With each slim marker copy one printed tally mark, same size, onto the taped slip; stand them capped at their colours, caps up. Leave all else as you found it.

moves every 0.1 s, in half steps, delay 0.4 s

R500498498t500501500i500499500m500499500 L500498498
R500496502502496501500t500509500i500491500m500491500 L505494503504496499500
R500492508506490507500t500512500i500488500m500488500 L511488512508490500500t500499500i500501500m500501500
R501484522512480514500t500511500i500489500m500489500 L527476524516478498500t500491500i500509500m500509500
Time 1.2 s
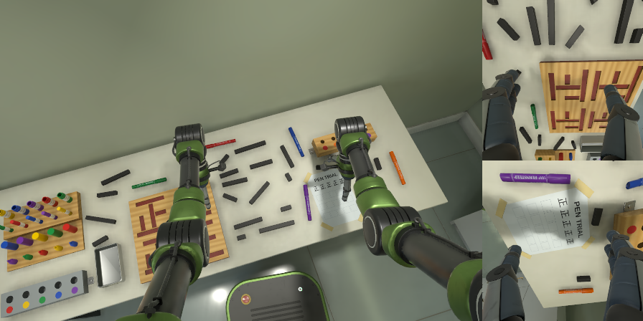C567 R573763347500600500483500599126t500425646i512574647m488574647e574676284 L457756339500600500517500401126t500575645i512426647m488426647e462670276

R500474535515466521500t500510499i500490499m500490499 L542458537524466496500t500488500i500512500m500512500
R502464549521452526500t500511500i500489500m500489500 L562436543531452490500t500489500i500511500m500511500
R504456559526438531500t500511500i500489500m500489500 L579412545535442485500t500489500i500511500m500511500
R504450565530430530500t500512500i500488500m500488500 L591392534534438477500t500489500i500511500m500511500
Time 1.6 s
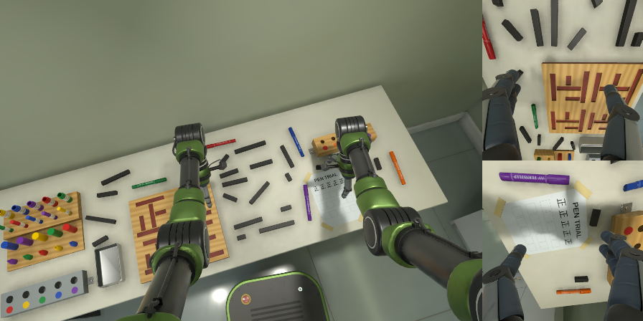C567 R573763348498600502480498598111t500435646i512563647m488563647e574676284 L458755341500600503520502402126t500574646i512427647m488427647e462670275

R504448567529424528500t500511500i500489500m500489500 L595378518530440470500t500489500i500511500m500511500
R503448569528422524500t500511500i500489500m500489500 L597370503522444464500t500489500i500511500m500511500
R503448571528420520500t500511500i500488500m500488500 L596368489517450459500t500489500i500511500m500511500
R501448572528418514500t500512500i500488500m500488500 L596372489511454454500t500489500i500511500m500511500
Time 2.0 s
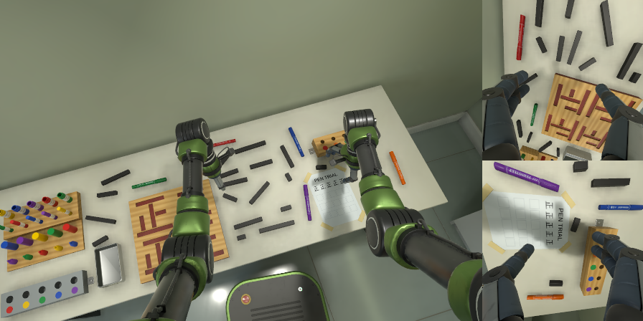C567 R573757357481598511455482587086t500448646i512551647m488551647e576676283 L468744349502598520547517413100t500559646i512442647m488442647e464674268

R503448571527418510500t500512500i500488500m500488500 L599378494506458449500t500489500i500511500m500511500
R501448572526418506500t500512500i500488500m500488500 L603382508498460441500t500489500i500512500m500512500
R501448570525416500500t500502499i500498499m500498499 L604384522492460434500t500488500i500512500m500512500
R501448570526416496500t500512497i500490498m500490498 L604382528487462429500t500488500i500512500m500512500
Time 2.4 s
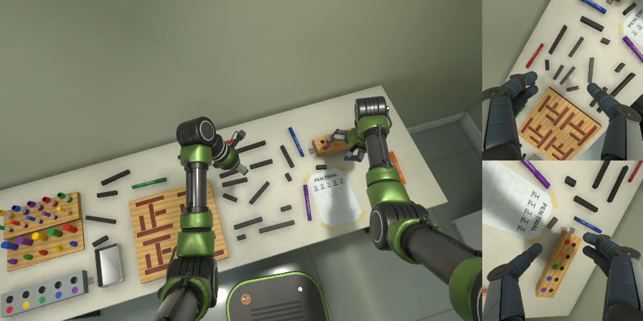C567 R573749369462591513426461555058t500461646i512537647m488537647e578675286 L484723350511593535575515435073t500546646i512455647m488455647e466679257

R499448570525416492500t500505500i500495500m500495500 L602380531480466427500t500494500i500505500m500505500
R499448570523418486500 L593380525477472430500t500488497i500509498m500509498
R499448570522418482500t500506499i500495499m500495499 L578388518476478434500t500495500i500505500m500505500
R498448568523418476500t500520492i500484495m500484495 L560406510478484446500t500490497i500508498m500508498
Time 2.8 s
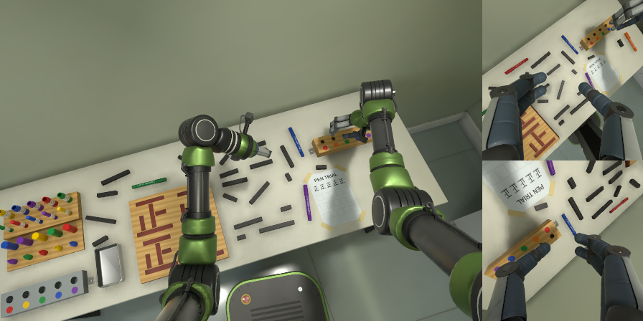C567 R573740381454589506412454510038t500472645i512527646m488527646e579671293 L502704352532586539588487455046t500532646i512469647m488469647e467680254

R498446568522420472500t500499500i500500501m500500501 L540430505482490459500t500479491i500517494m500517494
R496448569521422468500i500504502m500504502 L525454500489494474500t500495499i500504499m500504499
R496446569523424466500t500489504 Lt500507503i500496502m500496502
R495450563520428464500 L504490499499500494500
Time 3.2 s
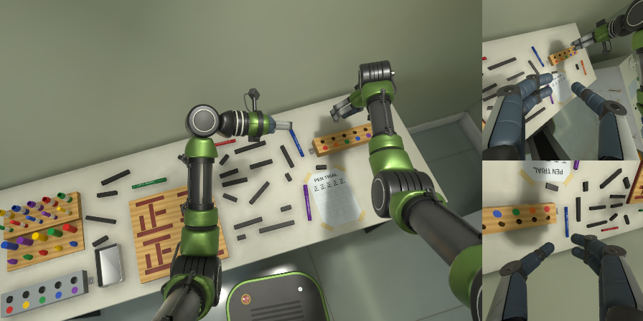C567 R573732393460592496416462462021t500481644i512519646m488519646e578666301 L518684357557574535582449474027t500522645i512478646m488478646e468678258

R495454557518436465500 Lt500508503
R497462546515450470500i500501500m500501500
R498472533513464476500
R496482519508478484500 L499498496
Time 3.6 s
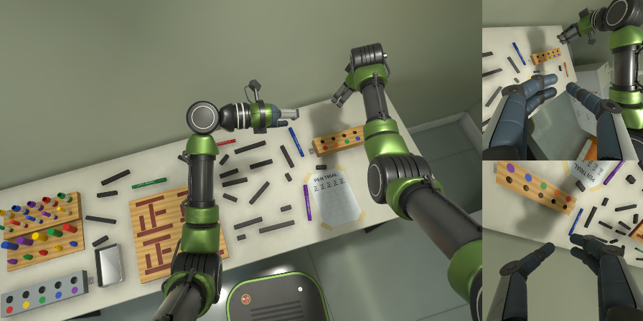C567 R573725404477597494434480428023t500479645i512519647m488519647e575660308 L522677357566567533574436480013t500514643i512484645m488484645e469678260

hold
hold
R500496498
hold
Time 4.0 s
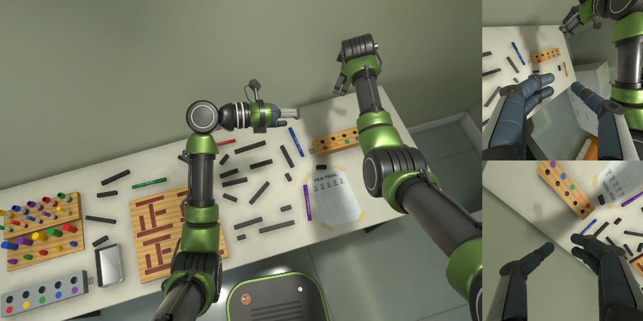C567 R573719413498600499459498409025t500478645i512521647m488521647e572657311 L522677357567567533574436480025t500522646i512479646m488479646e469678260

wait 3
R499496494 L499498496
L499498494
R499496494
hold
hold
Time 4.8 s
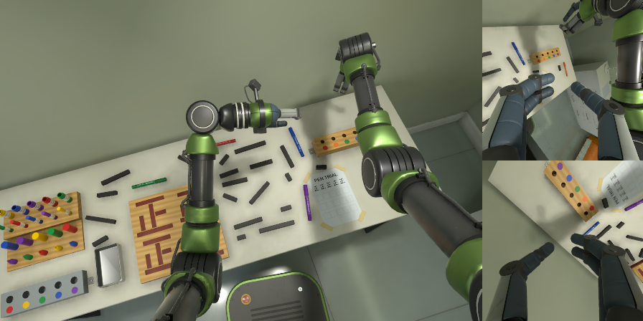C567 R573718414500600500462500408025t500478645i512521647m488521647e572657311 L522677357567567533574436480025t500522646i512479646m488479646e469678260

L500498498
B499503504
B496509513
B492518526
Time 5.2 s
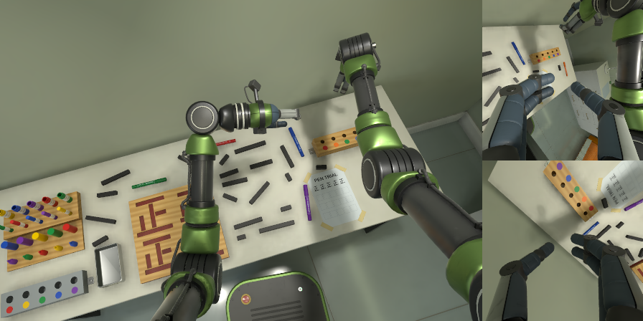C567 R573718414500600500462500408025t500478645i512521647m488521647e572658310 L522677357567567533574436480025t500522646i512479646m488479646e469678260

L490496492 B488526539
B485534551
B482540560
B479545567
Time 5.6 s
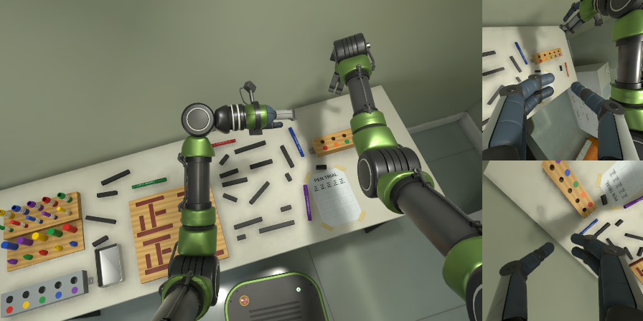C567 R566718414500600500464500407025t500478645i512521647m488521647e569658310 L518677356566567534575436482025t500522646i512479646m488479646e466678258

B477548571
B476549574
B476548574
B477546571
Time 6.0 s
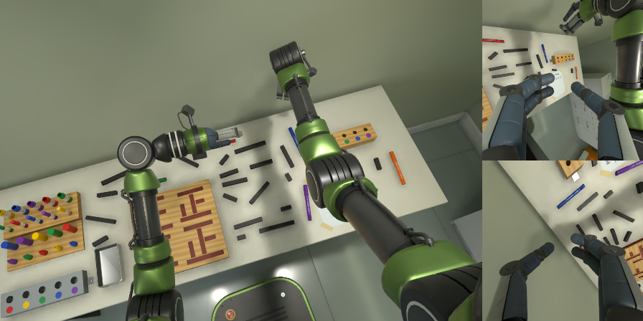C567 R518718407500600500480500402025t500478645i512521647m488521647e541658306 L479677342560567545576436494025t500522646i512479646m488479646e448678239

B479543566
B482539560
B485533551
B488526539
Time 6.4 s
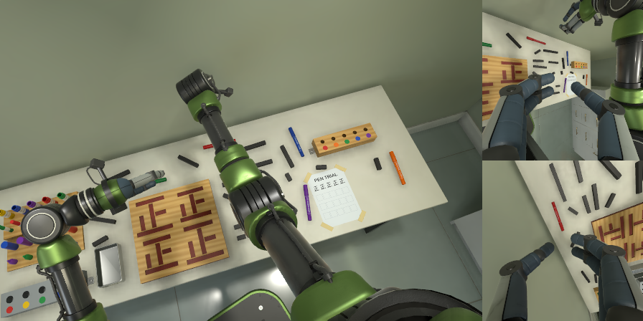C567 R457717386500600500503500400025t500478645i512521647m488521647e503658293 L433676313548567557576436511025t500522646i512479646m488479646e426678207

B492518526
B497509513
hold
hold
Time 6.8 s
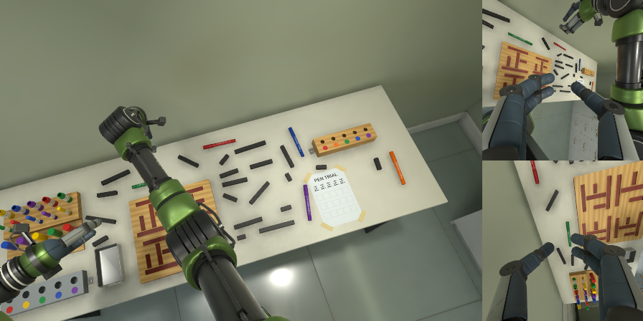C567 R414717360501600501520500402025t500478645i512521647m488521647e473658276 L403676285538566565572435524025t500522646i512479646m488479646e414678178

hold
hold
hold
hold
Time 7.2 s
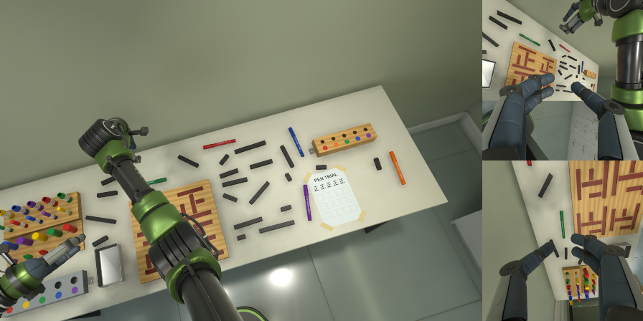C567 R406717354500600500523500403025t500478645i512521647m488521647e466657271 L398676279535567566572436527025t500522646i512479646m488479646e412678169

R501498494 L499500494
R502508500e495504505 L502510500e497508505
R502522501e495516505 L502520501e497520505
R502534501e497530505 L502534501e497534505
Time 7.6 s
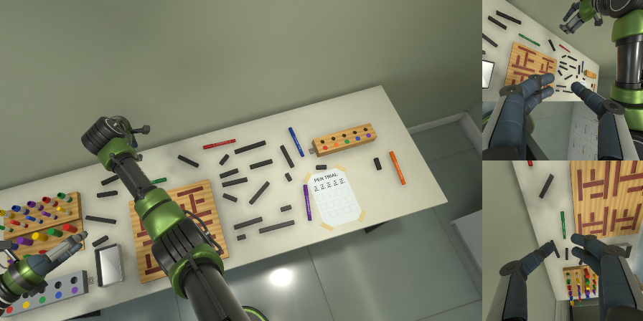C567 R406718355500600500523500403025t500478645i512521647m488521647e466658271 L399676279535567566572436527025t500522646i512479646m488479646e412678169

R501544498e497540503 L501544498e497544503
R501554496e497546503 L501556496e498550500
R501562496e497548503 L501562496e500552500
R501558496e497548505 L501560496e498552500
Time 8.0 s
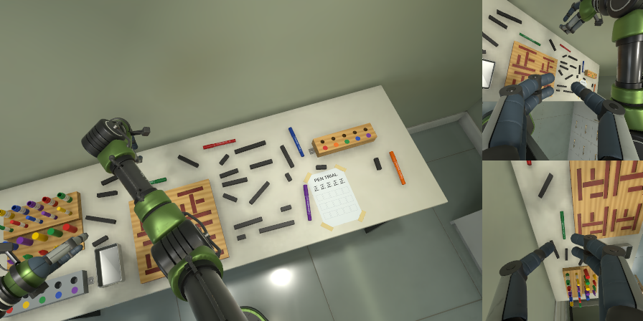C567 R406720355500600500523500403025t500478645i512521647m488521647e466659271 L398679279535567566572436527025t500522646i512479646m488479646e412679169

R501554498e497548505 L501556498e499552502
R501552498e497548505 L501554498e497552503
R501550498e497548503 L500550498e497552505
R501550498e497548503 L500550498e497552503
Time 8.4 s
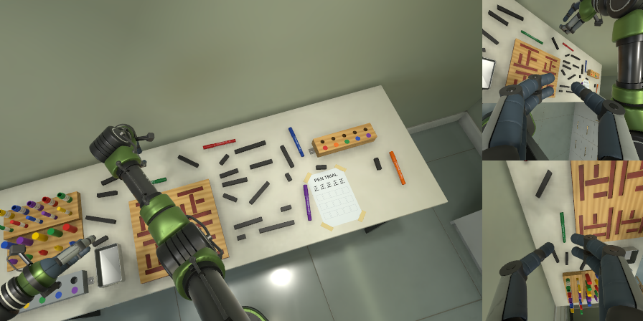C567 R406729355500600500523500403025t500478645i512521647m488521647e466667271 L399688279535567566572436527025t500522646i512479646m488479646e412687169

R500548498e497548503 L500550498e497552505
R501550498e497550503 L501552498e497552503
R501550498e497550503 L501550498e497552503
R501552498e497550503 L501552498e499552502
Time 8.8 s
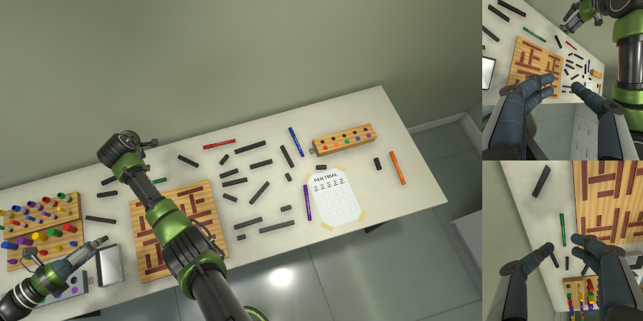C567 R406738355500600500523500403025t500478645i512521647m488521647e466675271 L399697279535567566572436527025t500522646i512479646m488479646e412696169

R501552498e497548503 L501554498e499552502
R501550498e497548503 L501552498e499552502
R500550498e497548503 L501552498e499552502
R501550498e497550503 L501550498e497552503
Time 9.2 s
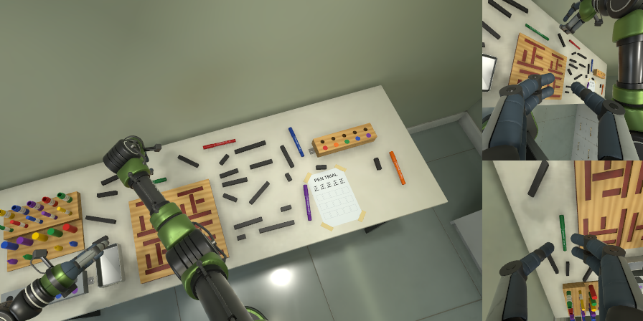C567 R406746355500600500523500403025t500478645i512521647m488521647e466684271 L398705279535567566572436527025t500522646i512479646m488479646e412705169

R501550498e497550503 L501550498e497552503
R501550498e497550503 L500550498e497552503
R501550498e497550503 L500550498e497552503
R501552498e497550503 L500552498e499552502
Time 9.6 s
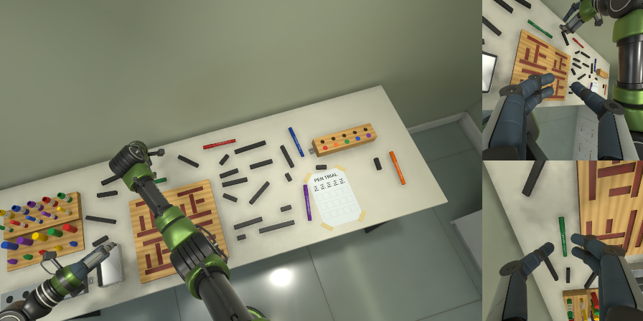C567 R406756355500600500523500403025t500478645i512521647m488521647e466693271 L399715279535567566572436527025t500522646i512479646m488479646e412714169

R500550498e497550503 L501552498e499552502
R500546498e497550503 L501548498e497552503
R500538498e497550503 L501540498e497552505
R501528498e499540502 L501530498e497540505
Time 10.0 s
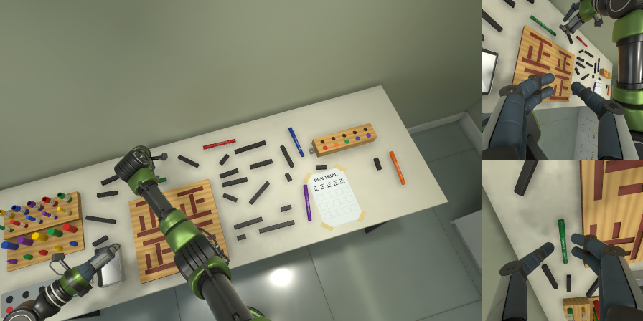C567 R406765355500600500523500403025t500478645i512521647m488521647e466702271 L398724279535567566572436527025t500522646i512479646m488479646e412723169

R501516498
hold
hold
hold
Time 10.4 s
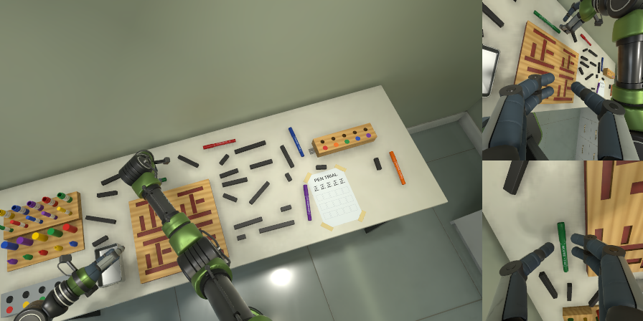C567 R406772355500600500523500403025t500478645i512521647m488521647e466711271 L398731279535567566572436527025t500522646i512479646m488479646e412731169

R501514498
R501528498
R504540499
R504542499t500503500i500497500m500497500
R504540499t500504499i500496499m500496499
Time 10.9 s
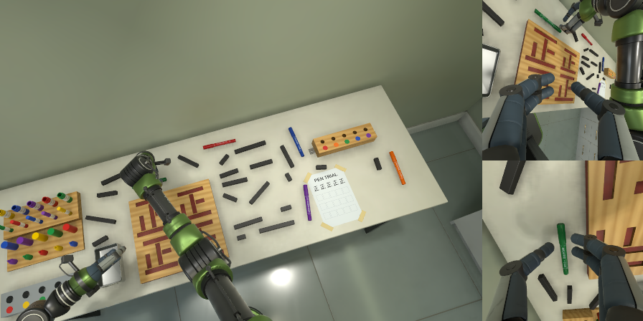C567 R406774355500600500523500403025t500478645i512521647m488521647e466714271 L399733279535567566572436527025t500522646i512479646m488479646e412734169

R503536497t500502500i500498500m500498500
R503528497t500504499i500496499m500496499
R501520498t500499500i500501500m500501500
Ri500501500m500501500
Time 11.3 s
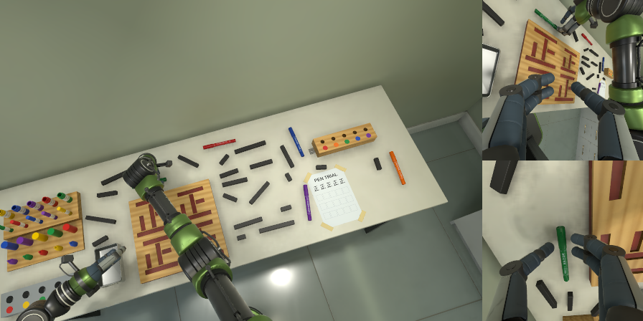C567 R407780355500600500523500403024t500479645i512520647m488520647e465714271 L399733279535567566572436527025t500522646i512479646m488479646e412734169

R501506498t500498501
hold
hold
Rt500503499i500497499m500497499
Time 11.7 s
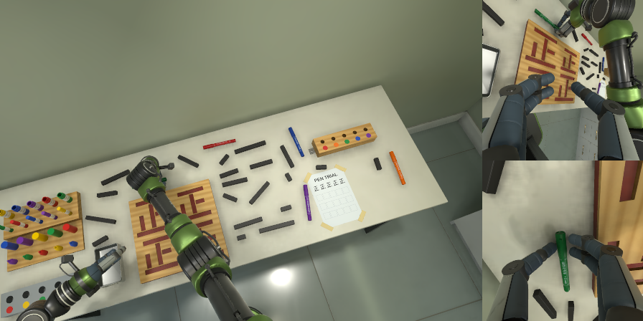C567 R407785355500600500523500403017t500482645i512517646m488517646e465713272 L399733279535567566572436527025t500522646i512479646m488479646e412734169

Rt500509497i500493498m500493498
Rt500515494i500488496m500488496
Rt500513495i500489497m500489497
Ri500490497m500490497
hold
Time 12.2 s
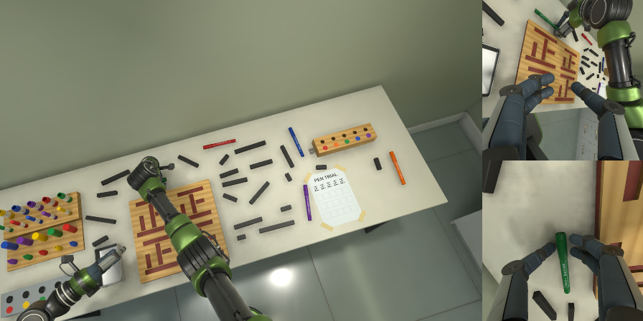C567 R407786355500600500523500403020t500481645i512518646m488518646e465712272 L399733279535567566572436527025t500522646i512479646m488479646e412734169

Ri500490496m500490496
hold
hold
hold
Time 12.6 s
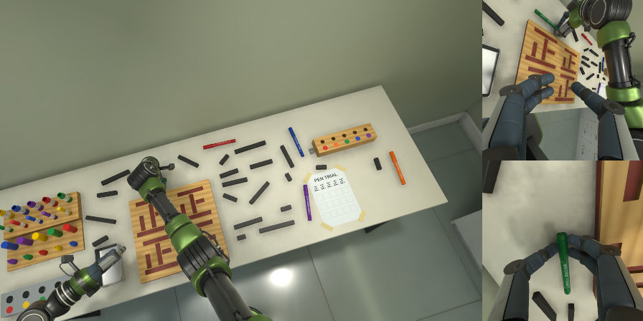C567 R407786355500600500523500403011t500486643i512514646m488514645e465713272 L399733279535567566572436527025t500522646i512479646m488479646e412734169

hold
R502498500
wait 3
R501488498
R501478498
R502462491499502502500
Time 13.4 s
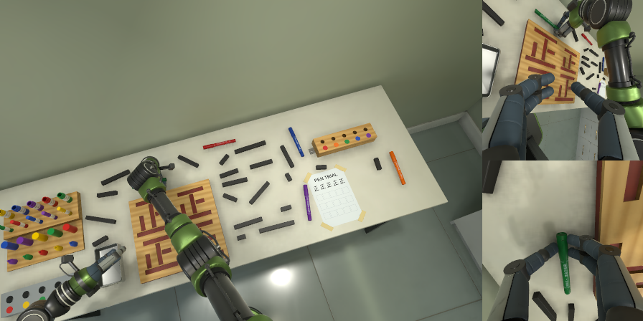C567 R407786355500600500523500403011t500486643i512514645m488514645e465712272 L399733279535567566572436527025t500522646i512479646m488479646e412734169

R504448483495506505500
R511436462486514512500
R518428438478522518500
R528430405465532527500
R534430378457540533500
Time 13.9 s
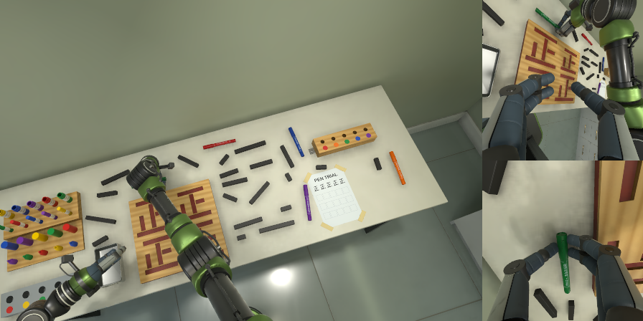C567 R407784355500600500523500403011t500486643i512514645m488514645e465713271 L399733279535567566572436527025t500522646i512479646m488479646e412734169

R538434359451546537500
R540434350448548539500
R543436347446548540500
R543436347446548542500
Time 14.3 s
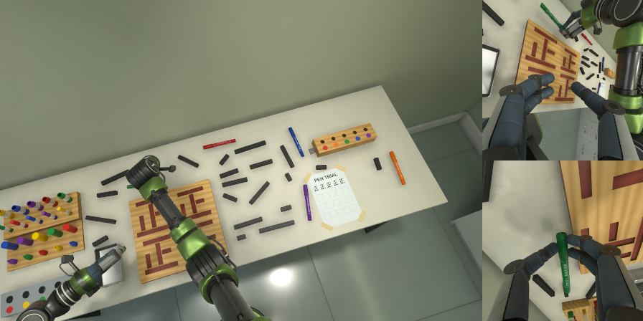C567 R409774349492599493515494401011t500486643i512514645m488514645e471720266 L399733279535567566572436527025t500522646i512479646m488479646e412734169

R543438347446548540500
R539440348446548540500
R529450357449544537500
R514462371456538531500
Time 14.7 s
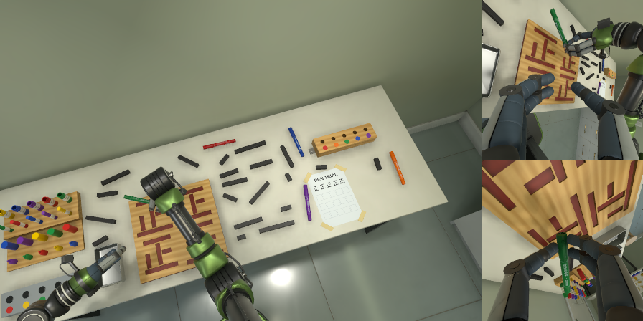C567 R415762323463588471491465407011t500486643i512514645m488514645e482730255 L399733279535567566572436527025t500522646i512479646m488479646e412734169

R497480396466528523500
R483496422477518516500
R477508448486510510500 L500500498
R478512468
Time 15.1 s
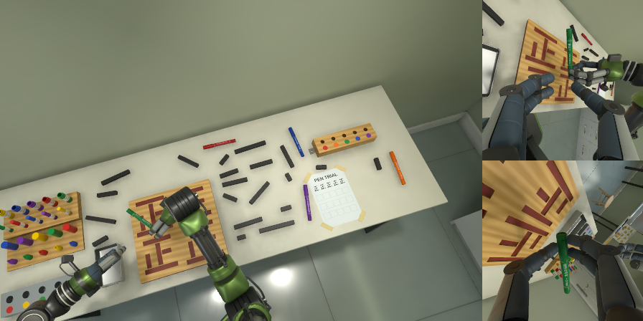C567 R420752298436567462479437425011t500486643i512514645m488514645e495738239 L399733279535567566572436527025t500522646i512479646m488479646e412734169

R484508483
hold
hold
hold
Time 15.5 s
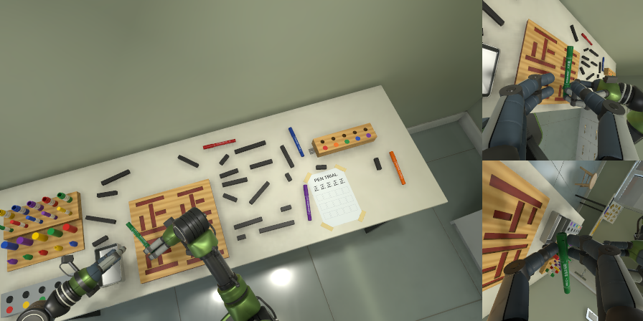C567 R419750284424553462477424439011t500486643i512514645m488514645e502740228 L399733279535567566572436527025t500522646i512479646m488479646e412734170

hold
L506508509
L511522520500498498500
L519538536
L526548547499496496500t500498500i500502500m500502500
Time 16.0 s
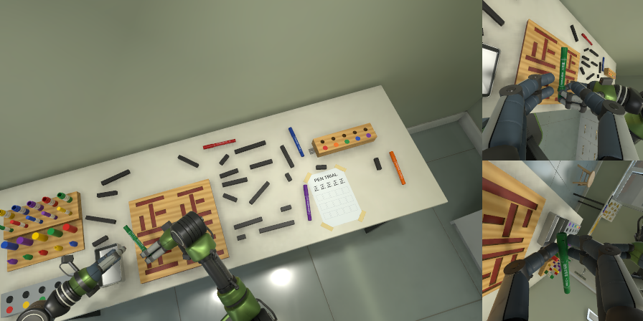C567 R416751282423552462478423440011t500486643i512514645m488514645e502740227 L398733279535567566572436527025t500522646i512479646m488479646e412734169

L525546545t500494498i500504499m500504499
L522540538t500498500i500502500m500502500
L515528527t500493498i500505499m500505499
L513518518t500502501i500500501m500500501
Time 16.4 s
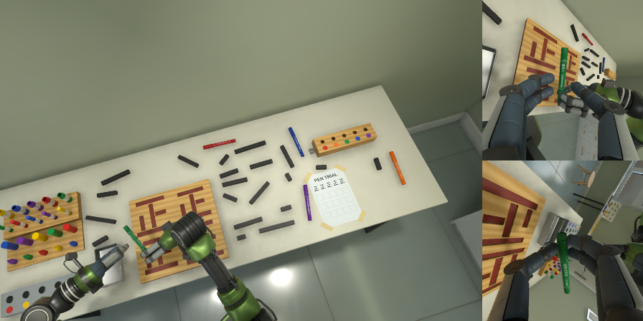C567 R416751282423552462478423440011t500486643i512514645m488514645e502740227 L400735281535567566571435527025t500522646i512479646m488479646e412734170

L506510509
hold
Li500499500m500499500
L501498498t500496500i500505500m500505500
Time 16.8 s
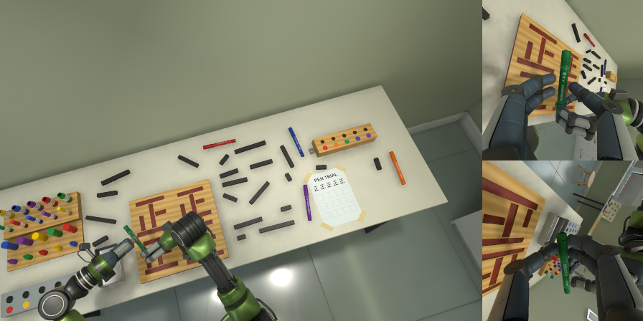C567 R416751282423552462478423440011t500486643i512514645m488514645e502740227 L404744289536566566570434529018t500517645i512482646m488482646e413733173

Lt500495500
Lt500495500i500505500m500505500
Lt500495500i500506500m500506500
Lt500499500i500506500m500501500
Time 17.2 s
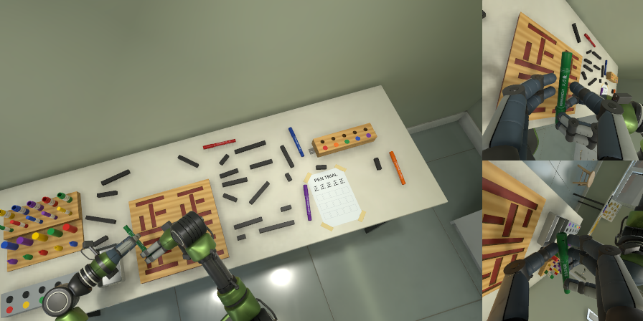C567 R416751282423552462478423440011t500486643i512514645m488514645e502740227 L404745291535566566570434529020t500520646i512482647m488482647e413733174

Lt500494498i500504498m500504498
Lt500485493i500510495m500511495
Lt500477488i500515492m500517492
Lt500477488i500517492m500517492
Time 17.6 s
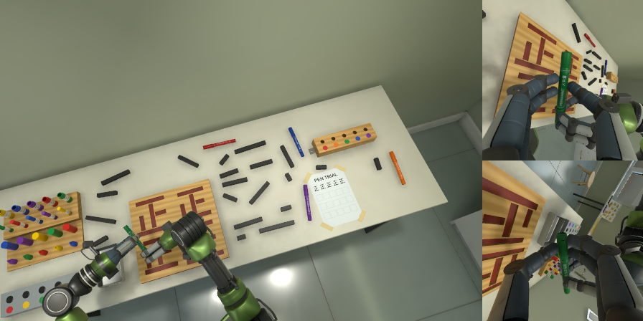C567 R416751282423552462478423440011t500486643i512514645m488514645e502740227 L404745291535566566570434529011t500515646i512487647m488487647e413733174

Li500518492m500518492
hold
hold
Rt500505498i500494498m500495498
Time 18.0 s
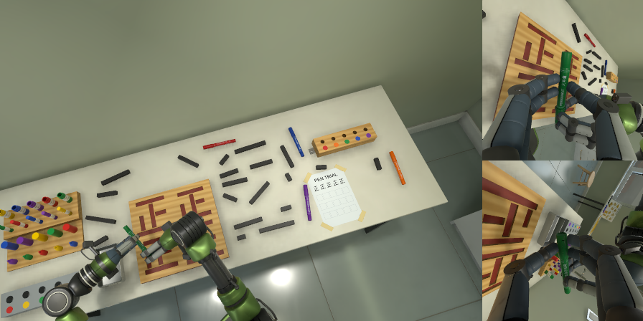C567 R416751282423552462478423440011t500486643i512514645m488514645e502740227 L404745291535566566570434529008t500513645i512488647m488488646e413733174

R500500498t500501500i500499500m500499500
Rt500499500i500502500m500501500
Rt500498500m500502500
hold
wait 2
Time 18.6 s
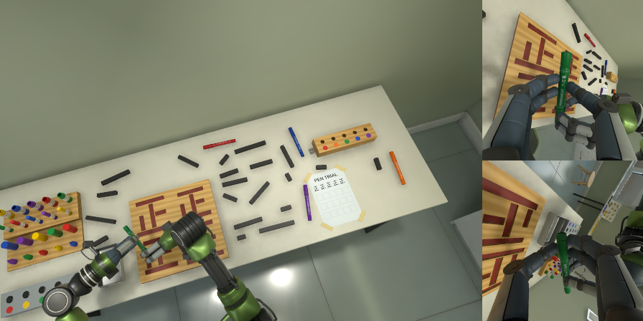C567 R416751282423552462478423440012t500485644i512514646m488514646e502740227 L404745291535566566570434529008t500513645i512488647m488488646e413733174

Rt500501500
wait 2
R500498498500498498500
R499496496497498497500t500500502i500498501m500498501
Rt500501502m500497501
Rt500502501i500497501
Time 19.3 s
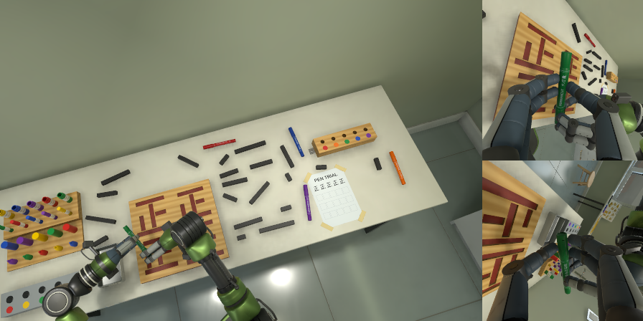C567 R416751282423552462478423440015t500484644i512516646m488516646e502740227 L404745291535566566570434529008t500513645i512488647m488488646e413733174

R501498498t500498500i500495500m500495500
Rt500501500i500499500m500499500
Rt500510496i500494497m500493497
Rt500520492i500489495m500488495
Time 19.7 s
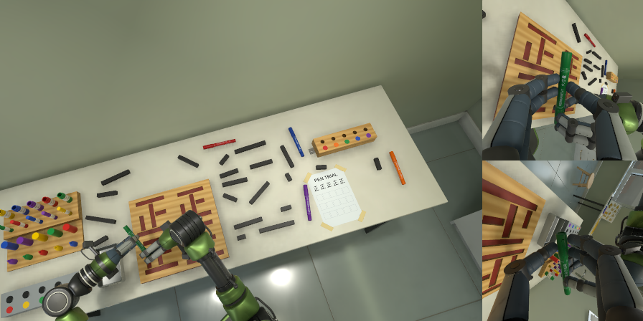C567 R416751282424552461477423441014t500484646i512515647m488515647e502740228 L404745291535566566570434529008t500513645i512488647m488488646e413733174

Rt500524488i500484492m500483492
Rt500522489
Ri500483492m500482492
hold
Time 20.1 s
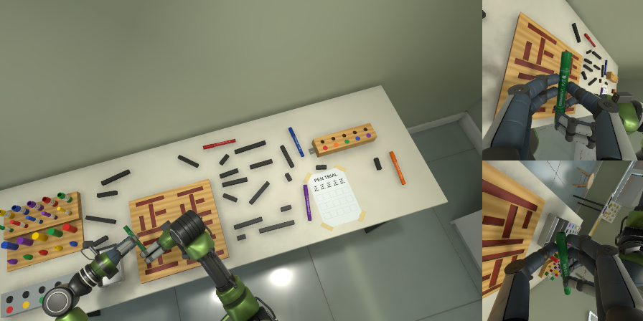C567 R416751282424553461477423441011t500485645i512514646m488514647e502740228 L404745291535566566570435529008t500513645i512488647m488488646e413733174

Ri500483493 Lt500480490i500519491
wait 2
B500498499
B498492495
B496484490
B493476486
B491468481
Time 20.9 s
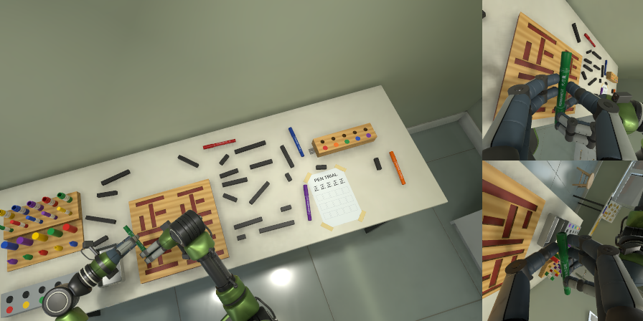C567 R416751282424552461477423441010t500486644i512514646m488513646e502740228 L404745291535566566570434529008t500513645i512488647m488488646e413733174

B489461476
B488455472
B486449469
B484445466
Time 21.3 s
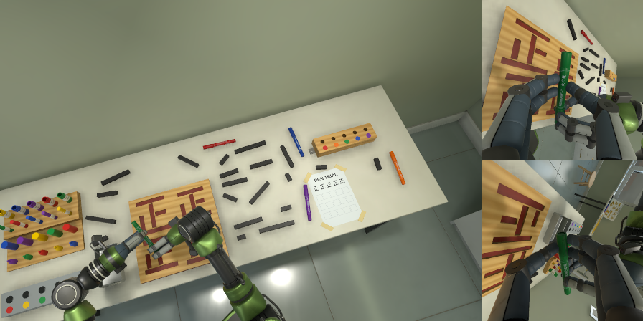C567 R424751286424553463475423441010t500486644i512514646m488513646e509740231 L412745296537566565570434527008t500513645i512488647m488488646e419733179

B482441463
B481437461
B480435460
B480434459
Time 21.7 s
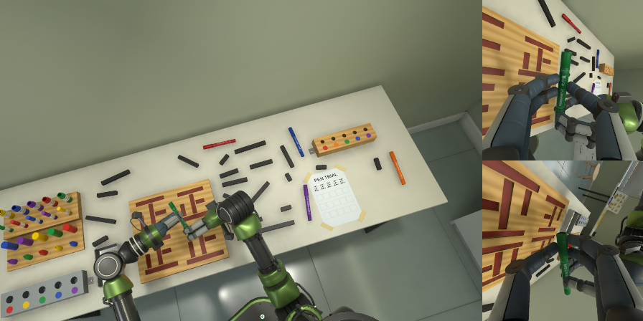C567 R452751301421553469470423444010t500486644i512514646m488513646e532740238 L442745311543566562572434521008t500513645i512488647m488488646e437733194

B480434458
B481434459
B481436460
B482439462
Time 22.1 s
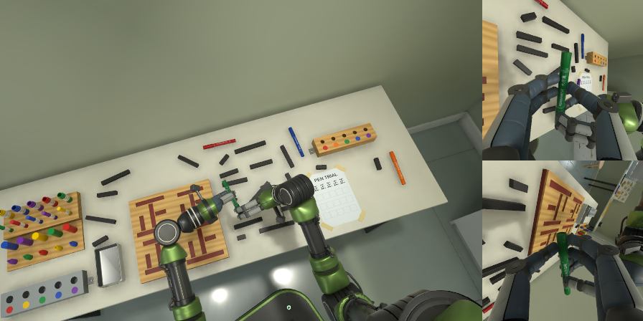C567 R494751317418553479464423448010t500486644i512514646m488513646e565740245 L485745328549566556575434512008t500513645i512488647m488488646e466733212

B483443464
B485447467
B486453471
B488459475
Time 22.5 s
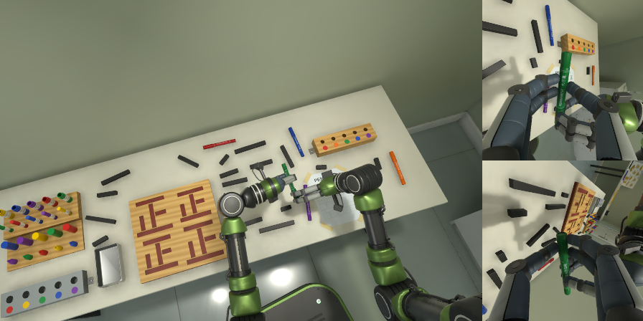C567 R534751328416552488459423452010t500486644i512514646m488513646e601740249 L526745340555567550575435504008t500513645i512488647m488488646e499733229

B490466479
Rt500520490m500481491 L495498497500500500500m500519491 B493473483
B495480488
B497488493
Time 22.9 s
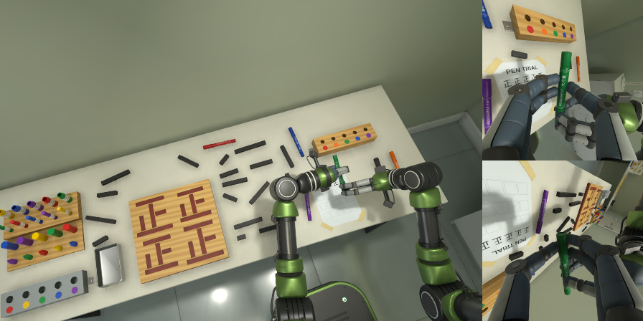C567 R578751334415552498453423457010t500486644i512514646m488513646e631740248 L572745347561567543576435495008t500513645i512488647m488488646e527733238

hold
hold
B500500500
Rt500525487i500478490m500477489 L500498498t500475486i500524487m500523488
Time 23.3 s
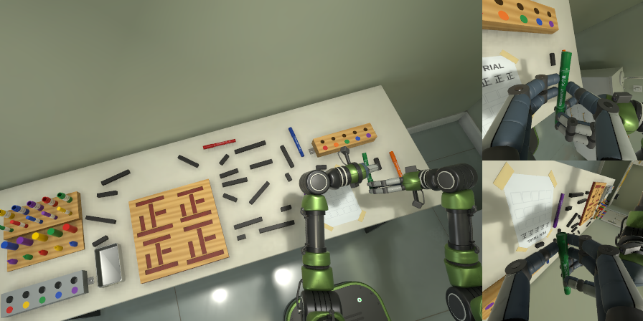C567 R598751335415552503451423460010t500486644i512514646m488513646e646740246 L592745348563567540575435491008t500513645i512488647m488488646e542733242

R505500495t500527486i500477489m500476488 L504498501t500473486i500525487m500524488
R505502488t500527485 L501496506t500473485
R504506483 L497492513m500524487
R504508474 L493488520
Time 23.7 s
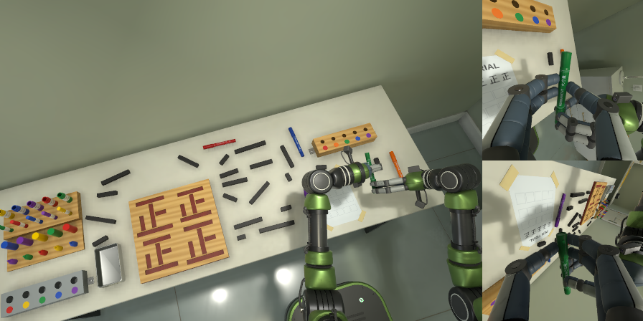C567 R599751335415553503451423460010t500486644i512514646m488513646e648740246 L593745348563567540575434491008t500513645i512488647m488488646e543733243

R504514464 L491484529
R508510467 L492488527
R519508475502504500500 L491486531
R532502486502508501500 L487488532503498503500
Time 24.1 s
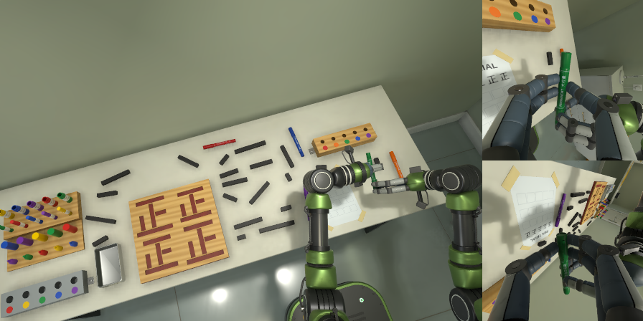C567 R600751334415552504451423460009t500486644i512513646m488513646e648740245 L594745349563567539575435491007t500513644i512488646m488488646e544733243

R544496502504512501500 L480494528512494507500
R551490514504514501500 L469504516522490513500
R551488523506514501500 L452520495536486520500
R543486525504514499500 L439532476546480528500
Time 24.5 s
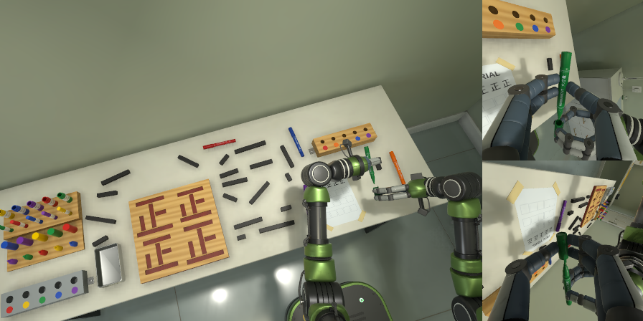C567 R601753329415553504451423460009t500487644i512513646m488513646e649741239 L593743354563567540575435490007t500513644i512488646m488488646e543731248

R527490518504510499500 L428544458556476536500
L423548447563474540500
R504496501 L420550441566474542500
L420550441566474542500
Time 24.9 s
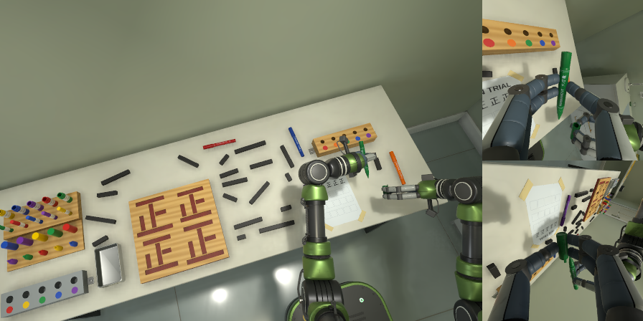C567 R609752331415552511448423462009t500487644i512513646m488513646e649741237 L588743358557566549579441487007t500513644i512488646m488488646e543731247

L422550443563474540500
L428552448559476539500
L440552455549478533500
L452556464538482528500
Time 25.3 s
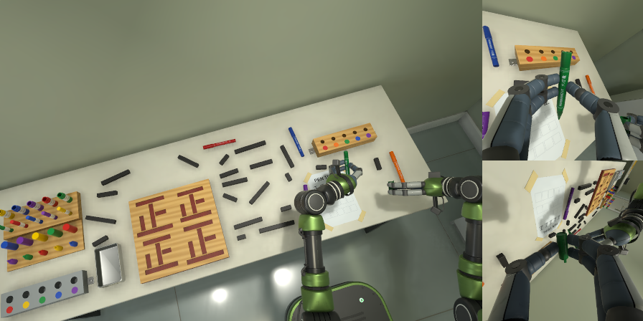C567 R613751333416552515446424463009t500487644i512513646m488513646e649741238 L577750352538557573590460483007t500513644i512488646m488488646e542739226

Rt500526486m500475487 L469554475525488519500
L482550484513492511500
L491540490t500474486i500525486
L497528495503498503500
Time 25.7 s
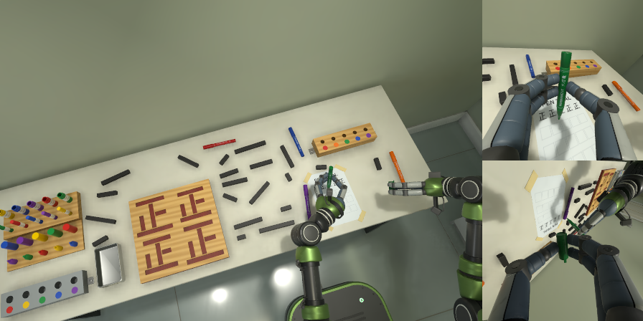C567 R613751333416552516446424463009t500487644i512513646m488513646e649741238 L563759343514530594599490489007t500513644i512488646m488488646e543741207

L499516496
hold
hold
hold
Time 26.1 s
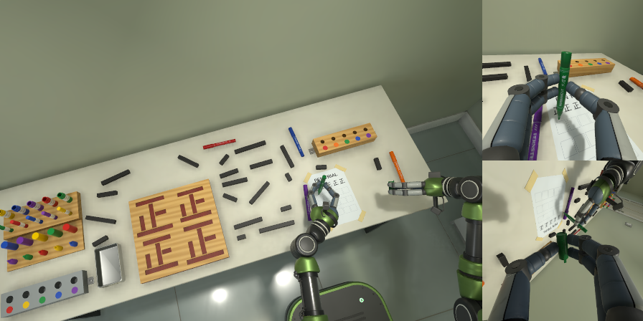C567 R613751333416552516446424463009t500487644i512513646m488513646e649741238 L558767340506520598600499494007t500513645i512488646m488488646e543741202

hold
hold
L500498500
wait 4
L502500500500500498500
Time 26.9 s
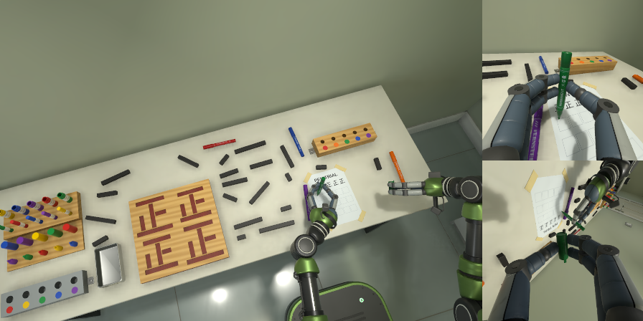C567 R613751333416552516446424463009t500487644i512513646m488513646e649741238 L558769340506520598600500494007t500513645i512489646m488488646e543741202

L502502500
L502504500498500499500
L501504498
L501504498
L500504498
L500504498
L500504498
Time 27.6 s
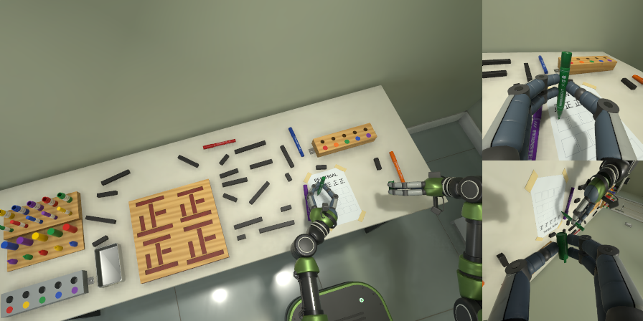C567 R613751333416552516446424463009t500487644i512513646m488513646e649741238 L558770340506520598600499494007t500513645i512489646m488488646e543741203

L500504498
L500504498
Ri500476488 L500498498
hold
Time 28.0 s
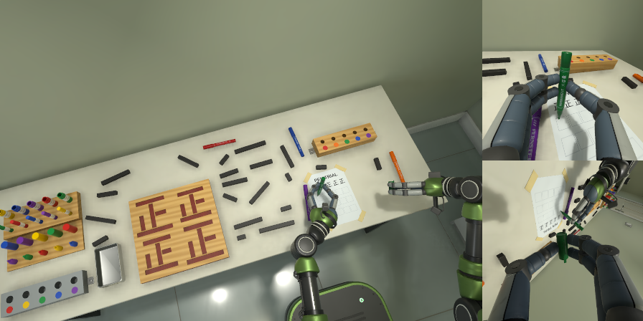C567 R613751333416552516446424463009t500487644i512513646m488513646e649741238 L558771340506521598600499494007t500513645i512489646m488488646e543741203

hold
hold
hold
hold
L501500498
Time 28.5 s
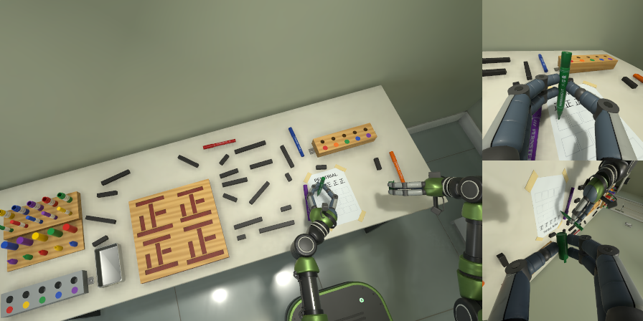C567 R613751333416552516446424463009t500486644i512513646m488513646e649741238 L558771340506521598600499494007t500513645i512489646m488488646e543741203

hold
L506500501
L513500501
L517500504
L517500504
L513500503
hold
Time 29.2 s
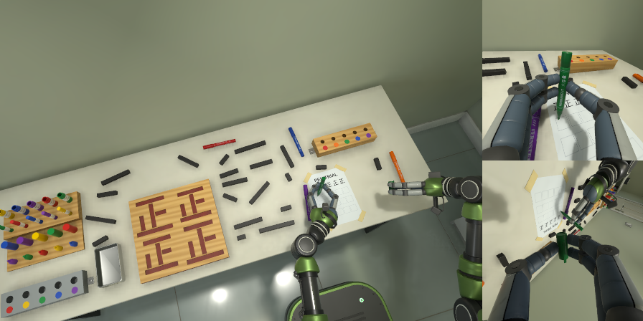C567 R613751333416552516446424463009t500486644i512513646m488513646e649741238 L559771340506521598600499494007t500513645i512489646m488488646e543741203

L504496499
L500494498
L493494498
L488494495
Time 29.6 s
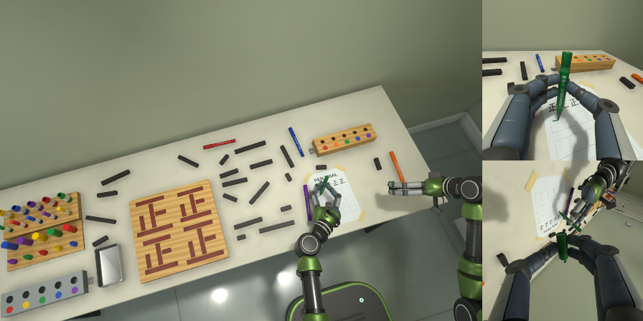C567 R613751333416552516446424463009t500486644i512513646m488513646e649741238 L561771341506521598600499494007t500513645i512489646m488488646e543741204

L488498495
L495502495
L498504492
L501502487
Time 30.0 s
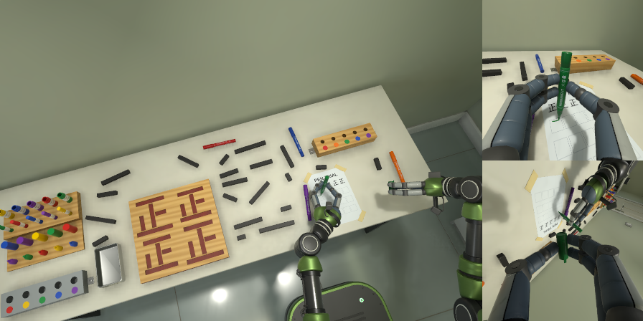C567 R613751333416552516446424463009t500486644i512513646m488513646e649741238 L561771341506521598600499494007t500513645i512489646m488488646e543741203

L503500485
L504500483
L506500482
L506500482
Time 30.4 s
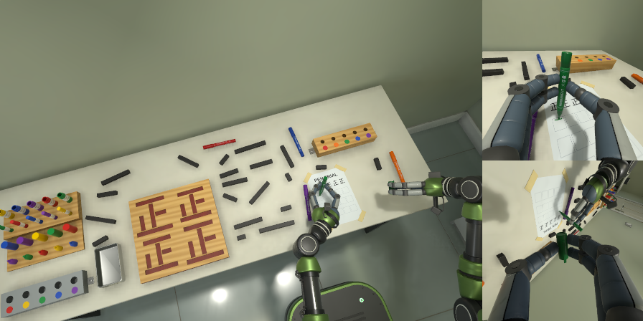C567 R613751333416552516446424463009t500486644i512513646m488513646e649741238 L560771340506521598600499494007t500513645i512489646m488488646e543741203

hold
Rt500525487m500475486
L501498496
L500494498
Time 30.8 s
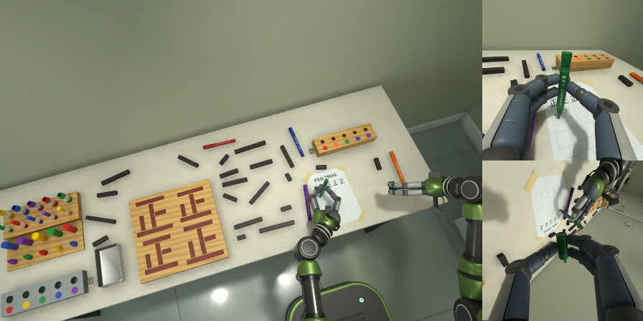C567 R613751333416552516446424463009t500486644i512513646m488513646e649741238 L561771338506521598600499494007t500513645i512489646m488488646e543741201

L498494507
L495494514
L497500513
L499504506
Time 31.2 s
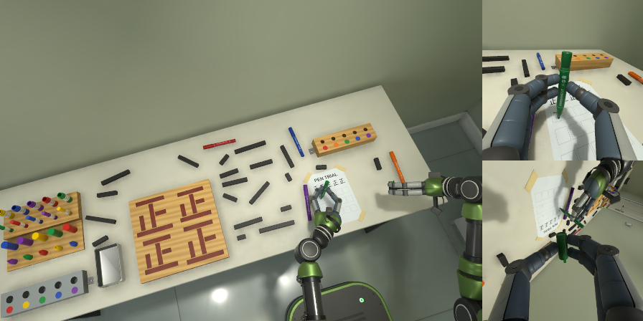C567 R613751333416552516446424463009t500486644i512513646m488513646e649741238 L561771337506521598600499494007t500513645i512489646m488488646e543741199

L505504503
L509500504
L509500502
hold
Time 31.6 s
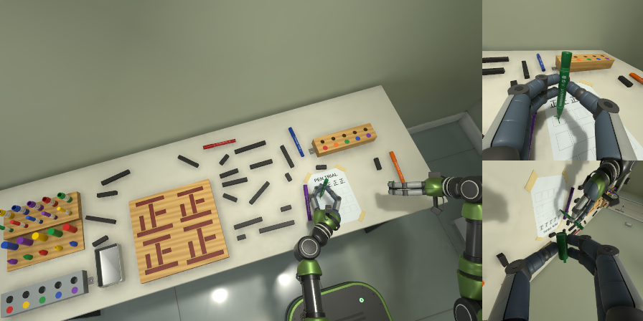C567 R613751333416552516446424463009t500486644i512513646m488513646e649741238 L561771339506521598600499494007t500513645i512489646m488488646e543741201

L502496500
L500494498
L488494495
L480496493
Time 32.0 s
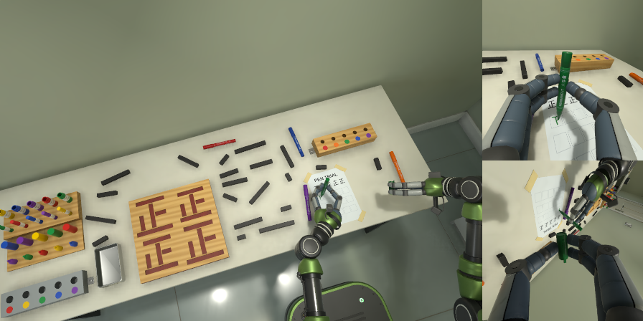C567 R613751333416552516446424463009t500486644i512513646m488513646e649741238 L562771339506521598600499494007t500513645i512489646m488488646e543741202

L482500492
L490502494
L496502493
L500502490
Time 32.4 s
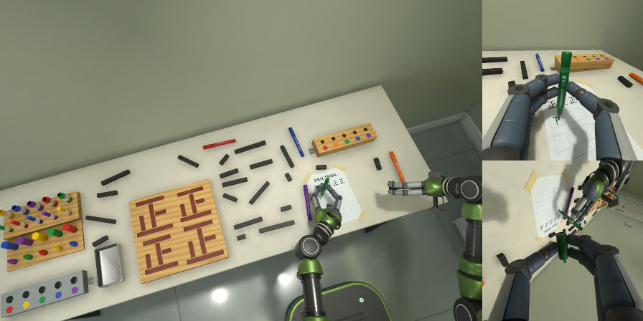C567 R613751333416552516446424463009t500486644i512513646m488513646e649741238 L561770339506521598600499494007t500513645i512489646m488488646e543741202

L503500487
L504500485
hold
hold
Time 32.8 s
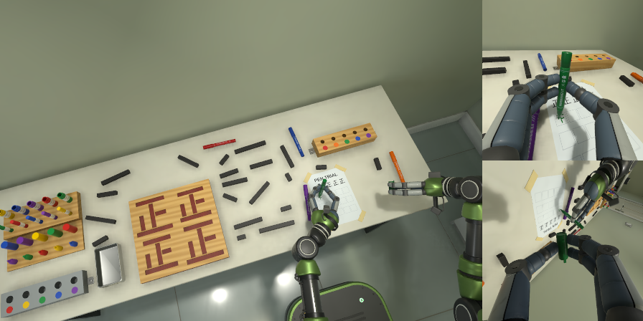C567 R613751333416552516446424463009t500486644i512513646m488513646e649741238 L559771338506521598600499494007t500513645i512489646m488488646e543741201

L501498496
L500494498
L497494497
L493496498
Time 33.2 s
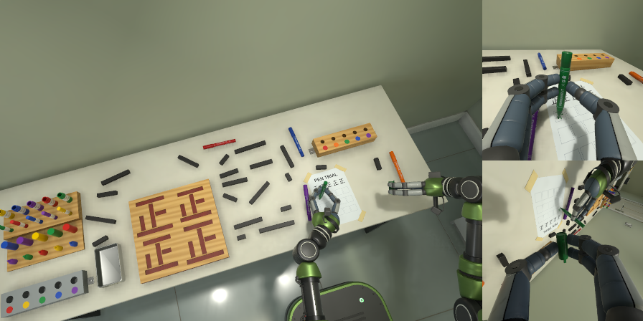C567 R613751333416552516446424463009t500486644i512513646m488513646e649741238 L560771336506521598600499494007t500513645i512489646m488488646e543741199

L493500498
L497502497
L504502499
L511500502
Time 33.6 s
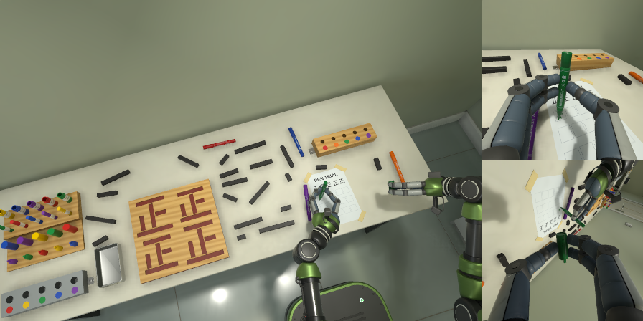C567 R613751333416552516446424463009t500486644i512513646m488513646e649741238 L560770336506521598600499494007t500513645i512489646m488488646e543741199

L515500504
L517500504
L517500504
L517500504
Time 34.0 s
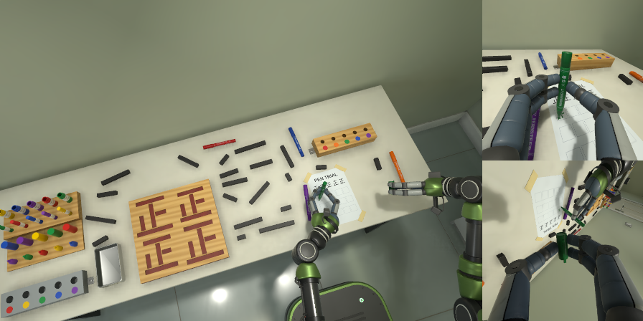C567 R613751333416552516446424463009t500486644i512513646m488513646e649741238 L559771336506521598600499494007t500513645i512489646m488488646e543741199

hold
L506498501
L504496499
L500490500
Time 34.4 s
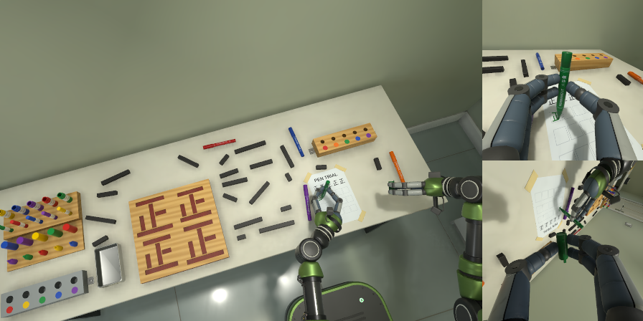C567 R613751333416552516446424463009t500486644i512513646m488513646e649741238 L562771337506521598600499494007t500513645i512489646m488488646e543741199

L490466502
L481444507
L481448505
hold
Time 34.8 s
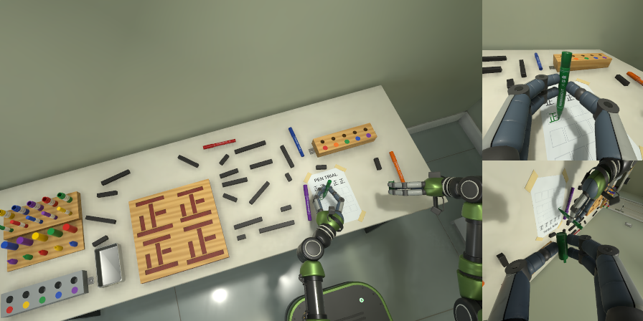C567 R613751333416552516446424463009t500486644i512513646m488513646e649741238 L563771338506521598600499494007t500513645i512489646m488488646e543741200

hold
hold
hold
R488500495 L502492501498502499500
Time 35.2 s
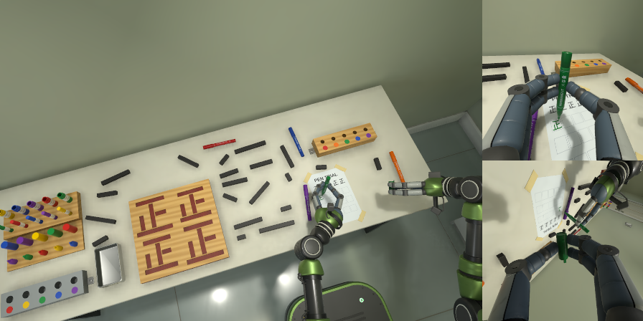C567 R613751333416552516446424463009t500486644i512513646m488513646e649741238 L561764339506521598600499494007t500513645i512489646m488488646e543741200

R473502490500498500500 L505484505495504495500
R448506482498494500500 L511470512487510489500
R426508475498492500500 L516462517477516483500
R405512464498490500500 L522452523463522476500
R390512455498488500500 L525448527452526473500t500475487i500526486m500525487
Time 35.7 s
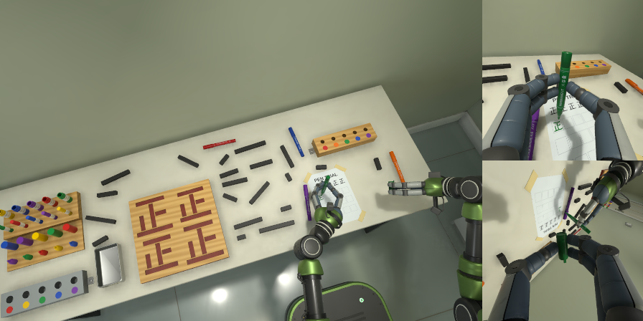C567 R613751333416552516446424463009t500486644i512513646m488513646e649741238 L561763339506521597600499494007t500513645i512489646m488488646e543741200

R392510452498488500500 L527446528443530471500
R403508458498490500500 L530446530439532468500
R427502472498492500500 L530444532436532466500
R450498488500494500500 L532444531437532468500
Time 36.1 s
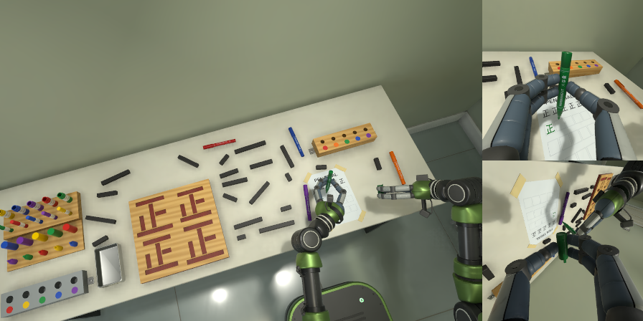C567 R602753330415552512448424462009t500486644i512513646m488513646e649741236 L563758341516531594598489487007t500513645i512489646m488488646e543741205

R471494499 L528448524441532471500
R485494506 L527452516448528474500
Rt500525488i500475487 L521464503460522479500
L517476494471516484500
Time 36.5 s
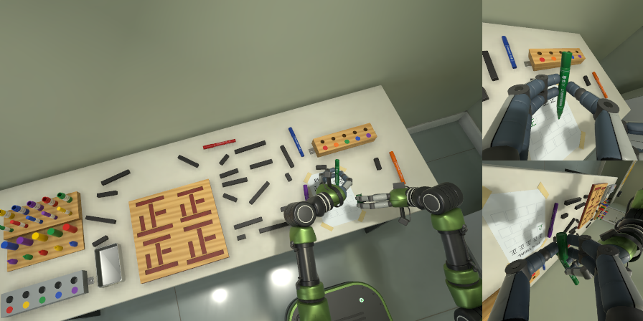C567 R585754323415552506450423460009t500486644i512513646m488513646e649741235 L569750346539554574591465478007t500513645i512489646m488488646e541739224

L513488486
L509496485493504496500
hold
Rt500527486i500477488m500477488
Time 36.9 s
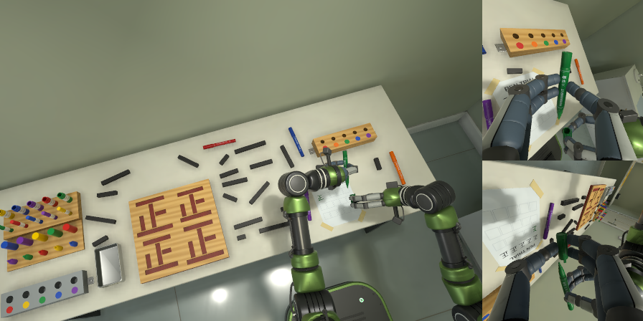C567 R581754324415552505451423459009t500486644i512513646m488513646e648741237 L573743349557565550581447477007t500513645i512489646m488488646e538733243

hold
hold
R501494504498498500500 L501502494
R500492510 L502506489
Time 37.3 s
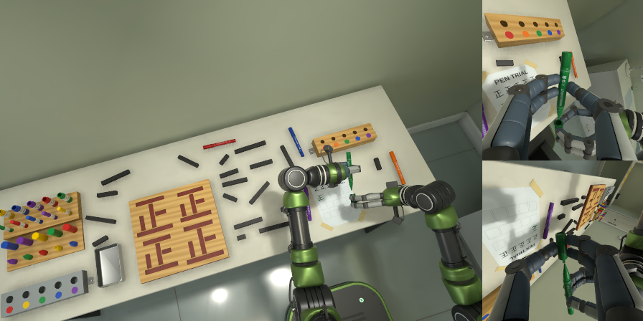C567 R581754324415552505451423459009t500485645i512512645m488512645e648741238 L576741347563567540577440479007t500513645i512489646m488488646e538732245

R499490513 L501510485
R497492513 L499512486500500498500
R497492511 L499510486
R498492509 L499508486
R499494506 L499504488
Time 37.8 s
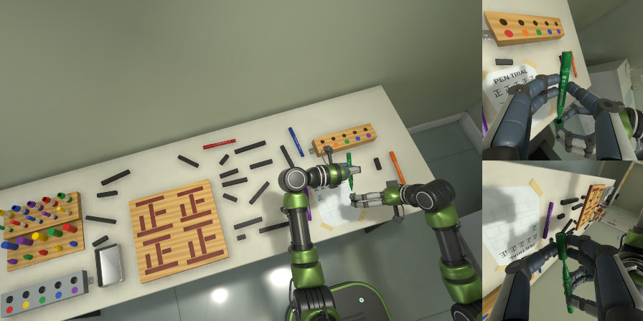C567 R581753325415552504451423459009t500485645i512512645m488512645e648741239 L576742347563567540577440479007t500513645i512489646m488488646e538732244

R499496504 L500502492
L502498493
L505496495
R500498500 L507494494
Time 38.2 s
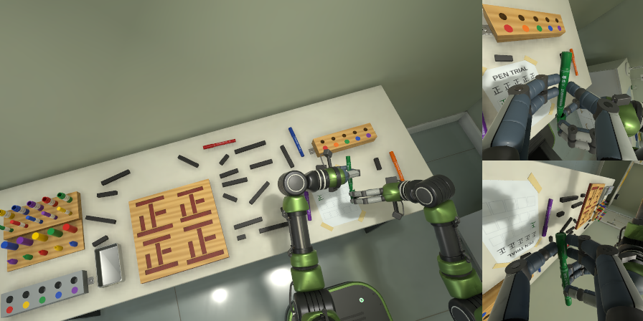C567 R581752327415552504451423459009t500485645i512512645m488512645e647741242 L576744345563566540577439479007t500513645i512489646m488488646e538733242

L507494496
L507494496
R500498500 L505496497500498500500
L500500498495494497500
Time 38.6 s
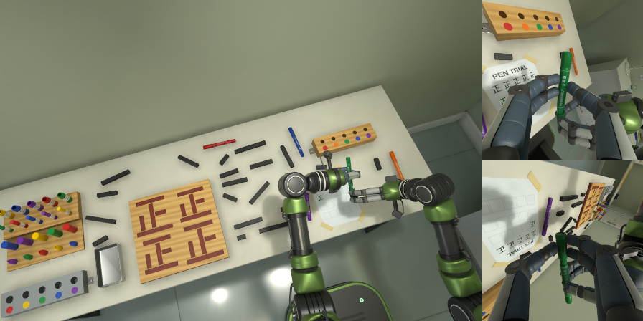C567 R581752327415552503451423459009t500485645i512512645m488512645e647741242 L576744344563566540577439479007t500513645i512489646m488489646e538734241

L495504497493492496500
R498498500 L491508496490488492500
R499498502 L491510496488488493500
L493508496490490494500
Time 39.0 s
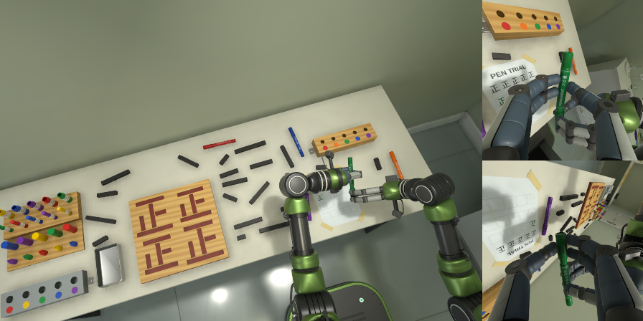C567 R581751328415552504451423459009t500485645i512512645m488512645e647741243 L577743344563566540577440479007t500513645i512489646m488488646e538734241

hold
L498500499
R500498498
hold
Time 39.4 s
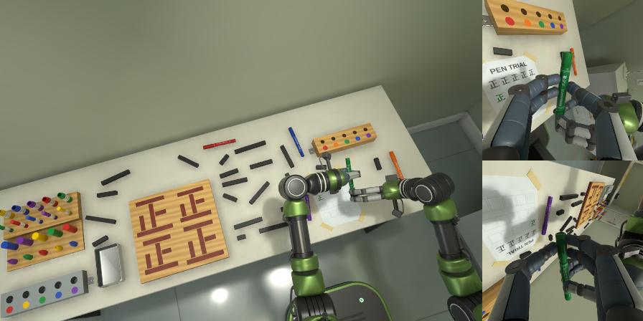C567 R581751328415552504451423459009t500485645i512512645m488512645e646741243 L576744343563566540576436486007t500513645i512489646m488488646e538734239

hold
hold
R499496502t500530483i500475487m500476487 L501500494t500472485i500527484m500527486
R499496506t500532481i500474486m500474486 L502502489t500470483i500529483m500528484
R498494509 L503504487t500469482i500529482
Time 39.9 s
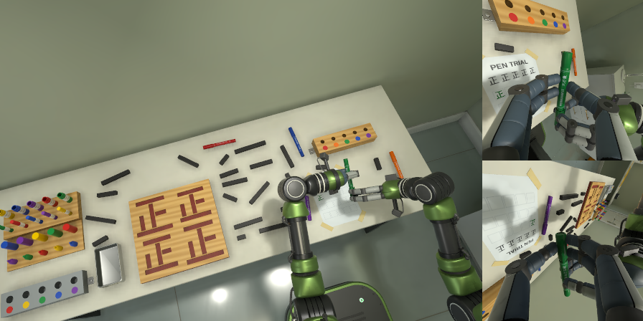C567 R581751328415552504451423459009t500485645i512512645m488512645e646741243 L575745343563566540575435490007t500513645i512489646m488489646e538735238

R498494511t500532481i500473485 L503504487
R499492513 L504506485
R497492513502500501500 L504506485
hold
Rt500534478i500475487m500474487 Lt500467478i500526486m500527485
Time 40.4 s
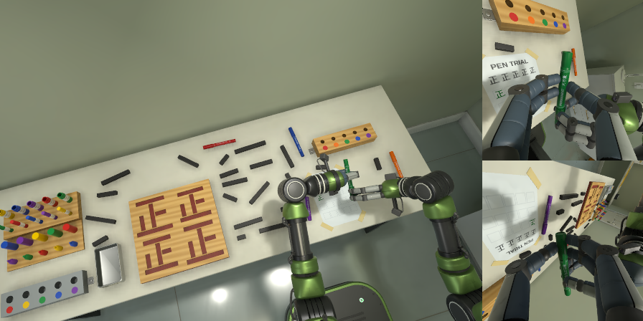C567 R581751329415552503451423459009t500486645i512512645m488512645e646740244 L575745343563566541575435490007t500513645i512489646m488489646e538735238

hold
hold
R499494506 L504506491
R500496500 L503504495
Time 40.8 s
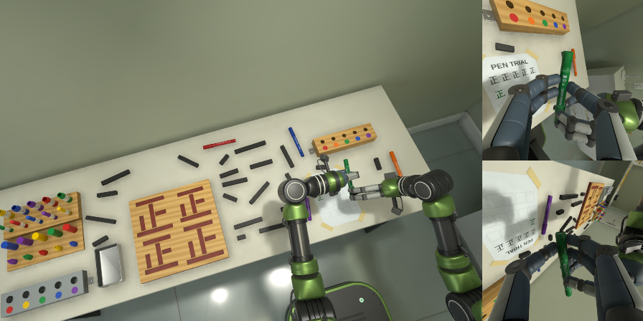C567 R580751329415552502452423459009t500486645i512512645m488512645e646740245 L575745342563566541575435489007t500513645i512489646m488488646e538735237

R501498496 L502502500
R502498493 L502500501
L500498502
hold
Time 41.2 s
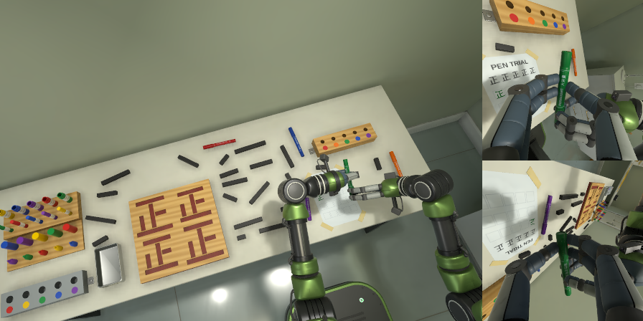C567 R580751329415552502452423459009t500487644i512513646m488513646e646740245 L575745343563566541575435489007t500512644i512488646m488488646e538735237

R501500496
L500498500
hold
hold
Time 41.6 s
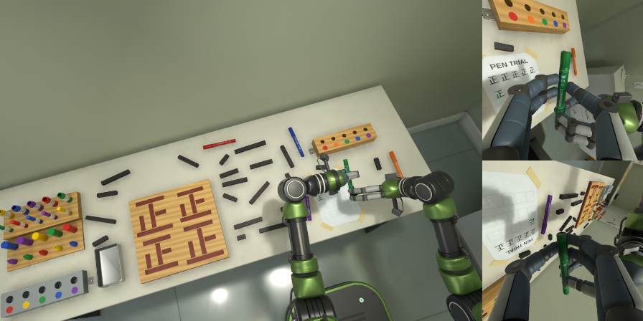C567 R581751329414552503452423458009t500487644i512513646m488513646e646741244 L575745343563566540575435490007t500512644i512488646m488488646e538735238

Lt500483492i500515494m500515494
Lt500501500i500501500m500501500
Lt500501500i500499500m500499500
Lt500502500i500497500m500497500
Lt500502500i500496500m500497500
Lt500506500i500493500m500493500
Lt500508501
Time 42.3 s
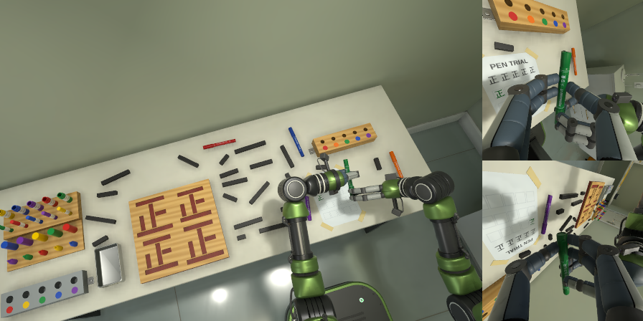C567 R581751329414552504452423459009t500487644i512513646m488513646e646741244 L575745343563567540575435490008t500512644i512488647m488487646e538735238

Lt500505501m500496500
hold
hold
hold
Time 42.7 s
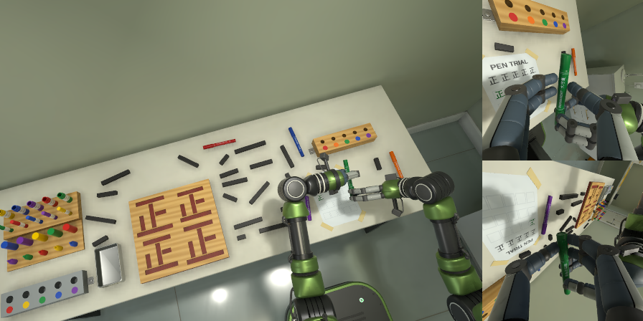C567 R581751329414552503452423458009t500487644i512513646m488513646e646741243 L575745343563566540575435490017t500517644i512483647m488483647e538735238

hold
L497496497
L494492493
L485482487
R500498500498502500500 L473470482
R501498504495504503500t500532480i500473485 L461458475
R503496514488508509500 L454452470502502500500
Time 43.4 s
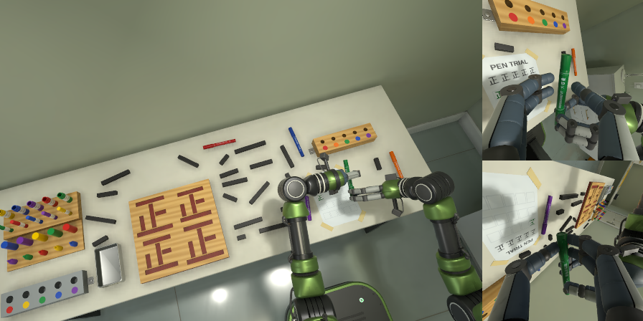C567 R581751329414552503452423458009t500487644i512513646m488513646e646741243 L575745343563566540575435490026t500522645i512479647m488479647e538735238

R507496527476514518500 L455454468
R510494541465522527500 L462462472500502502500
R511492555455530536500 L475472481
R516488564448534539500 L487484489
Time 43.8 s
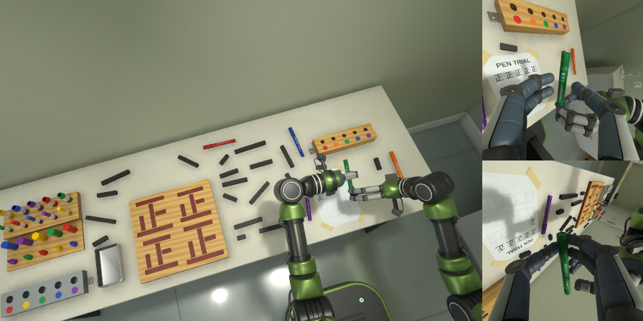C567 R581751329414551504452422460009t500487644i512513646m488513646e646741244 L571741341563566540575435490026t500522645i512479647m488479647e537735237

R517488570443536543500
R519486571441536543500
R519486569441538545500
R517486570441538545500
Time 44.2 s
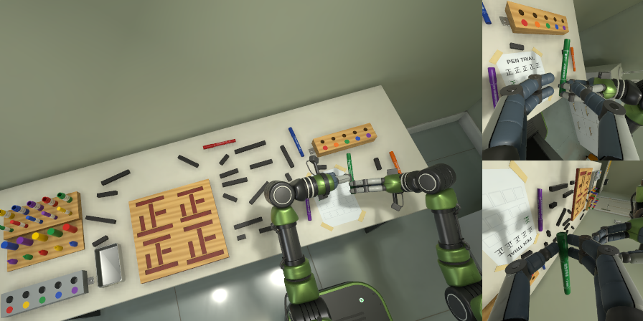C567 R581750334410542505458413475009t500487644i512513646m488513646e646740249 L565735337563566540575435489026t500522645i512479647m488479647e535735236

R517486570441538545500
R517486570441538545500
R517486570443538545500
R517486568441538545500
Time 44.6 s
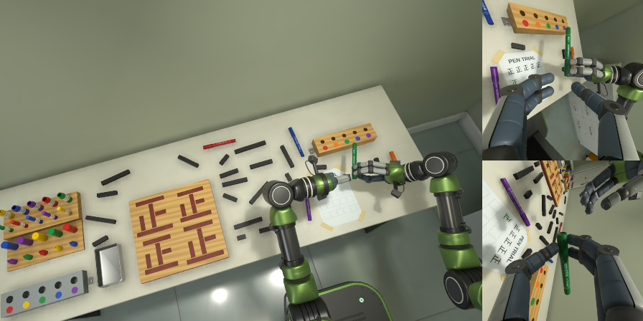C567 R584748346403522513479403512009t500487644i512513646m488513646e646738258 L564734336563567540576435489026t500522645i512479647m488479647e535735236

R515486568441538545500
R515484568441538545500
R515486568441538545500
R515484568441538545500
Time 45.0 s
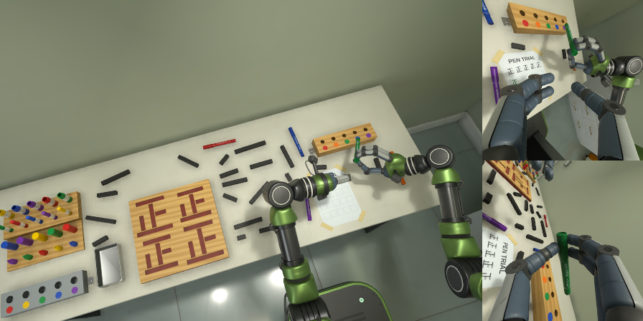C567 R587745360406502533515414549009t500487644i512513646m488513646e647737264 L564734336563567540576436489026t500522645i512479647m488479647e535735236

R513484569443538543500
R512486567443536543500
R508490566448532539500
R501496562455528536500
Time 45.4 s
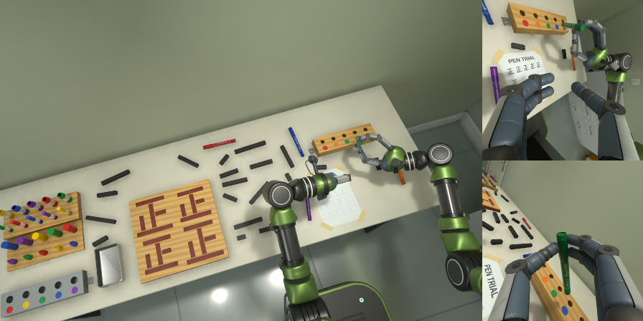C567 R589743370414494551543438566009t500487644i512513646m488513646e648735267 L564734336563567540576436489026t500522645i512479647m488479647e535735236

R491504556467520526500
R485510547480514517500
R482512537490508509500
R483510525
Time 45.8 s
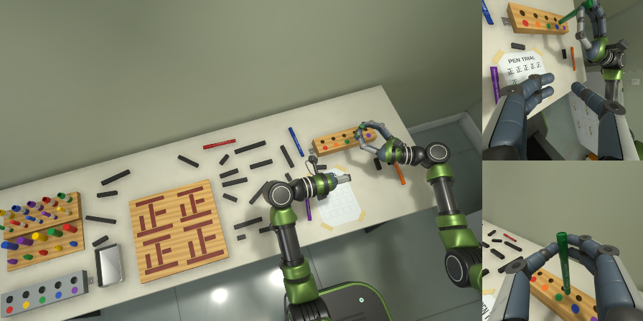C567 R592741384430496571571480568009t500487644i512513646m488513646e647735270 L564734336563567540576436489026t500522645i512479647m488479647e535735236

R489506513
R493502506
hold
hold
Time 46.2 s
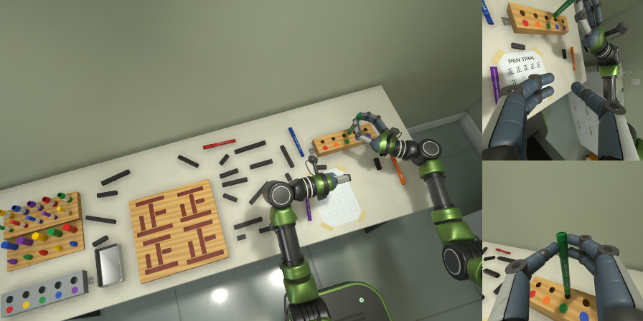C567 R590742393437499578578499563009t500487644i512513646m488513646e646732275 L564734336563567540576436489026t500522645i512479647m488479647e535735236

hold
hold
hold
R499500496
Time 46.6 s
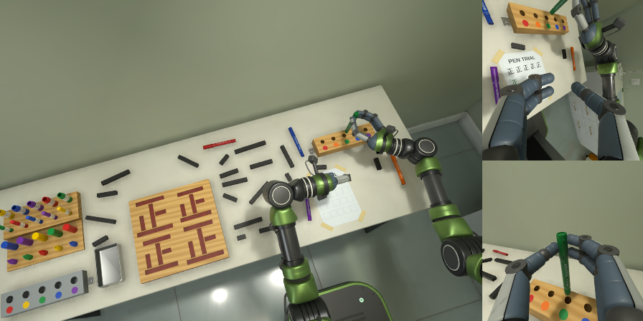C567 R589743395438499579579500562009t500487644i512513646m488513646e645731277 L564734336563567540576436489026t500522645i512479647m488479647e535735236

R499506496
R499510496t500531481i500472485m500472485
R499512496
R499512496
R500512498
R500512498
R500512498
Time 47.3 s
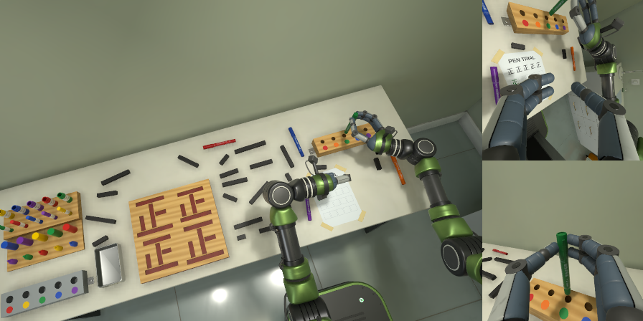C567 R589745395438499579579500562009t500487644i512513646m488513646e645731277 L564734336563567540576435489026t500522645i512479647m488479647e535735236

R500512498
R500512498
R500514498
R501514498
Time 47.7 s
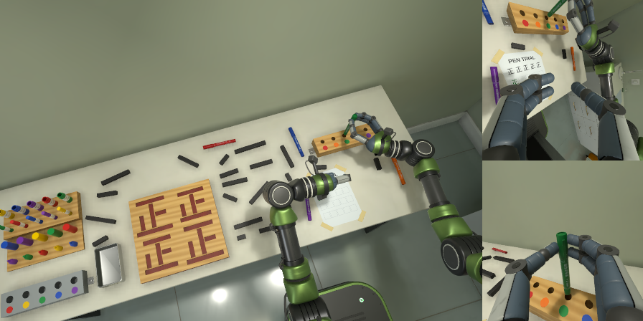C567 R589747395438499579579500562009t500487644i512513646m488513646e645731277 L564734336563567540576435489026t500522645i512479647m488479647e535735236

R501512498
R501514498
R500514498
R500514498
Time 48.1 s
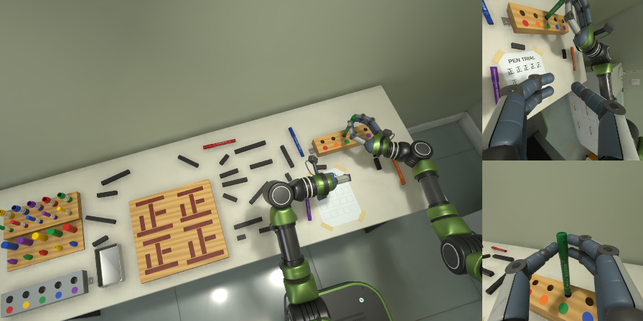C567 R588749395438499579579500562009t500487644i512513646m488513646e645731278 L564734336563567540576436489026t500522645i512479647m488479647e535735236

R500514498
R500512498
R500512498
R500512498
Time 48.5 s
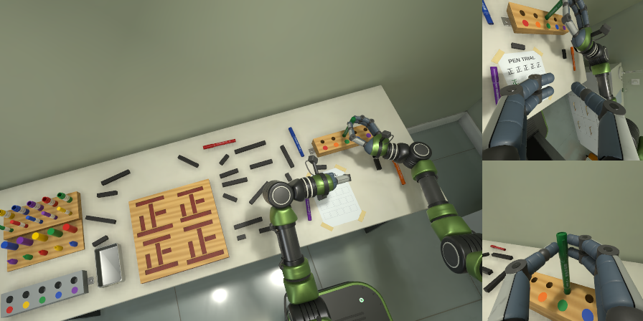C567 R589752395438499579579499562009t500487644i512513646m488513646e645731279 L564734336563567540576436489026t500522645i512479647m488479647e535735236

R500512498
R500512498
R500514498
R500512498
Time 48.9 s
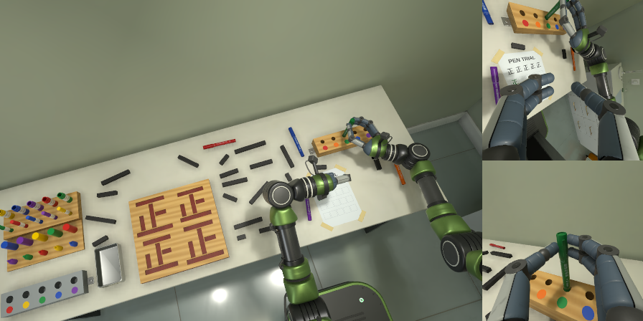C567 R589754395438499579579500562009t500487644i512513646m488513646e645730279 L564734336563567540576435489026t500522645i512479647m488479647e535735236

R501512498
R501512498
R501512498
R500510498
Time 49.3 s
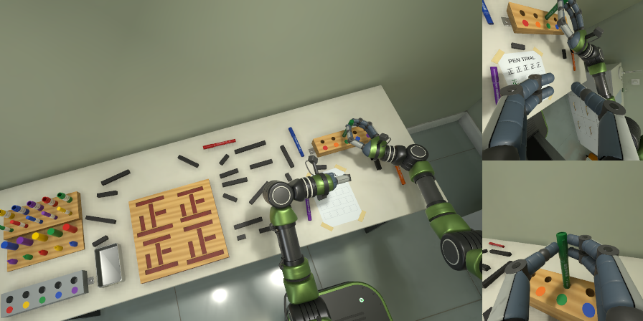C567 R588757395438499579579500562009t500487644i512513646m488513646e645730280 L564734336563567540576436489026t500522645i512479647m488479647e535735236

hold
R500504498
hold
hold
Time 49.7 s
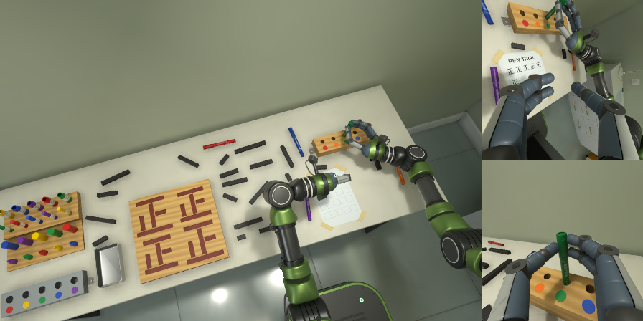C567 R589759395438499579579500562009t500487644i512513646m488513646e645729282 L564734336563567540576435489026t500522645i512479647m488479647e535735236

hold
Rt500526486i500477489m500477489 L497498497
Rt500510496i500491497m500491497 L497498495
Rt500499500i500501500m500501500 L494498493
R501500496t500498500i500502500m500502500 L496498491
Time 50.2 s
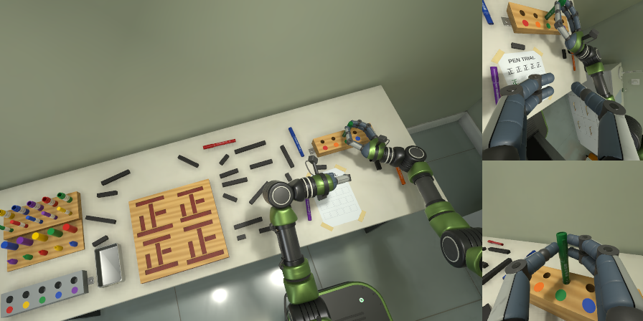C567 R589760395438499579579499562009t500487644i512513646m488513646e645729282 L564734336563567540576436489026t500522645i512479647m488479647e535735236

R504500491t500498500i500503500m500503500 L496498493
R511500485t500497500i500503500m500503500
R520500472
R532500461498500500500i500502500m500503500
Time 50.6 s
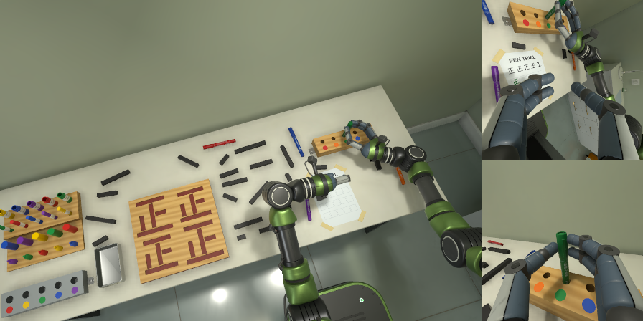C567 R589760395438499579579499562013t500485644i512515647m488515647e645729282 L563733335563567540576435489026t500522645i512479647m488479647e535735236

R542498451495500497500t500498501i500502500
R549500447488502495500t500497501i500503500m500503500
R550500451477504489500t500497501
R550500461465508484500
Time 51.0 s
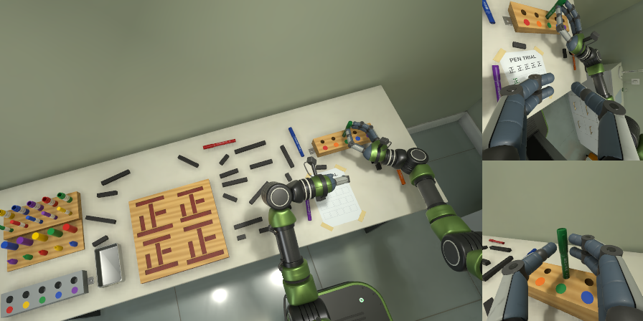C567 R590761393438499579579500562018t500482645i512518647m488518647e645730280 L563733335563567540576435489026t500522645i512479647m488479647e535736235

R551500473454512478500
R553502481442514475500t500499500
R556504486436518472500
R559504488431520470500
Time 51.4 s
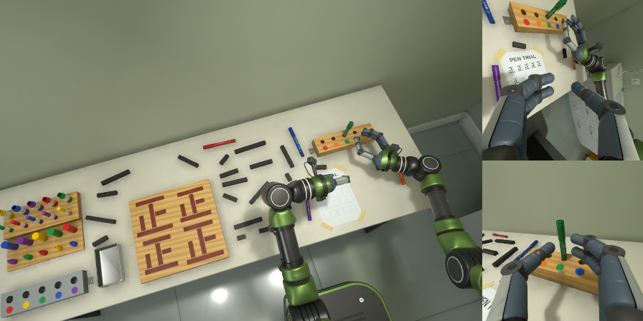C567 R597761385439506579579501561023t500480645i512520647m488520647e648735269 L563733335563567540576435489026t500522645i512479647m488479647e535736235

R561506489428522468500
R564506491426522467500
R566508490426522465500
R566508492424522465500
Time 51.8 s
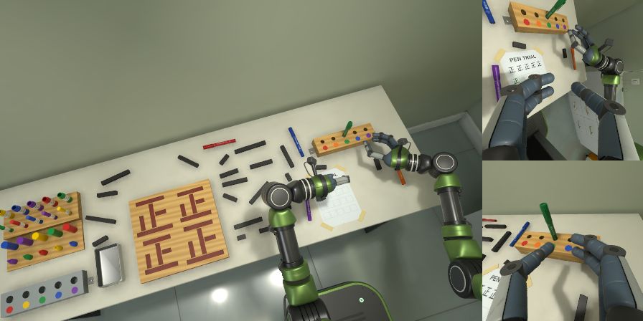C567 R607763382449542575585509553025t500478646i512521647m488521647e649737262 L563733335563567540576435489026t500522645i512479647m488479647e535736235

R566508492424522465500
R564510493426522465500
R558514492430520468500
R551518492438518472500
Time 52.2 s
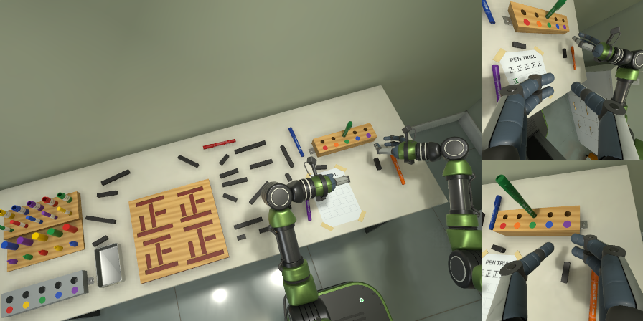C567 R618765380468578555592511538026t500478646i512521647m488521647e650735268 L563733335563567540576435489026t500522645i512479647m488479647e535736235

R539526492451514477500
R529530493465510484500
R517530494481506490500
R507526494490502494500
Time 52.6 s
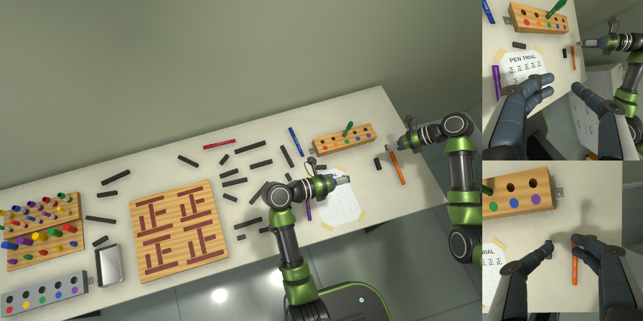C567 R629768378490597520597505523026t500478646i512521647m488521647e650728283 L563733335563567540576436489026t500522645i512479647m488479647e535736235

R503518495
R500508498
hold
hold
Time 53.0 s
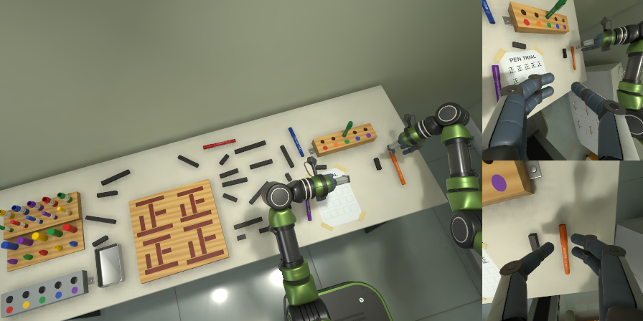C567 R634773377499600501599501517026t500478646i512521647m488521647e650722293 L563733335563567540576436489026t500522645i512479647m488479647e535736235

hold
hold
hold
hold
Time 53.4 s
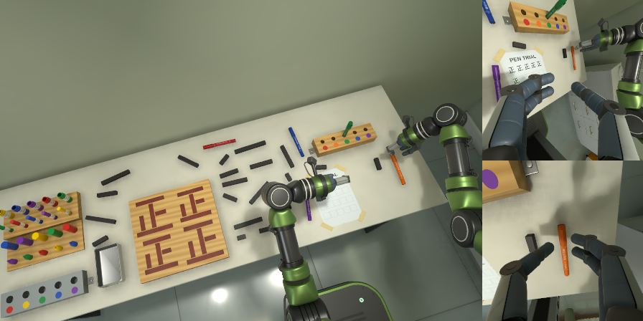C567 R634775377500600500599500517026t500478646i512521647m488521647e650721293 L563733335563567540576436489026t500522645i512479647m488479647e535736235

hold
R498498499
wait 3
R501512496
R501528496
R501540496
R501542498500498500500t500503500i500497500m500497500
R501538498t500505499i500497499m500496499
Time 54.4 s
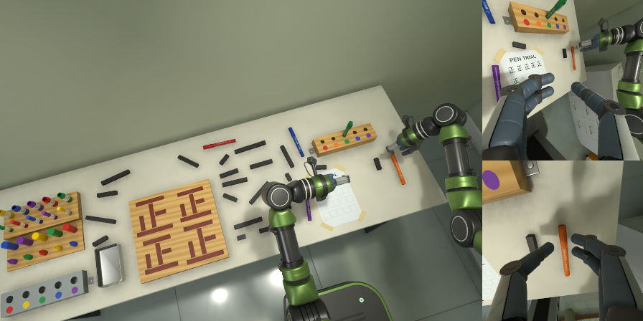C567 R634775377500600500599500517026t500478646i512521647m488521647e650721293 L563733335563567540576436489026t500522645i512479647m488479647e535736235

R500534498t500502500i500497500m500497500
R500526498t500505498i500496499m500496499
R500520498t500499500i500499500m500500501
R499512496m500501500
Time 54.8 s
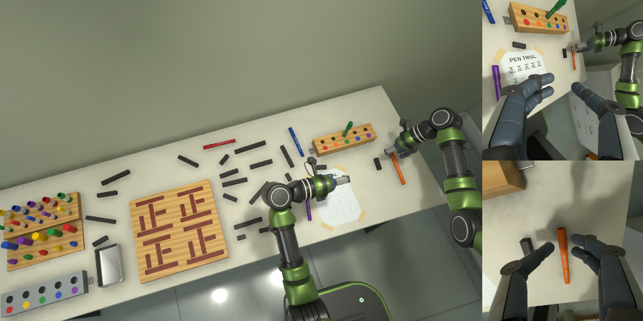C567 R634781377500600500598500517025t500479646i512521647m488521647e650721293 L563733335563567540576436489026t500522645i512479647m488479647e535736235

Rt500498501m500501500
Ri500501501
Rt500498501m500502501
Rt500503501i500496501m500496501
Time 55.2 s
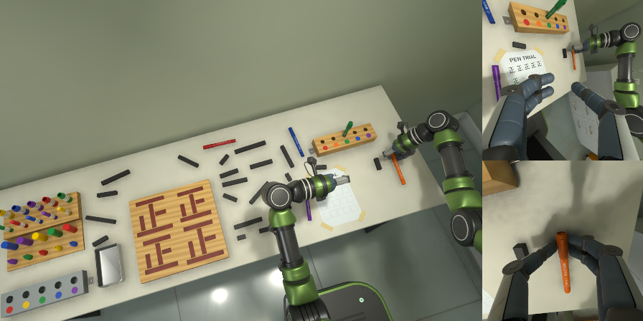C567 R634786377500600500598500518016t500483644i512517646m488517646e650721294 L563733335563567540576436489026t500522645i512479647m488479647e535736235

hold
Rt500504500i500495500m500495500
R499508496500500500500t500501500i500494500m500494500
Rt500504499i500497499m500497499
Rt500510496i500493497m500493497
R499508496t500516493i500489495m500489495
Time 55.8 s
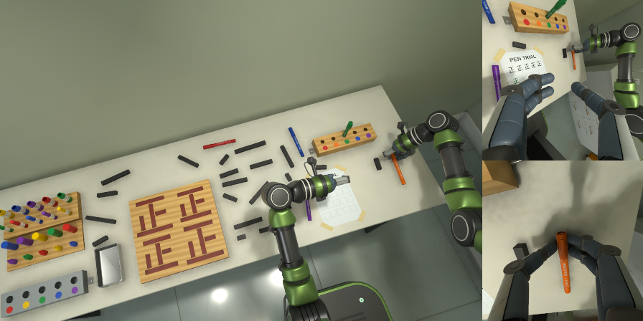C567 R634786377500600500598500518015t500483646i512515647m488515647e650721294 L563733335563567540576435489026t500522645i512479647m488479647e535736235

Rt500517493i500488495m500488495
hold
Rt500515494
hold
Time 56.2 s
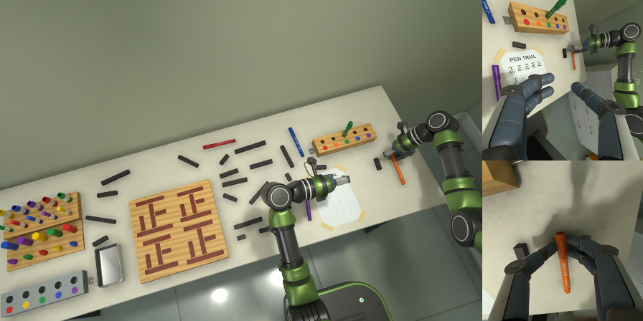C567 R634786377500600500598500518011t500485645i512513646m488513646e650721294 L563733335563567540576435489026t500522645i512479647m488479647e535736235

hold
R501496498
R500486498
R500470498502498501500
R498452499508492500500
R496444499516484500500
R490442502526472498500
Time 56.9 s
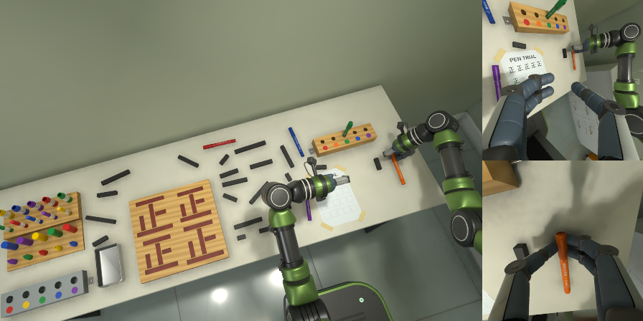C567 R634786377500600500598500518010t500485645i512513646m488513646e650721294 L563733335563567540576435489026t500522645i512479647m488479647e535736235

R484450502536460497500
R480454501545448497500
R474456496550440496500
R469454493554436495500
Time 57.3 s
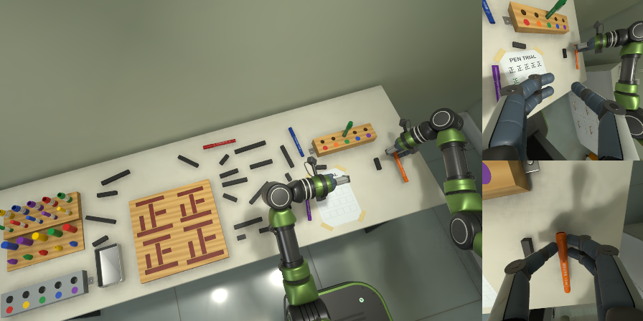C567 R634779377500600506597499523010t500485645i512513646m488513646e650723292 L563733335563567540576436489026t500522645i512479647m488479647e535736235

R465450484554436495500
R461444476554434495500
R457440467554434495500
R455436459554432493500
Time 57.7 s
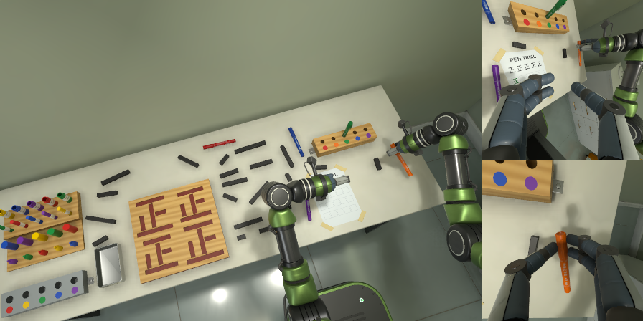C567 R630771378496595531586488549010t500485645i512513646m488513646e649727285 L563733335563567540576435489026t500522645i512479647m488479647e535736235

R455432449553434491500
R455430441551432490500
R453432433551432490500
R450434432551432490500
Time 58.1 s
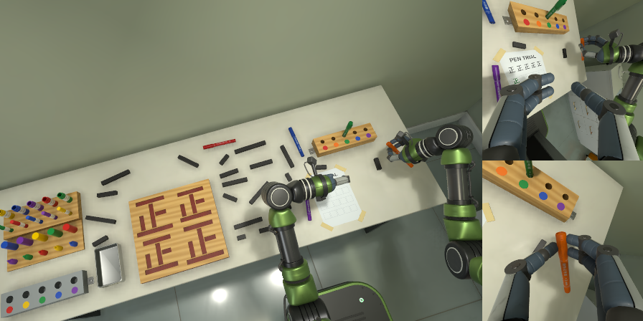C567 R624763376485584553566469568010t500485645i512513646m488513646e648733275 L563733335563567540576435489026t500522645i512479647m488479647e535736235

R447444435551432488500
R445454441551430488500
R442466448548430486500
R441476453548430484500
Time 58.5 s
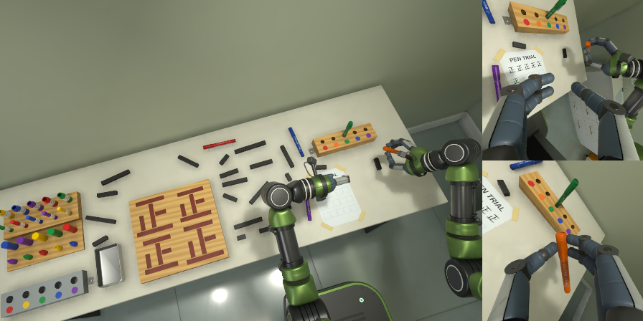C567 R616752367465567566535444575010t500485645i512513646m488513646e647737264 L563733335563567540576435489026t500522645i512479647m488479647e535736235

R444484454548430484500
R447490451547430482500
R452496446547430480500
R455498443547430480500
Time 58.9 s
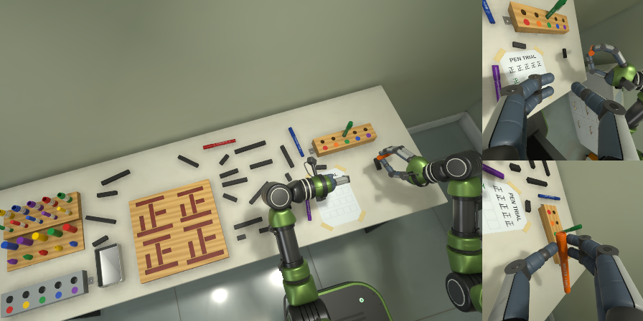C567 R606743357441549564499420560010t500485645i512513646m488513646e647739255 L563733335563567540576435489026t500522645i512479647m488479647e535736235

R461504440544428479500
R466508438544428477500
R472512435543430475500
R476516436541432476500
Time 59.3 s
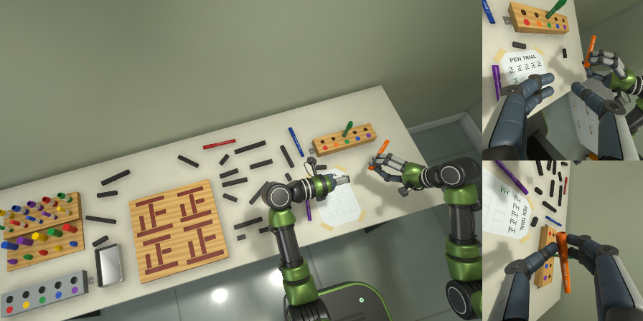C567 R597741350425542551474410535010t500485645i512513646m488513646e647740251 L563733335563567540576435489026t500522645i512479647m488479647e535736235

R476522442537438476500
R472528451532446480500
R464534463525460484500
R461534475516472488500
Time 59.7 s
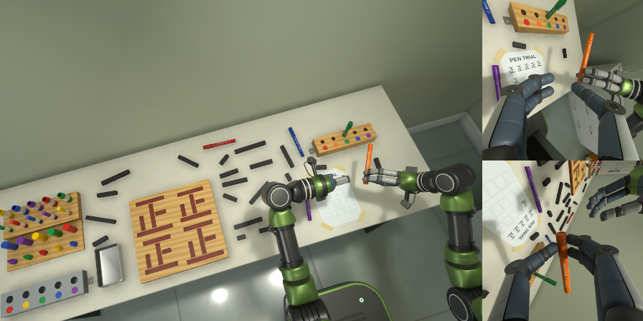C567 R591742339414542528455411497010t500485645i512513646m488513646e647740247 L563733335563567540576435489026t500522645i512479647m488479647e535736235

R464528486509484494500
R469520493
R481510498502498500500
R491504498
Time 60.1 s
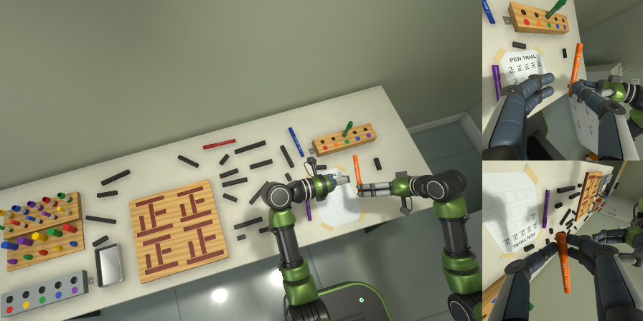C567 R586747330413549508451420465010t500485645i512513646m488513646e647741244 L563733335563567540576435489026t500522645i512479647m488479647e535736235

R498500499
hold
hold
L512510505
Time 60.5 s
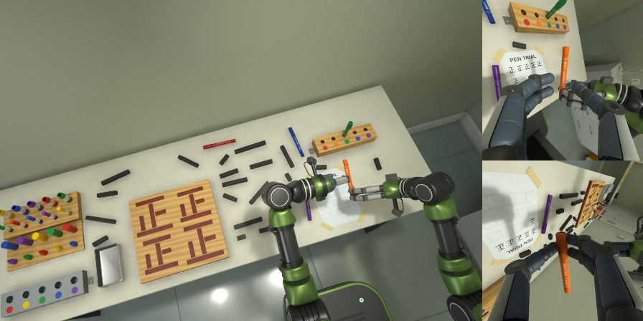C567 R581751329415552504451423459010t500485645i512513646m488513646e646741243 L563733335563567540576435489026t500522645i512479647m488479647e535736236

L524524515
L542540527500498498500
L551550533500496498500i500501500
L551548531t500494498i500506498m500505498
L541540525t500498500i500502500m500502500
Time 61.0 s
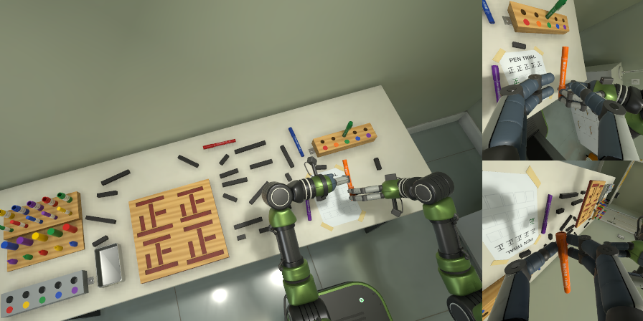C567 R580751329415552504451423459010t500485645i512513646m488513646e646741243 L564734335563567540576435489026t500522645i512479647m488479647e535736236

L529528516t500493498i500506498m500506498
L519520510t500502501i500499501m500499501
Lt500501501m500499501
L504504501i500498501
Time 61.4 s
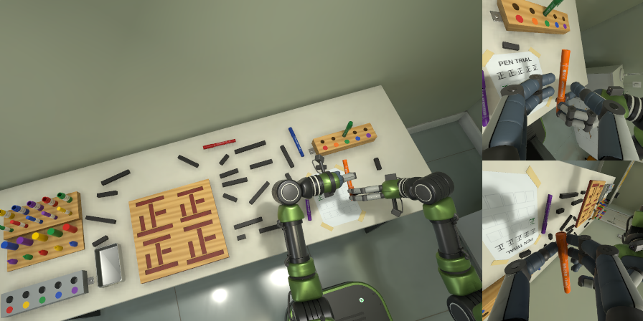C567 R580751329415552504451423459010t500485645i512513646m488513646e646741243 L571742341563566540575435490021t500519645i512482646m488481646e537735237

hold
Lt500496500i500505500m500504500
Lt500495500m500505500
Lt500495500i500506500m500506500
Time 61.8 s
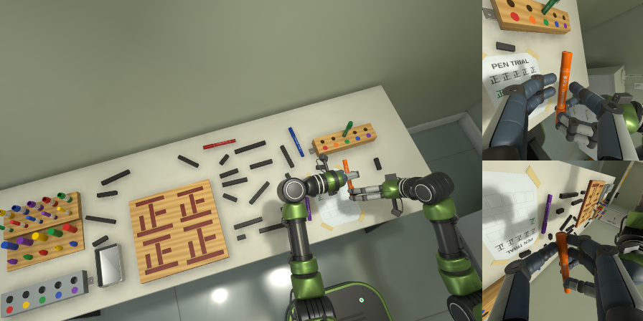C567 R580751329415552504451423459010t500485645i512513646m488513646e646741243 L574745343563566541575435490020t500519645i512482647m488482647e538735238

Lt500495500i500506500m500505500
Lt500501500i500501500m500506500
Lt500495498i500505498m500504498
Lt500486493i500511495m500510495
Lt500477488i500516492m500515492
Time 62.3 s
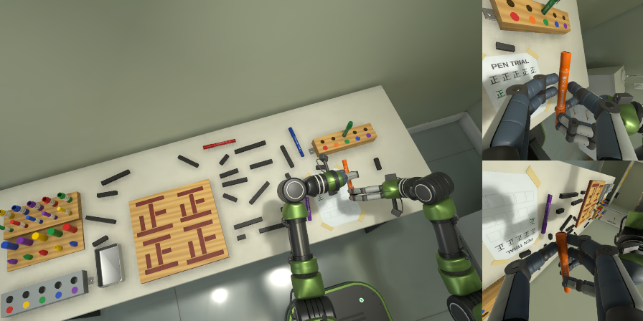C567 R580751329415552504451423459010t500485645i512513646m488513646e646741243 L575745343563566541575435490012t500515646i512486647m488486647e538735238

Lt500477488i500517492m500517492
Lt500478489
Lt500479490
hold
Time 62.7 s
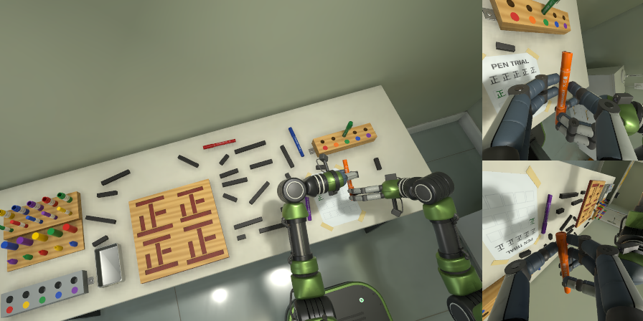C567 R580751329415552504451423459010t500485645i512513646m488513646e646741243 L575745343563566541575435490011t500515646i512488647m488488647e538735238

hold
Rt500507498i500494498m500494498
R500500498t500499500i500499500m500499500
Rt500499500i500501500m500501500
R498500499t500498500i500503500m500503500
Rt500497500i500504500m500504500
hold
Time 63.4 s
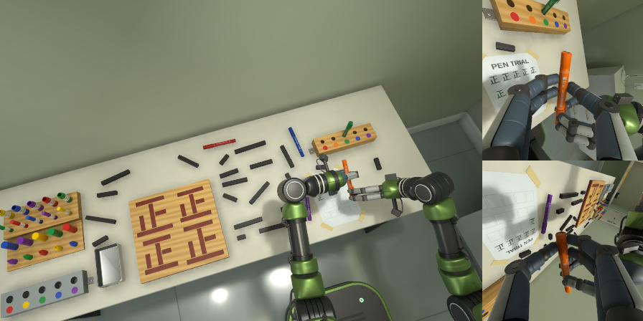C567 R580751329415552504451423459011t500485645i512513647m488514647e646741243 L575745343563566541575435490008t500513644i512488646m488488646e538735238

Ri500503500m500503500
Rt500499500
Rt500499500
hold
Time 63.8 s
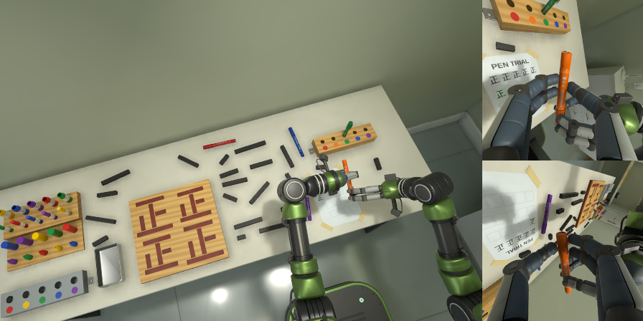C567 R580751329415552504451423459018t500482645i512517647m488517647e646741243 L575745343563566541575435490008t500513644i512488646m488488646e538735238

Rt500499500
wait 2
R501498498501496498500
R501496498501494498500t500504500i500495500m500495500
R501496498501494498500m500494500
R500498498t500504501i500494500m500494500
Rt500504501i500494500m500494500
Rt500499500i500494500m500494500
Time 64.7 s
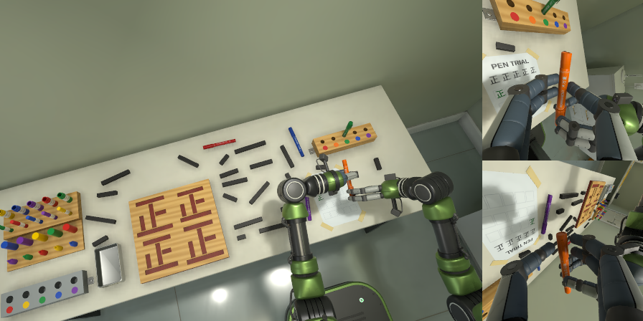C567 R580751329415552504451423458022t500480645i512519647m488519647e646741243 L575745343563566541575435490008t500513644i512488646m488488646e538735238

Rt500505497i500496498m500496498
Rt500515493i500490495m500490495
Rt500523488i500485492m500485492
Rt500523489i500483492m500483492
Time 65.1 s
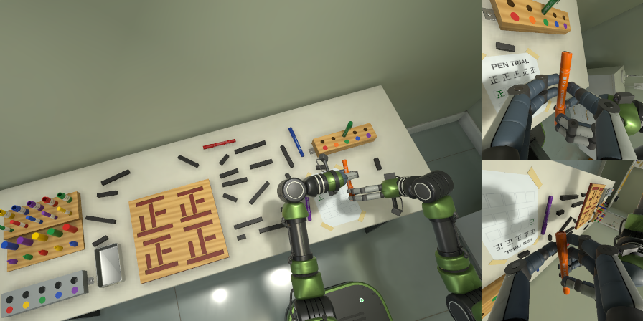C567 R580751329415553502452424457013t500483646i512514648m488514648e646740244 L574745343563566541575435490008t500513644i512488646m488488646e538735238

hold
Rt500521490
hold
hold
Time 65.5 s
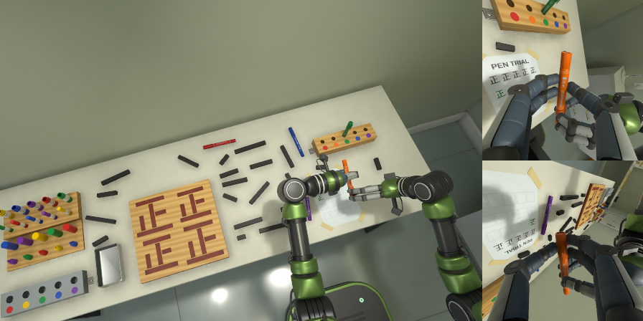C567 R580751329415553502452424457010t500485644i512513646m488512646e646740244 L575745343563566541575435490008t500513644i512488646m488488646e538735238

Rt500526486i500478489m500478489 Lt500474487i500522489m500522489
Rt500527485i500477488m500477488 Lt500473485i500523488m500523488
R501500494 L500496502i500524488m500524488
R502502491t500527485 L499496504
R504504485 L497492511
R505506478 L495490520
R507510471 L493484529
R506508474 L494486526
R508510473 L493486529
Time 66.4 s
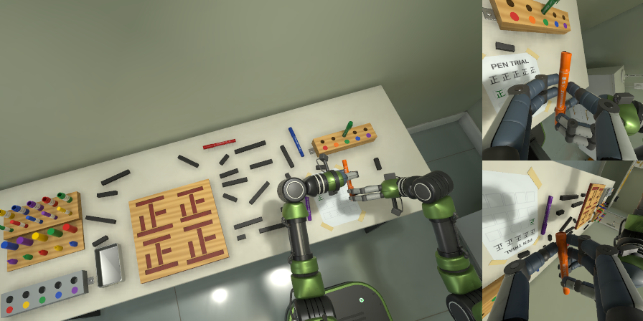C567 R580751329415553503452424457009t500486644i512512646m488512646e646740244 L575745343563566540575435490008t500513644i512488646m488488646e538735238

R512510474500502500500 L492486533502498501500
R526506488502506500500 L489492531510496506500
R541500507502512501500 L487500524517492512500
R560490535504520501500 L488516509531486519500
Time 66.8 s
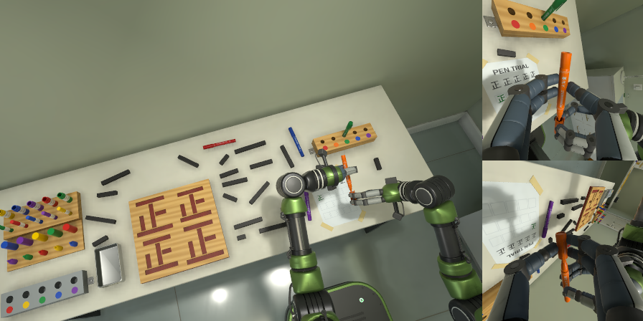C567 R581753325415553502451424457009t500486644i512512646m488512646e647741240 L574744347563566541575435490008t500513644i512488646m488488646e538733242

R577482555507526502500 L488530495542482529500
R586478566507528502500 L487540481554478534500
R584476564506526501500 L487546470559476541500
R568480551504522501500 L485550465564474542500
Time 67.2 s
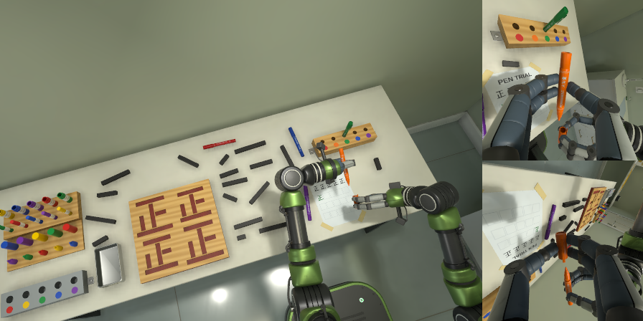C567 R584754323415553504451424457009t500486644i512512646m488512646e649741236 L572742352561566543576436489008t500513644i512488646m488488646e537732245

R550486537504516499500 L485552465566474544500
R530492522 L485552465564474542500
L485552465559476541500
L486554468550480535500
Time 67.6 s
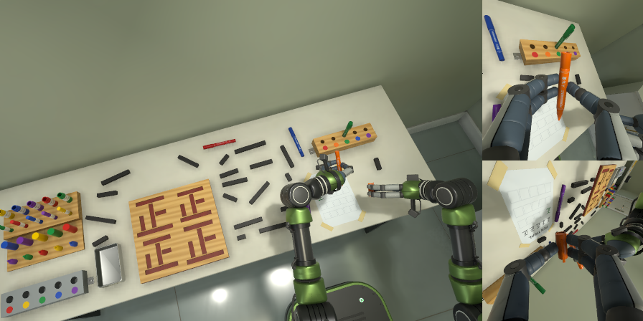C567 R598751333416551519446425463009t500486644i512512646m488512646e649741237 L569749351542560568588456484008t500513644i512488646m488488646e540737232

R501498498500502500500 L488558474538484530500
R500498498 L491556482526488521500
L495552487515492511500
L498540492
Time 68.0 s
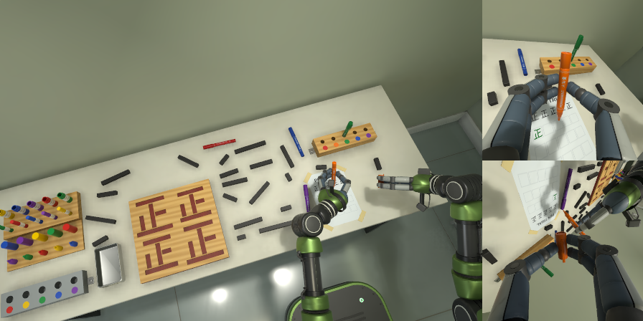C567 R604749339418551525443425466009t500486644i512512646m488512646e649741239 L567757346519538591598484487008t500513644i512488646m488488646e543741212

L499528496502498501500
L500516498
hold
hold
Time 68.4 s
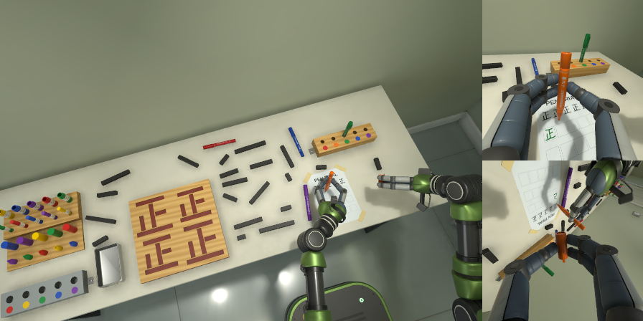C567 R604749339418551526443425466009t500486644i512512646m488512646e649741239 L565766343507523597600499493008t500513644i512488646m488488646e543741205

hold
hold
Rt500526487i500476488m500476488
L501500498502500500500
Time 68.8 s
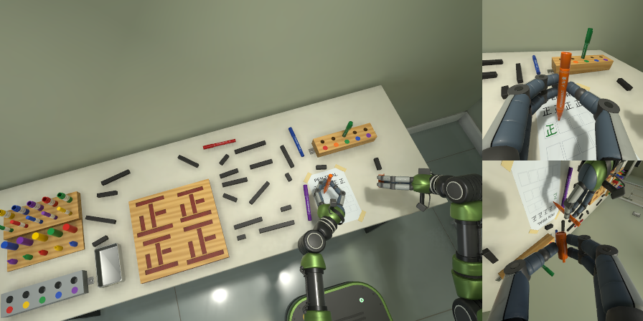C567 R604749339418551526443425466009t500486644i512512646m488512646e649741239 L564770343506522597600500494008t500513644i512488646m488488646e543741205

L501502498
L501504498
hold
L500502498
L500504498t500474486i500524487m500524487
L500504498
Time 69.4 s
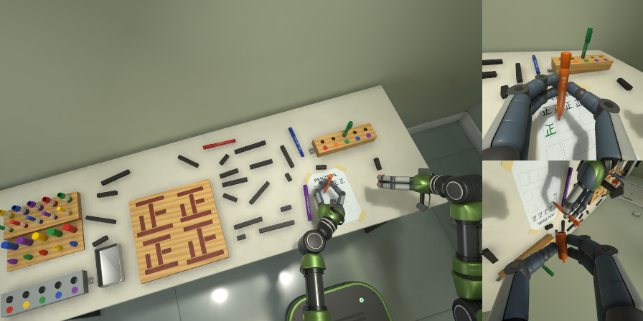C567 R604749339418551526443425466009t500486644i512512646m488512646e649741239 L565770343506521597600500494008t500513644i512488646m488488646e543741205

L500504498
L500504498
L500506498
L500498498
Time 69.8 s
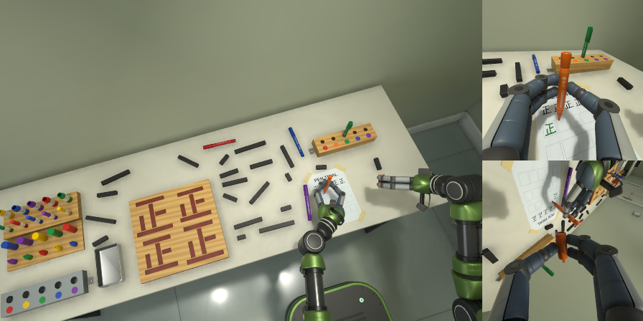C567 R604749339418551526443425466009t500486644i512512646m488512646e649741239 L565771343506521597600500494008t500513644i512488646m488488646e543741205

hold
hold
hold
hold
hold
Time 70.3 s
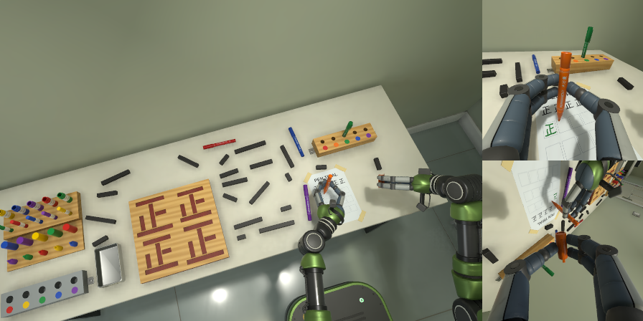C567 R604749339418551526443425466009t500486644i512512646m488512646e649741239 L565771343506521598600500494008t500513644i512488646m488488646e543741205

hold
L501500498
L506500501
L513500501
L517500504
L517500504
L513500503
L508498500
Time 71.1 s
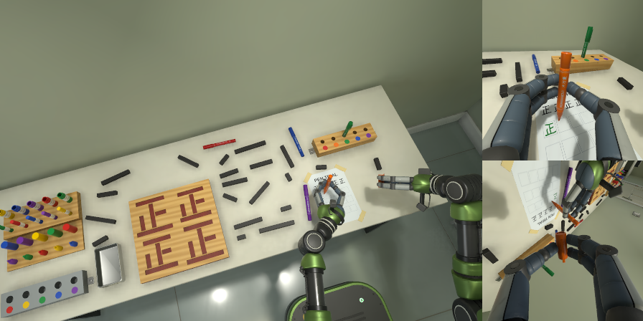C567 R604749339418551526443425466009t500486644i512512646m488512646e649741239 L565771343506521598600500494008t500513644i512488646m488488646e543741205

L504496499
L500494498
L493494498
L488496495
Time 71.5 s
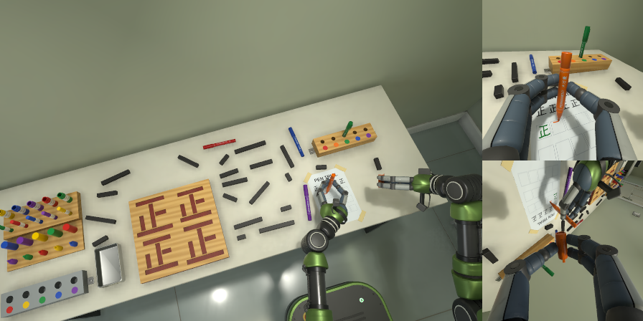C567 R604749339418551526443425466009t500486644i512512646m488512646e649741239 L567771344506521598600500494008t500513644i512488646m488488646e543741206

L488500495
L493502496
L500502492
L503502487
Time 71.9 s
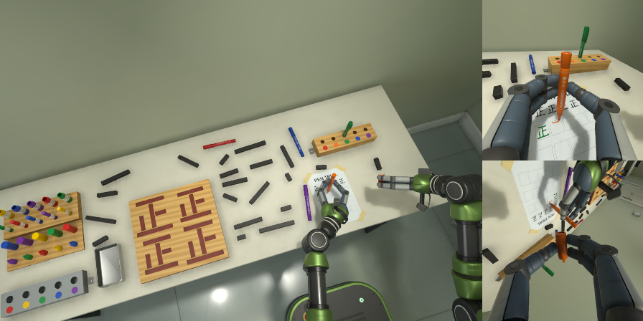C567 R604749339418551526443425466009t500486644i512512646m488512646e649741239 L568771344506521597600500494008t500513644i512488646m488488646e543741206

L504500485
L504500483
L504500483
L504500483
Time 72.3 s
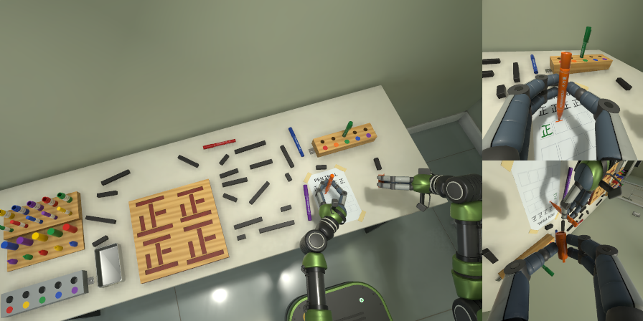C567 R604749339418551526443425466009t500486644i512512646m488512646e649741239 L566771343506521597600500494008t500513644i512488646m488488646e543741206

L503500487
hold
L501498496
L500496498
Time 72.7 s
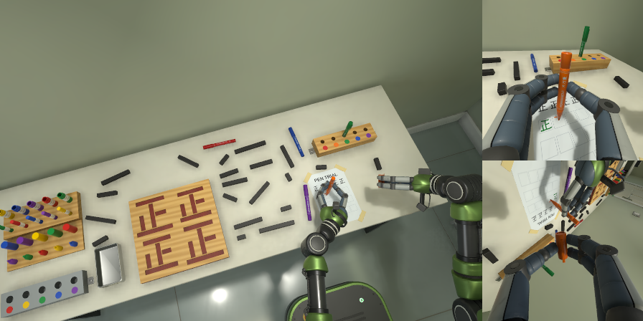C567 R604749339418551526443425466009t500486644i512512646m488512646e649741239 L567771341506521598600500494007t500513644i512488646m488488646e543741203

L498494507
Ri500476487m500476487 L495494514
L497498513
L499504506
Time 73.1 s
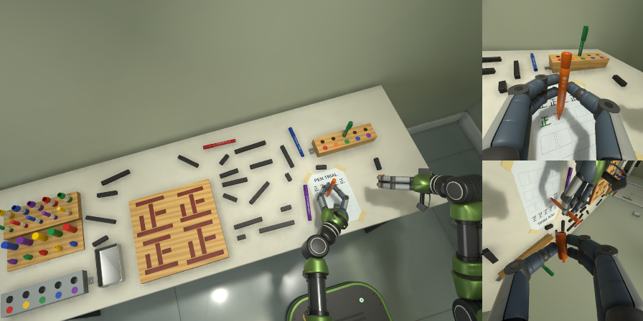C567 R604749339418551526443425466009t500486644i512512646m488512646e649741239 L567771340506521598600500494007t500513644i512488646m488488646e543741202

L505504503
L509502504
L509500502
hold
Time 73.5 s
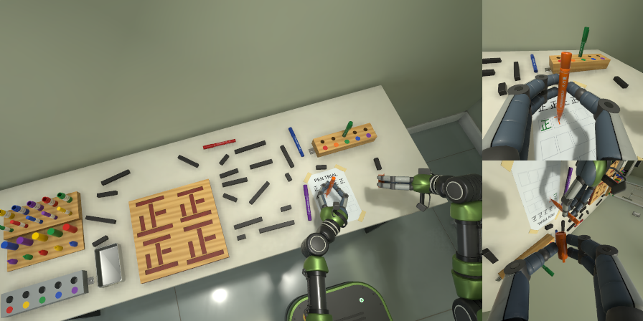C567 R604749339418551526443425466009t500485644i512512646m488512646e649741239 L567770341506521598600500494007t500513644i512488646m488488646e543741203

L504496499
L500494498
L490494494
L480496493
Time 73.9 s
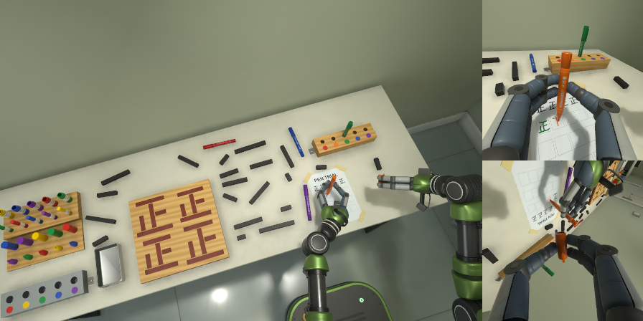C567 R604749339418551526443425466009t500485644i512512646m488512646e649741239 L568771342506521598600500494007t500513644i512488646m488488646e543741204

L482500492
L488504495
L498504492
L502502489
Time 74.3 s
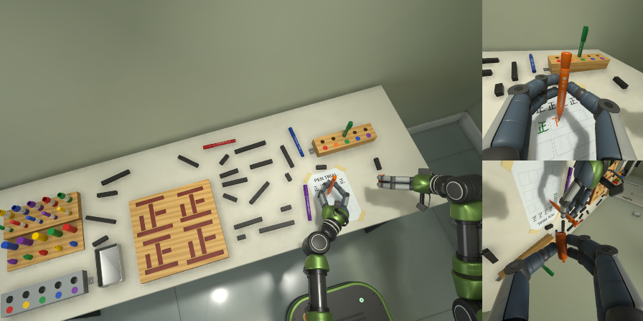C567 R604749339418551526443425466009t500485644i512512646m488512646e649741239 L568771342506521597600500494007t500513644i512488646m488488646e543741204

L503500487
L504500485
hold
Lt500475487i500524487m500525487
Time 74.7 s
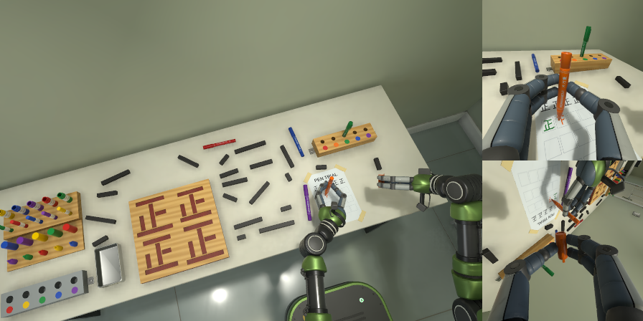C567 R604749339418551526443425466009t500485644i512512646m488512646e649741239 L565771341506521598600500494007t500513644i512488646m488488646e543741203

L501498496
L499496496
L497494497
L495494497
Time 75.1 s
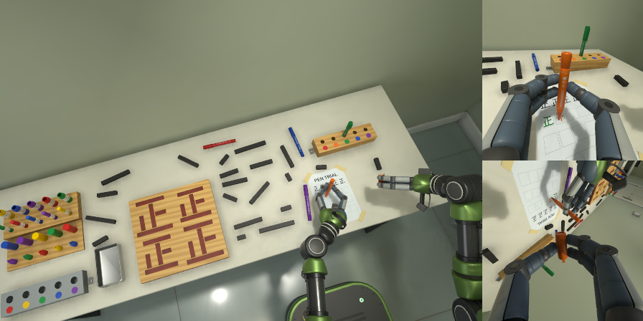C567 R604749339418551526443425466009t500485644i512512646m488512646e649741239 L566771339506521598600500494007t500513644i512488646m488488646e543741202

L495498497
L497504497
L504504499
L511502502
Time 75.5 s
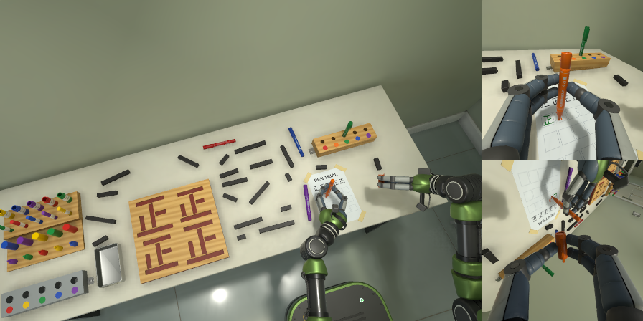C567 R604749339418551526443425466009t500485644i512512646m488512646e649741239 L566771339506521597600500494008t500513644i512489646m488488646e543741201

L515500504
L517500504
L518500506
L515500504
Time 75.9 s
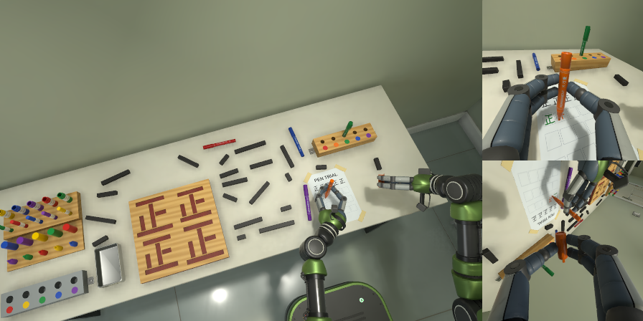C567 R604749339418551526443425466009t500485644i512512646m488512646e649741239 L565771339506521597600500494008t500513644i512489646m488488646e543741201

L513500503
hold
L502496500
Rt500526488i500476487 L498490499
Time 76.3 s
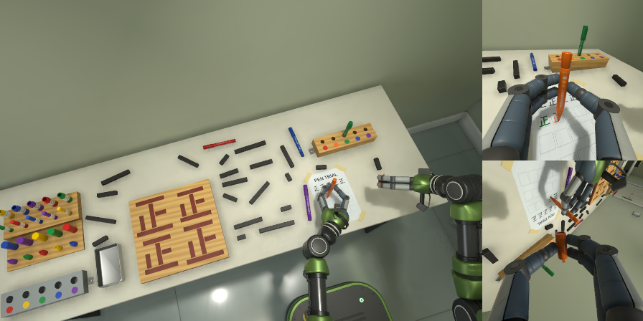C567 R604749339418551526443425466009t500485644i512512646m488512646e649741239 L568771340506521598600500494008t500513644i512489646m488488646e543741202

L488466503
L481444507
L481448507
L488468503
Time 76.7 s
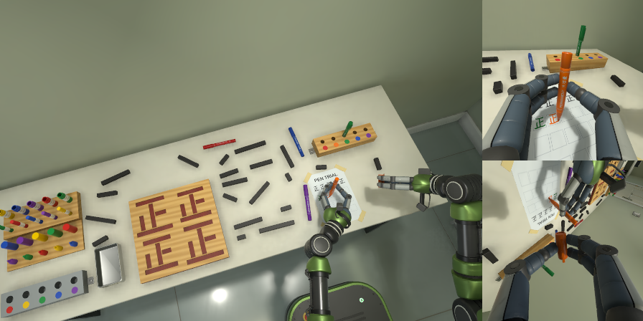C567 R604749339418551526443425466009t500485644i512512646m488512646e649741239 L570771340506521597600500494008t500513644i512489646m488488646e543741203

hold
hold
hold
hold
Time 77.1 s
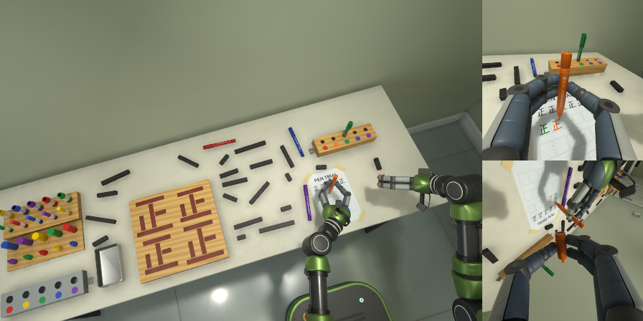C567 R604749339418551526443425466009t500485645i512511646m488511646e649741239 L567765341506521597600500494008t500513644i512489646m488488646e543741203

L502492500500502498500
L503484503495506495500
L508470508485510489500
R497500497 L512460514475516483500
R487502491500496500500t500527486i500477488 L515454519461522476500
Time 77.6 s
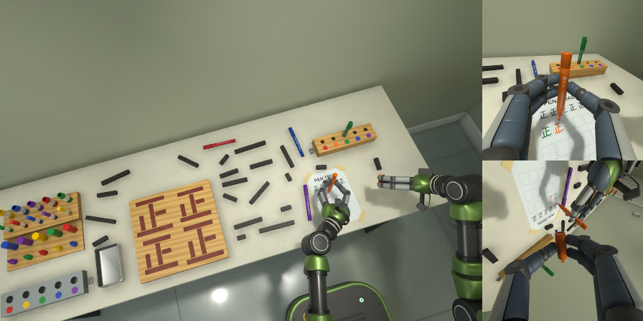C567 R604749339418551526443425466009t500485645i512511645m488511646e649741239 L567763342506521597600500494008t500513644i512489646m488488646e543741203

R472506480498492500500 L514450523452526473500
R448512463496486501500 L514448525443530469500
R425516446494480501500 L514446525439530468500
R412520433494476499500 L516446525437532468500
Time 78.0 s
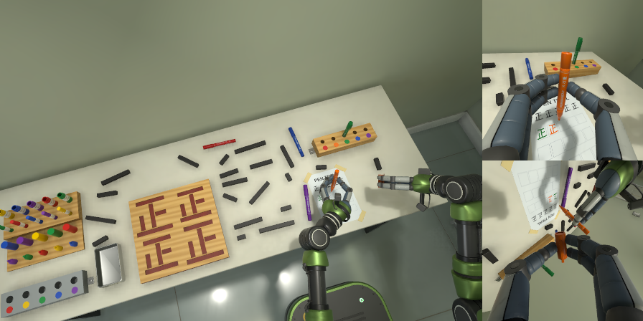C567 R604749339418551526443425466009t500485645i512511645m488511646e649741239 L568759343514530594599492488008t500513644i512489646m488488646e543741205

R409518430494474499500 L516446525439532468500
R422514443494478499500 L515448519443532469500
R439508461496484501500 L513454511450528473500
R463502482498490500500 L513466501460522479500
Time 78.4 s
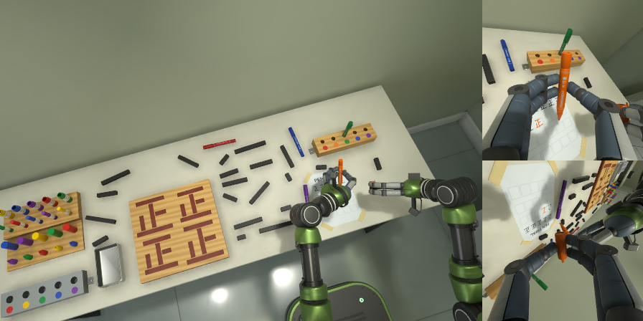C567 R595751332416551518446424463009t500485645i512511646m488511646e649741237 L572751347536553577593469478008t500513644i512489646m488488646e542740220

R481496496498494500500 L510478491472516486500
L509488485484510492500
L507496486
R500498500 L503500489
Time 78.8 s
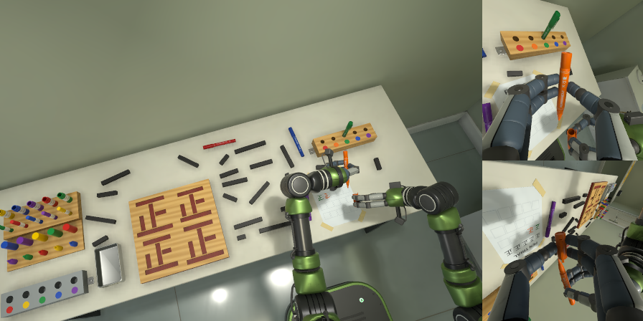C567 R583754324415552507450423459009t500485645i512511646m488511646e649741236 L575743350557565550581447476008t500513644i512489646m488488646e539734241

hold
hold
hold
R501494504502498500500 L501502494500498500500
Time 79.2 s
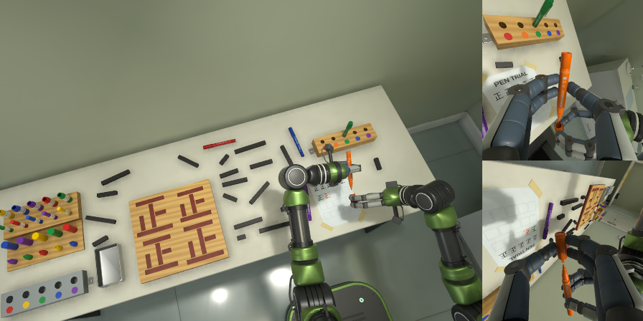C567 R581753324415552505451423459009t500485645i512511646m488511646e648741238 L576742348563567540577441477008t500513644i512489646m488488646e538732246

R502490510 L501506487
R501488512502498500500 L500508484500498498500
R499490513502498500500 L498508484
R497492511 L497508486
R497494511 L497508488
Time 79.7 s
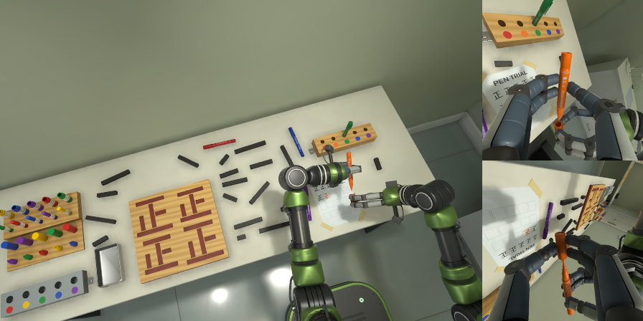C567 R581753324415552504451423459009t500485645i512511646m488511646e648741238 L576742348563567540577440477008t500513644i512489646m488488646e538732245

L500504490
R499496504 L502502491
R500496502
L505496495
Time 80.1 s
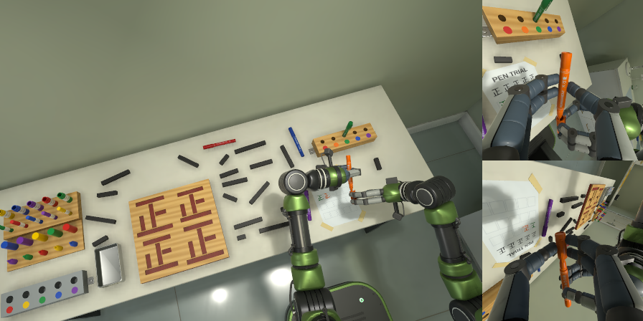C567 R581752326415552504451424458009t500485645i512511646m488511646e647741241 L576743346563566540577440478008t500513644i512489646m488488646e538733242

L507496494
L507494494
L507494494500498500500
hold
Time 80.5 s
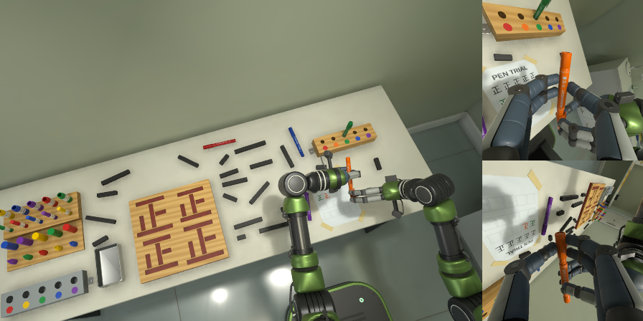C567 R581751328415552504451424457009t500485645i512511646m488511646e647741242 L576744344563566540577440478007t500513644i512489646m488488646e538734241

L501500498495494497500
R498498500t500528485m500478489 L495504497493492496500t500475488m500526486
L491508498488488493500
R499498502 L489510497488488493500
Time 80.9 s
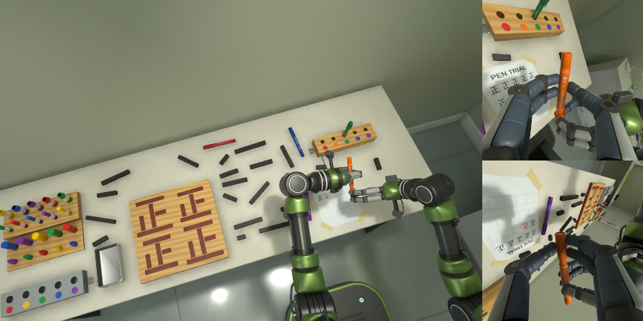C567 R581751328415552504451424457009t500485645i512511646m488511645e647741242 L577744344563566540577440478007t500513644i512489646m488488646e538734241

L493508496492490494500
L495504497
hold
hold
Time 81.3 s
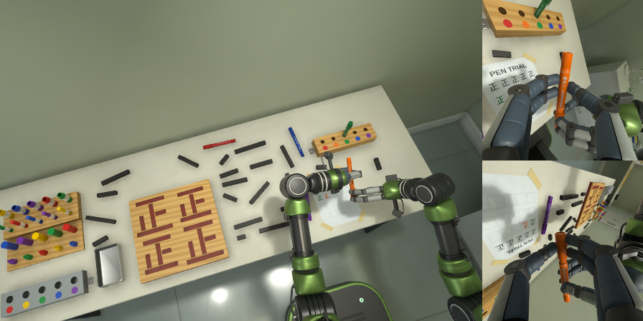C567 R581751328415552504451424457009t500485645i512511646m488511645e647741243 L576744344563566540576438484008t500513645i512489646m488488646e538734240

hold
R499496502t500532481i500474486m500475486 L501500494t500470483i500526485m500527484
R498496507m500474486 L502502489t500469482i500527485m500528484
R496494509 L503502487
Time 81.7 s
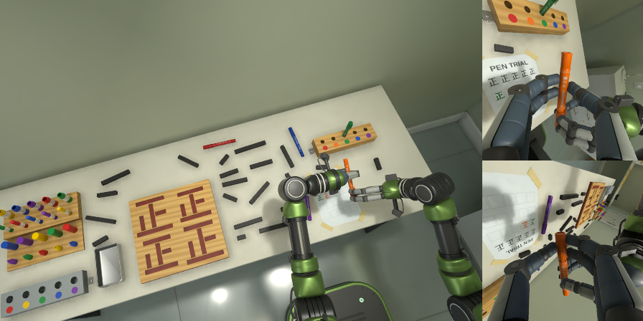C567 R581751328415552504451424457009t500485645i512511646m488511646e646741243 L575745344563566541575435489008t500514645i512489646m488489646e538735238

R497494511t500532481i500473485 L503504487
R497492511 L504506485
R499492513
L506506484
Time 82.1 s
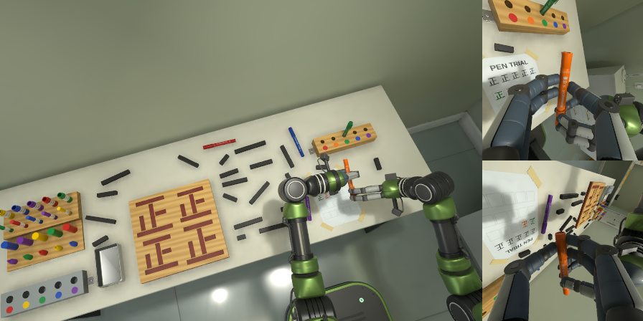C567 R581751329415552504451424458009t500485644i512511646m488511646e646741244 L575745343563566541575435489007t500514645i512489646m488489645e538735238

Rt500533479i500474486 Lt500467478i500526486m500526486
hold
hold
R497490511 L504508485
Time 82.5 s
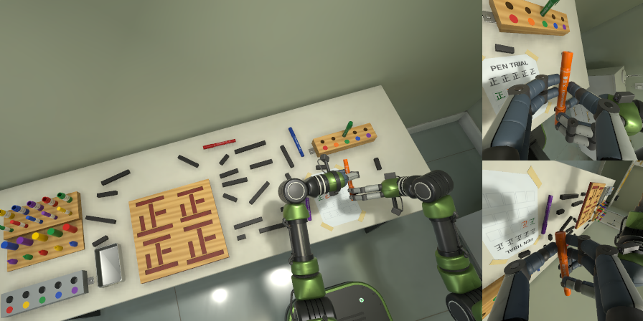C567 R580751329415553503451424458009t500485644i512511645m488511646e646740245 L575745343562566542576435489007t500514645i512489646m488489646e538735237

R497490513 L504508483
hold
hold
L506508484
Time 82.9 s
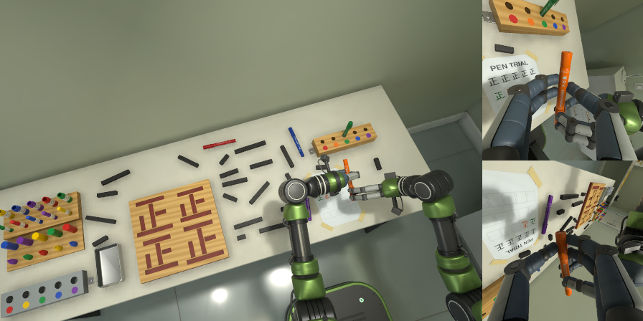C567 R580751329415553503451424458009t500486644i512512646m488512646e646740245 L575745343562566542576435489007t500512644i512488646m488488646e539735237

hold
hold
R499492506 L503506489
R500494502 L503504495
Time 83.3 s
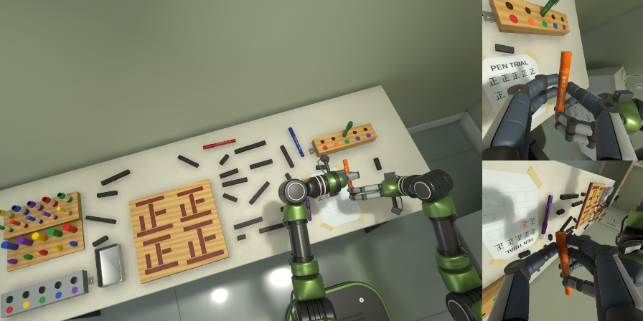C567 R580751330415553502451424458009t500486644i512512646m488513646e646740245 L575745343562566542576435489007t500512644i512488646m488488646e539735237

R501496496 L502502500
R502498493 L500500502
L500500502
R501498494 L500498502
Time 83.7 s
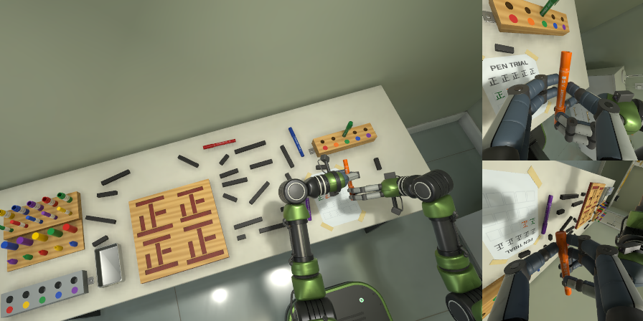C567 R580751329415553502451424458009t500486644i512512646m488513646e646740245 L575745343562566542575435489007t500512644i512488646m488488646e539735237

hold
hold
L500498500500500500500t500483492i500515494m500514494
Lt500501500i500501500m500501500
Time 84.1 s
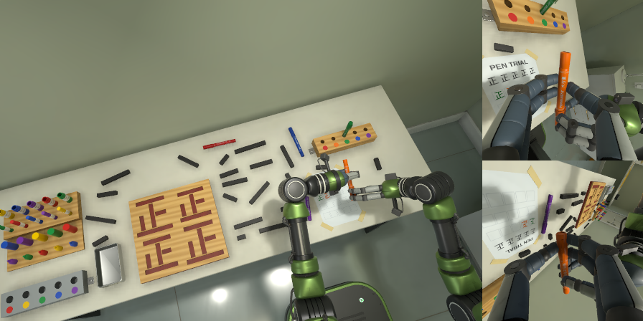C567 R581751329415552504451424458009t500486644i512513646m488512646e646741244 L575745343563566541575435489007t500512643i512488646m488488646e538735238

Lt500501500i500499500m500499500
Lt500502500i500497500m500497500
Lt500502500i500496500m500496500
Lt500505500i500493500m500493500
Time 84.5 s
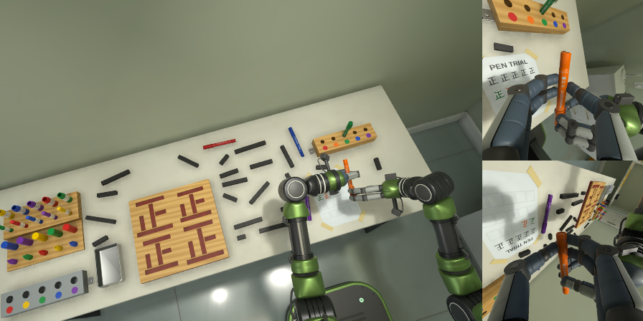C567 R580751329415552504451424458009t500486644i512513646m488512646e646741244 L575745343563566540575435489008t500513644i512488646m488488646e538735238

Lt500507501
hold
Lt500502501
hold
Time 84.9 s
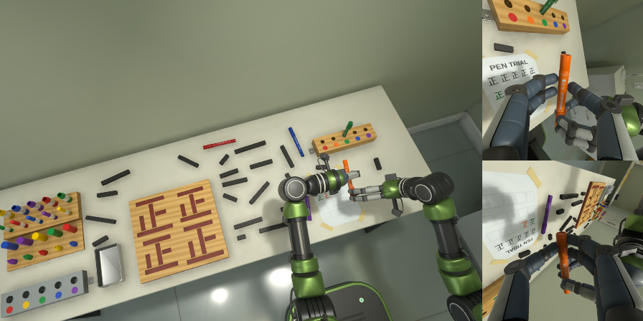C567 R580751329415552504451424458009t500487643i512513646m488513646e646741243 L575745343563566540575435489014t500516644i512485647m488485646e538735238

Lt500500501
hold
L497496497
L492492494
L485482487
R500498500 L472468480
R501498504497504505500 L461456475
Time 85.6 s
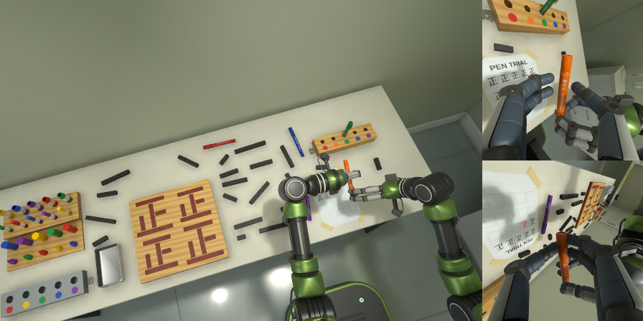C567 R581751329415552504451424457009t500487643i512513646m488513646e646741243 L575745343563566540575435489026t500522646i512479647m488479646e538735238

R500498510490508511500 L451450469
R499496521482516521500 L453452468500502500500
R500494533473524531500 L460460473
R501494545464532540500 L474472479500502502500
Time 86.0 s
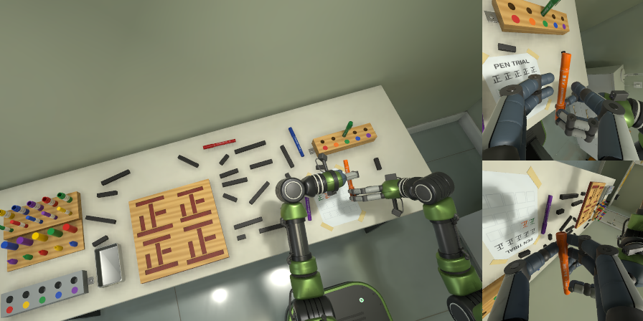C567 R581751329415552504451424457009t500487643i512513646m488513646e646741243 L573743342563566541575435489026t500522646i512479647m488479646e538735238

R500492551458536547500 L487484489
R501490555455540550500
R502490557453540553500
R502490559453542553500
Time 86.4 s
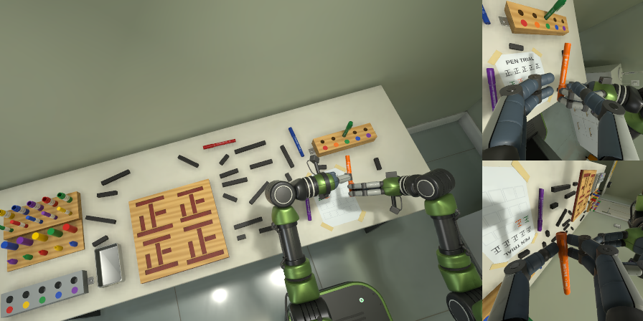C567 R580750333409541507458414471009t500487643i512513646m488513646e646740245 L565735337563566540575435489026t500522646i512479647m488479646e536735236

R502490557453542553500
R500488558453542553500
R500488558453542553500
R500488558454542555500
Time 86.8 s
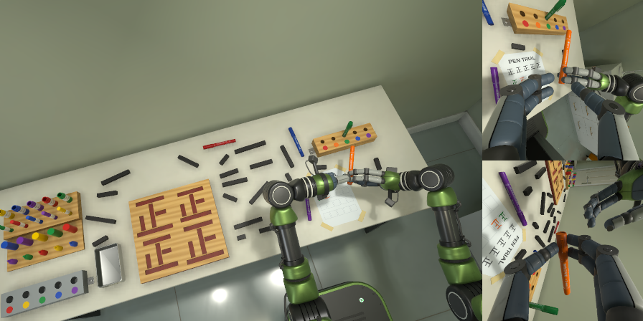C567 R580748343404518521482402502009t500487643i512513646m488513646e646740248 L564734336563567540576436489026t500522646i512479647m488479646e535735236

R498488558454542555500
R498488558453542553500
R497488556453542553500
R497488556453542553500
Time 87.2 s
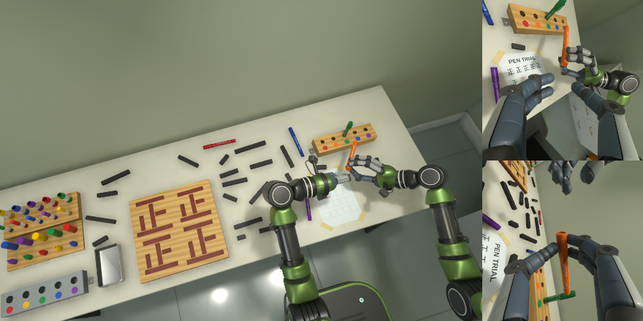C567 R580746353409497541516406529009t500487643i512513646m488513646e647740250 L564734336563567540576436488026t500522646i512479647m488479646e535735236

R497488556453542553500
R497486556453542553500
R498486558454542555500
R498486558453540553500
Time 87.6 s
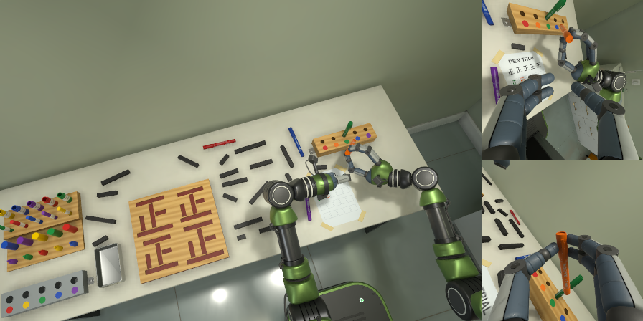C567 R580744364425486564551426544009t500487643i512513646m488513646e646740250 L564734336563567540576436488026t500522646i512479647m488479646e535735236

R496488559455540552500
R495490557458536547500
R491498556464530540500
R490506552474522529500
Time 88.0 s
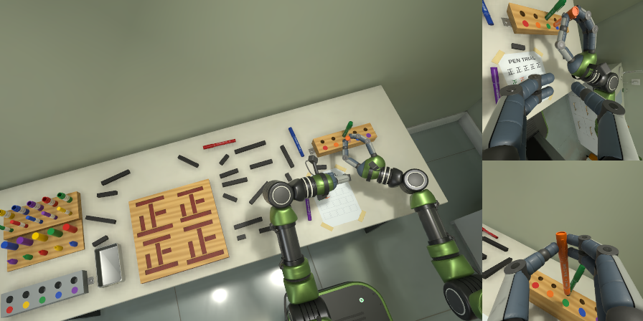C567 R580742373444486582577454545009t500487643i512513646m488513646e645740251 L564734336563567540576436488026t500522646i512479647m488479646e535735236

R489510548484514518500
R491512537492508510500
R493510529
R496506517
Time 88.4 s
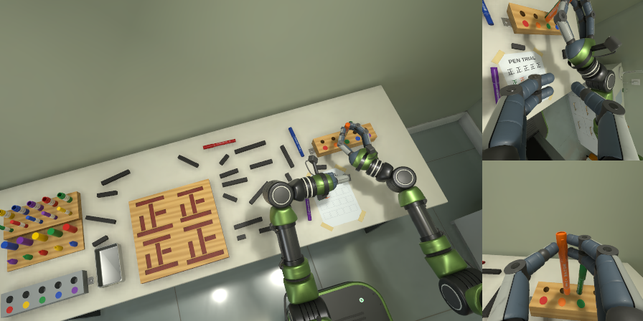C567 R579741384467496594594491532009t500487643i512513646m488513646e643739255 L564734336563567540576436488026t500522646i512479647m488479646e535735236

hold
hold
hold
hold
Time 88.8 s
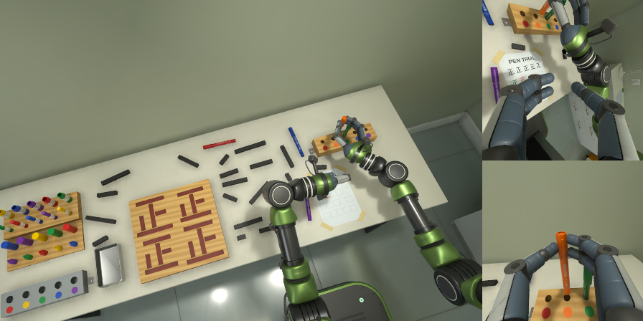C567 R578743391472499596596499528009t500487643i512513646m488513646e640737261 L564734336563567540576436488026t500522646i512479647m488479646e535735236

R498500499
R496504499
R496508499
R498512499
R500512498
R500512498
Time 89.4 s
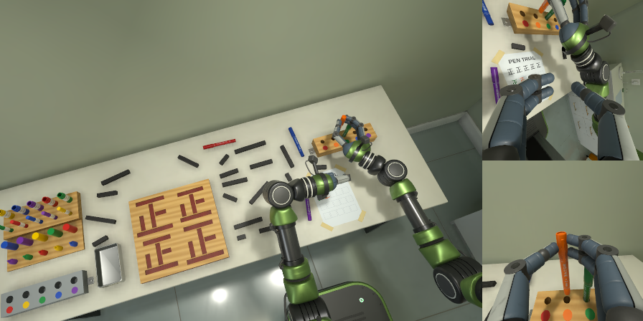C567 R577744392472499596596499528009t500487643i512513646m488513646e639737262 L564734336563567540576436488026t500522646i512479647m488479646e535735236

R500514498
R500514498
R500512498
R501512498t500531481i500472485
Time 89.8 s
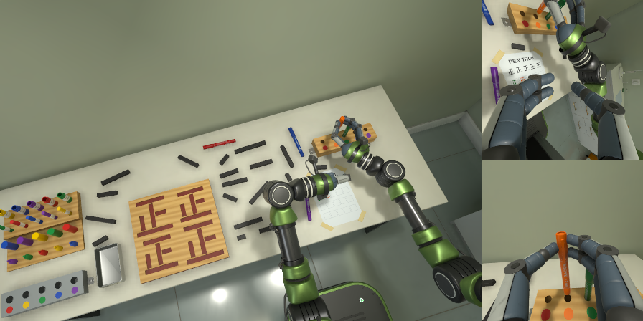C567 R577746392472499596596499528009t500487643i512513646m488513646e639737262 L564734336563567540576436488026t500522646i512479647m488479646e535735236

R501514498
R501514498
R500514498
R500512498
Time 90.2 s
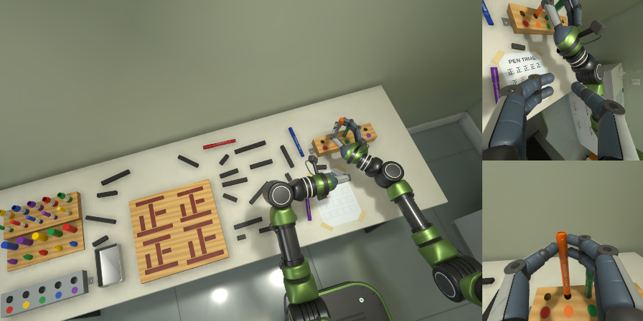C567 R577748392472499596596499528009t500487643i512513646m488513646e639736263 L564734336563567540576436488026t500522646i512479647m488479646e535735236

R500514498
R501512498
R501514498
R501514498
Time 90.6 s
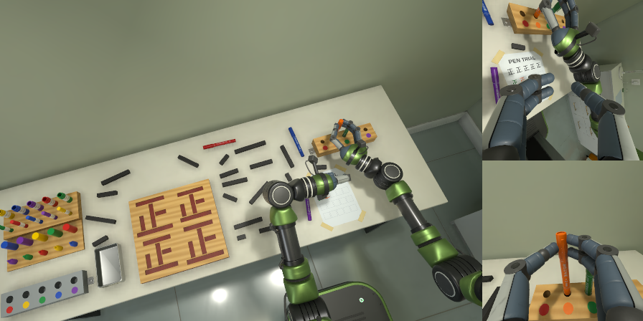C567 R577751392472499596596499528009t500487643i512513646m488513646e639736263 L564734336563567540576436488026t500522646i512479647m488479646e535735236

R500514500
R500512500
R500512498
R501512498
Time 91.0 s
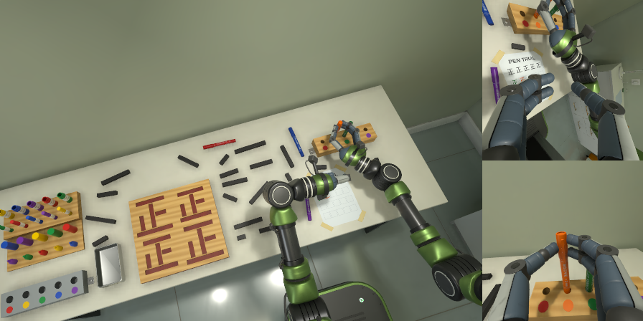C567 R577754392472499596596499528009t500487643i512513646m488513646e639736264 L564734336563567540576436488026t500522646i512479647m488479646e535735236

R501512498
R501514498
R500514498
R500510498
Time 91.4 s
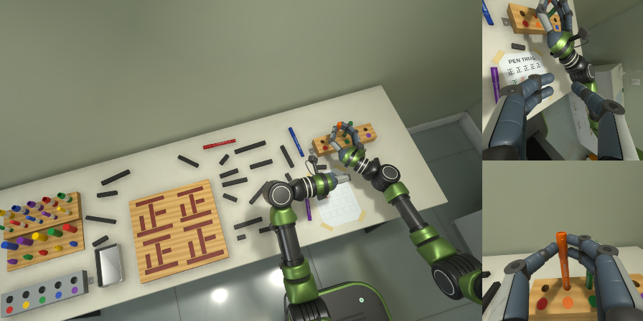C567 R577756392472499596596499528009t500487643i512513646m488513646e638736264 L564734336563567540576436488026t500522646i512479647m488479646e535735236

R500508498
R500506498
R500504498
R500504498
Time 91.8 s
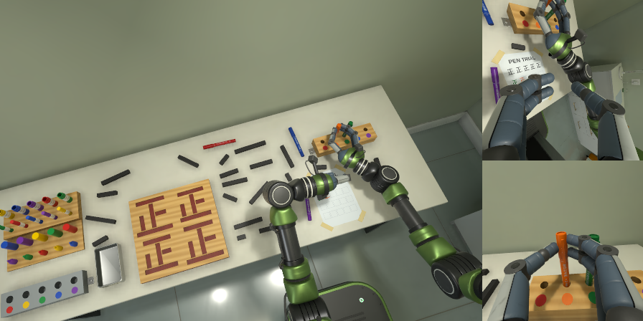C567 R577758392472499596596499528009t500487643i512513646m488513646e638736265 L564734336563567540576436488026t500522646i512479647m488479646e535735236

hold
R501502498
hold
hold
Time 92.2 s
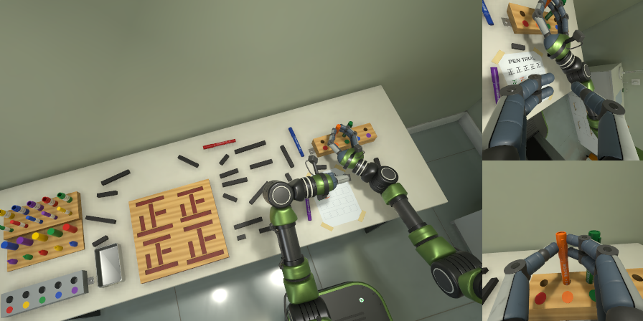C567 R577760392472499596596499528009t500487643i512513646m488513646e638736265 L564734336563567540576436488026t500522646i512479647m488479646e535735236

Rt500521489i500481491m500481491 L485496497500498500500
Rt500505498i500495498m500495498 L465492500502494500500
Rt500499500i500501500m500501500 L433486502502486500500
Rt500498500i500502500m500502500 L404482503504480501500
R502500491t500497500i500503500m500503500 L371478503504474501500
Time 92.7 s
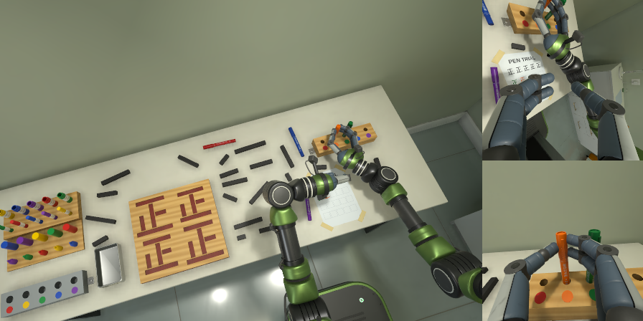C567 R577760392472499596596499528009t500487643i512513646m488513646e638735265 L564734336563567540576436488026t500522646i512479647m488479646e535735236

R504500483 L348474502507470502500
R508498467 L336470501507468502500
R513498452i500503500m500503500 L334470501507466504500
R513498437497496503500t500498501i500503500m500503500 L346470501505468505500
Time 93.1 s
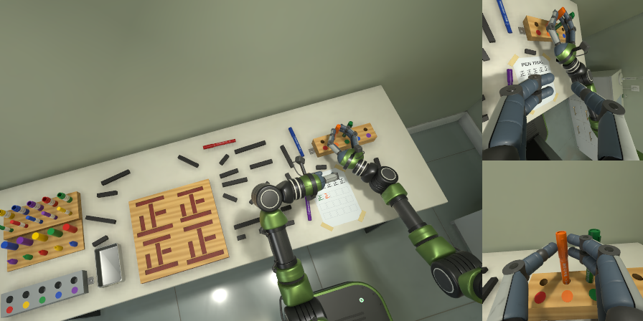C567 R577760392472499596596499528014t500484644i512515647m488515647e638735265 L555732337560566545576436492026t500522646i512479647m488479646e533735236

R510496430491490504500t500497501i500504500m500504500 L364474500505472503500
R497496431480480509500t500497501 L397480498503478503500
R484496434469472510500 L425486498502484501500
R469500442456466507500t500498501 L458492498
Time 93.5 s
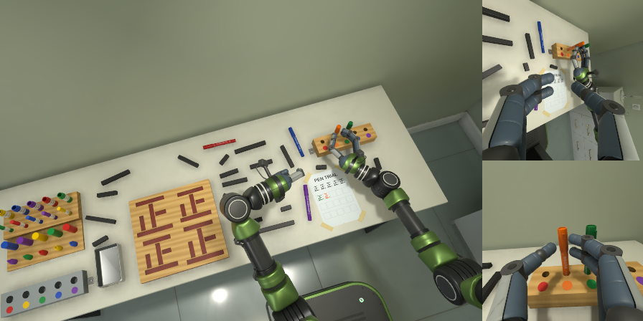C567 R578761388472500596596499528018t500482644i512517646m488517646e640737261 L528728338551565557577436504026t500522646i512479647m488479646e526734235

R460504446445462503500 L481496498500496502500
R452506448437462497500
R452508448432466490500
R452508448427472481500
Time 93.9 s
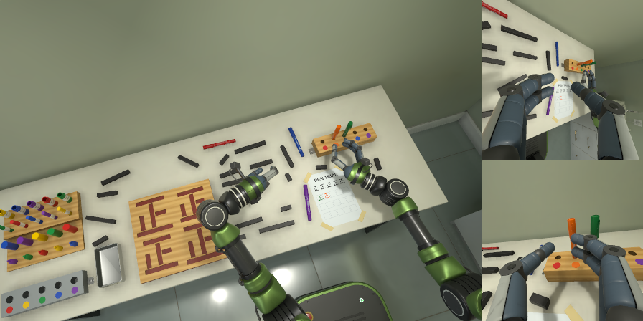C567 R577760377463508593593505536024t500479645i512521646m488521646e643739252 L509724338541564564577437513026t500522646i512479647m488479646e520733236

R453508450426480475500
R451508450426488467500
R451508450427496462500
R449508451428506458500
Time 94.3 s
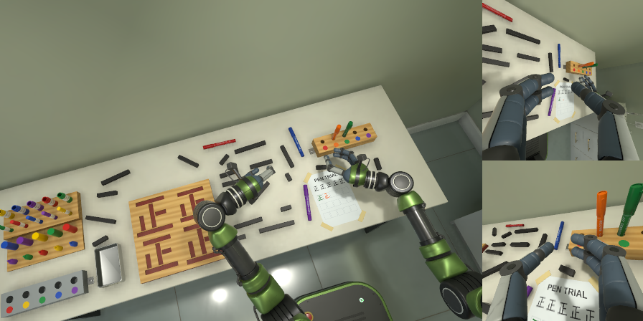C567 R568762366444540573583521552026t500478646i512521646m488521646e643739253 L506724338540564565577438514026t500522646i512479647m488479646e519732236

R449506451429516454500
R449506451435526452500
R449506453439532451500
R452510456447536453500
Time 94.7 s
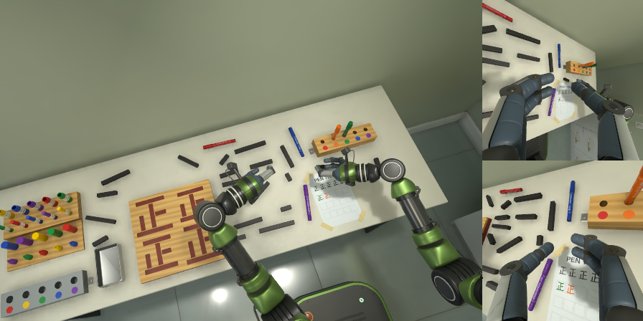C567 R561765359449571548583527549026t500478646i512521646m488521646e638737261 L506724338540564565577438514026t500522646i512479647m488479646e519732236

R458516461457536459500
R467526467470530468500
R477532475480524478500
R488532484488514486500
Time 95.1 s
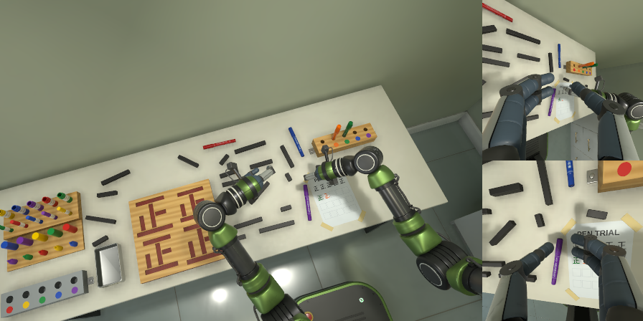C567 R552767349479596517595516526026t500478646i512521646m488521646e628731271 L506724338540564565577438514026t500522646i512479647m488479646e519732236

R496526493
R501518496
hold
R502502500
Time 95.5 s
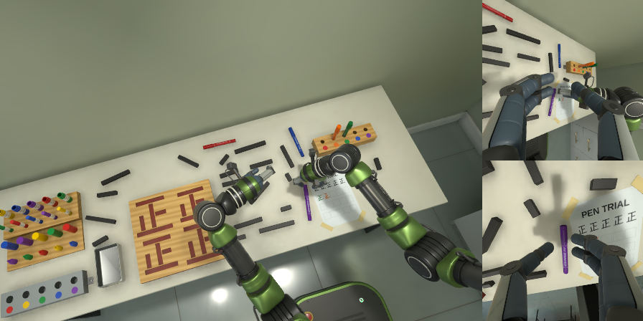C567 R547772344498600501600501508026t500478646i512521646m488521646e618726276 L506724338540564565577438514026t500522646i512479647m488479646e519732236

hold
R502498500
hold
hold
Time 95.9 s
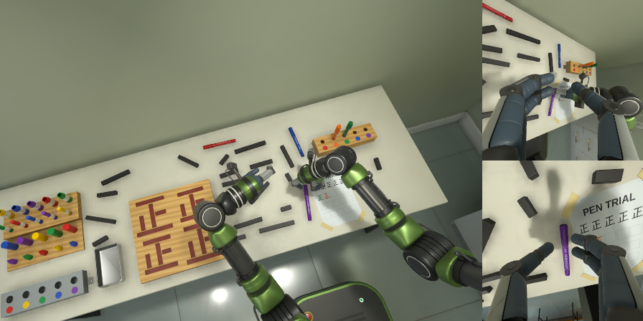C567 R546775344501600500600500506026t500478646i512521646m488521646e617725277 L506724338540564565577438514026t500522646i512479647m488479646e519732236

hold
R504498499 L504498499
hold
L506498499
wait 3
R503514497
R505528497500502502500
R507540496
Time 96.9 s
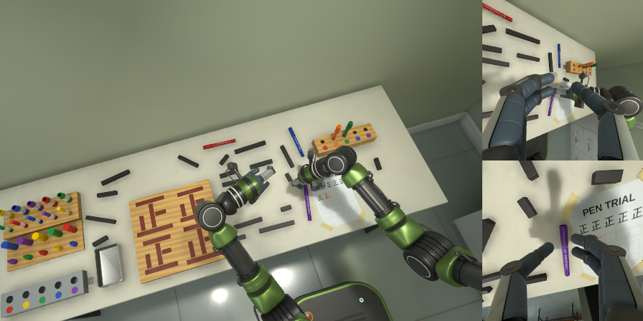C567 R546775344500600500600500506026t500478646i512521646m488521646e617725277 L506724338540564565577438514026t500522646i512479647m488479646e519732236

R507542496t500503500i500497500m500497500
R506540499t500505498i500497499m500497499
R503536497t500503500i500497500m500497500
R502528500t500505498i500497499m500497499
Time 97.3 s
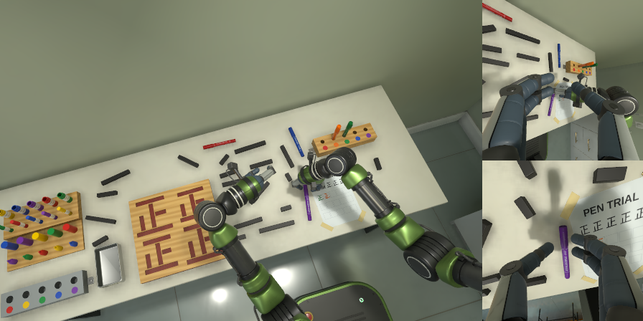C567 R547778344500600500600500506026t500478646i512521646m488521646e617726276 L506724338540564565577438514026t500522646i512479647m488479646e519732236

R501520498t500500501i500500501m500500501
hold
R501504498t500498501
Rt500503500i500497500m500497500
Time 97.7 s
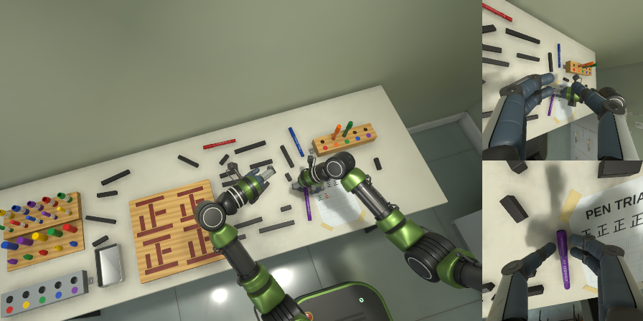C567 R547784343500600500600500505020t500481645i512519646m488518646e618726276 L506724338540564565577438514026t500522646i512479647m488479646e519732236

Rt500504500i500495500m500495500
hold
Rt500502500i500495500m500495500
R503506497t500503499i500498499m500498499
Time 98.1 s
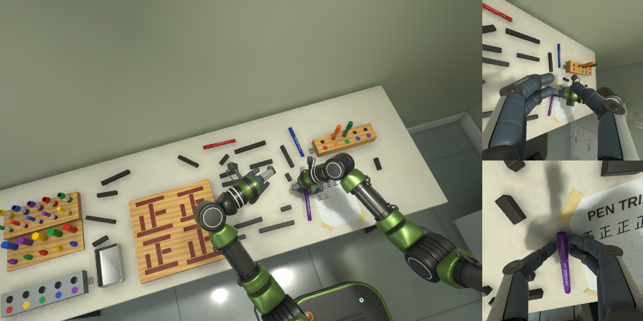C567 R547786343500600500600500505018t500482645i512518646m488518646e618726276 L506724338540564565577438514026t500522646i512479647m488479646e519732236

Rt500509496i500494497m500494497
Rt500515493i500490495m500490495
Ri500489496m500489496
hold
hold
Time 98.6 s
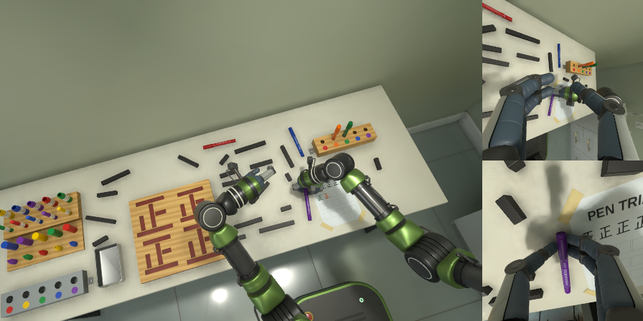C567 R547786344499600500600501506013t500484645i512514647m488515647e618726276 L506724338540564565577438514026t500522646i512479647m488479646e519732236

R501494498
R503484497
R503466497502498500500
R505448497506494501500
R509432496516486500500
R515424492524476498500
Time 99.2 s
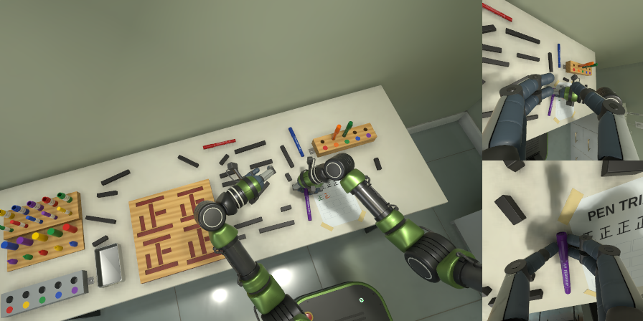C567 R547786343500600500600500505010t500486644i512514646m488514646e618726276 L506724338540564565577438514026t500522646i512479647m488479646e519732236

R524422488536464497500
R529424485546454495500
R535428483552446494500
R535430483556442493500
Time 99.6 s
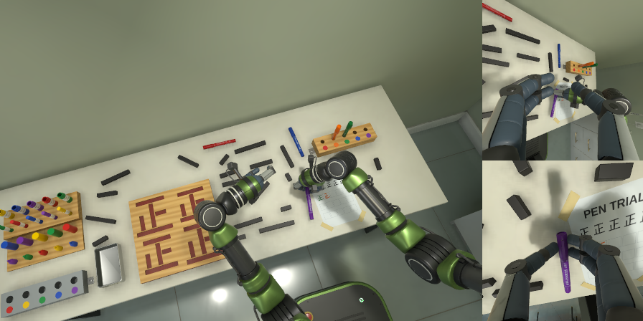C567 R548779343500600503600500509011t500486644i512514646m488514646e619727274 L506724338540564565577438514026t500522646i512479647m488479646e519732236

R536434481556440493500
R537438483555440491500
R537442483555440491500
R537444485555438489500
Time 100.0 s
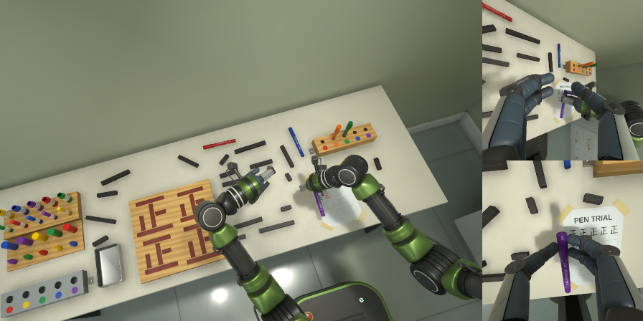C567 R552767342498596527595493531011t500486644i512514646m488514646e623732267 L506724338540564565577438514026t500522646i512479647m488479646e519732236

R537448485554438487500
R539450484554438487500
R539454484554438485500t500512495i500488495m500488495
R539458484553438483500
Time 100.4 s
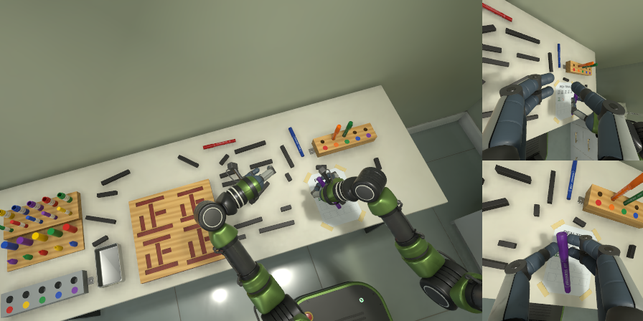C567 R557756340488583554578475557011t500486644i512514646m488514646e630736258 L506724338540564565577438514026t500522646i512479647m488479646e519732236

R537462485552438483500
R538464487551436481500 L504498499
R538466487551436479500 L516498498500502500500
R538470487551436479500 L534498498500506500500
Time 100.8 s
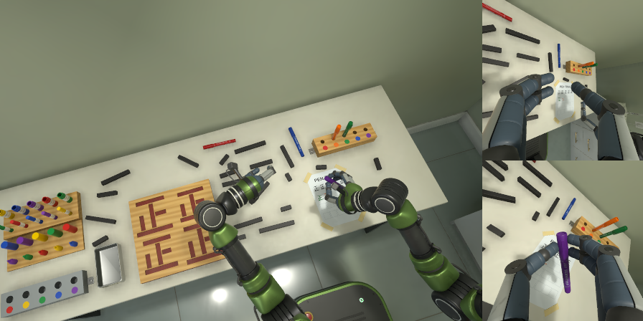C567 R563747338471565570553450569010t500486644i512514646m488514646e638739250 L506724338540564565577438514026t500522646i512479647m488479646e519732236

R538474487548436478500 L567498498498512499500
R538476487548434478500 L598498499496520499500
R538478487546434476500 L631498497495526497500
R538482489545434475500 L653498496495530497500
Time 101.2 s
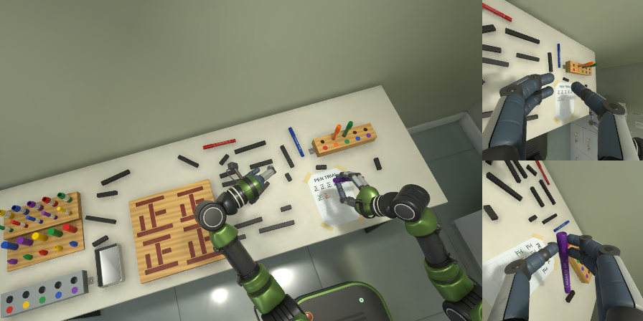C567 R569741336450547573522426563010t500486644i512514646m488514646e644740243 L507724338540564565577438514026t500522646i512479647m488479646e519732236

R536486489545434473500 L665498493495534497500
R536490489542434471500 L667498492493534498500
R536492489542434471500 L657498493493532498500
R536496489540432470500 L638498491495528497500
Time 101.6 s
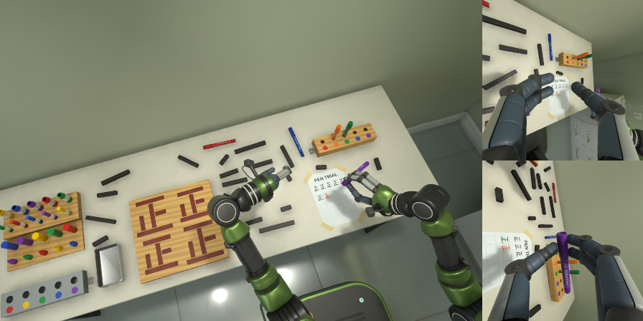C567 R574736334430537561491410543010t500486644i512514646m488514646e647741239 L521724338546565560578438508026t500522646i512479647m488479646e523733236

R536500487540432470500 L605498493497522497500
R532504488538434468500 L575498494497516497500
R522510488532440472500 L542498496
R508516492527448475500
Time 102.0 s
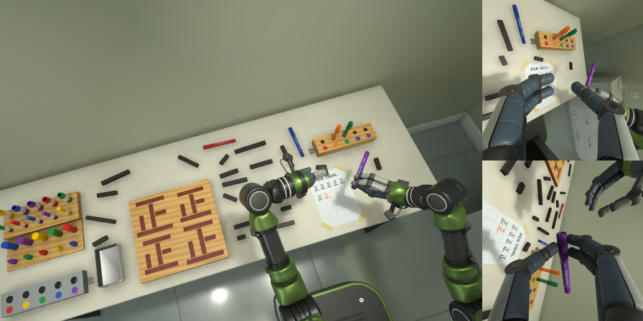C567 R580735332416536541466407511010t500486644i512514646m488514646e647741241 L548724337557567548577437496026t500522646i512479647m488479646e530734238

R490522494520462481500
R475526498513474486500
R470524497
R473518498503494497500
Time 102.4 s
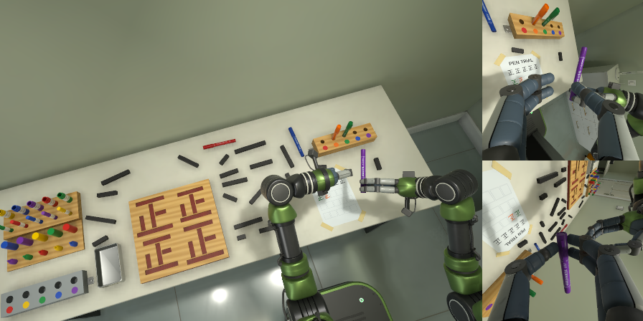C567 R585735330412545517452415476010t500486644i512514646m488514646e646740245 L563724336563567540576436489026t500522646i512479647m488479646e534734240

R483510498
R491504498
hold
hold
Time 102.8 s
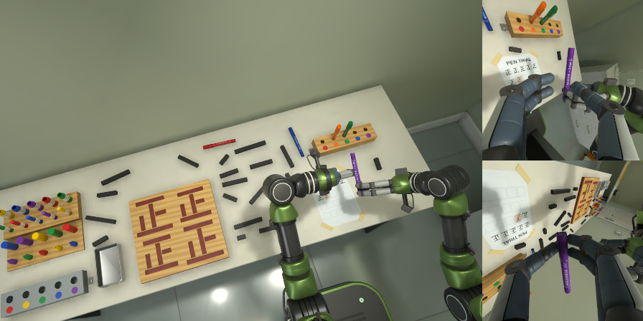C567 R583740329414552505451423460010t500486644i512514646m488514646e645740248 L564724336563567540575435489026t500522646i512479647m488479646e534734240

hold
hold
hold
R500500498
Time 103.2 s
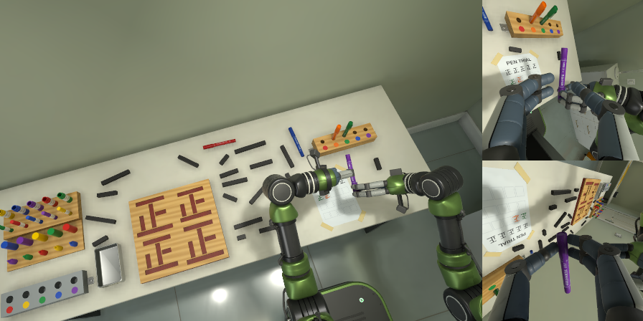C567 R580741329415552505451423459010t500486644i512514646m488514646e645740248 L564724336563567540575435489026t500522646i512479647m488479646e534734240

L499500496
hold
hold
L500498498
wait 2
L512510505
L522522513
L536538522498498500500
L546548528t500498500i500503500m500503500
L545546526t500494498i500504499m500504499
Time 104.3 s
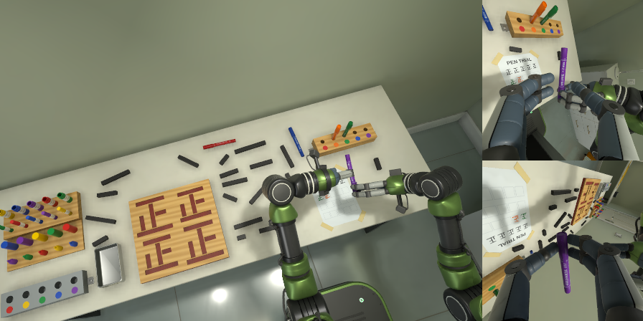C567 R580741329415552505451423459010t500486644i512514646m488514646e645740248 L563724336563567540575435489026t500522646i512479647m488479646e534734240

L538540522t500498500i500502500m500502500
L529528516
L519518510
L511510503500500498500
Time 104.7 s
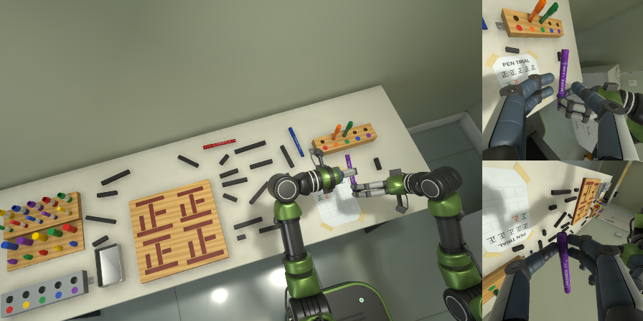C567 R580741329415552505451423459010t500486644i512514646m488514646e645740248 L568729339563567540575435490025t500522646i512479647m488479646e536734240

hold
hold
Lt500495500i500504500m500504500
Lt500494500i500505500
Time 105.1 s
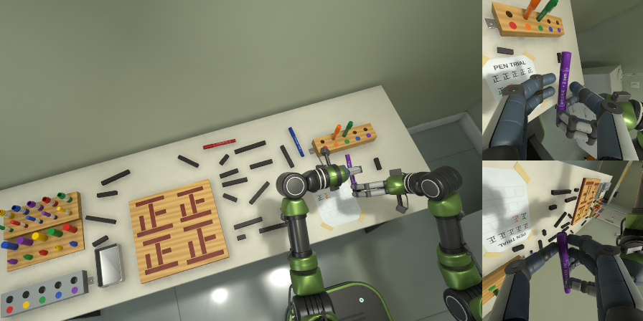C567 R580741329415552505451423459010t500486644i512514646m488514646e645740248 L574735343563567540576435490021t500519646i512481647m488481646e538734241

Lt500494500i500505500m500505500
Lt500494500i500505500m500505500
Lt500499499i500501499m500505500
Lt500495498i500504499m500503499
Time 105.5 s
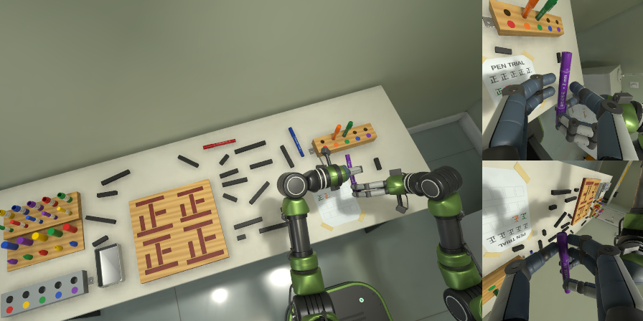C567 R580741329415552505451423459010t500486644i512514646m488514646e645740248 L574735343563567539575435490020t500519646i512482647m488482646e538734241

Lt500486493i500510496m500509496
Lt500478489i500516493m500514493
Lt500476488i500518492m500517492
Rt500511496i500488495m500488495 Li500518492
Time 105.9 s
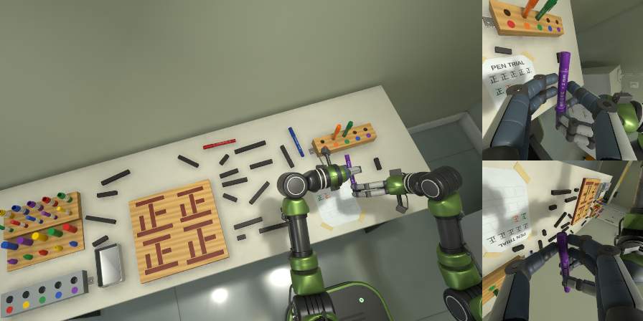C567 R580741329415552505451423459010t500486644i512514646m488514646e645740248 L574735343563567539575435490012t500515646i512486647m488486647e538734240

Lt500478489
hold
hold
Rt500506498i500494498m500494498
R500500498t500501500i500500501m500499500
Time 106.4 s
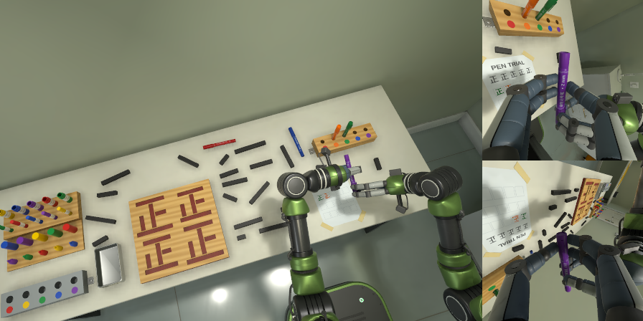C567 R580741329415552505451423459010t500486644i512514646m488514646e645740248 L574735343563567539575435490008t500512645i512487646m488487646e538734240

Rt500499500i500502500m500502500
Rt500497500i500503500m500503500
Ri500502499
R500498498
Rt500498500i500501500m500501500
Rt500498500i500502500m500501500
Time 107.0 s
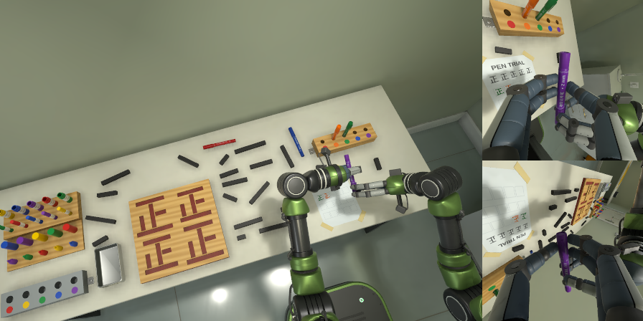C567 R580741329415552505451423459013t500485645i512515647m488515646e645740248 L574735343563567540575435490008t500512645i512487646m488487646e538734240

Rm500502500
Rt500498501i500502501
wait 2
R499498496500496498500
R499498496497494497500t500505500i500496500m500496500
R499498496497494497500i500495500
Rt500506500i500494500m500496500
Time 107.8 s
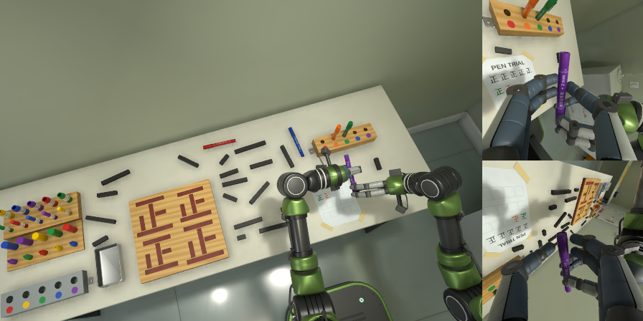C567 R580741329415552505451423459022t500480645i512519647m488519646e645740248 L574735343563567539575435490008t500512645i512487646m488487646e538734240

R500498498t500506500i500494500m500495500
Rt500501500i500497500
Rt500502499i500498499m500499500
Rt500511495i500492496m500494497
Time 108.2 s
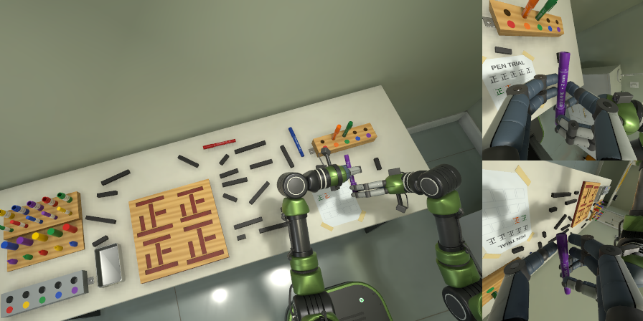C567 R580741329415553502451423459015t500484646i512516647m488516646e644740249 L574735343563567539575435490008t500512645i512487646m488487646e538734240

Rt500520491i500486494m500488495
Rt500524487i500481491m500483492
Rt500523488i500481492
Rt500522489
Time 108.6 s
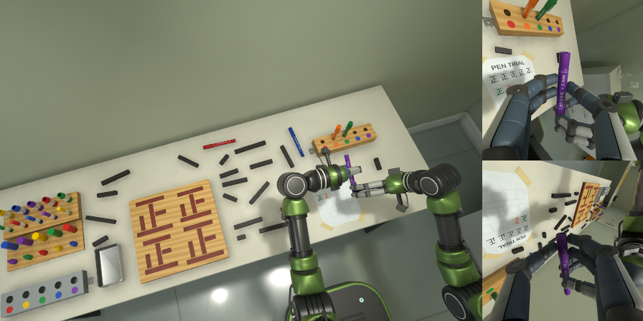C567 R580741329415553501451423459013t500484646i512515647m488515647e644740250 L574735343563567539575435490008t500512645i512487646m488487646e538734240

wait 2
B503500500
B510498500
B521497500
B532495499
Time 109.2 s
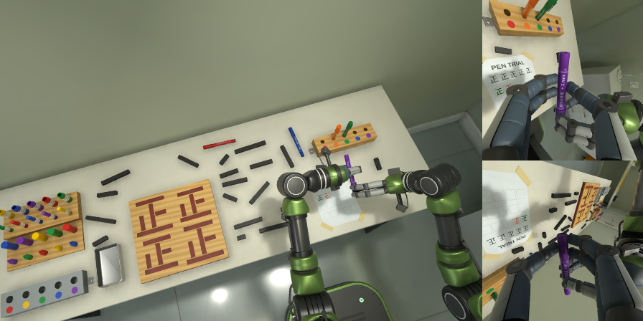C567 R580741329415553501451423459010t500487645i512514647m488514646e644740250 L574735343563567539575435490008t500512645i512487646m488487646e538734241

Lt500479490i500519492m500518492 B541494499
L499502506 B548493499
L500500502 B552492499
B553492499
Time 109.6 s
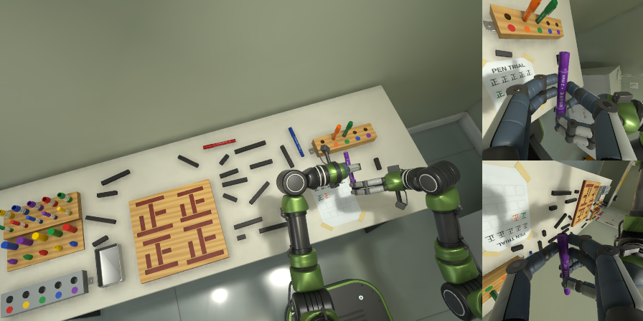C567 R579741332415553502451423459010t500487645i512514647m488514646e643740254 L574735346563566540575435490008t500512645i512487646m488487646e537734245

B552492499
B549493499
B544493499
B536495500
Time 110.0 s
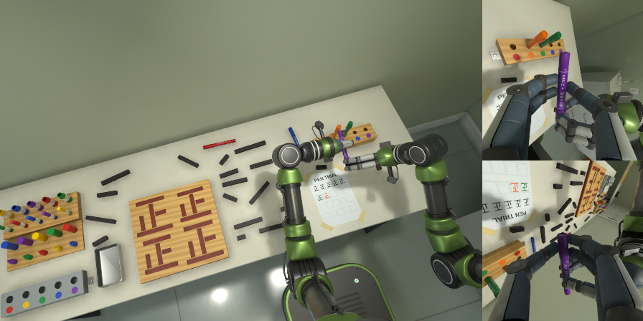C567 R577741354415553502451423459010t500487645i512514647m488514646e641740274 L571735368563567539575435490008t500512645i512487646m488487646e534734266

B527496500
B517497500
hold
hold
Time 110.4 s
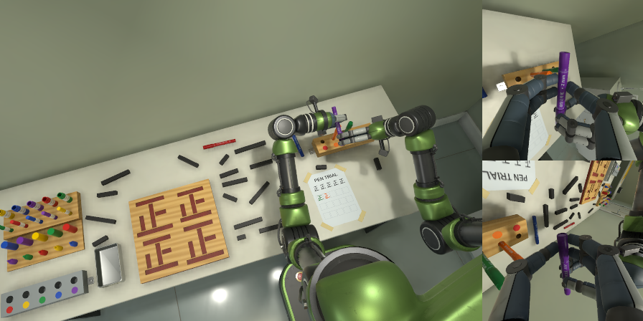C567 R575741374415553502451423459010t500487645i512514647m488514646e638740296 L569735388564567539575435490008t500512645i512487646m488487646e532734287

hold
hold
hold
hold
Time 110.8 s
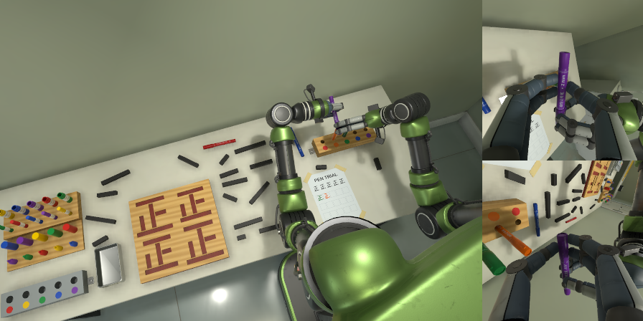C567 R573741384415553502451423459010t500487645i512514647m488514646e637740304 L568735398564567539575435490008t500512645i512487646m488487646e531734296

hold
hold
Rt500521490i500480491m500483492
hold
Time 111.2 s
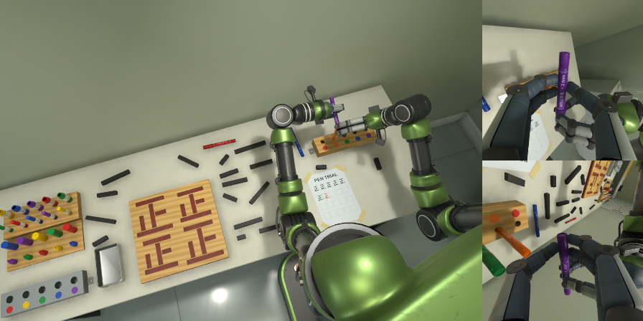C567 R573741383415553502451423459010t500487645i512514647m488514646e637740304 L568735397564567539575435490008t500512645i512487646m488487646e531734295

hold
hold
Rt500526486i500476489m500478490 Lt500474486i500523488m500523488
Rt500527485i500475488m500477489 Lt500473485i500524488m500524488
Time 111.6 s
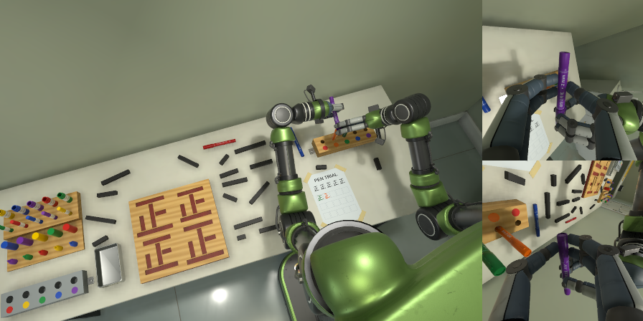C567 R573741383415553502451423459010t500487645i512514647m488514646e637740304 L568735398564567539575435490008t500512645i512487646m488487646e531734296

R502500493 L500496500
R502502489 L499496504i500524488
R504504483 L497494511
R505508476 L494490518
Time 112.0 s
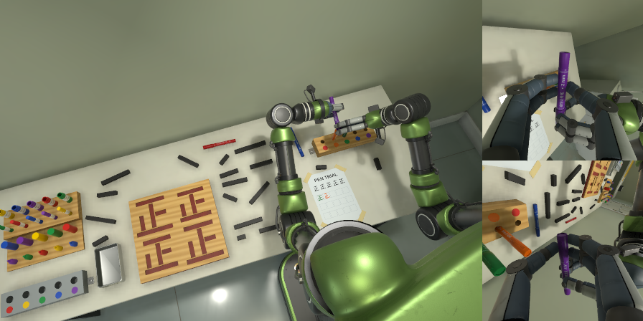C567 R573741384415553502451423459010t500487645i512514646m488514646e637740304 L568735398564567539575435490008t500512645i512487646m488487646e531734296

R506512466 L492486527
R508510467 L494486526
R518506471 L495486528
R530500478500502500500 L493486531502500500500
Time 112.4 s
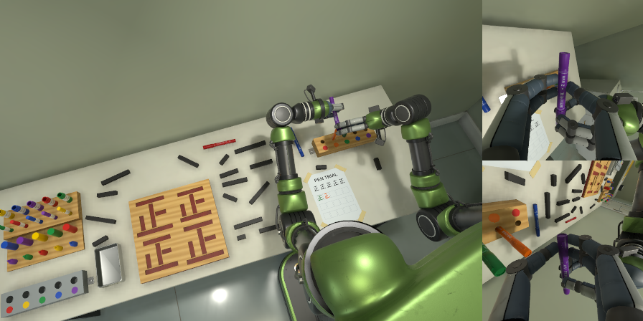C567 R574741383415553503451423459009t500487645i512514646m488514646e637740303 L568735398564567538575434490008t500512645i512487646m488487646e531734296

R552490495500504500500 L495494520508498500500
R573478513500504502500 L496504501515496503500
R596466530502506501500 L502524465528492504500
R602458539502508501500 L505540429539488507500
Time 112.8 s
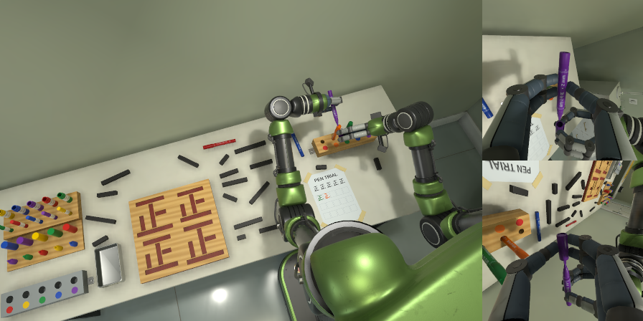C567 R576743378415553502451423459009t500487645i512514646m488514646e639741298 L567733403564567539575435489008t500512645i512487646m488487646e530732301

R579468536504510499500 L511552392550484510500
R540482527504510499500 L515558369557482515500
R489504513504510499500 L516562356559482521500
R453520501504510501500 L517564352558480525500
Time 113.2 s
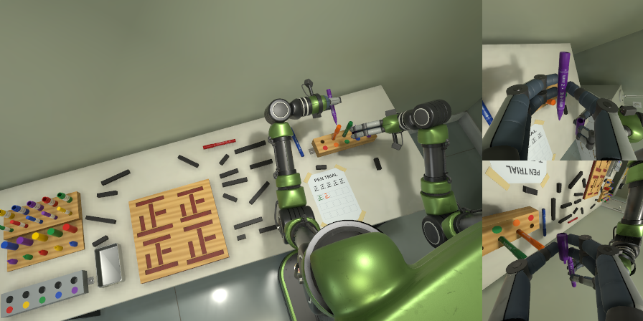C567 R588740380415553505450423460009t500487645i512514646m488514646e641741297 L566735403562563547576437485008t500512645i512487646m488487646e530732299

R441524494 L517564352557480531500
R447522492502506501500 L516562354556482536500
R466512494 L515560358553484541500
L515560367547486542500
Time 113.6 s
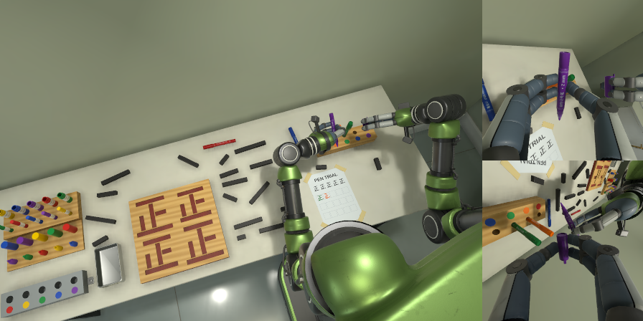C567 R594737385416553511448424462009t500487645i512514646m488514646e641740300 L568744383550549571583451475008t500512645i512487646m488487646e535741268

L509562387539490540500
L504564408531492536500
R500500498 L501560438521496526500
L501554463512498516500
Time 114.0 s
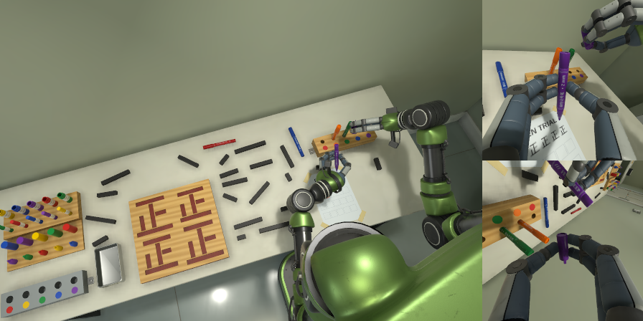C567 R586741384416552514447424462009t500487645i512514646m488514646e641741297 L571754360533532589594477473008t500512645i512487646m488487646e537737232

L500542482
L501528494
L501516498
hold
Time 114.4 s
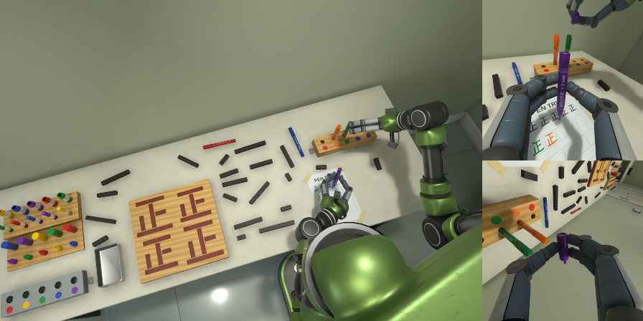C567 R585741384416552514447424462009t500487645i512514646m488514646e641741296 L571763346524523594597498475008t500512645i512487646m488487646e530729215

hold
hold
hold
hold
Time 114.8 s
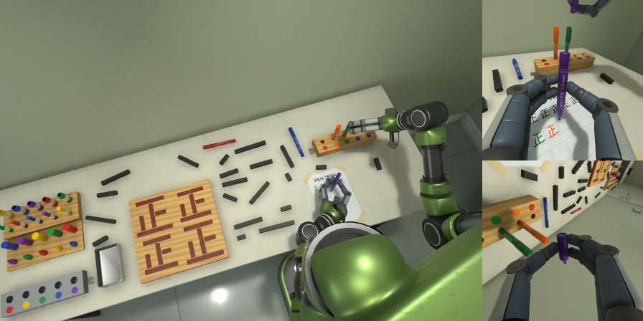C567 R585741384416552514447424462009t500487645i512514646m488514646e641741296 L571769344524521595597501476008t500512645i512487646m488487646e529729215

L500502500502500501500
hold
L501504498m500524487
L501504498
L501506498
hold
Ri500474487m500477488 L500504500
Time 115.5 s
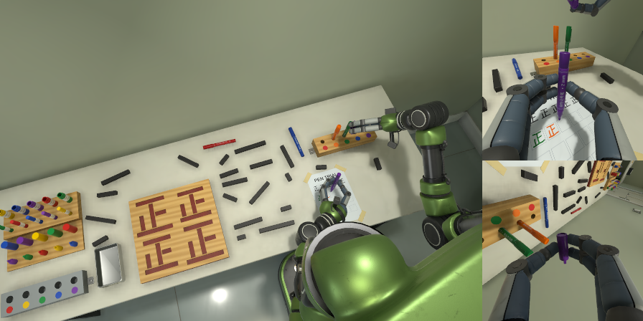C567 R585741384416552514447424462009t500487645i512514646m488514646e641741296 L571770344524521595597502476008t500512645i512487646m488487646e529729215

L500504498
L500506498
hold
L500498498
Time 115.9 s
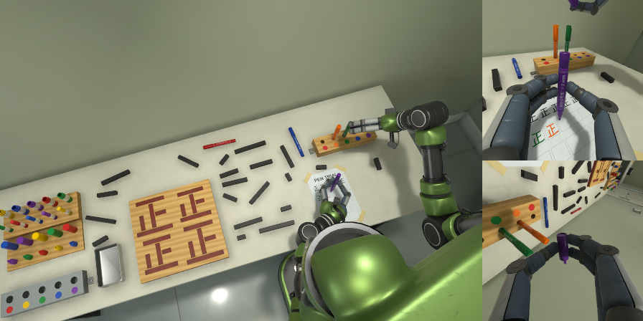C567 R585741384416552514447424462009t500487645i512514646m488514646e641741296 L571771344523521595597502476008t500512645i512487646m488488646e529729215

hold
hold
hold
hold
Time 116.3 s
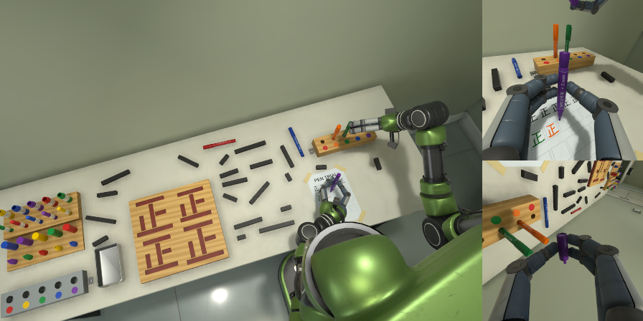C567 R585741384416552514447424462009t500487645i512514646m488514646e641741296 L571771344523520595597502476008t500512645i512487646m488488646e529729216

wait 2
L502500500
L506502501
L513500503
L517500504
L519500504
L515500503
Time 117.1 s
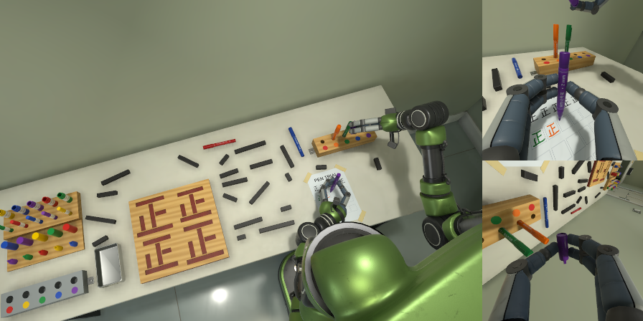C567 R585741384416552514447424462009t500487645i512514646m488514646e641741296 L571771344523521595597502476008t500512645i512487646m488488646e529729215

hold
L504496501
L500494500
L493494498
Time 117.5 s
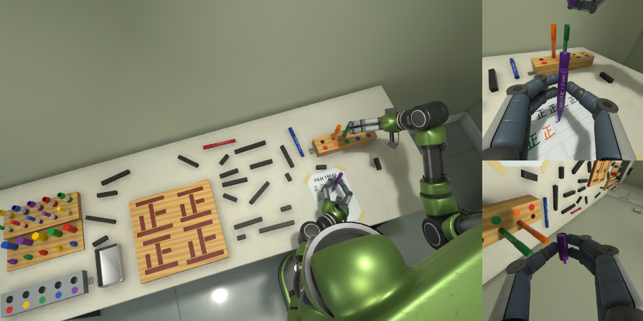C567 R585741384416552514447424462009t500487645i512514646m488514646e641741296 L574771345523521595597502476008t500512645i512487646m488487646e527730217

L488496495
L490500494
L495504495
L500504492
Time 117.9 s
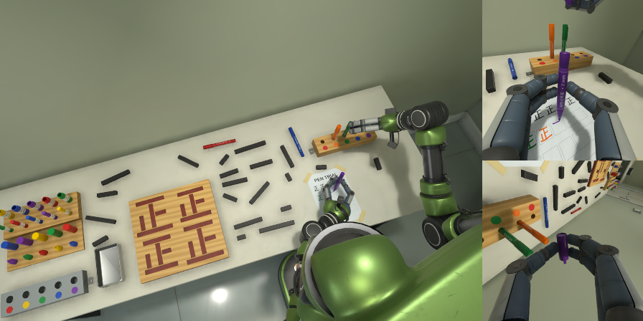C567 R585741384416552514447424462009t500487645i512514646m488514646e641741296 L575771345523521595597502476008t500512645i512487646m488488646e526730218

L502502489
L504500485
L504500483
L504500483
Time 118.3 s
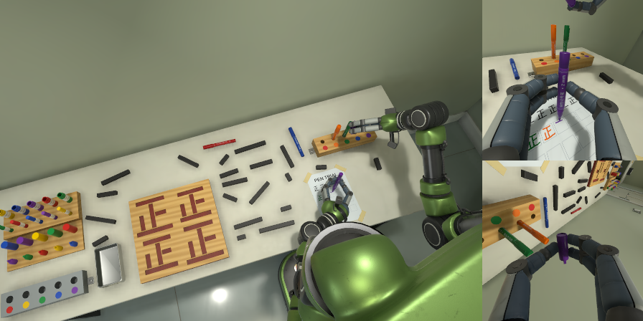C567 R585741384416552514447424462009t500487645i512514646m488514646e641741296 L573770345523521595597502476008t500512645i512487646m488488646e527730216

L504500483
Lt500474486i500525487
hold
L501498496
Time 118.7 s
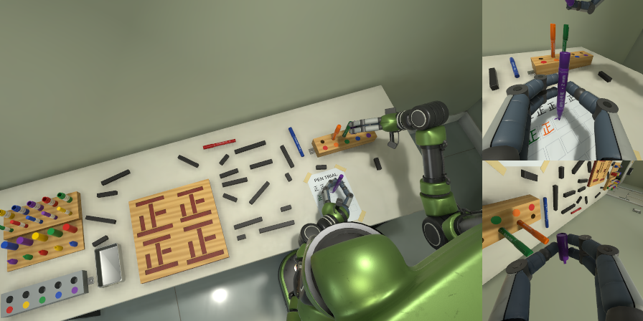C567 R585741384416552514447424462009t500487645i512514646m488514646e641741296 L574771343523521595597502476008t500512645i512487646m488488646e526729215

L501496498
L499494506
L497496513
L497500513
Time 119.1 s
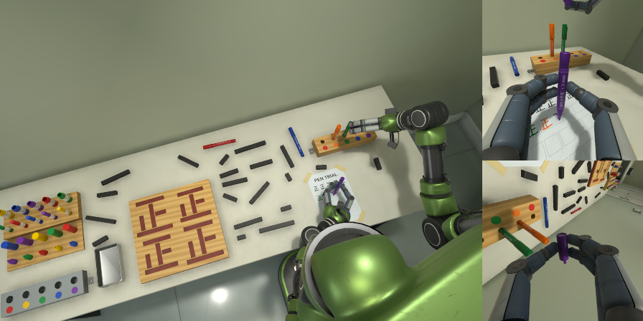C567 R585741384416552514447424462009t500487645i512514646m488514646e641741296 L574771341523521595597502476008t500512645i512487646m488488646e524728214

L500504508
L505504505
L509502504
L509500502
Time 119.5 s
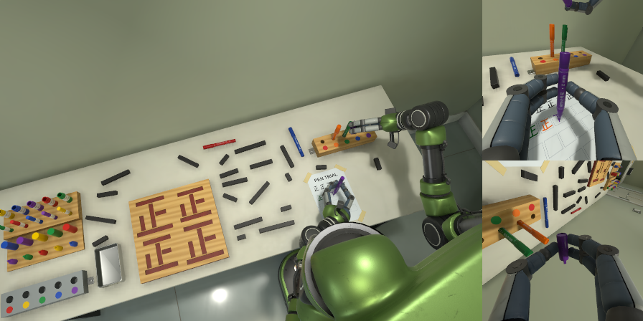C567 R585741384416552514447424462009t500487645i512514646m488514646e641741296 L574770342523521595597502476008t500512645i512487646m488488646e525728214

hold
L504498499
L500494498
L491494496
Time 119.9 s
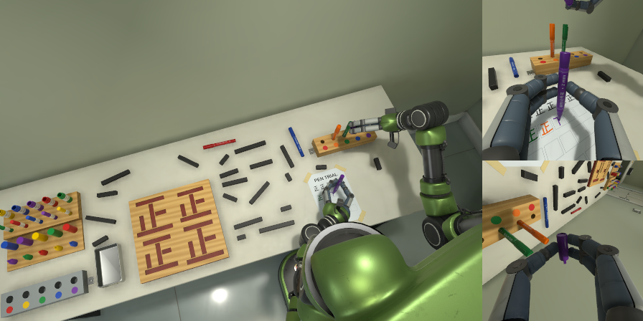C567 R585741384416552514447424462009t500487645i512514646m488514646e641741296 L574771343523521595597502476008t500512645i512487646m488488646e525729216

L480496493
L482500494
Rt500526486i500474486m500476488 L490504494
L498504492
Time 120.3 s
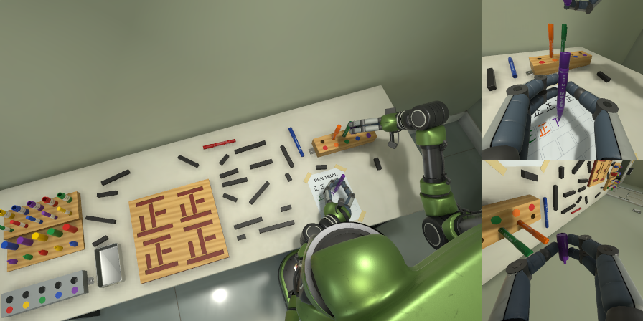C567 R585741384416552514447424462009t500487645i512514646m488514646e641741296 L575771343523521595597502476008t500512645i512487646m488488646e524729216

L502504489
L503500487
L505500486
L503500489
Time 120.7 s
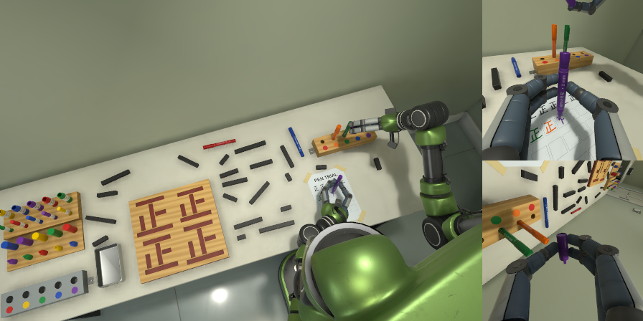C567 R585741384416552514447424462009t500487645i512514646m488514646e641741296 L572771343523521595597502476008t500512645i512487646m488488646e527729214

hold
L501498496
L500496498
L497496497
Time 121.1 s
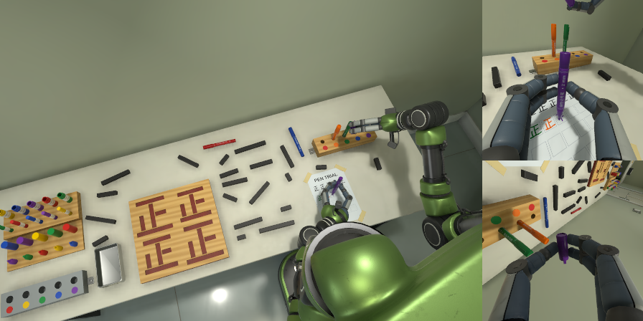C567 R585741384416552514447424462009t500487645i512513646m488513646e641741296 L573771341523521595597502476008t500512645i512487646m488488646e526728214

L495496497
L495500497
L498502499
L504504501
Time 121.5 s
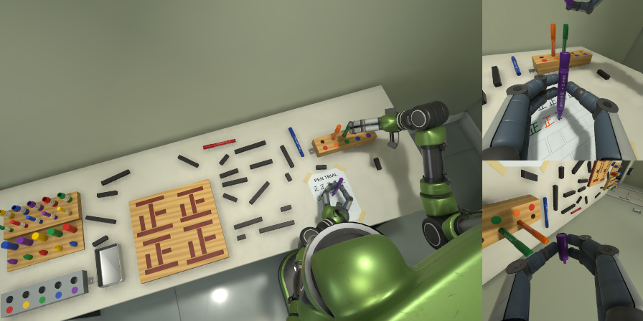C567 R585741384416552514447424462009t500487645i512513646m488513646e641741296 L573771340523521595597502476008t500512645i512487646m488488646e526728213

L511502503
L515500504
L517500504
L517500504
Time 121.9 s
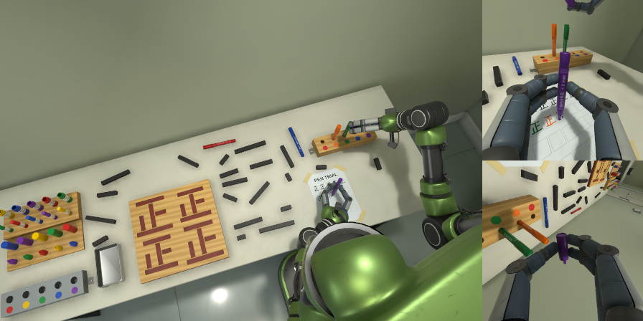C567 R585741384416552514447424462009t500487645i512513646m488513646e641741296 L572771340523521595597502476008t500512645i512487646m488488646e526727212

L517500504
L513500503
hold
L502498500
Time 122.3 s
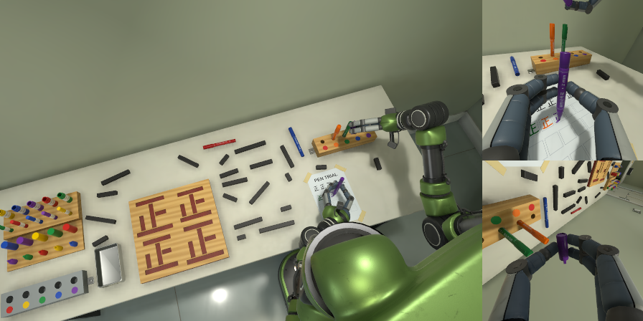C567 R585741384416552514447424462009t500487645i512513646m488513646e641741296 L574771341523521595597502476008t500512645i512487646m488488646e524728214

L500490500
L490466502
L481444507
L481450507
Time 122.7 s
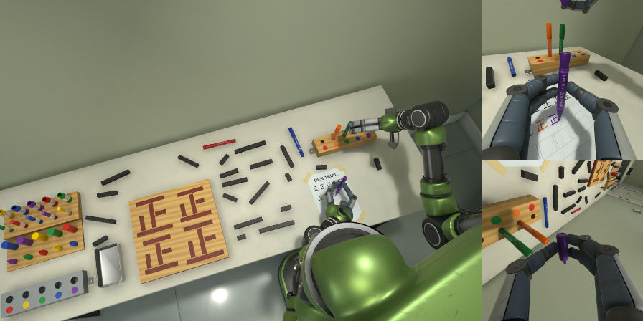C567 R585741384416552514447424462009t500487645i512513646m488513646e641741296 L576771341523521595597502476008t500512645i512487646m488488646e522729216

L488470503
L496488501
Lm500525487
hold
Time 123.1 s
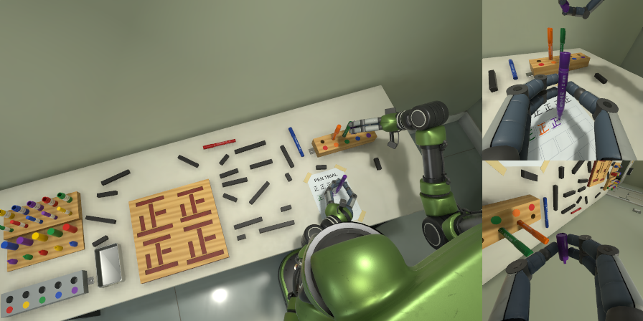C567 R585741384416552514447424462009t500487645i512513646m488513646e641741296 L575767342524521595597502476008t500512645i512487646m488488646e523728214

hold
L502490508497500497500
L501482520493502489500
L498468544488504478500
R500500498 L491456566482508469500
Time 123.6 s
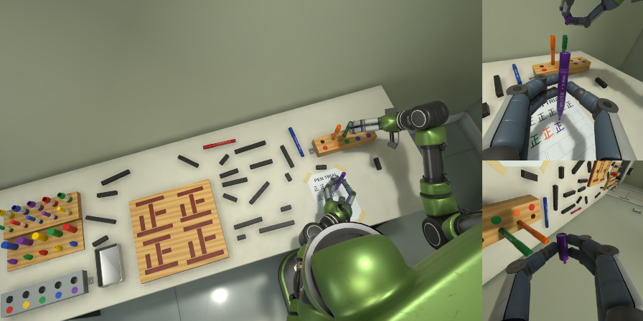C567 R585741384416552514447424462009t500487645i512513646m488513646e641741296 L574763343523521595597502476008t500512645i512487646m488488646e525728213

R495506489500498500500 L474440587472514462500
R490516478 L451432596463520460500
R481532457498494500500 L428434594458524465500
R473546439498492500500 L418444586455526474500
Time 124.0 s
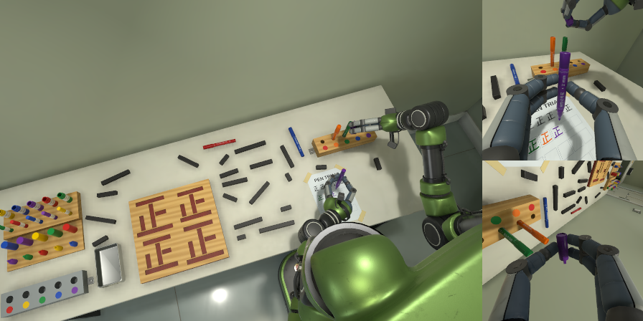C567 R585741384416552514447424462009t500487645i512513646m488513646e641741296 L574761346525523594597496475008t500512645i512487646m488488646e528729215

R470554427498490500500 L428462583451526483500
R470552427498490500500 L450476590448526488500
R476540444498490500500 L491482605444524491500
R483526463 L528480617445522493500
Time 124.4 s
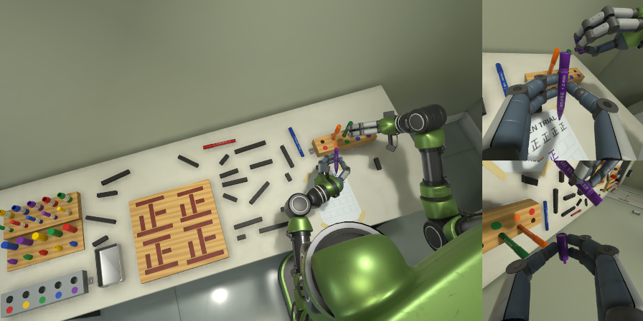C567 R584743381415552513448424462009t500487645i512513646m488513646e641741293 L568751361540532586590470469008t500512645i512487646m488488646e539737233

R490512486 L558474609450520496500
R496502499 L568468593454518499500
L562472561465512498500
L547478532475508500500
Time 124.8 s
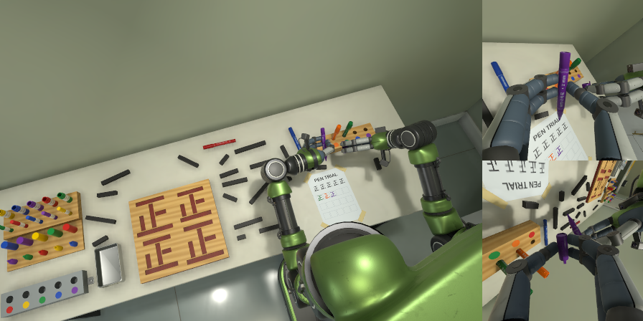C567 R579752370415552507450423460009t500487645i512513646m488513646e645741283 L559746376556550567582453467008t500512645i512487646m488488646e535741262

L529488507
L515496494494502499500
hold
hold
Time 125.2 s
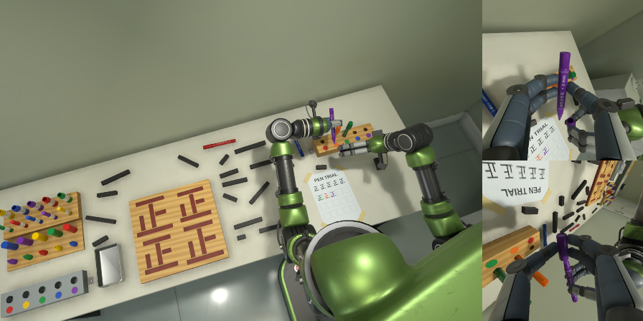C567 R577753369415552506451423460009t500487645i512513646m488513646e645741282 L567743391562563547578444472008t500512645i512487646m488488646e532736288

hold
hold
R501498506 L502500493
R502496510502498501500 L503502489500500502500
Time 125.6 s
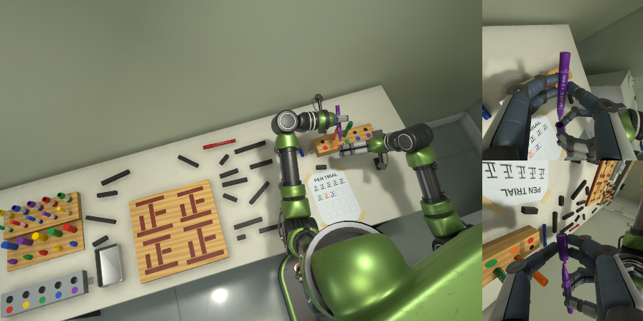C567 R577753369415552506451423459009t500487645i512513646m488513646e645741282 L572742393564566539577441475008t500512645i512487646m488488646e532735292

R501496514 L503506485
R499494515 L501508485
R499494513500500500500 L499510486
R498494511 L497508488
R499494506 L498506490
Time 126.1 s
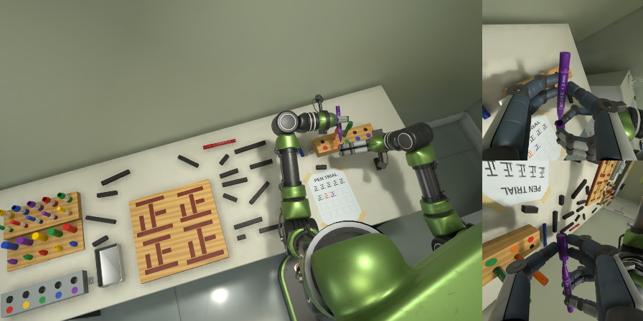C567 R577753370415552506451423459009t500487645i512513646m488513646e645741283 L573742392564566539577441475008t500512645i512487646m488488646e533736291

R499496504 L500502492
L502498493
L505496495
R500496500 L507496494
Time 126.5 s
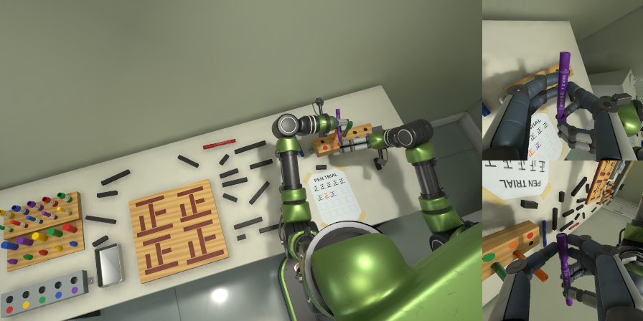C567 R577753372414551505451423459009t500487645i512513646m488513646e644741286 L573743390563567539577442475008t500512645i512487646m488488646e533736289

L507494494
L507494494
L505496497498498499500
L500500498495494497500
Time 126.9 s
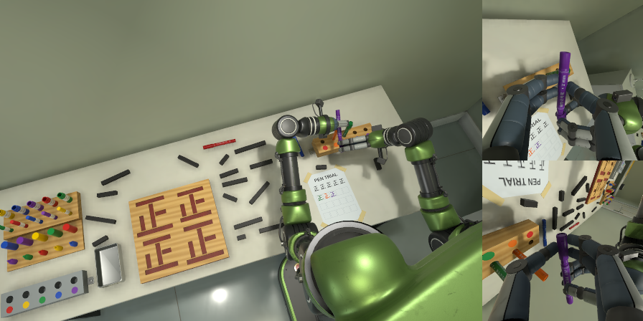C567 R577752373414551505451423459009t500487645i512513646m488513646e643741286 L573744389563567539577442475008t500512645i512487646m488488646e533737288

R500500500 L496504499492492494500t500474487i500524488m500525486
R498498500 L491508498490488492500
R499498502 L489510497488488493500
L491508496490490494500
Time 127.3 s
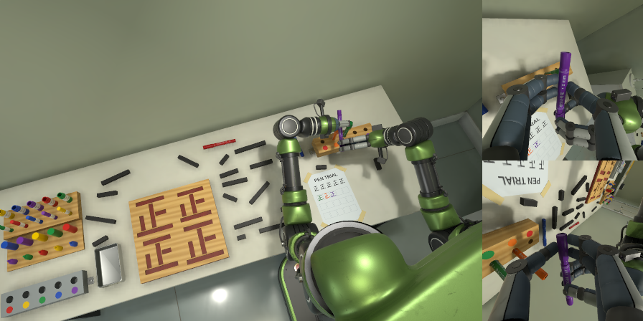C567 R577752373414551505451423459009t500487645i512513646m488513646e643741287 L574743389563567539577442476008t500512645i512487646m488487646e533737288

hold
hold
L500498498
hold
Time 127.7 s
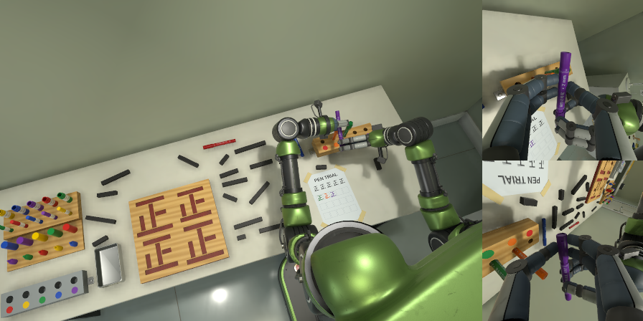C567 R577752373414551506451423459009t500487645i512513646m488513646e643741287 L573744389563567539576438483008t500513645i512488646m488488645e533737286

hold
R499498502t500530484i500472485m500473485 L501500494t500469482i500527485m500527484
R498496507t500531482i500471484m500472484 L502502491t500468481
R498494511 L503502487m500528483
R498492511 L503504487
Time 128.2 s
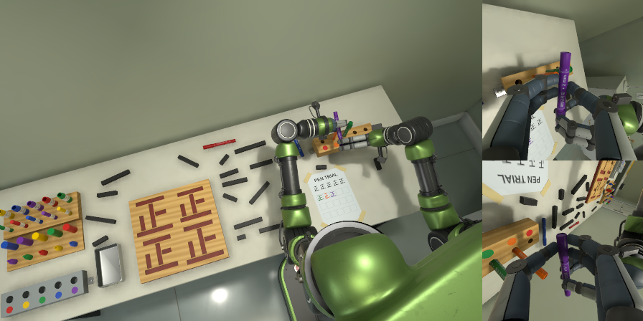C567 R577752374414551505451423459009t500487645i512513646m488513646e643741287 L572745389563567539576436486008t500513645i512488646m488488645e533737285

R499492513 L504506485
R497492513 L504506483
hold
Rt500534478i500472486m500474487 Lt500465477i500526486m500525487
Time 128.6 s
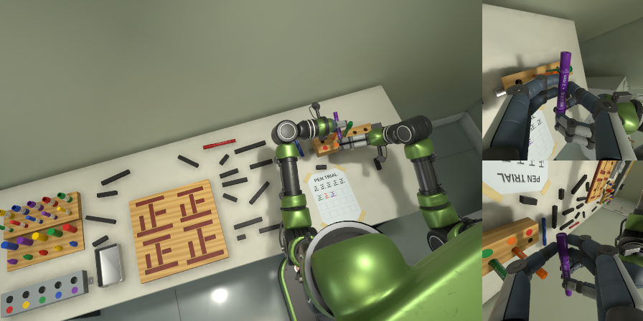C567 R577752374414552505451423459009t500487645i512513646m488513645e643741288 L572745388563567540576436486007t500513645i512488646m488488645e533738285

L504508485
hold
hold
R499488513
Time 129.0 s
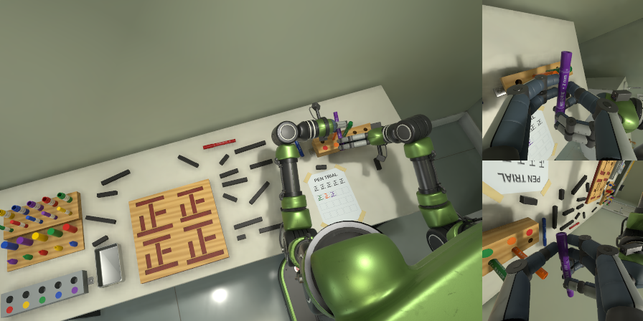C567 R577752374415552504451423459009t500487645i512513646m488513645e643741289 L572745388563566541576436486007t500513645i512488645m488488645e533738284

L504508483
hold
hold
hold
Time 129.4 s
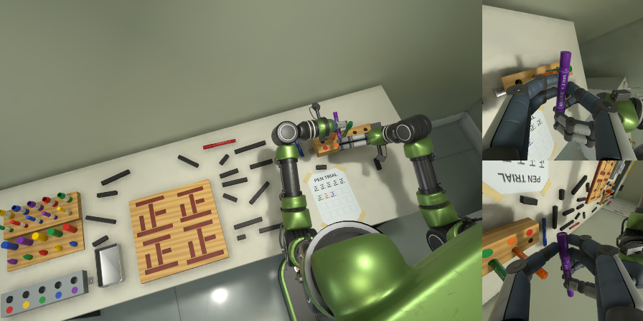C567 R577752374415552504451423459009t500488644i512514647m488514646e642741289 L572745388563566541576436486007t500512645i512488646m488487646e533738284

R497488515 L506510482
hold
hold
L506510482
hold
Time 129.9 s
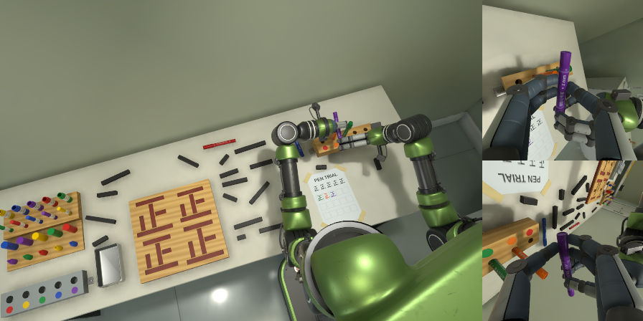C567 R577752374415552504451423459009t500488644i512514647m488514646e642741289 L572745388563566541576436486007t500512645i512488646m488487646e533738284

hold
R498492509 L503508489
R500494502 L502506493
R501496498 L502502500
R502498493 L500500502
L500498502
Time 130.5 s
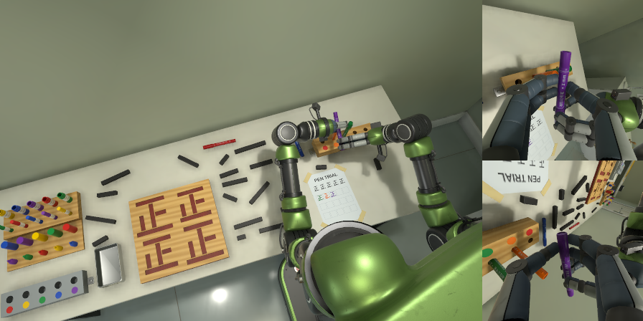C567 R577752375415552504451423459009t500488644i512514647m488515646e642741289 L572745388563566541576436486007t500512645i512487646m488487646e533738283

hold
hold
Lt500474485i500521491m500520491
Lt500490496i500508498m500507498
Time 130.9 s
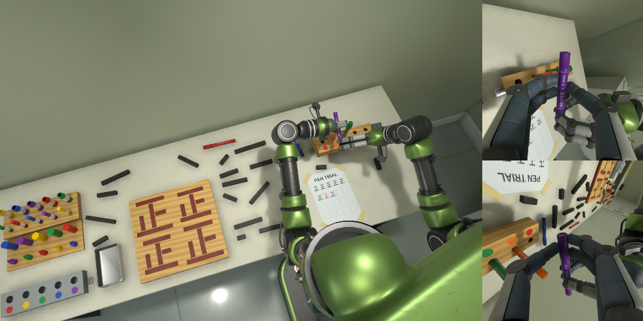C567 R577752374414552505451423459009t500488644i512514647m488514646e643741288 L572745388563567539576436486007t500512645i512487646m488487646e533738285

Lt500501500i500499500m500499500
Lt500502500i500498500m500498500
Lt500503499i500497499m500497499
Lt500503500i500496500m500496500
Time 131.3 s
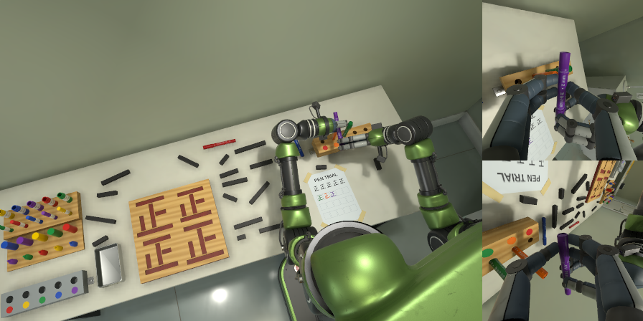C567 R577752374414551506451423459009t500488644i512514647m488514646e643741288 L572745388563567539576436486007t500512645i512487646m488487646e533737285

Lt500507500i500495500m500494500
Lm500496501
hold
hold
Lm500499500
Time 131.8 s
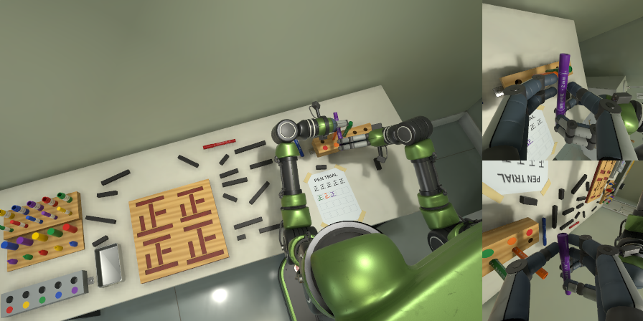C567 R577752374414551505451423459009t500488644i512514647m488514646e643741288 L572745388563567539576436486015t500516645i512483646m488484646e533737285

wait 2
L497496497
L492492494
L483482490
R500498498499502502500 L475468483
R500496502494508508500 L463448476
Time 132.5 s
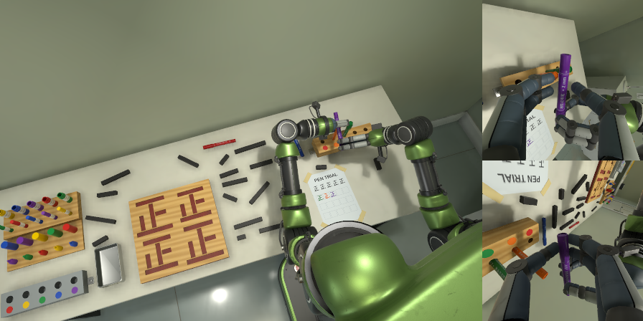C567 R577752374414551505451423459009t500488644i512514647m488514646e643741288 L572745388563567539576436486025t500522645i512480646m488479646e533737285

R499494504485516516500 L456432472500500498500
R503490512476524527500 L456420472500498498500
R504486516468532537500 L460420473
R510480522461540542500 L472430478498498499500
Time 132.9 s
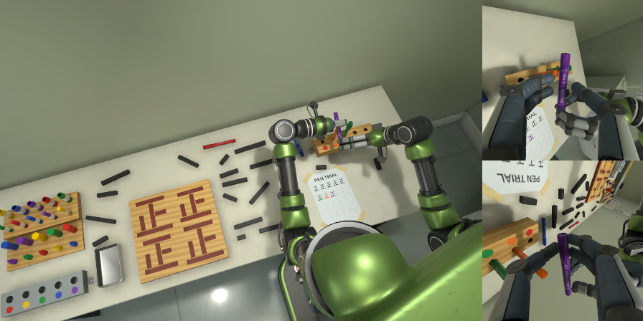C567 R577752374414551505451423459009t500488644i512514647m488514646e643741288 L570743387563567539576436486025t500522645i512480646m488479646e532738285

R514478525456544546500 L480446484
R522478530452546547500 L489466490
R528478530448546550500
R534480531448546550500 L499494496
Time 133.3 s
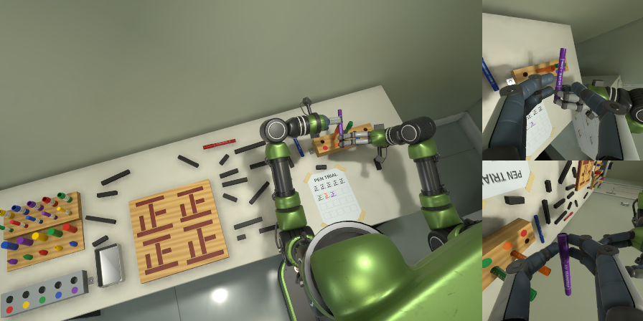C567 R577750376408538512460411478009t500488644i512514647m488514646e643741287 L562729383563566540575436487025t500522645i512480646m488479646e531737285

R539480532446544550500
R543480531446542548500
R547482532446540548500
R551484531444538551500
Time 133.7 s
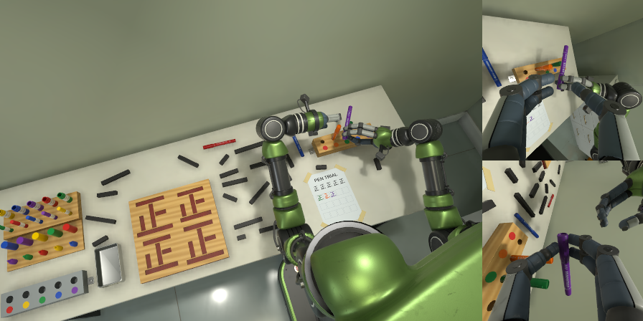C567 R581746382406518529485402512009t500488644i512514647m488514646e643741285 L560724381564566539575435488025t500522645i512480646m488479646e529737286

R554486528444538551500
R558488525442536551500
R561490522442534551500
R564492519443530553500
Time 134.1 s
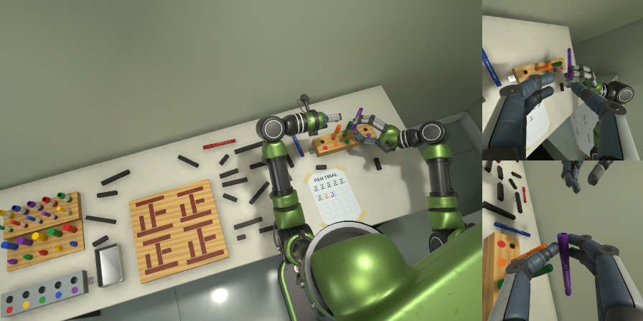C567 R588742388412505548518411542009t500488644i512514647m488514646e642741283 L560724381564566539575435488025t500522645i512480646m488479646e529737286

R566494517443528555500
R565496515445526554500
R561496514447522554500
R549502515456518548500
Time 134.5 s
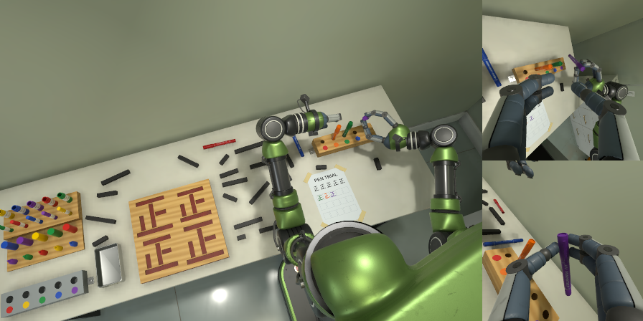C567 R598740393424499565551438560009t500488644i512514647m488514646e641741282 L560724381564566539575435488025t500522645i512480646m488479646e529737286

R533506519464514540500
R514512523476508527500
R498514525485504516500
R489514521494502508500
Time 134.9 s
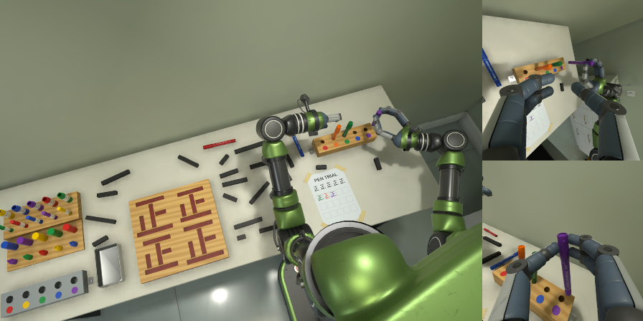C567 R609740396434500575573478564009t500488644i512514647m488514646e640740281 L560724381564566539575435488025t500522645i512480646m488479646e529737286

R487512515
R492506508
hold
R498498500
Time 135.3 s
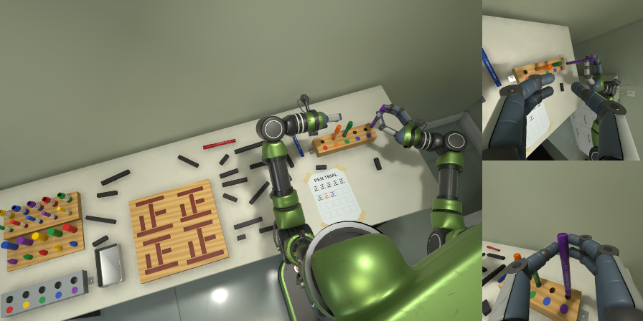C567 R611742400438501578578499562009t500488644i512514647m488514646e640741283 L560724381564566539575435488025t500522645i512480646m488479646e529737286

hold
hold
hold
R500502498
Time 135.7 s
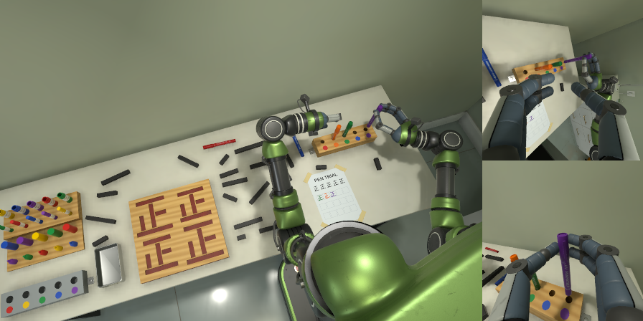C567 R610743402438500579579500562009t500488644i512514647m488514646e641741284 L560724381564566539575435488025t500522645i512480646m488479646e529737286

R500506498
R498510499
R498512500
R500514498
R500514498
R500514498t500532480i500470484
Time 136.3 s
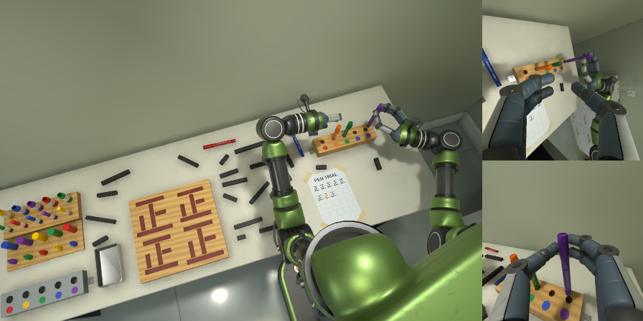C567 R610744402438501579579500562009t500488644i512514647m488514646e641741284 L560724381564566539575435488025t500522645i512480646m488479646e529737286

R500514498
R500514498
R501512498
R501512498
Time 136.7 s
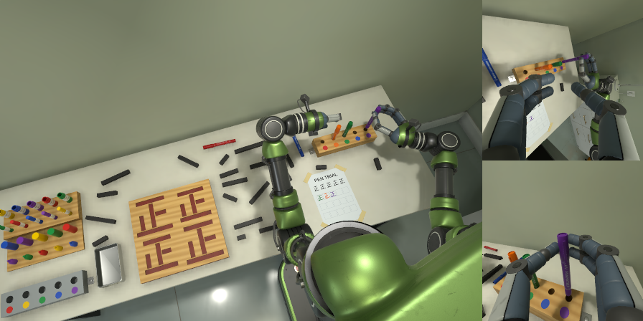C567 R609746402438500579579500562009t500488644i512514647m488514646e641741284 L560724381564566539575435488025t500522645i512480646m488479646e529737286

R501512498
R500514498
R500514498
R500514498
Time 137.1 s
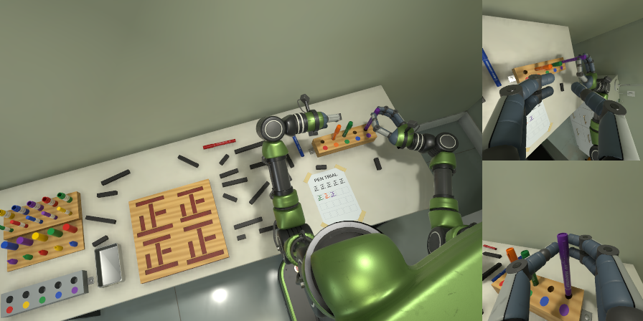C567 R609749402438500579579500562009t500488644i512514647m488514646e641741285 L560724381564566539575435488025t500522645i512480646m488479646e529737286

R500514498
R500514498
R500514498
R500512498
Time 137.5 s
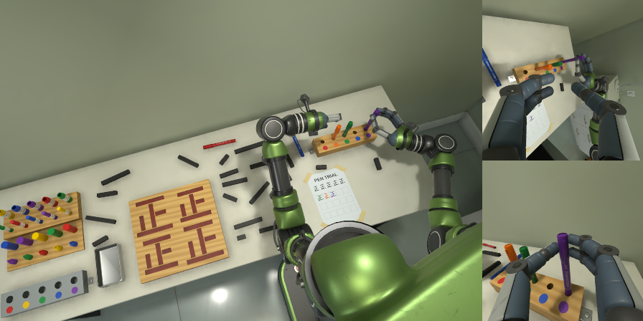C567 R609751402438500579579500562009t500488644i512514647m488514646e641741285 L560724381564566539575435488025t500522645i512480646m488479646e529737286

R501514498
R501514498
R501514498
R500512498
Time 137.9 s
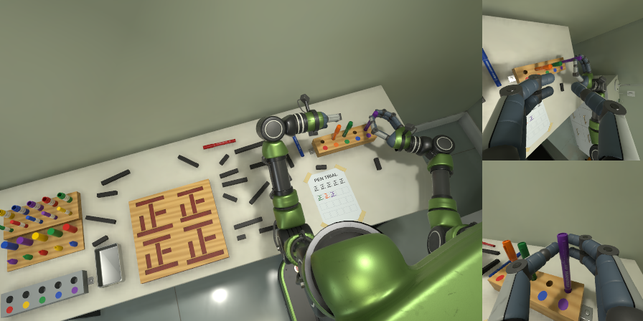C567 R609754402438500579579500562009t500488644i512514647m488514646e641741285 L560724381564566539575435488025t500522645i512480646m488479646e529737286

R500514498
R500514498
R500512498
R500508498
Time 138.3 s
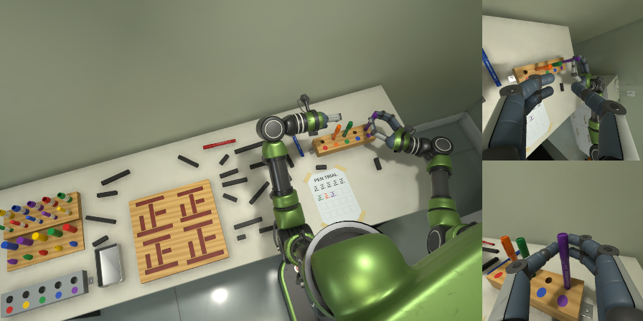C567 R610756402438500578578500562009t500488644i512514647m488514646e641741285 L560724381564566539575435488025t500522645i512480646m488479646e529737286

R500506498
R500506498
hold
hold
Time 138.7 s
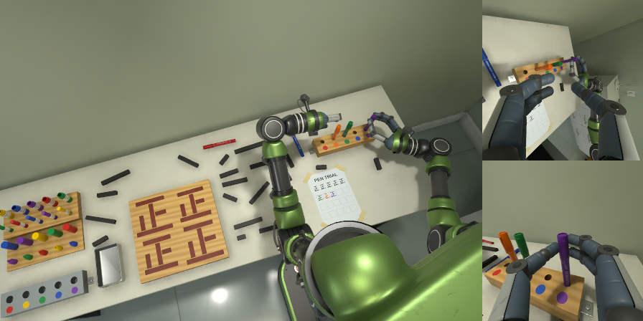C567 R609759402438500579579500562009t500488644i512514647m488514646e641741286 L560724381564566539575435488025t500522645i512480646m488479646e529737286

hold
R501500498t500519491i500482493m500484494 L485500499502498500500
Rt500502500i500498500m500498500 L467500502502494500500
Rt500499500i500501500m500501500 L437500505502486501500
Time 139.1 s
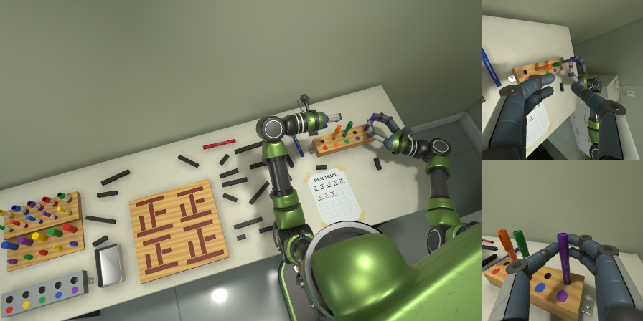C567 R609760402438500579579500562009t500488644i512514647m488514646e641741286 L560724381564566539575435488025t500522645i512480646m488479646e529737286

Rt500498499i500502499m500502499 L411500507502480501500
R504500493t500497499i500503499m500503499 L381500509505474503500
R511500485t500497500i500503500m500503500 L360502509507470502500
R522498472 L348502510507466502500
R531494459t500497501i500502500 L346502509507466502500
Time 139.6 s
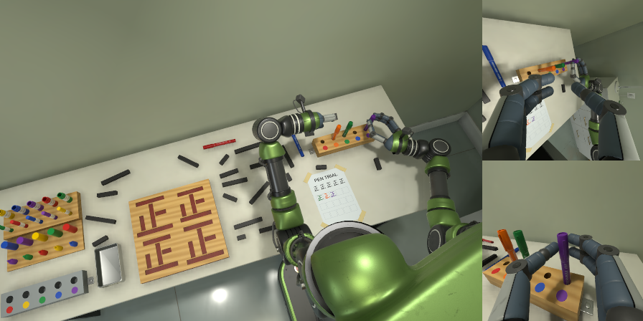C567 R610760402438500578578500562012t500486645i512516648m488516647e641741286 L556724382562566542575435490025t500522645i512480646m488479646e528737286

R538482452t500497501 L356502508505468503500
R538464452t500497501 L374502506505472505500
R524440461495500497500 L402500503503478503500
R504420474490502494500t500497500i500501500m500502500 L431500503503484503500
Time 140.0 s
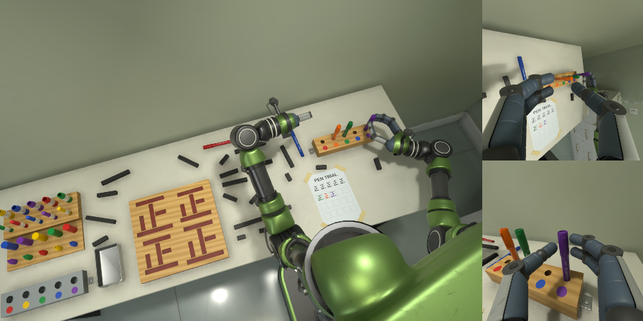C567 R611760400438501578578500562018t500483644i512519647m488519646e641741285 L534724384554565553577436500025t500522645i512480646m488479646e524737284

R473410490479502489500t500498500 L461500501500490502500
R443414504469504483500
R416430512459506477500
R399448516452508473500
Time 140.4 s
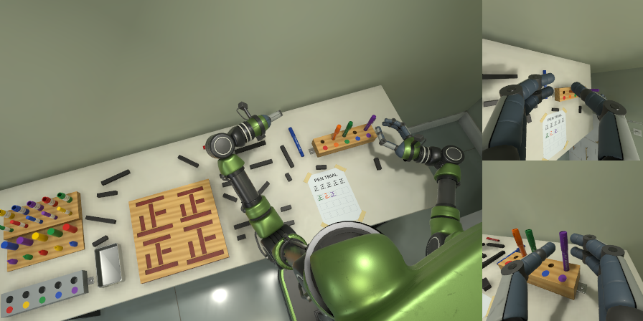C567 R617755393438501579579500562022t500480645i512520647m488519647e638740279 L512725386544564563577437511025t500522645i512480646m488479646e519736284

R390466521448510472500
R384480522443512471500
R379496525441512469500
R373510527439512468500
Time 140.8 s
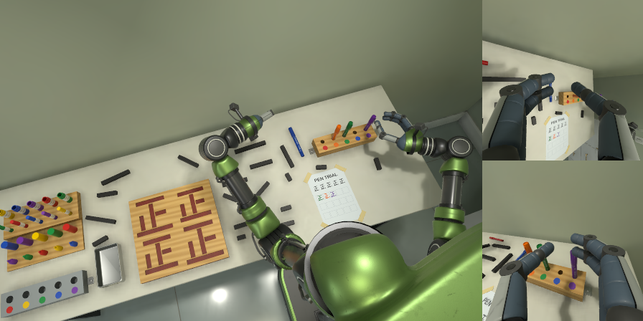C567 R609742392441520578580502560025t500478645i512521647m488521647e639740275 L507725386540564565577437514025t500522645i512480646m488479646e518736285

R365524529436514466500
R357538531434514465500
R353552530431514463500
R353564530431514463500
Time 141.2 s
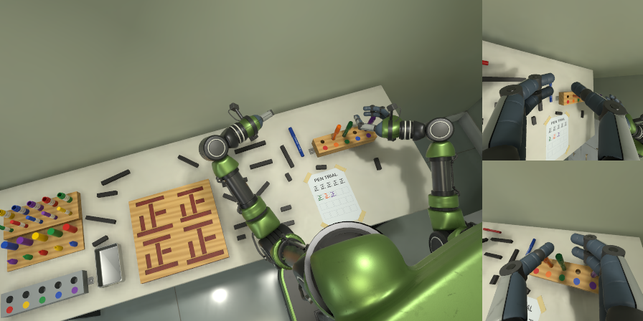C567 R591739396452553570584506554025t500478645i512521647m488521647e643741287 L507725386540564565577438514025t500522645i512480646m488479646e518736285

R361572528436514464500
R370578525441512467500
R389582519448510472500
R411582514457508477500
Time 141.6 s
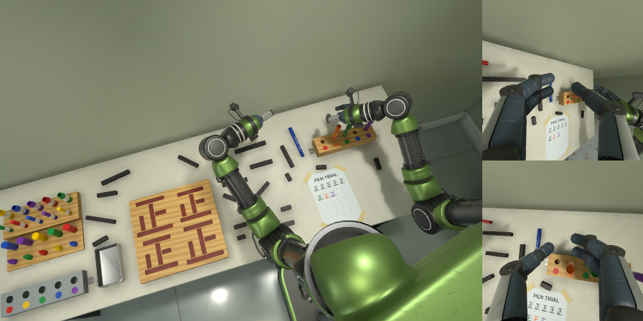C567 R568746401470583547589507545025t500478645i512521647m488521647e632738312 L507725386540565565577438514025t500522645i512480646m488479646e518736284

R438578507469506483500
R462570503479504489500
R481556498
R493538498496502499500
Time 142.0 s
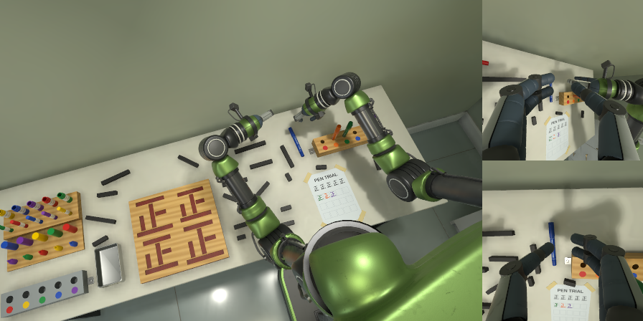C567 R548758405489598519593504537025t500478645i512521647m488521647e614726333 L507725386540565565577438514025t500522645i512480646m488479646e518736284

R501522498
hold
L501498498
hold
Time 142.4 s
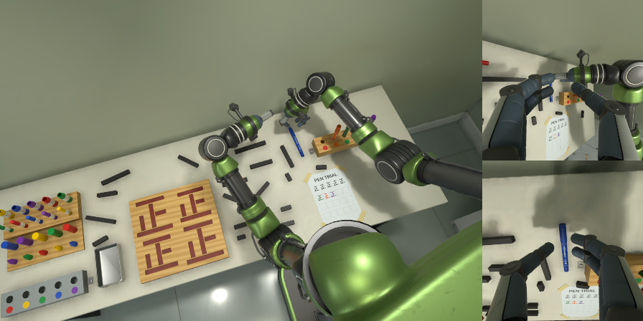C567 R537772406500600500594500533025t500478645i512521647m488521647e605716342 L507725386540564565577438514025t500522645i512480646m488479646e518736284

hold
R502498500
hold
hold
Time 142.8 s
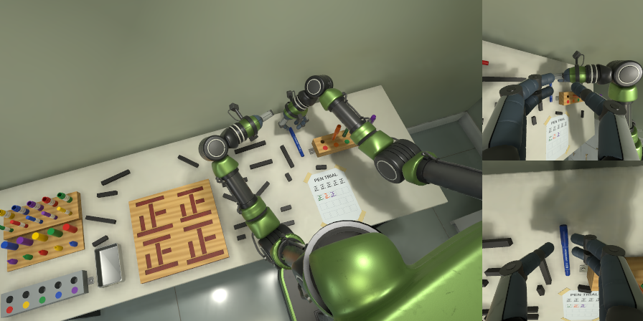C567 R537775406500600500594500533025t500478645i512521647m488521647e605716342 L507725386540564565577438514025t500522645i512480646m488479646e518736284

L504498499
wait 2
R503512497 L504498499
R505528497
R505540497
R506542499500500498500t500503500i500497500m500497500
R506538499t500504499i500496499m500497499
R503534497t500502500i500498500m500497500
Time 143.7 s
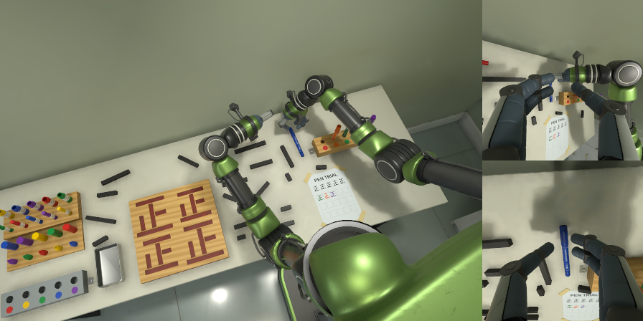C567 R537775406500600500594500533025t500478645i512521647m488521647e605716342 L507725386540564565577438514025t500522645i512480646m488479646e518736284

R503528497t500504499i500495499m500496499
R501520498t500500501i500500501m500499501
R502512500i500501500
hold
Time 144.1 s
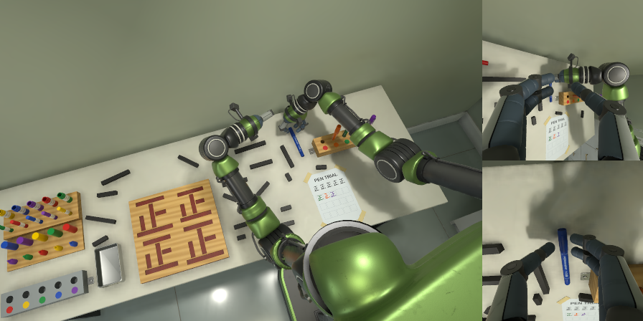C567 R538781406500600500594500533023t500480645i512520647m488520647e605716342 L507725386540564565577438514025t500522645i512480646m488479646e518736284

hold
Rt500499500
Rm500501500
Rt500504500i500495500m500495500
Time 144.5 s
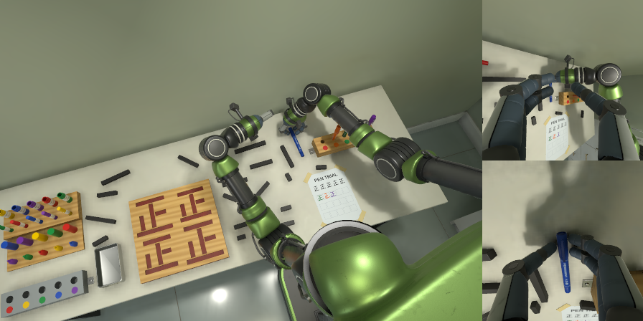C567 R538786406501600500595500533018t500482645i512517647m488517646e604715343 L507725386540564565577438514025t500522645i512480646m488479646e518736284

hold
Rt500504500i500495500m500495500
Rt500499500i500495500m500499500
Rt500505498i500496498m500495498
Rt500512495i500492496m500491496
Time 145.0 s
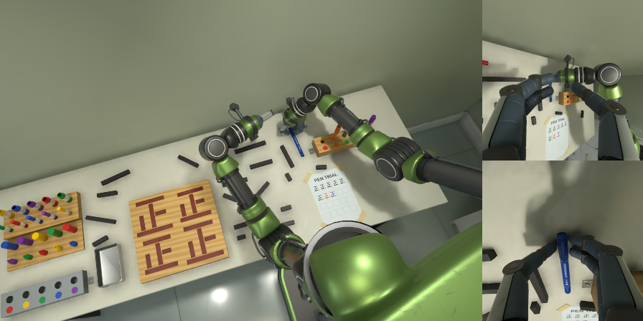C567 R538786406500600500594500533016t500483645i512516647m488516647e604715343 L507725386540564565577438514025t500522645i512480646m488479646e518736284

Rt500517493i500489495m500488495
hold
hold
Rt500514494
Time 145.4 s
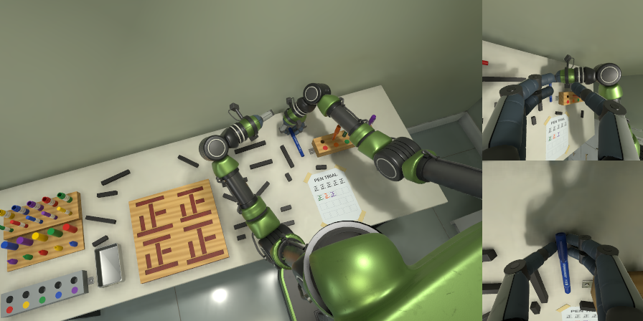C567 R538786406500600500595500533013t500484645i512514647m488514647e604715343 L507725386540564565577438514025t500522645i512480646m488479646e518736284

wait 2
R503494497
R503482497
R501460498
R501436498
R502410500500498502500
R505394503504496501500
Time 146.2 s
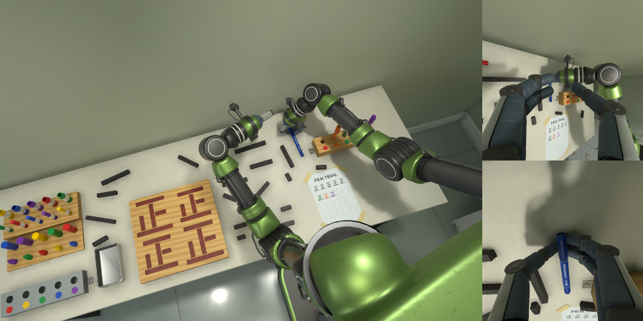C567 R538786406500600500594500533010t500486645i512513646m488513646e604715343 L507725386540564565577438514025t500522645i512480646m488479646e518736284

R512394507511490503500
R523408511519482504500
R533436519532470505500
R541462525543458506500
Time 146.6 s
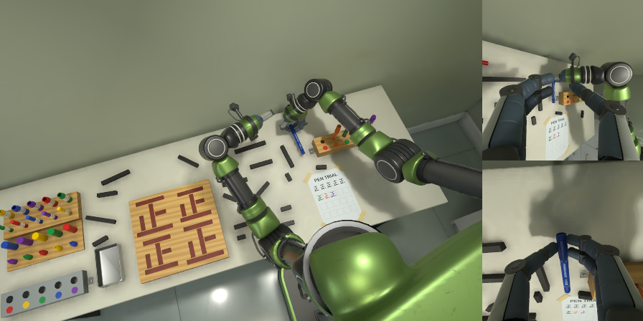C567 R538777406500600500594500533010t500486645i512513646m488513646e605716342 L507725386540564565577438514025t500522645i512480646m488479646e518736284

R546480528553450506500
R549488525557444507500
R548486519559442504500
R546482511561440504500
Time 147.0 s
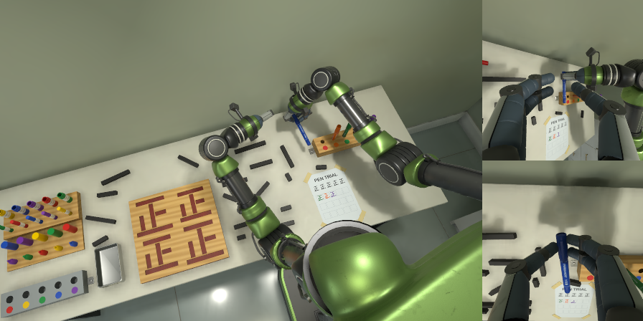C567 R540762408498599510591498541010t500486645i512513646m488513646e607719340 L507725386540564565577438514025t500522645i512480646m488479646e518736284

R544476502560440502500
R541472492560438500500
R539468482559438498500
R539464474559438496500
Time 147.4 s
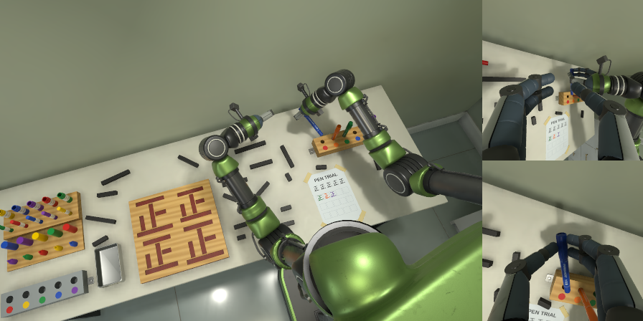C567 R547759414487592538575484564010t500486645i512513646m488513646e614726333 L507725386540564565577438514025t500522645i512480646m488479646e518736284

R539460464558438494500
R537456458558438492500 L503498497
R534454455557436490500 L516498496500502500500
R535454457555436489500 L534498496500506500500
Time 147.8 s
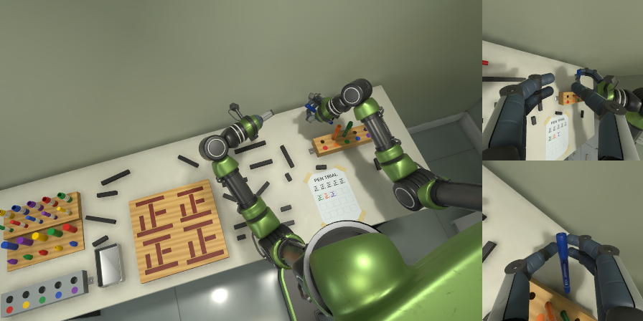C567 R554754414469574559550460577010t500486645i512513646m488513646e622732324 L507725386540564565577438514025t500522645i512480646m488479646e518736284

R533456457554436487500 L565496495498514499500
R534458461554436485500 L593496494498520499500
R535462457553436483500 L621494491496526499500
R536466454553436479500 L642494490496530499500
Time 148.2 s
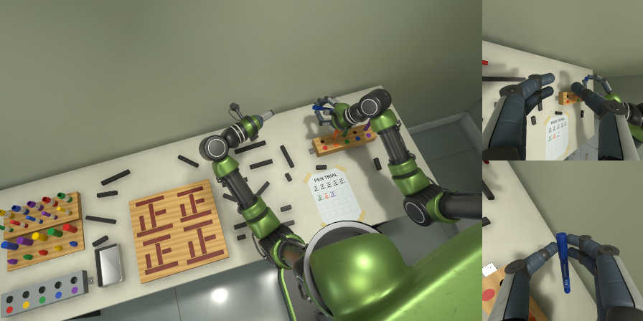C567 R559748409451557566524437573010t500486645i512513646m488513646e630737313 L507725386540564565577438514025t500522645i512480646m488479646e518736284

R539472447550434477500 L655492487493534498500
R542476443550434476500 L657494486493534498500
R544484436547434474500 L647494485495532497500
R549488432547434474500 L628496485495528497500
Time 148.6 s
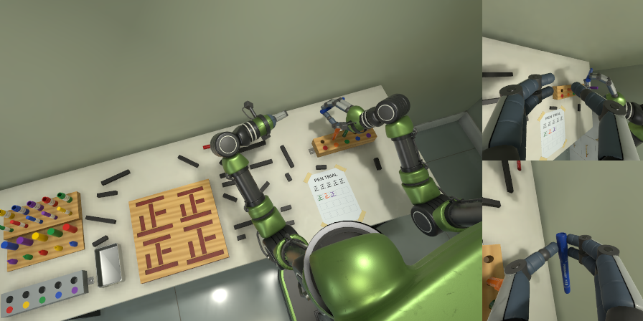C567 R564740401429541558491414550010t500486645i512513646m488513646e635739307 L521725385547565560578437507025t500522645i512480646m488479646e521737284

R553494429545432473500 L598496488497522497500
R553498429542434471500 L570496491498516499500
R544506434538440470500 L540496494
R527514442531448474500 L519498495
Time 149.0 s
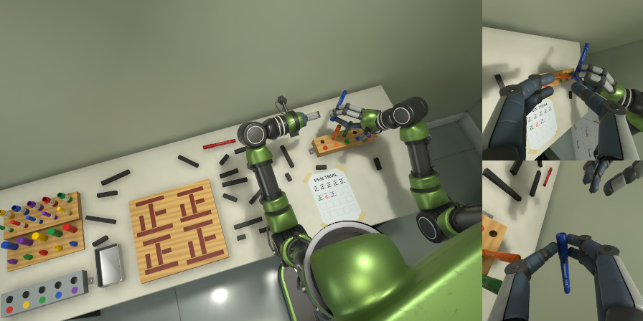C567 R571736392416537539466407515010t500486645i512513646m488513646e638740301 L546724383557567548577437495025t500522645i512480646m488479646e527737285

R508522457522462480500
R489524472515474486500
R478522485
R475520492
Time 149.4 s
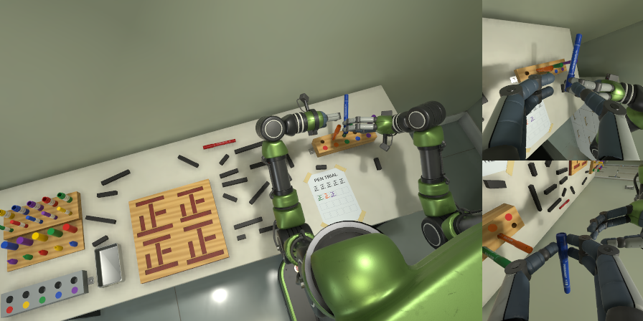C567 R579735380412544517453414478010t500486645i512513646m488513646e640741296 L560723382562567540576436488025t500522645i512480646m488479646e529737287

R483512496502498500500
hold
hold
hold
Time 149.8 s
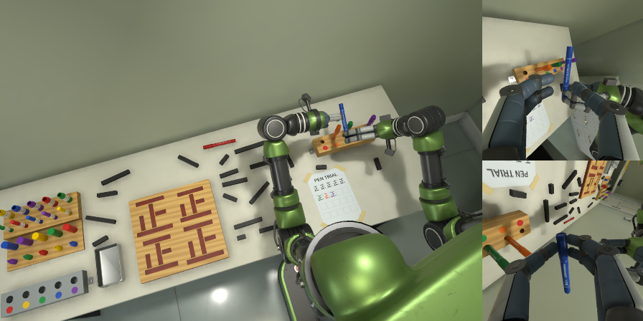C567 R579739375414551506451422461010t500486645i512513646m488513646e641741293 L561723381563567540576436488025t500522645i512480646m488479646e530737287

hold
hold
hold
L498500499
hold
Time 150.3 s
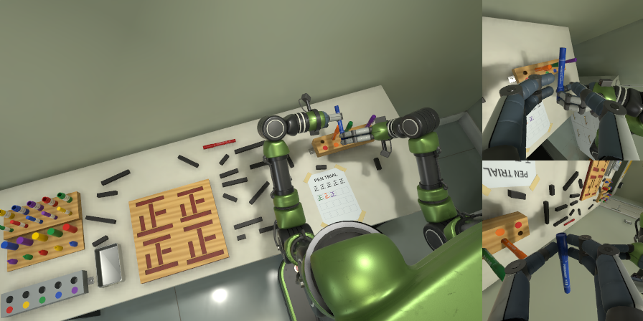C567 R577741374414551506451423459010t500486645i512513646m488513646e641741293 L561723381563567540576436488025t500522645i512480646m488479646e530737287

hold
L500498498
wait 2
L509510504500500498500
L521522511
L534538521498500499500
L544548526498498499500t500498500i500502500m500502500
L544548526t500496499i500504499m500504499
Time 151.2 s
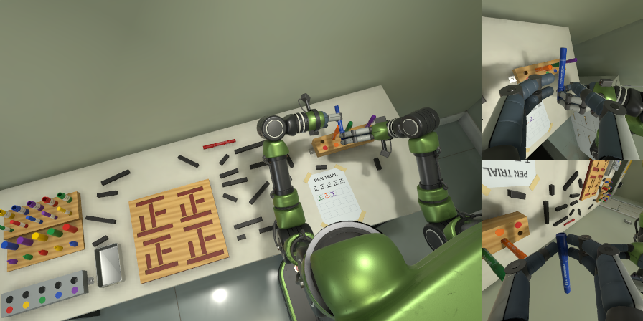C567 R577741374414551506451423459010t500486645i512513646m488513646e641741293 L560723382563567540576436488025t500522645i512480646m488479646e530737287

L538540522t500498500i500502500m500502500
L527528516t500494499i500505499m500505499
L519518510t500500501i500499501m500500501
Lt500495499i500505499m500505499
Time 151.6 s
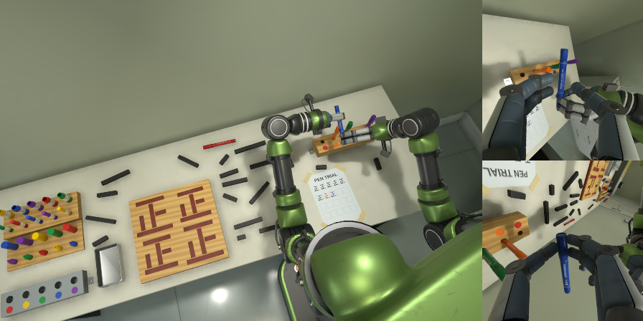C567 R577741374414551506451423459010t500486645i512513646m488513646e641741293 L565729385563567539575435489025t500522645i512480646m488479646e531737287

Lt500503501i500498501m500498501
hold
Lt500498501i500502501m500503501
Li500505500
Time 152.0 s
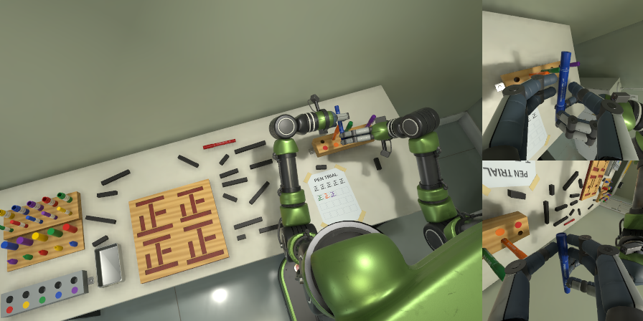C567 R577741374414551506451423459010t500486645i512513646m488513646e641741293 L570734388563567539575435490016t500517644i512484646m488483646e532737287

Lm500506500
Lt500495500i500506500m500506500
Lt500496499i500503499m500504499
Lt500488494i500509496m500510495
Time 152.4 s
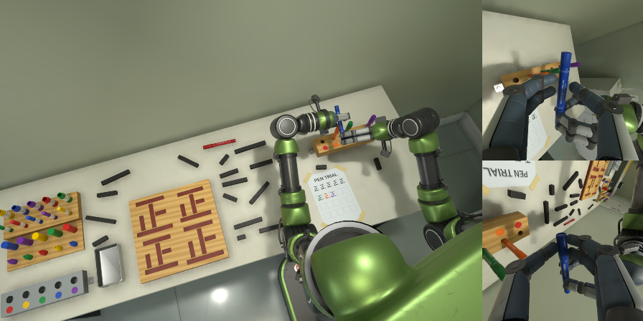C567 R577741374414551506451423459010t500486645i512513646m488513646e641741293 L571735388563567539575435490018t500518645i512483647m488483647e532737287

Lt500480489i500515492m500516492
Lt500478488i500517492m500518491
hold
hold
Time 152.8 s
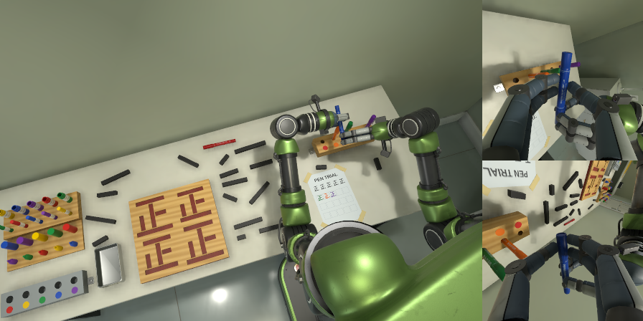C567 R577741374414551506451423459010t500486645i512513646m488513646e641741293 L571735388563567539575435490011t500515646i512487647m488487648e532737287

R500500498t500507498i500494498m500494498 Lt500480490i500517492
Rt500499500i500499500m500499500
Rt500498500i500501500m500501500
R500500498t500498500i500503500m500503500
Rt500498500i500504500m500503500
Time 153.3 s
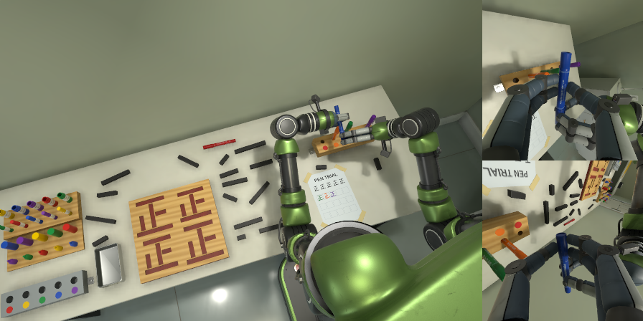C567 R577741374414551506451423459010t500486644i512513646m488514646e641741293 L571735388563567539575435490008t500513644i512488646m488488647e532737287

Rt500498500
Rt500499500m500502500
Rt500499500m500502500
Rt500498500i500501500
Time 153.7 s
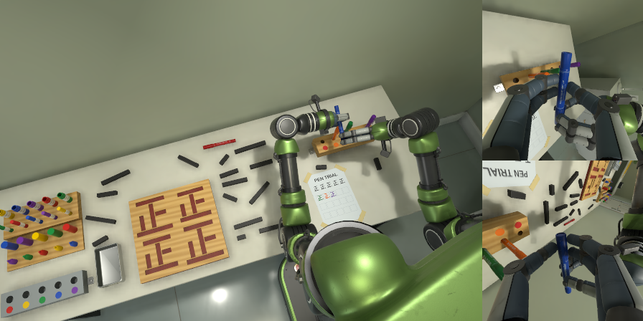C567 R576741374414551506451423459015t500483645i512515646m488515647e641741293 L571735388563567539575435490008t500513644i512488646m488488647e532737287

Ri500501500
Ri500501500
hold
Rt500499501
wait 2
R500498498500496498500
R500496498499494496500t500505500i500496500m500495500
R500496498497494497500t500506500i500495500
Rt500506500i500495500m500494500
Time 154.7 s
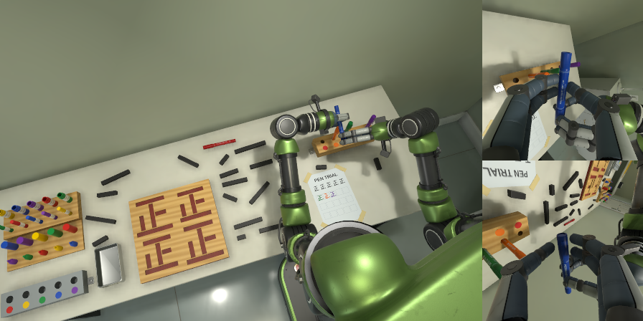C567 R576741374414551506451423459023t500479646i512519647m488519647e641741293 L571735388563567539575435490008t500513644i512488646m488488646e532737287

Rt500506500i500495500m500494500
Rt500501500i500495500m500499500
Rt500509496i500494498m500493497
Rt500518491i500488494m500486494
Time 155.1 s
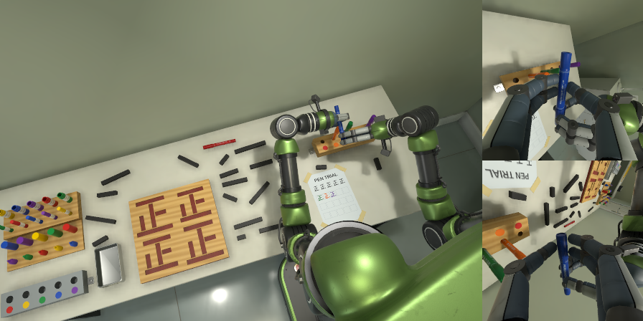C567 R576741374415553503451423459015t500483646i512516647m488515647e641741294 L571735388563567539575435490008t500513644i512488646m488488646e532737287

Rt500525487i500483491m500481491
Rt500523488
Ri500482492
hold
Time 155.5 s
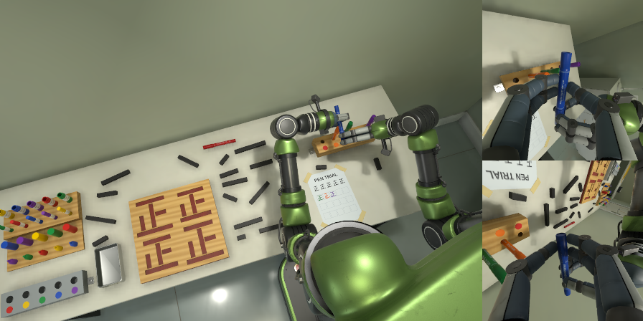C567 R576741374415553502451423459011t500485646i512514647m488514647e640741295 L571735388563567539575435490008t500513644i512488646m488488646e532737287

hold
Rt500527485i500478490m500476489 Lt500475486i500522489m500523488
Rt500528484i500476489m500475488 Lt500474486i500523489m500524488
R501500496 L500498502t500474485
R502502491t500528484 L499496506i500524488
R504504483 L497492513
R506508476 L495490520
R506512466 L493484529
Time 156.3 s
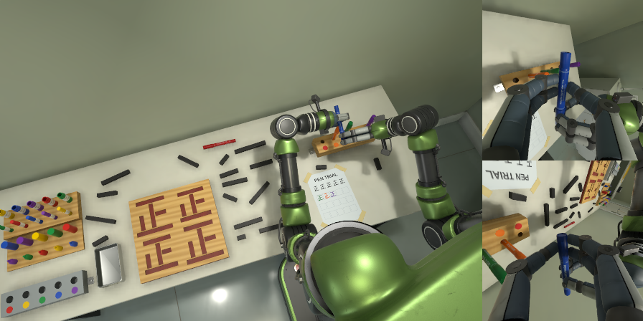C567 R576741374415553502451423459009t500487645i512514646m488513647e640741295 L571735388563567539575435490008t500513644i512488646m488488646e532737287

R508510467 L493486529
R516508471 L493486531502500501500
R530504478500502500500 L495488528505502503500
R551490498502504501500 L498500509514504505500
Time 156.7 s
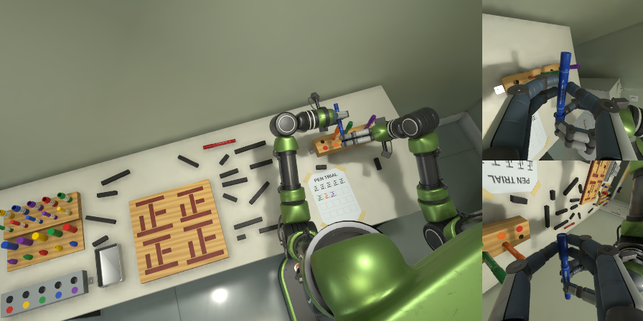C567 R577742372415553502451423459009t500487645i512514646m488513647e641741293 L570734391563567539575435490008t500512644i512488646m488488646e532736289

R573478513502504501500 L502516483527506508500
R594466531502506501500 L511538442543508514500
R600460537502508501500 L518556407556512519500
R574470535502510500500 L524568381565516521500
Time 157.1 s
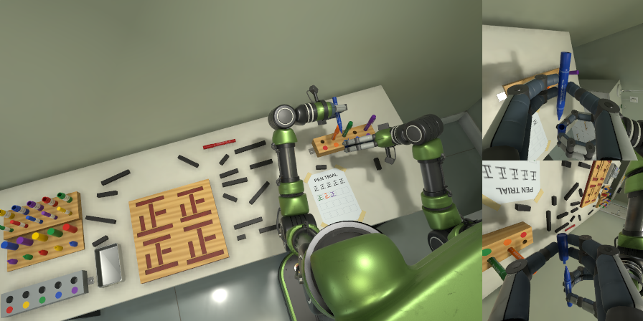C567 R580743368415553503451423459009t500487645i512514646m488513647e643741287 L569732396563567540576436488008t500512644i512488646m488488646e531734294

R535486526504510499500 L527574366571518520500
R484506512504510499500 L527574364572520517500
R449520502504510499500 L525572364570520516500
R438524492 L525568373567520514500
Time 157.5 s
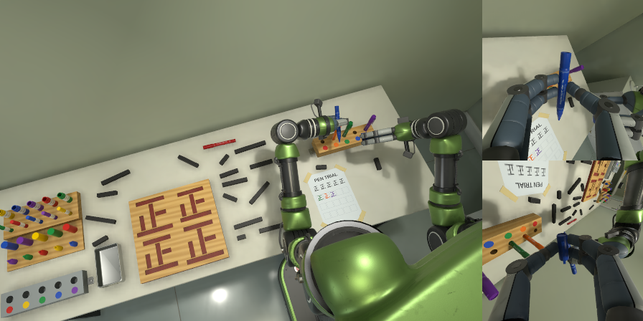C567 R595738373415552507450423460009t500487645i512514646m488513647e642741288 L571739387560560552579447470008t500512644i512488646m488488646e533738284

R446520490502506501500 L522566379563520513500
R465514492 L520568398554518511500
Ri500476488m500474487 L516566416543516508500
L513562443530510505500
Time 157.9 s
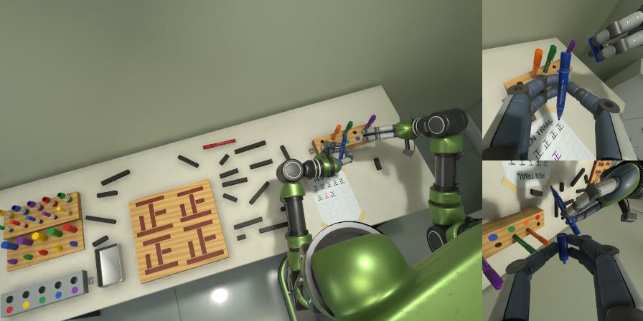C567 R593739375416552513448424462009t500487645i512514646m488513647e642741289 L575751365561542567579473445008t500512644i512488646m488488646e536741255

L507554463517506504500
L504542483509504502500t500474486m500525487
L502530491
hold
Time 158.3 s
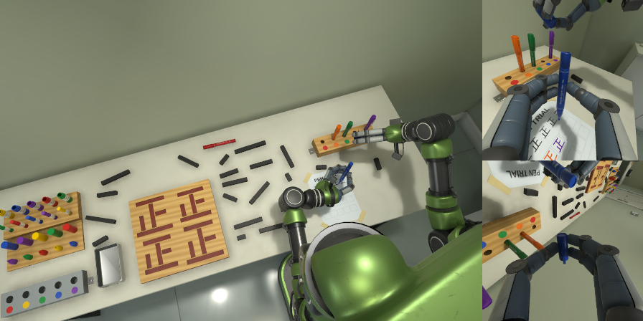C567 R587741374416551515447424462009t500487645i512514646m488513647e643741287 L578762349566525571574496433008t500512644i512488646m488488646e539738237

L500508498
hold
hold
hold
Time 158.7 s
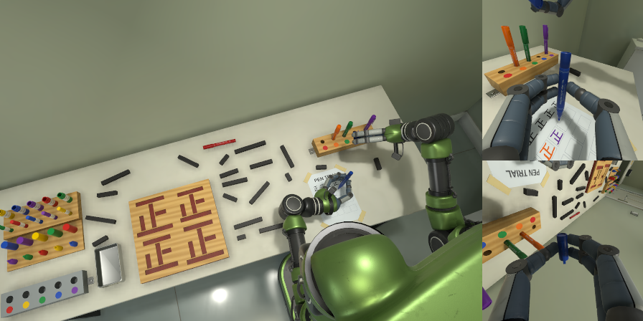C567 R587741375415551515447424462009t500487645i512514646m488513647e643741286 L579769346567521571572501431007t500512644i512488646m488488646e539737235

hold
L501502498
hold
L501504498501500498500
L500504498
Rt500527485 L500506498
L500504498500500500500
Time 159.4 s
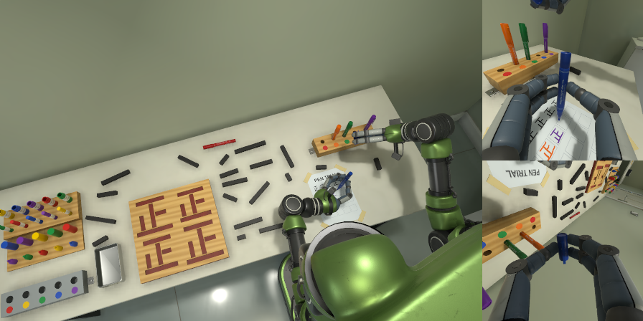C567 R587741375415551515447424462009t500487645i512514646m488513647e643741286 L579769346567522571572501431007t500512644i512488646m488488646e539737235

L500504498
L500504498
L500504498
L501504498
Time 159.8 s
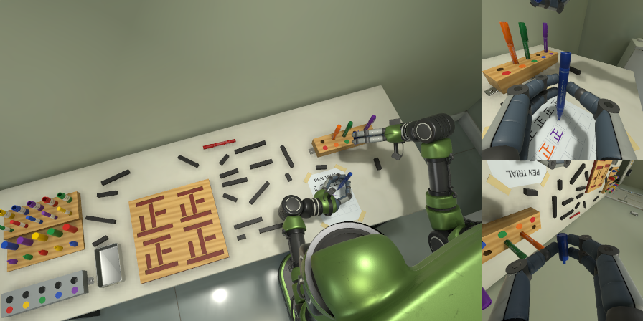C567 R587741375415551515447424462009t500487645i512514646m488513647e643741286 L579770346567521571572500431007t500512644i512488646m488488646e539738235

L501506498
L500500498t500475487
L500498498
hold
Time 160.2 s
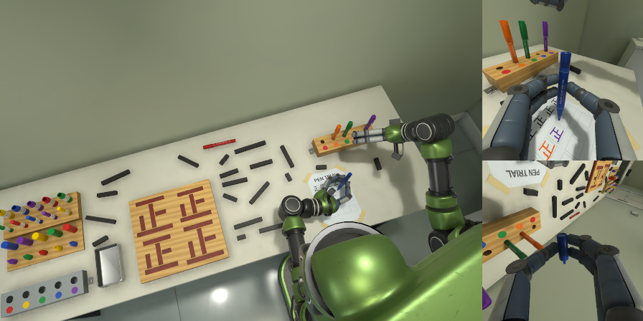C567 R587741375415551515447424462009t500487645i512514646m488513647e643741286 L579771346567521571572500431007t500512644i512488646m488488646e539738235

hold
hold
hold
hold
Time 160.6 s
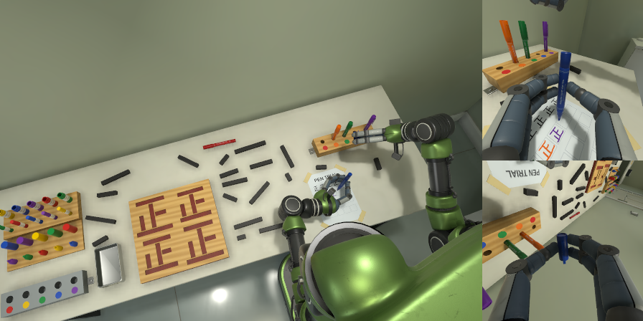C567 R587741374415551515447424462009t500487645i512514646m488513647e643741286 L579771346567521571572500431008t500513644i512488646m488488646e539738235

L502500500
L506500501
L513500503
L517500504
L517500504
L513500503
hold
Rt500527486i500475488m500474486 L504496499
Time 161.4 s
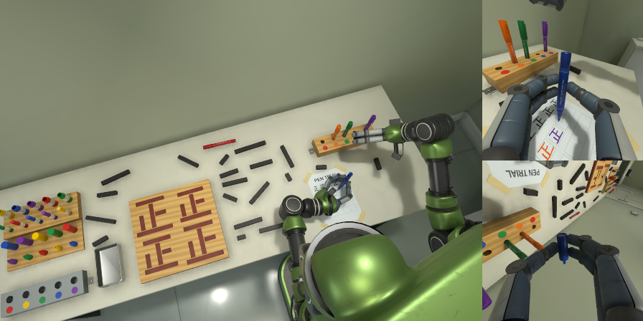C567 R587741375415551515447424462009t500487645i512514646m488513647e643741286 L580771346567521571572500431008t500513644i512488646m488488646e539738236

L500494500
L495494497
L488496495
L490500494
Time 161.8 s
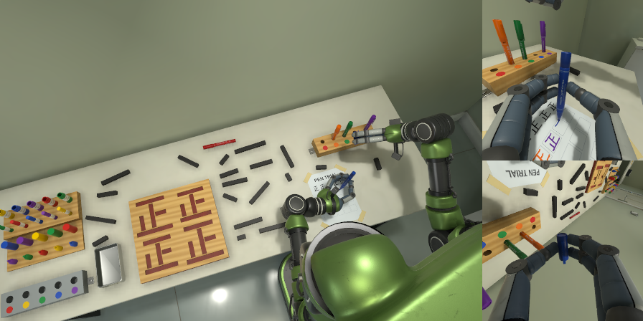C567 R587741375415551515447424462009t500487645i512514646m488513647e643741286 L582771347567521571572500431008t500513644i512488646m488488646e538738236

L495504495
L500504492
L502502489
L503500485
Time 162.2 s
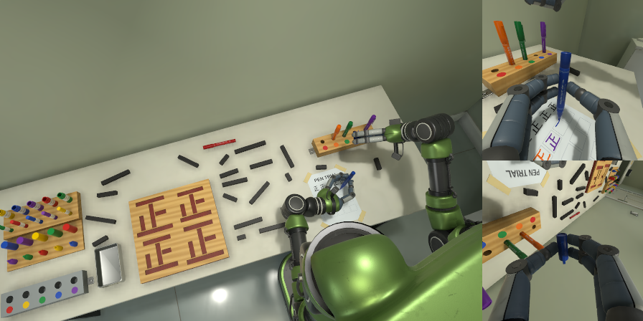C567 R587741375415551515447424462009t500487645i512513646m488513646e643741286 L582770346567521571572500431008t500513644i512488646m488488646e538738236

L504500483
L505500480
L504500483
L503500487
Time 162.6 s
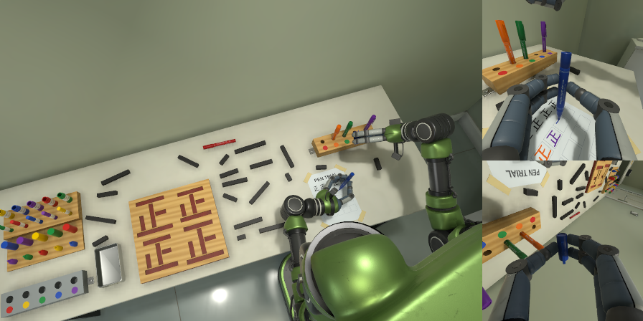C567 R587741375415551515447424462009t500487645i512513646m488513646e643741286 L581771346567521571572500431008t500513644i512488646m488488646e538737235

hold
L501498496
L500496500
L499494506i500525487m500525486
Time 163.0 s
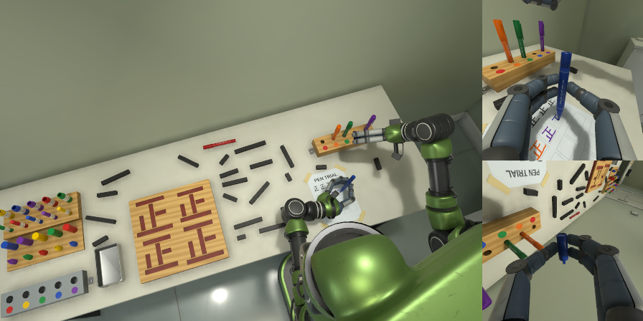C567 R587741375415551515447424462009t500487645i512513646m488513646e643741286 L581771343567521571572500431008t500513644i512488646m488488646e538737233

L497496513
L497500513
L498504509
L505504505
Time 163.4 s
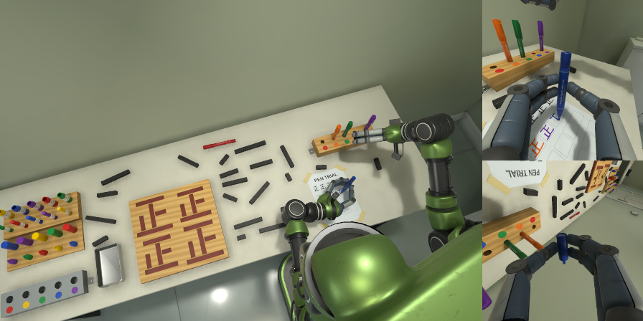C567 R587741375415551515447424462009t500487645i512513646m488513646e643741286 L582771342567521571572500431008t500513644i512488646m488488646e538737232

L509502504
L509500502
hold
L504496499
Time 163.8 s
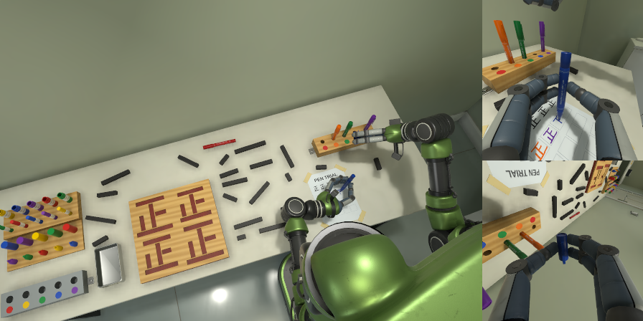C567 R587741375415551515447424462009t500487645i512513646m488513646e643741286 L581771344567521571572500431008t500513644i512488646m488488646e538737234

L500494498
L490494494
L482496492
L482500492
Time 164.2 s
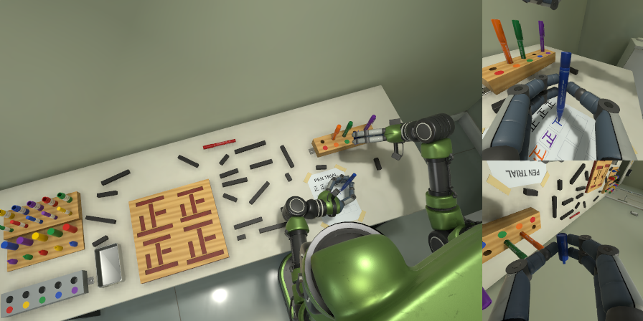C567 R587741375415551515447424462009t500487645i512513646m488513646e643741286 L582771345567521571572500431008t500513644i512488646m488488646e538737234

L488504495
L496504493
L502502489
L505500486
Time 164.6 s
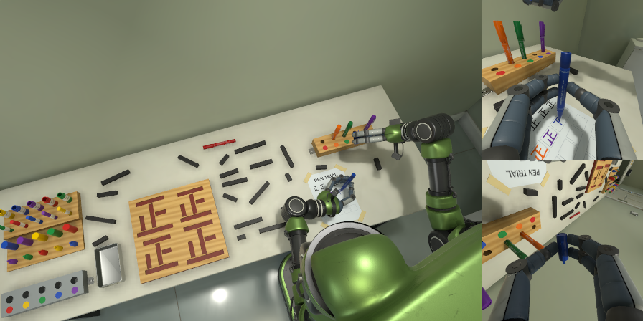C567 R587741375415551515447424462009t500487645i512513646m488513646e643741286 L581770344567521571572500431008t500513644i512488646m488488646e538737234

L505500486
L503500489
hold
L501498496
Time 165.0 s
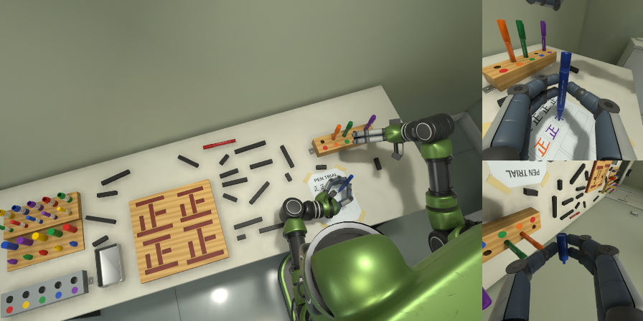C567 R587741375415551515447424462009t500487645i512513646m488513646e643741286 L580771343567521571572500431008t500513644i512488646m488488646e539737233

L500494498
L497494497
L495496497
L495500497
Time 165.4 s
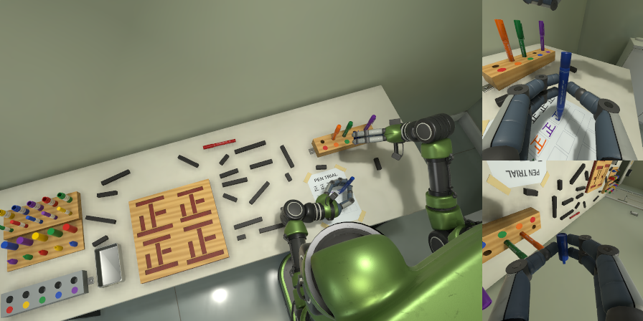C567 R587741375415551515447424462009t500487645i512513646m488513646e643741286 L580771342567521571572500431008t500513644i512488646m488488646e539736232

L498504499
L504504499
L511502502
L515500504
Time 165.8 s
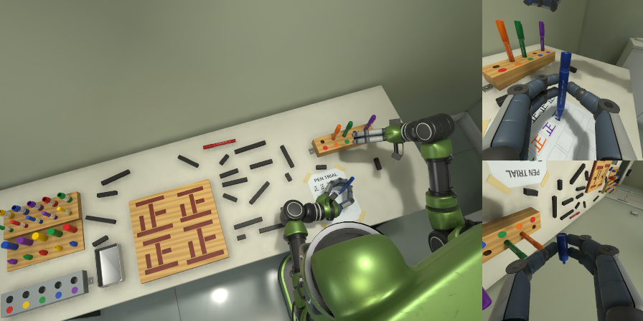C567 R587741375415551515447424462009t500487645i512513646m488513646e643741286 L580770341567521571572500431008t500513644i512488646m488488646e539736231

Rt500526487i500475487m500474486 L517500504
L517500504
L515500504
L511500503
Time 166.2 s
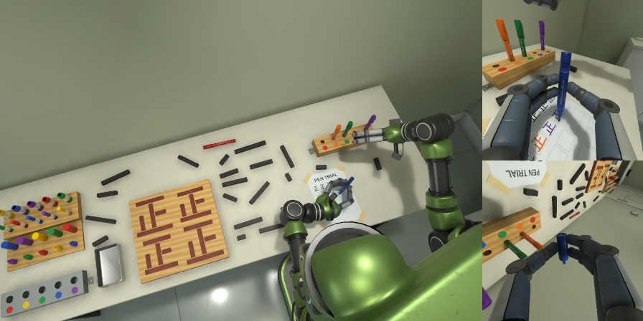C567 R587741375415551515447424462009t500487645i512513646m488513646e643741286 L580771342567521571572500431008t500513644i512488646m488488646e539736232

hold
L502496500
L500490500
L490466502
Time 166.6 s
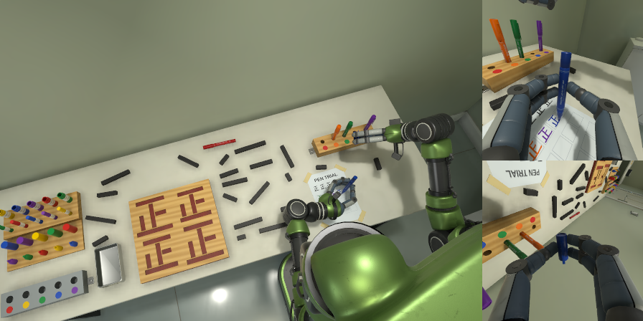C567 R587741375415551515447424462009t500486645i512513646m488513646e643741286 L583771342567521571572500431008t500513644i512488646m488488646e537737232

L481444507
L483448506
hold
L496488501
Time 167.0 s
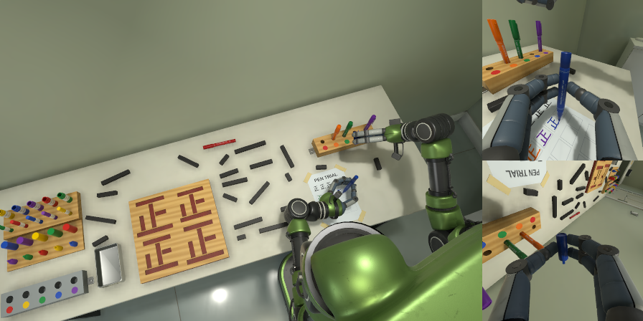C567 R587741375415551515447424462009t500486645i512513646m488513646e643741286 L584771343567521571572500431008t500513644i512488646m488488646e537737232

hold
L500498498
Lt500475488i500525486m500525487
L499494502
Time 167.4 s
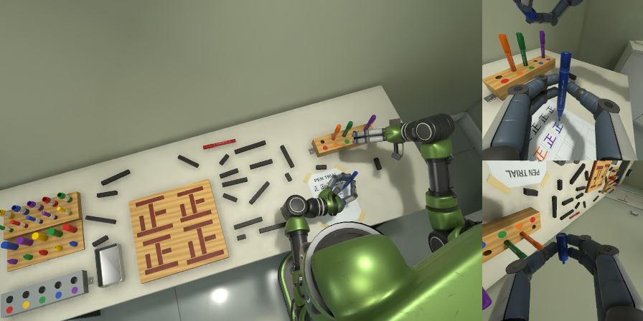C567 R587741375415551515447424462009t500486645i512513646m488513646e643741286 L582764344567521571572500431008t500513644i512488646m488488646e538737232

L492486510496498499500
L482474527489496497500
L466458545480494493500
R494500493500498500500 L446442565471494491500
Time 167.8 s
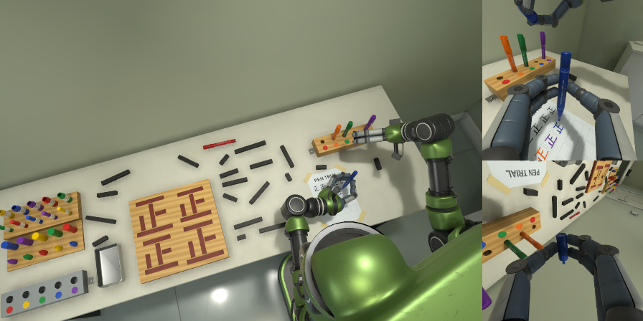C567 R587741375415551515447424462009t500486645i512513646m488513646e643741286 L581763344567521571572500431008t500513644i512488646m488488646e538737232

R486504485498496500500 L423428581461492491500
R475508475498492500500 L408420586455490492500
R465512467498490500500 L401418584449490494500t500473486i500523488m500523488
R461512466498488500500 L411424583445490495500
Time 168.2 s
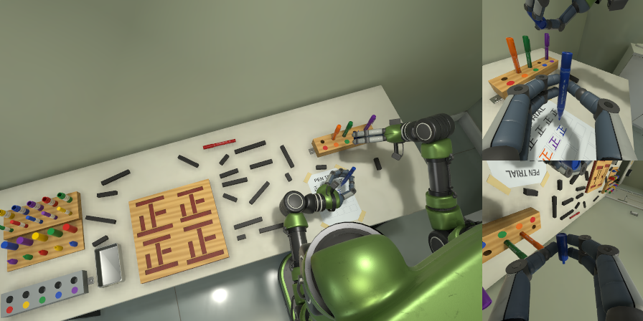C567 R587741374415551515447424462009t500486645i512513646m488513646e643741286 L579759348567524571574495432008t500514645i512489645m488489646e539738235

R462508470496488501500 L434434590443488495500
R469504483 L473444601441488494500
R480500495 L518452615441488494500
R490498502 L553456617442488491500
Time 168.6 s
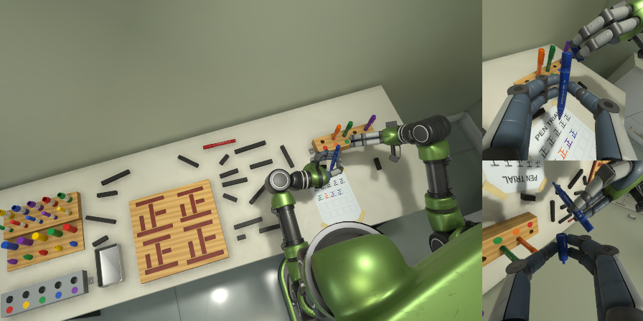C567 R584743371415551511449423461009t500486645i512513646m488513646e644741285 L565748362565537567576476439008t500514645i512489645m488489646e538741253

R499496502500498500500 L575456605449488492500
L577460578459490492500
L567468547469492493500
L548480521480496495500
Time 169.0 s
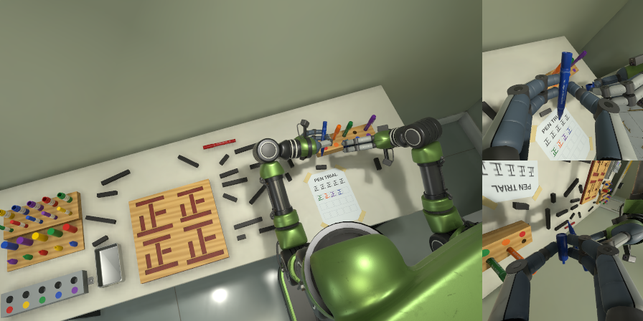C567 R578744368414551506451423460009t500486645i512513646m488513646e644741286 L558738378563556555578456456008t500514645i512489645m488489646e531739276

R500498498 L529492501
L513498493
L504500493500498498500
hold
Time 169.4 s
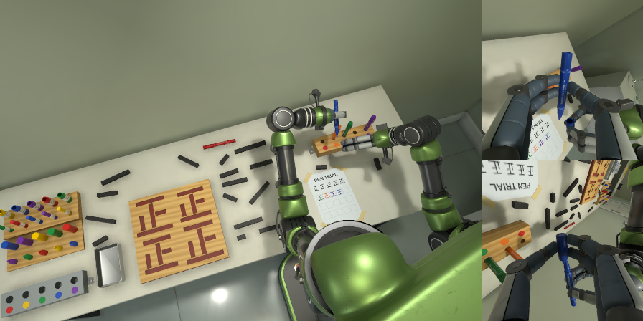C567 R578744369414551505451423460009t500486645i512513646m488513646e643741286 L569732393563566542578443473008t500514645i512489645m488489646e531735293

hold
hold
R501496504502500500500 L500502492
R502494510 L497506486
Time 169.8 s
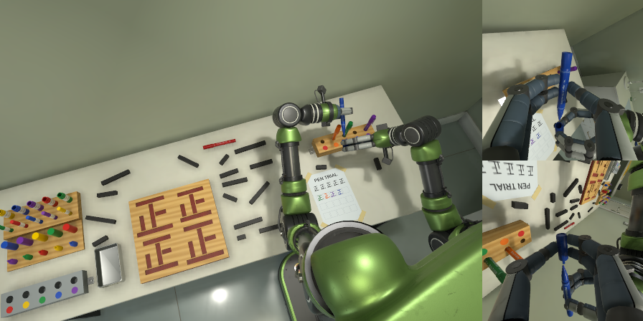C567 R578743369414551505451423459009t500486645i512513646m488513646e643741287 L573732393563567540577441477008t500514645i512489645m488489646e532734295

R501494514 L496510483
R499494515 L496510483
R499494513 L496510484
R498494509 L497508486
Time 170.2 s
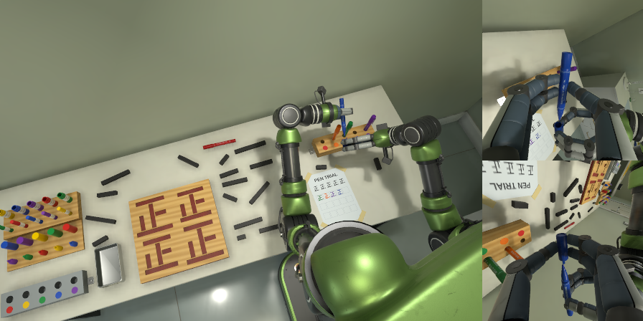C567 R578743369414551505451423459009t500486645i512513646m488513646e643741287 L573732393563566540577440477008t500514645i512489645m488489646e532735294

R498494507 L500506490
R499496504 L500502492
L502500493
R500498500 L505496495
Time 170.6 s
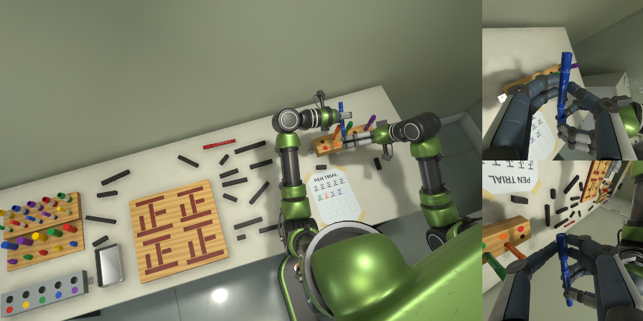C567 R578742372414551505451423459009t500486645i512513646m488513646e642741289 L572734390563566540577440477008t500514645i512489645m488489646e532736291

R500498500502500500500 L507496494
L507494494
L507496494
R500498500 L505496497498498499500
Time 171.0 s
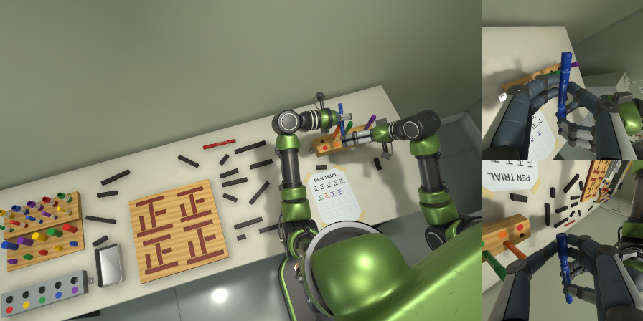C567 R577742373414552505451423459009t500486645i512513646m488513646e642741291 L572734389563566540577440477008t500514645i512489645m488489646e532736290

L500500498495494497500
L495504497492492494500
R498498500 L491508496490488492500
L489510497488488493500t500473485i500522489
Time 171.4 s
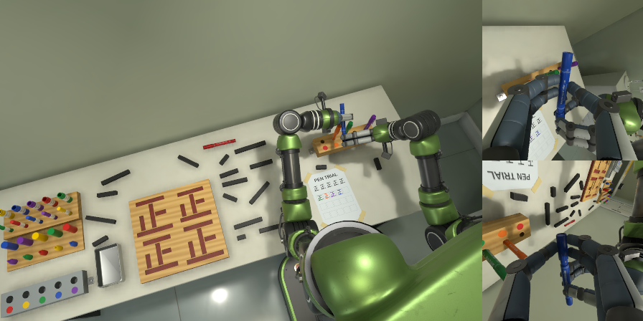C567 R577742373415552506451423458009t500486645i512513646m488512646e642741291 L573733389563566540577441477008t500514645i512489645m488489646e533736290

R498498500
hold
R500498500
hold
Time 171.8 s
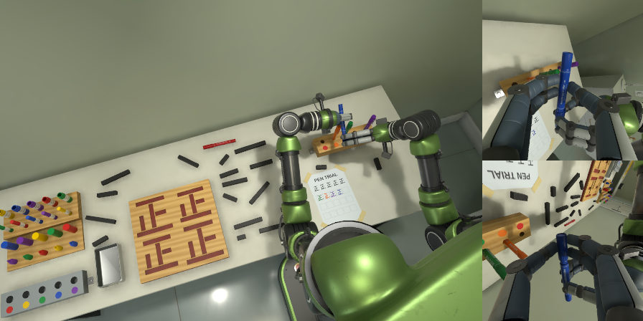C567 R577742373415552506451423458009t500486645i512513646m488512646e642741291 L573734389563566540576437484008t500514645i512489645m488489646e533736289

L500500498500498500500
hold
hold
Rt500527486
R500498500t500531482i500473485m500472484 L501500496t500469482i500525487m500526486
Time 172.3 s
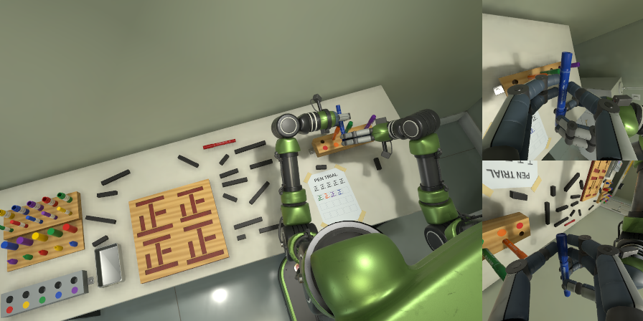C567 R577742373415552506451423458009t500486645i512513646m488512646e642741292 L572735389563567540576436487008t500514645i512489645m488489646e533737287

R499496504t500532481i500472485m500471484 L502500491t500468481i500526486m500527485
R500494508 L503502487
R498494509 L503502487
R498492511 L503504485
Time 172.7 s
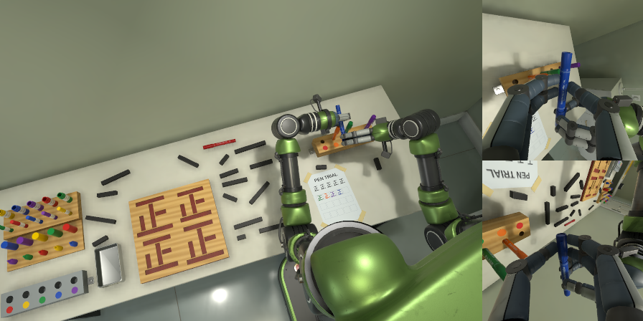C567 R577742373415552506451423458009t500486645i512513646m488512646e642741292 L572735389563567540576436488008t500514645i512489645m488489646e533737287

R497492513 L504506485
L504506485
Rt500534478i500473487m500473486 L504506485t500467479m500527486
hold
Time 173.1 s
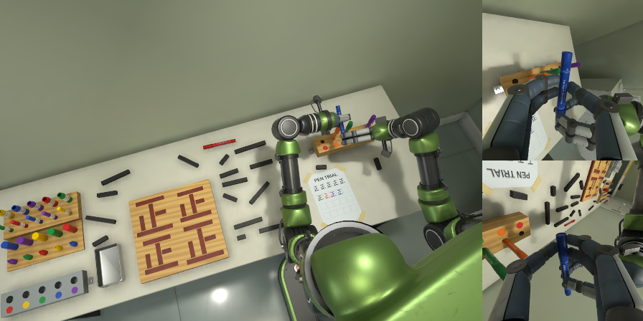C567 R577742374415552505451423458009t500486645i512513646m488513646e641741293 L572735388563566541576436488007t500513645i512489645m488489646e533737286

R498490511
hold
hold
R499490513 L504508485
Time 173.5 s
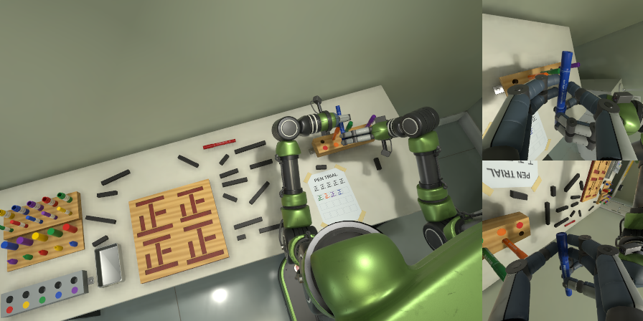C567 R577742374415552504451423459009t500486645i512513646m488513646e641741293 L572735388562566542576436488007t500513645i512489645m488489646e533737286

L504508483
hold
R497490513
hold
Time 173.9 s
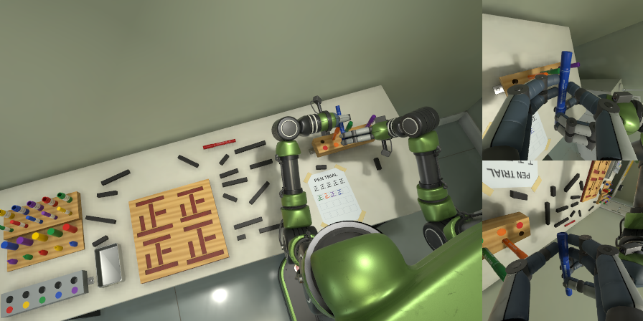C567 R577742374415552504451423459009t500487644i512514647m488513646e641741293 L572735388562566542576436488007t500513644i512489645m488488646e533737285

hold
R499490515 L506510482
hold
R499488515
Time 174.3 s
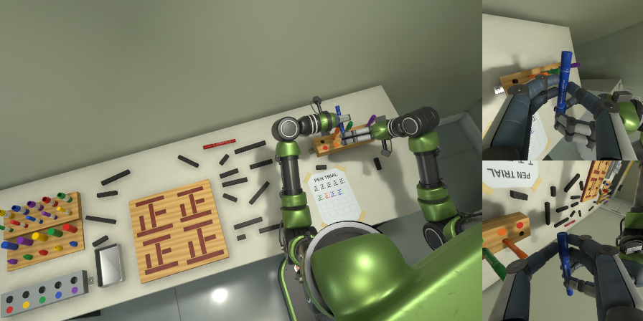C567 R577742374415552504451423459009t500488644i512514647m488514647e641741294 L572735388562566542576436488007t500513644i512489645m488488646e533737285

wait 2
R498492509 L505508488
R500494502 L503504495
R501496498 L502502500
R502498493 L500500502
L500498502
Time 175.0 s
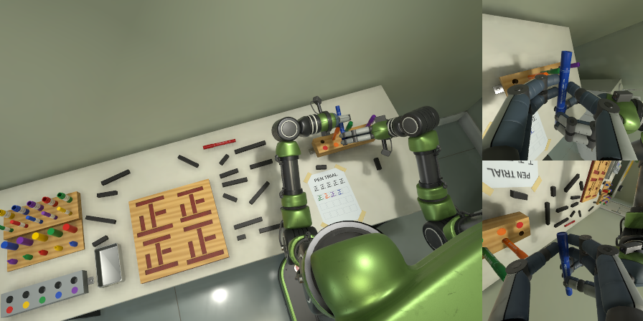C567 R577741374415552504451423458009t500488644i512514647m488514647e641741294 L572735388562566542576436488007t500513644i512489646m488488646e533737285

hold
hold
hold
Lt500482491i500514494m500514494
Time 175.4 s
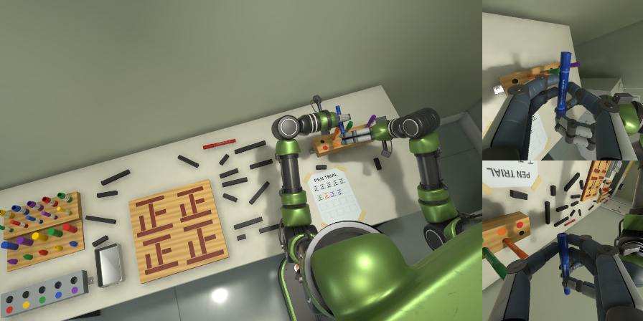C567 R577741374415552505451423458009t500488644i512514647m488514647e641741293 L572735388563567540576436488007t500513644i512488646m488489646e533737286

Lt500501500i500501500m500501500
Lt500501500i500499500m500499500
Lt500502500i500497500m500497500
Lt500502500i500496500m500496500
Lt500505500i500493500m500493500
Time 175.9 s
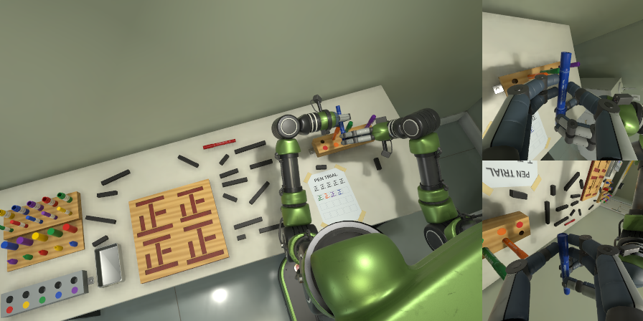C567 R577741374415552506451423458009t500488644i512514647m488514647e641741292 L572735388563567540576436488008t500513644i512488646m488488646e533737287

Lt500507500
hold
Lt500502500m500498500
hold
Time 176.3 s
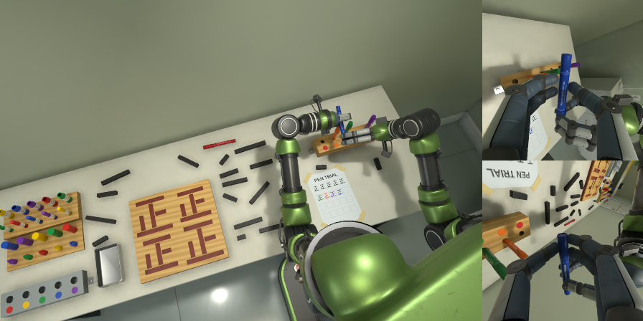C567 R577741374415552506451423458009t500488644i512514647m488514647e641741292 L572735389563567540576436488015t500517645i512485646m488485646e533737287

Lm500499500
hold
L497496497t500500501
L494492493
L485482489
Ri500471485m500471485 L473470482
R497500497497502505500 L463458474
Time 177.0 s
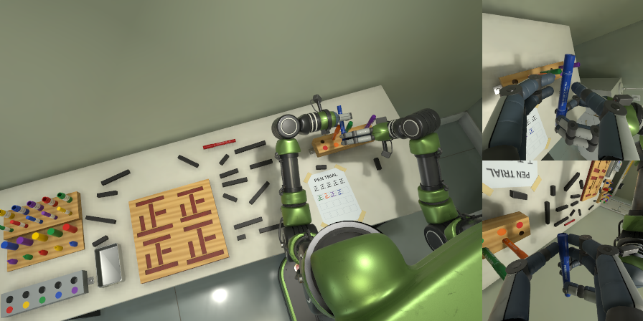C567 R577741374415552506451423458009t500488644i512514647m488514647e641741292 L572735389563567540576436488026t500522645i512480646m488479647e533737287

R493500498493508514500 L455450468
R489498498488514526500 L457452469
R488496501480522538500 L464460472
R489492505475528549500 L477472481
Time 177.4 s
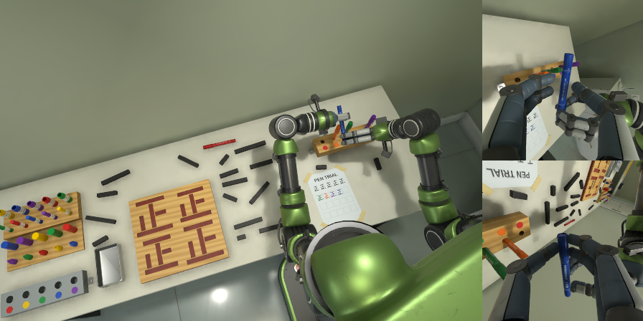C567 R577741374415552506451423458009t500488644i512514647m488514647e641741292 L570733387563567540576436488026t500523646i512480646m488479647e532737287

R492488508469534557500 L487484489
R498484511466538562500
R508482515462540563500
R517482519461542561500
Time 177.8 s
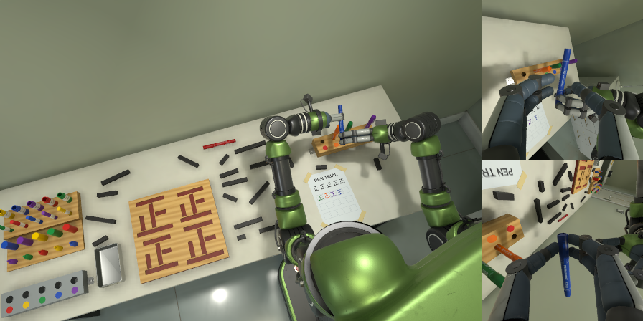C567 R575741374409542509458416466009t500488644i512514647m488514647e642741289 L563725383563567540576436488026t500523646i512480646m488479647e530737286

R524482521459542559500
R528482522459542559500
R533480525457540560500
R533482525456540558500
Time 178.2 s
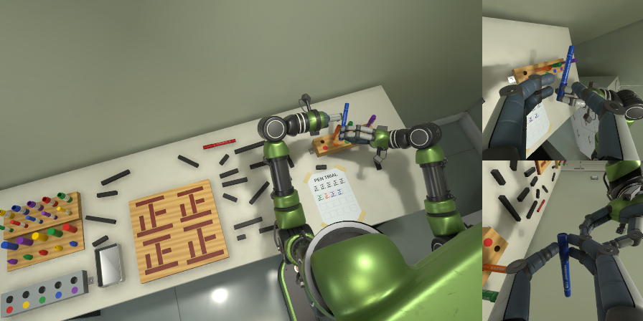C567 R575738377404509525489401493009t500488644i512514647m488514647e644740281 L561724382563567540576436488026t500523646i512480646m488479647e530737286

R533480527455540558500
R533484525454538556500
R534488523452536557500
R536494520450534557500
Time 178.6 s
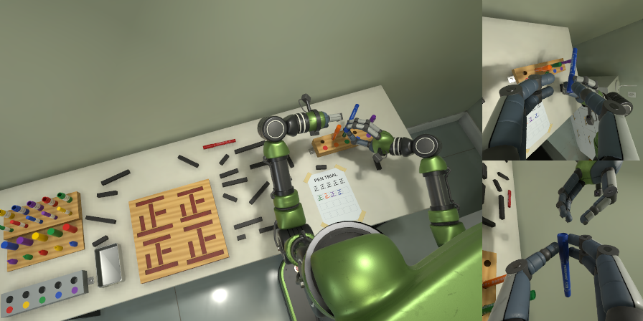C567 R580734381413486548524404516009t500488644i512514647m488514647e645739274 L561724381563567540576436488026t500523646i512480646m488479647e530737286

R540500519450534557500
R541508517448532556500
R543514514448530556500
R544522510448528556500
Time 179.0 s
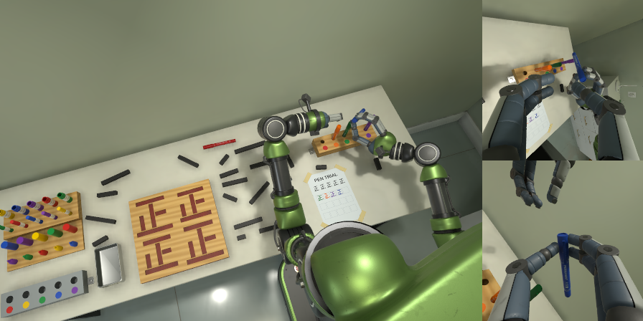C567 R586731386433477570558424530009t500488644i512514647m488514647e645738268 L561724382563567540576436488026t500523646i512480646m488479647e530737286

R541528508450528555500
R535532510453524551500
R527534516461520542500
R518534522471514532500
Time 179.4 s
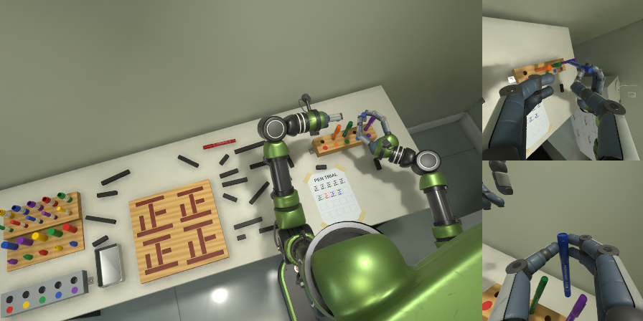C567 R593733390454483587583458536009t500488644i512514647m488514647e646737263 L561724382563567540576436488026t500523646i512480646m488479647e530737286

R507530529482508519500
R499524529490504511500
R496516526
R496510515
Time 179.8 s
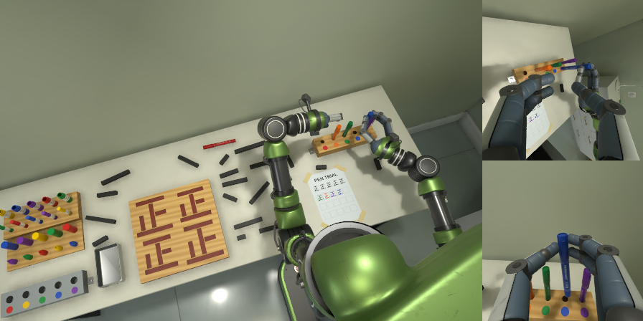C567 R599739392469496595595492530009t500488644i512514647m488514647e647736259 L561724381563567540576436488026t500523646i512480646m488479647e530737286

hold
hold
hold
R500500500
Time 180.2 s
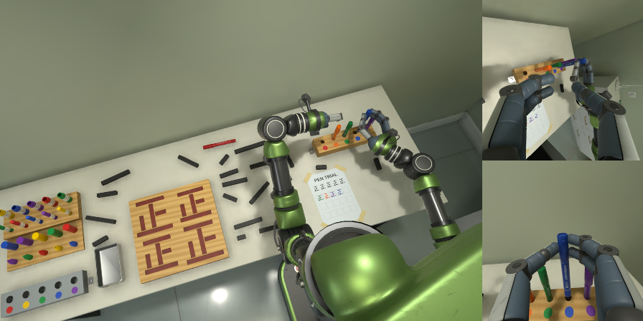C567 R599743397472500596596500528009t500488644i512514647m488514647e647737263 L561724382563567540576436488026t500523646i512480646m488479647e530737286

R498504500504500499500
R498508500506500501500
R498512499506500501500
R500514498
R500514498
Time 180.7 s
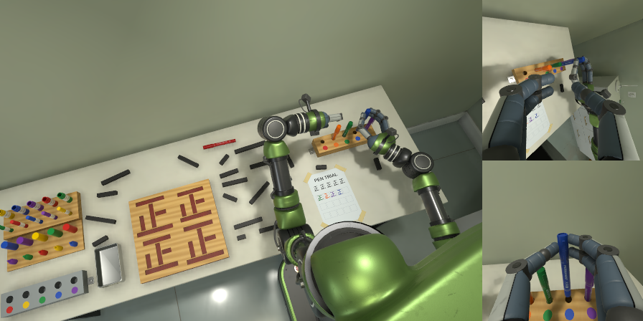C567 R599743398472500596596500528009t500488644i512514647m488514647e647737265 L561724381563567540576436488026t500523646i512480646m488479647e530737286

R501514498
R501514498
R501514498
R500512498
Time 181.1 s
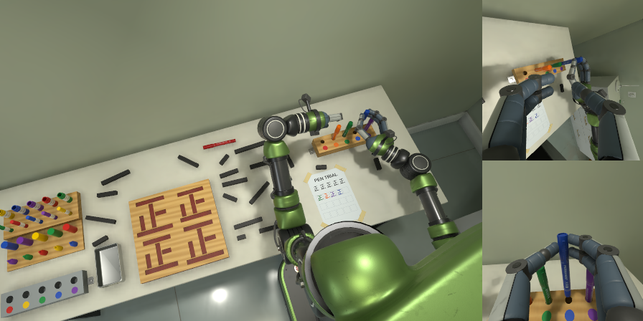C567 R598746398472497596596499528009t500488644i512514647m488514647e647737265 L561724382563567540576436488026t500523646i512480646m488479647e530737286

R500512498
R500514498
R500514498
R500514498
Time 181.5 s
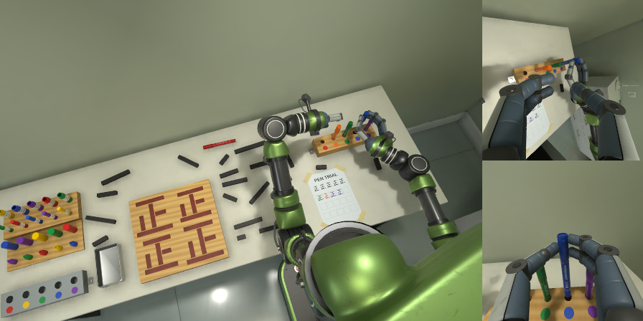C567 R598748398472497596596499528009t500488644i512514647m488514647e647737265 L561724382563567540576436488026t500523646i512480646m488479647e530737286

R500514498
R500514498
R501514498
R501512498
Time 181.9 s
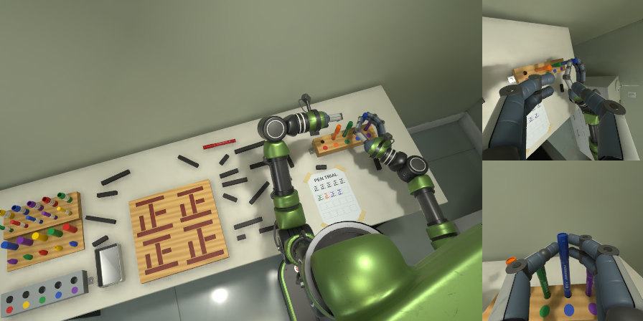C567 R598751398472497596596499528009t500488644i512514647m488514647e647738266 L561724382563567540576436488026t500523646i512480646m488479647e530737286

R502512500
R500514500
R500514498
R500514498
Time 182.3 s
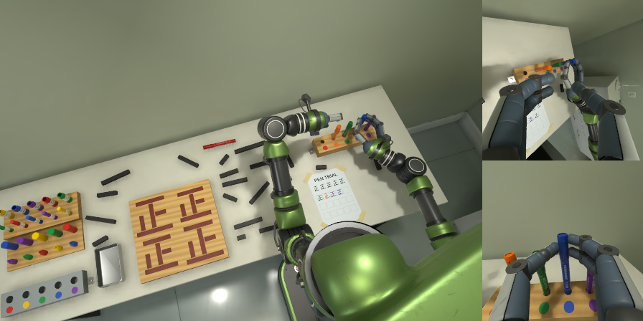C567 R598753398472497596596499528009t500488644i512514647m488514647e647738266 L561724382563567540576436488026t500523646i512480646m488479647e530737286

R500514498
R500514498
R500514498
R500512498
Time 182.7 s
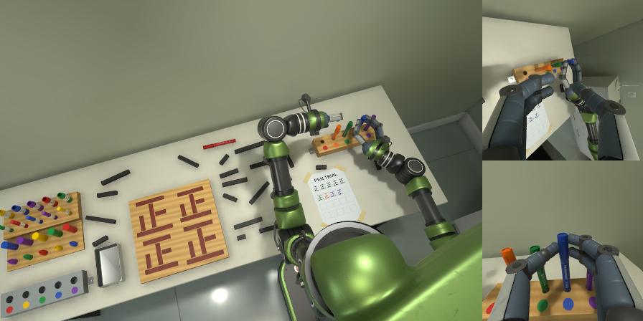C567 R598755398472497596596499528009t500488644i512514647m488514647e647738267 L561724382563567540576436488026t500523646i512480646m488479647e530737286

R501510498
R501508498
R501506498
R500504498
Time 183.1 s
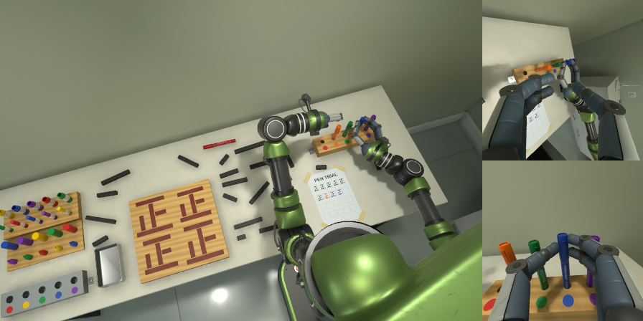C567 R598758398472497596596499528009t500488644i512514647m488514647e646738267 L561724382563567540576436488026t500523646i512480646m488479647e530737286

R500504498
hold
hold
hold
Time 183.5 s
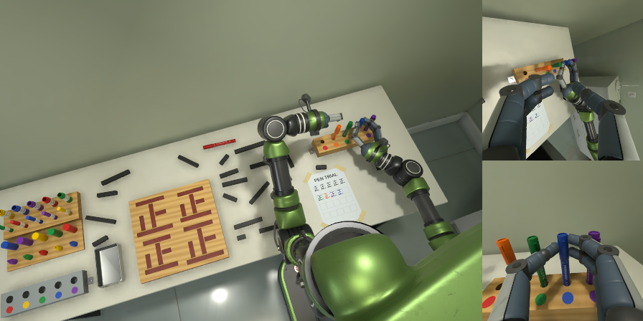C567 R598760398472497596596499528009t500488644i512514647m488514647e646738268 L561724382563567540576436488026t500523646i512480646m488479647e530737286

Rt500519491i500483493m500483493 L487504499496496501500
Rt500502500i500498500m500498500 L471510501492488500500
Rt500499500i500501500m500501500 L444520505486476501500
Rt500498500i500502500m500502500 L419530507480464503500
R502500493t500497499i500503499m500503499 L393542510472452505500
R504500485t500497499i500503499m500503499 L375548510468444504500
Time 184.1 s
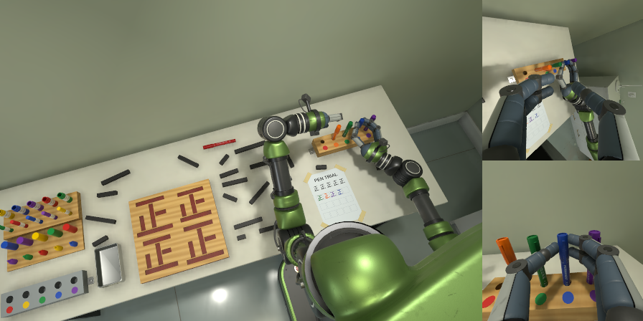C567 R598760398472497596596499528009t500488644i512514647m488514647e646738268 L561724381563567540576436488026t500523646i512480646m488479647e530737286

R509500471i500503500 L362554509464438505500
R512500456t500498501m500503500 L358556510464436505500
R511496444499498504500t500497501i500501500m500502500 L358556510464436505500
R507492436496494507500t500496501i500502500m500502500 L359556512465436507500
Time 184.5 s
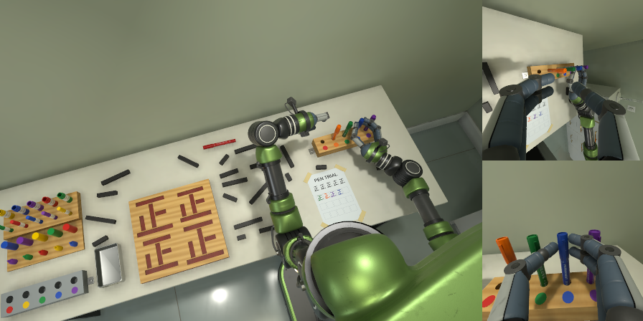C567 R598760398472497596596499528014t500485645i512517647m488517647e646738268 L551727383556571543577436505026t500523646i512480646m488479647e528738284

R493484444487484515500t500497501 L357554512465436507500
R477474456479474524500i500501500 L357556512463434507500
R456464474468462530500 L355556513463434507500
R441456486461454532500t500499500 L355556515465434507500
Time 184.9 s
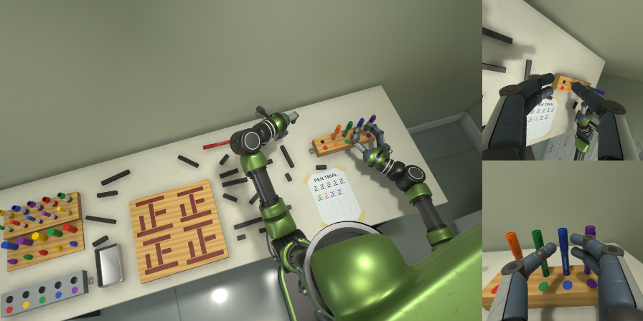C567 R600760393472497596596499528020t500482644i512520647m488520647e647736262 L528737385540581544570443543026t500522646i512480646m488479647e526738281

R432452492453448528500 L355556515465436507500
R428450493448446523500 L355556515465436507500
R426450493444444514500 L355554515463436507500
R424450494442444506500 L357554514465436507500
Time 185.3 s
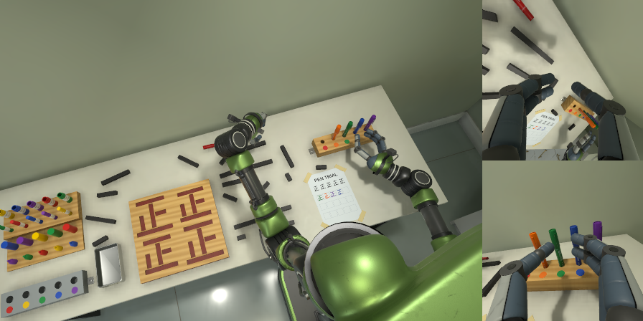C567 R597757384460503592591514539025t500478645i512521647m488521647e647735257 L501748387520591535545459579026t500522646i512480646m488479647e522737285

R425450496440446498500 L369556513466440506500
R425450496440448490500 L385558511470448505500
R425450496439450480500 L414558509479460505500
R425450496440454473500 L437554505485472506500
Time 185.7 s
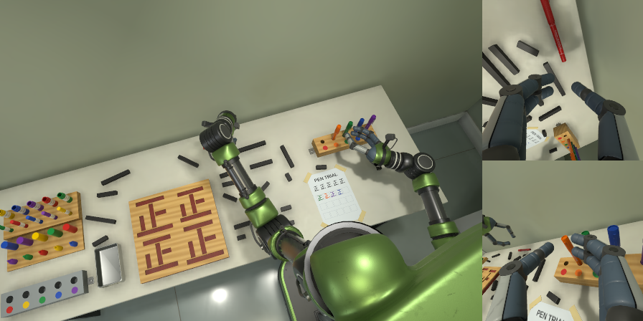C567 R584749383434519572572540556026t500478645i512521647m488521647e645738267 L477758389508598520514479597026t500522646i512480646m488479647e515733292

R431450494443462471500 L466544502
R439454494451470469500 L485532499
R453462493463478474500 L496518499
R468472495472486480500
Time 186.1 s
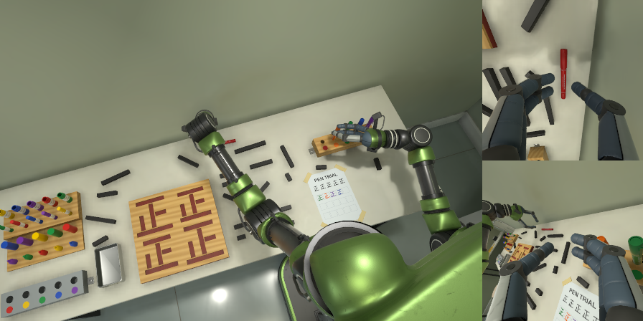C567 R571742382418542539557558559026t500478645i512521647m488521647e643741286 L456768391502600504483497599026t500522646i512480646m488479647e507726302

R483484496
hold
hold
hold
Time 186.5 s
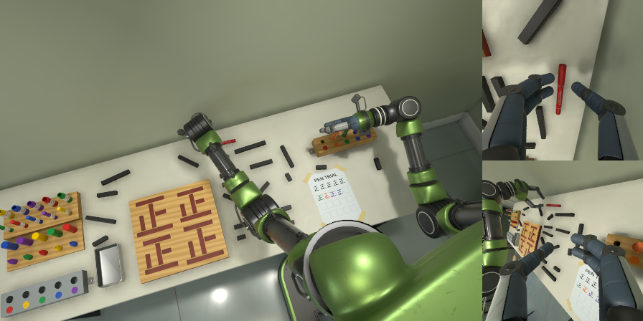C567 R560735380422562508557564552026t500478645i512521647m488521647e637739307 L452775392500600500477500597026t500522646i512480646m488479647e505725303

R502498500500500500500
hold
hold
hold
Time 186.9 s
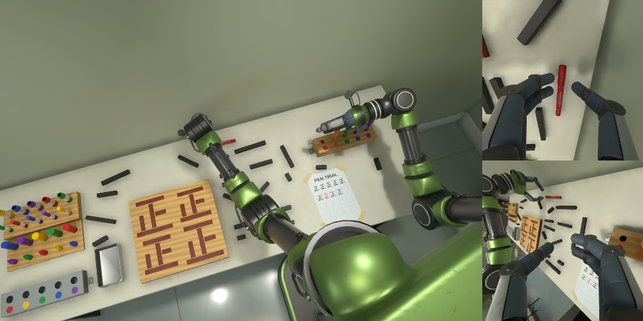C567 R557733380425566501558565549026t500478645i512521647m488521647e635738311 L452775392500600501477500597026t500522646i512480646m488479647e505725303

hold
L504496499
hold
hold
R504500499
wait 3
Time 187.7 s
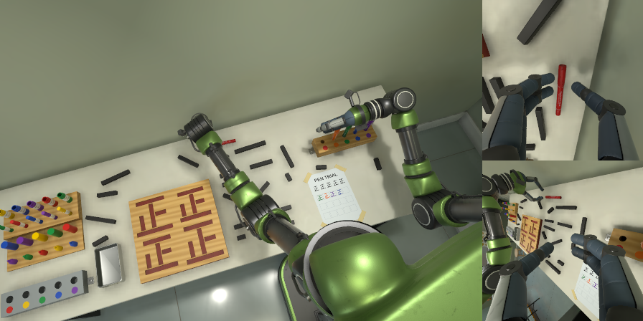C567 R557733380425566501558565549026t500478645i512521647m488521647e635738311 L452775392500600501477500597026t500522646i512480646m488479647e505725303

L501512498
L501526496
L503538495498498500500
L503542495t500497500i500502500m500503500
L503540497t500495498m500503499
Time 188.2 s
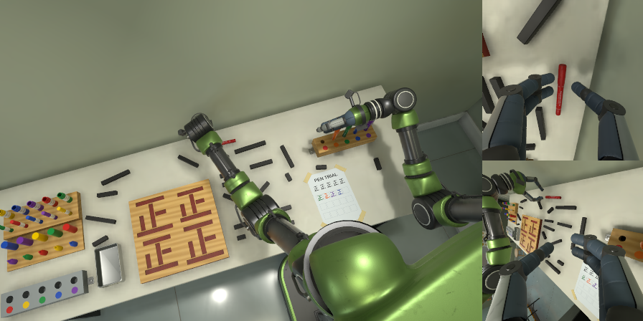C567 R558733380425566501558565549026t500478645i512521647m488521647e635738311 L452775392500600500477500597026t500522646i512480646m488479647e506725303

L503536497t500497500m500503500
L501528498t500495498i500503499m500504499
L501518498t500500501i500501501m500501501
L501510498t500496499i500504499m500503499
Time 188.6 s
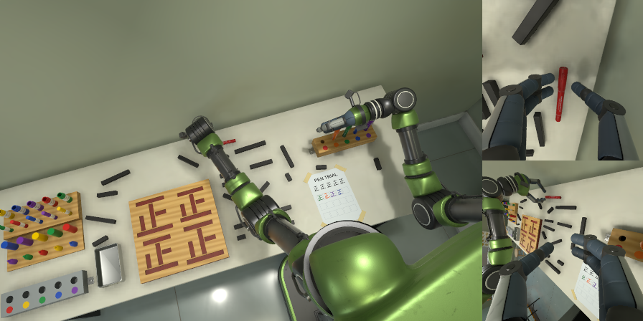C567 R558733380425566501558565549026t500478645i512521647m488521647e635738311 L452779391500600500476500597026t500522646i512480646m488479647e506725303

L501504498t500502501i500500501m500499501
Lm500499500
Lt500503501
Lt500497500i500504500m500504500
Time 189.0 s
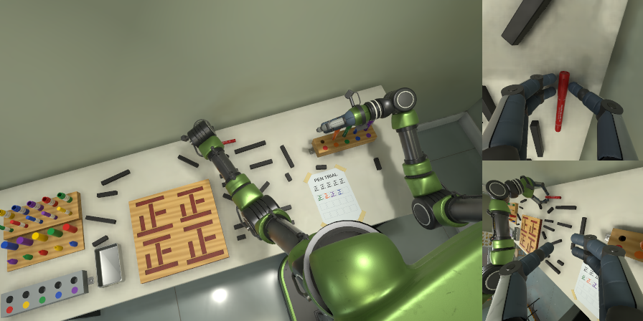C567 R558733380425566501558565549026t500478645i512521647m488521647e635738311 L452786391500600500476500597017t500517644i512482646m488483646e506725303

hold
L502502500t500496500i500505500
Lt500501500i500501500m500499500
Lt500495498i500504498m500504498
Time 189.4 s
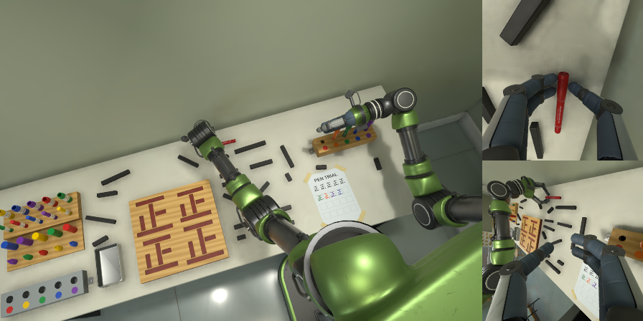C567 R558733380425566501558565549026t500478645i512521647m488521647e635738311 L452786391500600500476500597017t500518645i512483646m488483646e506725303

Lt500489495i500509496m500509496
Lt500485493i500511495m500512495
Lm500511496
hold
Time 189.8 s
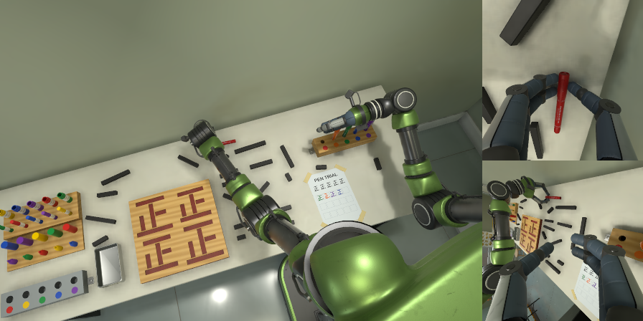C567 R558733380425566501558565549026t500478645i512521647m488521647e635738311 L452786391500600500476500597014t500516645i512486647m488485647e506725303

Lt500487495
hold
hold
L501490498
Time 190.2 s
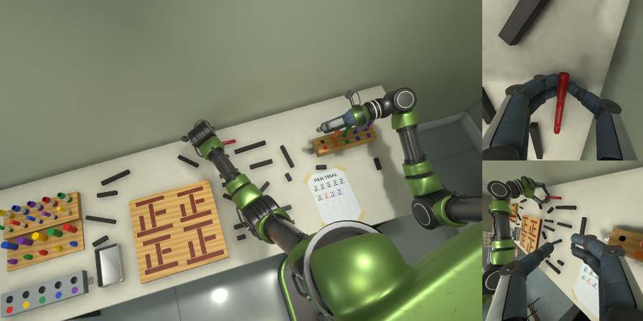C567 R558733380425566501558565549026t500478645i512521647m488521647e635738311 L452786391500600500476500597011t500514644i512487646m488486646e506725303

L501480498500502500500
L504462499500504502500
R501498498 L508448498499508504500
L519436493497518513500
L531432490493530520500
L544434485491544529500
L552438483489556538500
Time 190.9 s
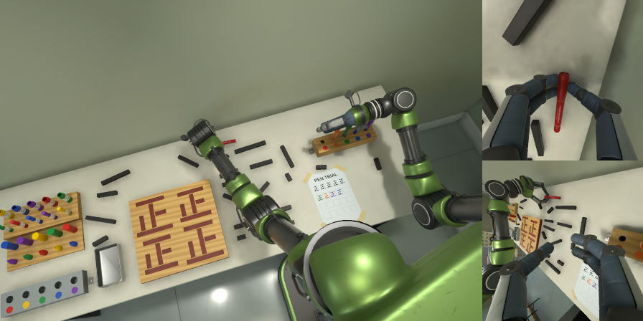C567 R558733380425566501558565549026t500478645i512521647m488521647e635738311 L452784391500600500477500597011t500514644i512487646m488486646e506725303

L559444479488564542500
L561448479486568545500
L563450479487570546500
L563454479487570546500
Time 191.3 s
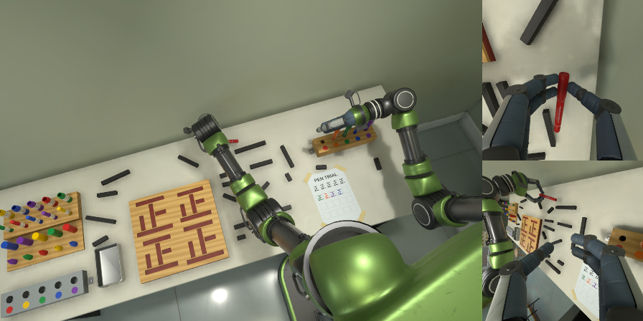C567 R558733380425566501558565549026t500478645i512521647m488521647e635738311 L456773390489599498491501600011t500514644i512487646m488486646e510727301

L562456477489570546500
L562458477491570546500
L562460475491570546500
L562462475491572546500
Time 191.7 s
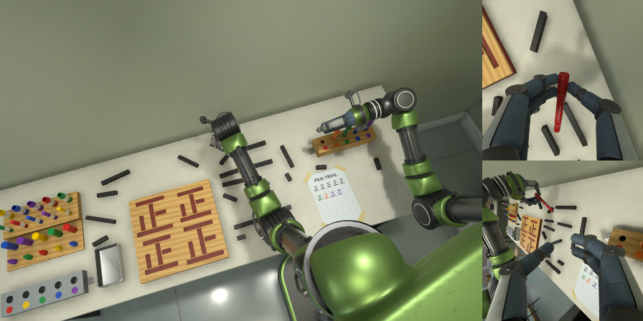C567 R558733380425566501558565549026t500478645i512521647m488521647e635738311 L465765387464593500527511596011t500514644i512487646m488486646e518732295

L560466475491572546500
L558468476492572545500
L558470476492572543500
L558472476494572543500
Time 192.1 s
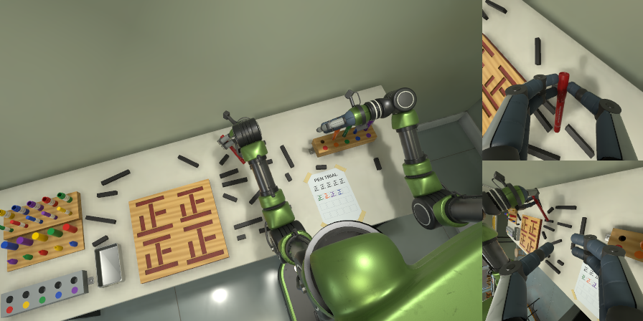C567 R558733380425566501558565549026t500478645i512521647m488521647e635738311 L475757383443581514558528577011t500514644i512487646m488486646e526737286

L556474476494572543500
L556476476494572545500
L556476476496574544500
L556478476496574544500
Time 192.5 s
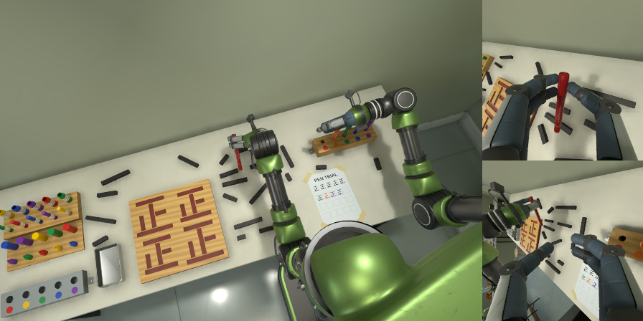C567 R558733380425566501558565549026t500478645i512521647m488521647e635738311 L484752380434566536574548547011t500514644i512487646m488486646e531740275

L556480476498574542500
L554484477498574542500
L554486477498574542500
L554488477498574542500
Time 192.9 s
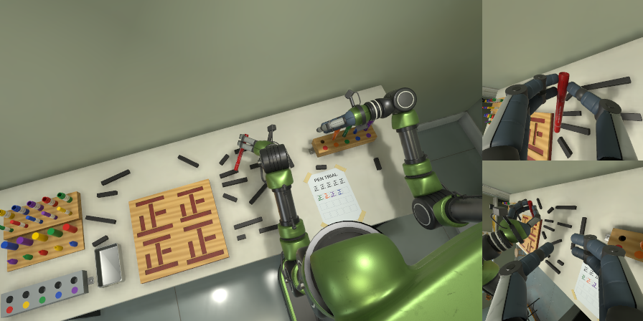C567 R558733380425566501558565549026t500478645i512521647m488521647e635738311 L494747377440551561572568514011t500514644i512487646m488486646e535741264

L554488478500576541500
L554490478500576541500
L553492479500576541500
L554496478502576541500
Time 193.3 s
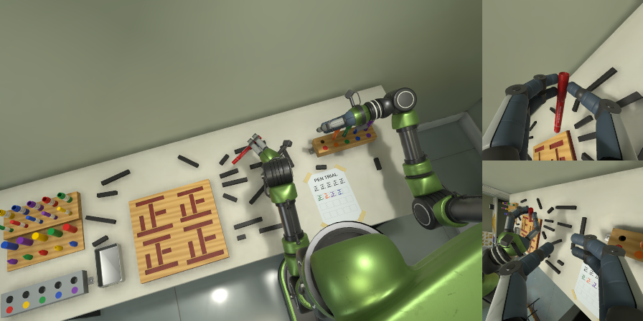C567 R558733380425566501558565549026t500478645i512521647m488521647e635738311 L503744374460540582553583485011t500514644i512487646m488486646e538741254

L554496478502576541500
L553498479501576539500
L553500481501576539500
L553502481503576538500
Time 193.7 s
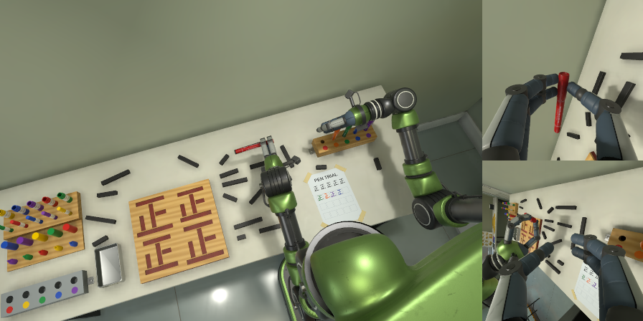C567 R558733380425566501558565549026t500478645i512521647m488521647e635738311 L512743371490534593522592468011t500514644i512487646m488486646e540740248

L553506481503578538500
L553506483503578538500
L555508482505578536500
L556510484505576536500
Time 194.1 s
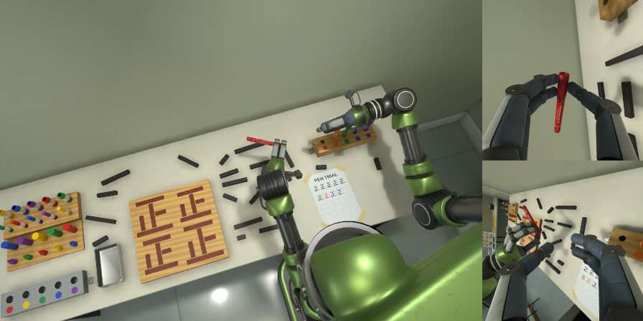C567 R558733380425566501558565549026t500478645i512521647m488521647e635738311 L522742367523535591486594468011t500514644i512487646m488486646e540740248

L555516491504570532500t500488495i500511496m500512495
L557522496503560528500
L555526507503544520500
L553528514503530514500
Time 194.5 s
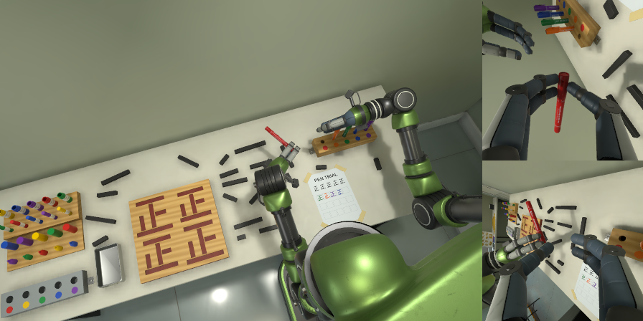C567 R558733380425566501558565549026t500478645i512521647m488521647e635738311 L532744364552541575455588483011t500514644i512487646m488486646e539741252

L543524516
L532518513501508504500
L518510508
hold
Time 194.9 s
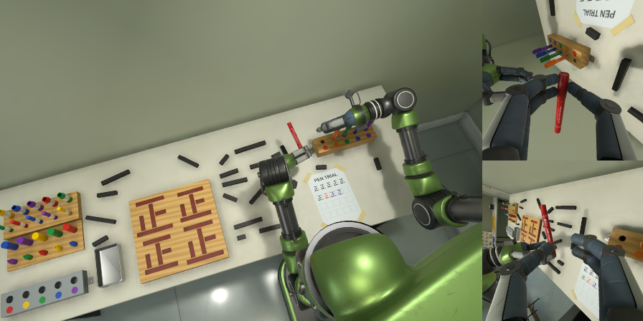C567 R558733380425566501558565549026t500478645i512521647m488521647e635738311 L541747363568550554439579504011t500514644i512487646m488487646e537741257

hold
hold
hold
hold
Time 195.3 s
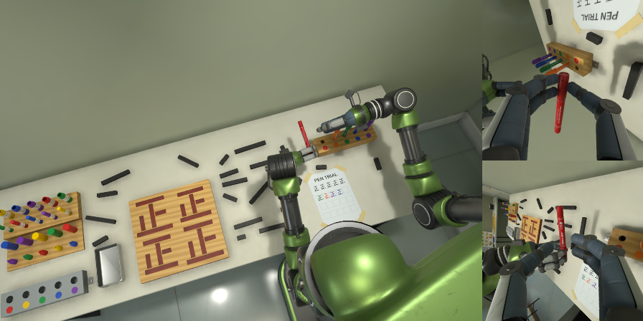C567 R558733380425566501558565549026t500478645i512521647m488521647e635738311 L547751366570552549437577509011t500514644i512487646m488487646e536741259

L500500498
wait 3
R489510498
R475522500
R457538502
R447548503t500503500i500497500m500497500
R447548503t500506499i500495499m500496499
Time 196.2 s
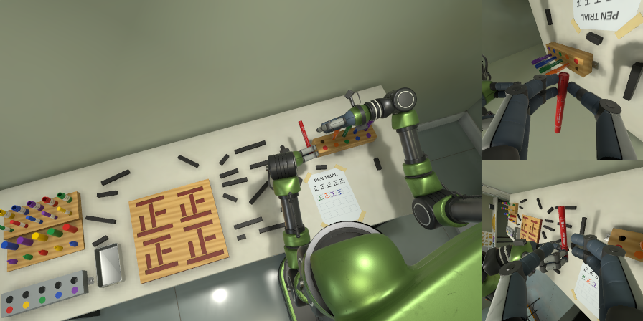C567 R558733380425566501558565549026t500478645i512521647m488521647e635738311 L547751366570552549437577509011t500514644i512487646m488487646e536741259

R455540501t500502500i500498500m500498500
R469528499t500506498i500494498m500495499
R479518497t500499500i500501500m500500501
Rm500501500
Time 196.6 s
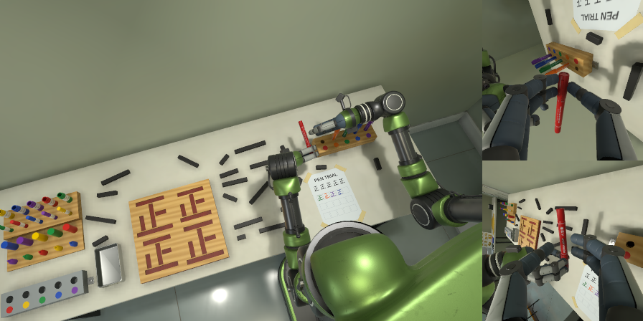C567 R551740381425566501558565549023t500479645i512520647m488520647e634738312 L547751366570552549437577509011t500514644i512487646m488487646e536741259

hold
Rt500498501m500501500
Rt500503500i500496500m500496500
Rt500504500
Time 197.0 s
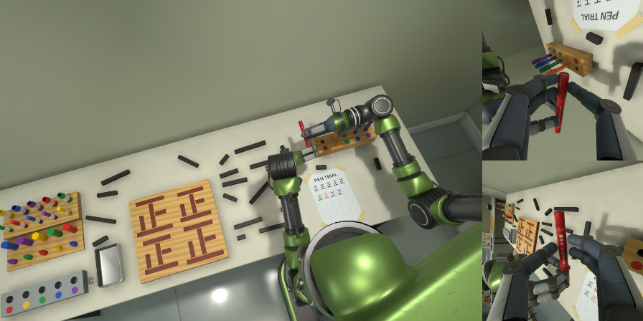C567 R545745381425566501558565549017t500483644i512517646m488517646e632738312 L547751366570552549437577509011t500514644i512487646m488487646e536741259

Rt500504500i500495500m500495500
Rt500504500i500495500m500495500
Rt500504500i500495500m500495500
Rt500501500i500499500m500499500
Rt500508496i500494497m500494497
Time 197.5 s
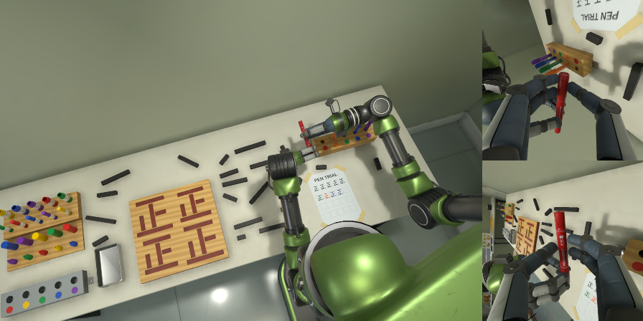C567 R545745381425566501558565549014t500484645i512515646m488515646e632738312 L547751366570552549437577509011t500514644i512487646m488487646e536741259

Rt500517492i500488494m500487494
Rt500522489i500483492m500483492
hold
hold
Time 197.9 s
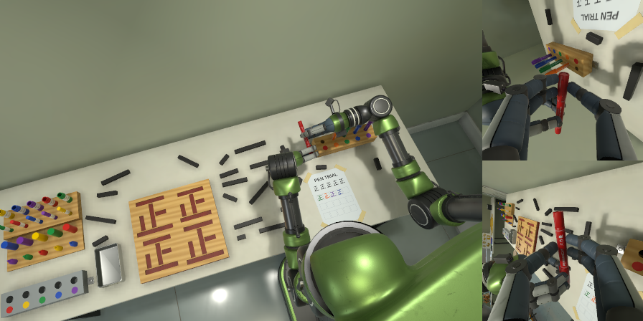C567 R545745381425566501558565549011t500485646i512513647m488513647e632738312 L547751366570552549437577509011t500514644i512487646m488487646e536741259

Ri500483492m500483492 Lt500494498i500506498m500506498
L502500500t500501500i500501500m500501500
Lt500501500i500499500m500499500
Lt500502500i500497500m500497500
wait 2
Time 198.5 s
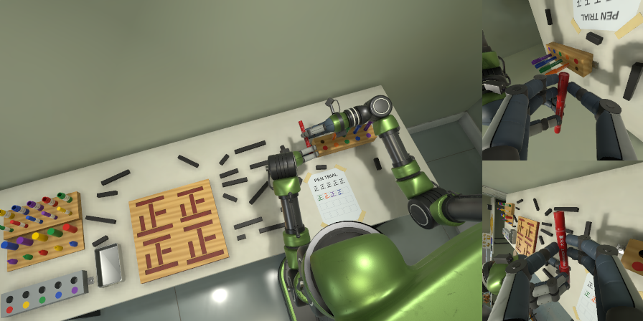C567 R545745381425566501558565549008t500487644i512512646m488512646e632738312 L547751366570552549437577509011t500514644i512487646m488487646e536741259

Li500498500m500499500
Lt500501500i500498500m500498500
L500498498t500502501
L500498498500502502500t500503501i500498500
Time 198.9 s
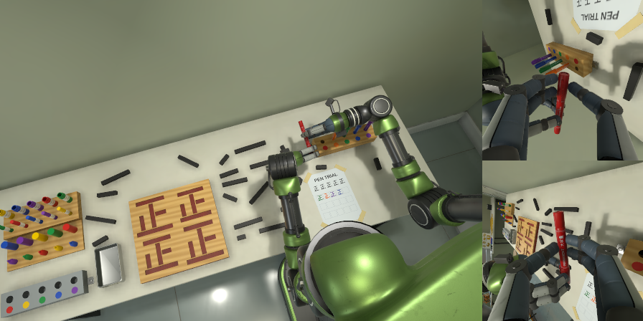C567 R545745381425566501558565549008t500487644i512512646m488512646e632738312 L547751366570552549437577509015t500517644i512485646m488484646e536741259

L500496498t500497501i500504501m500503501
hold
L500498498500502500500m500504500
Lt500495500i500506500m500505500
Lt500500499i500501499m500505500
Lt500496498i500504498m500503499
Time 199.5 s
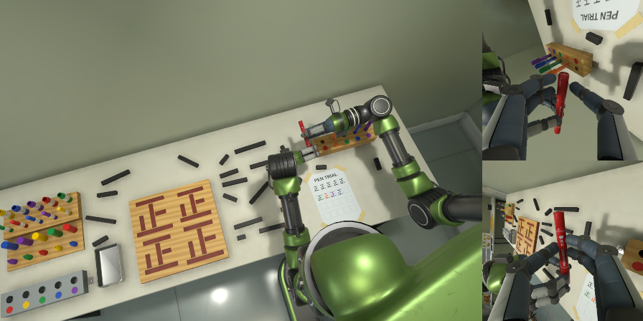C567 R545745381425566501558565549008t500487644i512512646m488512646e632738312 L547751366570552549436576510020t500519645i512482646m488482646e536741259

Lt500487494i500511495m500509496
Lt500478490i500517493m500515493
Lt500477489i500518492m500517492
hold
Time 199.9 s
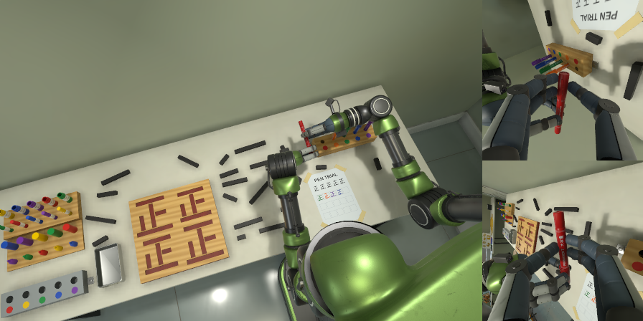C567 R545745381425566501558565549008t500487644i512512646m488512646e632738312 L547751366570552548436576510013t500516646i512486648m488486647e536741259

Lm500517492
Lt500479490i500518492
hold
hold
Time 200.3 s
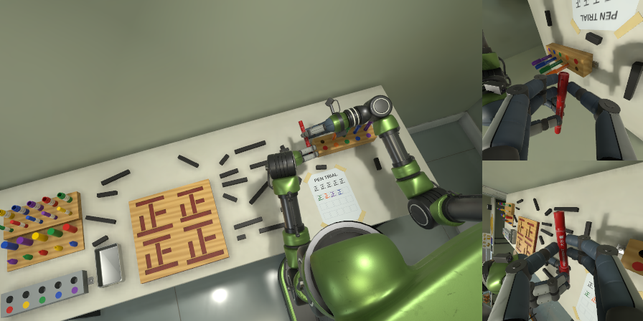C567 R545745381425566501558565549008t500487644i512512646m488512646e632738312 L547751366570552548436576510010t500514644i512487646m488487646e536741259

Rt500525486i500479490m500478490 L501498498t500474485i500523489m500522489
Rt500526485i500477489m500477489 Lt500472485i500524489m500523489
R499498502 L503500495t500472484
R498496507t500526485 L504502491i500524488m500523488
R495492514 L506506484
R495488520 L508510475
R492486527 L513512468
R492486525 L511512469
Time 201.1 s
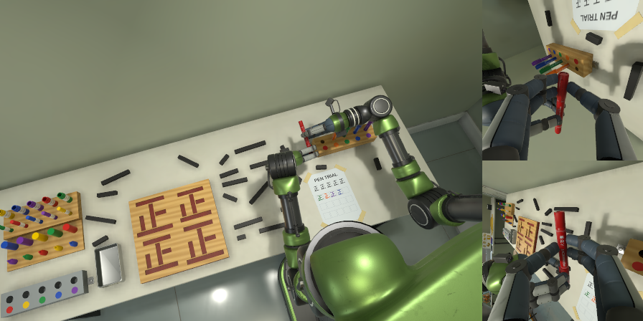C567 R545745381425566501558565549007t500488644i512512646m488512646e632738312 L547751366570552548436576510010t500513644i512487646m488487646e536741259

R491486529502502501500 L499508471502496501500
R495486528505502503500 L485504479504492501500
R507496513512506507500 L465498490504488501500
R523508492523510511500 L452492499506484501500
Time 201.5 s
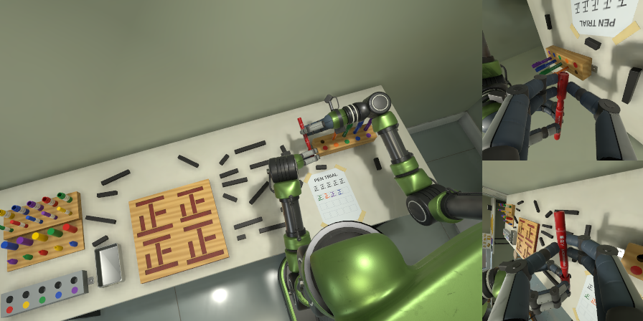C567 R544744383425566501558565549007t500488644i512512646m488512646e631737315 L548752364570552548436576510009t500513644i512487646m488487646e537741255

R547526458537518516500 L450488506504484501500
R568540426550526519500 L455486509504486501500
R586546399562530516500 L468490506t500473485
R595548384569534512500 L484494502
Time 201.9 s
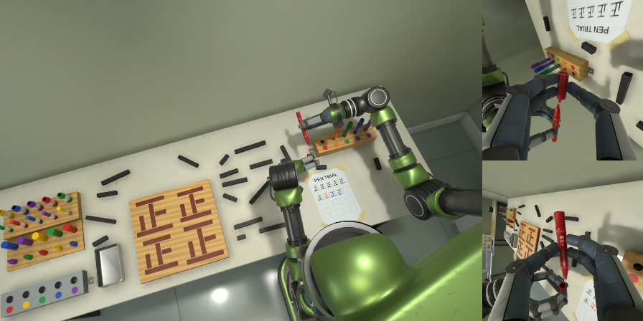C567 R543742388424565503558565550007t500488644i512512646m488512646e630736318 L547754360568552551436576509009t500513644i512487646m488487646e538740250

R598546379571534503500
R597546382571534495500
R592546387569532487500
R588546396566528482500
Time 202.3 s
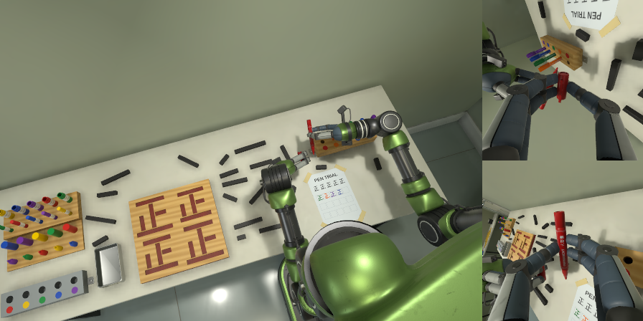C567 R552747380421554528559556558007t500488644i512512646m488512646e640741295 L539752361564551558435576506009t500513644i512487646m488487646e539740251

R577550409556522478500
R565552429546518478500t500525486i500476488m500476488
R543554450531512484500
R526550471518506489500
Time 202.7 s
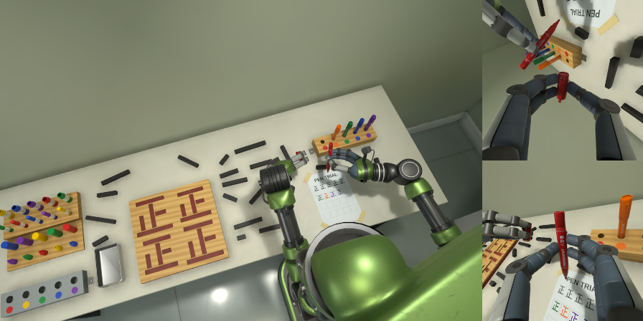C567 R568755361430536561571531563007t500488644i512512646m488512646e656735260 L538752361564551558435576506009t500513644i512487646m488487646e539740251

R513542486509502494500
R505530495
R501518498
hold
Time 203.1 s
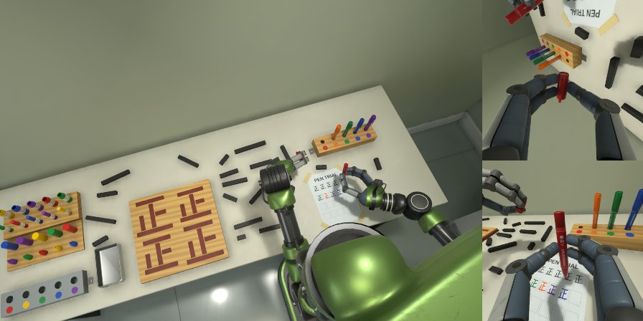C567 R580763349441523577580505560007t500488644i512512646m488512646e669725245 L538752361564551558435576506009t500513644i512487646m488487646e539740251

hold
hold
hold
hold
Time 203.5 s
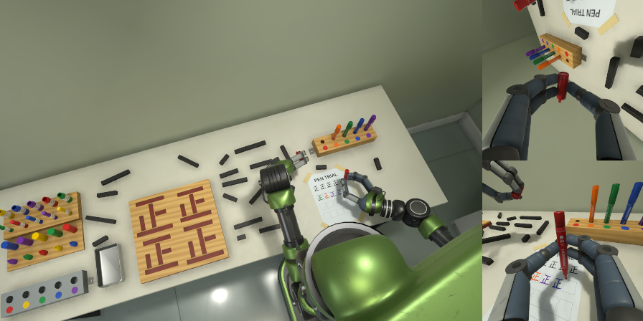C567 R581769347442522579581501559007t500488644i512512646m488512646e670725245 L538752361564551558435576506009t500513644i512487646m488487646e539740251

hold
R498498499 Lt500474486i500525488m500524487
hold
hold
R500500500
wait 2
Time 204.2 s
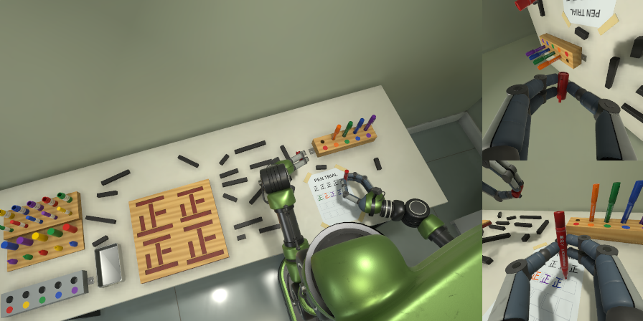C567 R581769347442522579581501559007t500488644i512512646m488512646e670725245 L538752361564551558435576506009t500513644i512487646m488487646e539740251

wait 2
R502502500502500500500
R504504499
R502506500
R502506500502500500500
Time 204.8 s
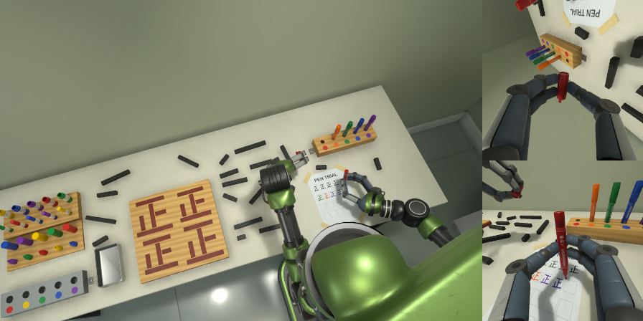C567 R581769347442522579581501559007t500488644i512512646m488512646e670725246 L538752361564551558435575506009t500513644i512487646m488487646e539740251

hold
R500504500
R500504500
R500506498
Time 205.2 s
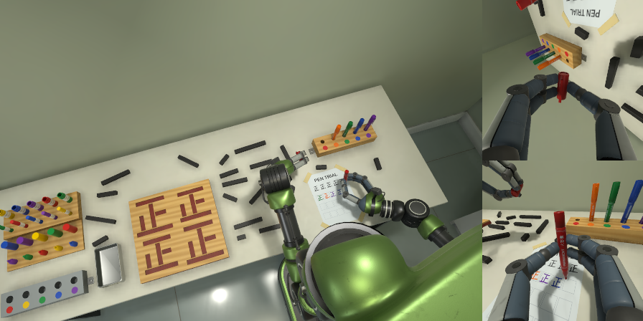C567 R581770347442522579581500559007t500488644i512512646m488512646e669725245 L538752361564551558435575506009t500513644i512487646m488487646e539740251

R500506498
hold
R500506500
R500500500
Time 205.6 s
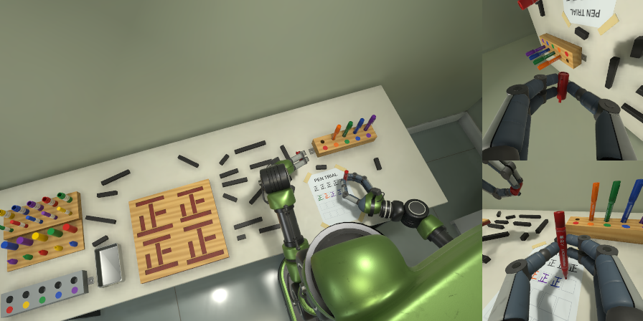C567 R581771347442521579581500559007t500488644i512512646m488512646e669725246 L538752361564551558435575506009t500513644i512487646m488487646e539740251

Rt500524487m500476487
R501498498
hold
hold
hold
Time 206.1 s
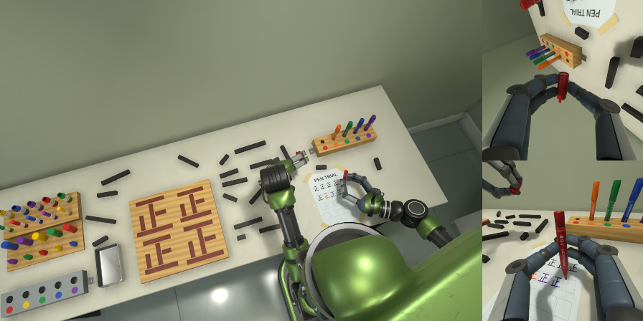C567 R581771347442521579581500559007t500488644i512512646m488512646e669725246 L538752361564551558435575506009t500513644i512487646m488487646e539740251

hold
R502502500
R506502501
R513502503
R518500506
R518500506
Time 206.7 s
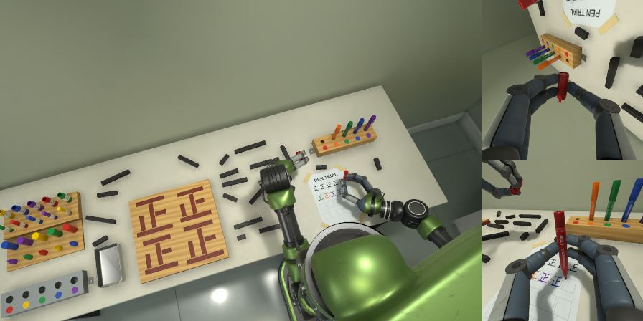C567 R581771347442521579581500559007t500487644i512512646m488512646e669725246 L538752361564551558435575506009t500513644i512487646m488487646e539740251

hold
hold
R504498501
R500496500
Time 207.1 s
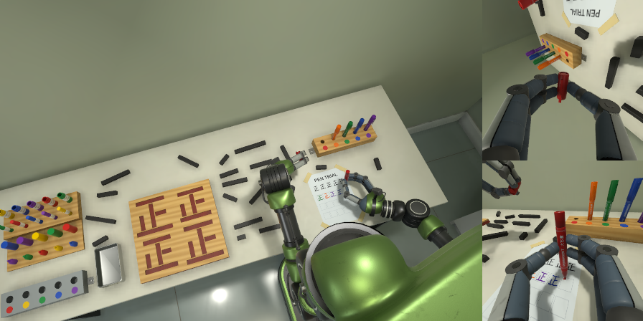C567 R583771348442521579581500559007t500487644i512512646m488512646e666725244 L538752361564551558435575506009t500513644i512487646m488487646e539740251

R495494497
R488496495
R490500494
R495504495
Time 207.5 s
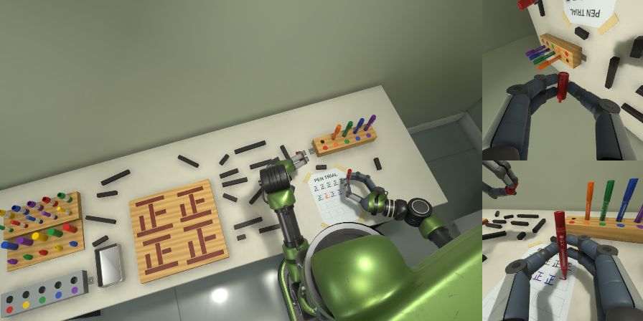C567 R585771348442521579581500559007t500487644i512512646m488512646e664725243 L538752361564551558435576506009t500513644i512487646m488487646e539740251

R499504494
R502502489
R503500485
R504500483
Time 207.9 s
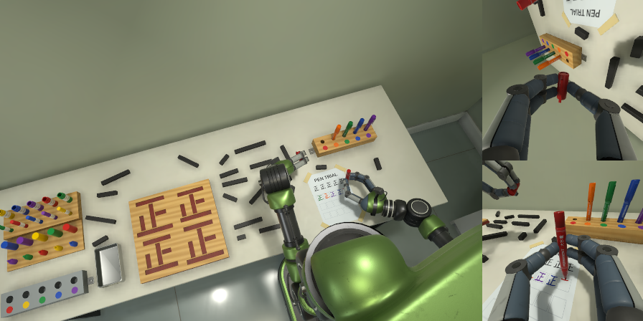C567 R583771348442521579581500559007t500487644i512512646m488512646e666725244 L538752361564551558435576506009t500513644i512487646m488487646e539740251

R504500485 Lt500475487m500525487
R504502485
R503500489
hold
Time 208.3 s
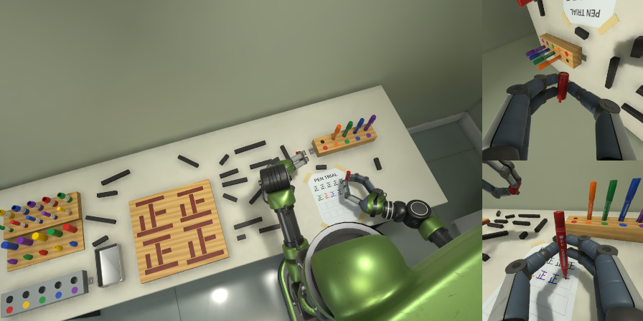C567 R583771347442521579581500559007t500487644i512512646m488512646e667724243 L538752361564551558435576506009t500513644i512487646m488487646e539740251

R501498496
R500496500
R498496507
R497496515
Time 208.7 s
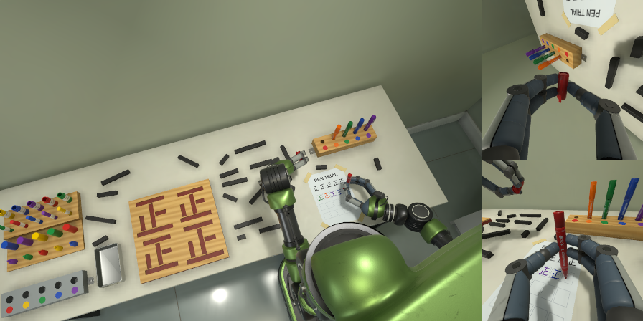C567 R584771344442521579581500559007t500487644i512512646m488512646e670723243 L538752361564551558435575506009t500514644i512487646m488487646e539740251

R497500513
R500504508
R505504505
R509502504
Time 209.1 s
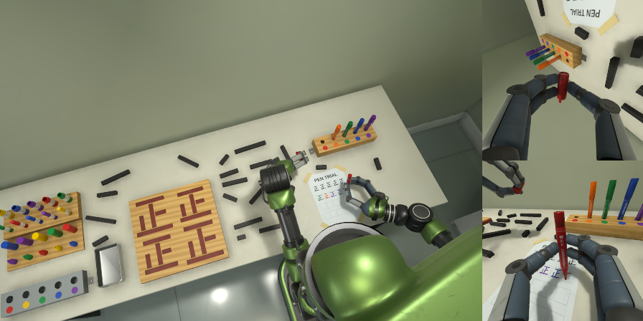C567 R584771344442521579581500559007t500487644i512512646m488512646e670723242 L538752361564551558435575506009t500514644i512487646m488487646e539740251

hold
R506500501
R502498500
R500496500
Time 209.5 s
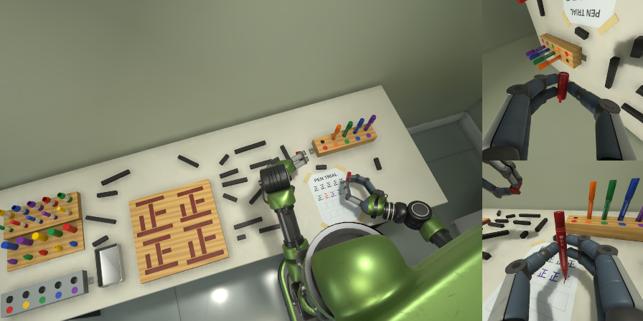C567 R584771346442521579581500559007t500487644i512512646m488512646e667724243 L538752361564551558435575506009t500514644i512487646m488487646e539740251

R489494498
R480496495t500524488i500476487
R482500494
R488504495
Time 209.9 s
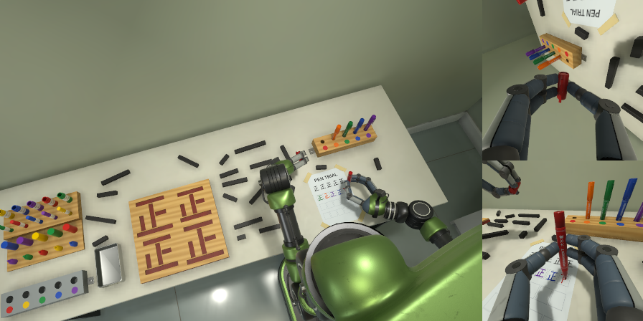C567 R585771346442521579581500559007t500487644i512512646m488512646e665724242 L538752361564551558435576506009t500514644i512487646m488487646e539740251

R498504492
R502502489
R503502487
R503502487
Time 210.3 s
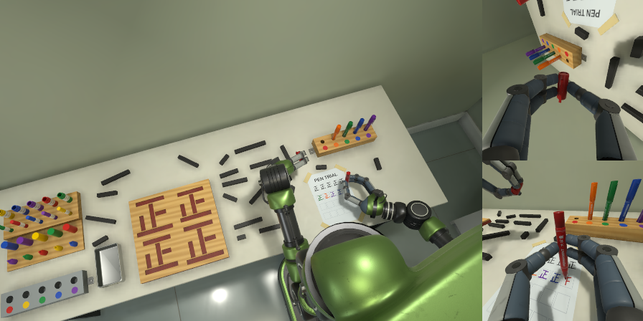C567 R583771346442521579581500559007t500487644i512512646m488512646e669724244 L538752361564551558435576506009t500514644i512487646m488487646e539740251

R503502489
R502500493
R501498496
R501496498
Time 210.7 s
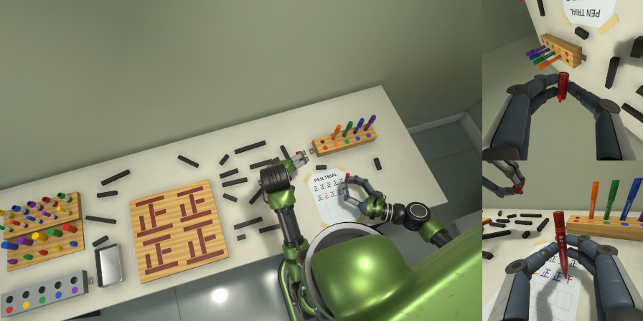C567 R582771345442521579581500559007t500487644i512511646m488512646e671724245 L538752361564551558435576506009t500514644i512487646m488487646e539740251

R497496497
R495496497
R493500498
R498504499
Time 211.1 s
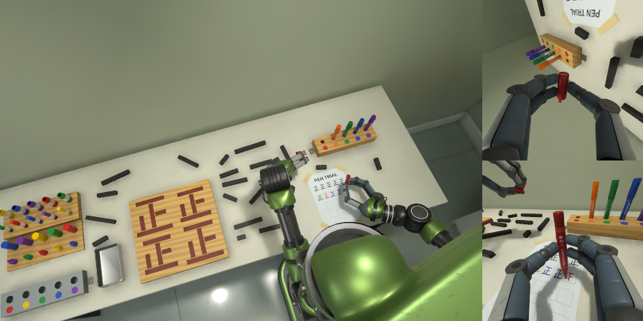C567 R583771343442521579581500559007t500487644i512511646m488511646e672723244 L538752361564551558435575506009t500514644i512487646m488487646e539740251

R504504501
R511502503
R515502504
R517502504
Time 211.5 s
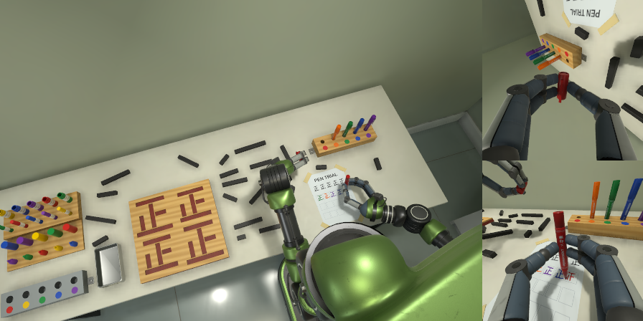C567 R582771343442521579581500559007t500487644i512511646m488511646e674723245 L538752361564551558435575506009t500514644i512487646m488487646e539740251

R517502504
R517502504
R513502503
R507500502
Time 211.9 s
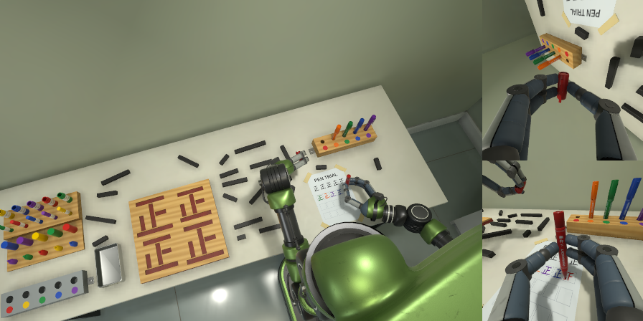C567 R583771344442521579581500559007t500487644i512511646m488511646e671723243 L538752361564551558435575506009t500514644i512487646m488487646e539740251

R502498501500500500500
R500490502
R491466504
R482444509
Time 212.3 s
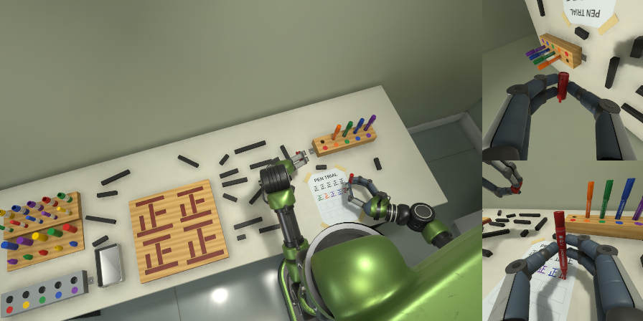C567 R586771344442521579581500559007t500487644i512511646m488511645e666723240 L538752361564551558435575506009t500514644i512487646m488487646e539740251

R481448507
hold
hold
hold
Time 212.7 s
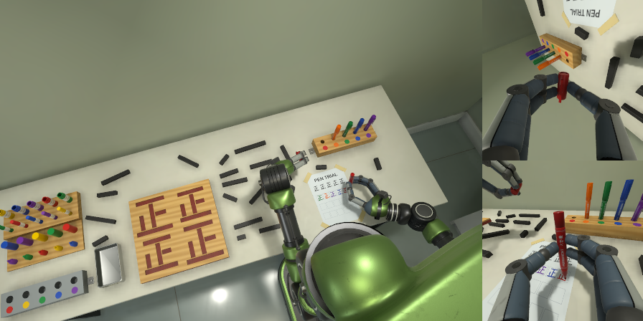C567 R586770345442521579581500559007t500487644i512511646m488511645e665723240 L538752361564551558435576506009t500514644i512487646m488487646e539740251

hold
Lt500475488i500525487m500525486
R497496503499500502500
R490490511495498505500
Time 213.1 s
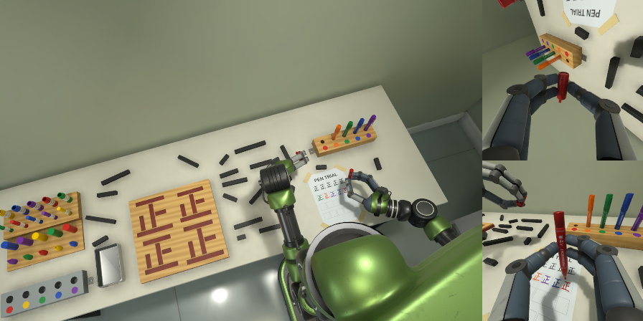C567 R584763346442521579581500559007t500487644i512511646m488511645e669722241 L538752361564551558435575506009t500514644i512487646m488487646e539740251

R477480522488492509500
R460470539477486514500
R440462558463480517500
R424456576451474518500
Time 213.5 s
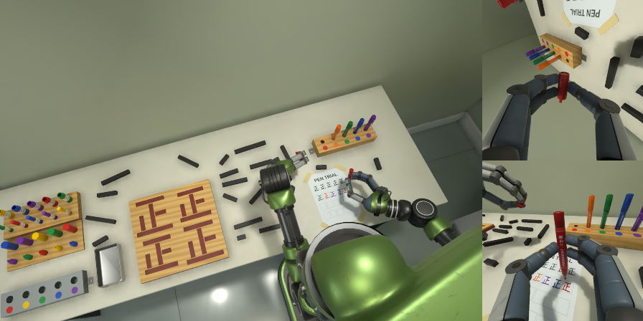C567 R583763346442521579581501559007t500487644i512511646m488511645e669722241 L538752361564551558435575506010t500514645i512488646m488488645e539740251

R413454591442468514500
R405452599436462509500
R400450605434460500500
R395448608434458491500
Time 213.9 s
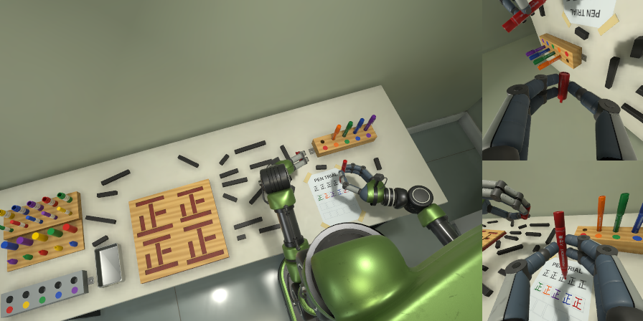C567 R578759351436525572576513563007t500487644i512511646m488511645e663727246 L538752361564551558435575506010t500515645i512488646m488488645e539740251

R398446603436460483500 L507500496500502500500
R405444593441464477500 L521504493498504499500
R422448570451472475500 L536508489498508499500
R443458547464480478500 L551510488495512497500
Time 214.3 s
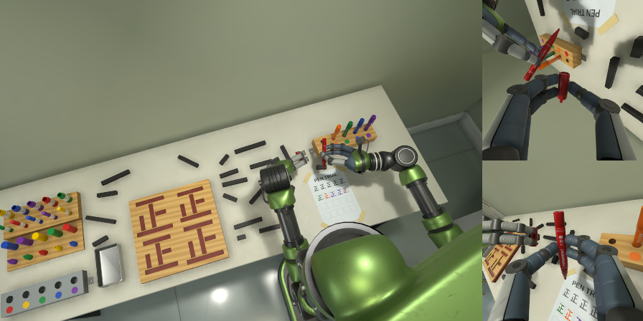C567 R562752367422541546561540568007t500487644i512511646m488511645e649739273 L538752361564551558435575506010t500515645i512488646m488488645e539740251

R466474521477488483500 L555510489495514497500t500473486i500524488m500523488
R484488502487494491500 L552506494495514497500
L539502499496510499500
L522498505
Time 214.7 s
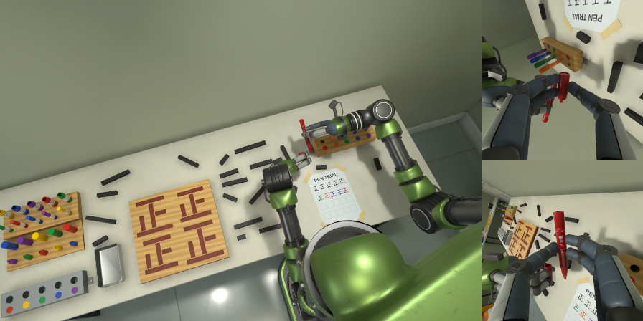C567 R546744382421560512553557563007t500487644i512511646m488511645e634739309 L541752361565551557435576506010t500515645i512488646m488488645e539740250

R501500498 L508498508
L501498506500502500500
hold
R501498498
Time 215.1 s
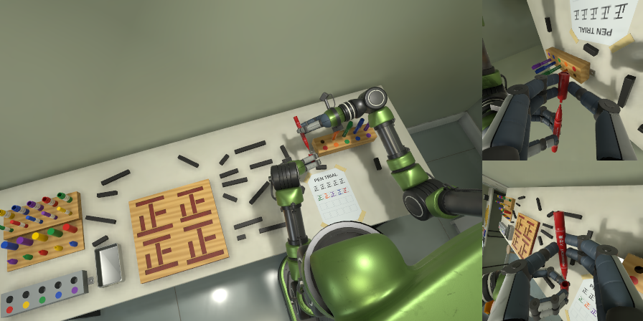C567 R541741384425567501554560560007t500487644i512511646m488511645e629736318 L550754360570552550437577509010t500515645i512488646m488488645e538740250

hold
hold
hold
R505502495502498500500 L497494503
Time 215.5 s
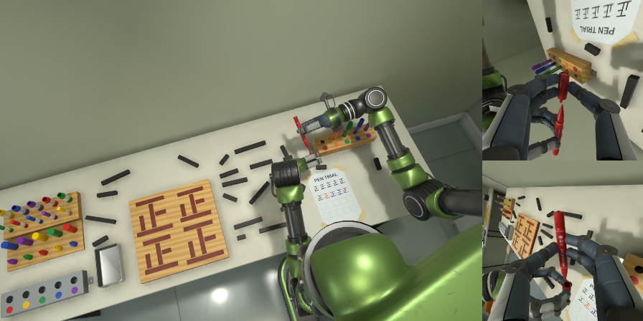C567 R541742384425566501554560559007t500487644i512511646m488511645e629736318 L550754361570552549437577509010t500515645i512488646m488488645e537741252

R508504490502496500500 L492490508
R509508487 L491488513
R509508487 L493490512
R510508489 L495492512
R508508490 L496494509
R506506492 L498496507
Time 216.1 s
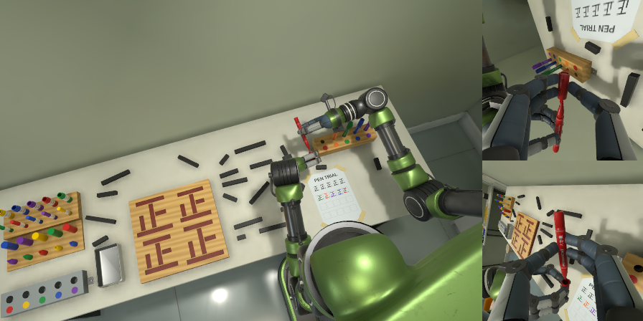C567 R542742383425567501553559560007t500487644i512511646m488511645e629736318 L549753361570552549437577509010t500515645i512488646m488488645e537741253

R504502493t500526487 L497496505
R502498493 L499496502
R498496492
R498496492
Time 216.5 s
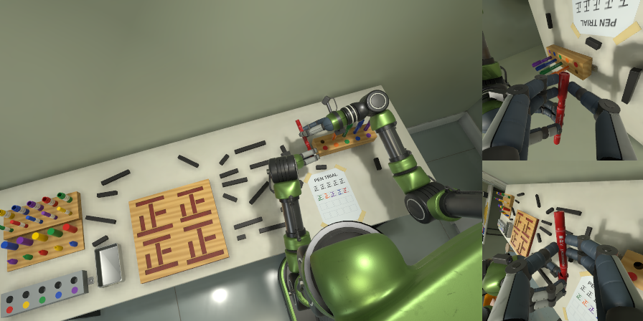C567 R543744382425567500553559561007t500487644i512511646m488511645e630736316 L548752364570552549437577509010t500515645i512488646m488488645e537741256

R496496491 L500496500502500501500
R496496493
R497496495498502500500 L500498500
R501498498494506501500
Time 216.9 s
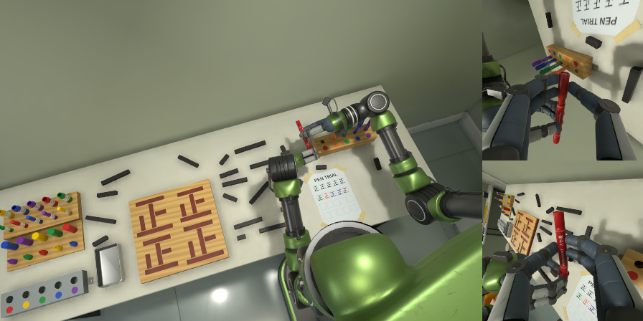C567 R543744381425567500553559561007t500487644i512511645m488511645e630737315 L548752364570552549437577509010t500515645i512488646m488488645e537741257

R506504501492508500500
R511508502488510501500 L500498502
R511510502486512501500
R509508502490510500500 L500498502
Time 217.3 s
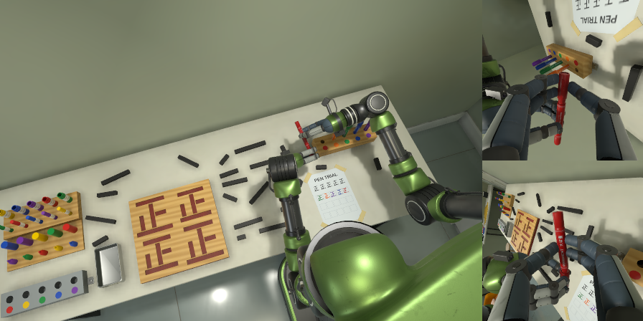C567 R543743380425567500553559560007t500487645i512511645m488511645e630737315 L548751364570552549436576510010t500515645i512488646m488488645e537741257

hold
hold
hold
R502500493t500529484i500475487m500476487 L499496502t500470483i500525487m500525487
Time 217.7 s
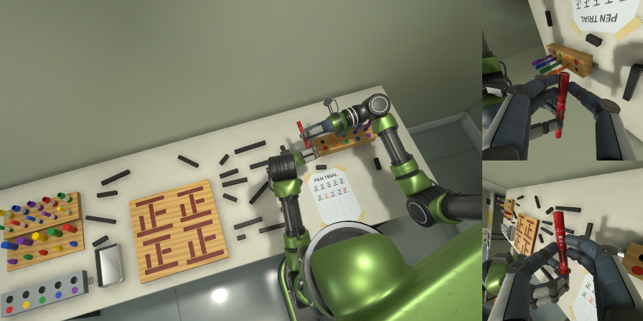C567 R544745381425566500556563553007t500487645i512511645m488511645e631737314 L548751365570552549436576510010t500515645i512488646m488488645e536741257

R504502491t500531482i500474486m500474486 L498494507t500468481i500527486m500526486
R505504488t500531481i500473485 L498494509
R505504486 L497494511
R504506485 L497492511
R504506483 L495490512
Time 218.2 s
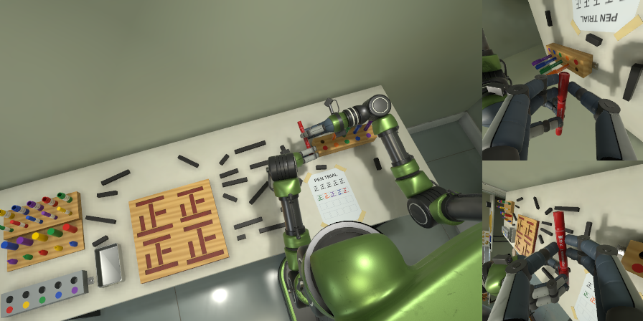C567 R545745381425567500557564551007t500487645i512511645m488511645e632738313 L548751365570552549436576510010t500515645i512488646m488488645e536741258

R504508485
R504508485t500532479i500474486 L496490509502498500500t500467479m500526487
hold
hold
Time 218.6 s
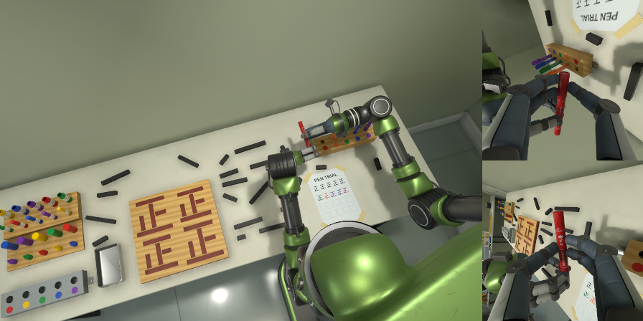C567 R545745380425566501557564551007t500487644i512511645m488511645e632738312 L547751366570552548436577510009t500514645i512488646m488488645e536741259

R503506489 L497492505
R501504494 L498494500
R500502498 L500496498
R498500500 L501498496
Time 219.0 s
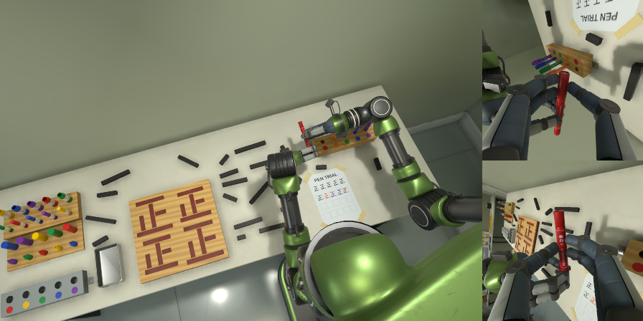C567 R545745380425566502557564551007t500487644i512511646m488511645e632738311 L547751366570552548437577509009t500514644i512487646m488487646e536741259

R498500500 L503500495
hold
hold
L501498496
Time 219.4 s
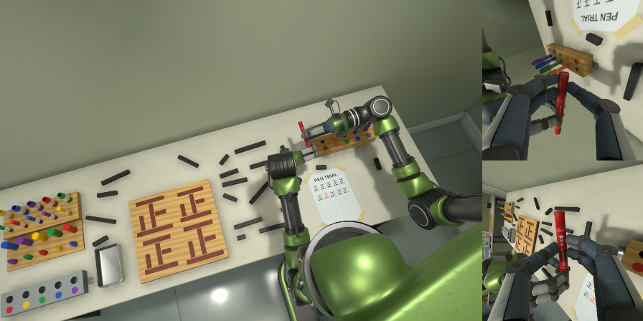C567 R545745380425566501557564551007t500487644i512512646m488511645e632738312 L547751366570552548437577510009t500513644i512487646m488487646e536741259

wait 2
Rt500517491i500486494m500486494
Rt500501500i500499500m500499500
Rt500499500i500501500m500501500
Rt500498500i500503500m500503500
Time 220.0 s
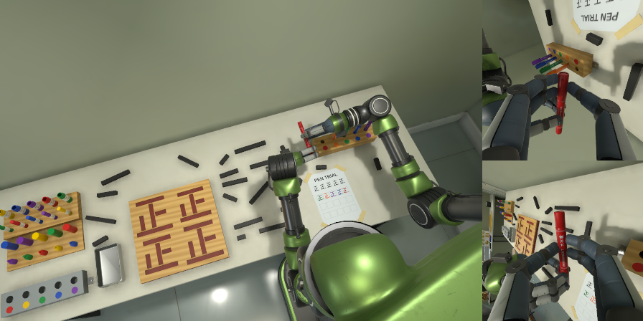C567 R545745380425567500557564551007t500487644i512512646m488511645e632738313 L547751365570552549437577509009t500513644i512487646m488487646e536741258

R500498500t500497500i500503500m500504500
Rt500495500i500506500m500507500
Rt500494500i500506500
Rt500496501
Rm500502501
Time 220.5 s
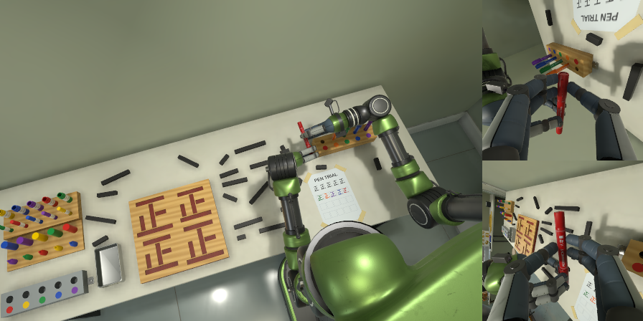C567 R545745380425567500557564551012t500485644i512514646m488513646e632738313 L547751365570552549437577509009t500513644i512487646m488487646e536741258

hold
hold
hold
R506496499
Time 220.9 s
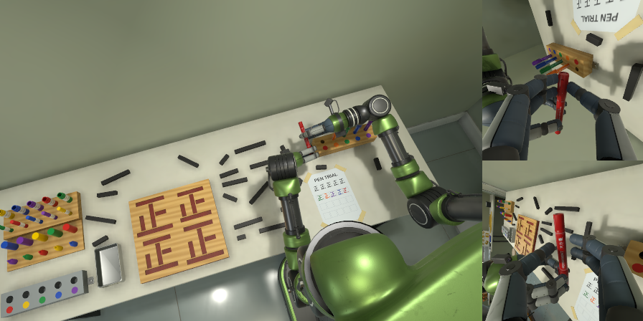C567 R545745381425567500557564551022t500479644i512519646m488519646e632738313 L547751365570552549437577510009t500513644i512487646m488487646e536741258

R512490499
R525478502
R541466507500502500500 L502498500500500498500
R560456518500506500500 L504498501500496490500
R578448534502512501500 L507496504497492480500
R598446554502518501500 L510496508494486466500
R611448574504524501500 L514492513490480451500
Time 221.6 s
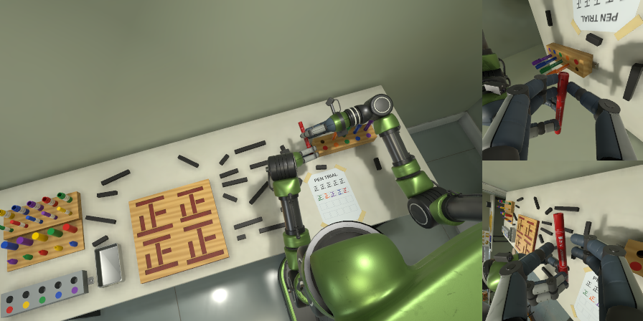C567 R546744381425566500557564551025t500478645i512521646m488521647e632738313 L547751365570552549437577510009t500513644i512487646m488487646e536741258

R615452583504528501500 L514490517485474438500
R612458578506528501500 L515488521481470431500
R596466563504526501500 L517486520476468426500
R573476544504520501500 L517484520473468424500
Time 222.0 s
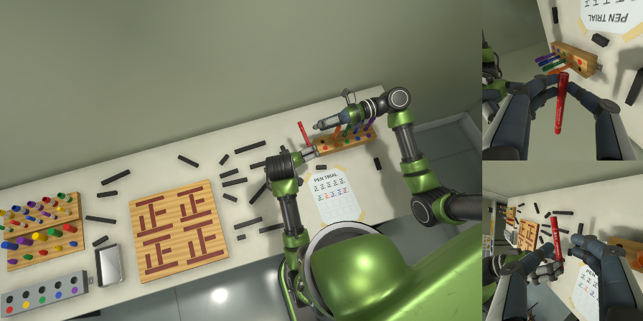C567 R558736386425566505560564548025t500478645i512521646m488521647e635738314 L548751366573546551444583506009t500513644i512487646m488487646e536741258

R548484527 L517484520469470425500
R524490513502506500500 L517486520466472426500
R509496504 L517486520462474427500
L517486520458476428500
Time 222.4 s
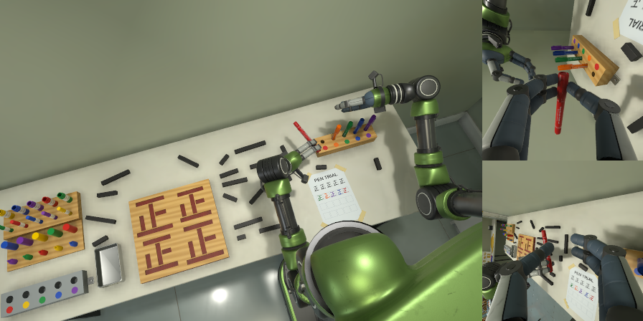C567 R576729400426565518566563540025t500478645i512521646m488521647e639737317 L551749370577523560478597490009t500513644i512487646m488487646e536741258

L517484519456480430500
L517484519454482431500
L517484520452484431500
L517486520450486432500
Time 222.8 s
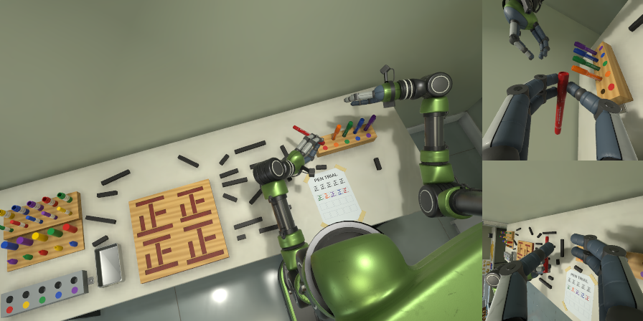C567 R582727403427565523568563537025t500478645i512521646m488521647e640737318 L554746374571503570523593472009t500513644i512487646m488487646e536741258

L517486520448488432500
L517486520449492434500
L520490522452494440500
L523496525461496448500
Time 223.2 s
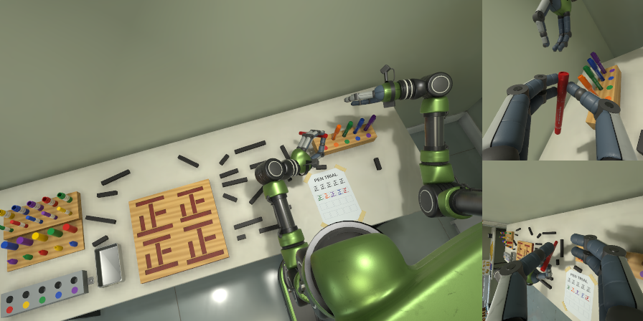C567 R582727403427565523568563537025t500478645i512521646m488521647e640737318 L557743378562496578560566455009t500513644i512487646m488487646e536741259

L524504529470498462500
L525510533480500476500
L522510530488500486500
L518510522
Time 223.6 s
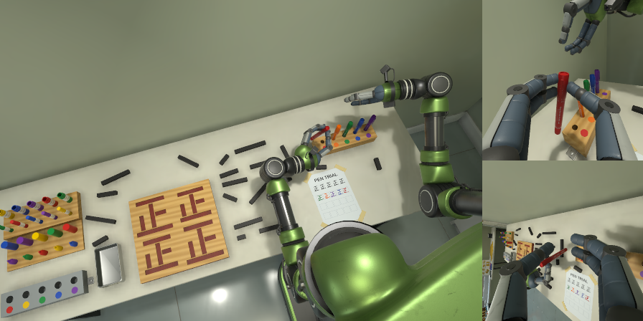C567 R582727403427565523568563537025t500478645i512521646m488521647e640737318 L559741381556497582579530447009t500513644i512487646m488487646e536741261

L512508514
L508504506
hold
hold
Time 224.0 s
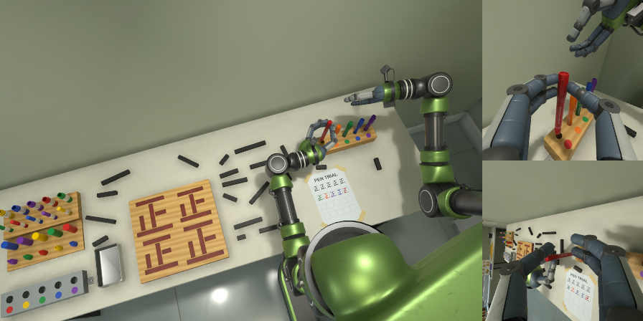C567 R582727403427565523568563537025t500478645i512521646m488521647e640737318 L563742386555500583583503445009t500513644i512487646m488487646e535741265

hold
hold
L499502496
L499508494
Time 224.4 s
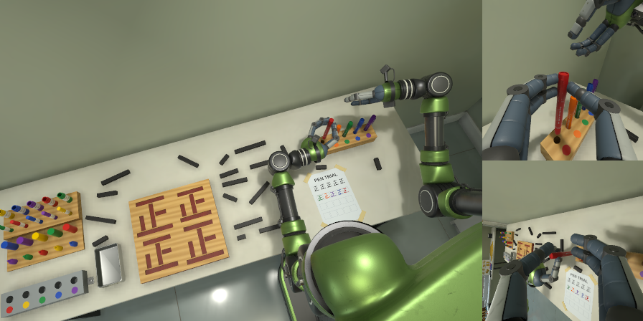C567 R582727403427565523568563537025t500478645i512521646m488521647e640737318 L565743389555500583583500445009t500513644i512487646m488487646e535741267

L499512494
L499514496
L500514498
L500514498
L500514498
L500512498
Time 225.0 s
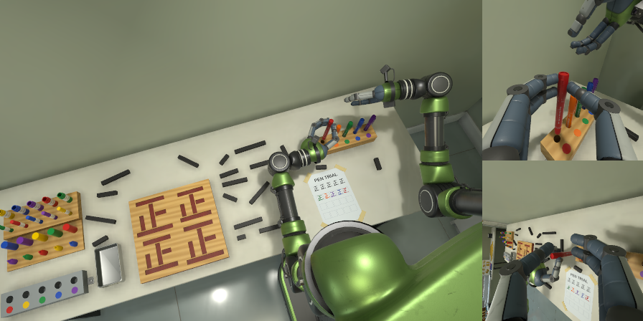C567 R582727403427565523568563537025t500478645i512521646m488521647e640737318 L565745389555500583583500445009t500513644i512487646m488487646e535741267

L500512498
L500514498
L500514498
L500514498
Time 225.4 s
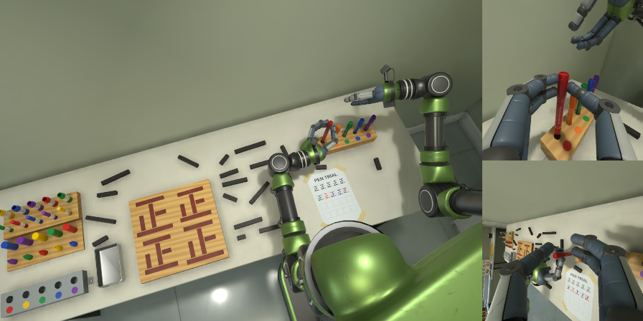C567 R582727403427565523568563537025t500478645i512521646m488521647e640737318 L565747389555500583583500445009t500513644i512487646m488487646e535741267

L500514498
L500514498t500468480i500529484
L501514498
L501512498
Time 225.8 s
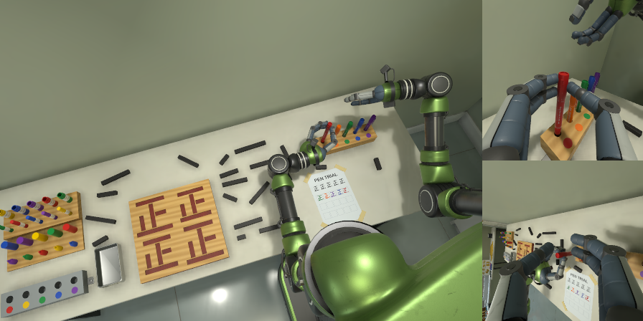C567 R582727403427565523568563537025t500478645i512521646m488521647e640737318 L565750389555500583583500445009t500513644i512487646m488487646e535741267

L501512498
L500514498
L500514498
L500514498
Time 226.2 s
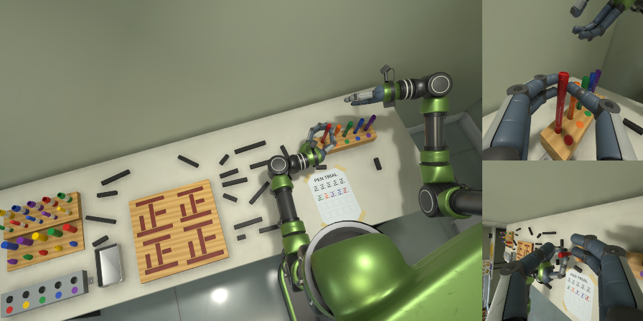C567 R582727403427565523568563537025t500478645i512521646m488521647e640737318 L565752389555500583583500445009t500513644i512487646m488487646e534741268

L500512498
L500514498
L500514498
L500514500
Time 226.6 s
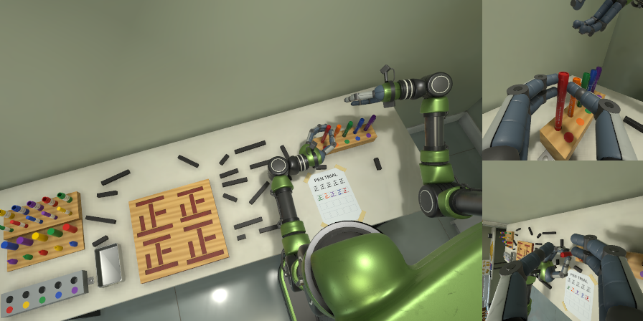C567 R582727403427565523568563537025t500478645i512521646m488521647e640737318 L565755389555500583583500445009t500513644i512487646m488487646e534741268

L500512500
L500510498
L500508498
L500508498
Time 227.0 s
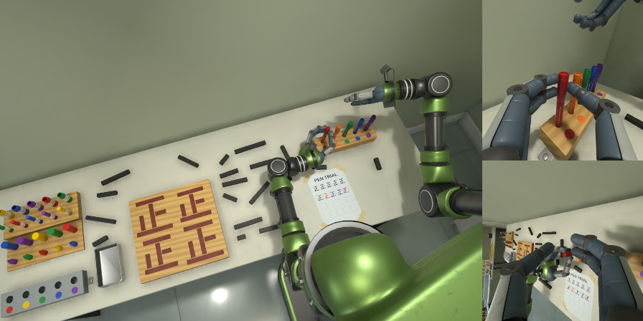C567 R582727403427565523568563537025t500478645i512521646m488521647e640737318 L565757389555500583583500445009t500513644i512487646m488487646e534741268

hold
L501504498
hold
hold
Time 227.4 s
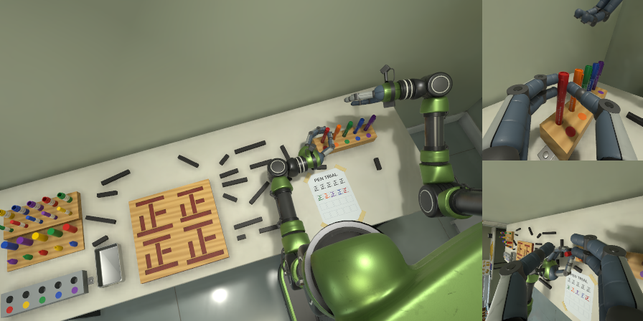C567 R582727403427565523568563537025t500478645i512521646m488521647e640737318 L565759389555500583583500445009t500513644i512487646m488487646e534740269

hold
hold
Lt500472484i500525487m500523488
Lt500488495i500511496m500510496
Lt500501500i500499500m500499500
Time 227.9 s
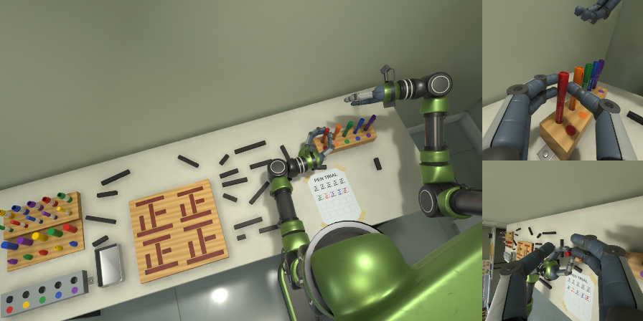C567 R582727403427565523568563537025t500478645i512521646m488521647e640737318 L565760389555500583583500445009t500513644i512487646m488487646e534740269

Lt500502500i500498500m500498500
L500500498t500502500i500497500m500497500
Lt500503500i500497500m500497500
hold
Li500497500m500498500
Rt500497500i500503500m500503500 Lt500502500m500498500
Rt500489500i500511500m500511500 Lt500502501
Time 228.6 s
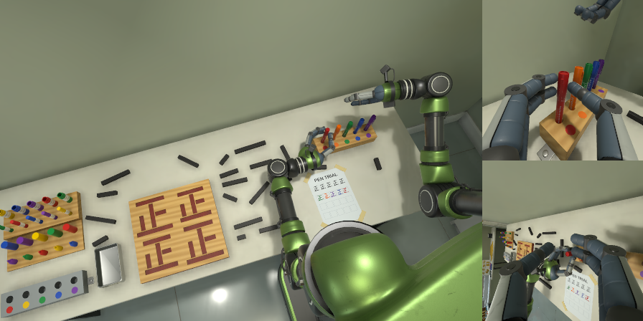C567 R582727403427565523568563537025t500478645i512521646m488521647e640737318 L565760389555500583583500445016t500516644i512484647m488484646e534740269

Rt500488500i500512500m500512499 Li500499500
Rm500509500 Lm500499500
Lt500501500
Rm500502500
hold
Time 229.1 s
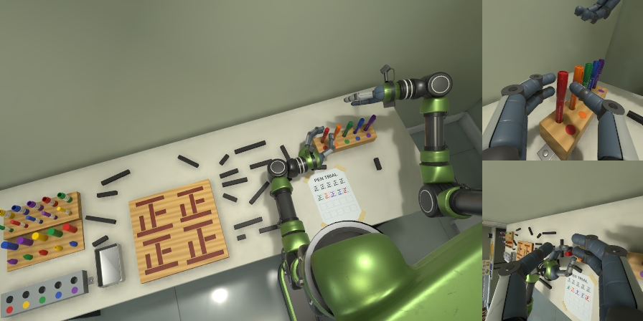C567 R582727403427565523568563537028t500477645i512522646m488522647e640737318 L565760389555500583583500445021t500519645i512481647m488481646e534740269

L497500495
L493500489
L484500477
L476498463
L464492447
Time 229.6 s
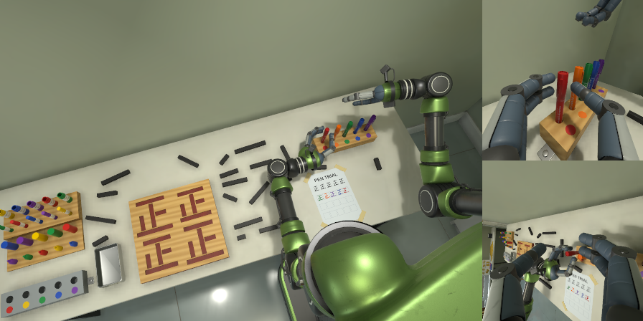C567 R582727403427565523568563537050t500466645i512533646m488533647e640737318 L565760389555500583583500445024t500521645i512480647m488480646e534740269

L457484432t500503500i500497500m500497500
L449466424t500511500i500489500m500489500
L445446417t500512500i500487500m500487500
L447430418m500490500
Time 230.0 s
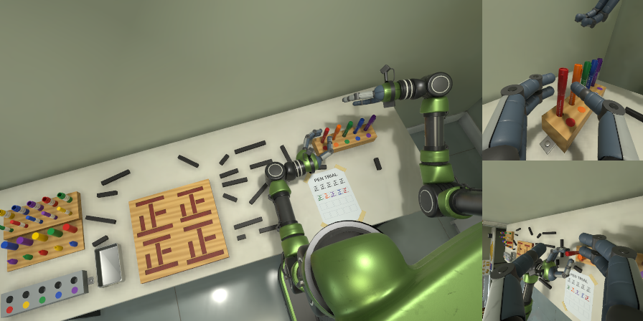C567 R582727403427565523568563537050t500466645i512533646m488533647e640737318 L563760386555500583583500445024t500521645i512480647m488480646e534741267

L452424423
L464434437t500502500
L474448453
L485468471
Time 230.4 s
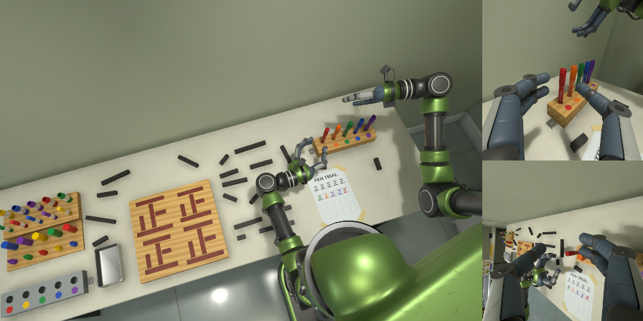C567 R582727403427565523568563537050t500466645i512533646m488533647e640737318 L553754373555500583583500445044t500531645i512470647m488470647e537741257

hold
hold
hold
hold
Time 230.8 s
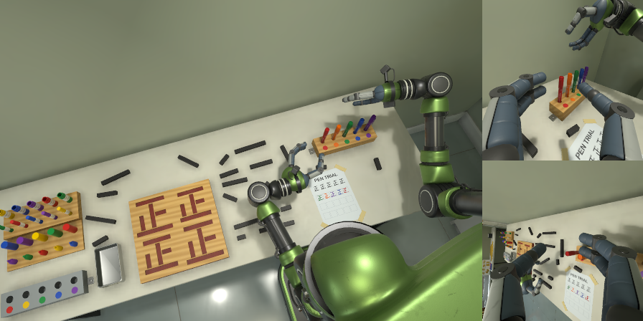C567 R582727403427565523568563537050t500466645i512533646m488533647e640737318 L548744363555500584584500445050t500534645i512467647m488467646e541740249

hold
hold
R501498498
hold
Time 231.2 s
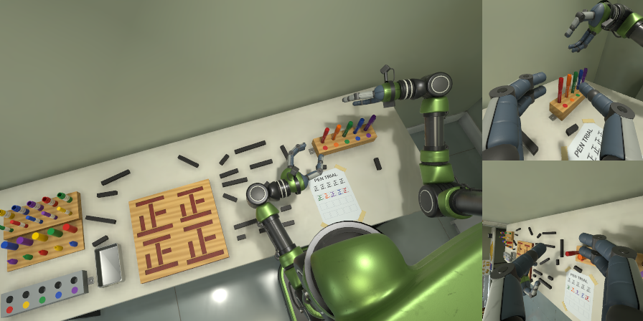C567 R582727403427565523568563537050t500466645i512533646m488533647e640737318 L547743362555500583583500445050t500534645i512467647m488467646e542740249

hold
hold
hold
hold
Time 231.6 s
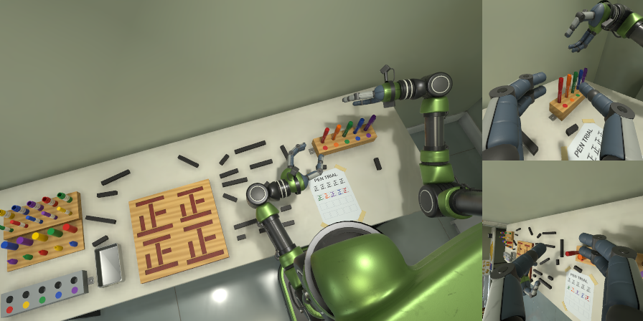C567 R582727403427565523568563537050t500466645i512533646m488533647e640737318 L547743362555500583583500445050t500534645i512467647m488467646e542740249

hold
hold
hold
hold
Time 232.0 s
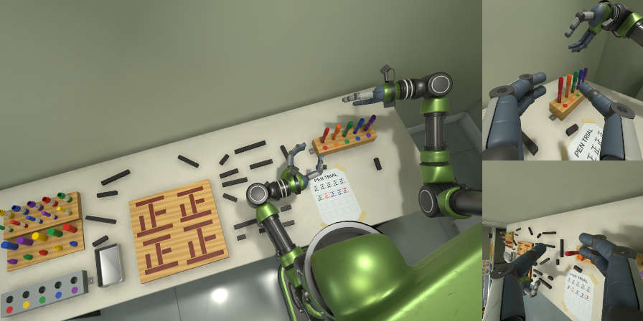C567 R582727403427565523568563537050t500466645i512533646m488533647e640737318 L547743362555500583583500445050t500534645i512467647m488467646e542740249

done
